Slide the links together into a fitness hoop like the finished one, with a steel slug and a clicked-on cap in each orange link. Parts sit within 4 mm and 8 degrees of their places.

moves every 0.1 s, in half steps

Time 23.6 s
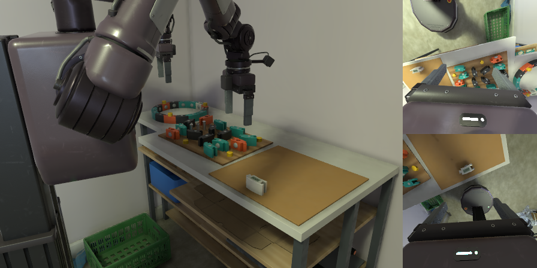C521 R525568459500600500532500405110e496467388 L466554539500600500468500595110e397473509

R499498496 L499498496
R499494496 L499494496
R499482498e501486504 L499482496e503484503
R499468498e502470506 L499466498e503466503
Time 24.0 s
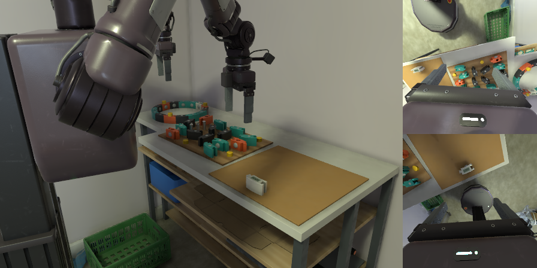C521 R525565459500600500532500405110e496466388 L466551539500600500468500595110e397472509

R497456497e501460504 L499454498e505458502
R497448497e498458501 L497446497e506456498
R499450496e499460503 L497450497e504458500
R499456496e500462504 L499456496e505458502
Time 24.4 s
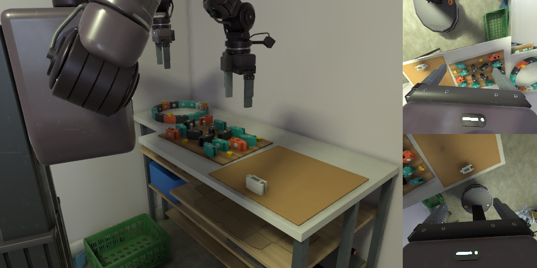C521 R525556459500600500532500405110e495456387 L466542539500600500468500595110e397462508

R499460498e502464506 L499462496e506460504
R499460498e502464506 L499462496e504460505
R499460496e501462504 L499460498e503460503
R499460496e500462504 L499456496e505460502
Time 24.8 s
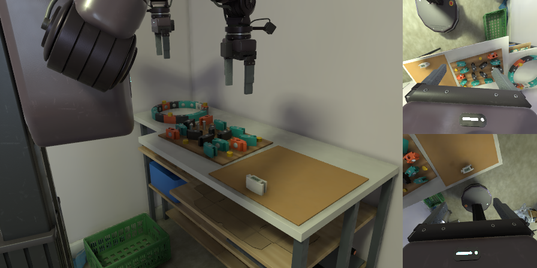C521 R525546459500600500532500405110e495447387 L466532539500600500468500595110e397453508

R499464496e502464506 L499462496e504462505
R499476496e506472509 L499476496e504470509
hold
hold
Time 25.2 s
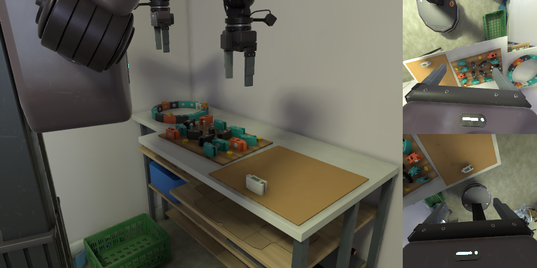C521 R525542459500600500532500405110e496441388 L466528539500600500468500595110e397447509

hold
hold
hold
B501501498
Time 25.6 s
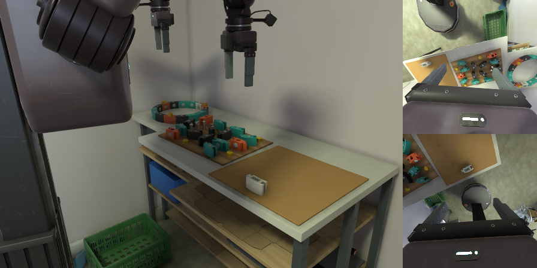C521 R525542459500600500532500405110e496441388 L466528539500600500468500595110e397447509

B505507488
B512516473
B519525458
B526532446
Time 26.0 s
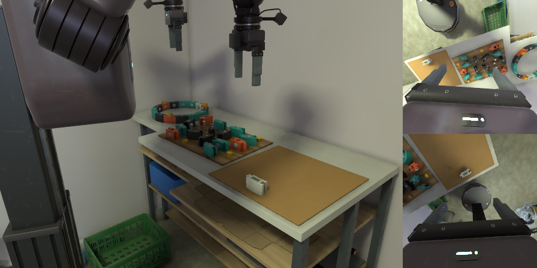C521 R532541458500600500522500403110e497441391 L482528543500600500477500597110e408447519

B530536437
B532539433
B532539432
B530536435
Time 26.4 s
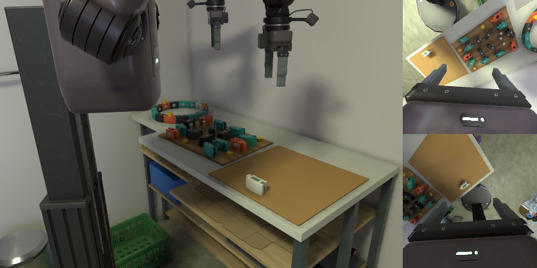C521 R549542458500600500505500400110e501441397 L515529551499600500495500600110e439447540

B527532442
B522527453
B516520466
B508511481
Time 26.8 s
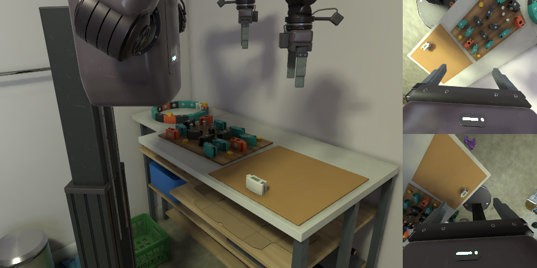C521 R561542453500600500489500401110e504441400 L541528550499600500510500599110e465447551

hold
R490496496
hold
hold
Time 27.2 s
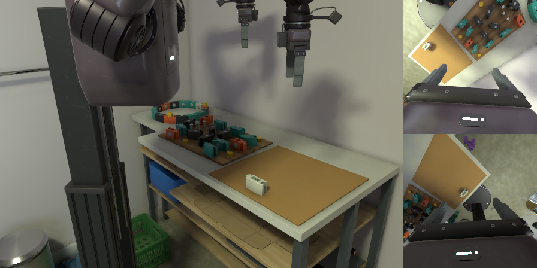C521 R560541452500600500489500401110e504440400 L541527549500600500511500599110e466447552

hold
hold
hold
hold
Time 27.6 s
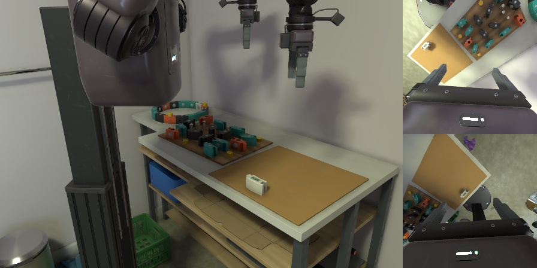C521 R562542453500600500488500401110e505441401 L543528550499600500512500599110e467447552

hold
hold
R496500491500502500500 L496506500500498500460
R499502481500506500500 L493520503500496500460
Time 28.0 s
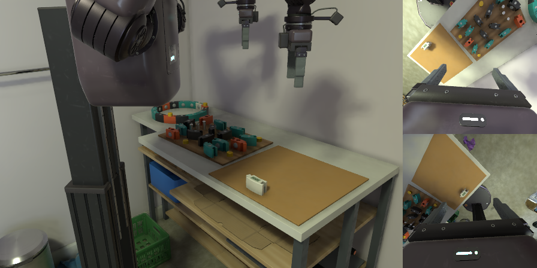C521 R561542451500600500487500401110e505441400 L542529550500600500510500599110e467448552

R495502465500510500500 L480536508500490500460
R491502450500514500500 L464548517500482500500
R488502434500518500500 L445562524500474500460
R487502419500522500500 L433574531502466499463e454530514
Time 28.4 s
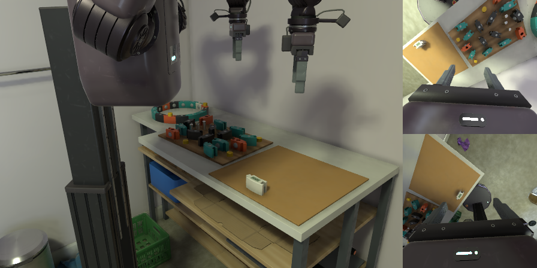C521 R560543442500600500477500403110e503439393 L535540554499600499498501600069e461453557

R485504409500526500500 L426584536502462499500e454526508
R486506402500530500500e492498432 L425590539502462499500e458522504
R487506399500530500500e500510414 L425594539500460500500e467520503
R487508398500530500500e503522402 L425594539500460500500e473516502
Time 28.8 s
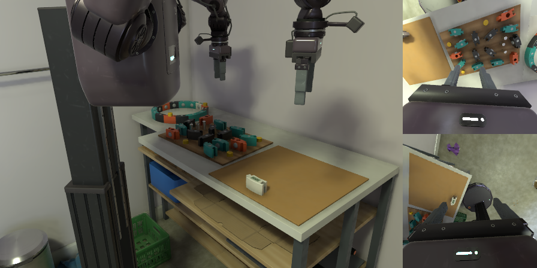C521 R557544418500600501454500411110e501438376 L517563564500600499464501593046e451459558

R487508398500530500500e500532399 L426590536502462499500
R486506400498530501500e496538405 L429580533502464499500
R486506406498528501500e492540415 L440568528500470500500
R488504416498524501500e489540425 L455554522500478500500
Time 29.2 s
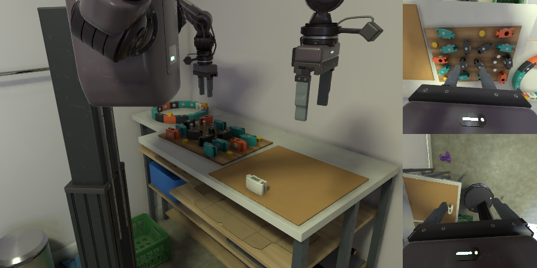C521 R555546399500600501438500422110e499446353 L505578570501600500444501583046e447462558

R489504431498520501500e489536440 L473538513501488502500
R493504445499516498500e488528455 L487522505501494502500
R495502461500510500500e491518473 L494508502
R495500476498506501500e496508489
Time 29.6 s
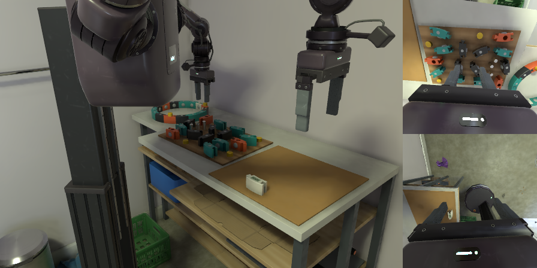C521 R553547387500600501429500430110e496453342 L501584572500600500439500579046e448464560

R496500489e499502498 L497498497
R497498497e502500499
Re503498501
hold
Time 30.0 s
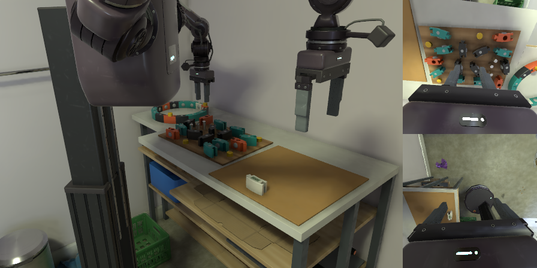C521 R553547386500600500428499431110e496453342 L501584572500600500439500579046e448464560

hold
hold
R497498497
R496498495 L497496497
hold
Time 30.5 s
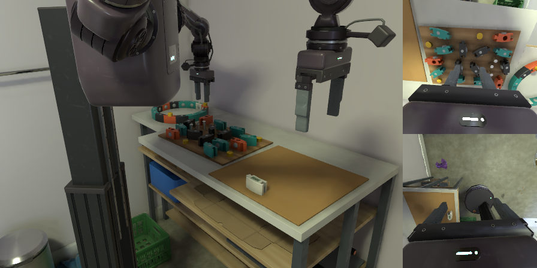C521 R553547385500600500428499431110e496453342 L501584572500600500439500579046e447463560

L497498497
hold
hold
L501504502502504499500
L503512507502510499500
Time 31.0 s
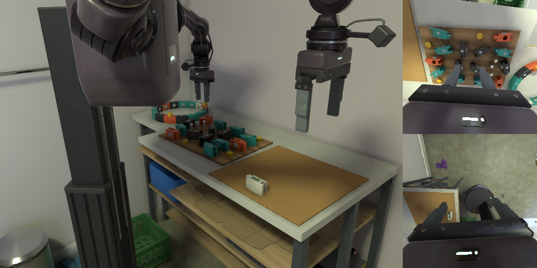C521 R553547385500600500428499431110e496453342 L501584572500600500439500579046e448464560

L510524520499526498500
L519534536499546498500
L529544555500568500500
L537552571500586500500
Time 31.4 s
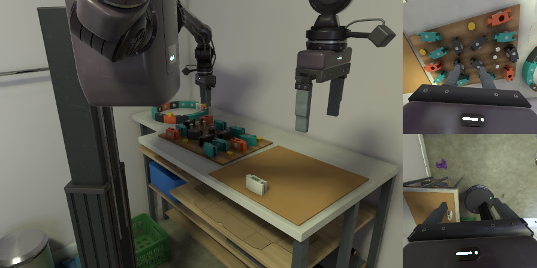C521 R553547385500600500428500431110e496453342 L505592580500600500470500595046e456468565

L542556578500596500500
L543558580502600499500
L542556578502600499500
L538552573502594499500
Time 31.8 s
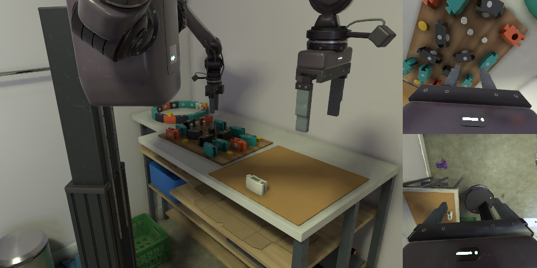C521 R553547385500600500428499431110e495453342 L514604596500600499535501594046e472479572

L530544559501576497500
L522536543502556499500
L513524527502534499500
L504514511502516499500
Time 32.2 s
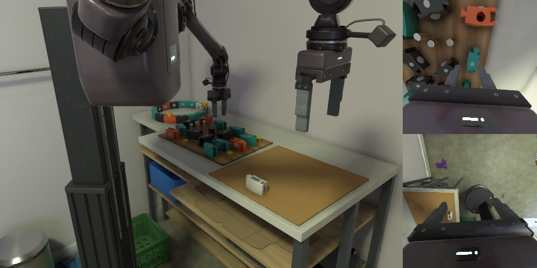C521 R553547385500600500428500431110e495453341 L521615609500600499578501562046e480490574

L499504503
hold
hold
L499498498
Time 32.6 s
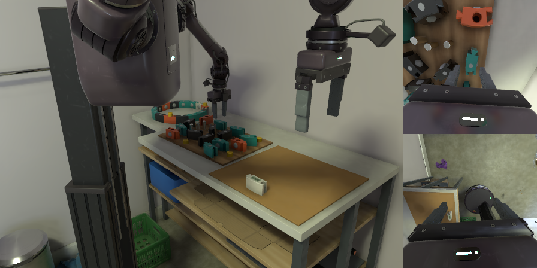C521 R553547385500600500428500431110e495453341 L521615610500600500580500561046e481491574

hold
L502500499500502500500
L503504501
L502512499
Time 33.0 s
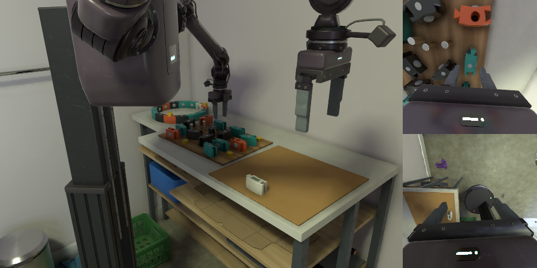C521 R553547385500600500428499431110e495453342 L522616610500600500580500560046e481492574

L502522499
L500536500500502500500
L497548499
L497540497
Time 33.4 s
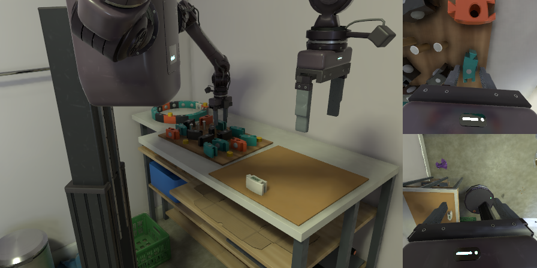C521 R553547385500600500428499431110e495453342 L522625610500600499581501559046e484499575

L497524499
L497510499
hold
hold
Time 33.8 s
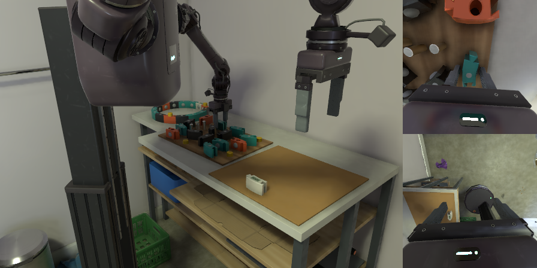C521 R553547385500600500428500431110e495453341 L522628610500600500581500559046e484502575

L497496499502500499479
hold
hold
hold
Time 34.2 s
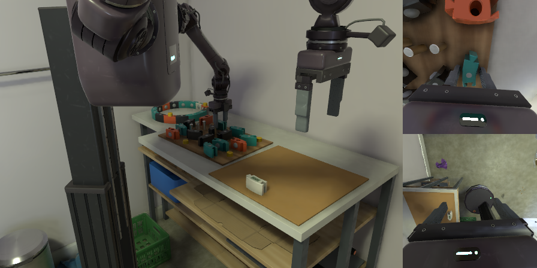C521 R553547385500600500428499431110e495453342 L522628610500600500581500559038e484501575

hold
hold
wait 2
L499484498
L499466498
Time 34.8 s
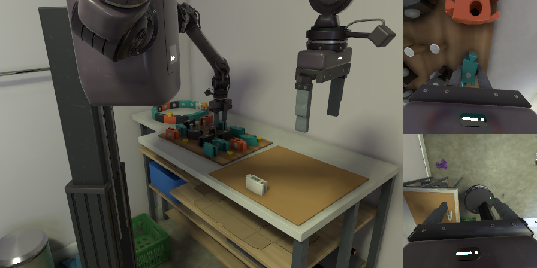C521 R553547385500600500428499431110e495453342 L522627610500600500581500559034e484500575

L497446497
L497432497
L500434494
L500448485498498501500
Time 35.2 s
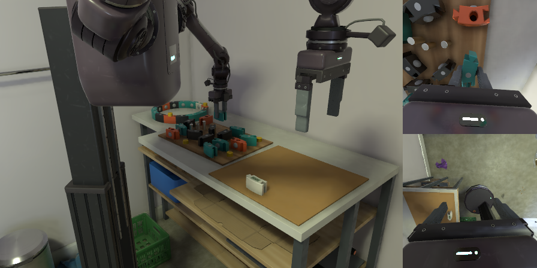C521 R553547385500600500428499431110e495453341 L523615610500600501581499559034e481490574

L505468464
L509486442499496498500
L515496414500492500500
L517498392500492500500
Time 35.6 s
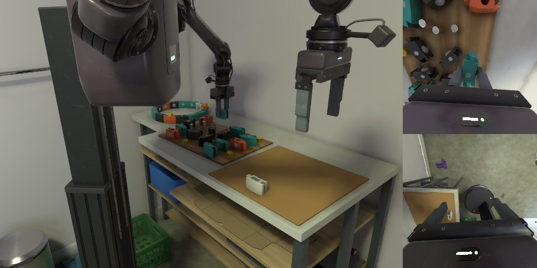C521 R553547385500600500428499431110e495453342 L524610600500600500579500562034e478485573

L520498380500492500500
L521498375500490500500
L523498374500490500500
L523498374498490501500
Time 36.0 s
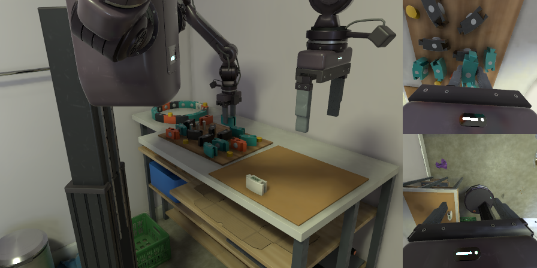C521 R553547385500600500428499431110e495453342 L530610570500600501574499568034e478486574

L522500373498490501500
L522500373500490500500
L523498374500490500500
L523498374500492500500
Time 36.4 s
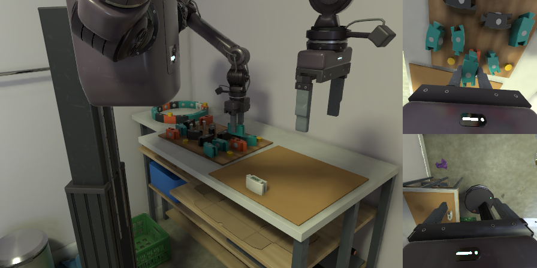C521 R553547385500600500428499431110e495453342 L536610542500600500568500573034e484498575

L522498373500492500500
L523498374500490500500
L523498374500490500500e575598461
L522500373500490500500e589580449
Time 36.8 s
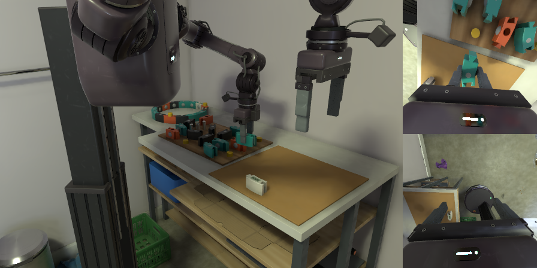C521 R553547385500600500428499431110e495453342 L541610514500600500563500578034e498519569

L522498373500490500500e603556435
L522498373500490500500e609534423
L522498373500490500500e612512414
L520498373500490500500e608496405
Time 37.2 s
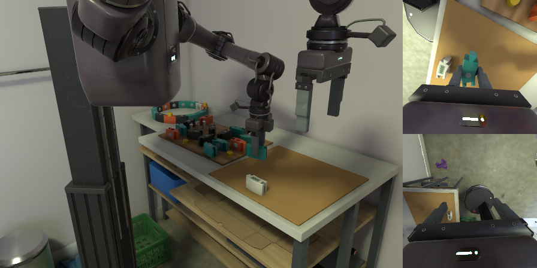C521 R553547385500600500428499431110e495453342 L546610486500600500557500582034e521527553

L520498378500490500500e601478397
L519502387498490501500e585468396
L515514408497492499500e562470408
L509524432499496498500e541482425
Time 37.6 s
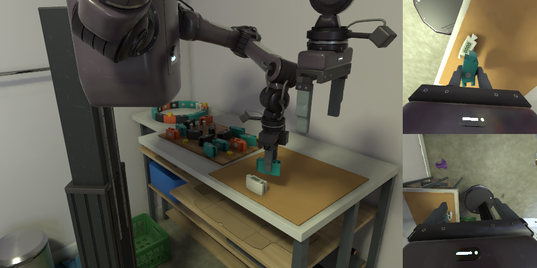C521 R553547385500600500428500431110e495453342 L551611464500600500551500586034e540521531

L506524461499498498500e521496451
L501518482
L499510496
hold
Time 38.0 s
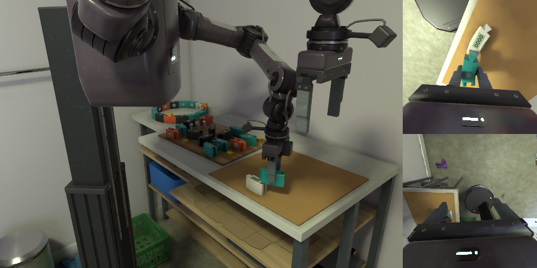C521 R553547385500600500428500431110e495453341 L552616456500600500550499587034e542521524

hold
hold
hold
hold
L499498503
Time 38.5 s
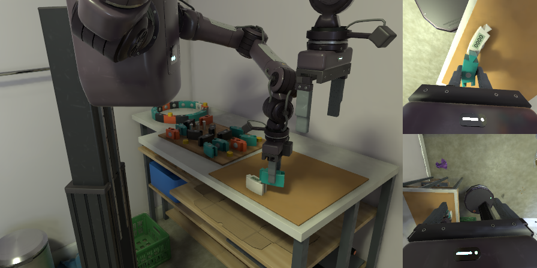C521 R553547385500600500428500431110e495453341 L552616456501600500550500587034e542521524

L500498504
hold
hold
hold
L500502500500498500500
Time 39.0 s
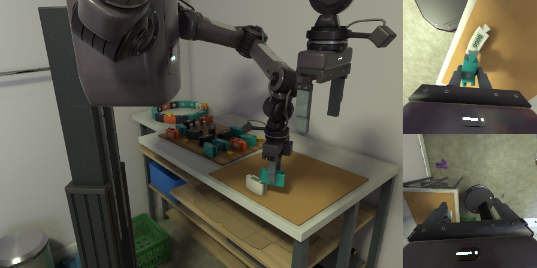C521 R553547385500600500428500431110e495453341 L552616456501600500550500587034e542521525

L502504499
L500504500500498500500
L500506500
L499508503
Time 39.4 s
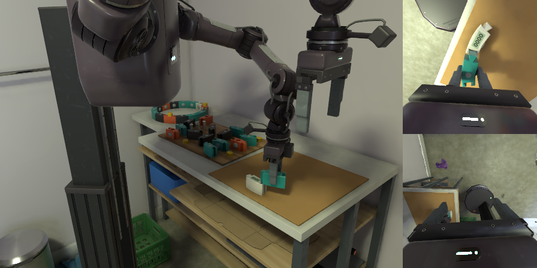C521 R553547385500600500428500431110e495453341 L553618456500600500549500587034e542522524

L499510503
L498512501
L497514499
L498520501
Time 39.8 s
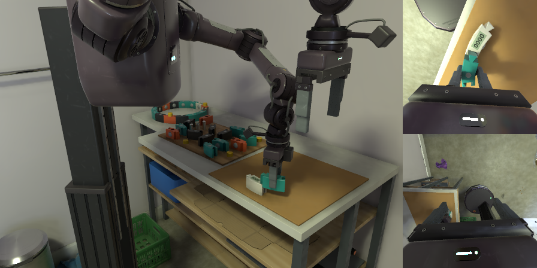C521 R553547385500600500428500431110e495453341 L553621456500600500549500587034e542524523

L499528503
L498530501
L498526501
L498518501
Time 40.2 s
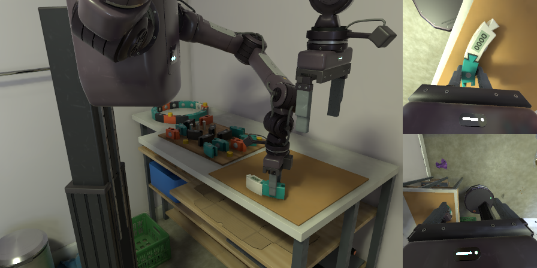C521 R553547385500600500428500431110e495453341 L553627456500600500549500587034e541527522

L498512501
hold
L498500501
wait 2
L498500501500500500510
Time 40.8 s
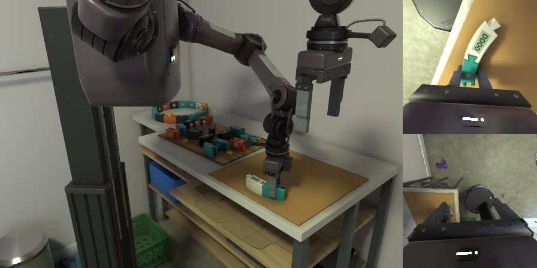C521 R553547385500600500428500431110e495453342 L553628456500600500549500587034e541527522

L498498501
hold
hold
hold
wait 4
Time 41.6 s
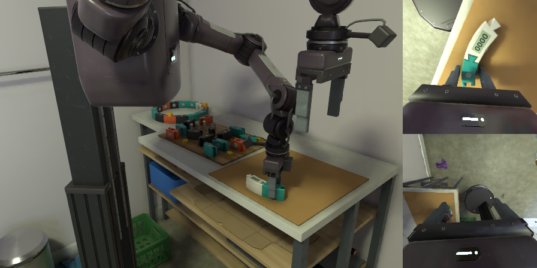C521 R553547385500600500428500431110e495453341 L553628456500600500549500587044e541527522

hold
hold
L498484501
L498468501
L498450501e507474508
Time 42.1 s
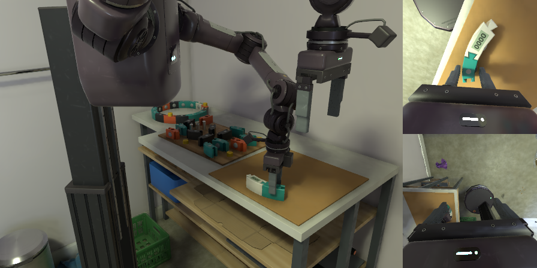C521 R553547385500600500428500431110e495453341 L553624456500600500549500587044e541526523

L496440501500500500503e508468510
L496446506e506472509
L492462512e504470511
L479478528500502500500e499470524
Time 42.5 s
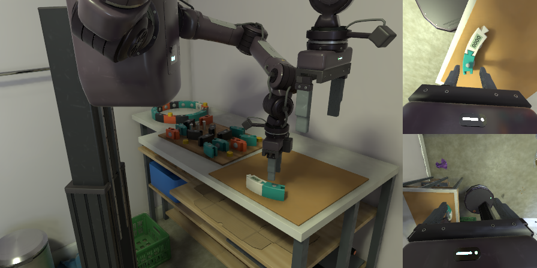C521 R553547385500600500428500431110e495453341 L552613458501600500549500587047e543519525

L466492548e487482542
L448500575501504502500e469492568
L436500593500506500500e455486587
L429500602500506500500
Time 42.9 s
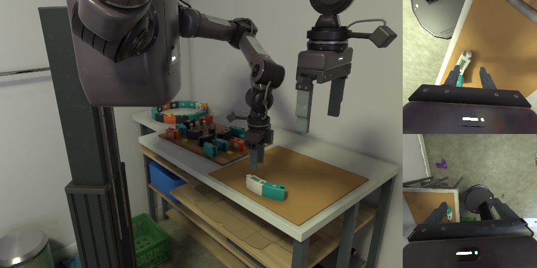C521 R553547385500600500428500431110e495453341 L542613472500600500551500586047e536515540

L429500606500506500500
L427500607500506500500
L426500605500506500500
L426500605501506502500
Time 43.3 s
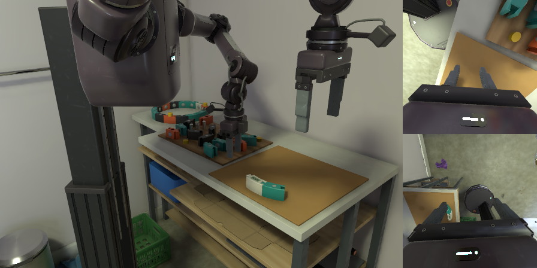C521 R553547385500600500428500431110e495453341 L526613496501600500555500583047e515512562

L427500607501506502500
L427500607500506500500
L425498608500506500500
L424498606500506500500
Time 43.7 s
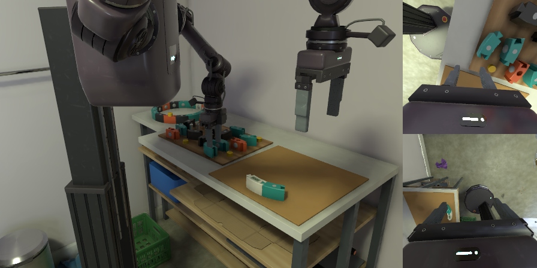C521 R553547385500600500428500431110e495453342 L508613523500600499560501580047e479502575

L426500605502506499500
L426500605502506499500e370442473
L429498606500508500500
L428498605500508500500
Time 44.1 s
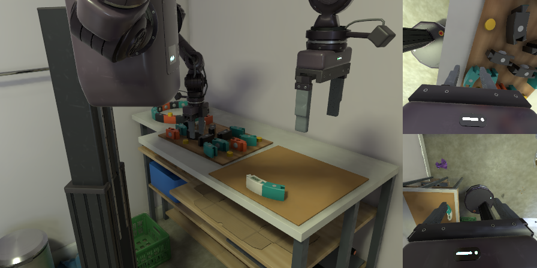C521 R553547385500600500428500431110e496453342 L494613544500600500563500578047e450488570

L426498605500506500500
L426500605500506500500e455464469
L426500605502506499500e466474475
L429498602502506499500e480480482
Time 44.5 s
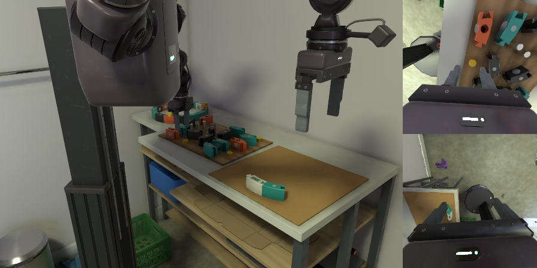C521 R553547385500600500428499431110e496453342 L478613568500600500566500575047e439479563

L434500593500506500500e493490492
L445510576500504500500e500500500
L460516557502504499500e505512507
L476518531
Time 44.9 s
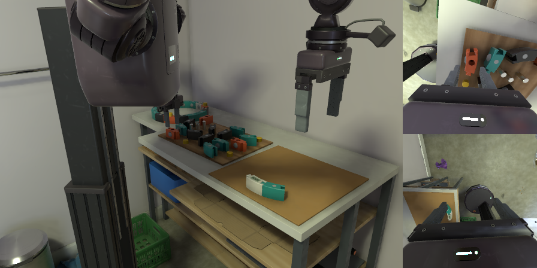C521 R553547385500600500428499431110e496453342 L466616586500600500570500572047e438479562

L488516513
L493508505
hold
hold
hold
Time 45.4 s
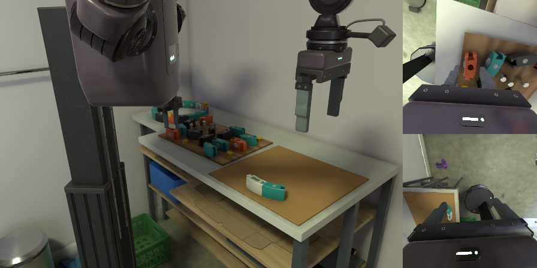C521 R553547385500600500428499431110e496453342 L465618587500600500569500572047e439481563

hold
L499498498
L500500496
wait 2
L497498499
hold
L497504499
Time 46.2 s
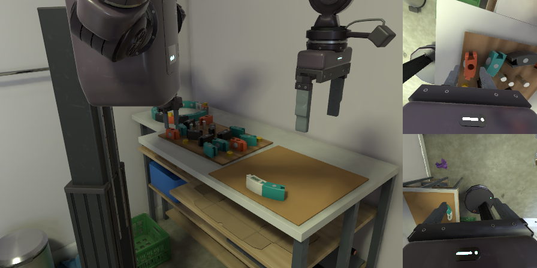C521 R553547385500600500428499431110e496453342 L465618587500600500569500572047e439481563

L499514498500502500500
L499526498
L497538499
L499536498
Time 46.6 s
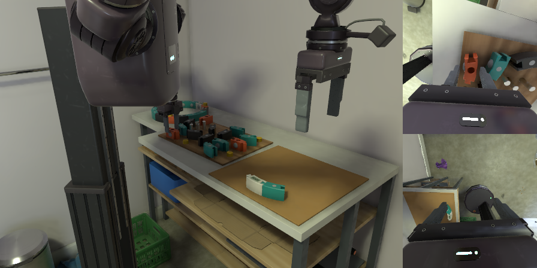C521 R553547385500600500428500431110e496453342 L465622587500600500570500571047e441485566

L497526499
L497514497
hold
hold
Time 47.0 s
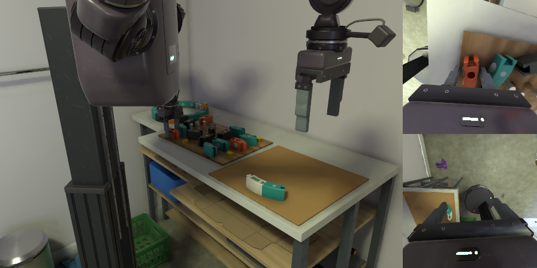C521 R553547385500600500428499431110e496453342 L465628587500600500570500571047e443488567

L497498499500500500479
hold
hold
hold
hold
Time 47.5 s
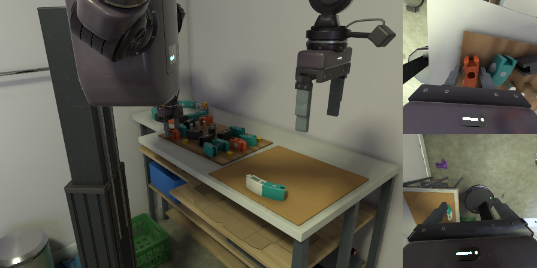C521 R553547385500600500428499431110e496453342 L465628587500600500570500571039e443488567

hold
hold
hold
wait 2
L499484498
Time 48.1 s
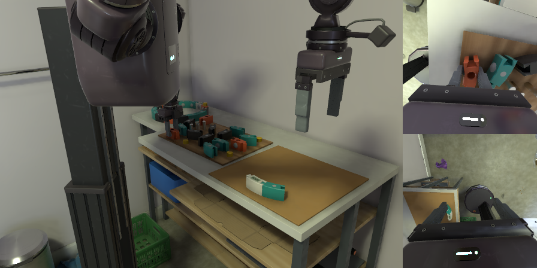C521 R553547385500600500428499431110e496453342 L465627587500600500570500571034e443488567

L499466498
L497446499
L497434499e477456475
L500436494500504500500e479458474
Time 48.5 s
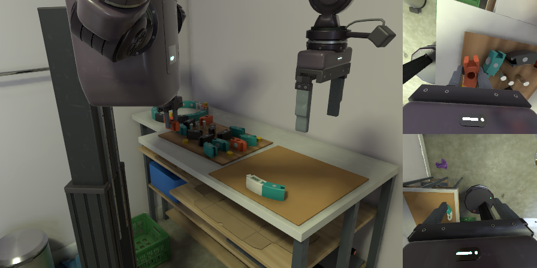C521 R553547385500600500428499431110e496453342 L465615587500600500570500571034e439480563

L506448487500512500500e490464480
L517470472500528500500e503474492
L530490451500548500500e516484502
L546498427500572500500e528488510
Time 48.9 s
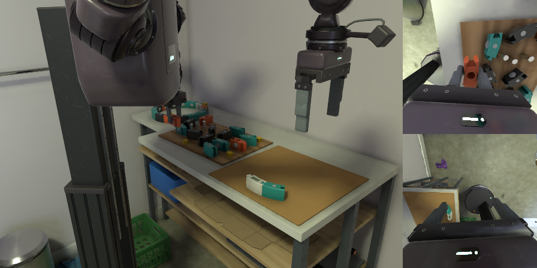C521 R553547385500600500428500431110e496453342 L469610581500600500584500554034e439474561

L558500410500590500500e539492517
L565498398500600500500e548498522
L567498393499604498500e551510525
L566498391499606498500e554522528
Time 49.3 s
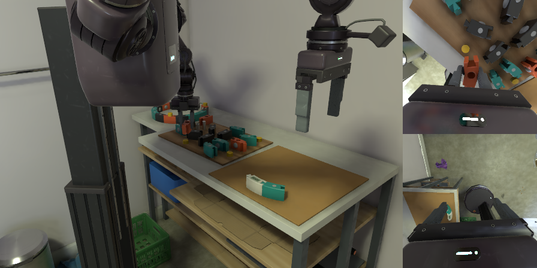C521 R553547385500600500428499431110e496453342 L485610556500600500596500472034e449473565

L566500391500606500500e561538534
L569500392500606500500e573554535
L569498394499606498500e576568532
L569498392499606498500
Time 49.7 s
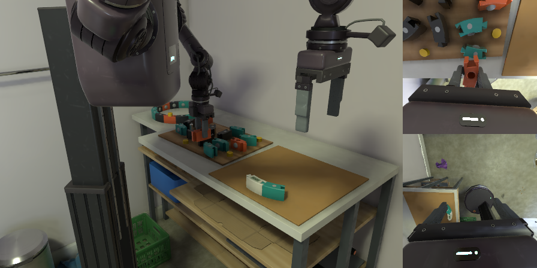C521 R553547385500600500428499431110e496453342 L501610532500600500545500411034e464484573

L569498392500606500500
L567498393500606500500
L569498392500606500500
L568500391500606500500
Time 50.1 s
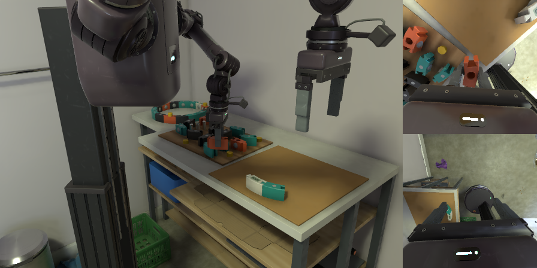C521 R553547385500600500428499431110e495453342 L517610509500600500464500407034e489507573

L567500393500606500500e633588440
L564500397500602500500e627566425
L560502402499596498500e620530417
L547514419500578500500e597512426
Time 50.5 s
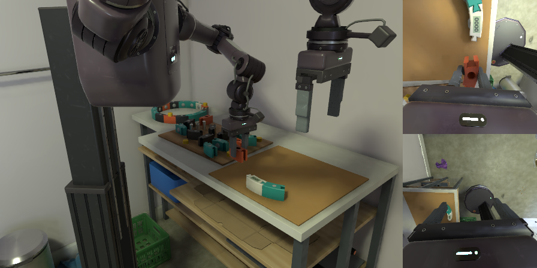C521 R553547385500600500428499431110e495453342 L531611487500600500410500457034e517521558

L536522440499558498500e564510440
L518526465499536498500
L507520486499516498500
L499510496500506500500
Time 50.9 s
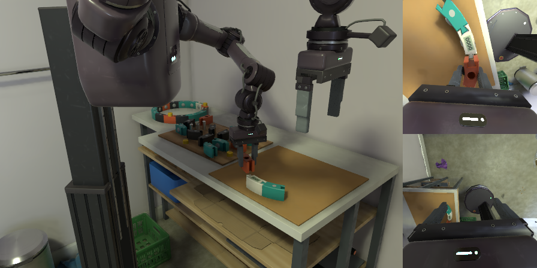C521 R553547385500600500428500431110e495453341 L536616480500600500402501479034e526523549

L497502499
hold
hold
L497504499
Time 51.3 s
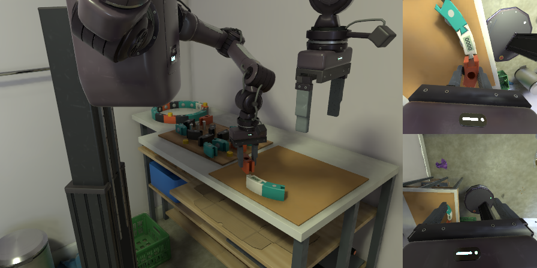C521 R553547385500600500428500431110e495453342 L535616480500600500402500480034e527523549

L498510501498500501500
L498510501
L498510501
L497512499
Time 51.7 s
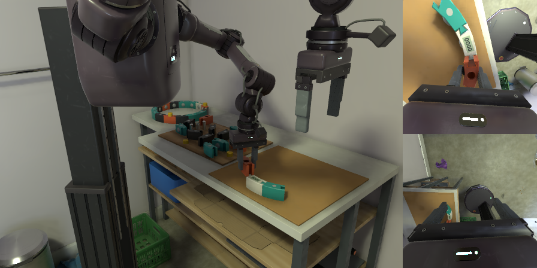C521 R553547385500600500428500431110e495453342 L535619480500600500402500480034e526524549

L500514500
L498522501
L498528501
L498528501
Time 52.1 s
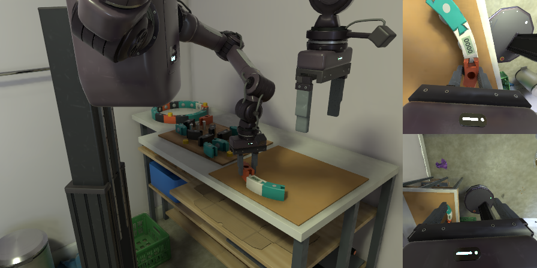C521 R553547385500600500428500431110e495453342 L535624480500600500402500480034e526527548

L498526501
L498518501
L497510499
L497504499
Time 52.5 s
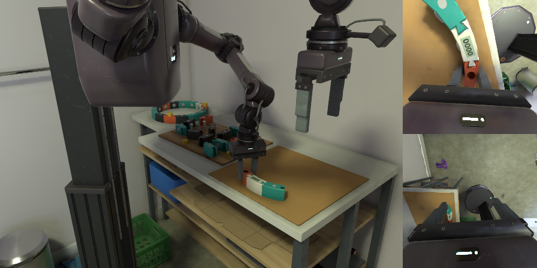C521 R553547385500600500428500431110e495453342 L535628480500600500402500480034e525528548

hold
hold
L497500499500500500510
hold
hold
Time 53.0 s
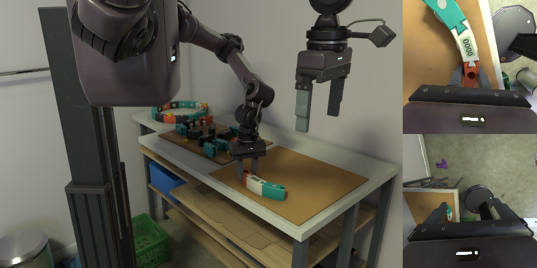C521 R553547385500600500428500431110e495453342 L535628480500600500402500480034e526528547

hold
L498498501
hold
hold
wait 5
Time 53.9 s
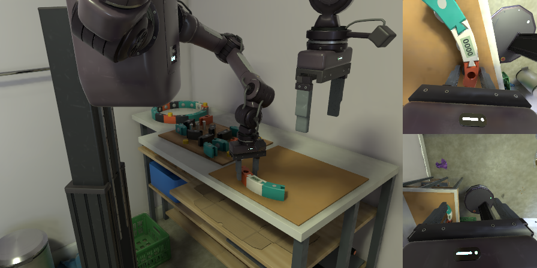C521 R553547385500600500428500431110e495453342 L535628480500600500402500480044e526528547

L498484501
L498468501
L498450501
L496440501500500500503
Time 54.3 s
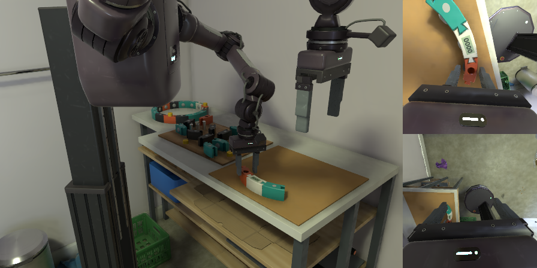C521 R553547385500600500428500431110e495453342 L535623480500600500402500480044e526526549

L495446504500498500500
L494460511500496500500e502470510
L486480529500492500500e490466523
L477494550500486500500e466474539
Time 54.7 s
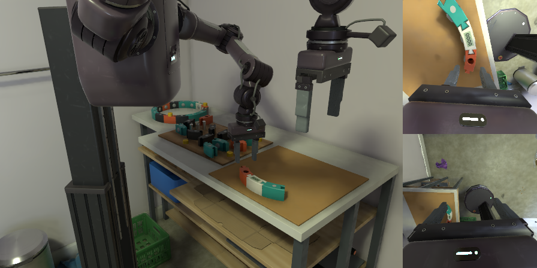C521 R553547385500600500428500431110e495453342 L534613483500600500403500476047e524519553

L464498577500478500500e434474561
L455500596500474500500e406470572
L451500608500472500500e385462572
L450500611500468500500
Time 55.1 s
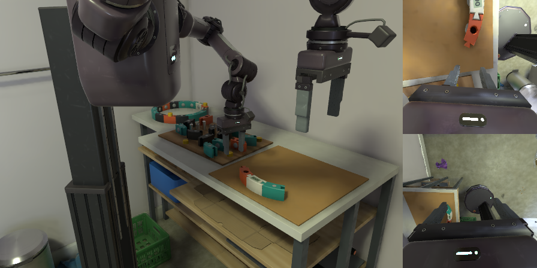C521 R553547385500600500428500431110e495453341 L527613500500600500408500461047e504512568

L450500611500468500500
L452498610500470500500
L450498611500468500500
L449500613500468500500
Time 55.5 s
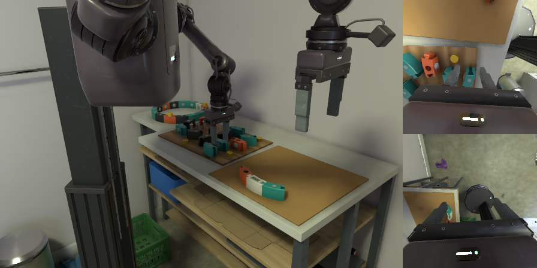C521 R553547385500600500428499431110e495453342 L514613528500600499422500437047e476498575

L451500613500468500500
L450498611500468500500e422454484
L450498611502468499500e430464481
L451498608502470499500e445472481
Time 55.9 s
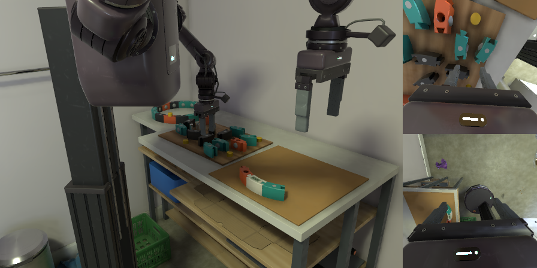C521 R553547385500600500428499431110e495453342 L505613551500600499437499422047e457487572

L452498606500470500500e459478484
L456500600500472500500e474486489
L462510582500476500500e490498496
L470516560501482502500e501506502
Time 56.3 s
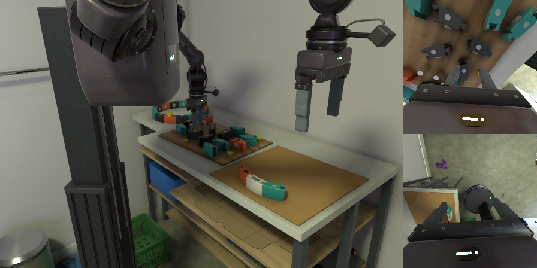C521 R553547385500600500428499431110e496453342 L495613574500600499456500410047e451484569

L484518535502490499500
L493516514502496499500
L497508503
L497500499
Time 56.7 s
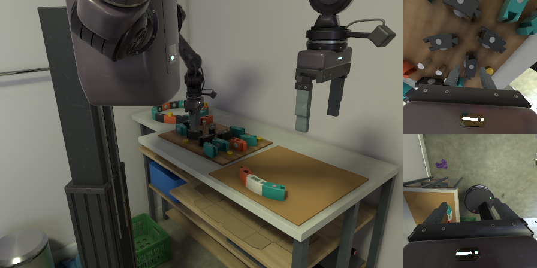C521 R553547385500600500428499431110e496453342 L492618581500600500462500407047e452485570

hold
hold
hold
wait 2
L499498496
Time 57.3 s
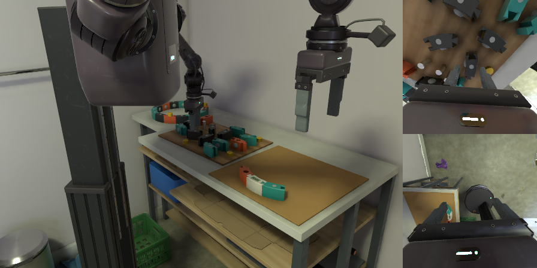C521 R553547385500600500428499431110e496453342 L492617581500600500462500407047e452485570

hold
hold
hold
L497510499
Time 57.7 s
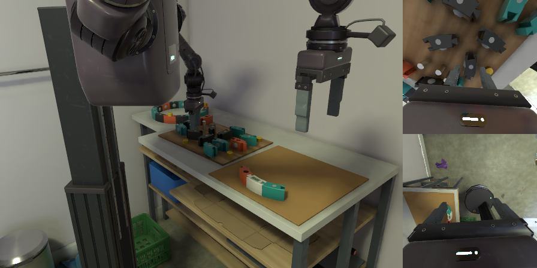C521 R553547385500600500428499431110e496453342 L492618580500600500462500407047e452485570

L497522499
L499534498
L499540498
L497534499
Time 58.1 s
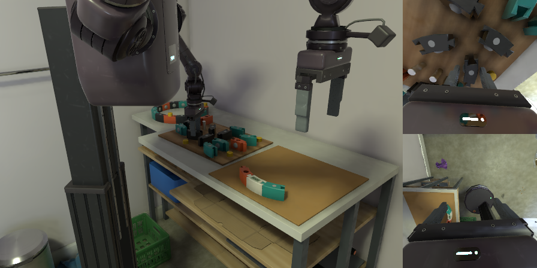C521 R553547385500600500428499431110e496453342 L492626580500600500462500407047e457489572

L497520499
L497508499
hold
hold
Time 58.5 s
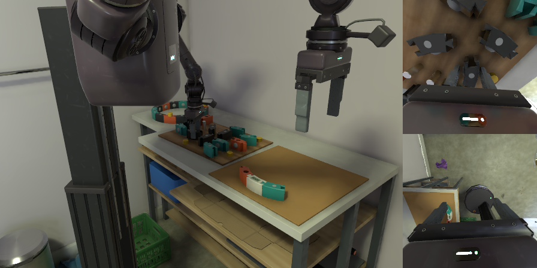C521 R553547385500600500428500431110e496453342 L492628581500600500462500407047e459490573

L497498499500500500479
hold
hold
hold
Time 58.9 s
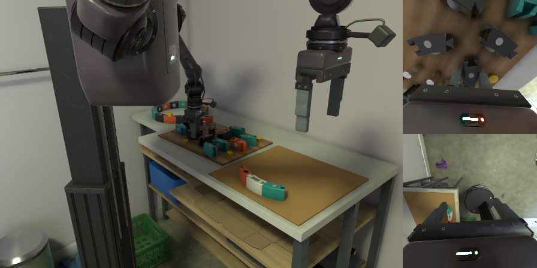C521 R553547385500600500428499431110e496453342 L492628581500600500462500407034e459490573

hold
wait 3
L499484498e488496496
L499466498e473486492
L497446497e462474485
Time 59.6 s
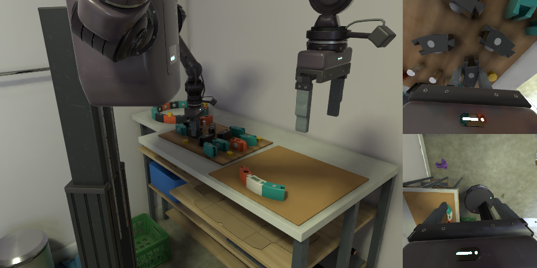C521 R553547385500600500428499431110e495453342 L492626581500600500462500407034e456489572

L497434497e460468482
L500436494500502500500e465472482
L504448488500506500500
L514470471500514500500
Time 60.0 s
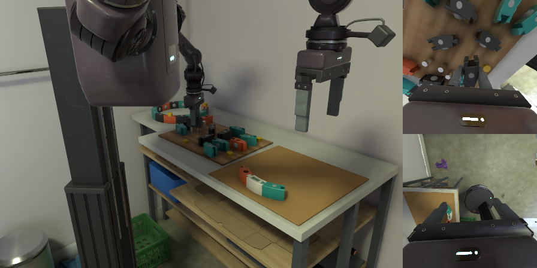C521 R553547385500600500428500431110e496453342 L493611579500600500460500408034e448482568

L525490449500524500500
L537498425500534500500
L546498406500542500500
L551498395500548500500e542528520
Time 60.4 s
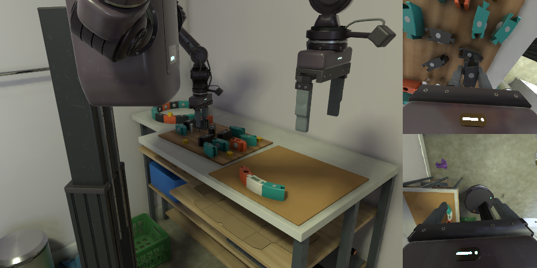C521 R553547385500600500428499431110e496453342 L501610564500600500439500421034e453482570

L553498392500552500500e552538522
L553498392500552500500e567542522
L553500390498552501500e579552520
L553498390500552500500
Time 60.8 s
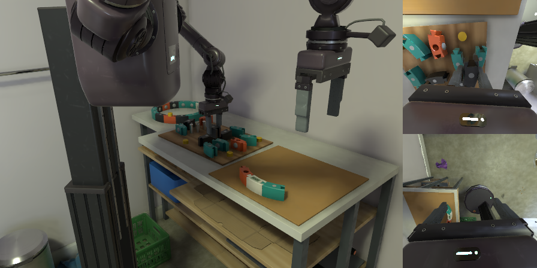C521 R553547385500600500428500431110e496453342 L511610543500600500415500447034e467492574

L553498390500550500500
L553498390500550500500
L553498392500552500500
L552500395499550498500
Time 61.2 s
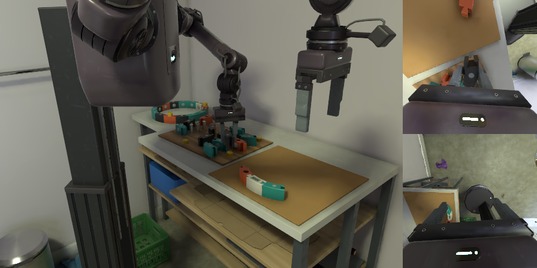C521 R553547385500600500428499431110e495453342 L525610516499600500401499489034e492507573

L548504401499546498500
L538514418500538500500
L527524439500528500500e572534454
L515524464500516500500
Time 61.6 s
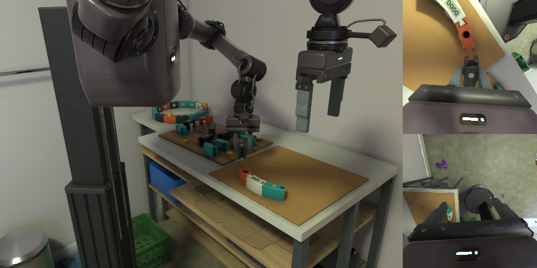C521 R553547385500600500428500431110e495453342 L535613498500600500402500519034e512518563

L506520483499508498500
hold
L498502501
hold
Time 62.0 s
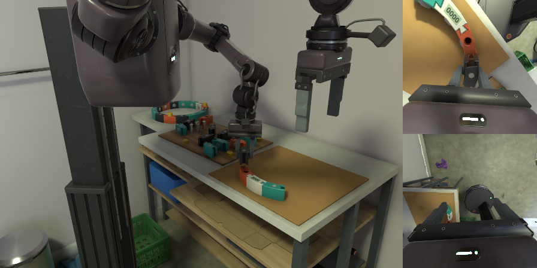C521 R553547385500600500428500431110e495453342 L536616496500600500403500522034e514519561

hold
L497504499
L497508499501500502500
L497510499
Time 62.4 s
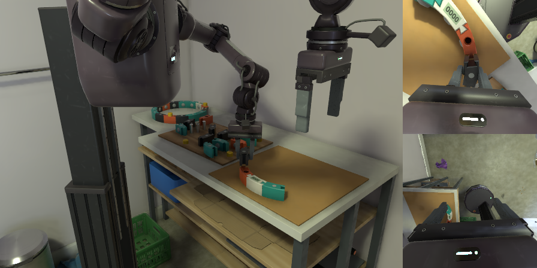C521 R553547385500600500428500431110e495453342 L536617496500600500403500522034e515520561

L497510499
L497512499
L497514499
L497520499
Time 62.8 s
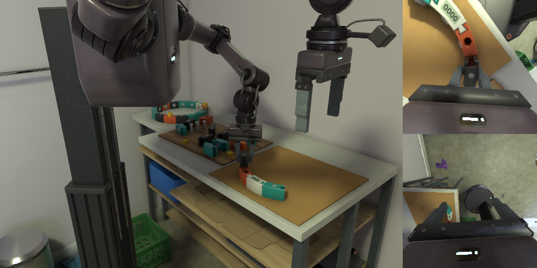C521 R553547385500600500428500431110e495453342 L536620496499600500403499522034e515521560

L500528500
L500530500
L497524499
L497518499
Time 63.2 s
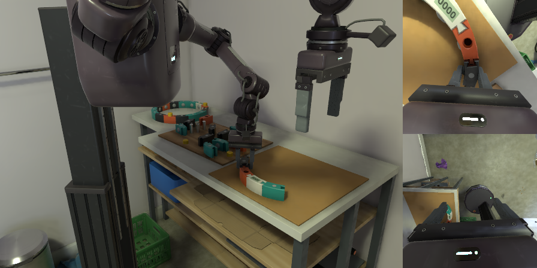C521 R553547385500600500428500431110e495453342 L536627496499600500403499522034e515524559

L498512501
L498504501
hold
hold
L497500499500500500510
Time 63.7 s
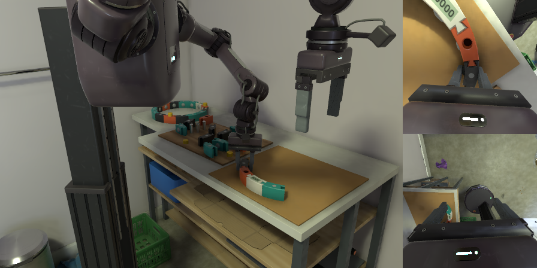C521 R553547385500600500428500431110e495453342 L536628496500600500403500522034e515524559

L497498499
hold
hold
hold
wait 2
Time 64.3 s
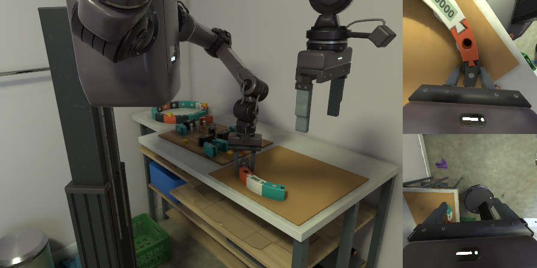C521 R553547385500600500428500431110e495453342 L536628496499600500403499522044e515524559

L498484501
L498468501
L498450501
L497440499
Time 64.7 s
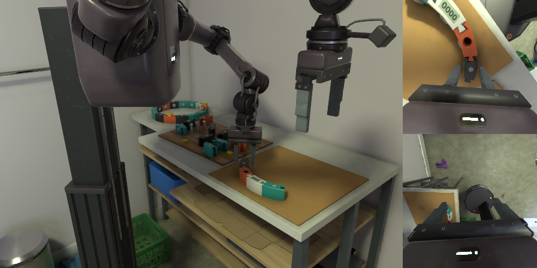C521 R553547385500600500428500431110e495453342 L536620496500600500403500522044e515522560

L497446503500498500500
L494460511500494500500
L487478533500482500500
L479494554500468500500
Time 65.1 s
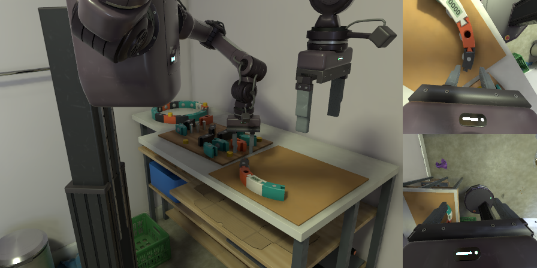C521 R553547385500600500428500431110e495453342 L534613501500600500401500512044e510517564

L469500579500452500500
L463500601500440500500
L458500614500434500500
L457498617500432500500
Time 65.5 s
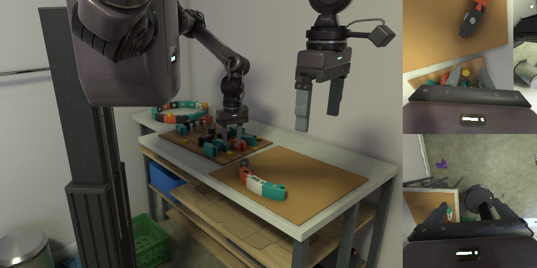C521 R553547385500600500428500431110e495453342 L527613520500600500404499472044e490506573

L460498613500434500500
L461502606500438500500
L468510586502448499500
L476516564502462499500e471488499
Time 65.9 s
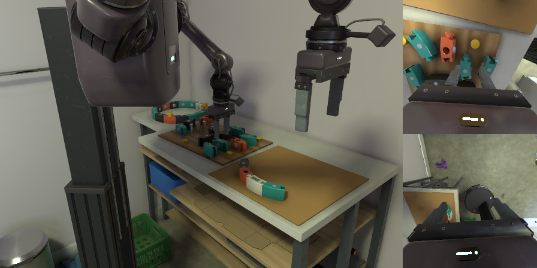C521 R553547385500600500428499431110e495453342 L518615545500600500429500429044e473494575

L485518536500478500500
L493514516500490500500
L495508504
hold
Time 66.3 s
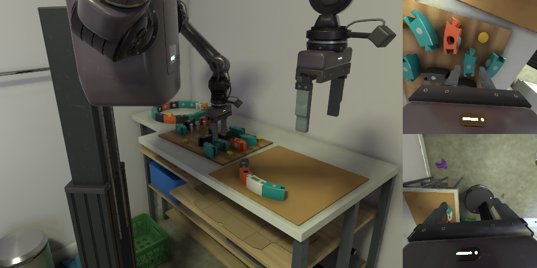C521 R553547385500600500428499431110e496453342 L517618549500600500435499424044e471494575

L497498499
hold
L497500499
L499510498
L499522498500498500500
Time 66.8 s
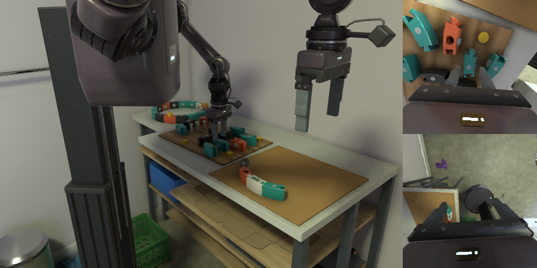C521 R553547385500600500428500431110e495453342 L517619549500600500435500424044e472495575

L497534499
L497540497
L499532498
L497520499
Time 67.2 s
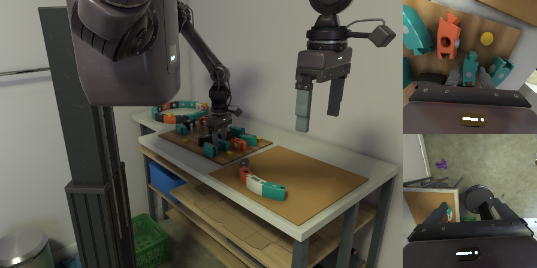C521 R553547385500600500428499431110e495453342 L517627549499600500435499424044e478498575

hold
L497500499
hold
L499498498502500499482
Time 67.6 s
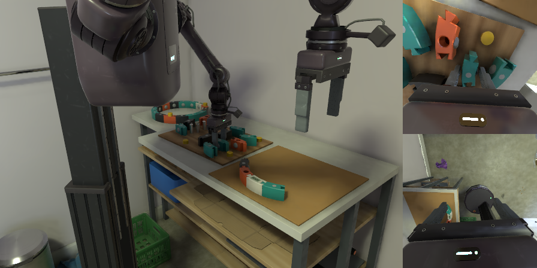C521 R553547385500600500428500431110e495453342 L517628549500600500435500424044e478499575

hold
hold
hold
hold
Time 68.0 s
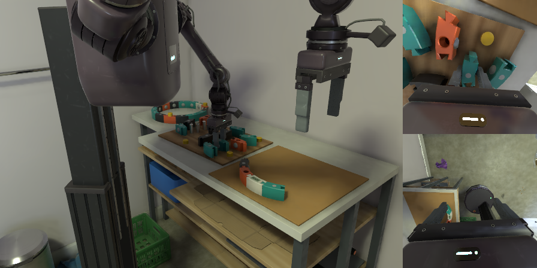C521 R553547385500600500428499431110e495453342 L517628549500600500435500424034e478499575

hold
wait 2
L497484499
L497466499
L497448499
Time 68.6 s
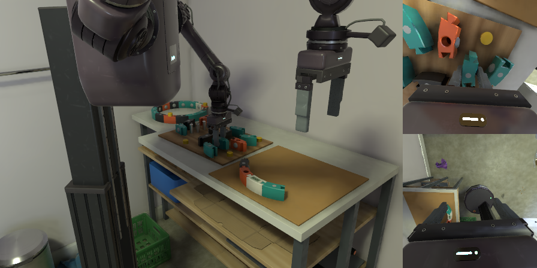C521 R553547385500600500428499431110e495453342 L517624549500600500435500424034e476497575

L497436499
L499438496500496500500
L504450488500490500500
L514472475500472500500
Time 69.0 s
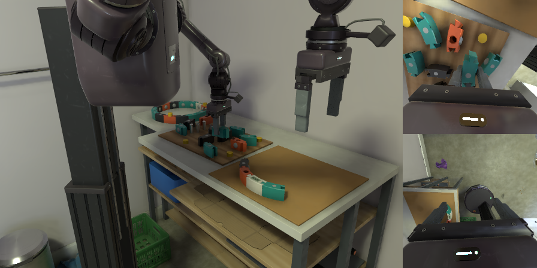C521 R553547385500600500428500431110e495453342 L517612548500600500438500421034e469492574

L525492460500452500500
L537498437500430500500
L546498421500412500500
L549498418500404500500
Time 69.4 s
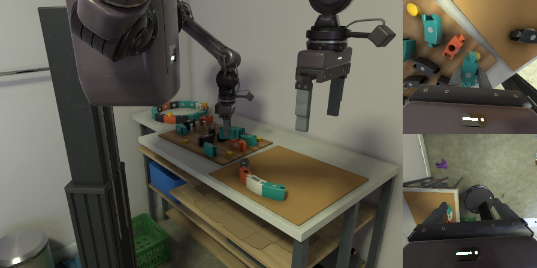C521 R553547385500600500428499431110e496453342 L525611536500600500484500401034e479499575

L549498418500404500500
L549500418500404500500
L547502419500404500500e590546472
L539510430500416500500e580534470
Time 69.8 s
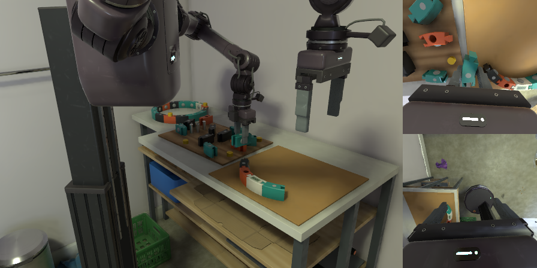C521 R553547385500600500428500431110e495453342 L535611520499600500547500412034e498509571

L530518447500436500500e562532471
L517522467500460500500e540526477
L507520484499480498500
L502510495499490498500
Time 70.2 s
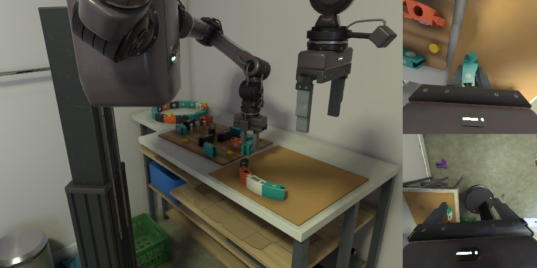C521 R553547385500600500428499431110e495453342 L542615510499600500579500438034e507514567

hold
L497500499
hold
hold
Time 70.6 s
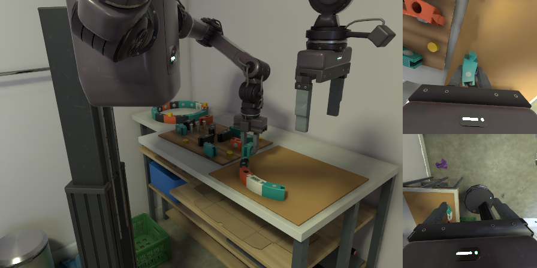C521 R553547385500600500428500431110e495453342 L542616509500600500580500440034e507515566

L497500499504500499500
L500502500507500497500
L500506500507502497500
L497508499
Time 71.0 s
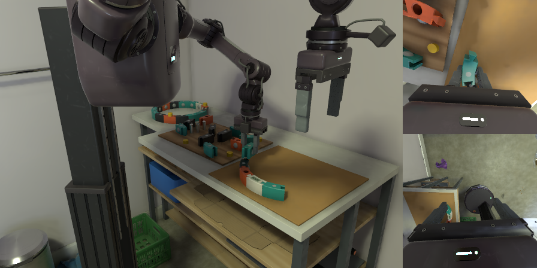C521 R553547385500600500428499431110e495453342 L542617510501600503580501440034e509516565

L497512499
L498512501
L498508501
hold
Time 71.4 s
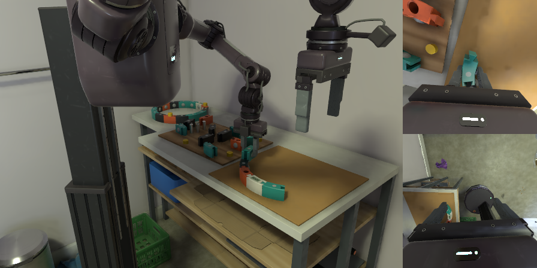C521 R553547385500600500428499431110e495453342 L542620510501600504580501440034e509517565

hold
L499512498
L499526498
L497530499
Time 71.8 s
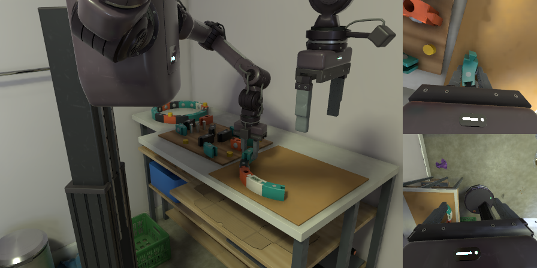C521 R553547385500600500428500431110e495453342 L542622510501600504580501440034e510518564

L497526499
L498518501
L497510499
L497504499
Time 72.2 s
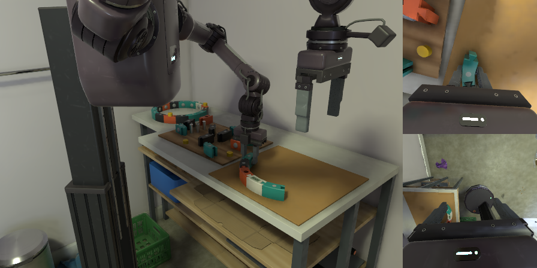C521 R553547385500600500428500431110e495453342 L542627510501600504580501440034e510520563

hold
hold
L497490499
L497476499
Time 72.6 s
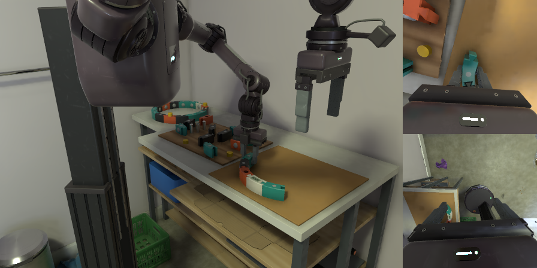C521 R553547385500600500428499431110e495453342 L542627510501600504580501440034e510520563

L500458500
L496450500
L497456499
L497470499
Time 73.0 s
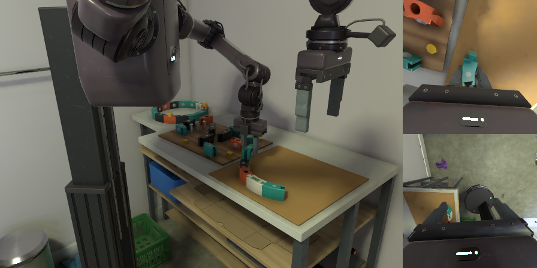C521 R553547385500600500428500431110e495453342 L542618510502600504580501440034e508516565

L500484500
hold
hold
hold
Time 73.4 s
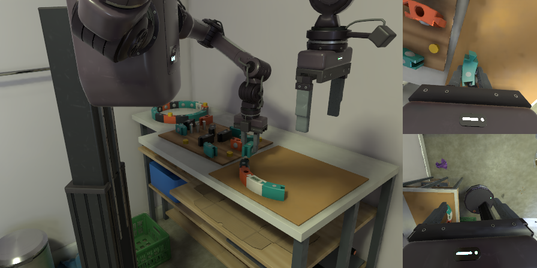C521 R553547385500600500428499431110e495453342 L542616510501600504580501440034e508516566

L497498497494498502500
L497498497491498504500
L497498499492500501500
L498500501494500500500
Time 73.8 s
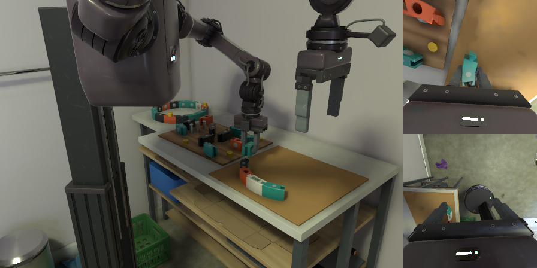C521 R553547385500600500428500431110e495453342 L542616509500600499580499440034e506515567

L498504501496500501500
L497508499
L497512499
L497512499
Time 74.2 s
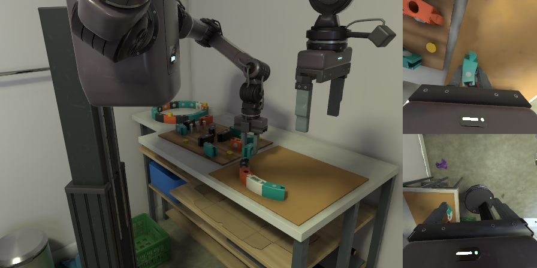C521 R553547385500600500428500431110e495453342 L542617510499600497580499440034e506515567

L497506499
hold
hold
L497514499
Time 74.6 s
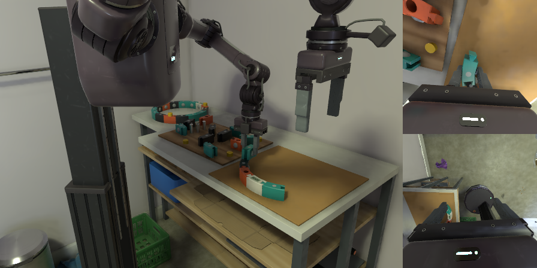C521 R553547385500600500428499431110e495453342 L542619510499600497580499440034e506515567

L497528499
L500530500
L500524500
L497518499
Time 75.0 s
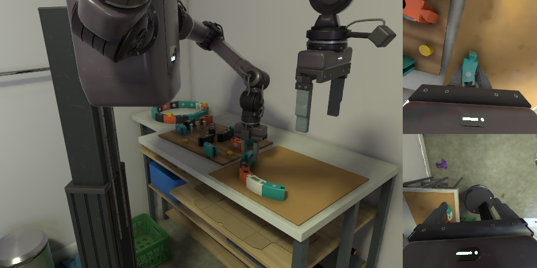C521 R553547385500600500428500431110e495453342 L542625510499600497580499440034e507518565

L497512499
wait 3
L498498501500500500510
hold
hold
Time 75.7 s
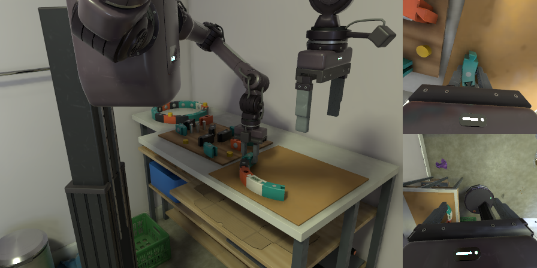C521 R553547385500600500428500431110e495453342 L542627510499600497580499440034e508519565

hold
hold
hold
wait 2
L497484499
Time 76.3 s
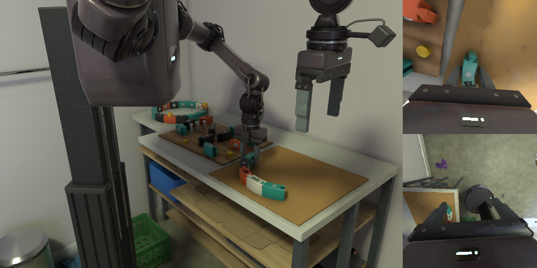C521 R553547385500600500428500431110e495453342 L542627510499600497580499440044e508519565

L497468499
L499454498e500480504
L497446499500500500503
L494456502500496500500
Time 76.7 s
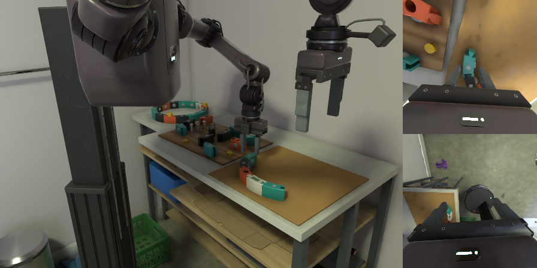C521 R553547385500600500428499431110e495453342 L542617510499600497580499440044e506514567

L488472507500490500500
L471486520502474499500
L451496535502456499500
L426500552500436500500
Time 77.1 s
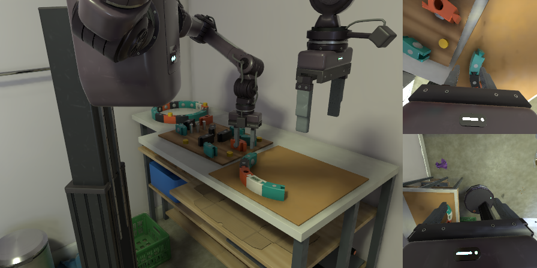C521 R553547385500600500428499431110e495453342 L538614513500600498588499453047e499511570

L408500567503418501500
L402500572503412501500
L405500569503414501500
L422506557503428501500
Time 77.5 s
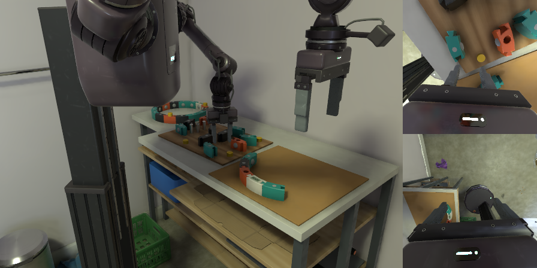C521 R552547385500600500428500431110e495453342 L516614530500600500598500521047e478498575

L441512541500448500500e452470498
L465514525500468500500
L483514511500484500500
L493508503
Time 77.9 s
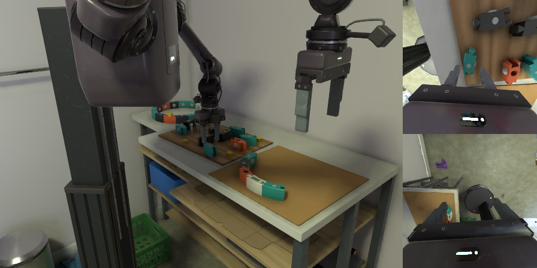C521 R553547385500600500428499431110e495453342 L507617536500600500588500548047e471493575

hold
hold
hold
hold
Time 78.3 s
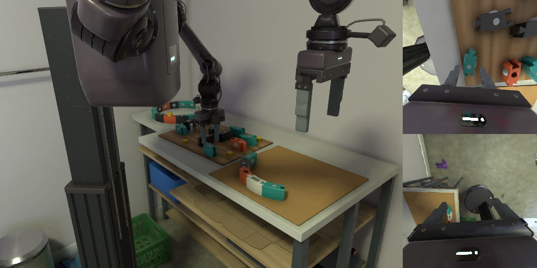C521 R553547385500600500428499431110e495453342 L507618536500600500588500548047e471493575

L497510499
L497522499
L497534499
L499540498
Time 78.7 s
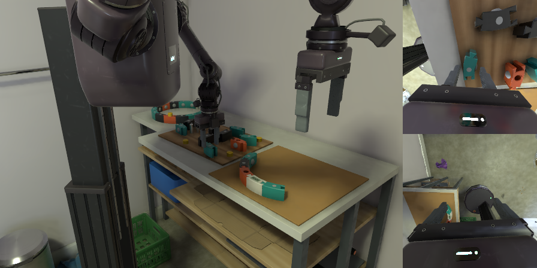C521 R553547385500600500428500431110e495453342 L507622536500600500588500547047e475496575

L499532498
L497520499
L497508499
hold
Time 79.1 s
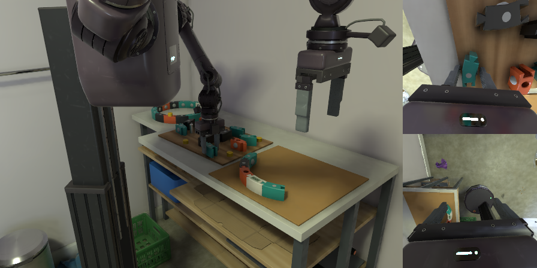C521 R553547385500600500428499431110e495453342 L507628536500600500588500547047e478499575

hold
L499500498500500500479
hold
hold
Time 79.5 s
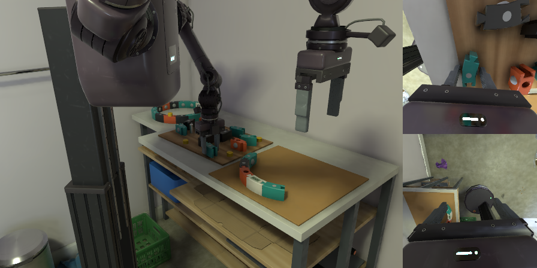C521 R553547385500600500428500431110e495453342 L507628536500600500588500547047e479499575

L497498499
hold
hold
hold
hold
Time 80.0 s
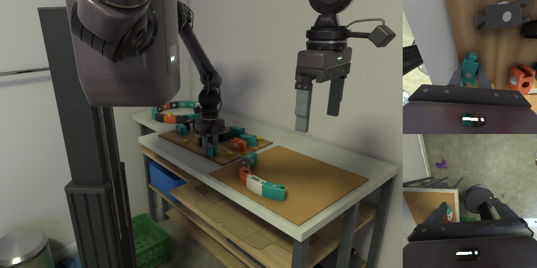C521 R553547385500600500428499431110e495453342 L507628536500600500588500547034e478499575

L497484499
L497466499
L499446498
L499434498
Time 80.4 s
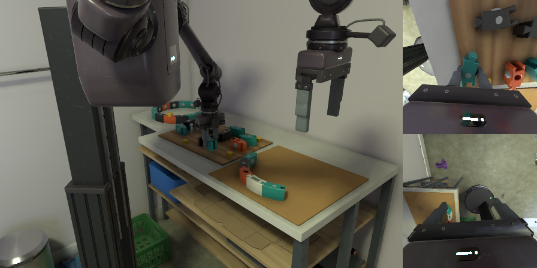C521 R553547385500600500428499431110e495453342 L507619536500600500588500547034e474495575

L501438497500504500500
L509452494500512500500
L525474488500526500500
L547490483502544499500
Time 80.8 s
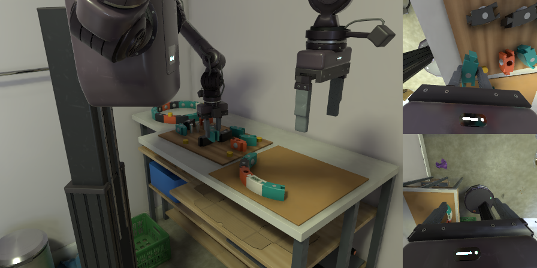C521 R552547385500600500428500431110e495453342 L511611535500600500594500534034e470491574

L571498473502568499500
L588500467500584500500
L595500464500592500500
L599498462502596499500
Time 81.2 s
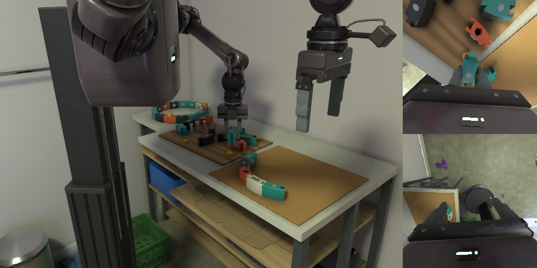C521 R553547385500600500428499431110e495453342 L531611528500600500595500469034e485502574

L596498461502596499500
L591500463500590500500e584538473
L574512470499574498500e572526471
L554522478501556497500
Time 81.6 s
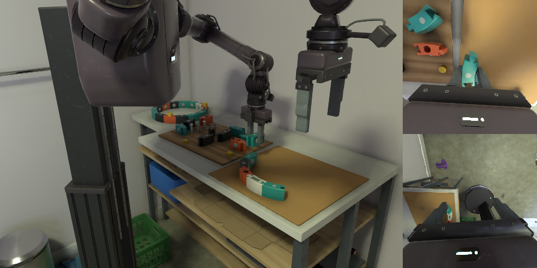C521 R553547385500600500428499431110e495453342 L550613521500600500559500419034e502511569

L530522488501534497500
L513518495500516500500
L501510497
hold
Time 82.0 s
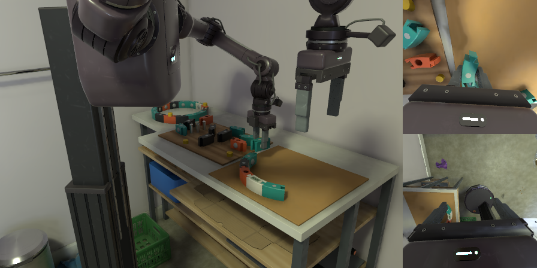C521 R553547385500600500428500431110e495453342 L553617519500600500549500413034e507514566

hold
hold
L500502500
L500508500
L497510499
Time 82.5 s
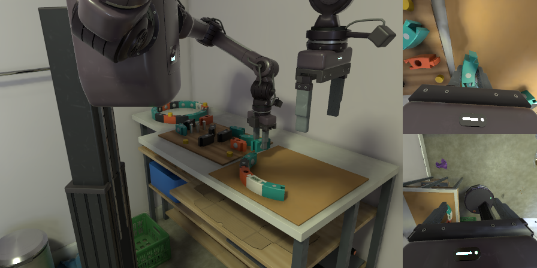C521 R553547385500600500428499431110e495453342 L554618520500600500549500413034e507514566

L497508499
L497510499
L497512499
L497508499
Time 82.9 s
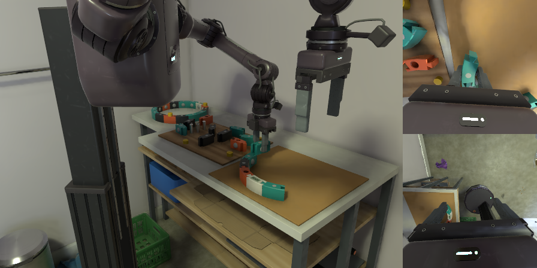C521 R553547385500600500428499431110e495453342 L554620520500600500549500413034e508515566

hold
hold
hold
L497512499
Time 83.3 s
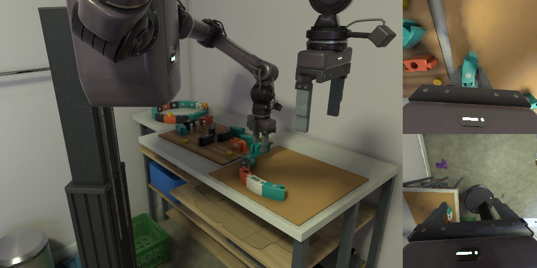C521 R553547385500600500428500431110e495453342 L554621520500600500549500413034e508516566

L497526499
L499528498
L500524500
L497518499
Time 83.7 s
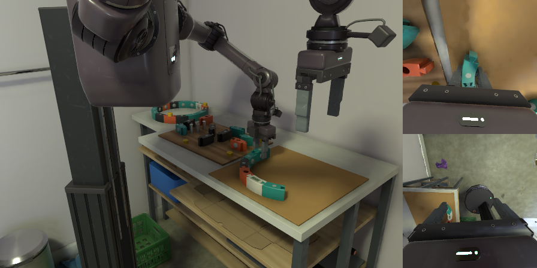C521 R553547385500600500428500431110e495453342 L554627520500600500549500413034e509518564

L497512499
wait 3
L497498499500500500510
hold
hold
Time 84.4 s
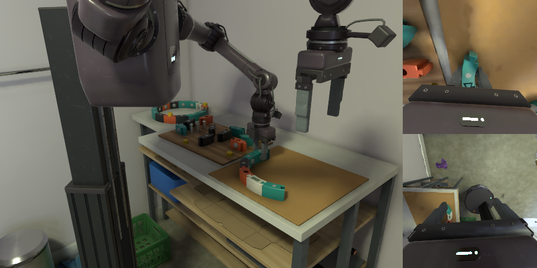C521 R553547385500600500428500431110e495453342 L554628520500600500549500413034e509519564

hold
hold
hold
hold
hold
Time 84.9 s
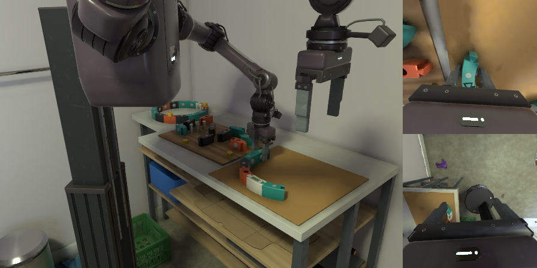C521 R553547385500600500428500431110e495453342 L553628520500600500549500413044e509519564

L500484500
L499466498
L497448499
L498438501500500500503
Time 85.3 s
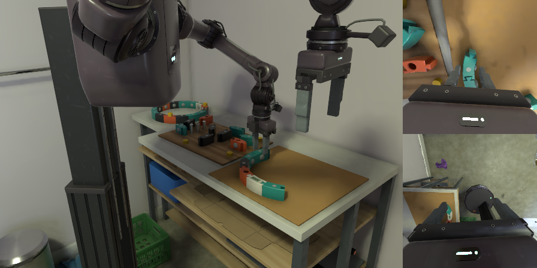C521 R553547385500600500428499431110e495453342 L554620520500600500549500413044e508516566

L495446504500498500500
L491460510500496500500
L481478527500490500500
L470492549500482500500
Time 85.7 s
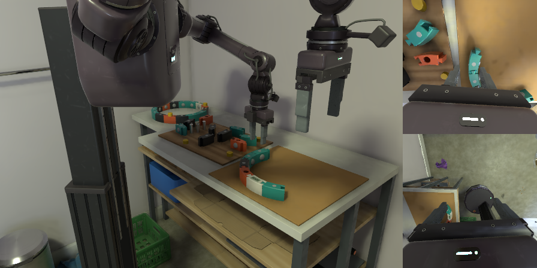C521 R553547385500600500428500431110e495453342 L552613523500600500553500415047e503512569

L456500572500474500500
L444500592500466500500
L436498603500462500500
L435498606500462500500
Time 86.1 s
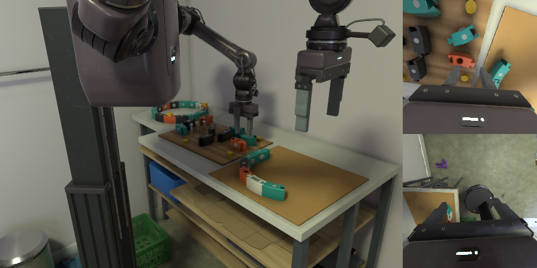C521 R553547385500600500428500431110e495453342 L539613545500600500574500433047e487503574

L435498606500462500500
L435498606500462500500
L436498608500462500500e441466498
L436498608502462499500e447474496
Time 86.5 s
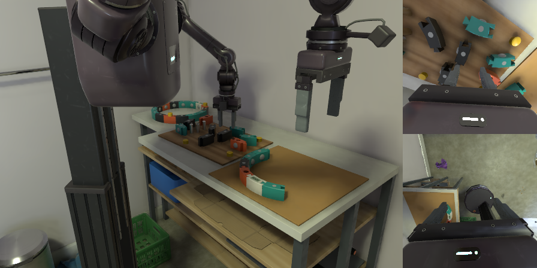C521 R553547385500600500428499431110e495453342 L525613570500600500591500458047e471494575

L438500603502462499500
L440502598500464500500
L452508578500472500500
L465514557500480500500
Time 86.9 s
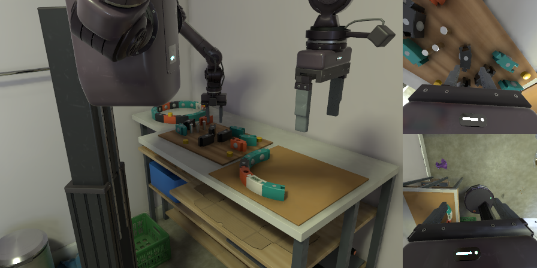C521 R553547385500600500428500431110e495453342 L513615589500600500598500481047e464490574

L479518532500488500500
L489516515502494499500
L495508504
hold
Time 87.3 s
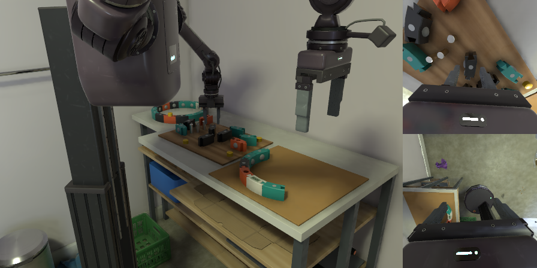C521 R553547385500600500428499431110e495453342 L511618593500600500599500486047e466490574

hold
L497508497500500500500
L497522497
L499534498
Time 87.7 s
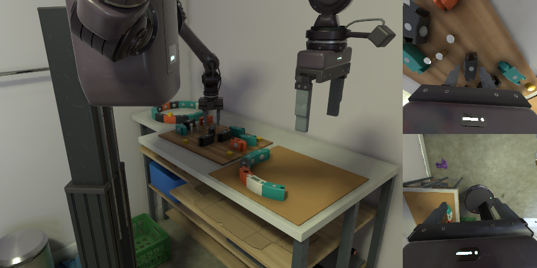C521 R553547385500600500428500431110e495453342 L511620593500600500599500486047e467492574

L499540498
L499532498
L499520496
L497508497
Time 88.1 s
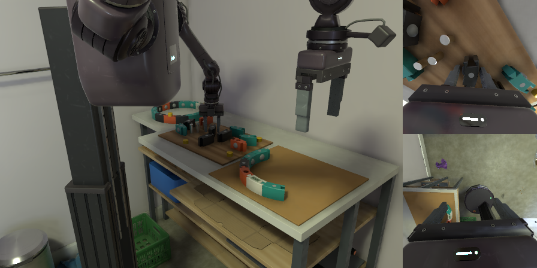C521 R553547385500600500428499431110e495453342 L511628593500600500599500486047e472495575

hold
hold
L499498498500500500479
hold
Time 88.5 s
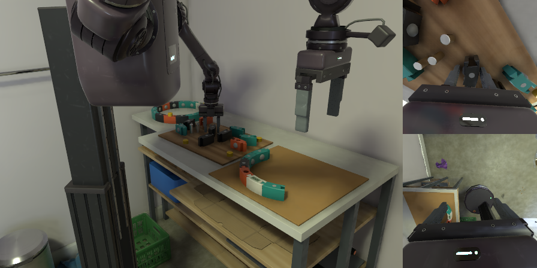C521 R553547385500600500428500431110e495453342 L511628593500600500599500486047e472495575

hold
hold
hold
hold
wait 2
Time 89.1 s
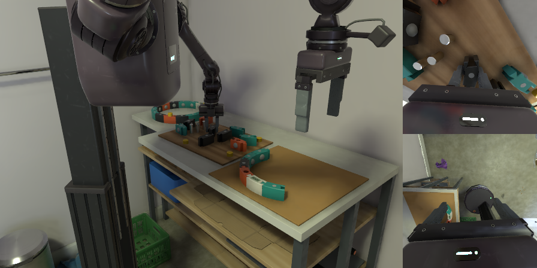C521 R553547385500600500428499431110e495453342 L511628593500600500599500486034e472495575

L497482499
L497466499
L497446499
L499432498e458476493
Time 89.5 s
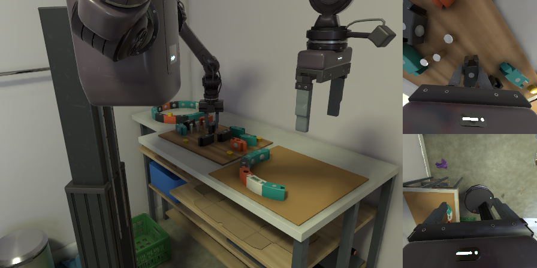C521 R553547385500600500428499431110e495453342 L511623593500600500599500486035e468492574

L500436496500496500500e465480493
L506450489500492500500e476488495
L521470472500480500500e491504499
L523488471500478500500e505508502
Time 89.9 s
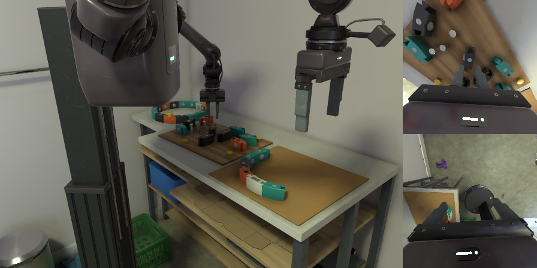C521 R553547385500600500428500431110e495453342 L513611591500600500600500491026e461489573

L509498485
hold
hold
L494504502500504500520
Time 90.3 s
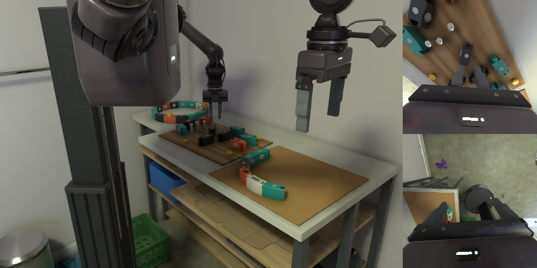C521 R553547385500600500428499431110e495453342 L515610588500600500600500498026e462489573

L492512507500508500500
L487522516500516500500
L483528522500522500500
L486524519500518500500
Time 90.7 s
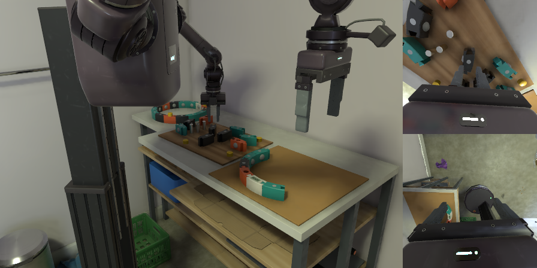C521 R553547385500600500428500431110e495453342 L513615592500600500599500487035e465490574

L489516511500510500500
L494506502
hold
hold
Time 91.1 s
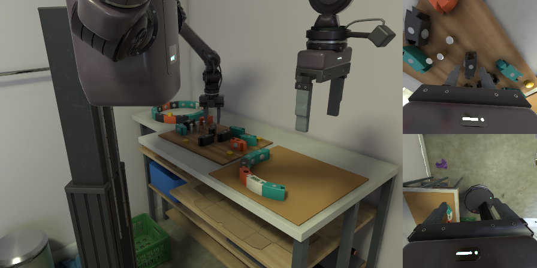C521 R553547385500600500428499431110e495453342 L512617593500600500598500482046e466491574

hold
L497510499
L497524499501502497500
L499536498
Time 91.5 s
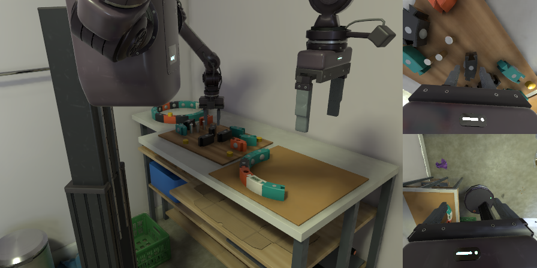C521 R553547385500600500428500431110e495453342 L512620593500600500598500482046e467492574

L497540499500500500500
L499532498
L499520498
hold
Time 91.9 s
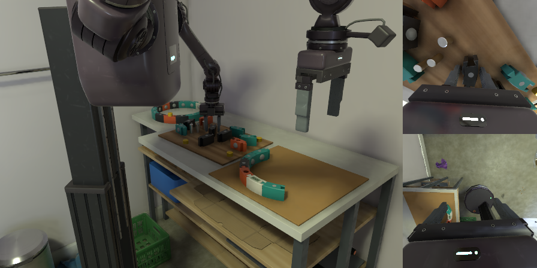C521 R553547385500600500428499431110e495453342 L512627593500600500598500482046e473495575

hold
L497498499
L497498499500500500480
hold
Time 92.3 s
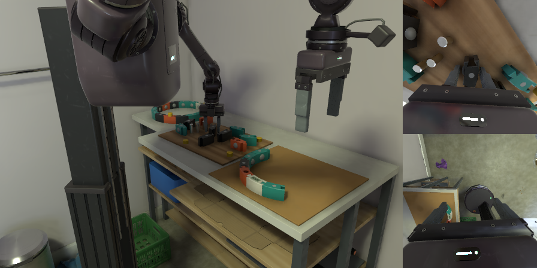C521 R553547385500600500428500431110e495453342 L512628593500600500598500482046e473496575

hold
hold
hold
hold
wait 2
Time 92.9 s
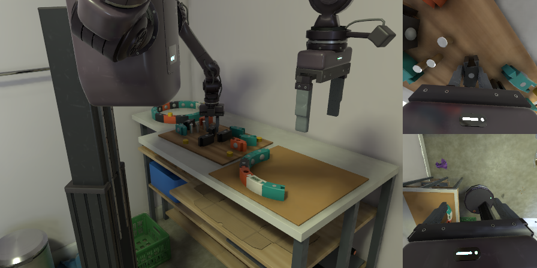C521 R553547385500600500428499431110e495453342 L512628593500600500598500482034e473495575

L499484498
L499466498
L497446499
L497434497
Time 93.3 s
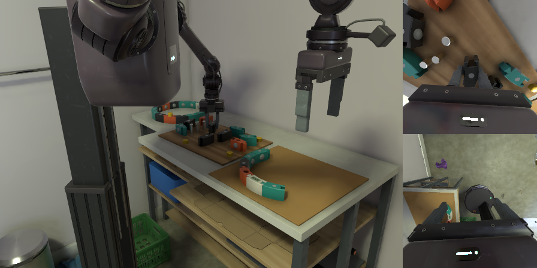C521 R553547385500600500428499431110e495453342 L512621593500600500598500482034e468492574

L501436493500498500500e463480493
L508448488500492500500
L521470472500478500500
L537488453500464500500
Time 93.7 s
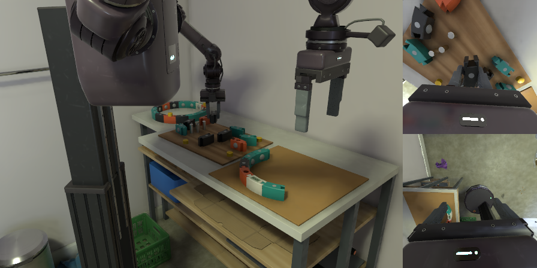C521 R552547385500600500428500431110e496453342 L514610590500600500600500490034e462489573

L558496429500448500500
L570498411500434500500
L578500399500426500500
L581498396500422500500
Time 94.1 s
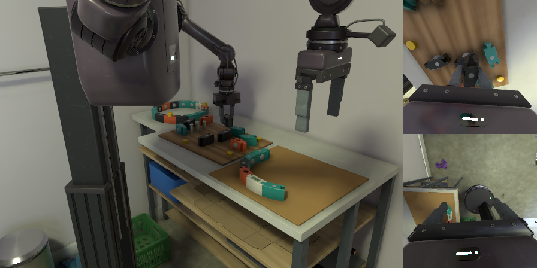C521 R553547385500600500428499431110e496453342 L529610572500600501593500537034e470495575

L581498396500420500500
L581498396500418500500
L580498394498420501500
L583498395499420498500
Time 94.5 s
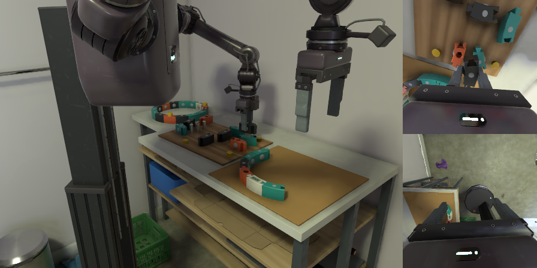C521 R553547385500600500428499431110e495453342 L548610549499600500555500584034e489504574

L578500399500422500500
L572502406500428500500e595534462
L559512422500440500500e581526461
L544522443499454498500
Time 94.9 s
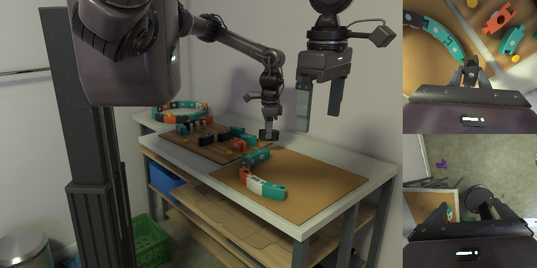C521 R553547385500600500428499431110e495453342 L563611530499600500510500600034e509511566

L523524467499472498500
L508520484499488498500
L502510495500496500500
L499502498
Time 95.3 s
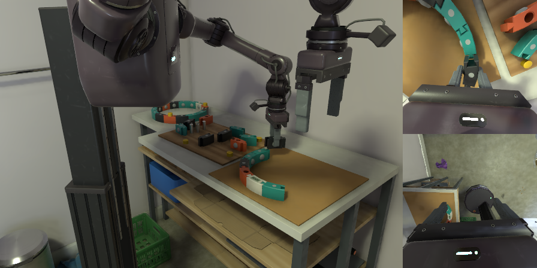C521 R553547385500600500428500431110e495453342 L568616524500600500491500600034e514515562

hold
L497498499
hold
L498502501
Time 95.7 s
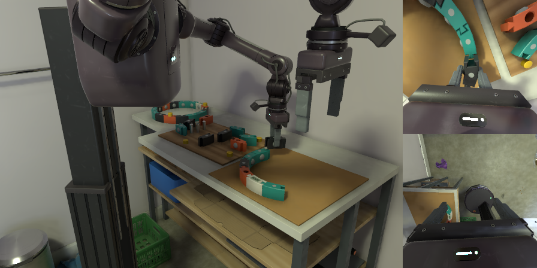C521 R553547385500600500428499431110e495453342 L568617524499600500491500600034e514515562

L498506501
L497508499
L499510498
L499512498
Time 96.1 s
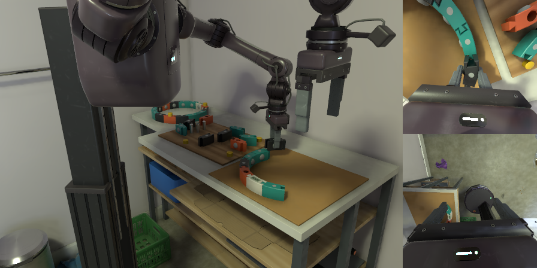C521 R553547385500600500428499431110e495453342 L568619524499600500491500600034e515515562

L497514499
L497520499
L497528499
L497528499
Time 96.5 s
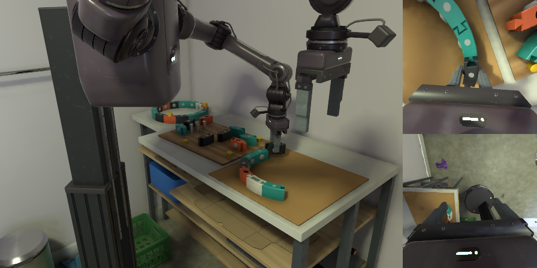C521 R553547385500600500428500431110e495453342 L568623524499600500491500600034e516518561

L497524499
L499518498
L497512499
hold
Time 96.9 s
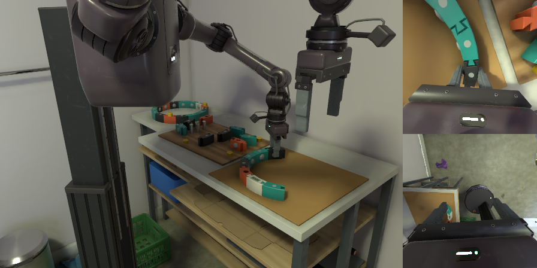C521 R553547385500600500428500431110e495453342 L568628524500600500491500600034e516519560

L498506501500500500500
hold
hold
L498490501
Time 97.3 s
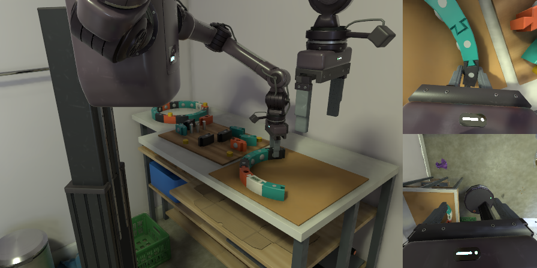C521 R553547385500600500428500431110e495453342 L568628524501600500491500600034e516519560

L498474501
L499458498
L495450498
L497456499
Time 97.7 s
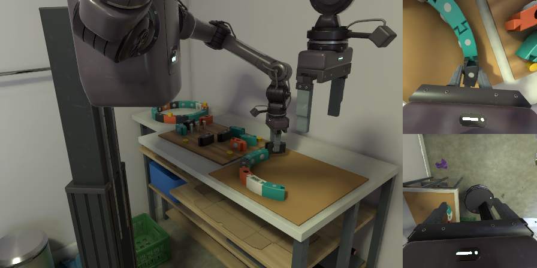C521 R553547385500600500428499431110e495453342 L568620524500600500491500600034e514516562

L497468499
hold
L499494498
hold
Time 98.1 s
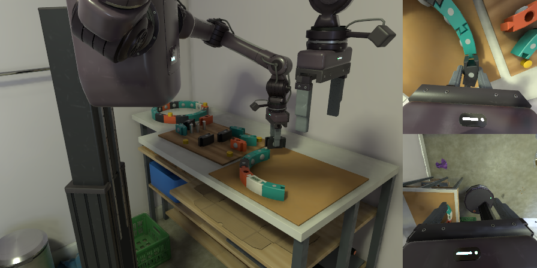C521 R553547385500600500428500431110e495453342 L568616524500600500491500600034e514515562

hold
L495498498497500499500
L495500498496502500500
L497504499497502499500
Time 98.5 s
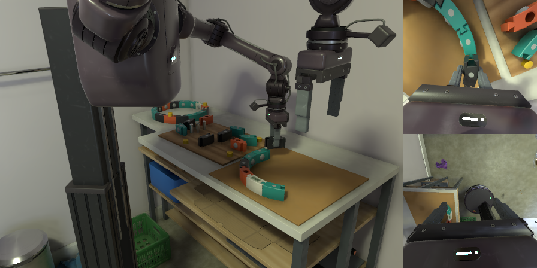C521 R553547385500600500428500431110e495453342 L568617524500600498492502600034e513515563

L499508498
L497510499
L497512499
hold
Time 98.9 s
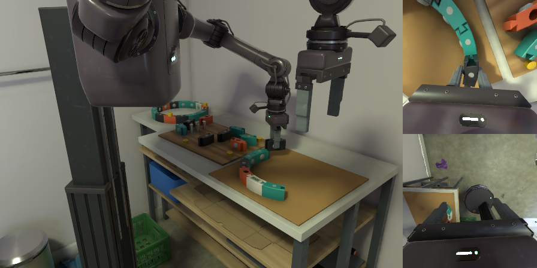C521 R553547385500600500428499431110e495453342 L568619524501600498492502600034e513516563

hold
L497498499
hold
L497500499
L499512498
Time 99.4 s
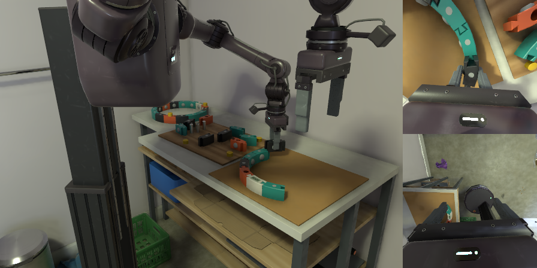C521 R553547385500600500428499431110e495453342 L568620524501600498492502600034e513516563

L499526498
L497528499
L497524499
L497518499e510504492
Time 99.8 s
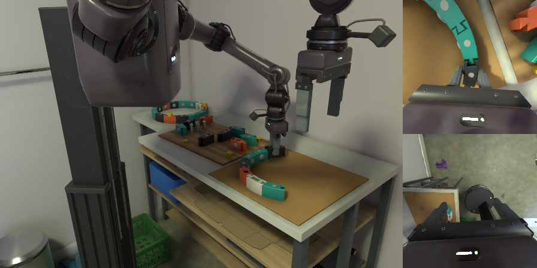C521 R553547385500600500428499431110e495453342 L568626524500600498492502600034e514519561

L497512499e511502491
hold
hold
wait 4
L497496499
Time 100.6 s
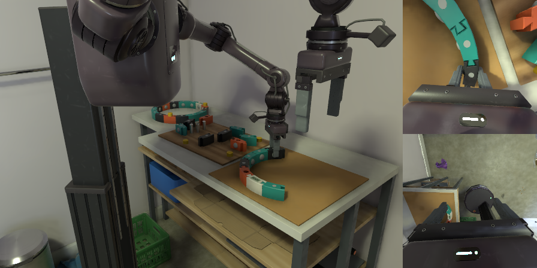C521 R553547385500600500428499431110e495453342 L568628524500600498492502600034e515519560

hold
hold
L497498499
L497498499500498500510
hold
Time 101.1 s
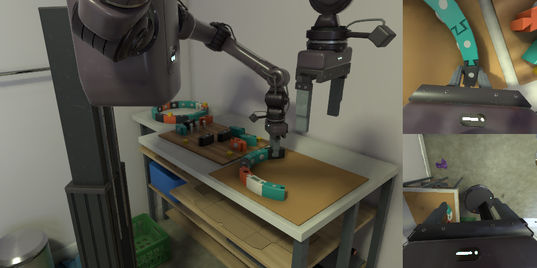C521 R553547385500600500428500431110e495453342 L568627524500600498491502600034e515519561

L497496499
hold
hold
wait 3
L497484499
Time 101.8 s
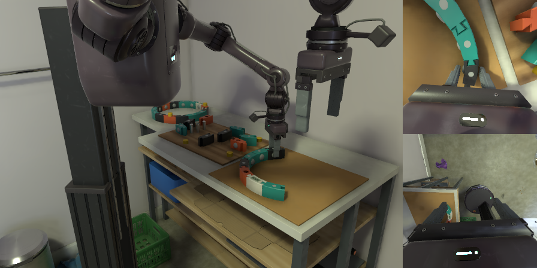C521 R553547385500600500428499431110e495453342 L568627524500600498491502600044e515518561

L497468499
L498452501
L496444500500502500503
L494454500500504500500
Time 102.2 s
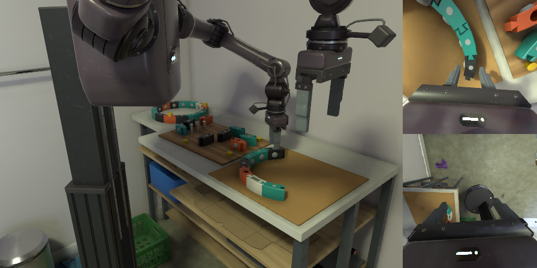C521 R553547385500600500428499431110e495453342 L568618524501600498492502600044e513515563

L488472507500508500500
L475484519500520500500
L456494531500536500503
L433500547502556499503
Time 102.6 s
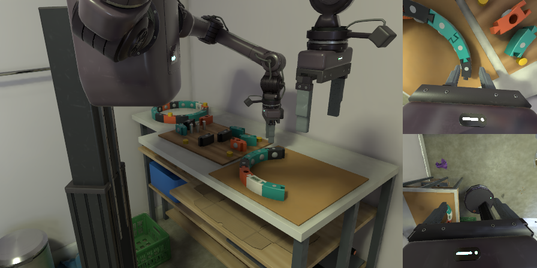C521 R553547385500600500428499431110e495453342 L564614527500600498503502600044e507512567

L416500560502570499503
L408498565502574499500
L411500562502572499500
L428506551502560499500
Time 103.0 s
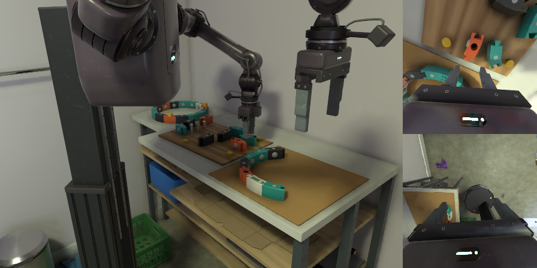C521 R553547385500600500428500431110e495453342 L546614541500600499553501585047e489505574

L448510536502546499500
L470512521502528499500
L484512509500514500500
L493506503
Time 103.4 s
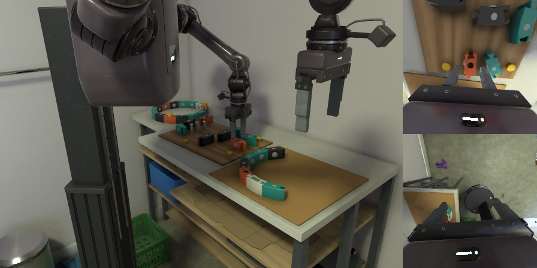C521 R553547385500600500428499431110e495453342 L536617548501600500575500566047e483502575

hold
L497498499
hold
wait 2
L499500498
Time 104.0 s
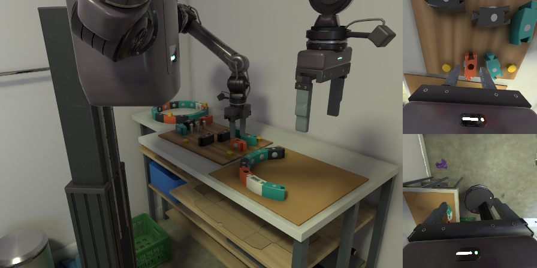C521 R553547385500600500428500431110e495453342 L536617548500600500576500565047e483502575

L500500496
hold
hold
hold
L498508501
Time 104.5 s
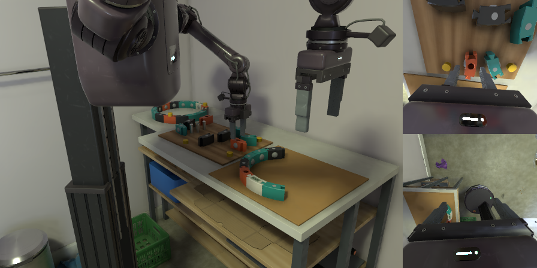C521 R553547385500600500428499431110e495453342 L536618548500600500576500565047e483502575

L498522501503500501500
L497534499
L497540497
L497532499
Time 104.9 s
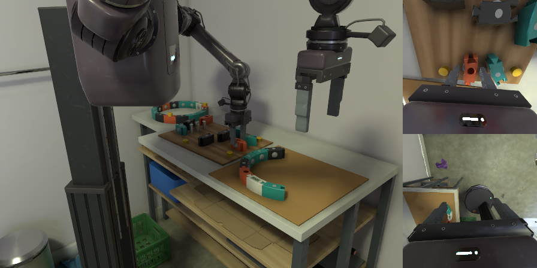C521 R553547385500600500428499431110e495453342 L536623548500600501576500565047e487505574

L497520499
hold
L497500499
hold
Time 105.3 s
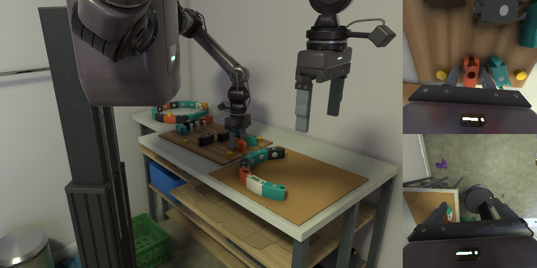C521 R553547385500600500428500431110e495453342 L536628548500600501576500565047e489506574

L499498498500500500479
hold
hold
hold
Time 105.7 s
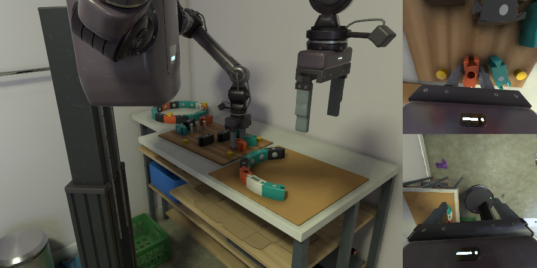C521 R553547385500600500428499431110e495453342 L536628548500600501576500565040e489506574

hold
hold
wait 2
L497484499
L497466499
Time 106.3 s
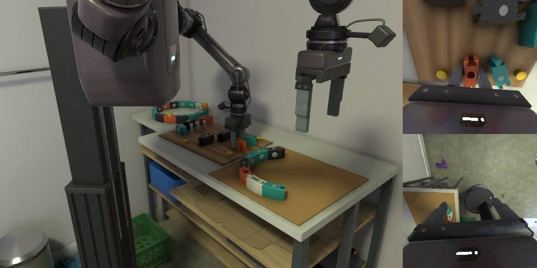C521 R553547385500600500428499431110e495453342 L536627548499600501576500565034e488505574

L499446498
L497434499
L501438497
L508450493500496500500
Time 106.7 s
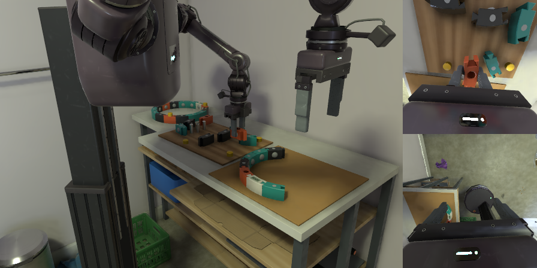C521 R553547385500600500428500431110e495453342 L536614548500600501576500565034e482501575

L527470482500490500500
L547488472500484500500
L570498459500476500500
L589498449500470500500e592538476
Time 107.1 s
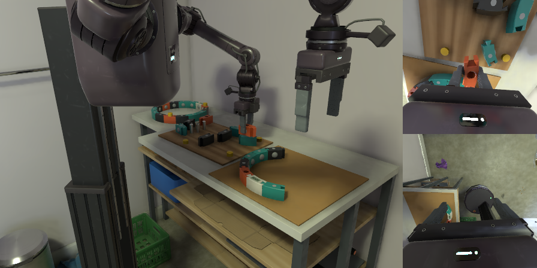C521 R553547385500600500428499431110e495453342 L546610542500600500567500574034e490505573

L600498444500468500500e602534465
L602496444502466499500e599528458
L595498442502466499500
L592502445499468498500
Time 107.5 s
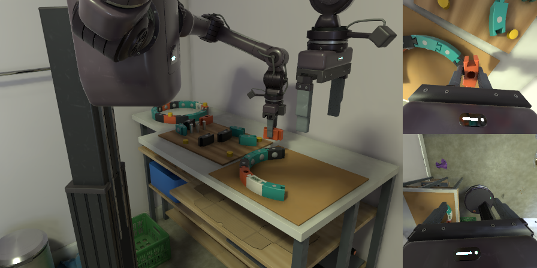C521 R553547385500600500428499431110e495453342 L569610530499600501546500589034e512512564

L575514457499474498500
L554522468500482500500
L531524481500490500500
L511518491501494497500
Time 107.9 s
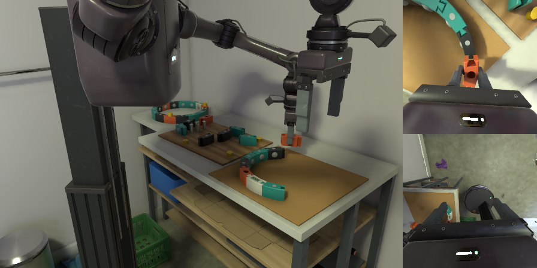C521 R553547385500600500428500431110e495453341 L583615522499600500532500595034e523517555

L501510497
hold
hold
hold
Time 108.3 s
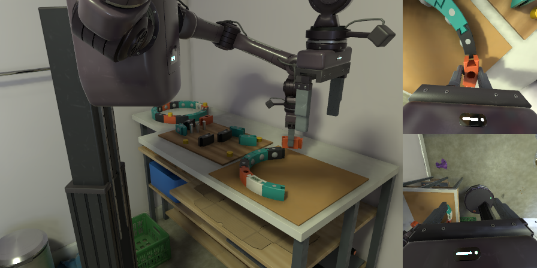C521 R553547385500600500428500431110e495453341 L583616522500600501531499595034e523517554

L499502498
L499508498498500501500
L497510499
L497508499
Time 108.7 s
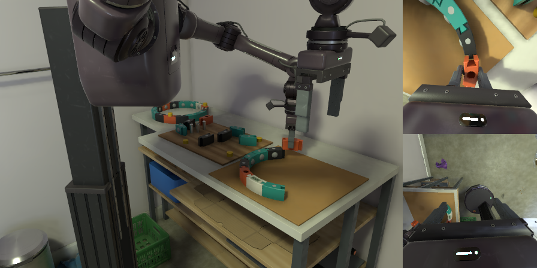C521 R553547385500600500428499431110e495453342 L583618522500600500531500595034e524518554

L497510499
L497514499
L497520499
L499526498
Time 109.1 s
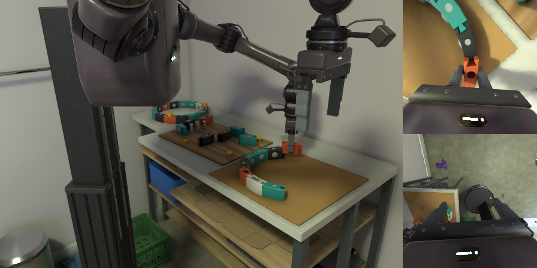C521 R553547385500600500428500431110e495453341 L583623522500600500531500595034e524520553

L497528499500502500500
L498524501
L498518501
L497512499
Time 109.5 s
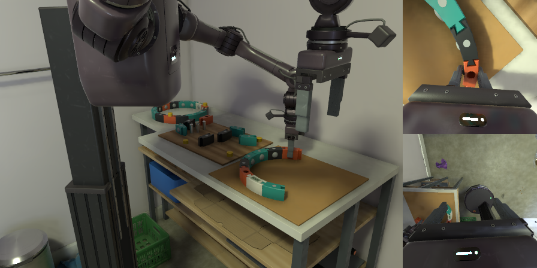C521 R553547385500600500428500431110e495453341 L583628522499600500532500595034e525522551

hold
hold
hold
L497500499500500500510
hold
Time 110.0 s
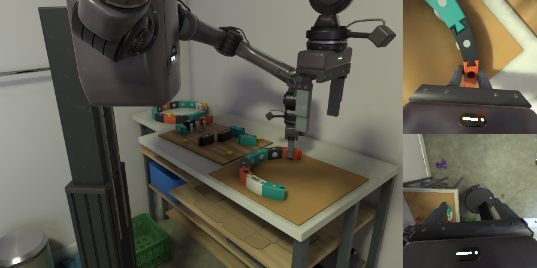C521 R553547385500600500428500431110e495453342 L583628522500600500532500595034e525523551

hold
hold
hold
L497496499
hold
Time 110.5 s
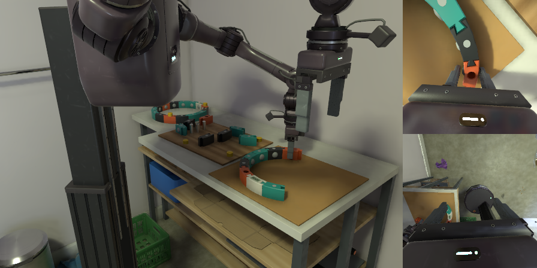C521 R553547385500600500428499431110e495453342 L583628522499600500532500595044e525523551

hold
hold
hold
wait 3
L496484500
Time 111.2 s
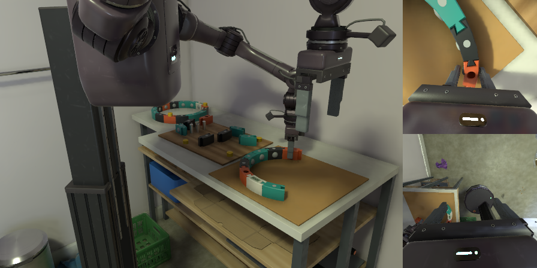C521 R553547385500600500428500431110e495453341 L583628522499600500532500595044e525523551

L496466500
L498448501e501476508
L498438501500500500503e500470511
L494444502
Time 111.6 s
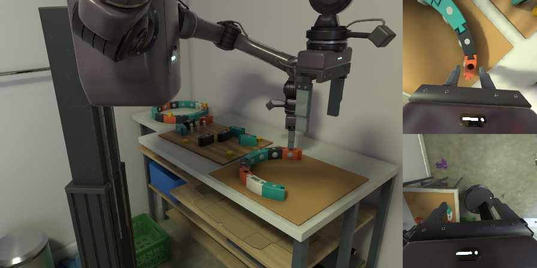C521 R553547385500600500428499431110e495453341 L583617523500600500532500595044e524517554

L488460507500496500500
L474478521500490500500
L457492537500484500500
L436498556500476500500
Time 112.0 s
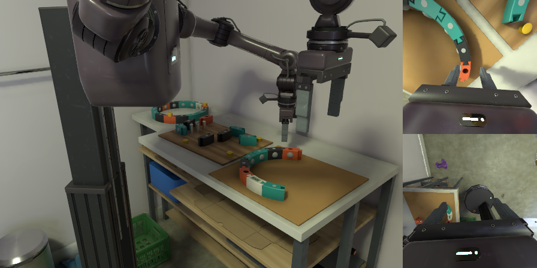C521 R553547385500600500428499431110e495453342 L576613529500600500523500597047e518515560

L423500570500470500500
L414500580500466500500
L410498582500464500500
L410498582500464500500
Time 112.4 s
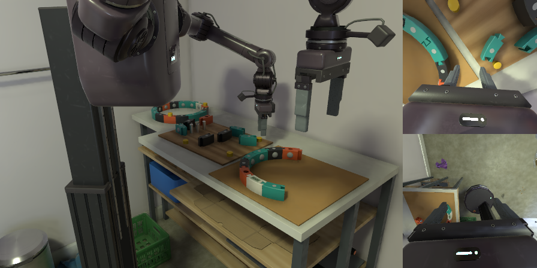C521 R553547385500600500428500431110e495453341 L557613547500600500496500600047e499509570

L410498582500464500500
L410498582500466500500
L408498582500466500500
L408498582498464501500
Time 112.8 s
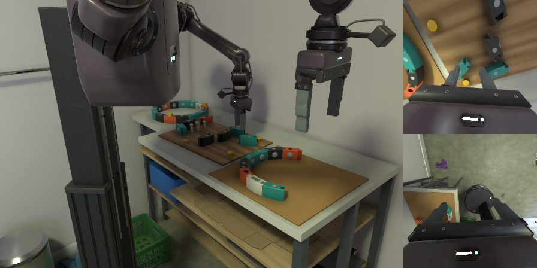C521 R553547385500600500428499431110e495453342 L537613566500600500469500595047e481500575

L408498582500464500500e435464500
L408498582500464500500e440472496
L410498582500464500500e446474494
L410498582500466500500e451474492
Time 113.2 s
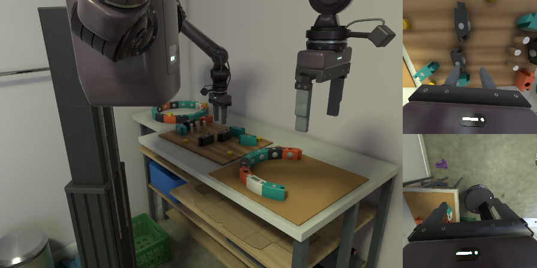C521 R553547385500600500428499431110e495453342 L520613582500600500447500585047e466492574

L410498582500466500500e462480492
L408498582500464500500e467486492
L410498582502464499500
L414500580502466499500
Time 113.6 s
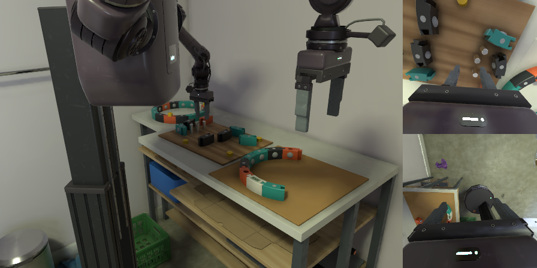C521 R553547385500600500428499431110e495453342 L498613603500600500424500565047e458488572

L418500574500468500500
L433508559500474500500
L451516544501480502500
L470518527501488502500
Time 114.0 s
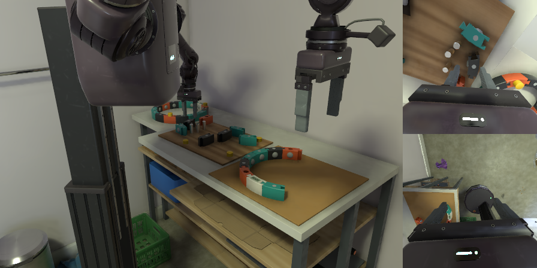C521 R553547385500600500428500431110e496453342 L485615615500600499414500551047e457489572

L486514512
L494506502
L497500499502500499500
hold
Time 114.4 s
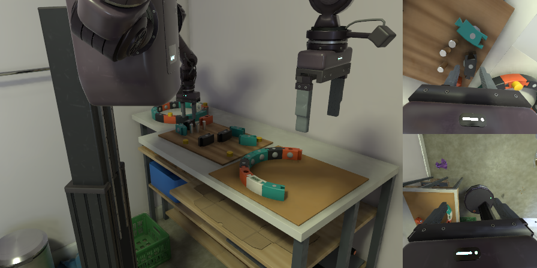C521 R553547385500600500428499431110e496453342 L484617617500600500413500549047e458490573

hold
L499510496
L499524496
L499536496
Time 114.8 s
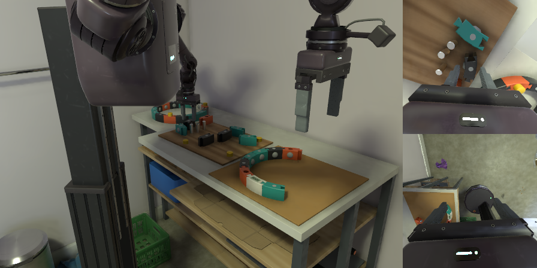C521 R553547385500600500428500431110e496453342 L484621616500600500413500549047e459492573

L499540498
L497532499
L497520499
hold
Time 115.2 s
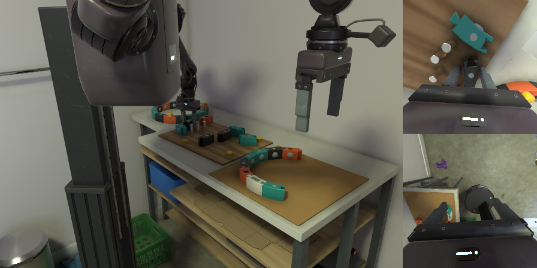C521 R553547385500600500428499431110e496453342 L484628616500600500413500549047e464496574

hold
L497498499500498500479
hold
L499498498
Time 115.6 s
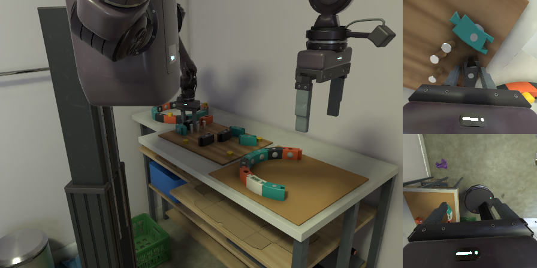C521 R553547385500600500428500431110e495453342 L484628616500600500412500548047e464497574

hold
hold
hold
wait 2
L499484498
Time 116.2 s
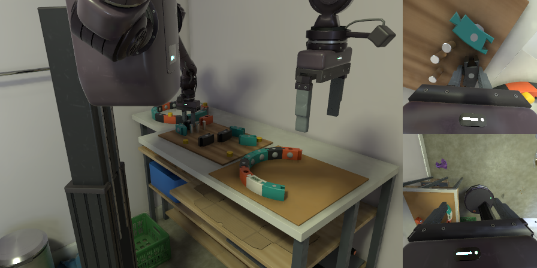C521 R553547385500600500428499431110e496453342 L484628616500600500412500548034e464497574

L499466498
L495448498
L497434497
L502434495500502500500
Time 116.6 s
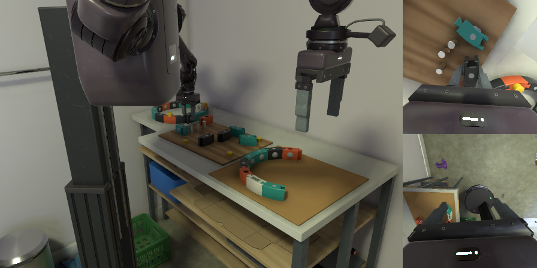C521 R553547385500600500428499431110e495453342 L484617616500600500412500548034e457490573

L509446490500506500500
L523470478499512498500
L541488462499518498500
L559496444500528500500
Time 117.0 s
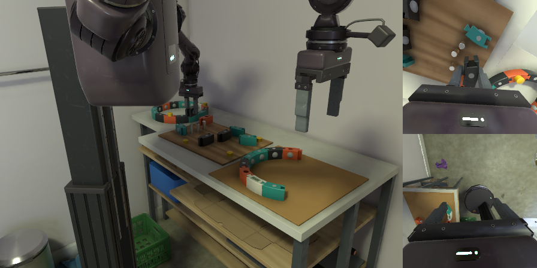C521 R553547385500600500428499431110e496453342 L488610613500600500416500554034e455485571

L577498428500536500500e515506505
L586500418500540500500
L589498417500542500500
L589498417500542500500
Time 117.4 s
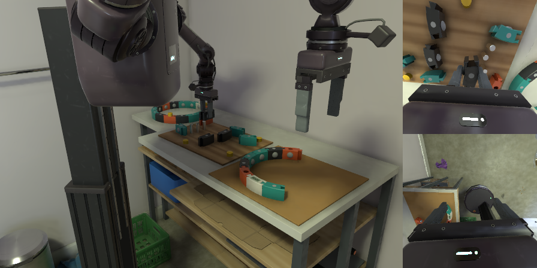C521 R553547385500600500428499431110e495453342 L505610597500600500434500575034e460487572

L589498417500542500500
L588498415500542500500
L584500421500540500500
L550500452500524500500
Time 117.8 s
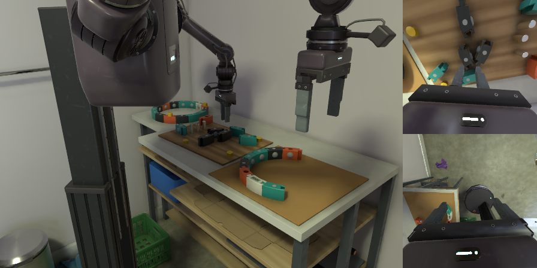C521 R553547385500600500428499431110e495453342 L528610577500600500465500594026e471493575

hold
hold
L490502502500502500517
L485508506500504500500
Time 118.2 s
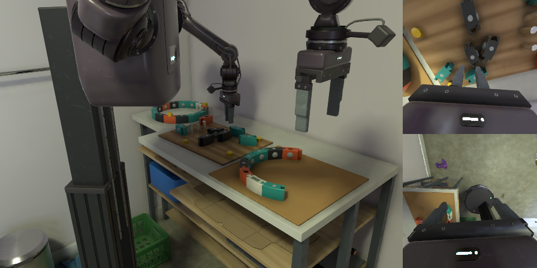C521 R552547385500600500428500431110e495453342 L529610575499600500469500595026e472493575

L467514515500508500500
L448518527500514500500
L440520533499516498500
L441520530501514497500
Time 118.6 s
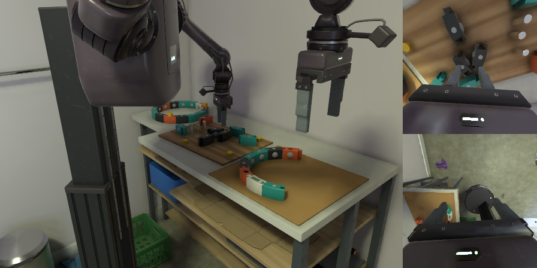C521 R553547385500600500428499431110e495453342 L520615580499600500478500598043e469490574

L459516521501510497500
L478510509500506500500
L493504503
L497500499
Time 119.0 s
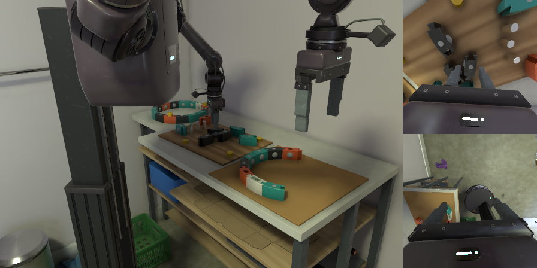C521 R553547385500600500428500431110e495453342 L514618584500600500483500599043e468489574

hold
hold
hold
hold
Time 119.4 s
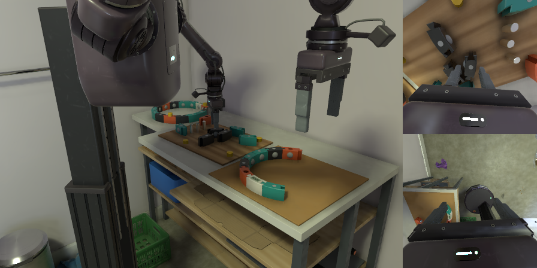C521 R553547385500600500428499431110e495453342 L514617584500600500483500599043e468489574

L499510498
L499524498
L499536498
L497542499
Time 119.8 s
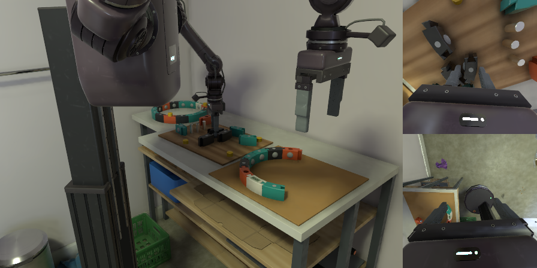C521 R553547385500600500428500431110e495453342 L514621584500600500483500599043e471492575

L499534498
L497522499
L497510499
hold
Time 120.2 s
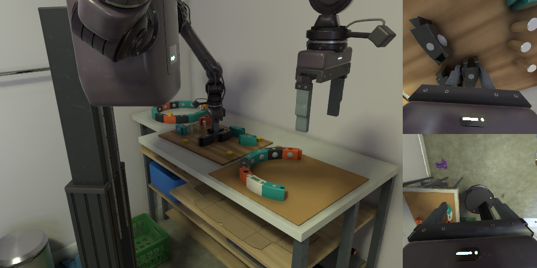C521 R553547385500600500428499431110e495453342 L514629584500600500483500599043e475495575

hold
L497498499500502500480
hold
hold
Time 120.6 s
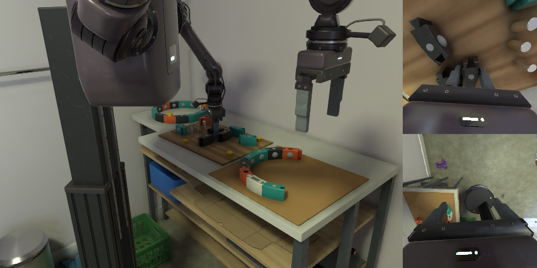C521 R553547385500600500428499431110e495453342 L514629584500600500484500599036e475495575

hold
hold
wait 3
L499482498
L499466498
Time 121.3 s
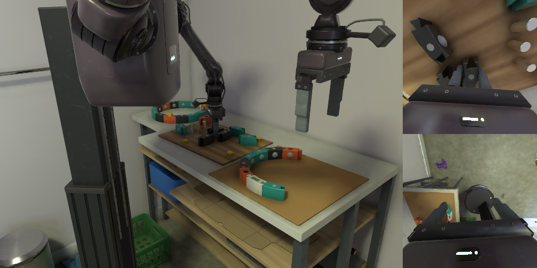C521 R553547385500600500428499431110e495453342 L514627584500600500484500599034e474494575

L497446499
L497432497
L502436495e463476493
L507448491499502498500
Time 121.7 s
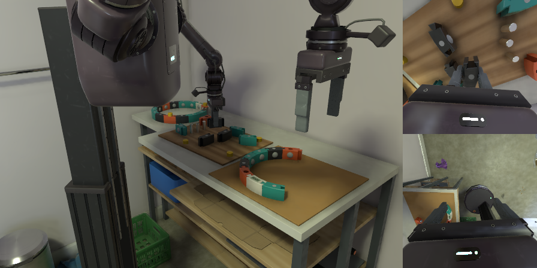C521 R553547385500600500428499431110e495453342 L514615583500600500484500599034e466488574

L524470479500508500500
L541488464500514500500
L562498445500520500500
L576498433500524500500
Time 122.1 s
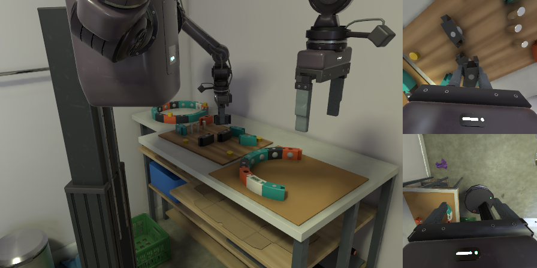C521 R553547385500600500428499431110e495453342 L523611576500600500494500600034e469490574

L586498424500528500500
L589498421500530500500
L589498421502528499500
L590498423502528499500
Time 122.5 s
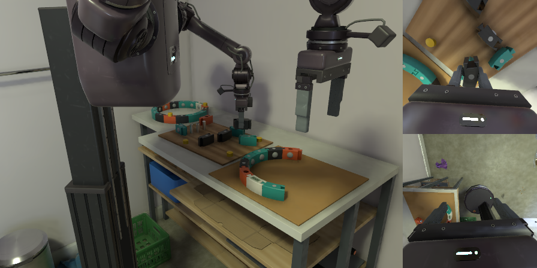C521 R553547385500600500428499431110e495453342 L543611559500600500516500599034e483501575

L590498423500530500500
L589498421499530498500
L589498421499528498500e591546463
L589496421500528500500e594536455
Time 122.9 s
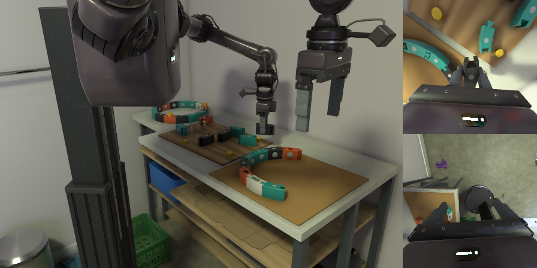C521 R553547385500600500428499431110e495453342 L564611542500600499538501593034e502512569

L591496420502530499500
L590498423502530499500
L586498424500528500500
L579502429499526498500
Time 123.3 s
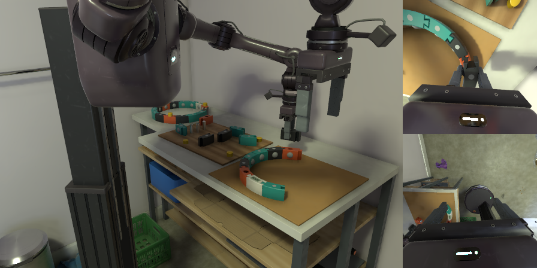C521 R553547385500600500428500431110e495453342 L584611525499600500558501582034e522518556

L563514442501522497500
L546524458501516497500
L526524474499510498500
L511518489
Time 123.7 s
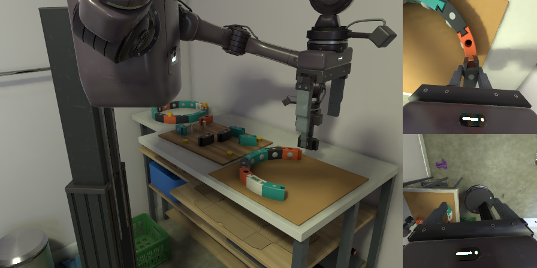C521 R553547385500600500428500431110e495453341 L596616515500600500568500573034e532522544

L501510497
hold
L497498499
hold
L497498499
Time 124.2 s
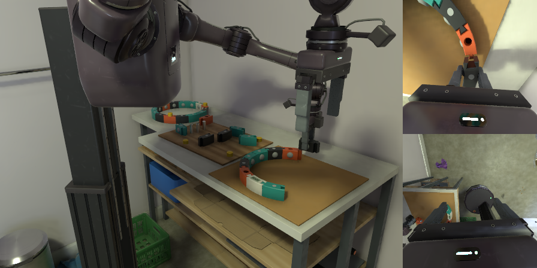C521 R553547385500600500428500431110e495453341 L596617514500600500568500573034e532523543

L498502501
L496506501503502501500
L496508500
L497510499
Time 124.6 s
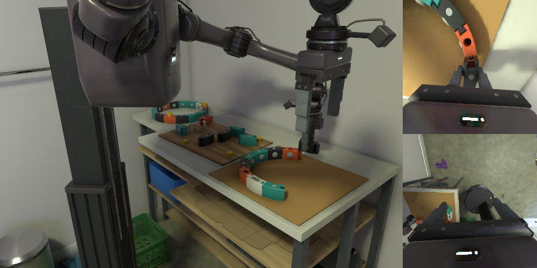C521 R553547385500600500428500431110e495453341 L596619515500600501569500573034e533523542

L497512499
L496514500
L497520499
L497528499
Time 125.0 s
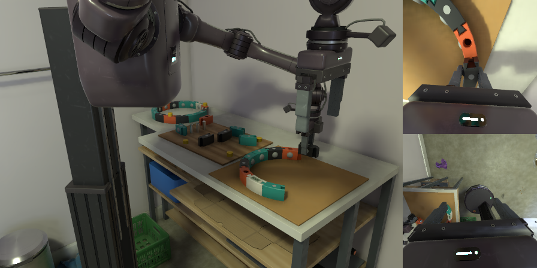C521 R553547385500600500428500431110e495453341 L596623515500600501569500573034e533525540

L497528499500498500500
L497524499
L497518499
L497510499
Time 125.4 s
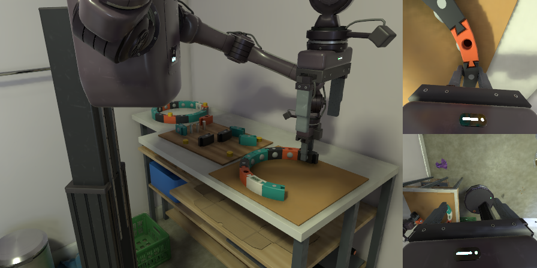C521 R553547385500600500428500431110e495453341 L596629515499600501568500573034e534528538

L497504499
hold
hold
hold
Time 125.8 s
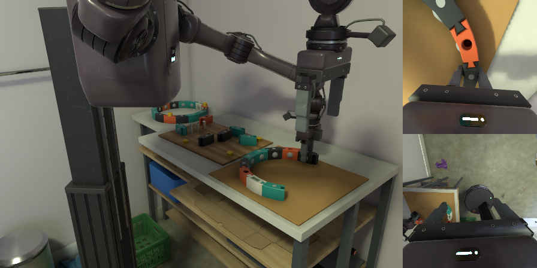C521 R553547385500600500428500431110e495453342 L596629515500600500568500573034e534528538

L497500499500500500510
L497498499
hold
hold
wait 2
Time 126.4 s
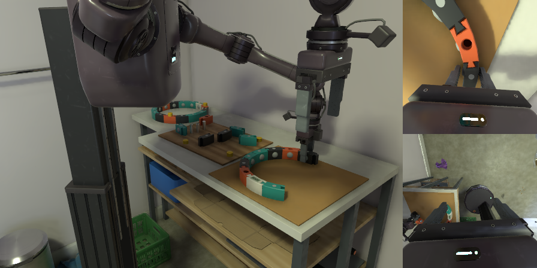C521 R553547385500600500428500431110e495453342 L596629515500600500568500573044e534528538

hold
hold
L497482499
L497466499
L498448501
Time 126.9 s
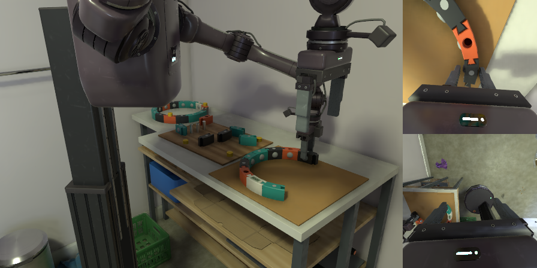C521 R553547385500600500428500431110e495453341 L596626514500600500568500573044e533526539

L494436502500500500503e502470514
L492440501
L485456506
L469476519500502500500
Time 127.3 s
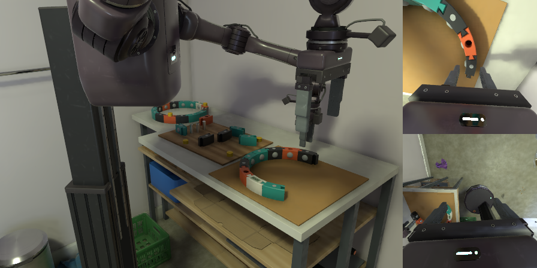C521 R553547385500600500428500431110e495453341 L595614515500600500568500573047e532521544

L450490535500504500500
L424498552500504500500
L403500565500506500500
L394500573500508500500
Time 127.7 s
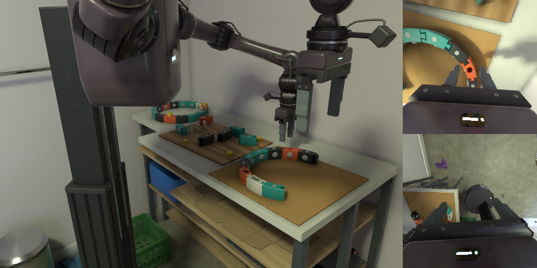C521 R553547385500600500428500431110e495453341 L580613526500600501571499571047e518518558

L390498575498506501500
L388498575498506501500
L390498575500508500500
L389498573500508500500
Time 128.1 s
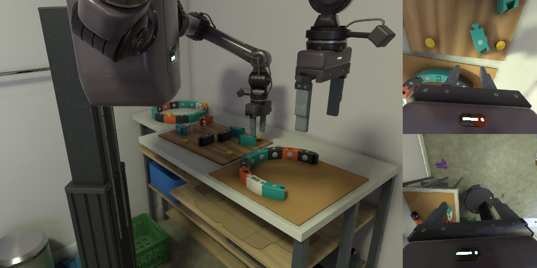C521 R553547385500600500428499431110e495453342 L552613546500600500575500566047e496509572

L389498573500506500500
L390500575500506500500
L388500575500506500500e418444505
L388498575500508500500e423448497
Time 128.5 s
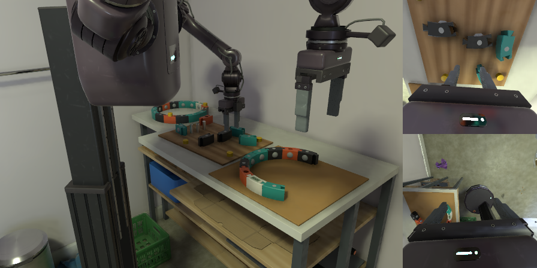C521 R553547385500600500428499431110e495453342 L528613563500600500578500562047e476495575

L390498575500508500500e427448491
L388498575501506502500
L390498575500506500500
L390498575500506500500
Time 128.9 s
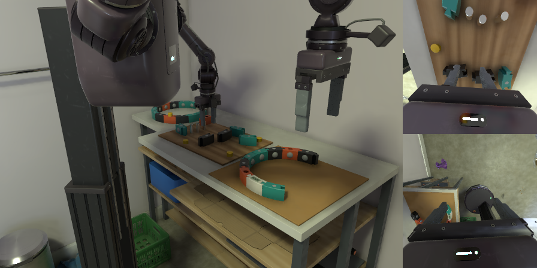C521 R553547385500600500428500431110e495453342 L507613577500600500581500558047e461483572

L390498575500506500500
L393500571500506500500e471478486
L400500566500506500500
L418508555500506500500
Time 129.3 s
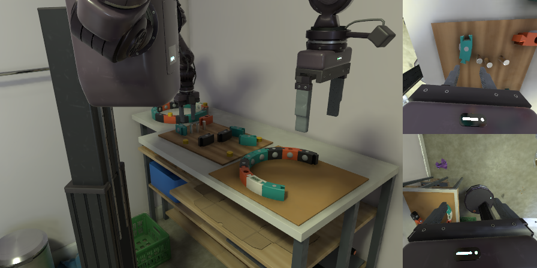C521 R553547385500600500428499431110e495453342 L483613594500600500584500555047e455478569

L439516542
L464518523500502500500
L482514509
L494508500
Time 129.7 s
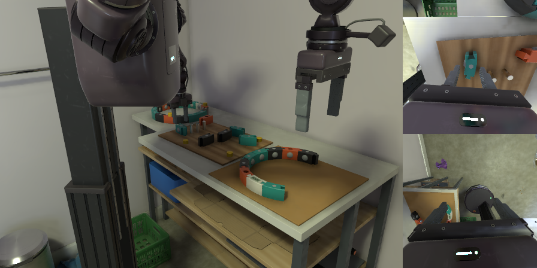C521 R553547385500600500428499431110e495453342 L474617600500600499585501553047e456480570

hold
L499498498502500499500
hold
hold
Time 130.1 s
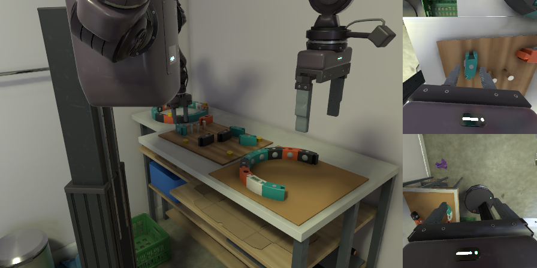C521 R553547385500600500428500431110e495453342 L474617600500600500585500553047e456480570

L498510501
L500524500
L499538498
L497544499
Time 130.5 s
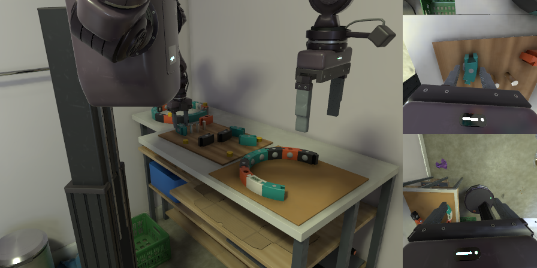C521 R553547385500600500428500431110e495453342 L474624600500600500585500553047e459484572

L497536499
L497522499
L499508498
hold
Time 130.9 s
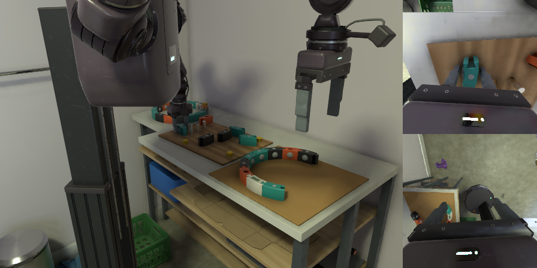C521 R553547385500600500428499431110e495453342 L474628600500600500585500553047e462488573

hold
L497498499500500500476
L497500499
hold
hold
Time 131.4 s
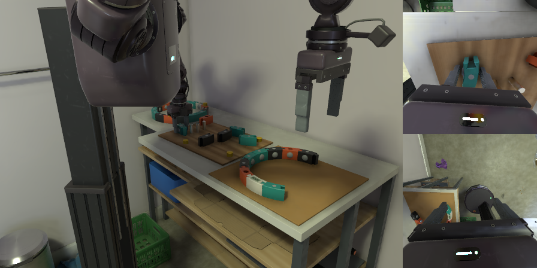C521 R553547385500600500428499431110e495453342 L474629600500600500585500553047e462488573

hold
hold
hold
hold
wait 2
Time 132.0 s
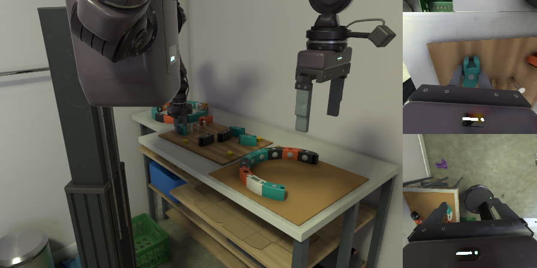C521 R553547385500600500428499431110e495453342 L474629600500600500585500553034e462488573

L499482498
L499466498
L497448497
L497434497e464454480
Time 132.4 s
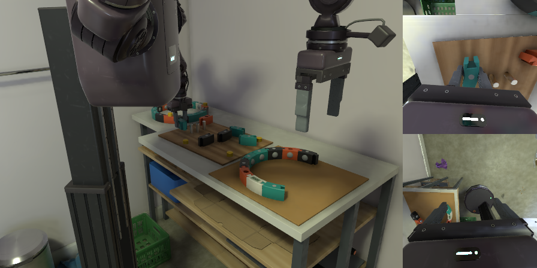C521 R553547385500600500428499431110e495453342 L474620600500600500585500553034e459483571

L500434496e468458480
L509448490e481466484
L528472478500502500500e494482491
L548490463
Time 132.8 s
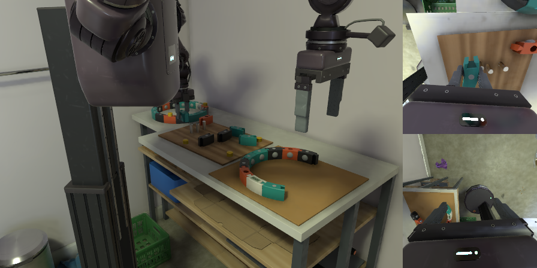C521 R553547385500600500428499431110e496453342 L479611597500600500585500552034e454476568

L571496446500502500500
L588498430500504500500
L598500422
L603498419500502500500
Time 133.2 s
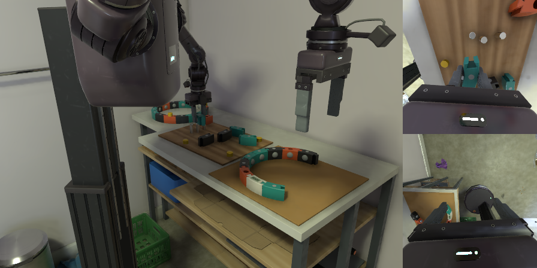C521 R553547385500600500428499431110e495453342 L499611582500600500586500550034e458478570

L603498419499504498500e536544520
L603498419499504498500
L605498419500504500500
L605500419
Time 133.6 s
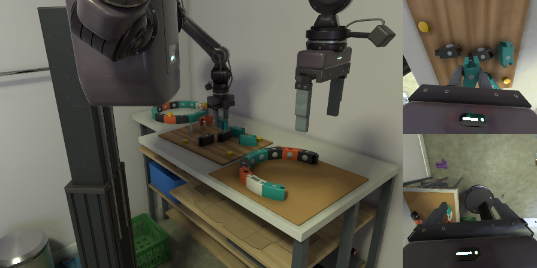C521 R553547385500600500428499431110e496453342 L523611564500600500588500548034e468488574

L605498419500504500500
L605498419
L603498419500504500500
L603498419
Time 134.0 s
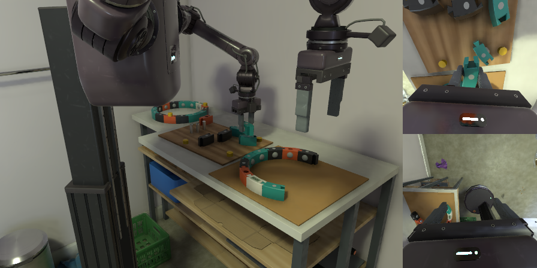C521 R553547385500600500428499431110e495453342 L547611546499600500589501545034e487503574

L603498419499504498500
L604498417
L605498419502504499500e609550443
L605496419e609538432
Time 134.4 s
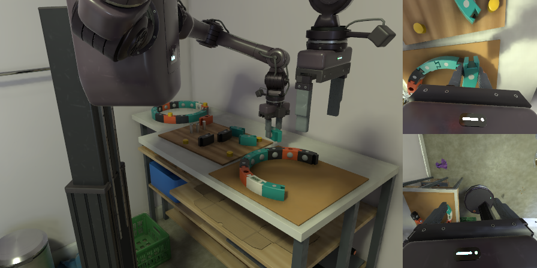C521 R553547385500600500428499431110e495453342 L571611528500600500590500543034e509516565

L605496419502504499500
L601498418
L598498422499504498500
L591502427
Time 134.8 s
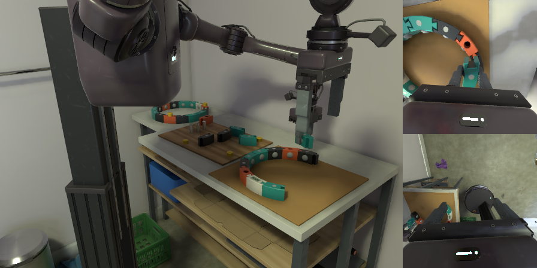C521 R553547385500600500428499431110e495453342 L591611513499600500591501541034e529522547

L575514440
L556524456501502497500
L531524475
L511520489
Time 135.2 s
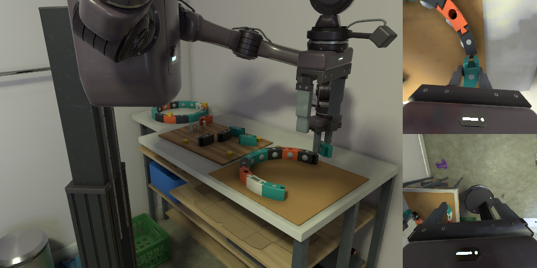C521 R553547385500600500428500431110e495453341 L605616502500600500592500539034e540524529

L502512499
hold
hold
hold
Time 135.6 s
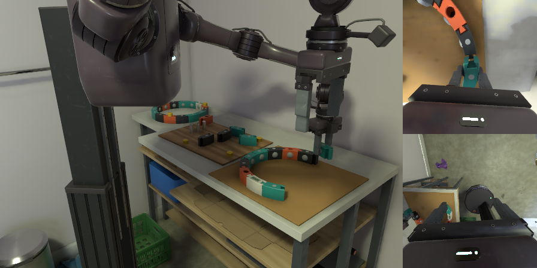C521 R553547385500600500428500431110e495453341 L605617502501600500592499540034e540524528

L496502500501500502500
L496506500
L496508500
L496510501
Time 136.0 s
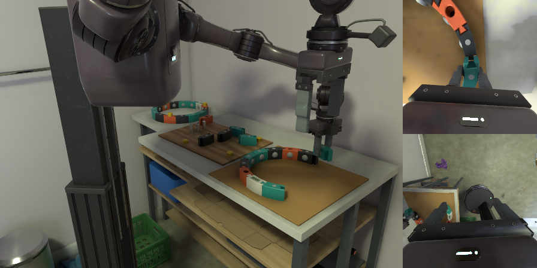C521 R553547385500600500428500431110e495453341 L605619502500600501592500540034e540525527

L496510500
L496512500
L497522499
L497528499
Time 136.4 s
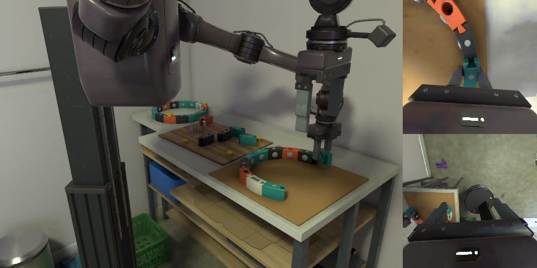C521 R553547385500600500428500431110e495453341 L605623502500600500592500540034e540527525

L496528500
L496524501
L496516501
L497510499
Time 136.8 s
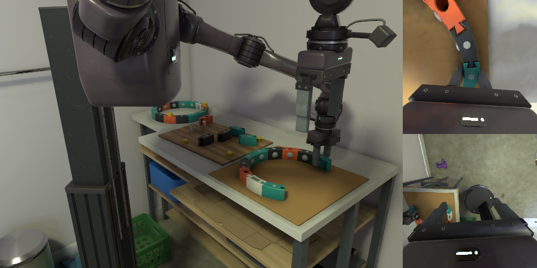C521 R553547385500600500428500431110e495453341 L605629502499600501592500540034e540529522

hold
L496500500
hold
hold
L496498500500500500510
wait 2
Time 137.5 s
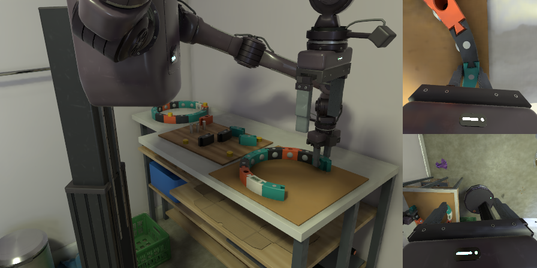C521 R553547385500600500428500431110e495453341 L605629502500600500592500540034e541529521

hold
hold
hold
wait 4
L494496500
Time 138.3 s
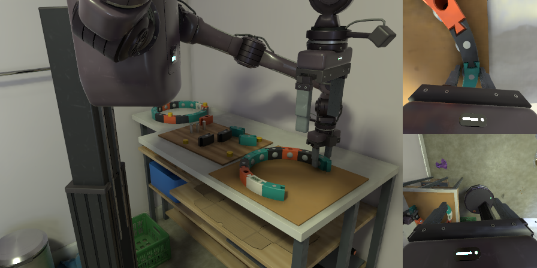C521 R553547385500600500428500431110e495453341 L605629502500600500592500540044e541529521

hold
hold
hold
L496484500
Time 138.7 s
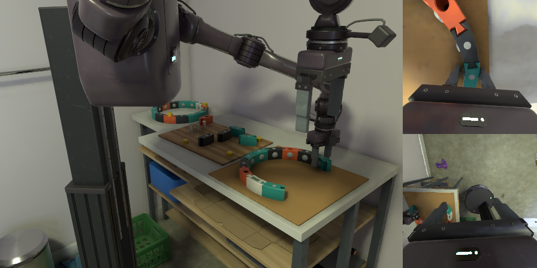C521 R553547385500600500428500431110e495453341 L605629502500600500592500540044e540529522

L496466500
L496446501
L496436501500500500496
L493440503
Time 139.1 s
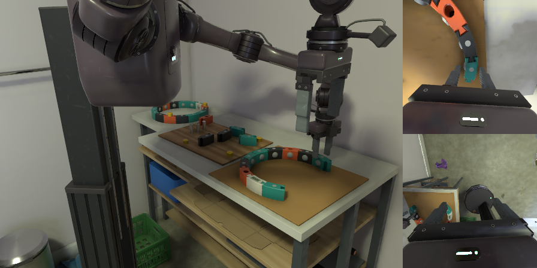C521 R553547385500600500428500431110e495453341 L605619503500600500592500540044e540525527

L487454510500498500500
L475476529500494500500
L461492548500492500500e475492551
L440500572498488501500
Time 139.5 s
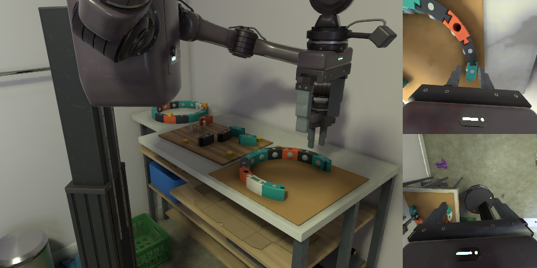C521 R553547385500600500428500431110e495453341 L600613509500600501590500543040e536523537

L428498589498486501500
L420498601500484500500
L415498604500482500500
L415498604500482500500
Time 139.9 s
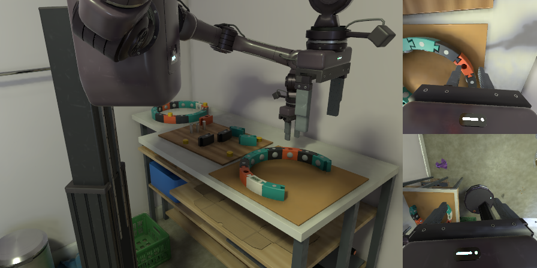C521 R553547385500600500428500431110e495453341 L586613527500600500585500552040e519520557

L416498603500482500500
L417498605500482500500
L417500605500482500500
L416500603500484500500
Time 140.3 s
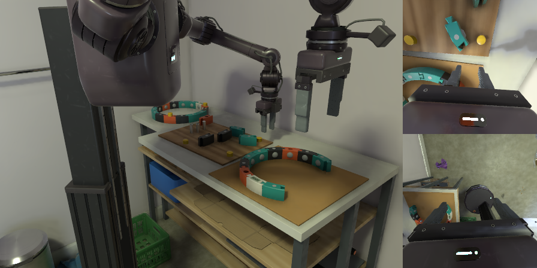C521 R553547385500600500428499431110e495453342 L565613554500600500576500565040e500512570

L416498603498484501500
L419498599498484501500
L423500593500484500500
L436508576502486499500
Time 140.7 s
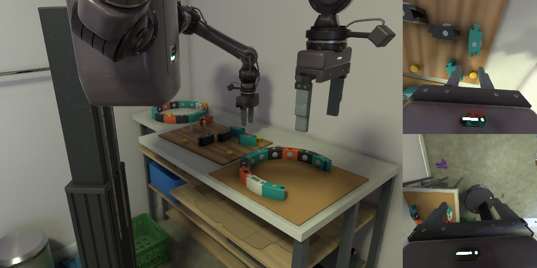C521 R553547385500600500428500431110e495453342 L547613577500600499567501574040e486502574

L453516555500490500500
L472518533500494500500
L486514514
L493508503
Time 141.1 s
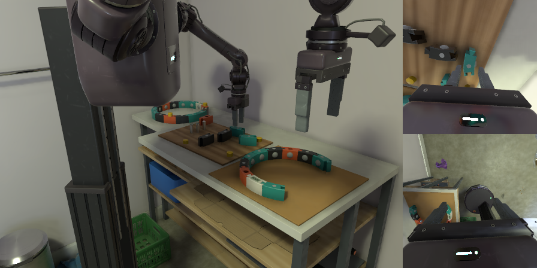C521 R553547385500600500428499431110e495453342 L541617585500600499563500577040e483500575

hold
hold
hold
hold
L499498498
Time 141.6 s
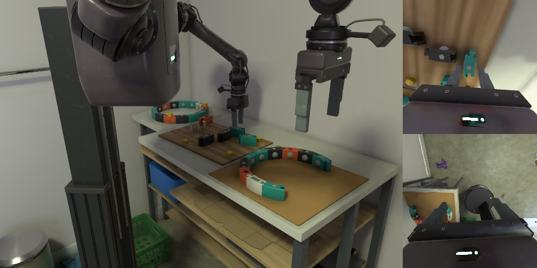C521 R553547385500600500428500431110e495453342 L540618585500600500563500577040e483500575

L501498497
L500498496
hold
hold
hold
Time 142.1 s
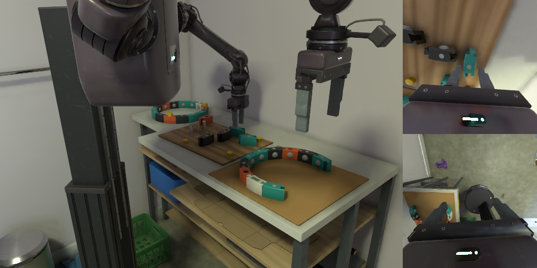C521 R553547385500600500428499431110e495453342 L541618585500600500563500577040e483500575

L499510498
L499524498
L499536498
L498542501
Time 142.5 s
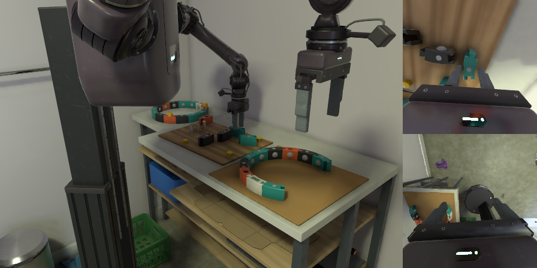C521 R553547385500600500428500431110e495453342 L541621585500600500563500577040e486503574

L497536499
L497522499
L497508499
hold
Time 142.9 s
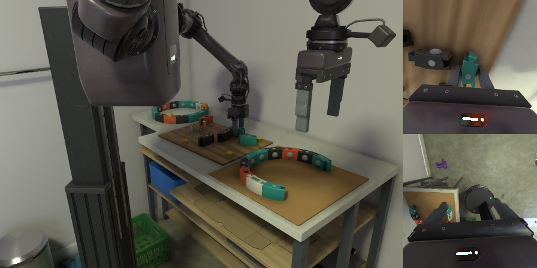C521 R553547385500600500428499431110e495453341 L541629585500600500563500577040e488506574

hold
L497496499500498500483
hold
L499498498
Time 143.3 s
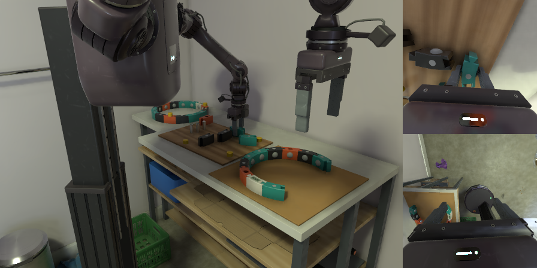C521 R553547385500600500428499431110e495453342 L541628585500600500563500578040e488506574

hold
hold
hold
hold
hold
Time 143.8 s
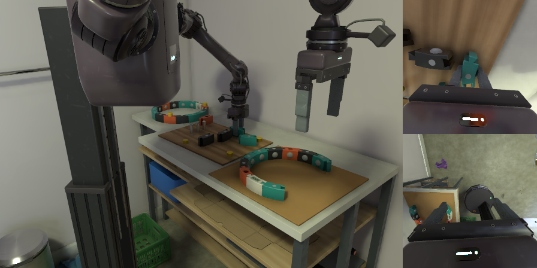C521 R553547385500600500428499431110e495453342 L541629585500600500563500578034e488506574

L497482499
L497466499
L497446499
L497432497
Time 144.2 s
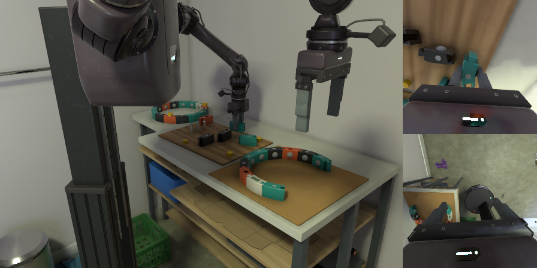C521 R553547385500600500428499431110e495453341 L541620585500600500563500578034e485503574

L500434494
L499448487
L504470468500496500500
L510488444501494502500
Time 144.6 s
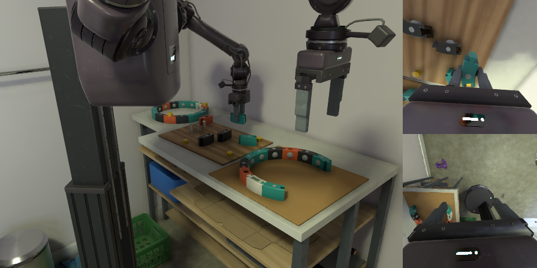C521 R553547385500600500428499431110e495453342 L542611580500600500561500579034e481498575

L516496416501490502500
L518498396500488500500
L520498384500486500500
L520498380500486500500
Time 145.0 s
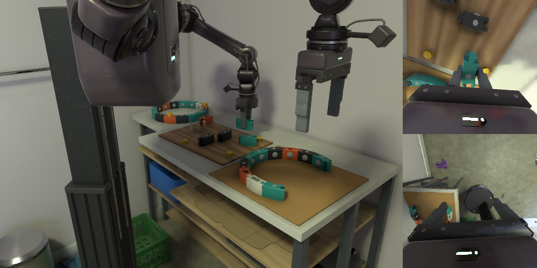C521 R553547385500600500428499431110e495453342 L546611557499600500553500585034e485501574

L520498380500486500500
L520498380500486500500e555540486
L522498379500486500500
L524498378500486500500
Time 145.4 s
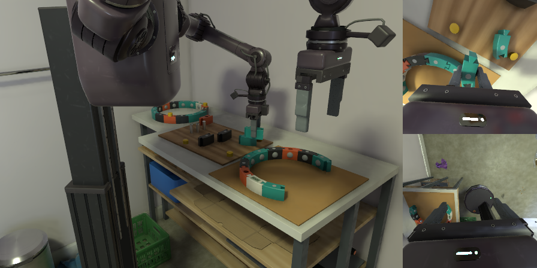C521 R553547385500600500428499431110e495453342 L552611530499600500544500590034e496510571

L520500380498486501500
L520498380499486498500
L520498378500484500500e583538445
L521498377500484500500e592520435
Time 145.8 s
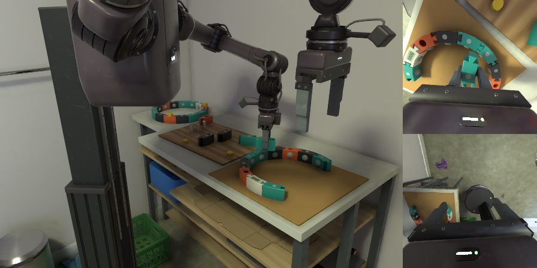C521 R553547385500600500428499431110e495453342 L556611507499600500535500594034e513520562

L522496379500486500500e597500424
L520498380500486500500e597484414
L521498381500486500500e589476406
L521498381500486500500e574492399
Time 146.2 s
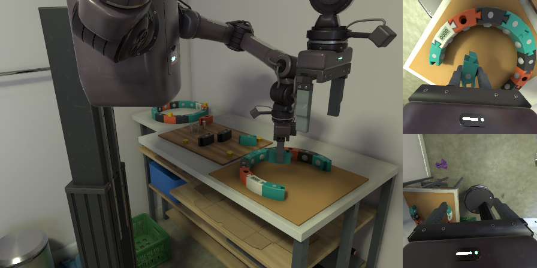C521 R553547385500600500428499431110e495453342 L563611477500600500523500597034e534517543

L520498384500486500500e561496395
L517502392499486498500e548498399
L514512412499490498500e530510414
L511524435498492501500e516520433
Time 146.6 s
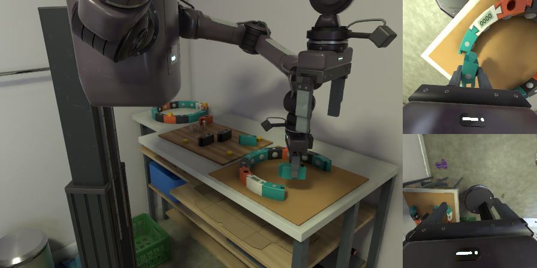C521 R553547385500600500428500431110e495453342 L566613455499600501514500599034e544518522

L507526463
L502520484499498498500
L499510496
hold
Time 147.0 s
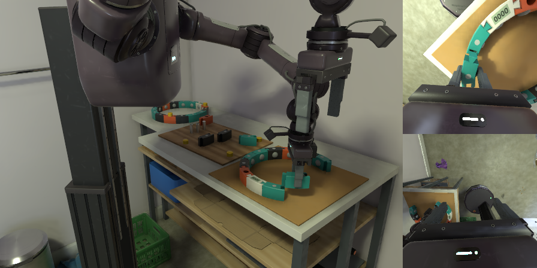C521 R553547385500600500428500431110e495453341 L567617451500600500512500599034e545521516

hold
hold
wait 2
L497500503
L498500505
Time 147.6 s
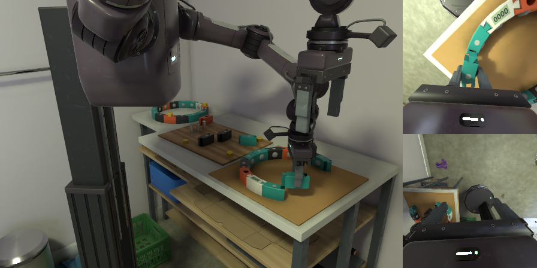C521 R553547385500600500428500431110e495453341 L567617451500600500512500599034e545521516

hold
hold
hold
L498502501500498500500
L499508503500496500500
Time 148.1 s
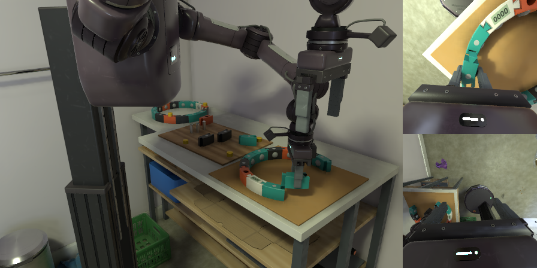C521 R553547385500600500428500431110e495453341 L567618451500600500511500599034e545521516

L499510503
L498510501
L498510501
L496514501
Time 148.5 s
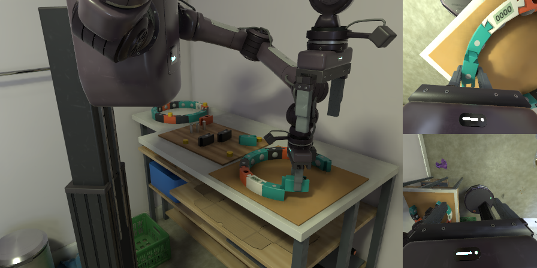C521 R553547385500600500428500431110e495453341 L567621452500600500511500599034e544523515

L498522501
L498528501
L498528501
L499524503
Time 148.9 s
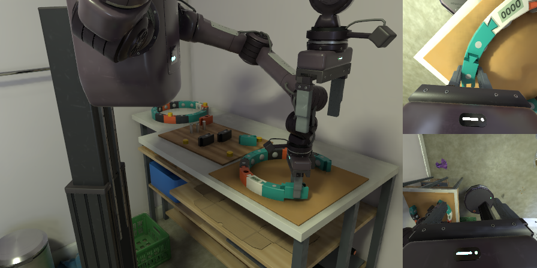C521 R553547385500600500428500431110e495453341 L567626452500600500511500599034e544525514

L498518501
L498512501
hold
L498500501
hold
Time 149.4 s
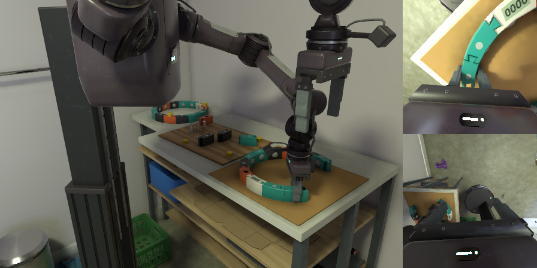C521 R553547385500600500428500431110e495453341 L567629452500600500511500599034e543527513

hold
L498500501500500500510
hold
L498498501
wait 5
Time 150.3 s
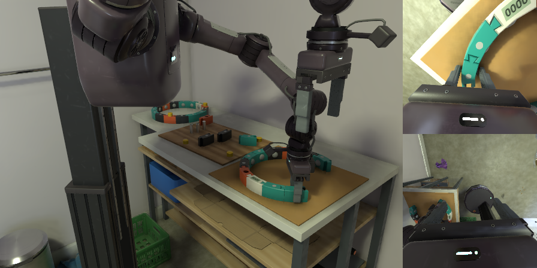C521 R553547385500600500428500431110e495453341 L567629451500600500511500599044e543527513

hold
L496484501
L496468501
L499448503e508470510
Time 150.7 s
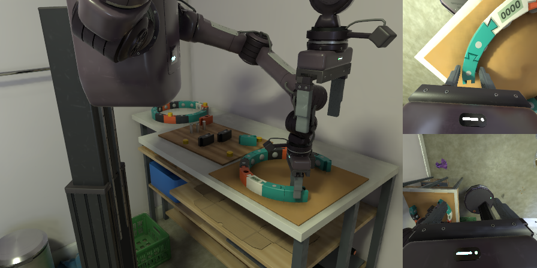C521 R553547385500600500428500431110e495453341 L567626451500600500511500599044e544526514

L499438503500500500503
L496442506500502500500
L490456513500506500500
L480476532500516500500
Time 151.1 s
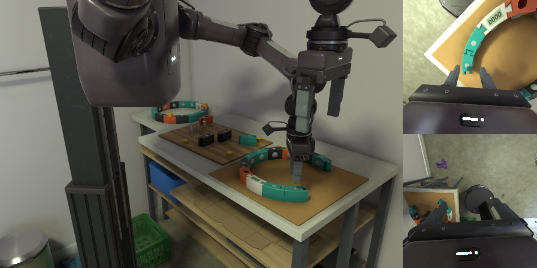C521 R553547385500600500428500431110e495453341 L566613453500600500514500599047e545519518

L470492553500530500500
L456500578500544500500
L445500598500556500500
L438500609501562502500e455472596
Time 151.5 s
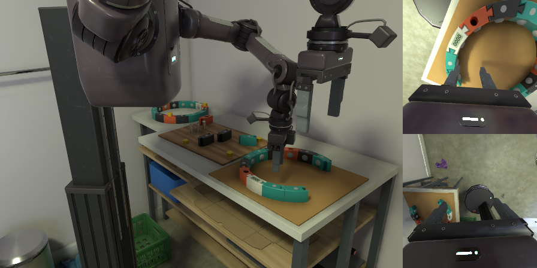C521 R553547385500600500428500431110e495453341 L556613472500600500549500587047e539516535

L435498612501564502500
L435498612500564500500
L435500612500566500500
L435500612500566500500
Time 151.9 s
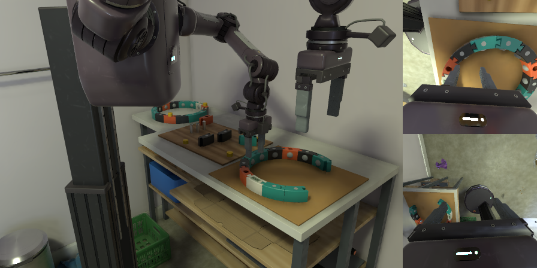C521 R553547385500600500428500431110e495453341 L542613497500600500585500553047e523510557

L435500612500566500500
L434500613500566500500
L434500613502566499500
L435498612502566499500
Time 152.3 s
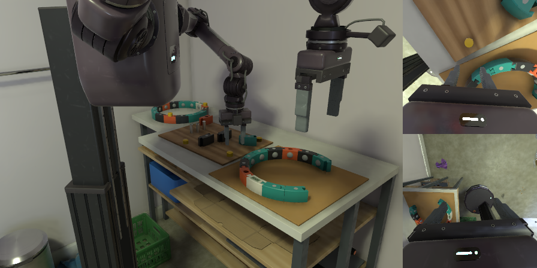C521 R553547385500600500428500431110e495453342 L530613519500600500599500512047e494505572

L435498612501566502500
L435500612500566500500e366474509
L435500612502566499500e372478493
L438498607502566499500
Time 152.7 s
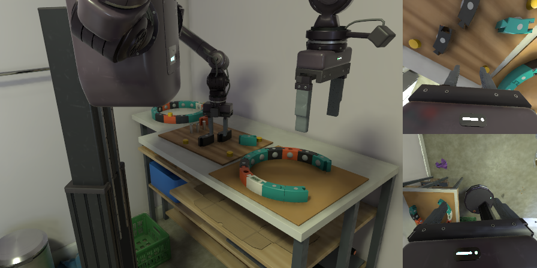C521 R553547385500600500428499431110e495453342 L514613547500600500590500457047e463499574

L441500599500562500500
L453508581500550500500
L466516559502536499500
L479518534502522499500
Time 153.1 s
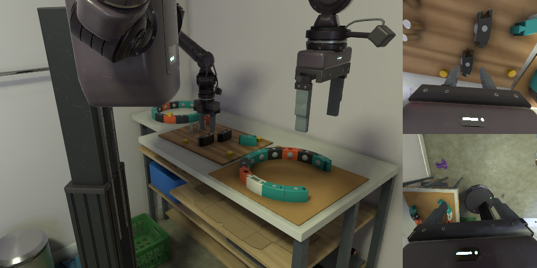C521 R553547385500600500428499431110e495453342 L504616564500600500571500430047e452494571

L490516517500512500500
L495508504
L496502500
hold
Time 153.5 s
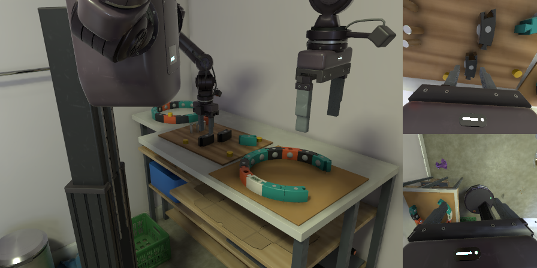C521 R553547385500600500428499431110e495453342 L504618565500600500568500427047e453493572

hold
hold
hold
L500498496
hold
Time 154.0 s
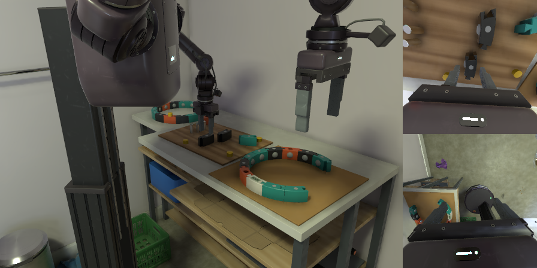C521 R553547385500600500428499431110e495453342 L504618565500600500569500427047e453494572

L499498496
hold
hold
L497510499e501510502
L497524499e513516506
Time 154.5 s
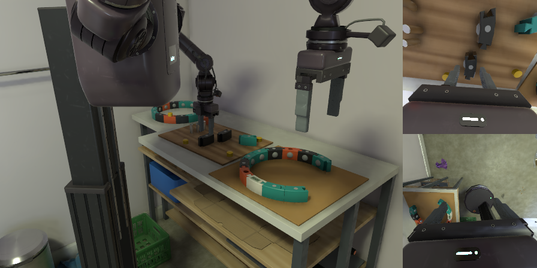C521 R553547385500600500428500431110e495453342 L504619565500600500569500427047e453494572

L499536498502500499500
L497542499
L497534499
L497522499
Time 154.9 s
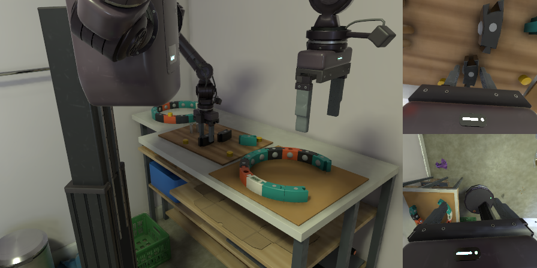C521 R553547385500600500428499431110e496453342 L504627565500600501569501427047e460497574

hold
L497500497
L497498499500500500476
hold
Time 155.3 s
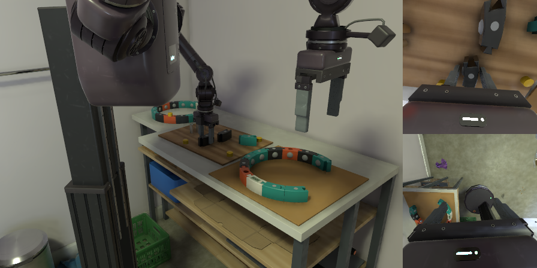C521 R553547385500600500428500431110e495453342 L504628565500600501569500427047e461498574

hold
hold
hold
hold
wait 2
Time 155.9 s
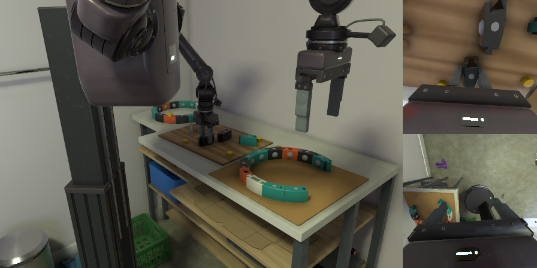C521 R553547385500600500428499431110e496453342 L504628565500600500569501427034e461498574

L499484496
L499466498
L497448499
L497434497
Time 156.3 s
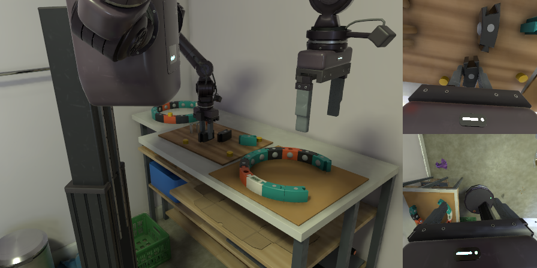C521 R553547385500600500428499431110e495453342 L504622565500600501569500427034e456495573

L500436494
L504448490
L517470474500502500500
L531488453500506500500
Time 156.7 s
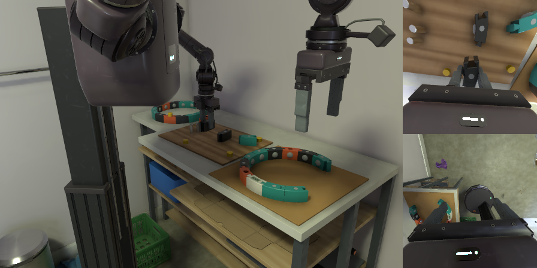C521 R552547385500600500428500431110e496453342 L506611562500600501568500427034e451492571

L547498429500508500500
L560498413500510500500
L566498402500512500500
L567498399499512498500
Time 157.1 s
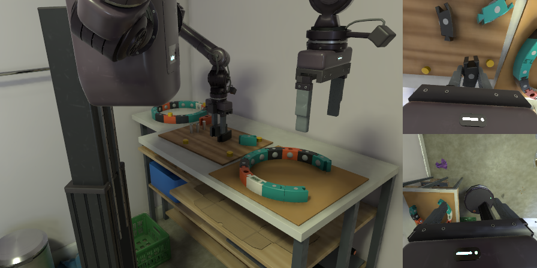C521 R553547385500600500428499431110e496453342 L516611547500600501563501423034e467497575

L567498399499512498500
L568498397500512500500
L567498398500512500500
L569498399500512500500
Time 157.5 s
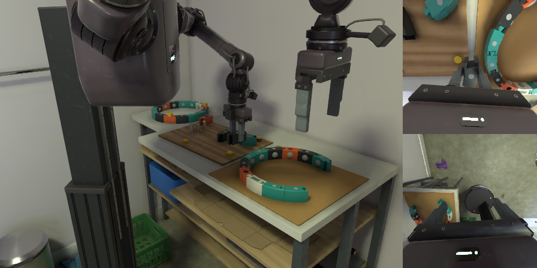C521 R553547385500600500428499431110e495453342 L534611522500600500555500416034e494506572

L569498399500512500500e629524446
L569498399500512500500e623516435
L569496399499512498500
L567498398499512498500
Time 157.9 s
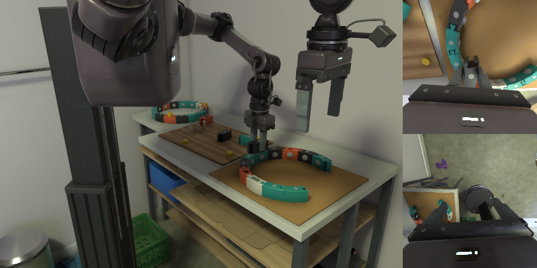C521 R553547385500600500428499431110e495453342 L550611499500600500547500412034e520510559

L567498398500512500500
L567498398500512500500
L568498397499512498500
L567498399499512498500
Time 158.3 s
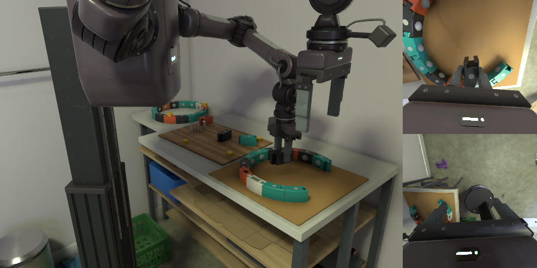C521 R553547385500600500428500431110e495453342 L566611477500600500539500408034e538514538

L565498405500512500500
L561500411499512498500e540500396
L550512426499510498500
L537524446499506498500
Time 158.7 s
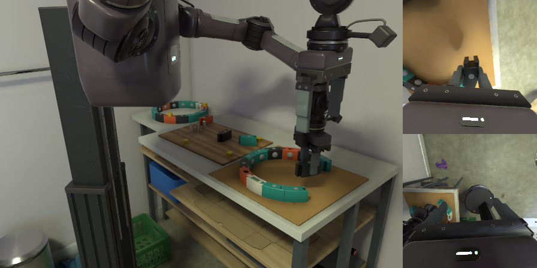C521 R553547385500600500428500431110e495453341 L578611459500600501531500405034e546515516

L518528471
L506520489499502498500
L501510497
hold
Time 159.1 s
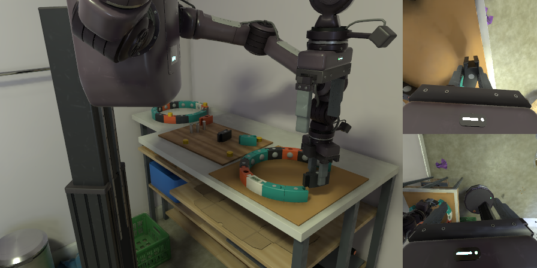C521 R553547385500600500428500431110e495453341 L583617452501600500529500404034e547517510

hold
hold
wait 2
L497498503
L498498505
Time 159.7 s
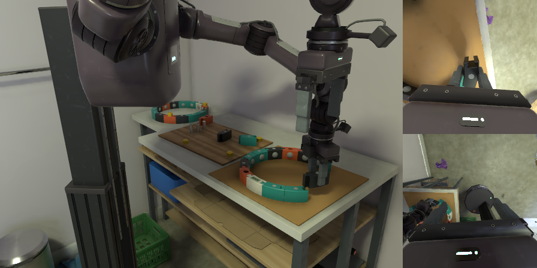C521 R553547385500600500428500431110e495453341 L583617453501600500529500404034e547517510

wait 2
L496498501
hold
L498500501
L498506501
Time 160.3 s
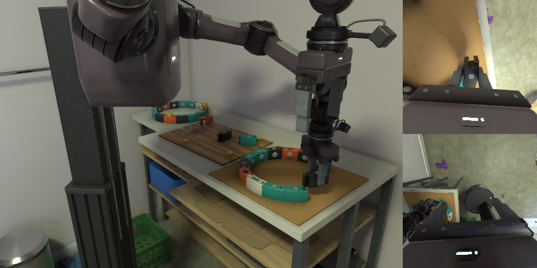C521 R553547385500600500428500431110e495453341 L583617453501600500529500404034e547517510

L496510501
L496510501
L499510503
L499512503
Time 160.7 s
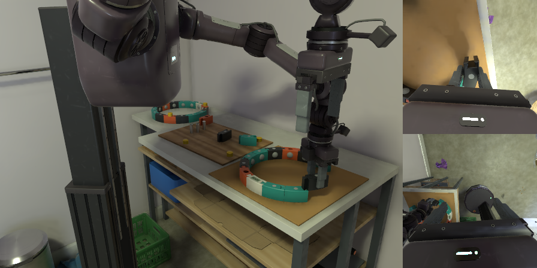C521 R553547385500600500428500431110e495453341 L583620453501600500529500404034e547519510

L496510501
L498504501500502500500
hold
hold
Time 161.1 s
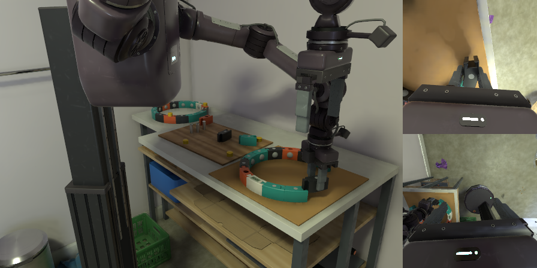C521 R553547385500600500428500431110e495453341 L583621453501600500528500404034e546520509

L498512501
L498526501
L496530501
L498524501
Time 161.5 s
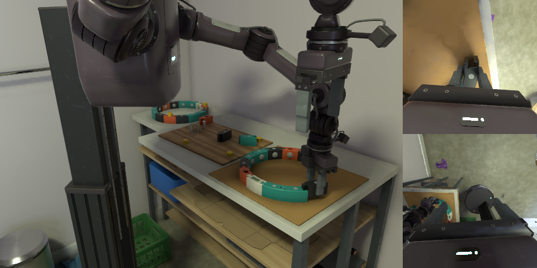C521 R553547385500600500428500431110e495453341 L582626453500600500528500404034e546522507

L498518501
L498512501
hold
hold
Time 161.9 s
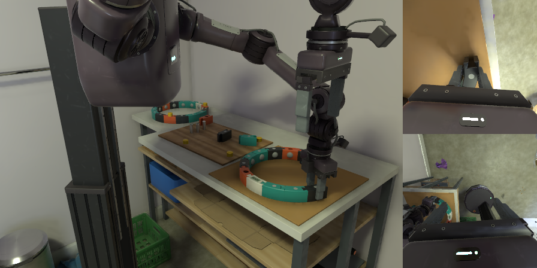C521 R553547385500600500428500431110e495453341 L583629453501600501528500404034e546524506

hold
L498500501500498500510
hold
L497498503
hold
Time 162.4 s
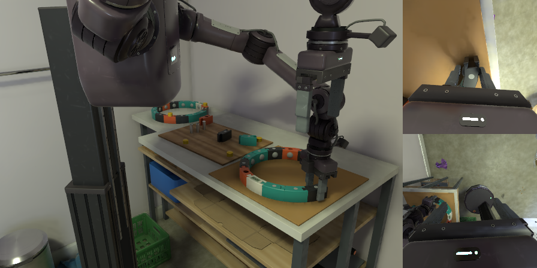C521 R553547385500600500428500431110e495453341 L582629453500600501529501404044e546524506

L498498501
hold
hold
hold
L498484501
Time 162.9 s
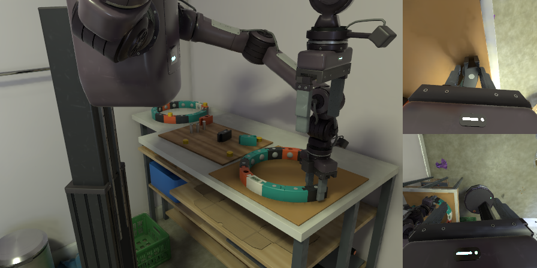C521 R553547385500600500428500431110e495453341 L582629453500600501529501404044e546524506

L499466503
L499448503
L497438503500500500503
L496440506
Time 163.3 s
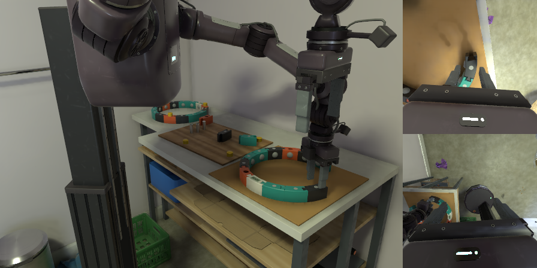C521 R553547385500600500428500431110e495453341 L583619453501600500529500404044e547519510

L493456514
L484476530498498501500
L474492554
L464498581500494500500e484488571
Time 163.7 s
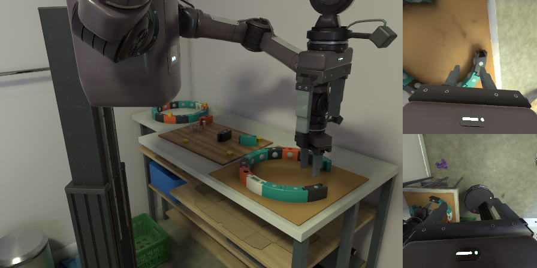C521 R553547385500600500428500431110e495453341 L579613462501600500530500405047e545516519

L456500600501492502500e469490590
L452500610500492500500e456494600
L450500615500492500500e448490596
L448500616501492502500
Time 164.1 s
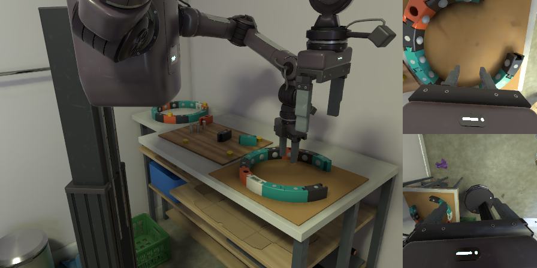C521 R553547385500600500428500431110e495453341 L568613487500600500537500407047e536513541

L448500616501492502500
L449500613500492500500
L449498613500492500500
L449498613500492500500
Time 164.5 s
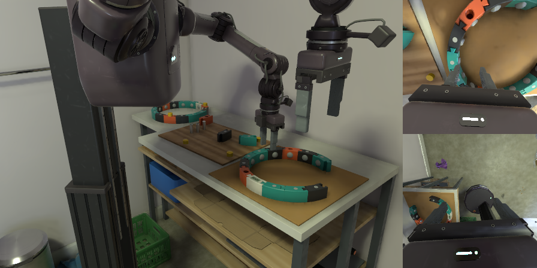C521 R553547385500600500428500431110e495453341 L559613509500600500542500409047e518510561

L449498613500492500500
L449500613500492500500
L448500616501492502500
L449498613501492502500
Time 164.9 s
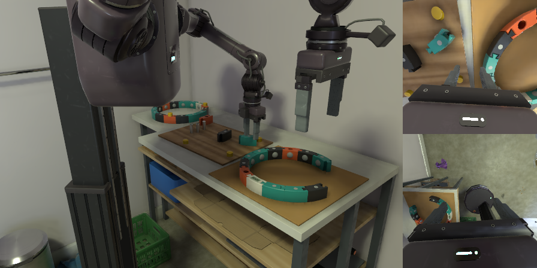C521 R553547385500600500428500431110e495453342 L546613538500600500548500412047e496506572

L449498613500492500500
L449498613500492500500
L449498613502492499500
L451498613502492499500e437488504
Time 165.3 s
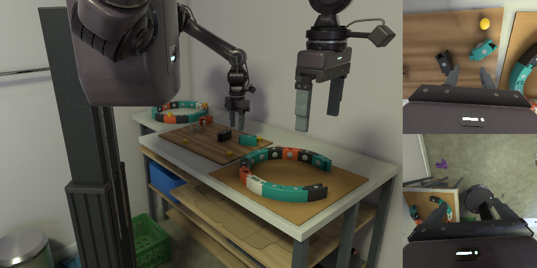C521 R553547385500600500428499431110e495453342 L536613560500600500553500415047e477501575

L451498613500492500500e446494500
L450498611500492500500e459494499
L448498612502492499500e471492497
L449498613502492499500e484492498
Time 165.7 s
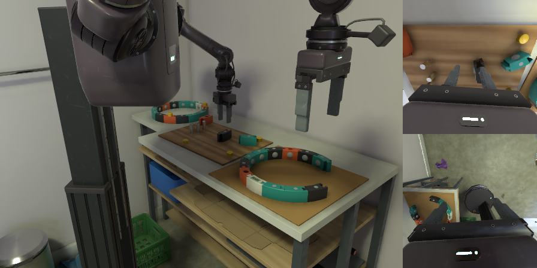C521 R553547385500600500428500431110e495453342 L525613586500600500558500418047e467499575

L449498613500492500500e491500499
L451498613500492500500
L448498612502492499500
L451498608502492499500
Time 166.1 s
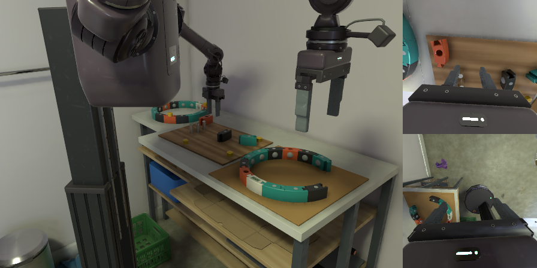C521 R553547385500600500428500431110e495453342 L513613615500600500563500423047e466499575

L454500600500492500500
L462508582500494500500
L471516561503496501500
L483518537
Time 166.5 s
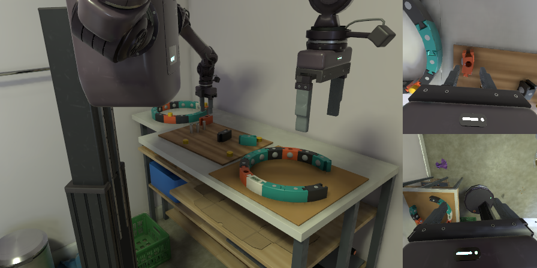C521 R553547385500600500428499431110e495453342 L506616632500600500566500425047e476501575

L492514516502498499500
hold
hold
L497498497
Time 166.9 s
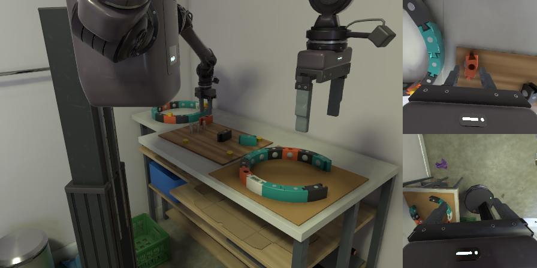C521 R553547385500600500428500431110e495453341 L505617633500600500567500426047e478503575

hold
L499500498
L499510496
L499522496
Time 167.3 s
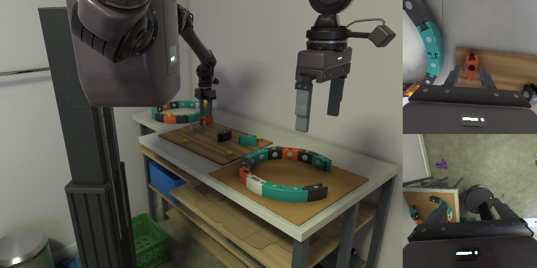C521 R553547385500600500428499431110e495453342 L505619633500600500567500426047e479503575

L499536496
L499542498
L499534498
L499522496
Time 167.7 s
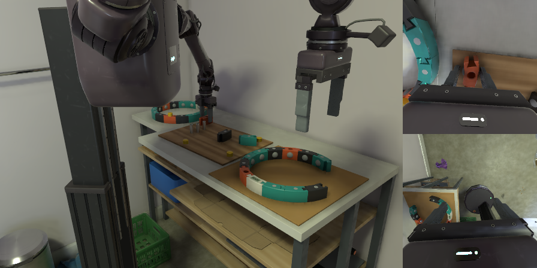C521 R553547385500600500428499431110e495453342 L505628633500600500567500426047e486507574

L497508497
hold
hold
L497496499500500500476
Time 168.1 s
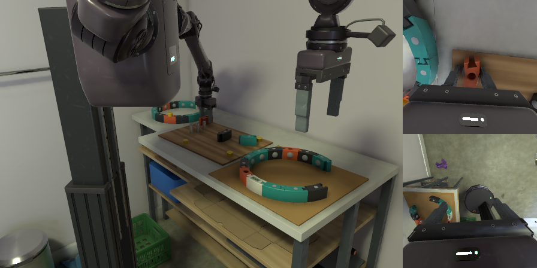C521 R553547385500600500428500431110e495453341 L505629633500600500567500426047e486508574

hold
L499498496
L499498496
hold
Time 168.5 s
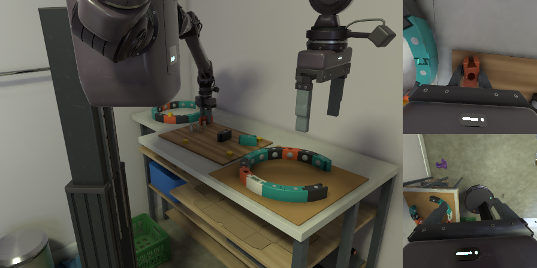C521 R553547385500600500428499431110e495453342 L505629633500600500567500426034e487508574

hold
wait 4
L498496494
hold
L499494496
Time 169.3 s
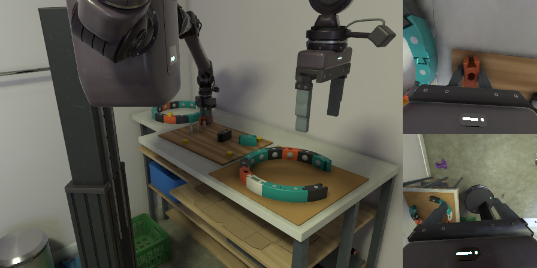C521 R553547385500600500428499431110e495453342 L505629632500600500567500426034e486507574

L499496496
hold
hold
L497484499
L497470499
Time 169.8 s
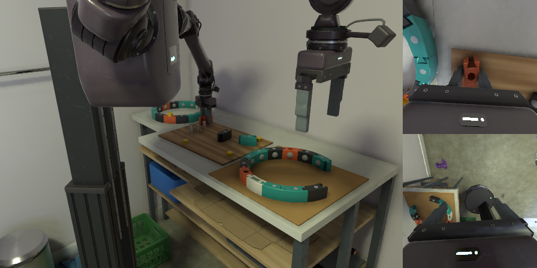C521 R553547385500600500428499431110e495453342 L505628632500600500567500426034e485507574

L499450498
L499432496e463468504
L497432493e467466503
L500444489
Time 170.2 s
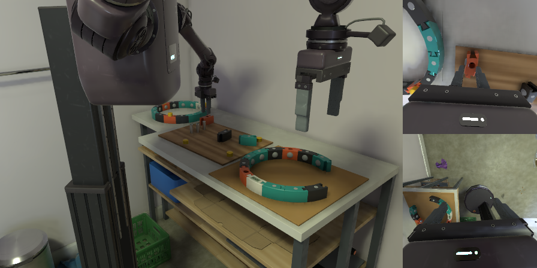C521 R553547385500600500428499431110e495453341 L505615632500600500567500426023e477500575

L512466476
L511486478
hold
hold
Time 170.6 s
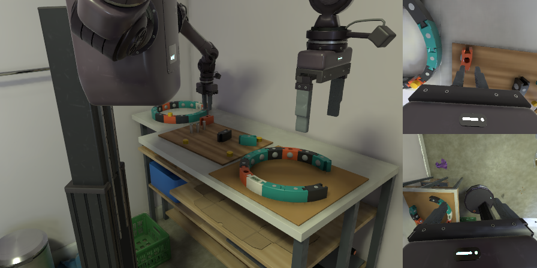C521 R553547385500600500428499431110e496453342 L507611629500600500567500426023e473498575

L496504501500502500523
L495512504
L497520508500506500500
L496524512499508498500
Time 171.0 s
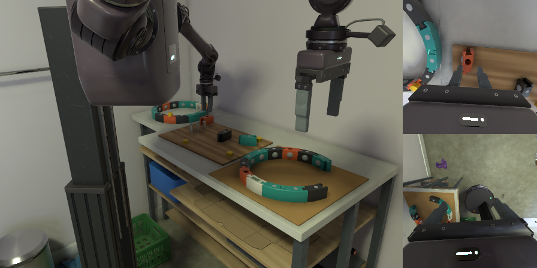C521 R553547385500600500428500431110e495453341 L507614630499600500565500424041e476499575

L496522510499506498500
L497514508500504500500
L497504503
hold
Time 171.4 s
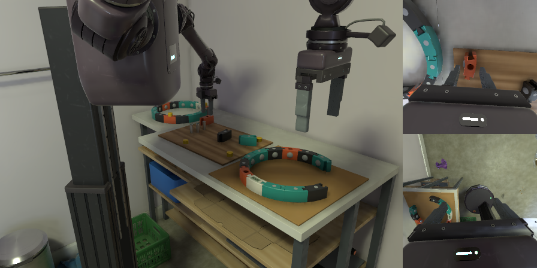C521 R553547385500600500428499431110e495453341 L507617632500600499562499422046e480502575

L497498497502500499500
hold
hold
hold
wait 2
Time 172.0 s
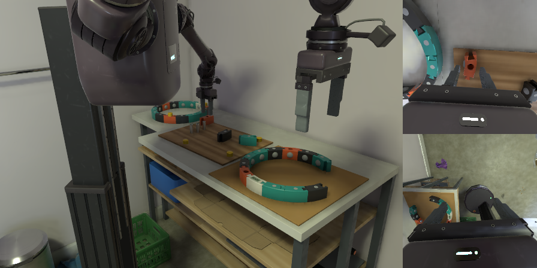C521 R553547385500600500428499431110e495453341 L506618632500600500562500422046e479501575

L497500499
hold
hold
hold
L497508499
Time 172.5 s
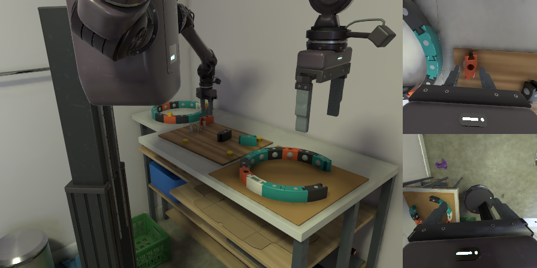C521 R553547385500600500428499431110e495453341 L506618632500600500562500422046e480502575

L497522499
L499534498
L499542498
L497534497
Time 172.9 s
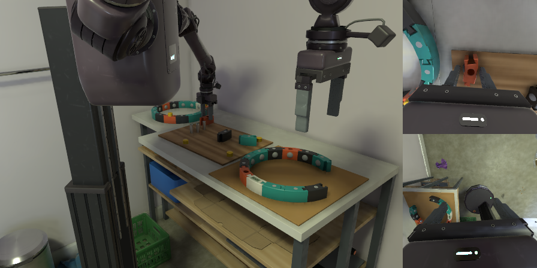C521 R553547385500600500428500431110e495453341 L506625632500600500562500422046e485506574

L497520497
L497508497
hold
hold
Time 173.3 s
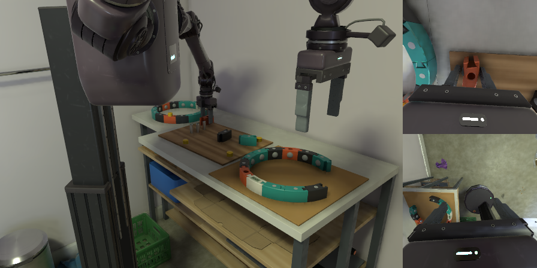C521 R553547385500600500428500431110e495453341 L506629632500600500562500422046e487508574

L499496498500500500477
hold
hold
hold
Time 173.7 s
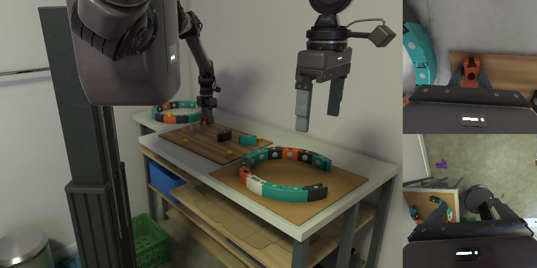C521 R553547385500600500428499431110e495453341 L506629632500600500562500422035e487508574

hold
hold
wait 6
L497482499
L497464499
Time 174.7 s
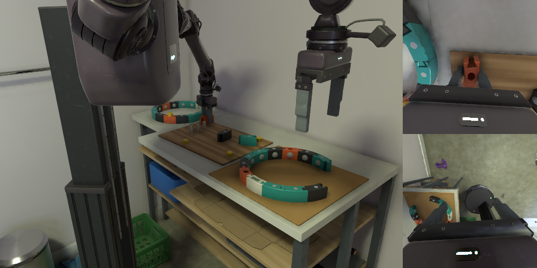C521 R553547385500600500428499431110e495453341 L506626632500600500562500422034e486507574

L497444499
L499432496
L499434492
L503446486500500500500
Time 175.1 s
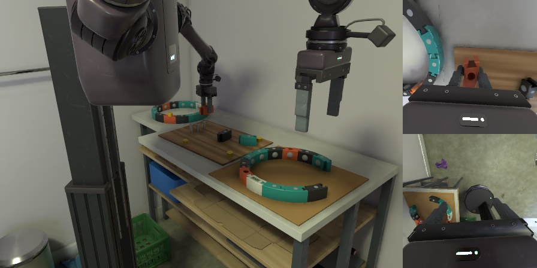C521 R553547385500600500428499431110e495453341 L507613631500600500562500422034e477500575

L513468469
L525488449
L538498424
L548498405
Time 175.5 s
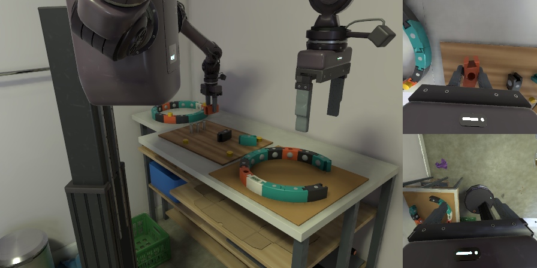C521 R553547385500600500428499431110e496453342 L514611618500600500562500422034e471496575

L552498393
L555498390
L555498390500498500500
L556498389
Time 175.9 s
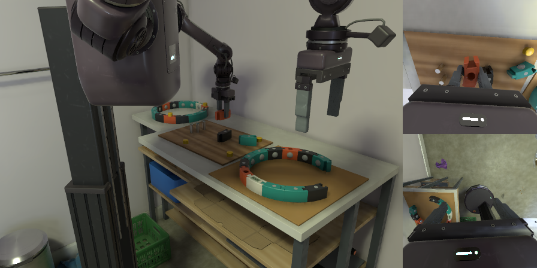C521 R553547385500600500428499431110e495453342 L526610594500600501563501422034e469495575

L556498389
L556498387
L554498388497498499500
L555498390
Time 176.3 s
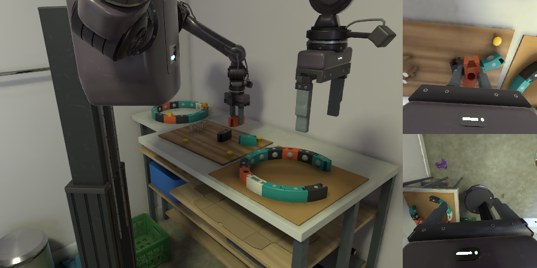C521 R553547385500600500428499431110e496453342 L537611572500600500563500423034e476498575

L555498390
L555498390
L555498390
L555498390
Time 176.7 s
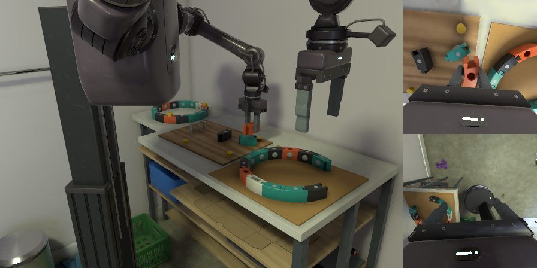C521 R553547385500600500428499431110e495453342 L552611545500600500564499423034e491504573

L556498389
L554498388500498500500e596530459
L554498388
L556496389
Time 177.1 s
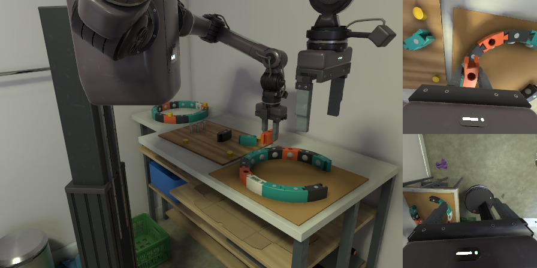C521 R553547385500600500428499431110e495453342 L565611520500600500564500423034e510511565

L555498390
L555498390
L555498390
L555496390500498500500e580514405
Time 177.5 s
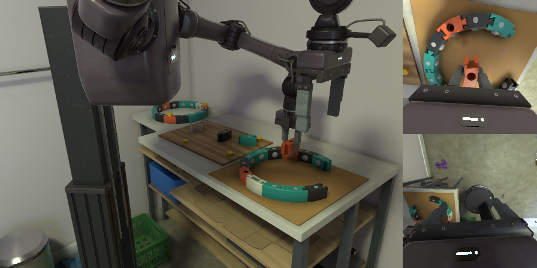C521 R553547385500600500428499431110e495453342 L576611499500600500564500423034e528517549

L555496390
L555496390
L552500393
L548502401
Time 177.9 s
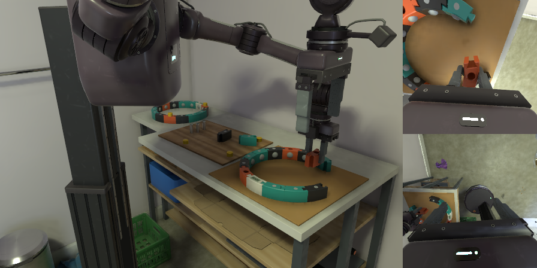C521 R553547385500600500428500431110e495453341 L589611474499600500565500424034e542519527

L539514420
L528524441
L514526466
L506520487
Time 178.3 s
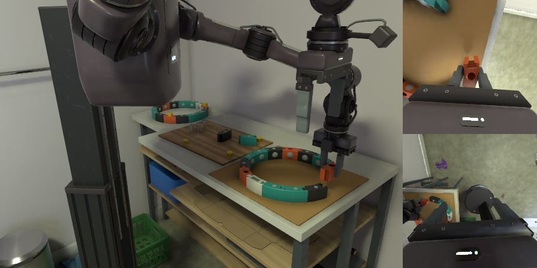C521 R553547385500600500428500431110e495453341 L596616460500600500565500424034e546522509

L501510497
hold
hold
hold
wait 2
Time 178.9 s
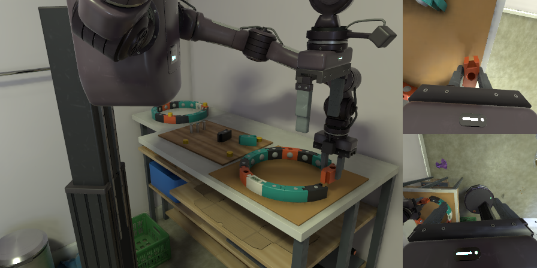C521 R553547385500600500428500431110e495453341 L596617459500600500565500424034e546522508

L497498503
L496498506
hold
hold
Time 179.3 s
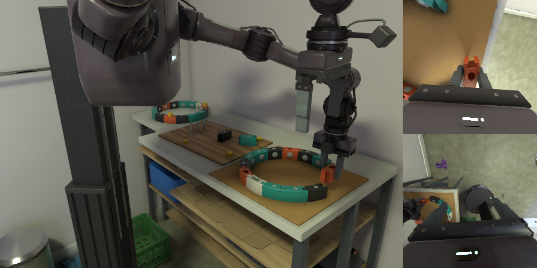C521 R553547385500600500428500431110e495453341 L596617460500600500565500424034e546522508

hold
L498504501
L498510501502498499500
L496510501
L496510501500500500500
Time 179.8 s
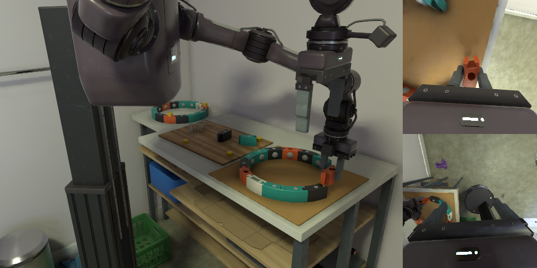C521 R553547385500600500428500431110e495453341 L596619460500600501566500425034e546523507

L496512501
L496512501
hold
hold
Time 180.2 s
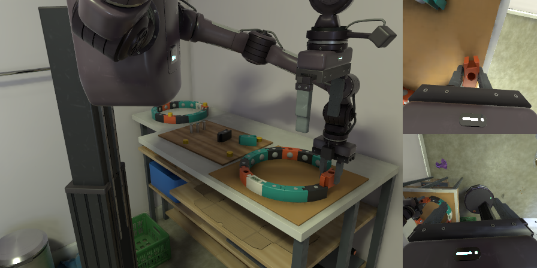C521 R553547385500600500428500431110e495453341 L596621460500600500565500424034e545524506

hold
L498512501
L498526501
L496530501
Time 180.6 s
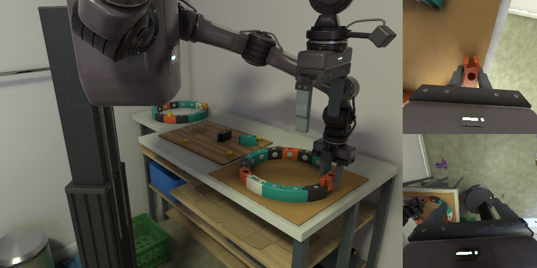C521 R553547385500600500428500431110e495453341 L596624460500600500565500424034e545526504

L496526501
L496518501
L496510501
L496504501
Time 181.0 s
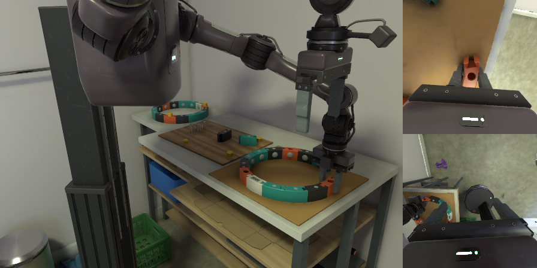C521 R553547385500600500428500431110e495453341 L596629460500600500565500424034e544528502

hold
hold
L497498503500498500510
hold
hold
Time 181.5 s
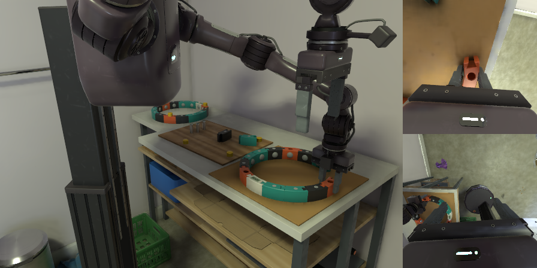C521 R553547385500600500428500431110e495453341 L596629460500600500566500425034e544528502

hold
hold
hold
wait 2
L496482501
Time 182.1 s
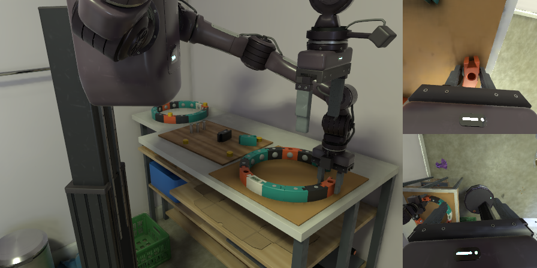C521 R553547385500600500428500431110e495453341 L596629460500600500566500425044e544528502

L496466501
L498448501
L496436501500502500503
L493440505
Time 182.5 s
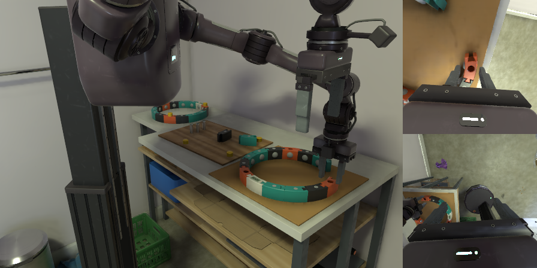C521 R553547385500600500428500431110e495453341 L596621460500600500566500425044e545523507

L490456513
L481476527500498500500
L470492549
L454498573500498500500e482494578
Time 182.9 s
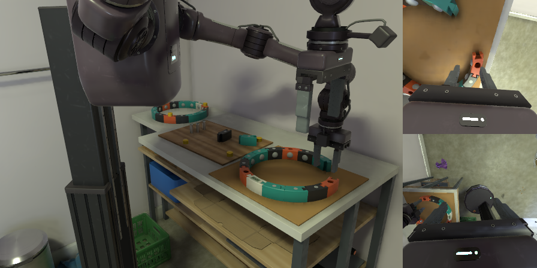C521 R553547385500600500428500431110e495453341 L593613464500600500566500425047e544521517

L442498590
L436500599498496501500
L433500602
L434500604501496502500
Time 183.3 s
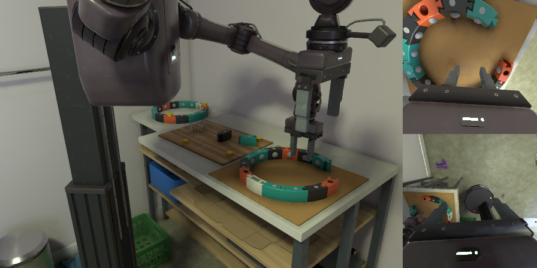C521 R553547385500600500428500431110e495453341 L579613487501600500568500427047e534519541

L435498602
L433500602500498500500
L434500604500496500500
L433498602
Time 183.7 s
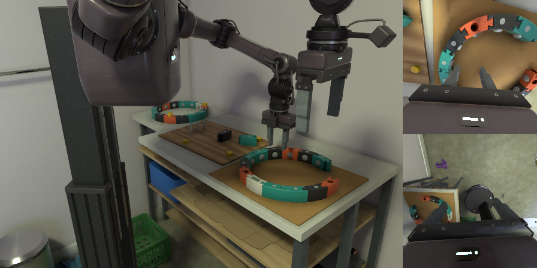C521 R553547385500600500428500431110e495453341 L566613508500600500569500428047e517515560

L433498602500496500500
L435500602
L435498602500498500500
L433498602501496502500
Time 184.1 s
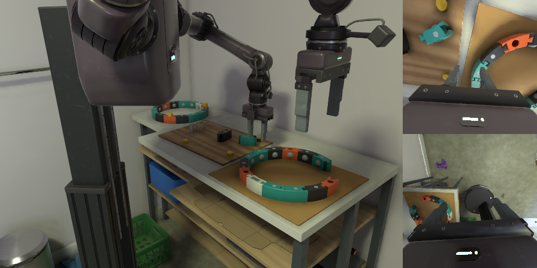C521 R553547385500600500428500431110e495453342 L550613534500600500571500430047e497508571

L433498601
L435500600500496500500
L435500602
L436498599500498500500
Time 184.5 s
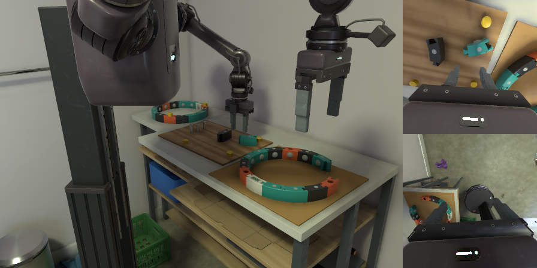C521 R553547385500600500428499431110e495453342 L538613554500600500573500432047e479499575

L440500591500496500500e444474501
L452508573e465488499
L465516553e487494499
L477518533
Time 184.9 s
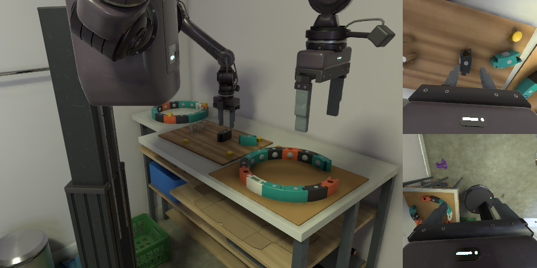C521 R553547385500600500428500431110e495453342 L526615572500600500575500433047e471495575

L489514515
L497508503
hold
L497498497
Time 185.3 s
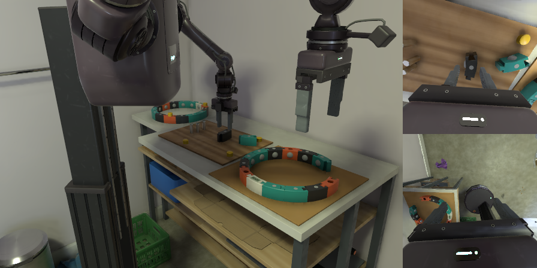C521 R553547385500600500428499431110e495453342 L524618576500600500574500433047e471495575

hold
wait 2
L499498498
L500498496
hold
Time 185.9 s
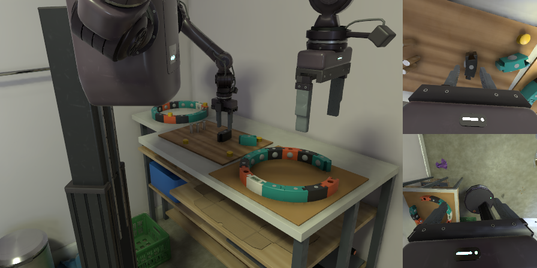C521 R553547385500600500428499431110e495453342 L524618576500600500575500433047e471495575

hold
hold
L497510499502498499500
L497524499
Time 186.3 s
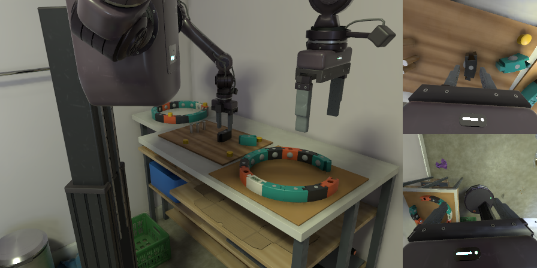C521 R553547385500600500428500431110e495453342 L524619576500600501575500434047e472495575

L497536499
L497542499
L497534499
L497522497
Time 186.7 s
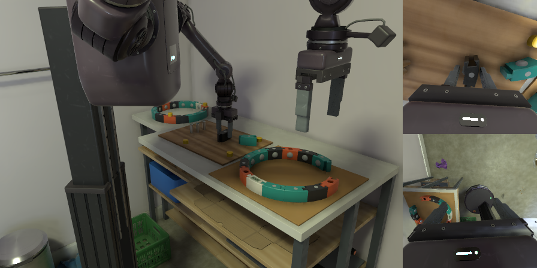C521 R553547385500600500428499431110e495453342 L524627576500600500575500434047e477498575

hold
L499500498
hold
L499498498500500500476
hold
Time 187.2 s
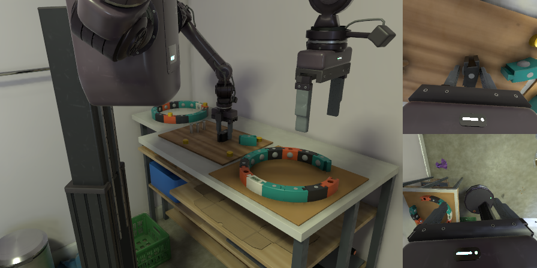C521 R553547385500600500428500431110e495453342 L524628575500600500575500434047e478499575

hold
hold
L497498499
hold
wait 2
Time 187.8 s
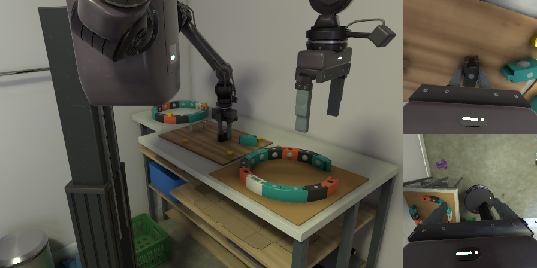C521 R553547385500600500428499431110e495453342 L524628575500600500575500434034e478499575

L497484499
L497466499
L499446498
L499434498
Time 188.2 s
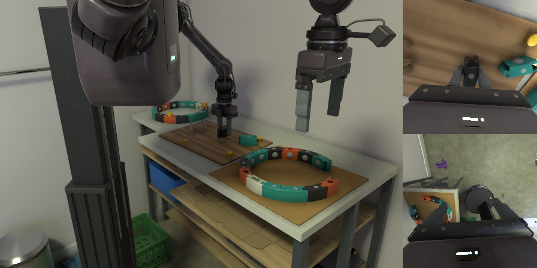C521 R553547385500600500428499431110e495453342 L524622575500600501575500434034e474496575

L500436494e462486498
L504448488
L520468470500498500500
L536488451500496500500
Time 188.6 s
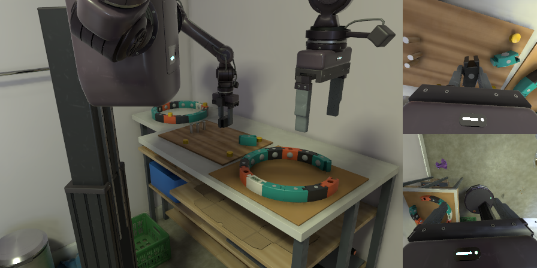C521 R552547385500600500428500431110e495453342 L526611572500600501576500435034e469494575

L555498428500494500500
L567500410500492500500
L574498401500492500500
L577498398500492500500
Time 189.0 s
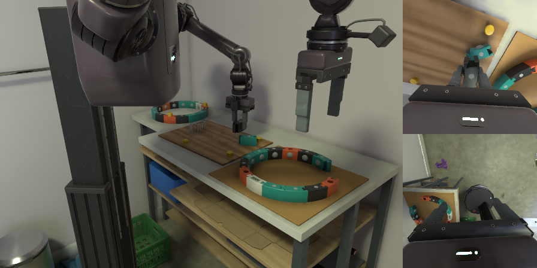C521 R553547385500600500428499431110e495453342 L541611554500600501579500439034e482501575

L577498396500492500500
L577498396500492500500
L578498395499492498500e603532461
L579498397499492498500e603528450
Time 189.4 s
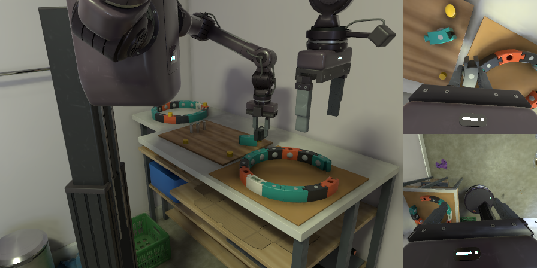C521 R553547385500600500428499431110e495453342 L557611534500600500582500443034e504510569

L577496398500492500500
L574498395500492500500
L578496395500492500500
L578496395500492500500
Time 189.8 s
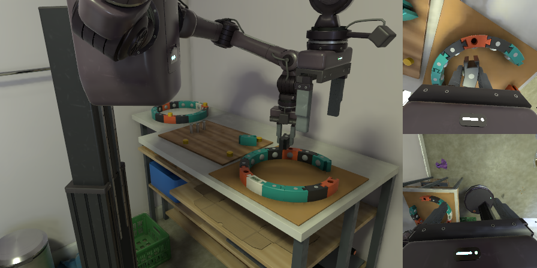C521 R553547385500600500428499431110e495453342 L577611508500600500586500449034e525516553

L577498396499492498500
L577498396501492497500
L575498398501492497500
L569502405500492500500
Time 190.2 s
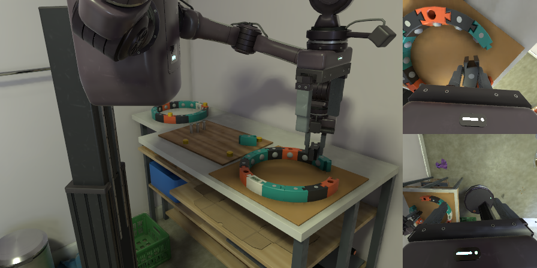C521 R553547385500600500428500431110e495453341 L595611485500600500589500455034e541519530

L555514424500494500500
L540522445499496498500
L522524469
L508520488499498498500
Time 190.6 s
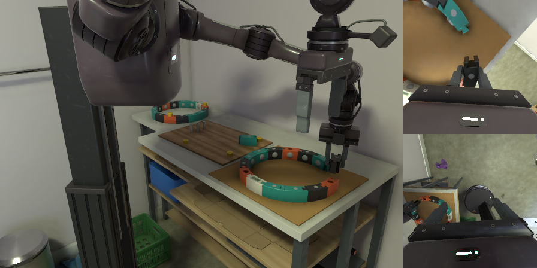C521 R553547385500600500428500431110e495453341 L605615472499600500591501458034e546521509

L502510499
hold
L496498501
hold
hold
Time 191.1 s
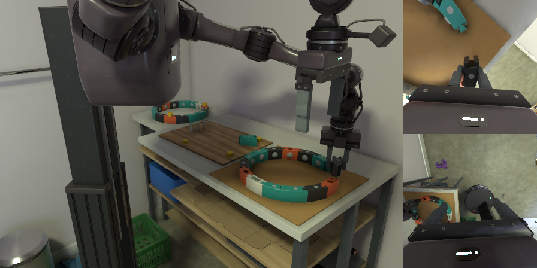C521 R553547385500600500428500431110e495453341 L605617472500600500591500459034e546522508

hold
L494498502
L493498505
hold
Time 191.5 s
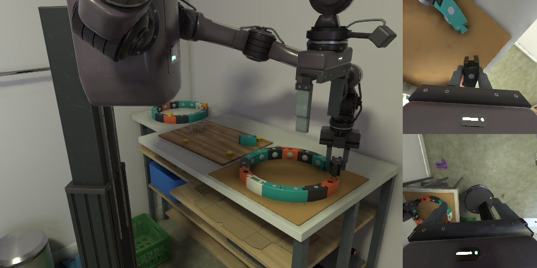C521 R553547385500600500428500431110e495453341 L605617472500600500591500459034e546522508

hold
hold
L496502500
L496508500502502499500
L496510500
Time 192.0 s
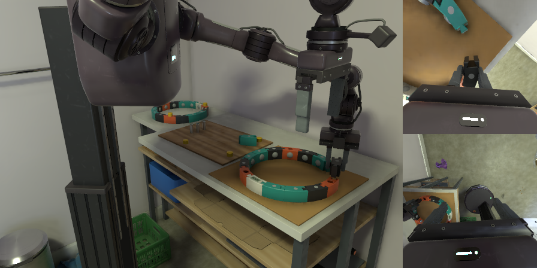C521 R553547385500600500428500431110e495453341 L605618472500600501591500458034e546523508

L496510501
L496510501
L496510501
L496506501
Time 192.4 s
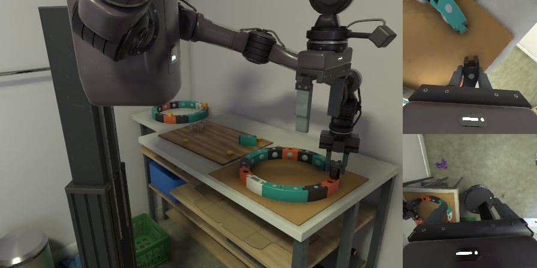C521 R553547385500600500428500431110e495453341 L605621472500600501591500458034e545524506

hold
L496498501
hold
L496500501
L496512501
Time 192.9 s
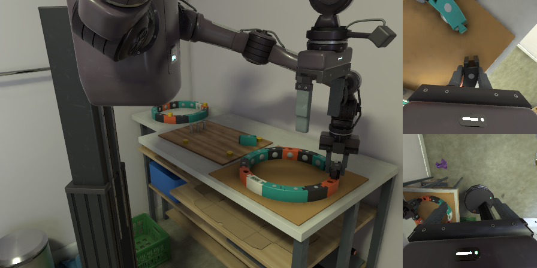C521 R553547385500600500428500431110e495453341 L605622472500600501591500458034e545524506

L496524500
L494528500
L494524502
L496518501
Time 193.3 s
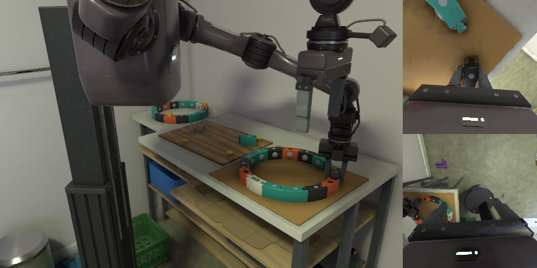C521 R553547385500600500428500431110e495453341 L605628472500600501591500458034e544527502

L496510501
L494504500
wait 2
L494500502500500500510
hold
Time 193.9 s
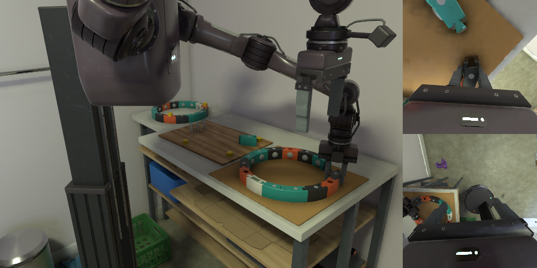C521 R553547385500600500428500431110e495453341 L605629472500600501591500458034e544528500

hold
hold
hold
L494496502
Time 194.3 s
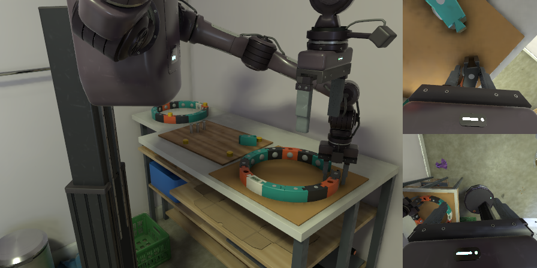C521 R553547385500600500428500431110e495453341 L605629472500600501591500458044e544528500

hold
hold
hold
hold
L496482501
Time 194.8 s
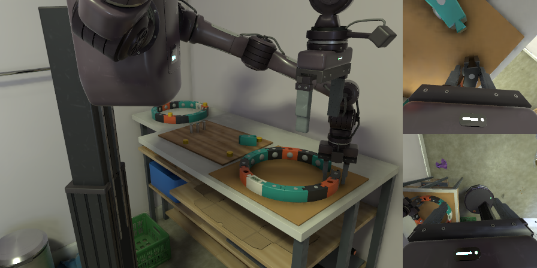C521 R553547385500600500428500431110e495453341 L605629472500600501591500458044e544528500

L496464501
L494448502
L494436502500502500503
L491442506
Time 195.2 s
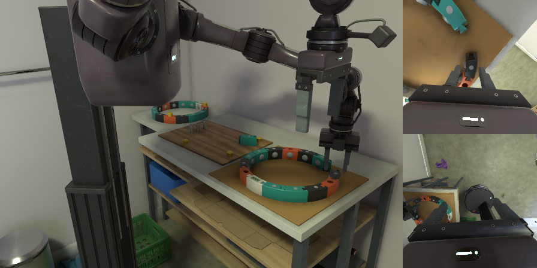C521 R553547385500600500428500431110e495453341 L605617472501600501590500457044e545523508

L487456512500504500500
L478476531500514500500e499484541
L465490553500524500500
L449498577498536501500
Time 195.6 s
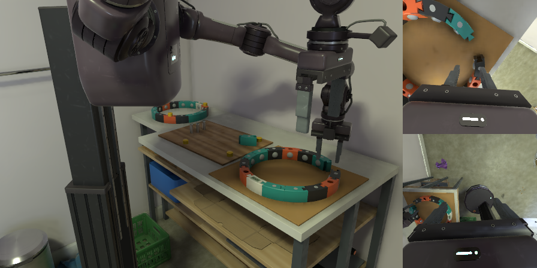C521 R553547385500600500428500431110e495453341 L599613480501600501584500445047e544519520

L436500597499546503500
L429500608500550500500
L428498611500552500500
L426498610501554502500
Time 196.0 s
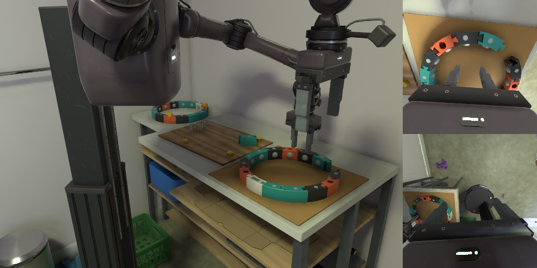C521 R553547385500600500428500431110e495453341 L584613505501600501556500417047e533516545

L428500609500554500500
L426500610500552500500
L426498610500552500500
L428498609498554501500
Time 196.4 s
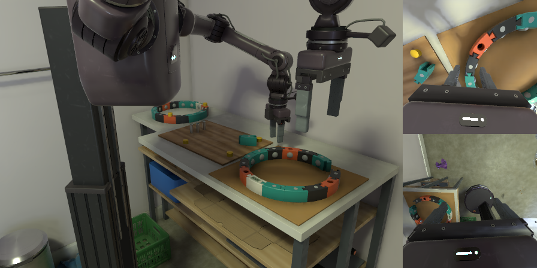C521 R553547385500600500428500431110e495453341 L568613529501600500519500402047e514511563

L428498609501554502500
L431498606501552502500
L434502598500548500500
L446510580500540500500
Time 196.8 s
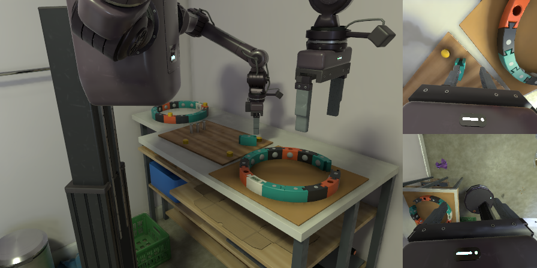C521 R553547385500600500428499431110e495453342 L553614552500600500481500402047e495505572

L459516560500530500500
L476518536500518500500
L489514515502508499500
L495506504
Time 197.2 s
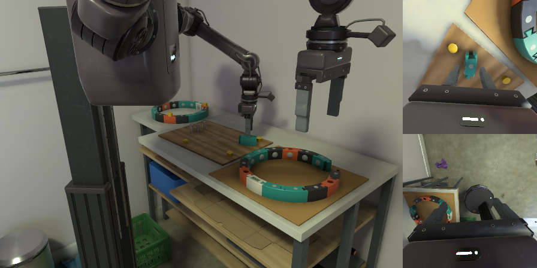C521 R553547385500600500428499431110e495453342 L549617559500600500470500405047e490504573

hold
L497498499500500500500
hold
L499500498
L499510496
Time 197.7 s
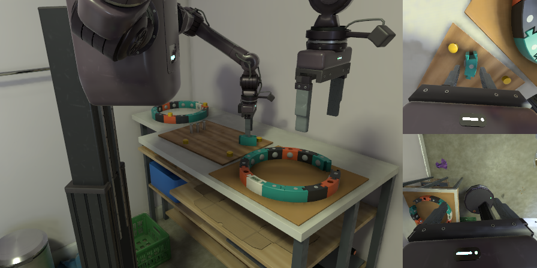C521 R553547385500600500428500431110e495453342 L549618559500600500469500405047e490504573

L499522496
L499536498
L499544498
L497536499
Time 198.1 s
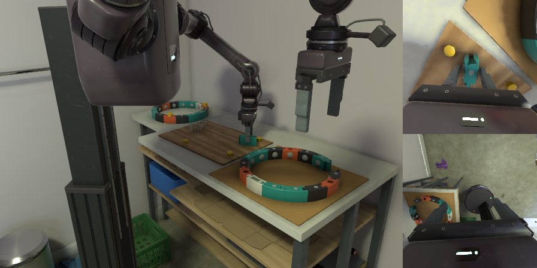C521 R553547385500600500428499431110e495453342 L549627559500600500469500405047e494507572

L499520498
L499508496
hold
hold
L497498499500500500476
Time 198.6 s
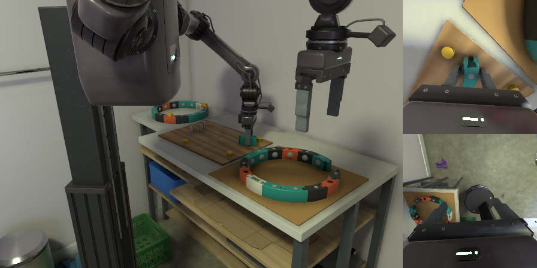C521 R553547385500600500428500431110e495453342 L549629559500600500469500405047e495508572

hold
hold
hold
hold
hold
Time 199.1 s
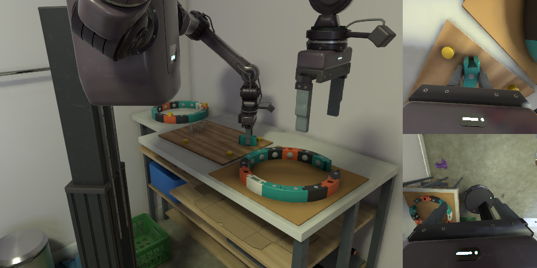C521 R553547385500600500428499431110e495453342 L549629559500600500469500405034e495508572

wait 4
L499496498
hold
hold
L499498496
hold
L499496498
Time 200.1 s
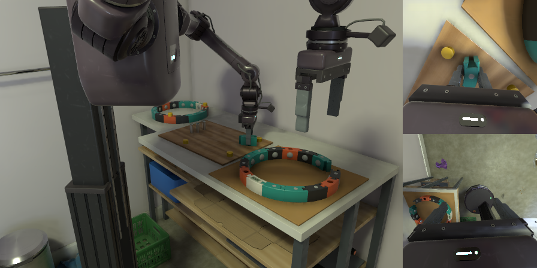C521 R553547385500600500428499431110e495453342 L549628559500600500469500405034e495508572

L497484499
L497466499
L499446498
L499434498
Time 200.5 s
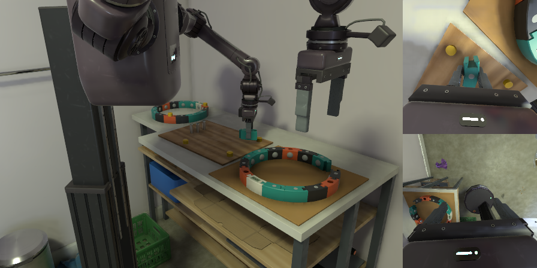C521 R553547385500600500428499431110e495453342 L550620559500600500469500405034e492506573

L500436496501498502500
L504448490501494502500
L519468473500482500500
L534488456500468500500
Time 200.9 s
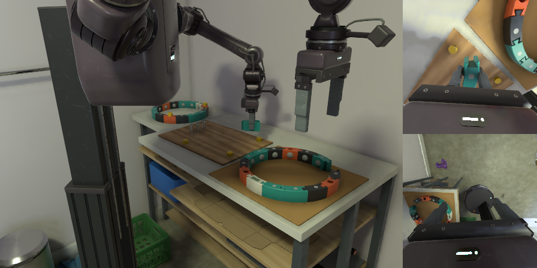C521 R553547385500600500428499431110e495453342 L553611555500600500479500402034e490504573

L550496437500454500500e562514483
L563498421500442500500e582512473
L570498411500436500500e590520461
L573496408500432500500e588522456
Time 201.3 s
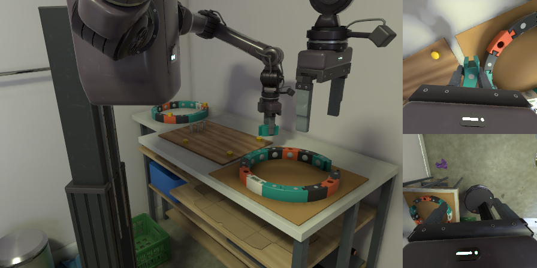C521 R553547385500600500428499431110e495453342 L567611537500600500524500403034e506507568

L569500405500430500500
L573496408502430499500
L572496406500430500500
L572498406500430500500
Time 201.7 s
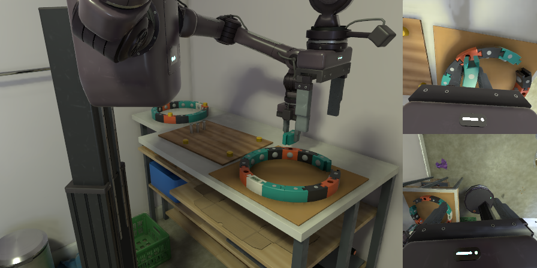C521 R553547385500600500428500431110e495453342 L582611519500600500565500424034e524512555

L572498406500430500500
L573498408501432497500
L569498410501434497500
L565502415500436500500
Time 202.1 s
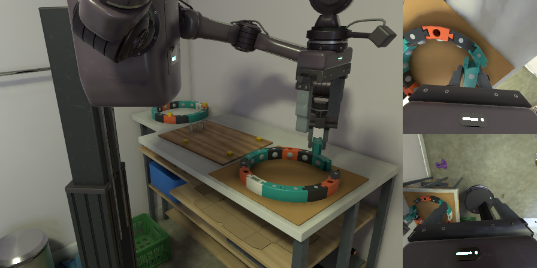C521 R553547385500600500428499431110e495453342 L601611496500600500596500473034e539517535

L552514431500448500500
L538524450499462498500
L521524472501478497500
L506518489501490497500
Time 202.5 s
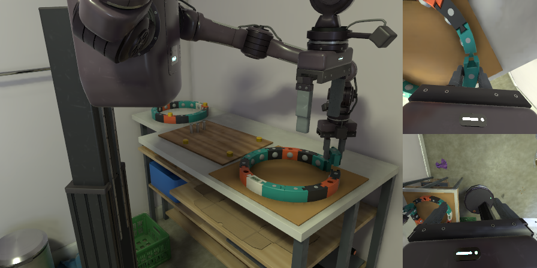C521 R553547385500600500428500431110e495453341 L608616486500600501600500498034e545521516

L500508500499496498500
L498500501
hold
hold
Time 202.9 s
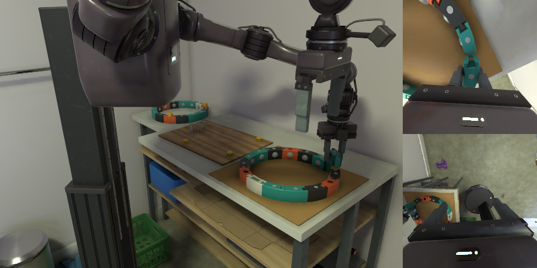C521 R553547385500600500428500431110e495453341 L609617486500600500600500499034e545522514

L496498501
hold
L494498502
L495498504
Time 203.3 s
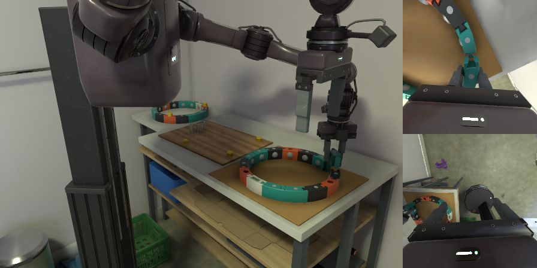C521 R553547385500600500428500431110e495453341 L609617487500600500600500499034e545522515

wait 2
L496498500
hold
L494500500500498500500
L494506500
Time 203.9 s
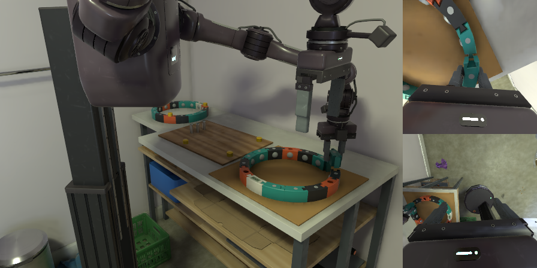C521 R553547385500600500428500431110e495453341 L609617487500600500600500500034e545522515

L496508501500498500500
L496508501
L496510500
L494512500
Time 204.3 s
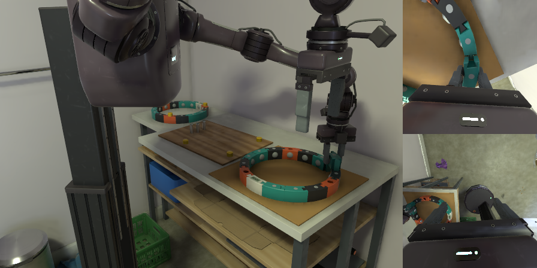C521 R553547385500600500428500431110e495453341 L609620487500600500600500501034e545523513

L496510501
hold
L496498500
hold
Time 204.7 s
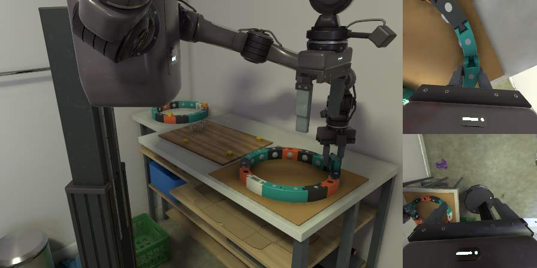C521 R553547385500600500428500431110e495453341 L609621487500600500600500501034e545524512

hold
hold
L496512501
L496526501
L494528500500502500500
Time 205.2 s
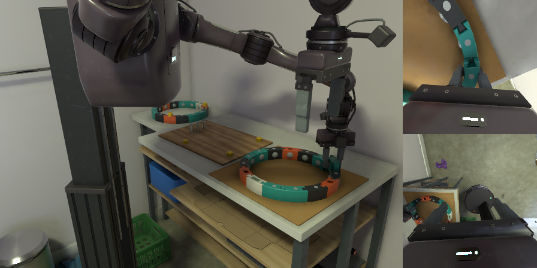C521 R553547385500600500428500431110e495453341 L609624487500600500600500501034e545526510

L493524499
L494518500
L496510500
hold
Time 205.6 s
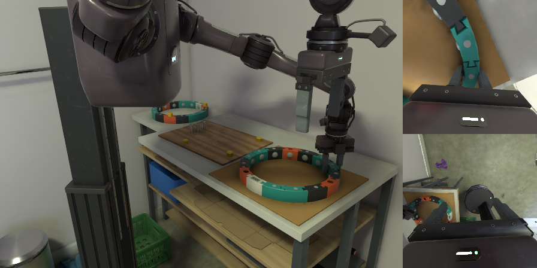C521 R553547385500600500428500431110e495453341 L609629487500600500600500500034e544528506

hold
L494500500
hold
L494500500500500500510
hold
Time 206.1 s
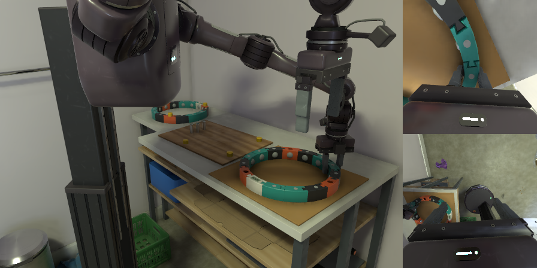C521 R553547385500600500428500431110e495453341 L609629487500600501600500500034e544528506

L494498500
hold
L494496502
hold
hold
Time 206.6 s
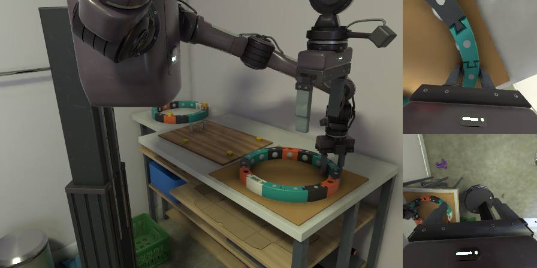C521 R553547385500600500428500431110e495453341 L609629487500600500600500500044e544528506

hold
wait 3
L492496501
hold
L492496501
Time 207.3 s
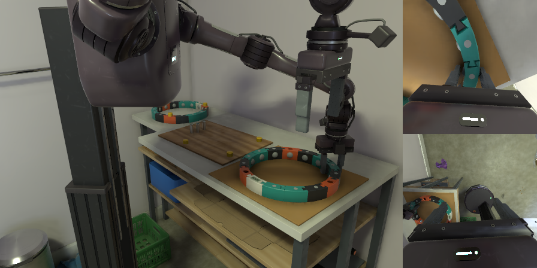C521 R553547385500600500428500431110e495453341 L608629487500600500600500500044e544528507

hold
hold
L496482500
L496466500
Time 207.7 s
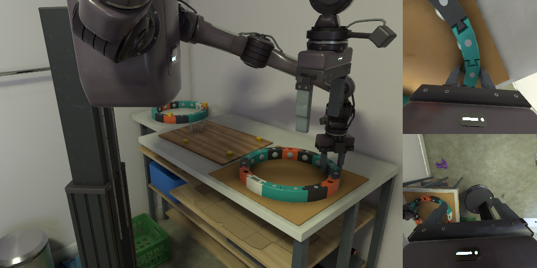C521 R553547385500600500428500431110e495453341 L608627487500600500600500500044e544527508

L494446502
L493436503498500501483
L491442506
L487456512500500500500
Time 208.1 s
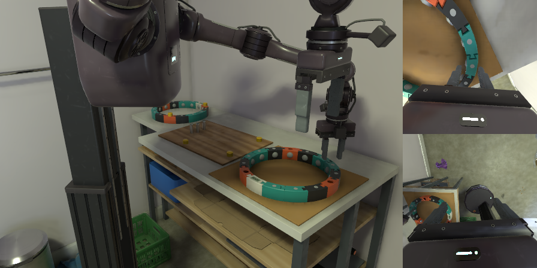C521 R553547385500600500428500431110e495453341 L608616487500600500600500500039e544522517

L474474526
L458490545e482492561
L438500570
L423500587
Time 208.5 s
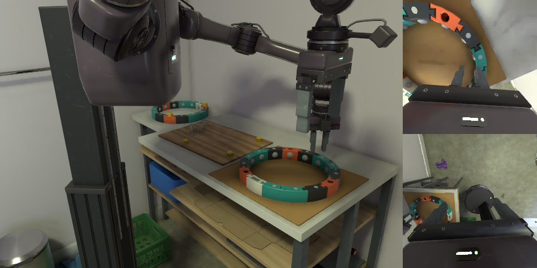C521 R553547385500600500428500431110e495453341 L597613500500600500600500500027e539520533

L414500597
L412498598
L410498599
L412498598
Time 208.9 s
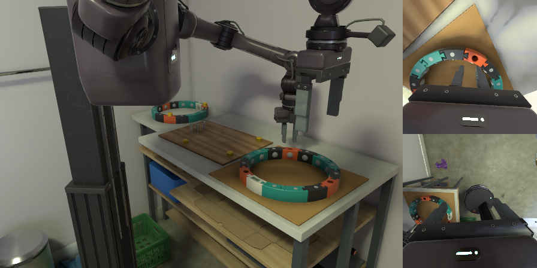C521 R553547385500600500428500431110e495453341 L580613519500600500600500500027e522517556

L412500598
L412500598
L410498599
L410498599
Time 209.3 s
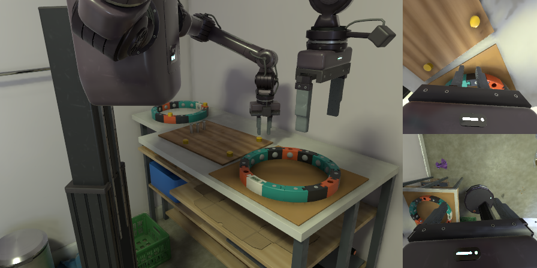C521 R553547385500600500428499431110e495453341 L559613544500600500600500500027e501510570

L412498598
L412498598
L412498598
L413498600
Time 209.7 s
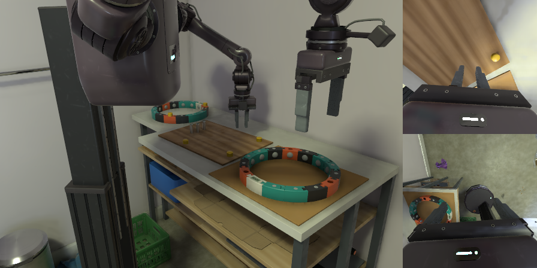C521 R553547385500600500428499431110e495453342 L542613564500600500600500500027e482500575

L410498599e436466502
L410498599
L412498598
L412498598
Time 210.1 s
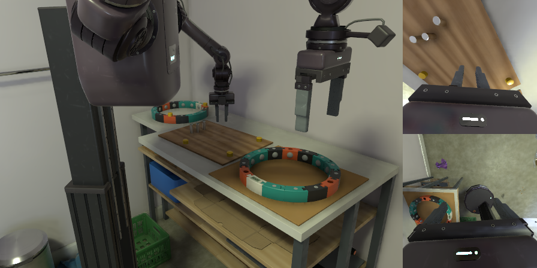C521 R553547385500600500428500431110e495453342 L520613589500600500600500500027e469492574

L417498594
L421500588
L434508572e494504500
L450516553
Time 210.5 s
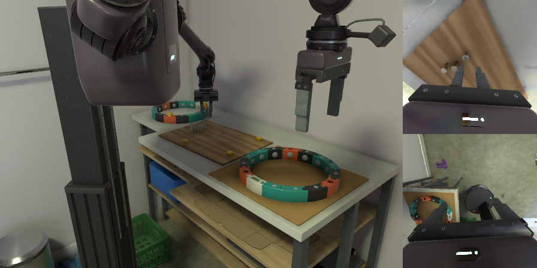C521 R553547385500600500428500431110e496453342 L504614607500600499600500500027e465489574

L472518531
L486516514
L494508502
hold
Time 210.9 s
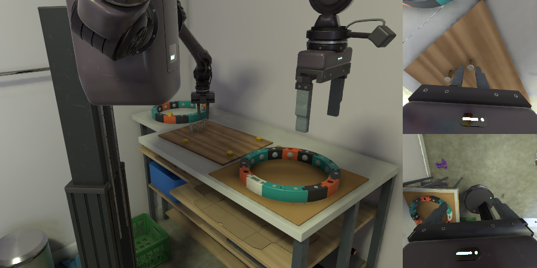C521 R553547385500600500428499431110e496453342 L502617610500600500600500500027e467490574

hold
hold
hold
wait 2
L503500497
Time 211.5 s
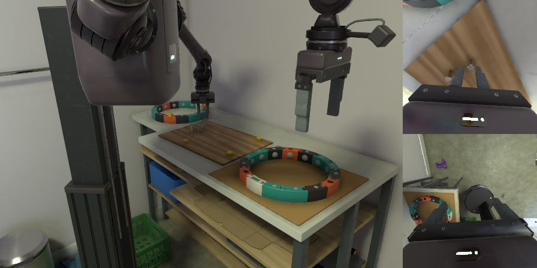C521 R553547385500600500428499431110e496453342 L502617610500600500600500500027e466490574

hold
hold
L497500499
L497508499
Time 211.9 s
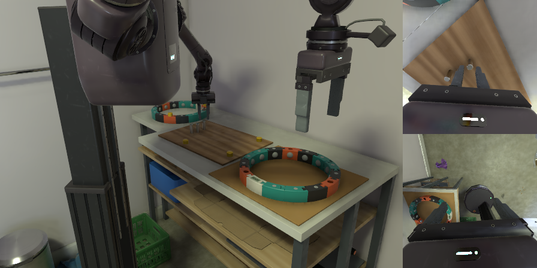C521 R553547385500600500428499431110e496453342 L502618610500600500600500500027e467491574

L497518499
L497520499
L499516498
L497508499
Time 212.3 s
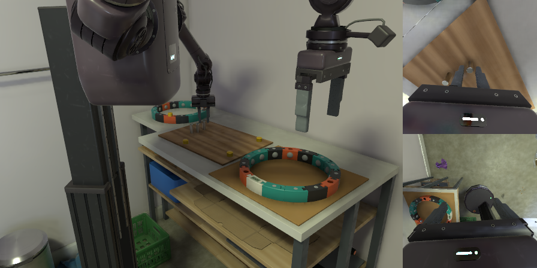C521 R553547385500600500428499431110e496453342 L502622610500600500600500500027e470493575

hold
hold
L499496496502502499480
L499498498
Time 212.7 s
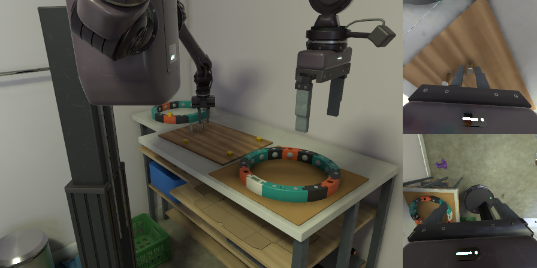C521 R553547385500600500428499431110e496453342 L502622610500600500600500499027e470493575

L497498499500500500500
L497498499
hold
hold
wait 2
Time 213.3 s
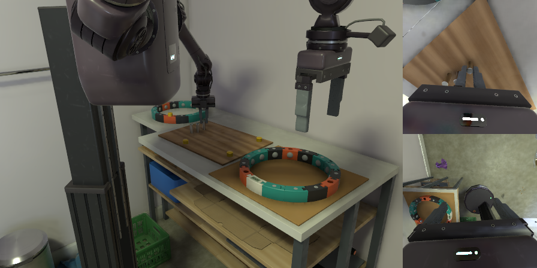C521 R553547385500600500428499431110e496453342 L502622610500600500600500499015e470493575

L497484499
L497466499
L497446499
L499432496
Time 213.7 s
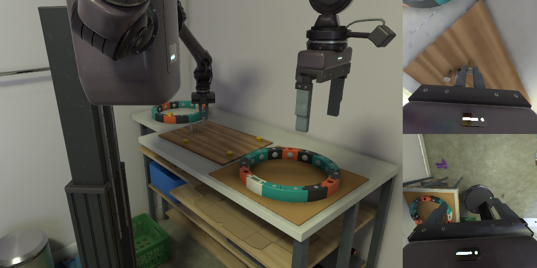C521 R553547385500600500428499431110e496453342 L502616610500600500600500499015e466489574

L500434494
L501448487
L507470465
L512488439e481496495
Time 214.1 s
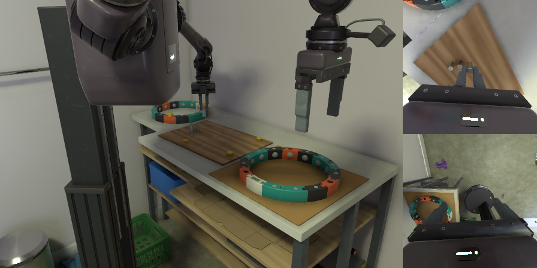C521 R553547385500600500428499431110e496453342 L503605606500600500600500499015e460483572

L520496412
L526498388
L529498374
L529498370
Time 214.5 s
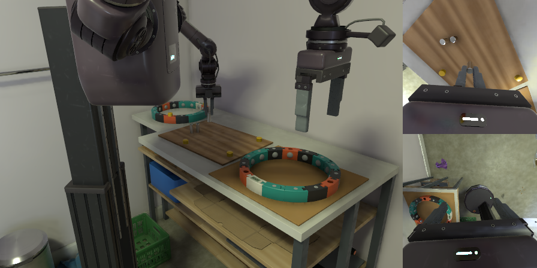C521 R553547385500600500428499431110e496453342 L508605587500600500600500499015e457482571

L531498369e514518507
L532498371e526528511
L532498371e540534514
L529498370
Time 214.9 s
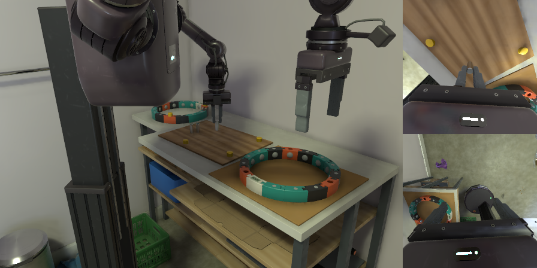C521 R553547385500600500428499431110e496453342 L516605555500600500600500499015e462487573

L531498369
L529500368
L529500368
L531498369
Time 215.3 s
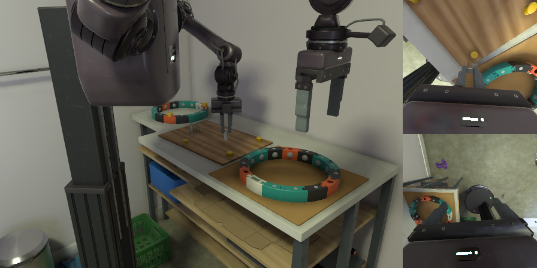C521 R553547385500600500428499431110e496453342 L523605526500600500600500499015e481499575

L531498369
L529498370e637574449
L528500372e638560429
L527502381e630536415
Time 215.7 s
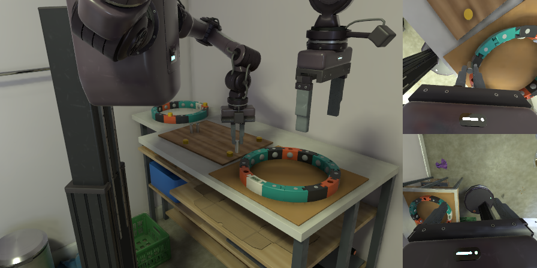C521 R553547385500600500428499431110e495453342 L531605497500600500600500499015e510515564

L520512401e606514421
L514522428e576502433
L507524458e543502457
L501520482
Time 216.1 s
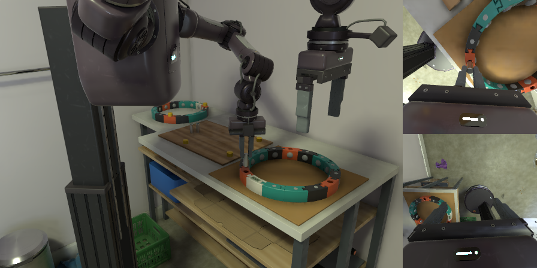C521 R553547385500600500428500431110e495453342 L534608481500600501600500499015e528517550

L498510494
L497502499
hold
hold
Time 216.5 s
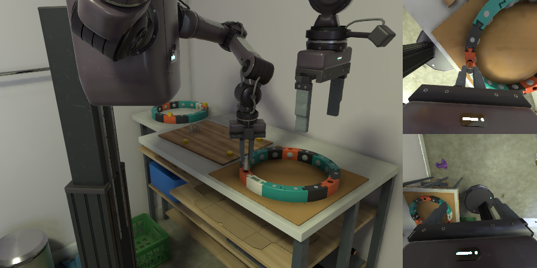C521 R553547385500600500428500431110e495453342 L535611480500600500600500499015e529518549

L500504500
L500510500
L497512499
L498512501
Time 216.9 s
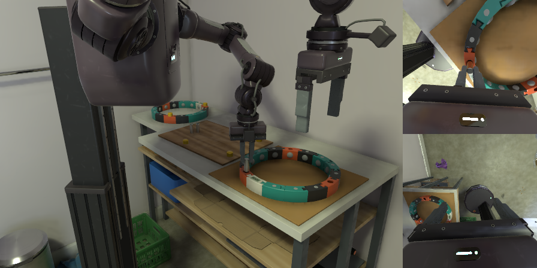C521 R553547385500600500428500431110e495453342 L535613480500600500600500499015e528519549

L498516501
L498520501
L497524499
L498524501
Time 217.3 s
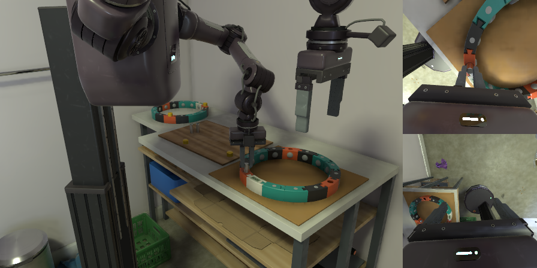C521 R553547385500600500428500431110e495453342 L535617480500600500600500499015e528521548

L498520501
L498516501
L497508499
hold
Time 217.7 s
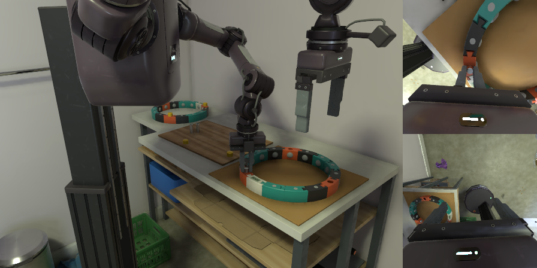C521 R553547385500600500428500431110e495453342 L535621480500600500600500499015e528523548

hold
L497500499500500500510
L497498499
hold
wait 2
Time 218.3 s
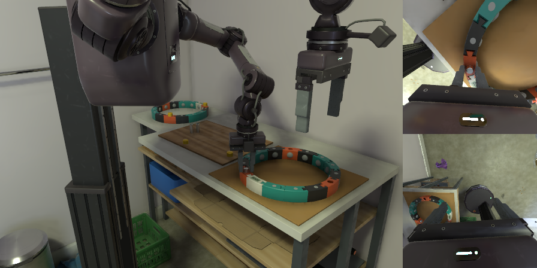C521 R553547385500600500428500431110e495453342 L535621480500600500600500499025e528523547

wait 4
L499498503
hold
hold
hold
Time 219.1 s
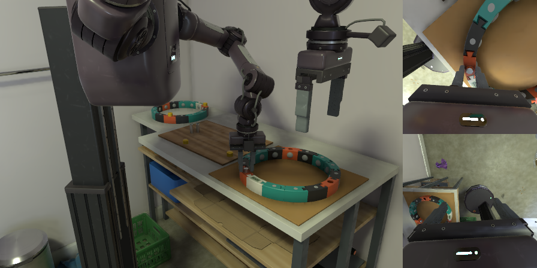C521 R553547385500600500428500431110e495453342 L535621480500600500600500499025e528523548

L498486501
L498472501500500500503
L495462504
L493458514
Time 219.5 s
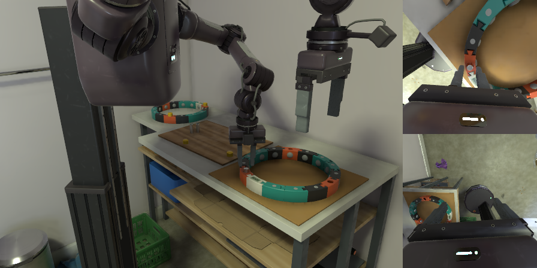C521 R553547385500600500428500431110e495453342 L534614481500600500600500499028e528521549

L487470533500504500500
L479486556500508500500
L471496583500510500500
L464500603500512500500
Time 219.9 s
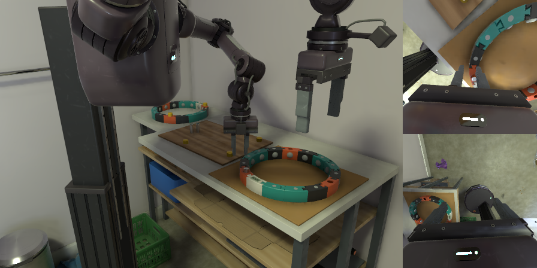C521 R553547385500600500428500431110e495453341 L530612495500600500600500493028e517515560

L458500616500514500500
L457498619500516500500
L458498620500516500500
L458500620500514500500
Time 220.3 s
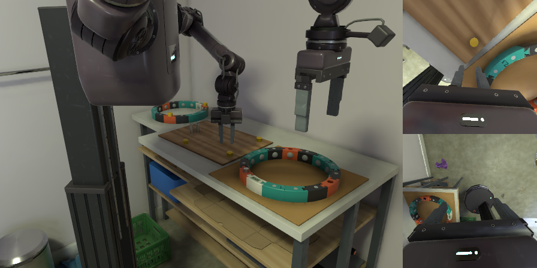C521 R553547385500600500428500431110e495453342 L521612522500600500598500482028e488504574

L458500620500514500500e380450514
L460498620502516499500e390456499
L460498620502516499500
L456500621500516500500
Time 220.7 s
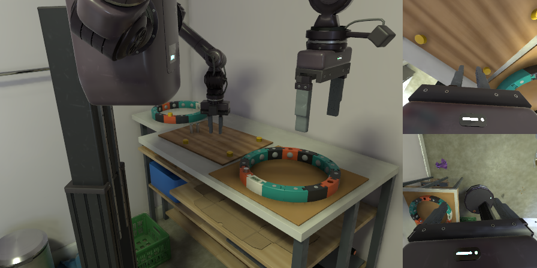C521 R553547385500600500428499431110e496453342 L512612549500600500596500471028e464494574

L458498620500516500500
L458498620500516500500e455476486
L457498619502516499500e467484487
L459498618502516499500e482486492
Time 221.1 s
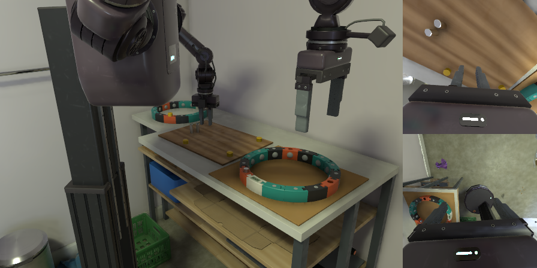C521 R553547385500600500428499431110e496453342 L503612576500600500591500459028e453487571

L460500615500514500500e499490498
L462502608500512500500e507496501
L468512586502512499500e517506506
L478522563502510499500e521514509
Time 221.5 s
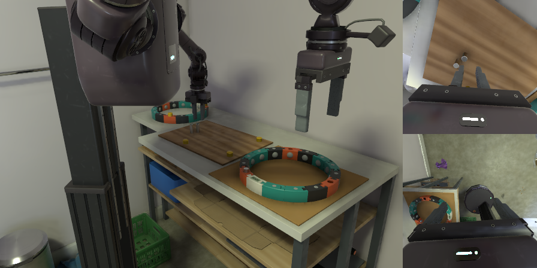C521 R553547385500600500428499431110e496453342 L496614598500600500587500451028e454486571

L487524538
L493518516
L495510504
hold
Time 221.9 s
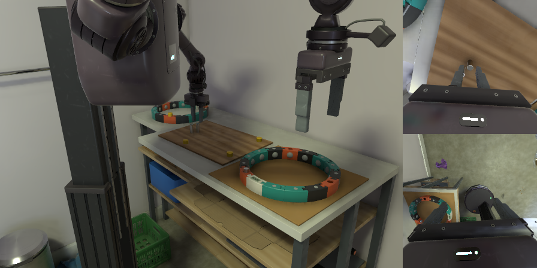C521 R553547385500600500428499431110e496453342 L494618602500600500586500450028e457489572

hold
hold
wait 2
L499498496
hold
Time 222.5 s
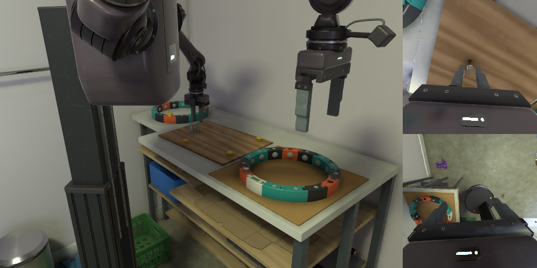C521 R553547385500600500428499431110e496453342 L495618602500600500586500450028e457489572

hold
hold
L497510499500502500500
L497520499
L499520498
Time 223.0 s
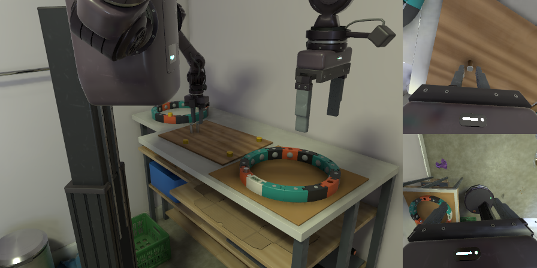C521 R553547385500600500428500431110e496453342 L494620602500600500586500449028e459490573

L499516498
hold
L497500499
hold
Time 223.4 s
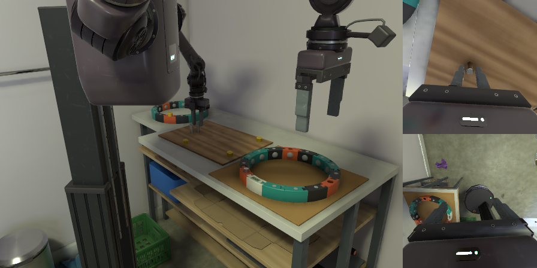C521 R553547385500600500428499431110e496453342 L495622602500600500586500449028e460491573

L497498497500500500479
hold
hold
hold
hold
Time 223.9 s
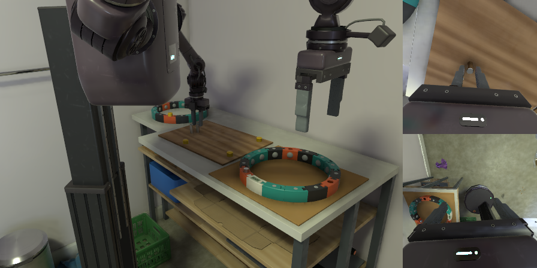C521 R553547385500600500428499431110e496453342 L494622602500600500586500449026e460491573

hold
hold
hold
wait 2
L499484498
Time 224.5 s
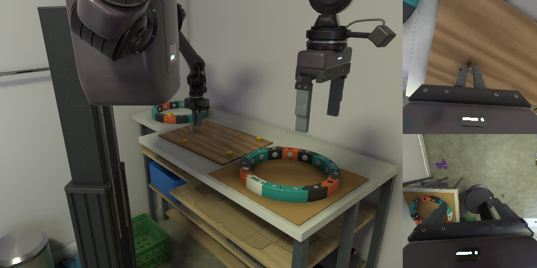C521 R553547385500600500428499431110e496453342 L494622602500600500586500449015e460491573

L499466498
L497446499
L499432496
L500430494e468472485
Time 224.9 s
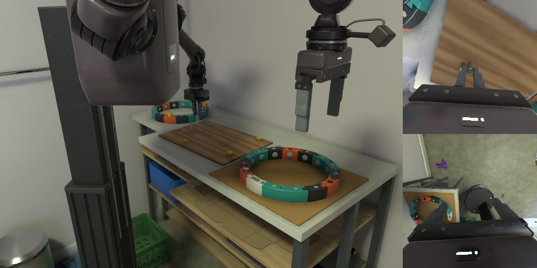C521 R553547385500600500428499431110e496453342 L494612602500600500586500449015e454485571

L506440487e473482487
L518464471
L534484452
L551496428
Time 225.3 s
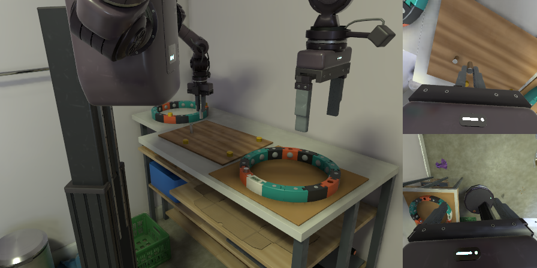C521 R553547385500600500428499431110e496453342 L500603594500600500586500449015e450483569

L564498407
L570498396
L571498394e537532517
L573498393
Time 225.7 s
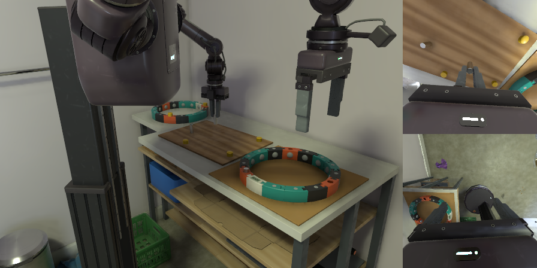C521 R553547385500600500428499431110e496453342 L514603574500600500586500449015e456487572

L575498392
L573500393
L573498393
L574498390
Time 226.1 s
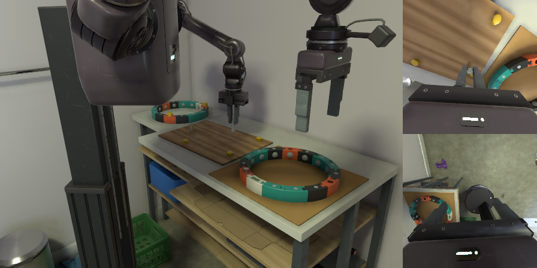C521 R553547385500600500428499431110e496453342 L531603550500600500586500449015e473495575

L573498393
L573498393
L573498393
L572498391
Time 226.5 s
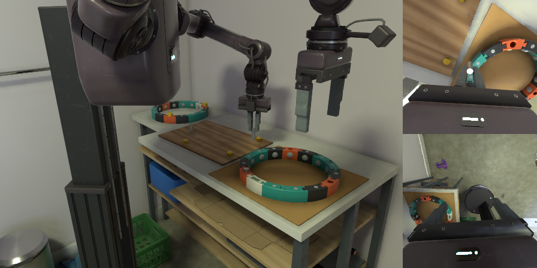C521 R553547385500600500428499431110e496453342 L548603527500600500586500449015e497507571

L574496390e618536444
L574496390e615526432
L574498390e612506420
L571498392e606492410
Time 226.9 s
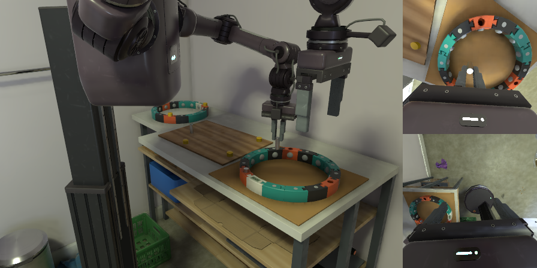C521 R553547385500600500428499431110e495453342 L568603500500600500586500449015e522512557

L573496393e595484403
L571498394e586484392
L573496393e574488384
L571496398e560494381
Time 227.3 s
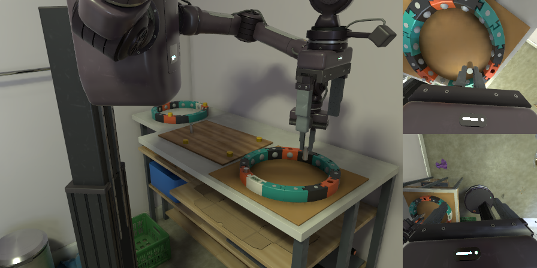C521 R553547385500600500428500431110e495453341 L584603476500600500586501449015e541509534

L564498403e546494380
L552500421e533494394
L539504441e520498412
L521518468
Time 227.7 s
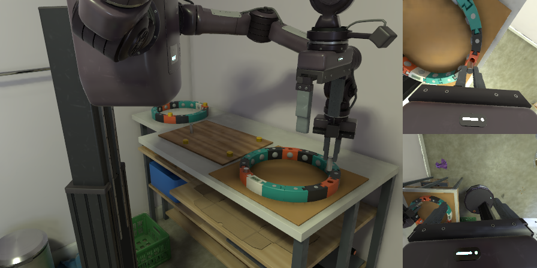C521 R553547385500600500428500431110e495453341 L596604460500600501586500449015e548508512

L508528488
L499532498
L498522501
L499512503
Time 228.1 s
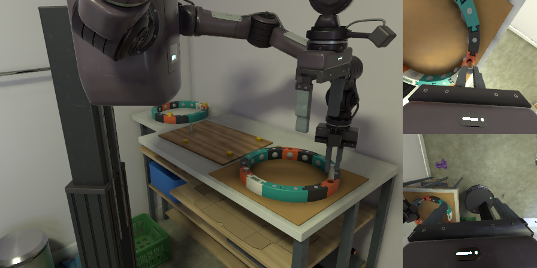C521 R553547385500600500428500431110e495453341 L596610459500600500586500449015e548511507

hold
L496498501
hold
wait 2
L497498503
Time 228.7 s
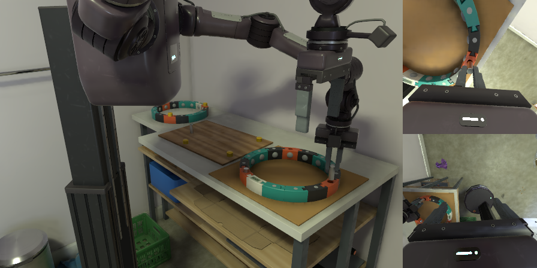C521 R553547385500600500428500431110e495453341 L596611459500600500586500449015e548511507

L496496506
hold
hold
hold
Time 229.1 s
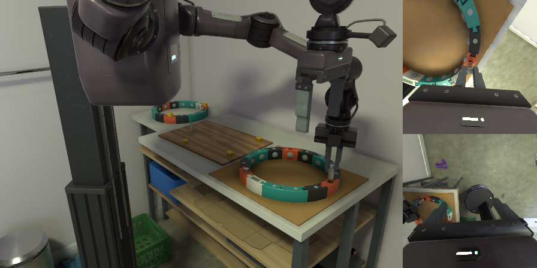C521 R553547385500600500428500431110e495453341 L596610460500600500586500449015e548511508

L497506499
L497512499
L496512501
L497512503500498500500
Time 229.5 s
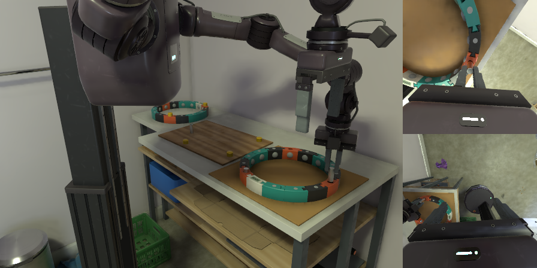C521 R553547385500600500428500431110e495453341 L596613459500600500586500449015e548512507

L496516501
L498518501
L498522501
L496524501
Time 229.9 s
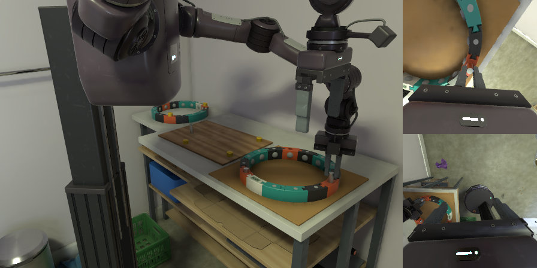C521 R553547385500600500428500431110e495453341 L596617459500600500586500450015e548515505

L496522501
L498516501
hold
L496500501
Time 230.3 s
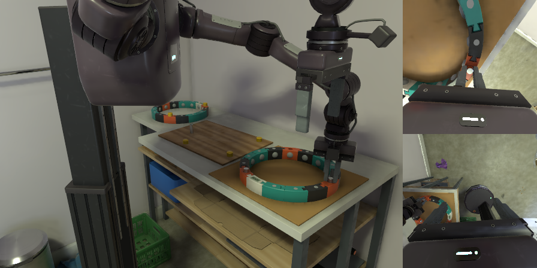C521 R553547385500600500428500431110e495453341 L596621459500600500586500450015e547517504

hold
hold
L496500501500500500510
L496498501
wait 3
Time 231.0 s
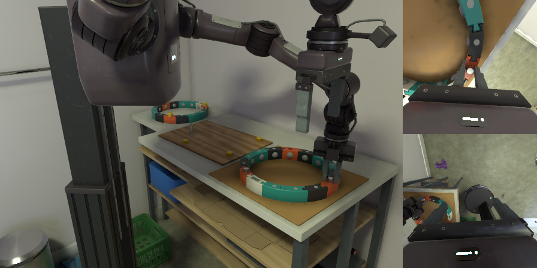C521 R553547385500600500428500431110e495453341 L596621459500600500586500450021e547517504

hold
hold
hold
L496484501
L497470503500500500503
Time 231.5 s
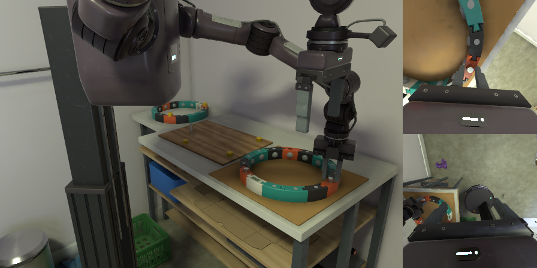C521 R553547385500600500428500431110e495453341 L596620459500600500586500450025e547517504

L496460506
L490458513
L475470529
L459484549
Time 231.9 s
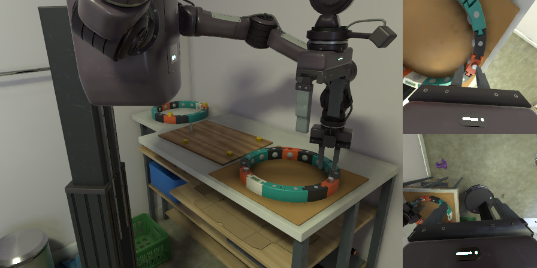C521 R553547385500600500428500431110e495453341 L593612464500600501586500450028e547512512

L441494573
L429498591e468486603
L420500601
L417500605
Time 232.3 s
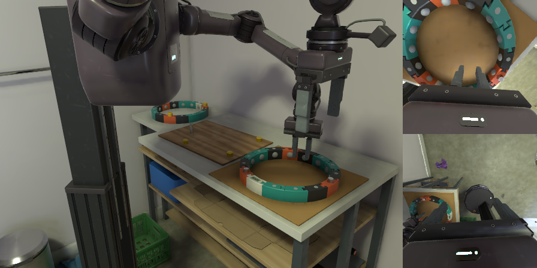C521 R553547385500600500428500431110e495453341 L577611484500600500586500450028e540509535

L415500605
L415500605
L417498605
L417500605
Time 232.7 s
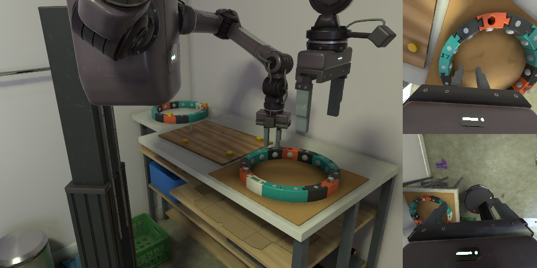C521 R553547385500600500428500431110e495453341 L559611508500600500586500450028e522507557

L416500603
L416498603
L417498605
L417500605
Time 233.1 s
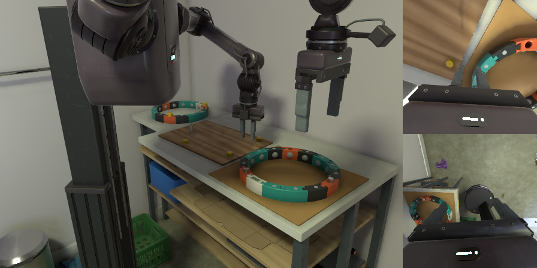C521 R553547385500600500428500431110e495453342 L541611531500600500586500450028e496504572

L415500604
L416498603e373484510
L416498603e379486499
L418498602e390486490
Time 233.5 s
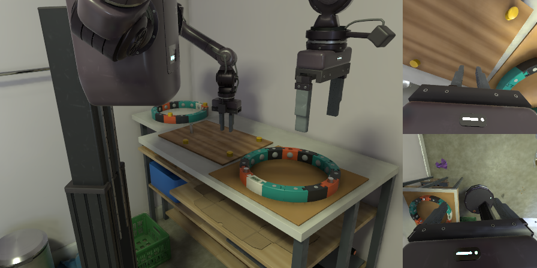C521 R553547385500600500428500431110e495453342 L522612554500600500586500450028e467501575

L417500605e407482484
L416500603e418480479
L417498605e435480479
L416498603e449480480
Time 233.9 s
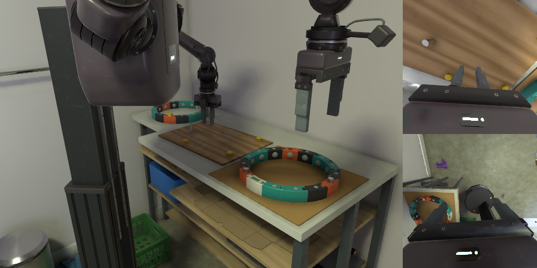C521 R553547385500600500428500431110e496453342 L506612575500600500586500450028e448496570

L421498599e465484484
L425502593e478488489
L438512577e490498496
L453522555
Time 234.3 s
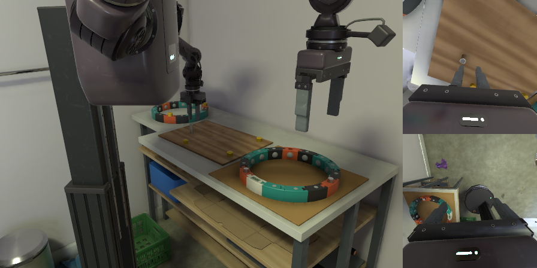C521 R553547385500600500428500431110e496453342 L489614597500600500586500450028e442493568

L474524532
L488520513
L494510502
hold
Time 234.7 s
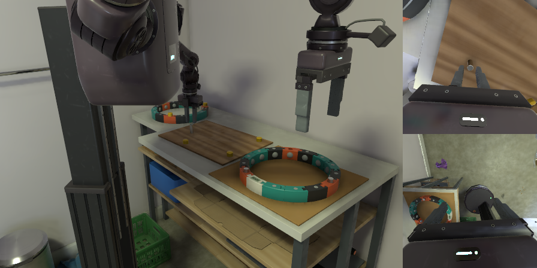C521 R553547385500600500428499431110e496453342 L487618600500600500586500450028e444495569

hold
hold
hold
L499500498
L500500496
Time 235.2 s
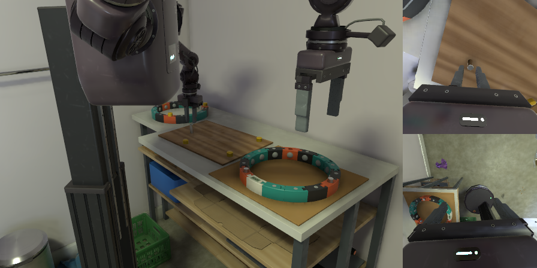C521 R553547385500600500428500431110e496453342 L487618600500600500586500450028e444495569

hold
hold
hold
L497508499
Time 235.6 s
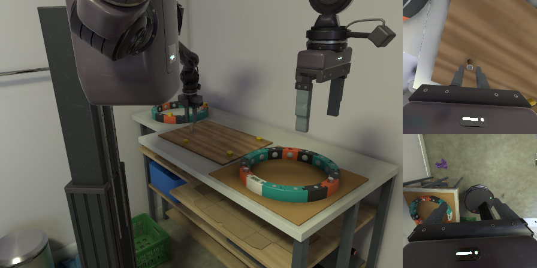C521 R553547385500600500428499431110e496453342 L487618600500600500586500450028e444495569

L496518500
L497520499
L499516498
L499508498
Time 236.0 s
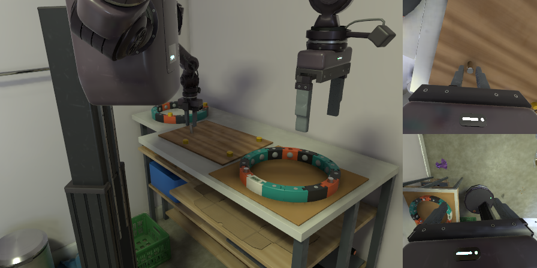C521 R553547385500600500428499431110e496453342 L487622600500600500586500450028e446497570

hold
hold
L497498497500500500479
hold
hold
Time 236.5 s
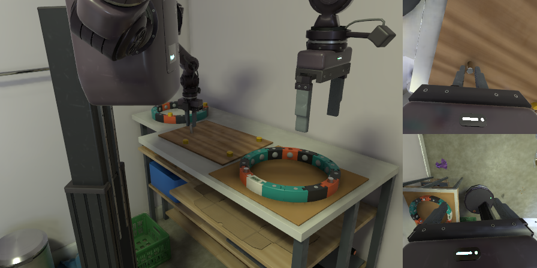C521 R553547385500600500428500431110e496453342 L487622600500600500586500450023e446497570

hold
hold
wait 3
L497484499
L497466499
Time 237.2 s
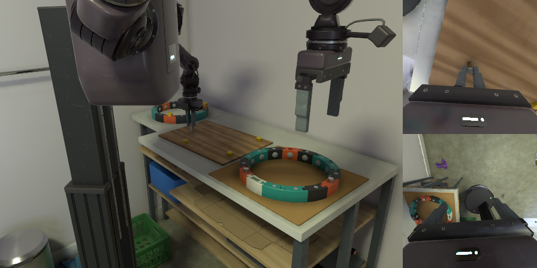C521 R553547385500600500428499431110e496453342 L487621600500600500586500450015e446496570

L497446499e473482487
L499432496
L502432495
L507442491
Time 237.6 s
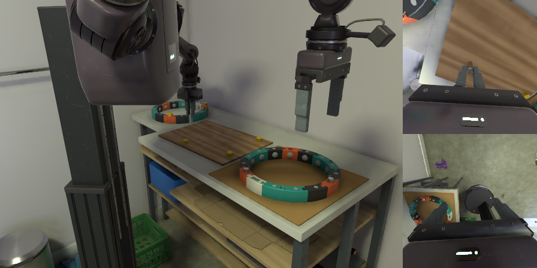C521 R553547385500600500428500431110e496453342 L487608599500600500586500450015e440491566

L524462479
L544484465
L565496448e520518513
L581498433
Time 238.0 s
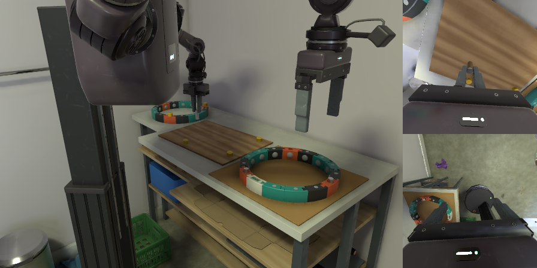C521 R553547385500600500428499431110e496453342 L497603592500600500586500450015e441491567

L589496425
L591498422
L596498422e571528525
L593498421
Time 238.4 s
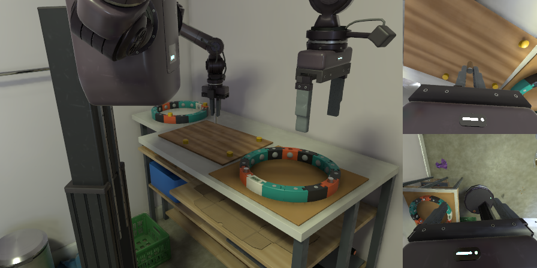C521 R553547385500600500428499431110e496453342 L518603575499600500586501450015e454495572

L593498421
L594498423
L594498423
L593498421
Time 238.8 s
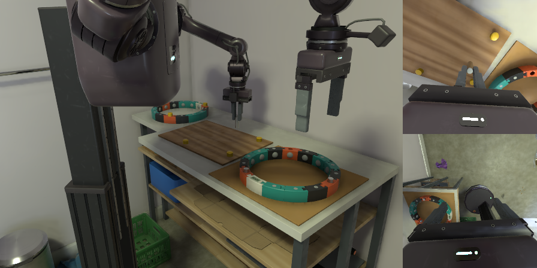C521 R553547385500600500428499431110e495453342 L539603558499600500586501450015e476500575

L593496421499502498500
L591496422
L594498423e615510469
L594498423e614512456
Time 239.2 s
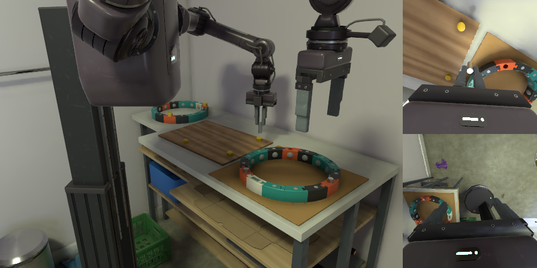C521 R553547385500600500428499431110e495453342 L560603541499600500586500449015e500504571

L591496427e606514448
L579500429e594514445
L567498443e573506451
L549504456e554508459
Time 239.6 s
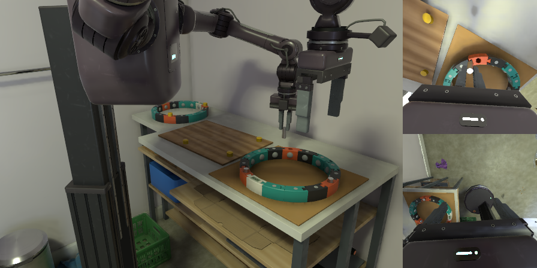C521 R553547385500600500428499431110e495453341 L579604526500600500586500449015e519506560

L529516475
L511526489
L500528496
L497524499
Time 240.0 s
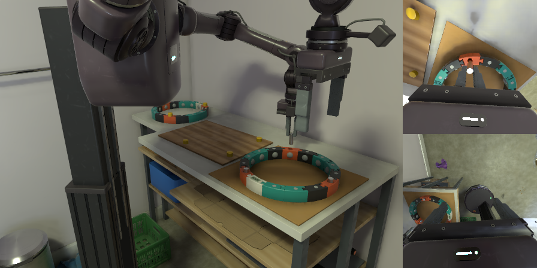C521 R553547385500600500428500431110e495453341 L583609523500600500586500449015e524509556

L497512499
hold
hold
hold
hold
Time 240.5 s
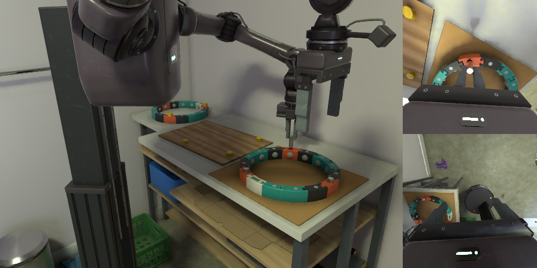C521 R553547385500600500428500431110e495453341 L583611523500600500586500449015e524510555

L498502501500498500500
L498508501
L498512501
L497512499
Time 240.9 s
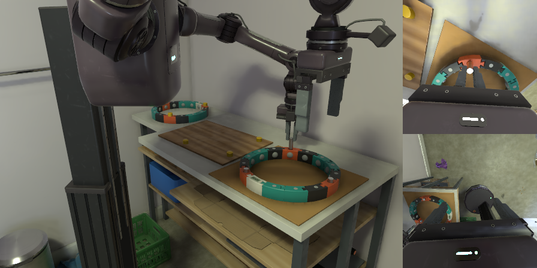C521 R553547385500600500428499431110e495453341 L584613523500600500586500450015e525511555

L497514499
L497518499
L497524499
L497524499
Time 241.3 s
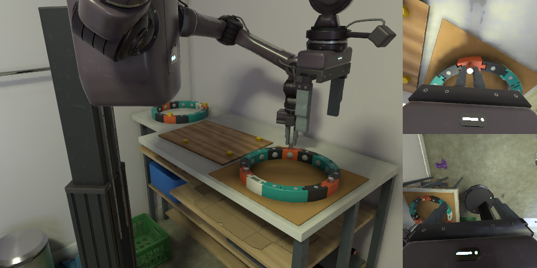C521 R553547385500600500428499431110e495453341 L583618523500600500586500450015e525513554

L497520499
L497516499
hold
L497500499
hold
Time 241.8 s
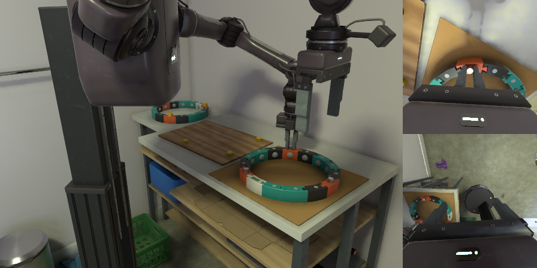C521 R553547385500600500428500431110e495453341 L584621523500600500586500450015e526514553

hold
L497498499500500500510
hold
hold
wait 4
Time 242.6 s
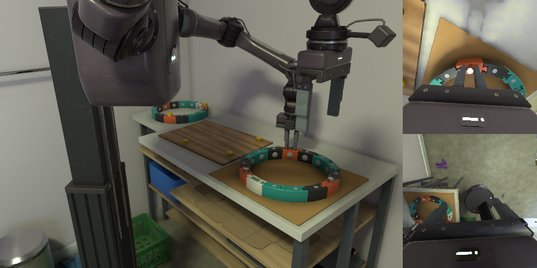C521 R553547385500600500428499431110e495453342 L584621523500600500586500450020e526514553

hold
hold
hold
L497484499
L498470501500500500511
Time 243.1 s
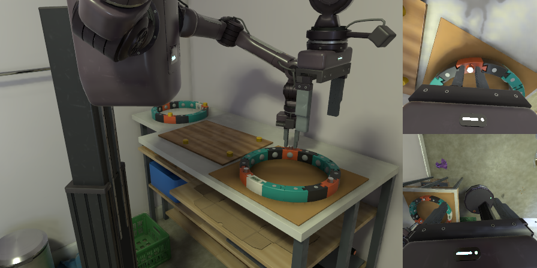C521 R553547385500600500428499431110e495453341 L584619523500600500586500450025e526514553

L495460504
L491460510
L483472528
L473486552
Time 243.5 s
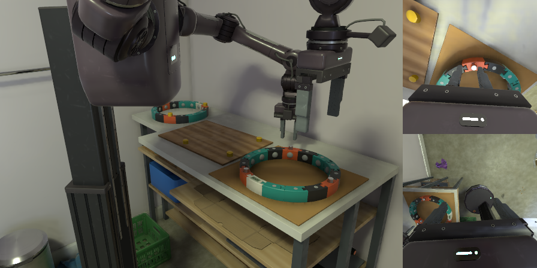C521 R553547385500600500428500431110e495453341 L581612528500600500586500450036e522511557

L460496577
L450498596
L445498609
L445498609
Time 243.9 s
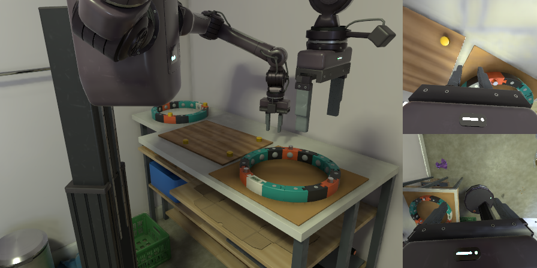C521 R553547385500600500428500431110e495453341 L572612547500600500586500450036e509508566

L449498598
L456500584
L469504558
L481508533
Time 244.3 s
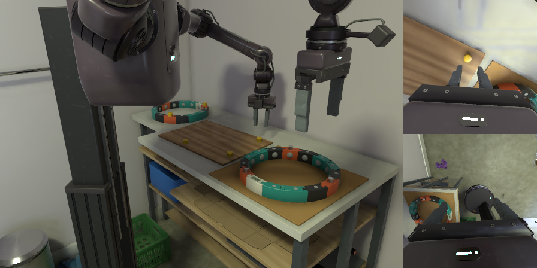C521 R553547385500600500428500431110e495453341 L563613566500600499586500450036e499506571

L492522516
L495534504
L497534499e520508492
L497524499e519502493
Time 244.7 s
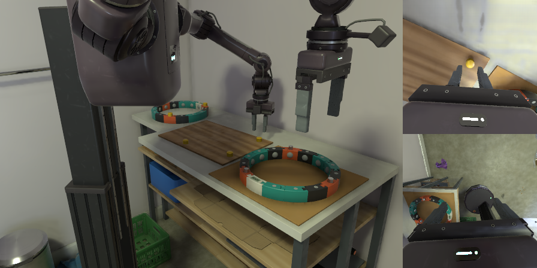C521 R553547385500600500428499431110e495453342 L562620568499600500586500450036e500507570

L497510499
hold
L497498497
hold
hold
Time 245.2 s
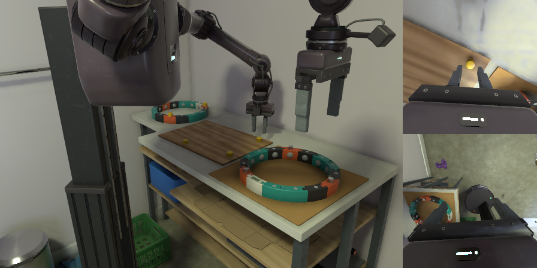C521 R553547385500600500428500431110e495453341 L562621568500600500586500450036e501507570

hold
L499508498
L499518498
L497528499
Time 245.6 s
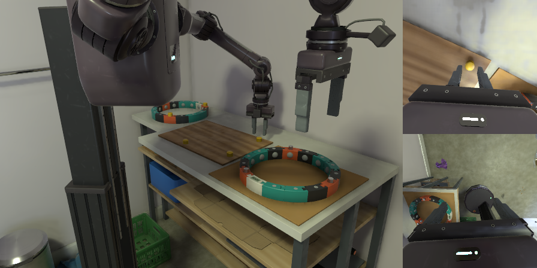C521 R553547385500600500428499431110e495453342 L562624568500600500586500450036e502508569

L497534499
L497528499
L499516498
L497506499502500499500
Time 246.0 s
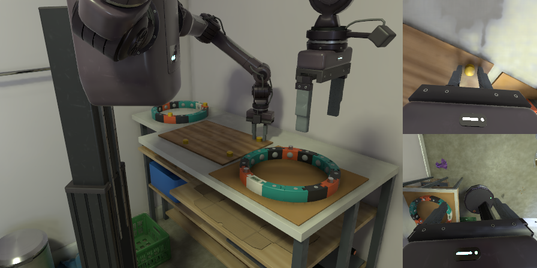C521 R553547385500600500428499431110e495453342 L562630568500600500586500450036e505511568

hold
hold
L497498499500500500477
hold
hold
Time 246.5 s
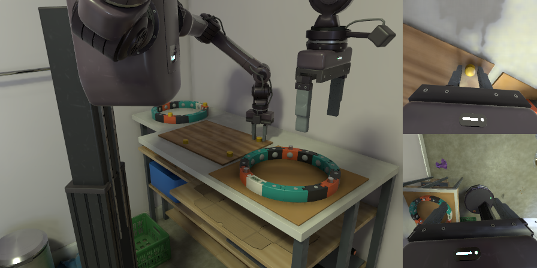C521 R553547385500600500428500431110e495453341 L562630568500600500586500450036e505511568

hold
hold
hold
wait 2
L499482498
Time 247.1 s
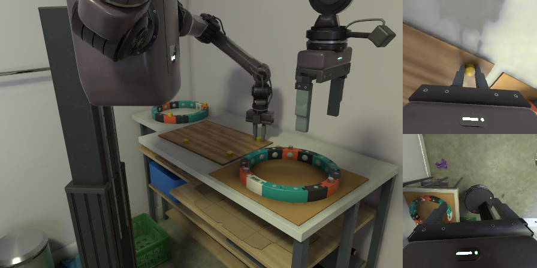C521 R553547385500600500428499431110e495453341 L562630568500600500586500450024e505511568

L499466498
L497446499
L497430497
L498430494
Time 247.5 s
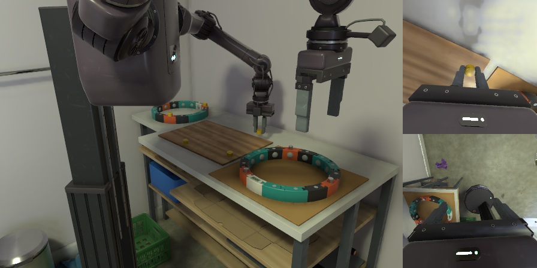C521 R553547385500600500428499431110e495453341 L562619568500600500586500450024e500507570

L501442487
L508464467
L517484441
L526496414
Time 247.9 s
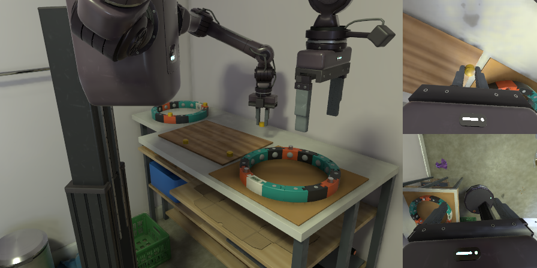C521 R553547385500600500428499431110e495453342 L564611561500600500586500450024e500506570

L532498397
L533498383e565506469
L535498378e570508461
L537496377e570514454
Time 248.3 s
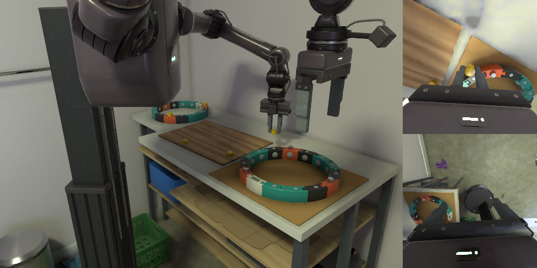C521 R553547385500600500428499431110e495453342 L572611536500600501586500450024e513508564

L534500376e576518443
L535498378e572518438
L537496379e571512430
L537498377
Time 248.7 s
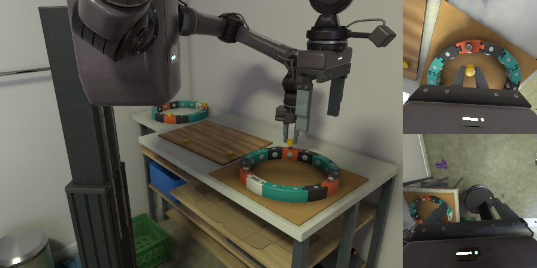C521 R553547385500600500428499431110e495453342 L581611509500600500586500450024e528511551

L537498377
L535498378
L535498378
L535498383
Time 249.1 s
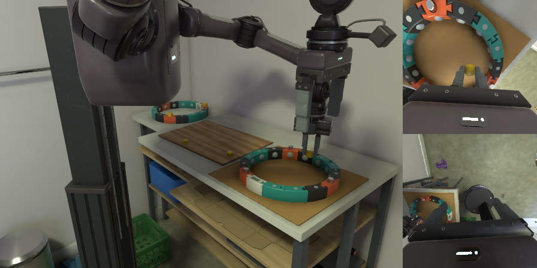C521 R553547385500600500428499431110e495453341 L589611482499600500586501450024e542514530

L531500390
L525508412
L519516434
L508518462
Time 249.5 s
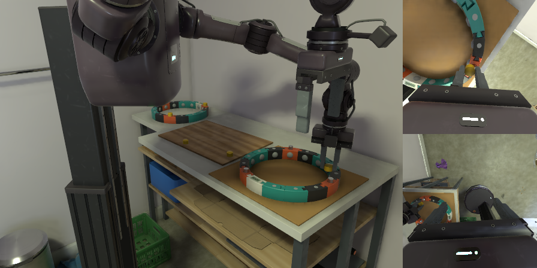C521 R553547385500600500428500431110e495453341 L595612463499600501586501450024e547517510

L503514486
L499508498
hold
hold
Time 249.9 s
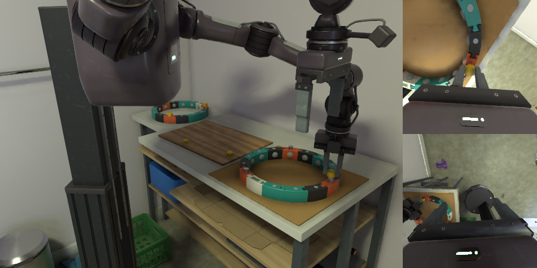C521 R553547385500600500428500431110e495453341 L596615459500600500586500450024e547518507

hold
hold
hold
L497498503
L498498505
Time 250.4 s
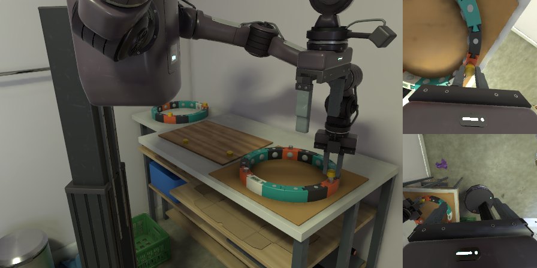C521 R553547385500600500428500431110e495453341 L596615459500600500586500450024e547518507

hold
hold
hold
L498504501
L498508501
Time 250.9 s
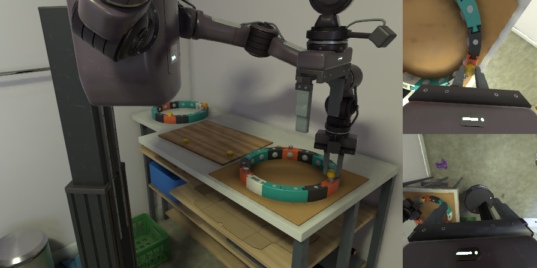C521 R553547385500600500428500431110e495453341 L597616460500600500586500450024e547519507

L496512501
L496512501
L496512501
L496510501
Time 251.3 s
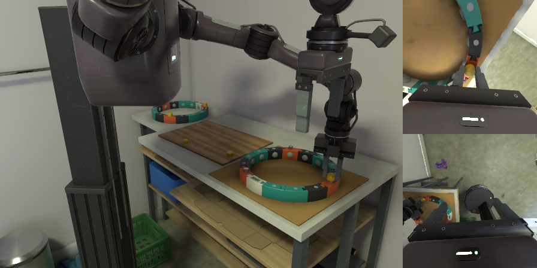C521 R553547385500600500428500431110e495453341 L596619460500600500586500450024e547520506

L496508501
L498506501
hold
L496500501
hold
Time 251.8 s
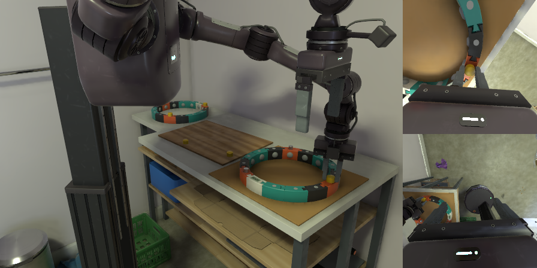C521 R553547385500600500428500431110e495453341 L596620459500600500586500450024e546521505

hold
L496500501500500500510
L496500501500500500509
hold
hold
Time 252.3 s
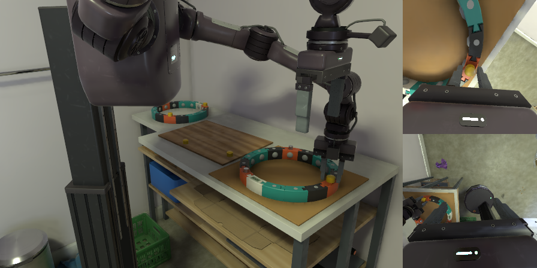C521 R553547385500600500428500431110e495453341 L596621459500600500586500450033e546521505

hold
hold
L498492501
L498484501
L496478501
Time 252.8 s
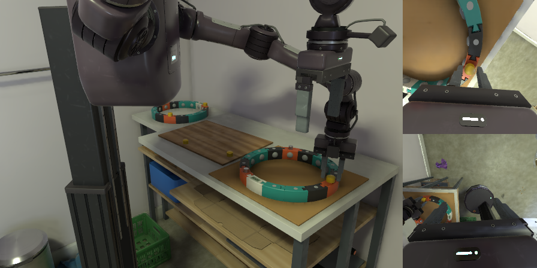C521 R553547385500600500428500431110e495453341 L596619459500600500586500450033e546520505

L496478501
L496482501
hold
hold
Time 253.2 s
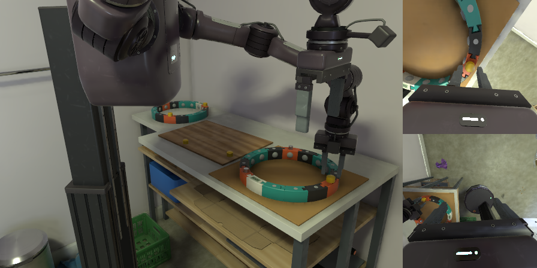C521 R553547385500600500428500431110e495453341 L596616459500600500586500450033e547519507

L496500501500500500467
hold
hold
hold
hold
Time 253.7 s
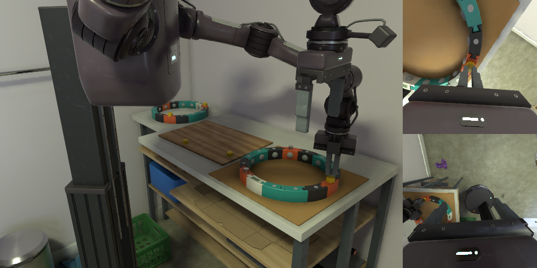C521 R553547385500600500428500431110e495453341 L596616459500600500586500450008e547519507

L498498501
hold
L498504501
L496510501
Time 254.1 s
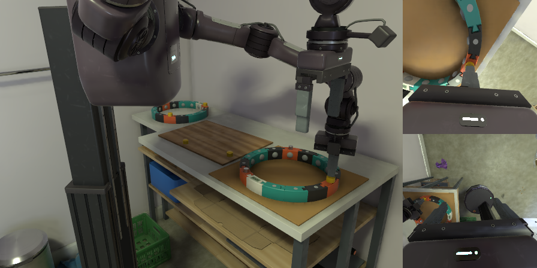C521 R553547385500600500428500431110e495453341 L596617459500600500586500450000e547519506

L496514501
L496518501
L497526503
L497532503
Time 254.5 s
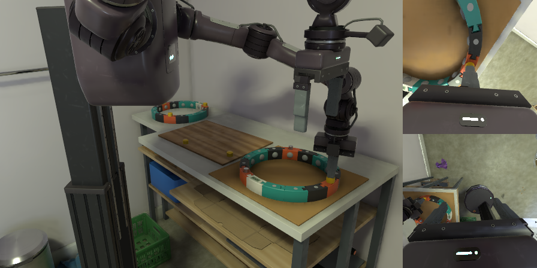C521 R552546385500600500428500431110e495453342 L596617459500600500586500450000e547520505

L497532503
hold
hold
hold
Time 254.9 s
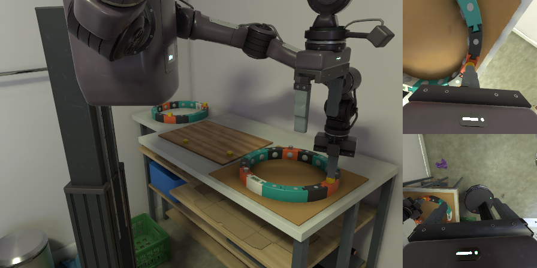C521 R552547385500600500428500431110e496453342 L596617459500600500586500450000e547520504

L497518503
L497502503e501494504
L496480501
L496460501499500498536
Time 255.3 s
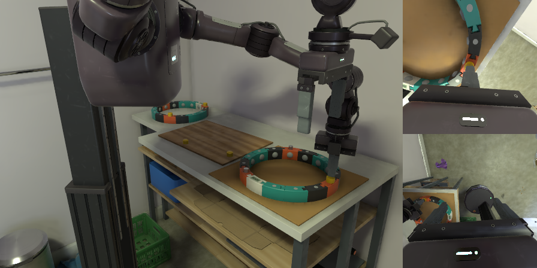C521 R554547385499600500428499431110e496453342 L597615459500600501586501450000e547518506

L491458506
L486472512
L473486524
L460496540
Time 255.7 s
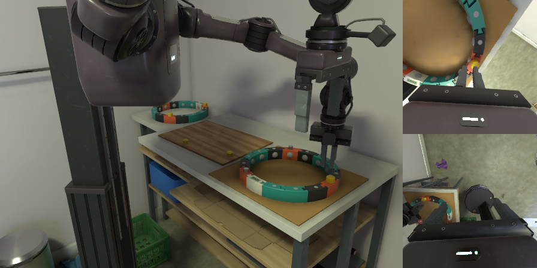C521 R552547385500600500428500431110e495453341 L594610462501600500586500449013e547515513

L443502562
L427500577
L418500585
L414500586
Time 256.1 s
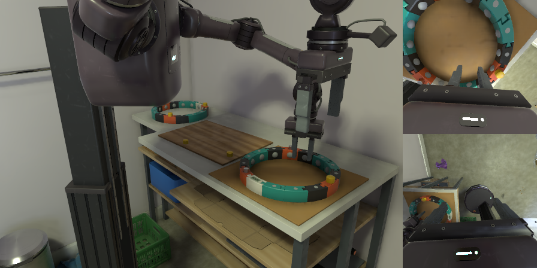C521 R553547385500600500428500431110e495453341 L579610478501600500586499450036e539515534

L412500587e442488592
L414498586e436486586
L416500586e429484580
L414500586
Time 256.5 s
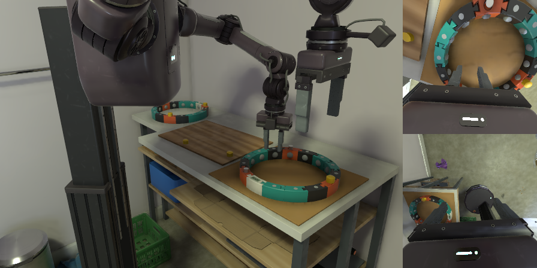C521 R553547385500600500428500431110e495453341 L560610497501600500586499450036e524512555

L414500586
L413500585
L413498585
L416500586
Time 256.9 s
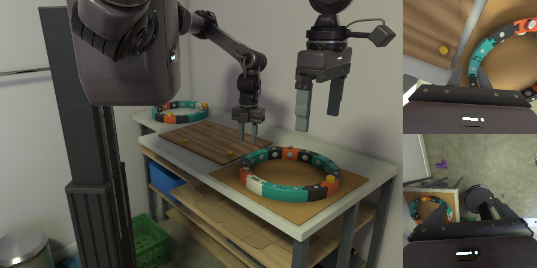C521 R553547385500600500428500431110e495453342 L539610519501600500586500449036e502508570

L425500576
L435500563
L455506544
L473516528
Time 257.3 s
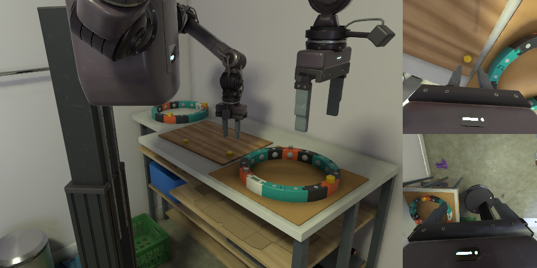C521 R552547385500600500428500431110e496453342 L527611531500600500586500449036e482502575

L486532514
L495542504
L497538499
L497526497
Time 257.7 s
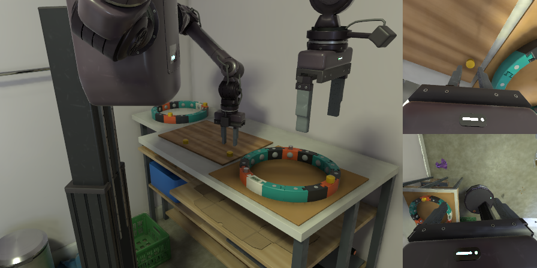C521 R553547385500600500428499431110e496453342 L526620533500600500586500450036e484503574

L497512497
L497502499
hold
hold
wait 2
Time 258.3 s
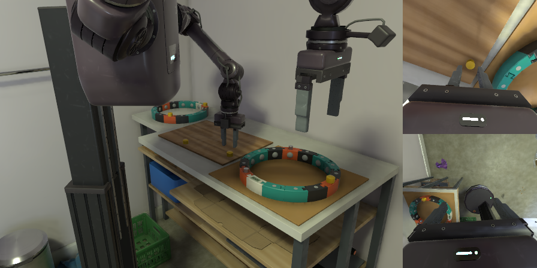C521 R553547385500600500428500431110e496453342 L526621533500600500586500449036e485504574

L499500496
L500500494
L499498496
hold
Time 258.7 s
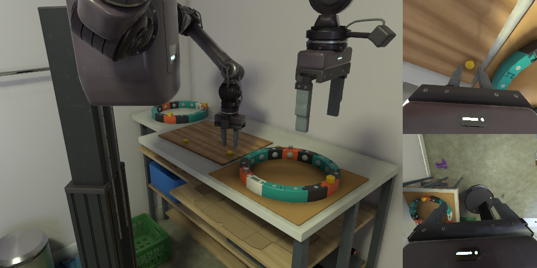C521 R553547385500600500428499431110e495453342 L526621532500600500586500450036e486504574

hold
hold
L497508499
L497520499
L497530499
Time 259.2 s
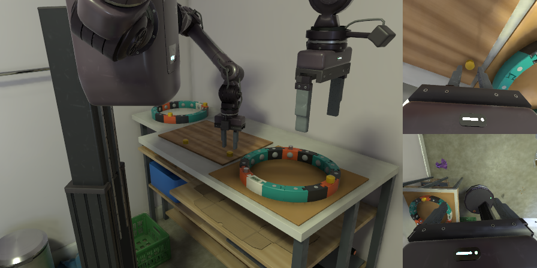C521 R553547385500600500428500431110e495453342 L526622532500600500586500450036e487505574

L497534499
L497528499
L497518499
L497508499
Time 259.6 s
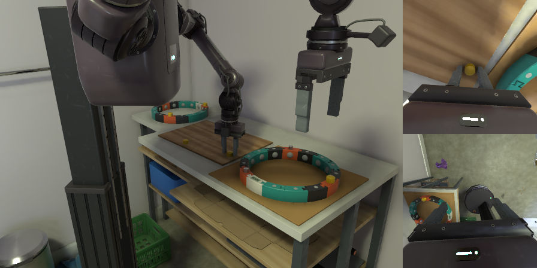C521 R553547385500600500428499431110e496453342 L526630532500600500586500450036e491507573

hold
L499498498
L499498498500500500477
hold
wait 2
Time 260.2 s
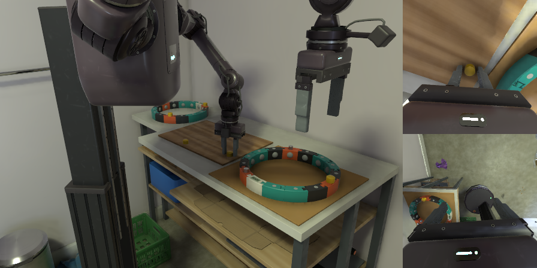C521 R553547385500600500428500431110e495453342 L526630532500600500586500449036e491507573

hold
hold
hold
hold
L497484499
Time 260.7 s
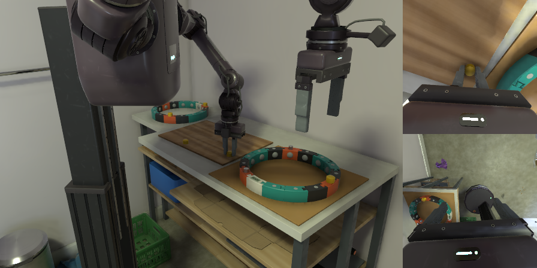C521 R553547385500600500428499431110e495453342 L526630532500600500586500449024e491507573

L497466499
L497446499
L497432499
L497430499
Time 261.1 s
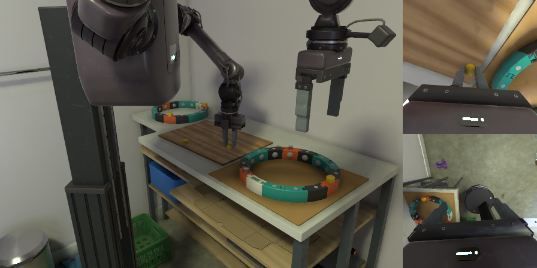C521 R553547385500600500428499431110e495453342 L526619532500600500586500450024e485503574

L497438499
L503460497
L512480497
L534492493
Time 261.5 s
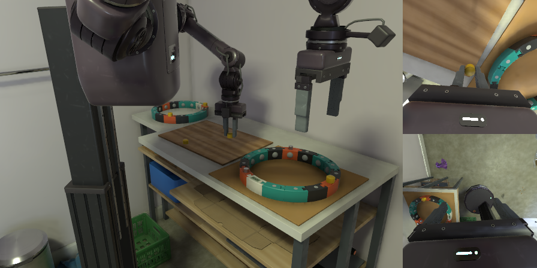C521 R553547385500600500428500431110e496453342 L527610532500600500586500449024e481501575

L558498489
L585500485
L607500481e597526474
L620498477e606520464
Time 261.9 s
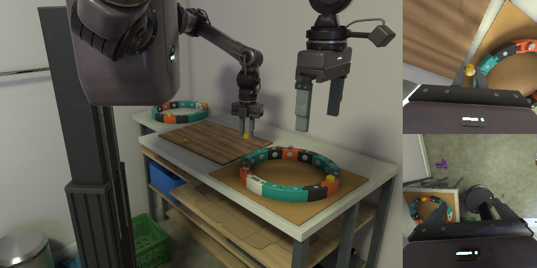C521 R553547385500600500428499431110e496453342 L545610529499600500586500449024e496506572

L625496480
L621498479
L612500478
L590510483
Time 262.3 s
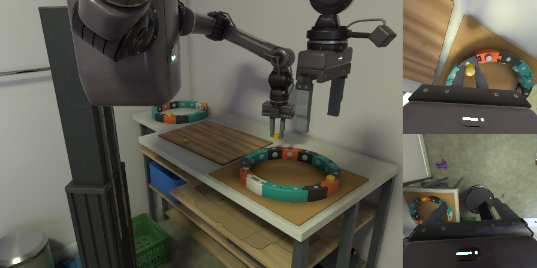C521 R553547385500600500428499431110e495453342 L573610525499600500586501449024e517510561

L568520488
L538522493
L516518498
L502510499
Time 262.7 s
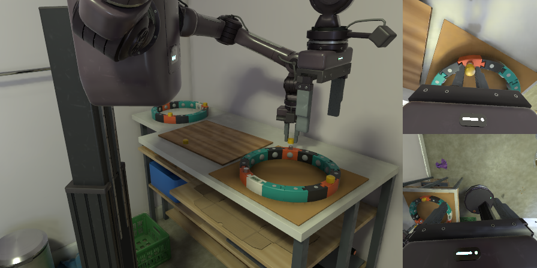C521 R553547385500600500428500431110e495453341 L584615523500600500586500449024e525513554

L498502501
hold
hold
L497504497
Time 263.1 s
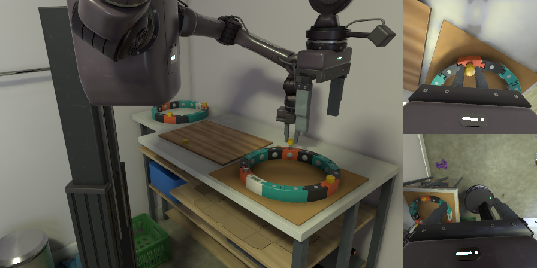C521 R553547385500600500428500431110e495453341 L584615523500600500586500449024e525513554

L497510499
L497512499
L497512499
L497510499
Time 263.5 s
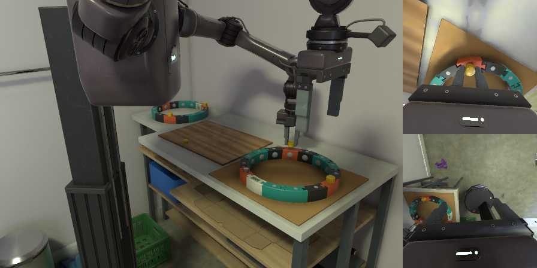C521 R553547385500600500428499431110e495453341 L584618523500600500586500449024e525514553

L497508499
L497508499
L497508499
hold
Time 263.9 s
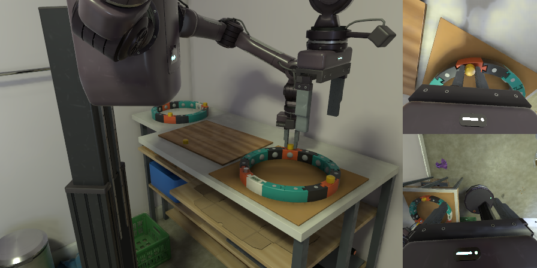C521 R553547385500600500428500431110e495453341 L584620523500600500586500449024e526515553

hold
hold
L498502501500500500510
L498502501500500500509
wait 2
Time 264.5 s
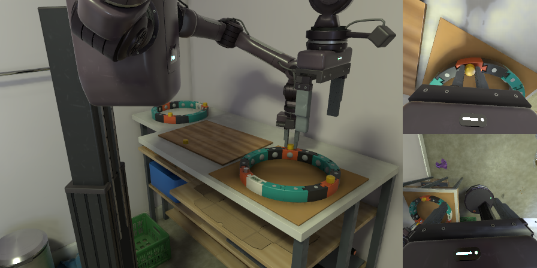C521 R553547385500600500428500431110e495453342 L584620523500600500586500449029e526515553

hold
hold
L497496499
L497488497
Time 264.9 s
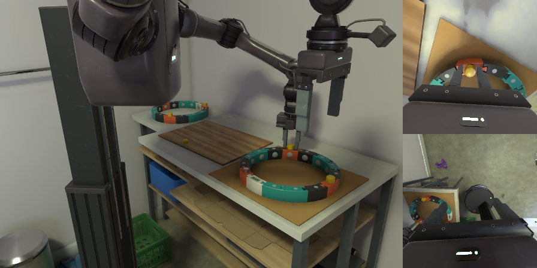C521 R553547385500600500428499431110e495453342 L584620523500600500586500449033e526515553

L497480499e506488498
L497476499
L497478499
hold
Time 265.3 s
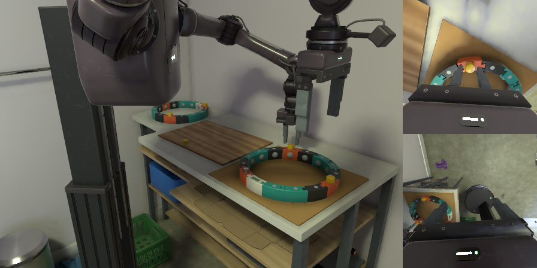C521 R553547385500600500428500431110e495453341 L584616523500600500586500450033e525513554

hold
L497498497
L497498497500500500467
hold
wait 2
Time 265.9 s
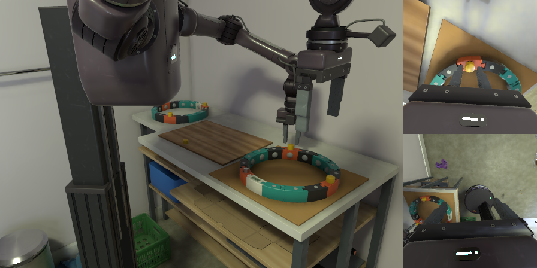C521 R553547385500600500428499431110e495453341 L584616523500600500586500450033e525513554

hold
hold
hold
hold
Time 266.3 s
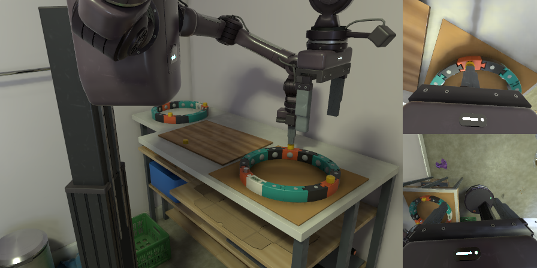C521 R553547385500600500428500431110e495453341 L584616523500600500586500450000e525513554

L497500499
L497506499
L497512499
L497516499
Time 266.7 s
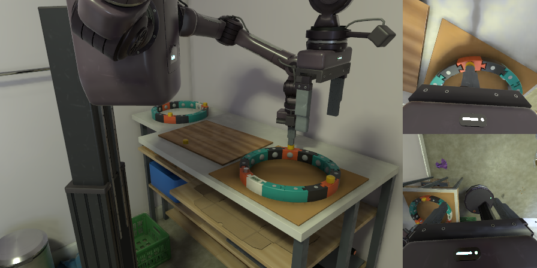C521 R552547385500600500428500431110e495453341 L584617523500600500586500450000e525513554

L498522501
L498530501
L497534499
hold
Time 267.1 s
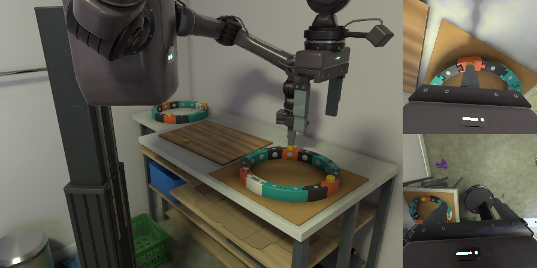C521 R552547385500600500428500431110e496453342 L584617523501600500586499450000e526514553

hold
hold
hold
L498520501
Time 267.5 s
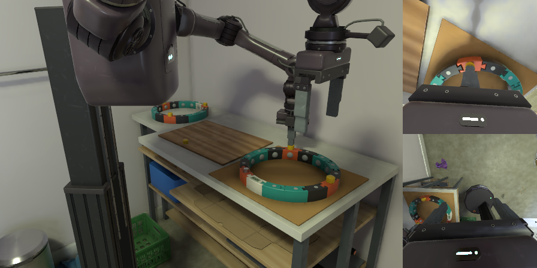C521 R552547385500600500428500431110e496453342 L584617523500600501586500450000e526514553

L498504501
L497482499
L497460499499500498536
L490458502499502498500
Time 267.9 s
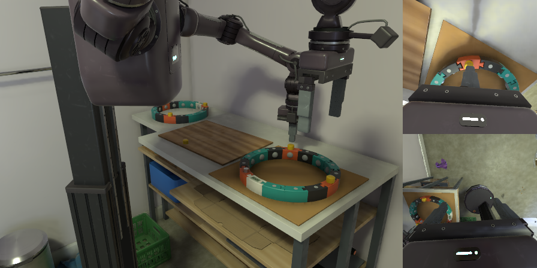C521 R553547385499600500428499431110e495453342 L584613523500600500586500449000e525512554

L480472504500506500500
L464486512500516500500
L443496523500528500500
L415502536500540500500
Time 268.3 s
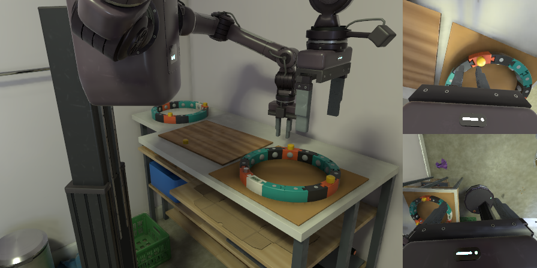C521 R553547385500600500428500431110e495453341 L576610526500600500579500439027e518509560

L396500546500550500500
L381498552500556500500
L376498550500560500500
L374500551500560500500
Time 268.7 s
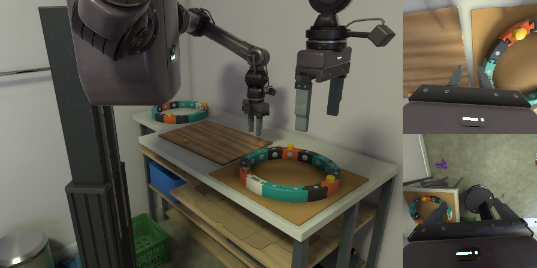C521 R553547385500600500428499431110e495453341 L551610537500600500548500412036e496505572

L377500552500560500500
L377500552500560500500e379472515
L377500552500560500500e378470502
L376498550500562500500e383466489
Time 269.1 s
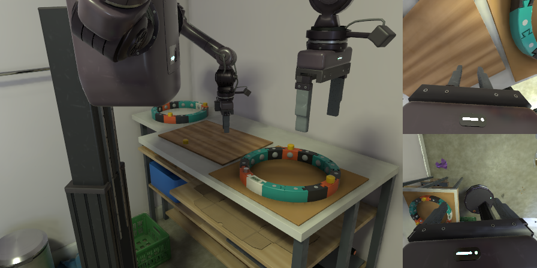C521 R553547385500600500428499431110e495453342 L524611549500600500504500400036e468498575

L377498552500562500500e390452478
L375500553500560500500e403446468
L380500551500558500500e420446463
L391498546500554500500e437450463
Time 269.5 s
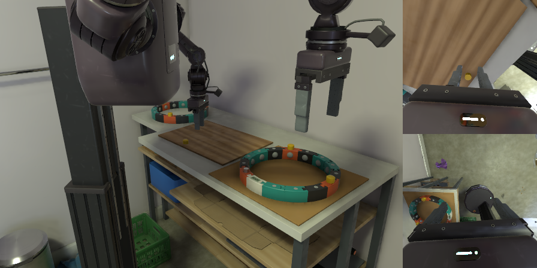C521 R552547385500600500428499431110e496453342 L497611561500600500459500409036e446486568

L406498540500548500500e457458468
L433506527500534500500e477476481
L459516516500520500500
L480532508501510502500
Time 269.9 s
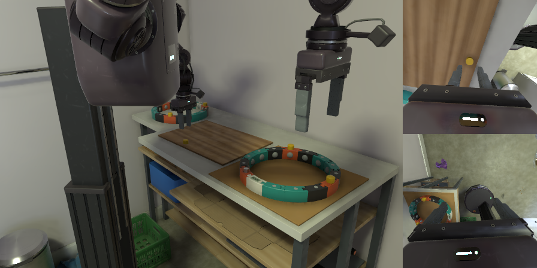C521 R553547385500600500428500431110e496453342 L481613568500600500436500423036e439480564

L493542503
L497538499
L497526499e511520511
L497512499
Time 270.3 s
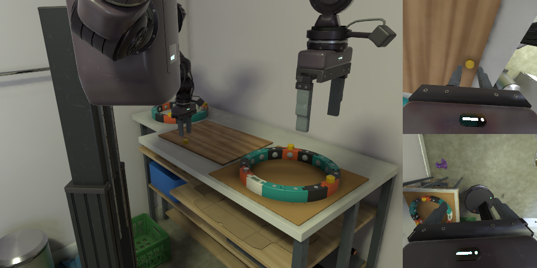C521 R553547385500600500428499431110e496453342 L481620568499600500435499424036e444485567

hold
hold
L499500498
hold
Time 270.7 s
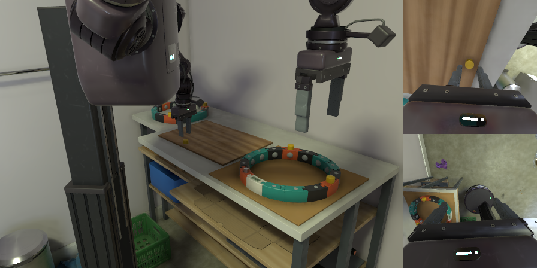C521 R553547385500600500428500431110e496453342 L481621568499600500435500424036e444486567

L499508498
L499518498501500497500
L499530498e532514515
L497536499e547514520
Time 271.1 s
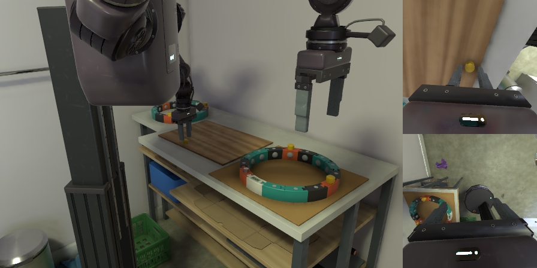C521 R553547385500600500428500431110e496453342 L481626568500600500435500424036e448488569

L497528499e541512516
L499518498e528508510
Le517504506
hold
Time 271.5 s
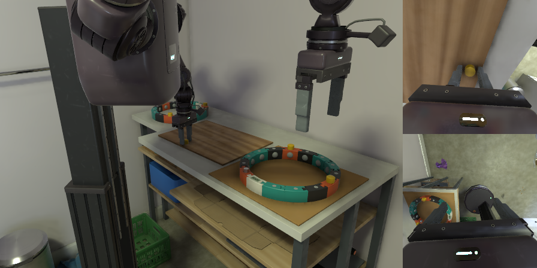C521 R553547385500600500428499431110e496453342 L481630568500600500435500424036e454489572

hold
L497498499500500500477
hold
L497500499
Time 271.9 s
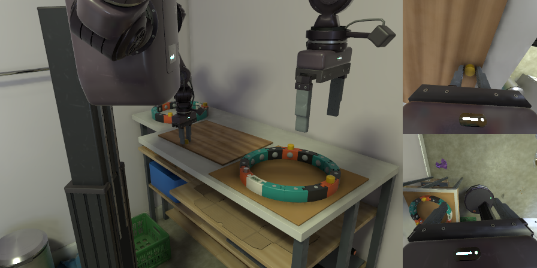C521 R553547385500600500428499431110e496453342 L481630568500600500435500424024e454489572

hold
hold
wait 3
L497484499e501488497
L497468499e495472493
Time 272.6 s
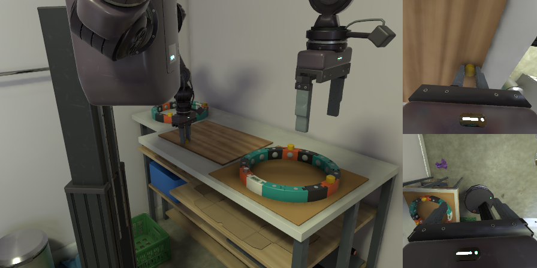C521 R553547385500600500428499431110e496453342 L481630568500600500435500424024e454488571

L499446498e479458485
L499430496e464450476
L497430497e463452472
L497438499e470460473
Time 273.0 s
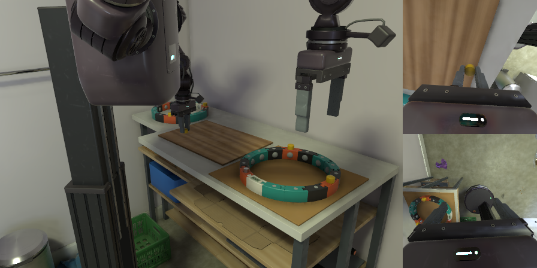C521 R553547385500600500428499431110e496453342 L481615568500600500435501424024e447478567

L500460496e480476482
L506482489500502500500
L520494468
L530498447500504500500
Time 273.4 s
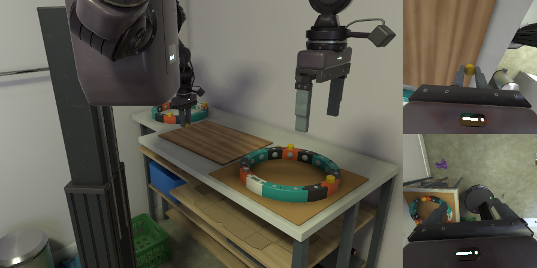C521 R553547385500600500428499431110e496453342 L482610566500600500435501424024e445474564

L545498424500506500500
L556498404500506500500e536538526
L564500390500506500500e555554534
L566498387500506500500e573562537
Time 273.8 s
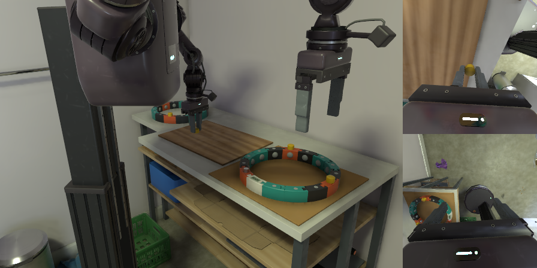C521 R553547385500600500428500431110e496453342 L495610545500600500431500427024e454482570

L566498387500508500500e598574534
L566500387500508500500
L568500386500506500500
L568498386500506500500
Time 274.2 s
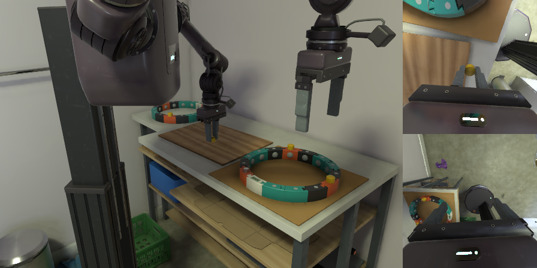C521 R553547385500600500428499431110e496453342 L511610520500600500427500431024e480500575

L566498385500506500500
L566498385500506500500e655570440
L563500388500508500500e644550424
L559502396e622538416
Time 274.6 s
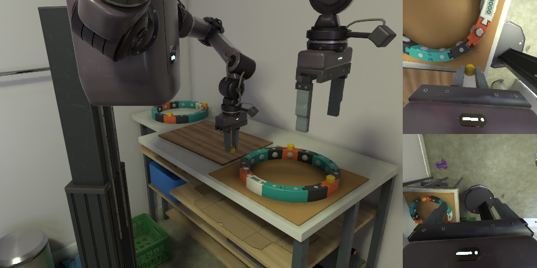C521 R553547385500600500428499431110e495453342 L526610495500600500424500435024e513515563

L547512414500504500500
L532522435499506498500
L517522463
L507518484
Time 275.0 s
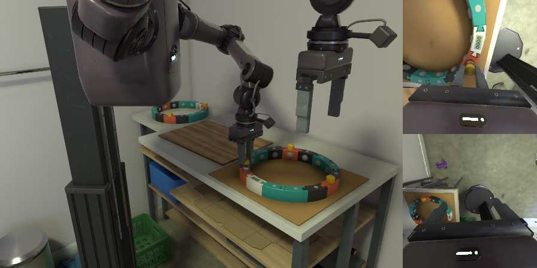C521 R553547385500600500428500431110e495453342 L534614481500600501422501438024e527521550

L500510496
hold
L500500500
hold
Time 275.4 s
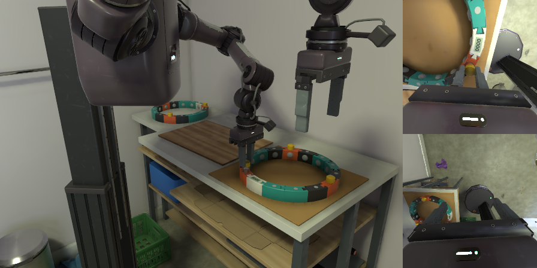C521 R553547385500600500428500431110e495453342 L535615480501600500422501438024e527522549

hold
L498504501
L500510500501500502500
L499514498
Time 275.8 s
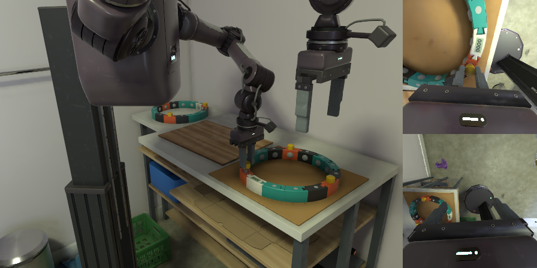C521 R553547385500600500428500431110e495453342 L535616480500600500422500438024e527523549

L497512499
L498512501
L498512501
L498508501
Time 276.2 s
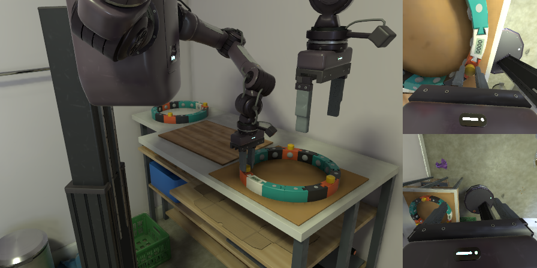C521 R553547385500600500428500431110e495453342 L535619480500600500422500438024e527524548

L500506500
L499504498
hold
hold
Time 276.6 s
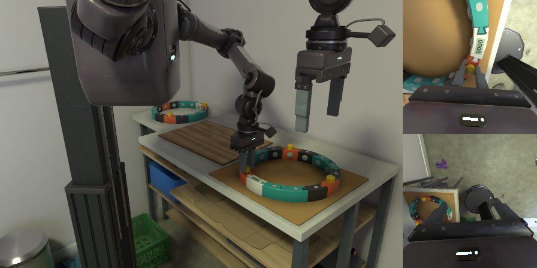C521 R553547385500600500428500431110e495453342 L535620480500600501422500438024e527524548

L500502500500500500510
L500502500500500500509
hold
hold
hold
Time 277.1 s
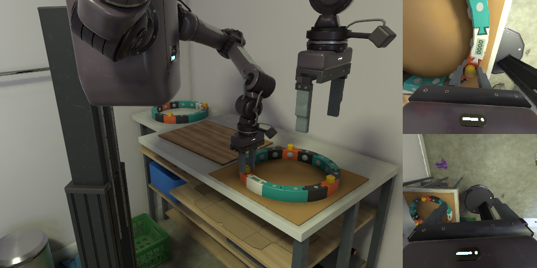C521 R553547385500600500428500431110e495453342 L535621480500600501422500438033e527524548

hold
L497494499
L496486500
L498480501
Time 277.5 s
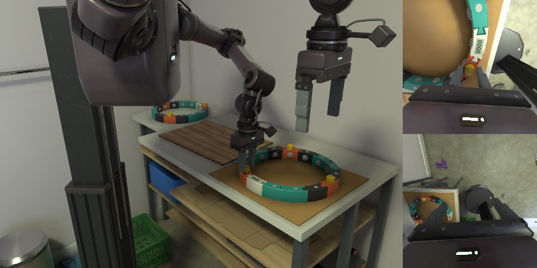C521 R553547385500600500428500431110e495453342 L535619480500600500422500438033e527524548

L499478503
L498482501
hold
hold
L498500501500500500467
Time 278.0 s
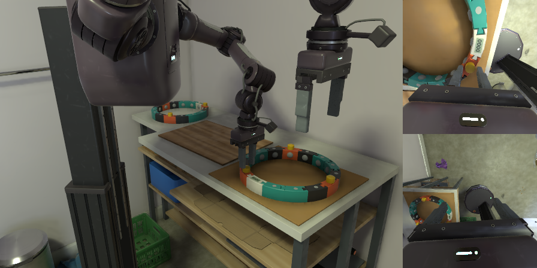C521 R553547385500600500428500431110e495453342 L535616480500600500422500438033e527523549

hold
hold
hold
hold
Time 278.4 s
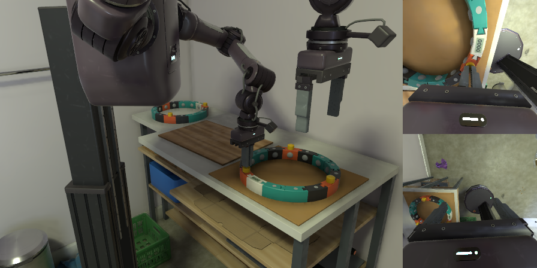C521 R553547385500600500428500431110e495453342 L535616480500600500422500438000e527523549

hold
hold
L497504499
L497510499
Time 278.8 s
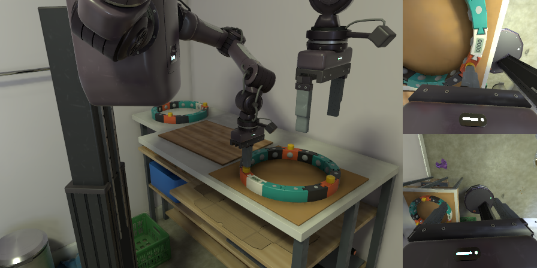C521 R553547385500600500428500431110e495453342 L535617480500600500422500438000e527523549

L498516501
L498520501
L498528501
L496534501
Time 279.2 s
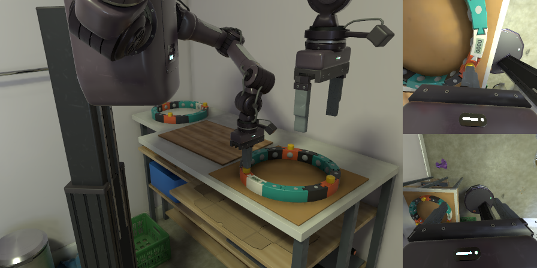C521 R552547385500600500428500431110e496453342 L535617480500600501421501438000e527523548

hold
hold
hold
hold
L496522501
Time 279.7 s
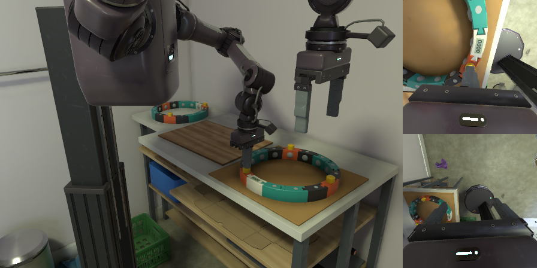C521 R552547385500600500428500431110e496453342 L535617480500600501421501438000e527524548

L496508501
L496490501
L498476501497500499540
L499474496499500498540
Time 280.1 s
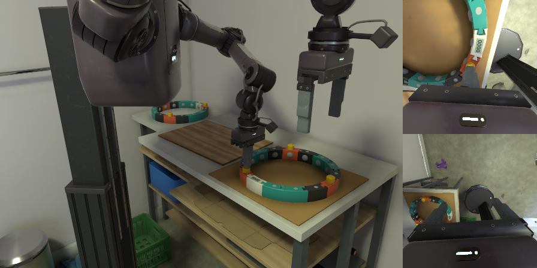C521 R553547385499600500428499431110e495453342 L536615480500600500421500438000e527523549

L499484487500500500540e514490488
L510494470500502500540e530490468
L521500455500504500540e541490453
L525504449500506500528e539498447
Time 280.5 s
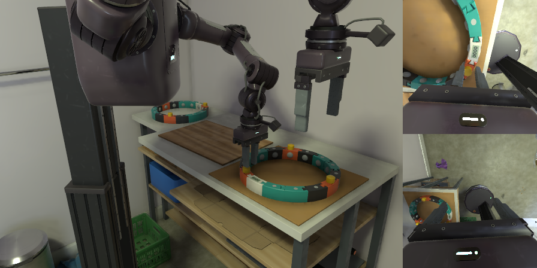C521 R552547385500600500428500431110e495453342 L538613474500600500421500439032e533521543

L522508452500506500500e535498447
L513510467e527494459
L506508483499502498500e516492476
L500506496
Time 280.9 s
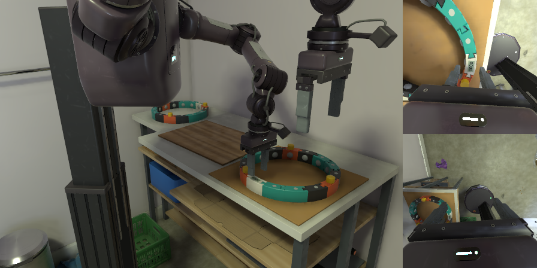C521 R553547385500600500428500431110e495453342 L542616466500600500419500442045e538519535

L498502501
hold
hold
hold
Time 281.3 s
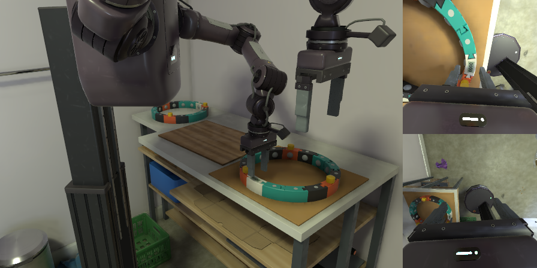C521 R553547385500600500428500431110e495453342 L542616466500600500419500442045e538519535

hold
hold
L496500501
hold
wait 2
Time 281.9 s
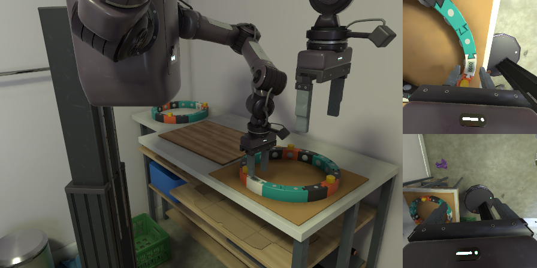C521 R553547385500600500428500431110e495453342 L541616466500600500419500442045e538520535

L498514501
L498530501
L500544500
L498552501
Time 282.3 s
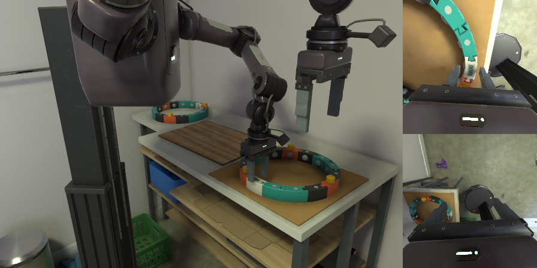C521 R553547385500600500428500431110e495453342 L542622466500600500419500442045e538523534

L498542501
L498526501500500500500
L498512501
hold
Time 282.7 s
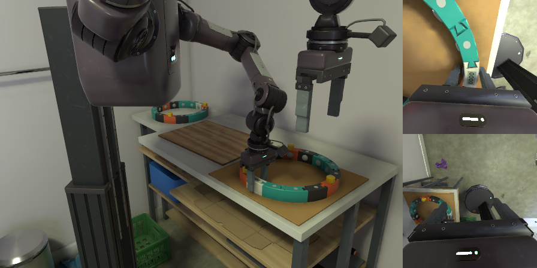C521 R553547385500600500428500431110e495453342 L541629466500600500419500442045e537526532

hold
L499498503500500500481
hold
hold
hold
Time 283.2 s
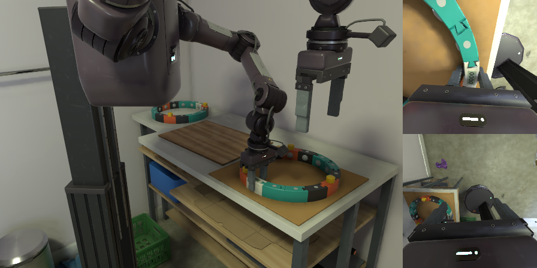C521 R553547385500600500428500431110e495453342 L542629466500600500419500442037e537526532

L498500501
hold
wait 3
L498500501500502500500
hold
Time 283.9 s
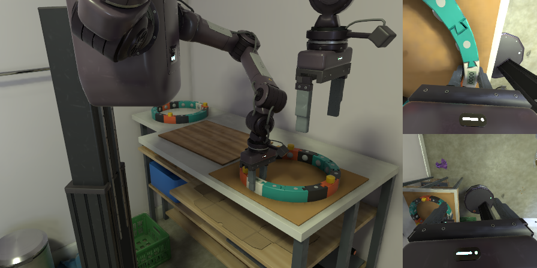C521 R553547385500600500428500431110e495453342 L542629467500600500418500442034e537526532

hold
hold
L497500499500500500510
hold
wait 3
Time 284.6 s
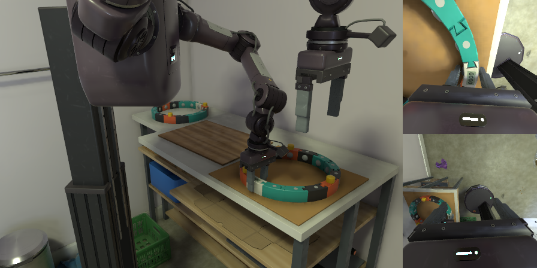C521 R553547385500600500428500431110e495453342 L541629466500600500418500442044e537526532

hold
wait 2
L499486503
L498468501
L500446500
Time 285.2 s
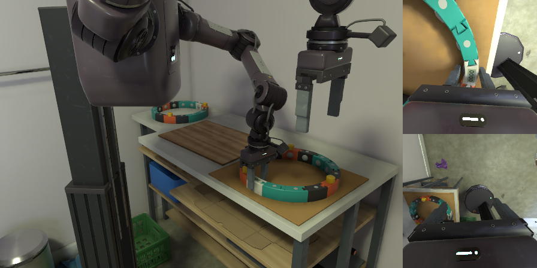C521 R553547385500600500428500431110e495453342 L542627467500600500418500442044e538524533

L498428501
L498414501e508454510
L498408501500500500540e514432503
L493416503500500500540e515418500
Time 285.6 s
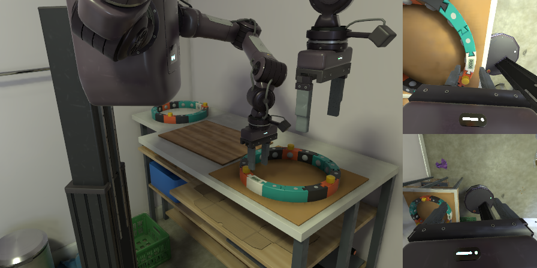C521 R553547385500600500428500431110e495453341 L542608466500600500418500442044e539514535

L481430507500500500540e508426499
L467452515500500500540e499444507
L457474522501500502540e493472514
L464490519501500502540e496486510
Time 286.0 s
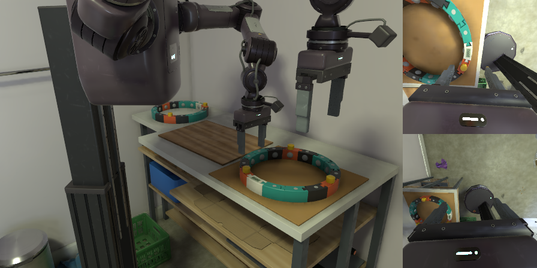C521 R553547385500600500428500431110e495453341 L536597469500600500418500442079e539501538

L477498512500500500531e499488503
L489498504e502494499
hold
hold
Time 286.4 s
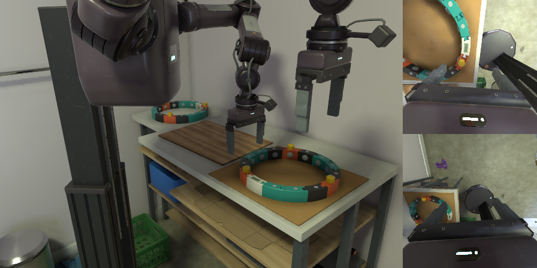C521 R553547385500600500428500431110e495453342 L533597471500600500418500442110e539500538

hold
hold
hold
hold
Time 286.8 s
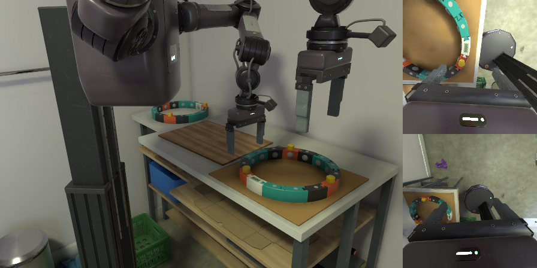C521 R553547385500600500428500431110e495453342 L533597471500600500418500442110e539500538

hold
hold
hold
hold
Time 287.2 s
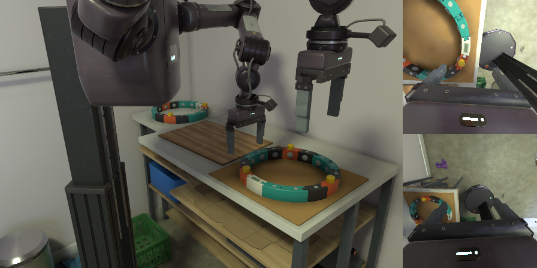C521 R553547385500600500428500431110e495453342 L533597471500600500418500442110e539500538

done
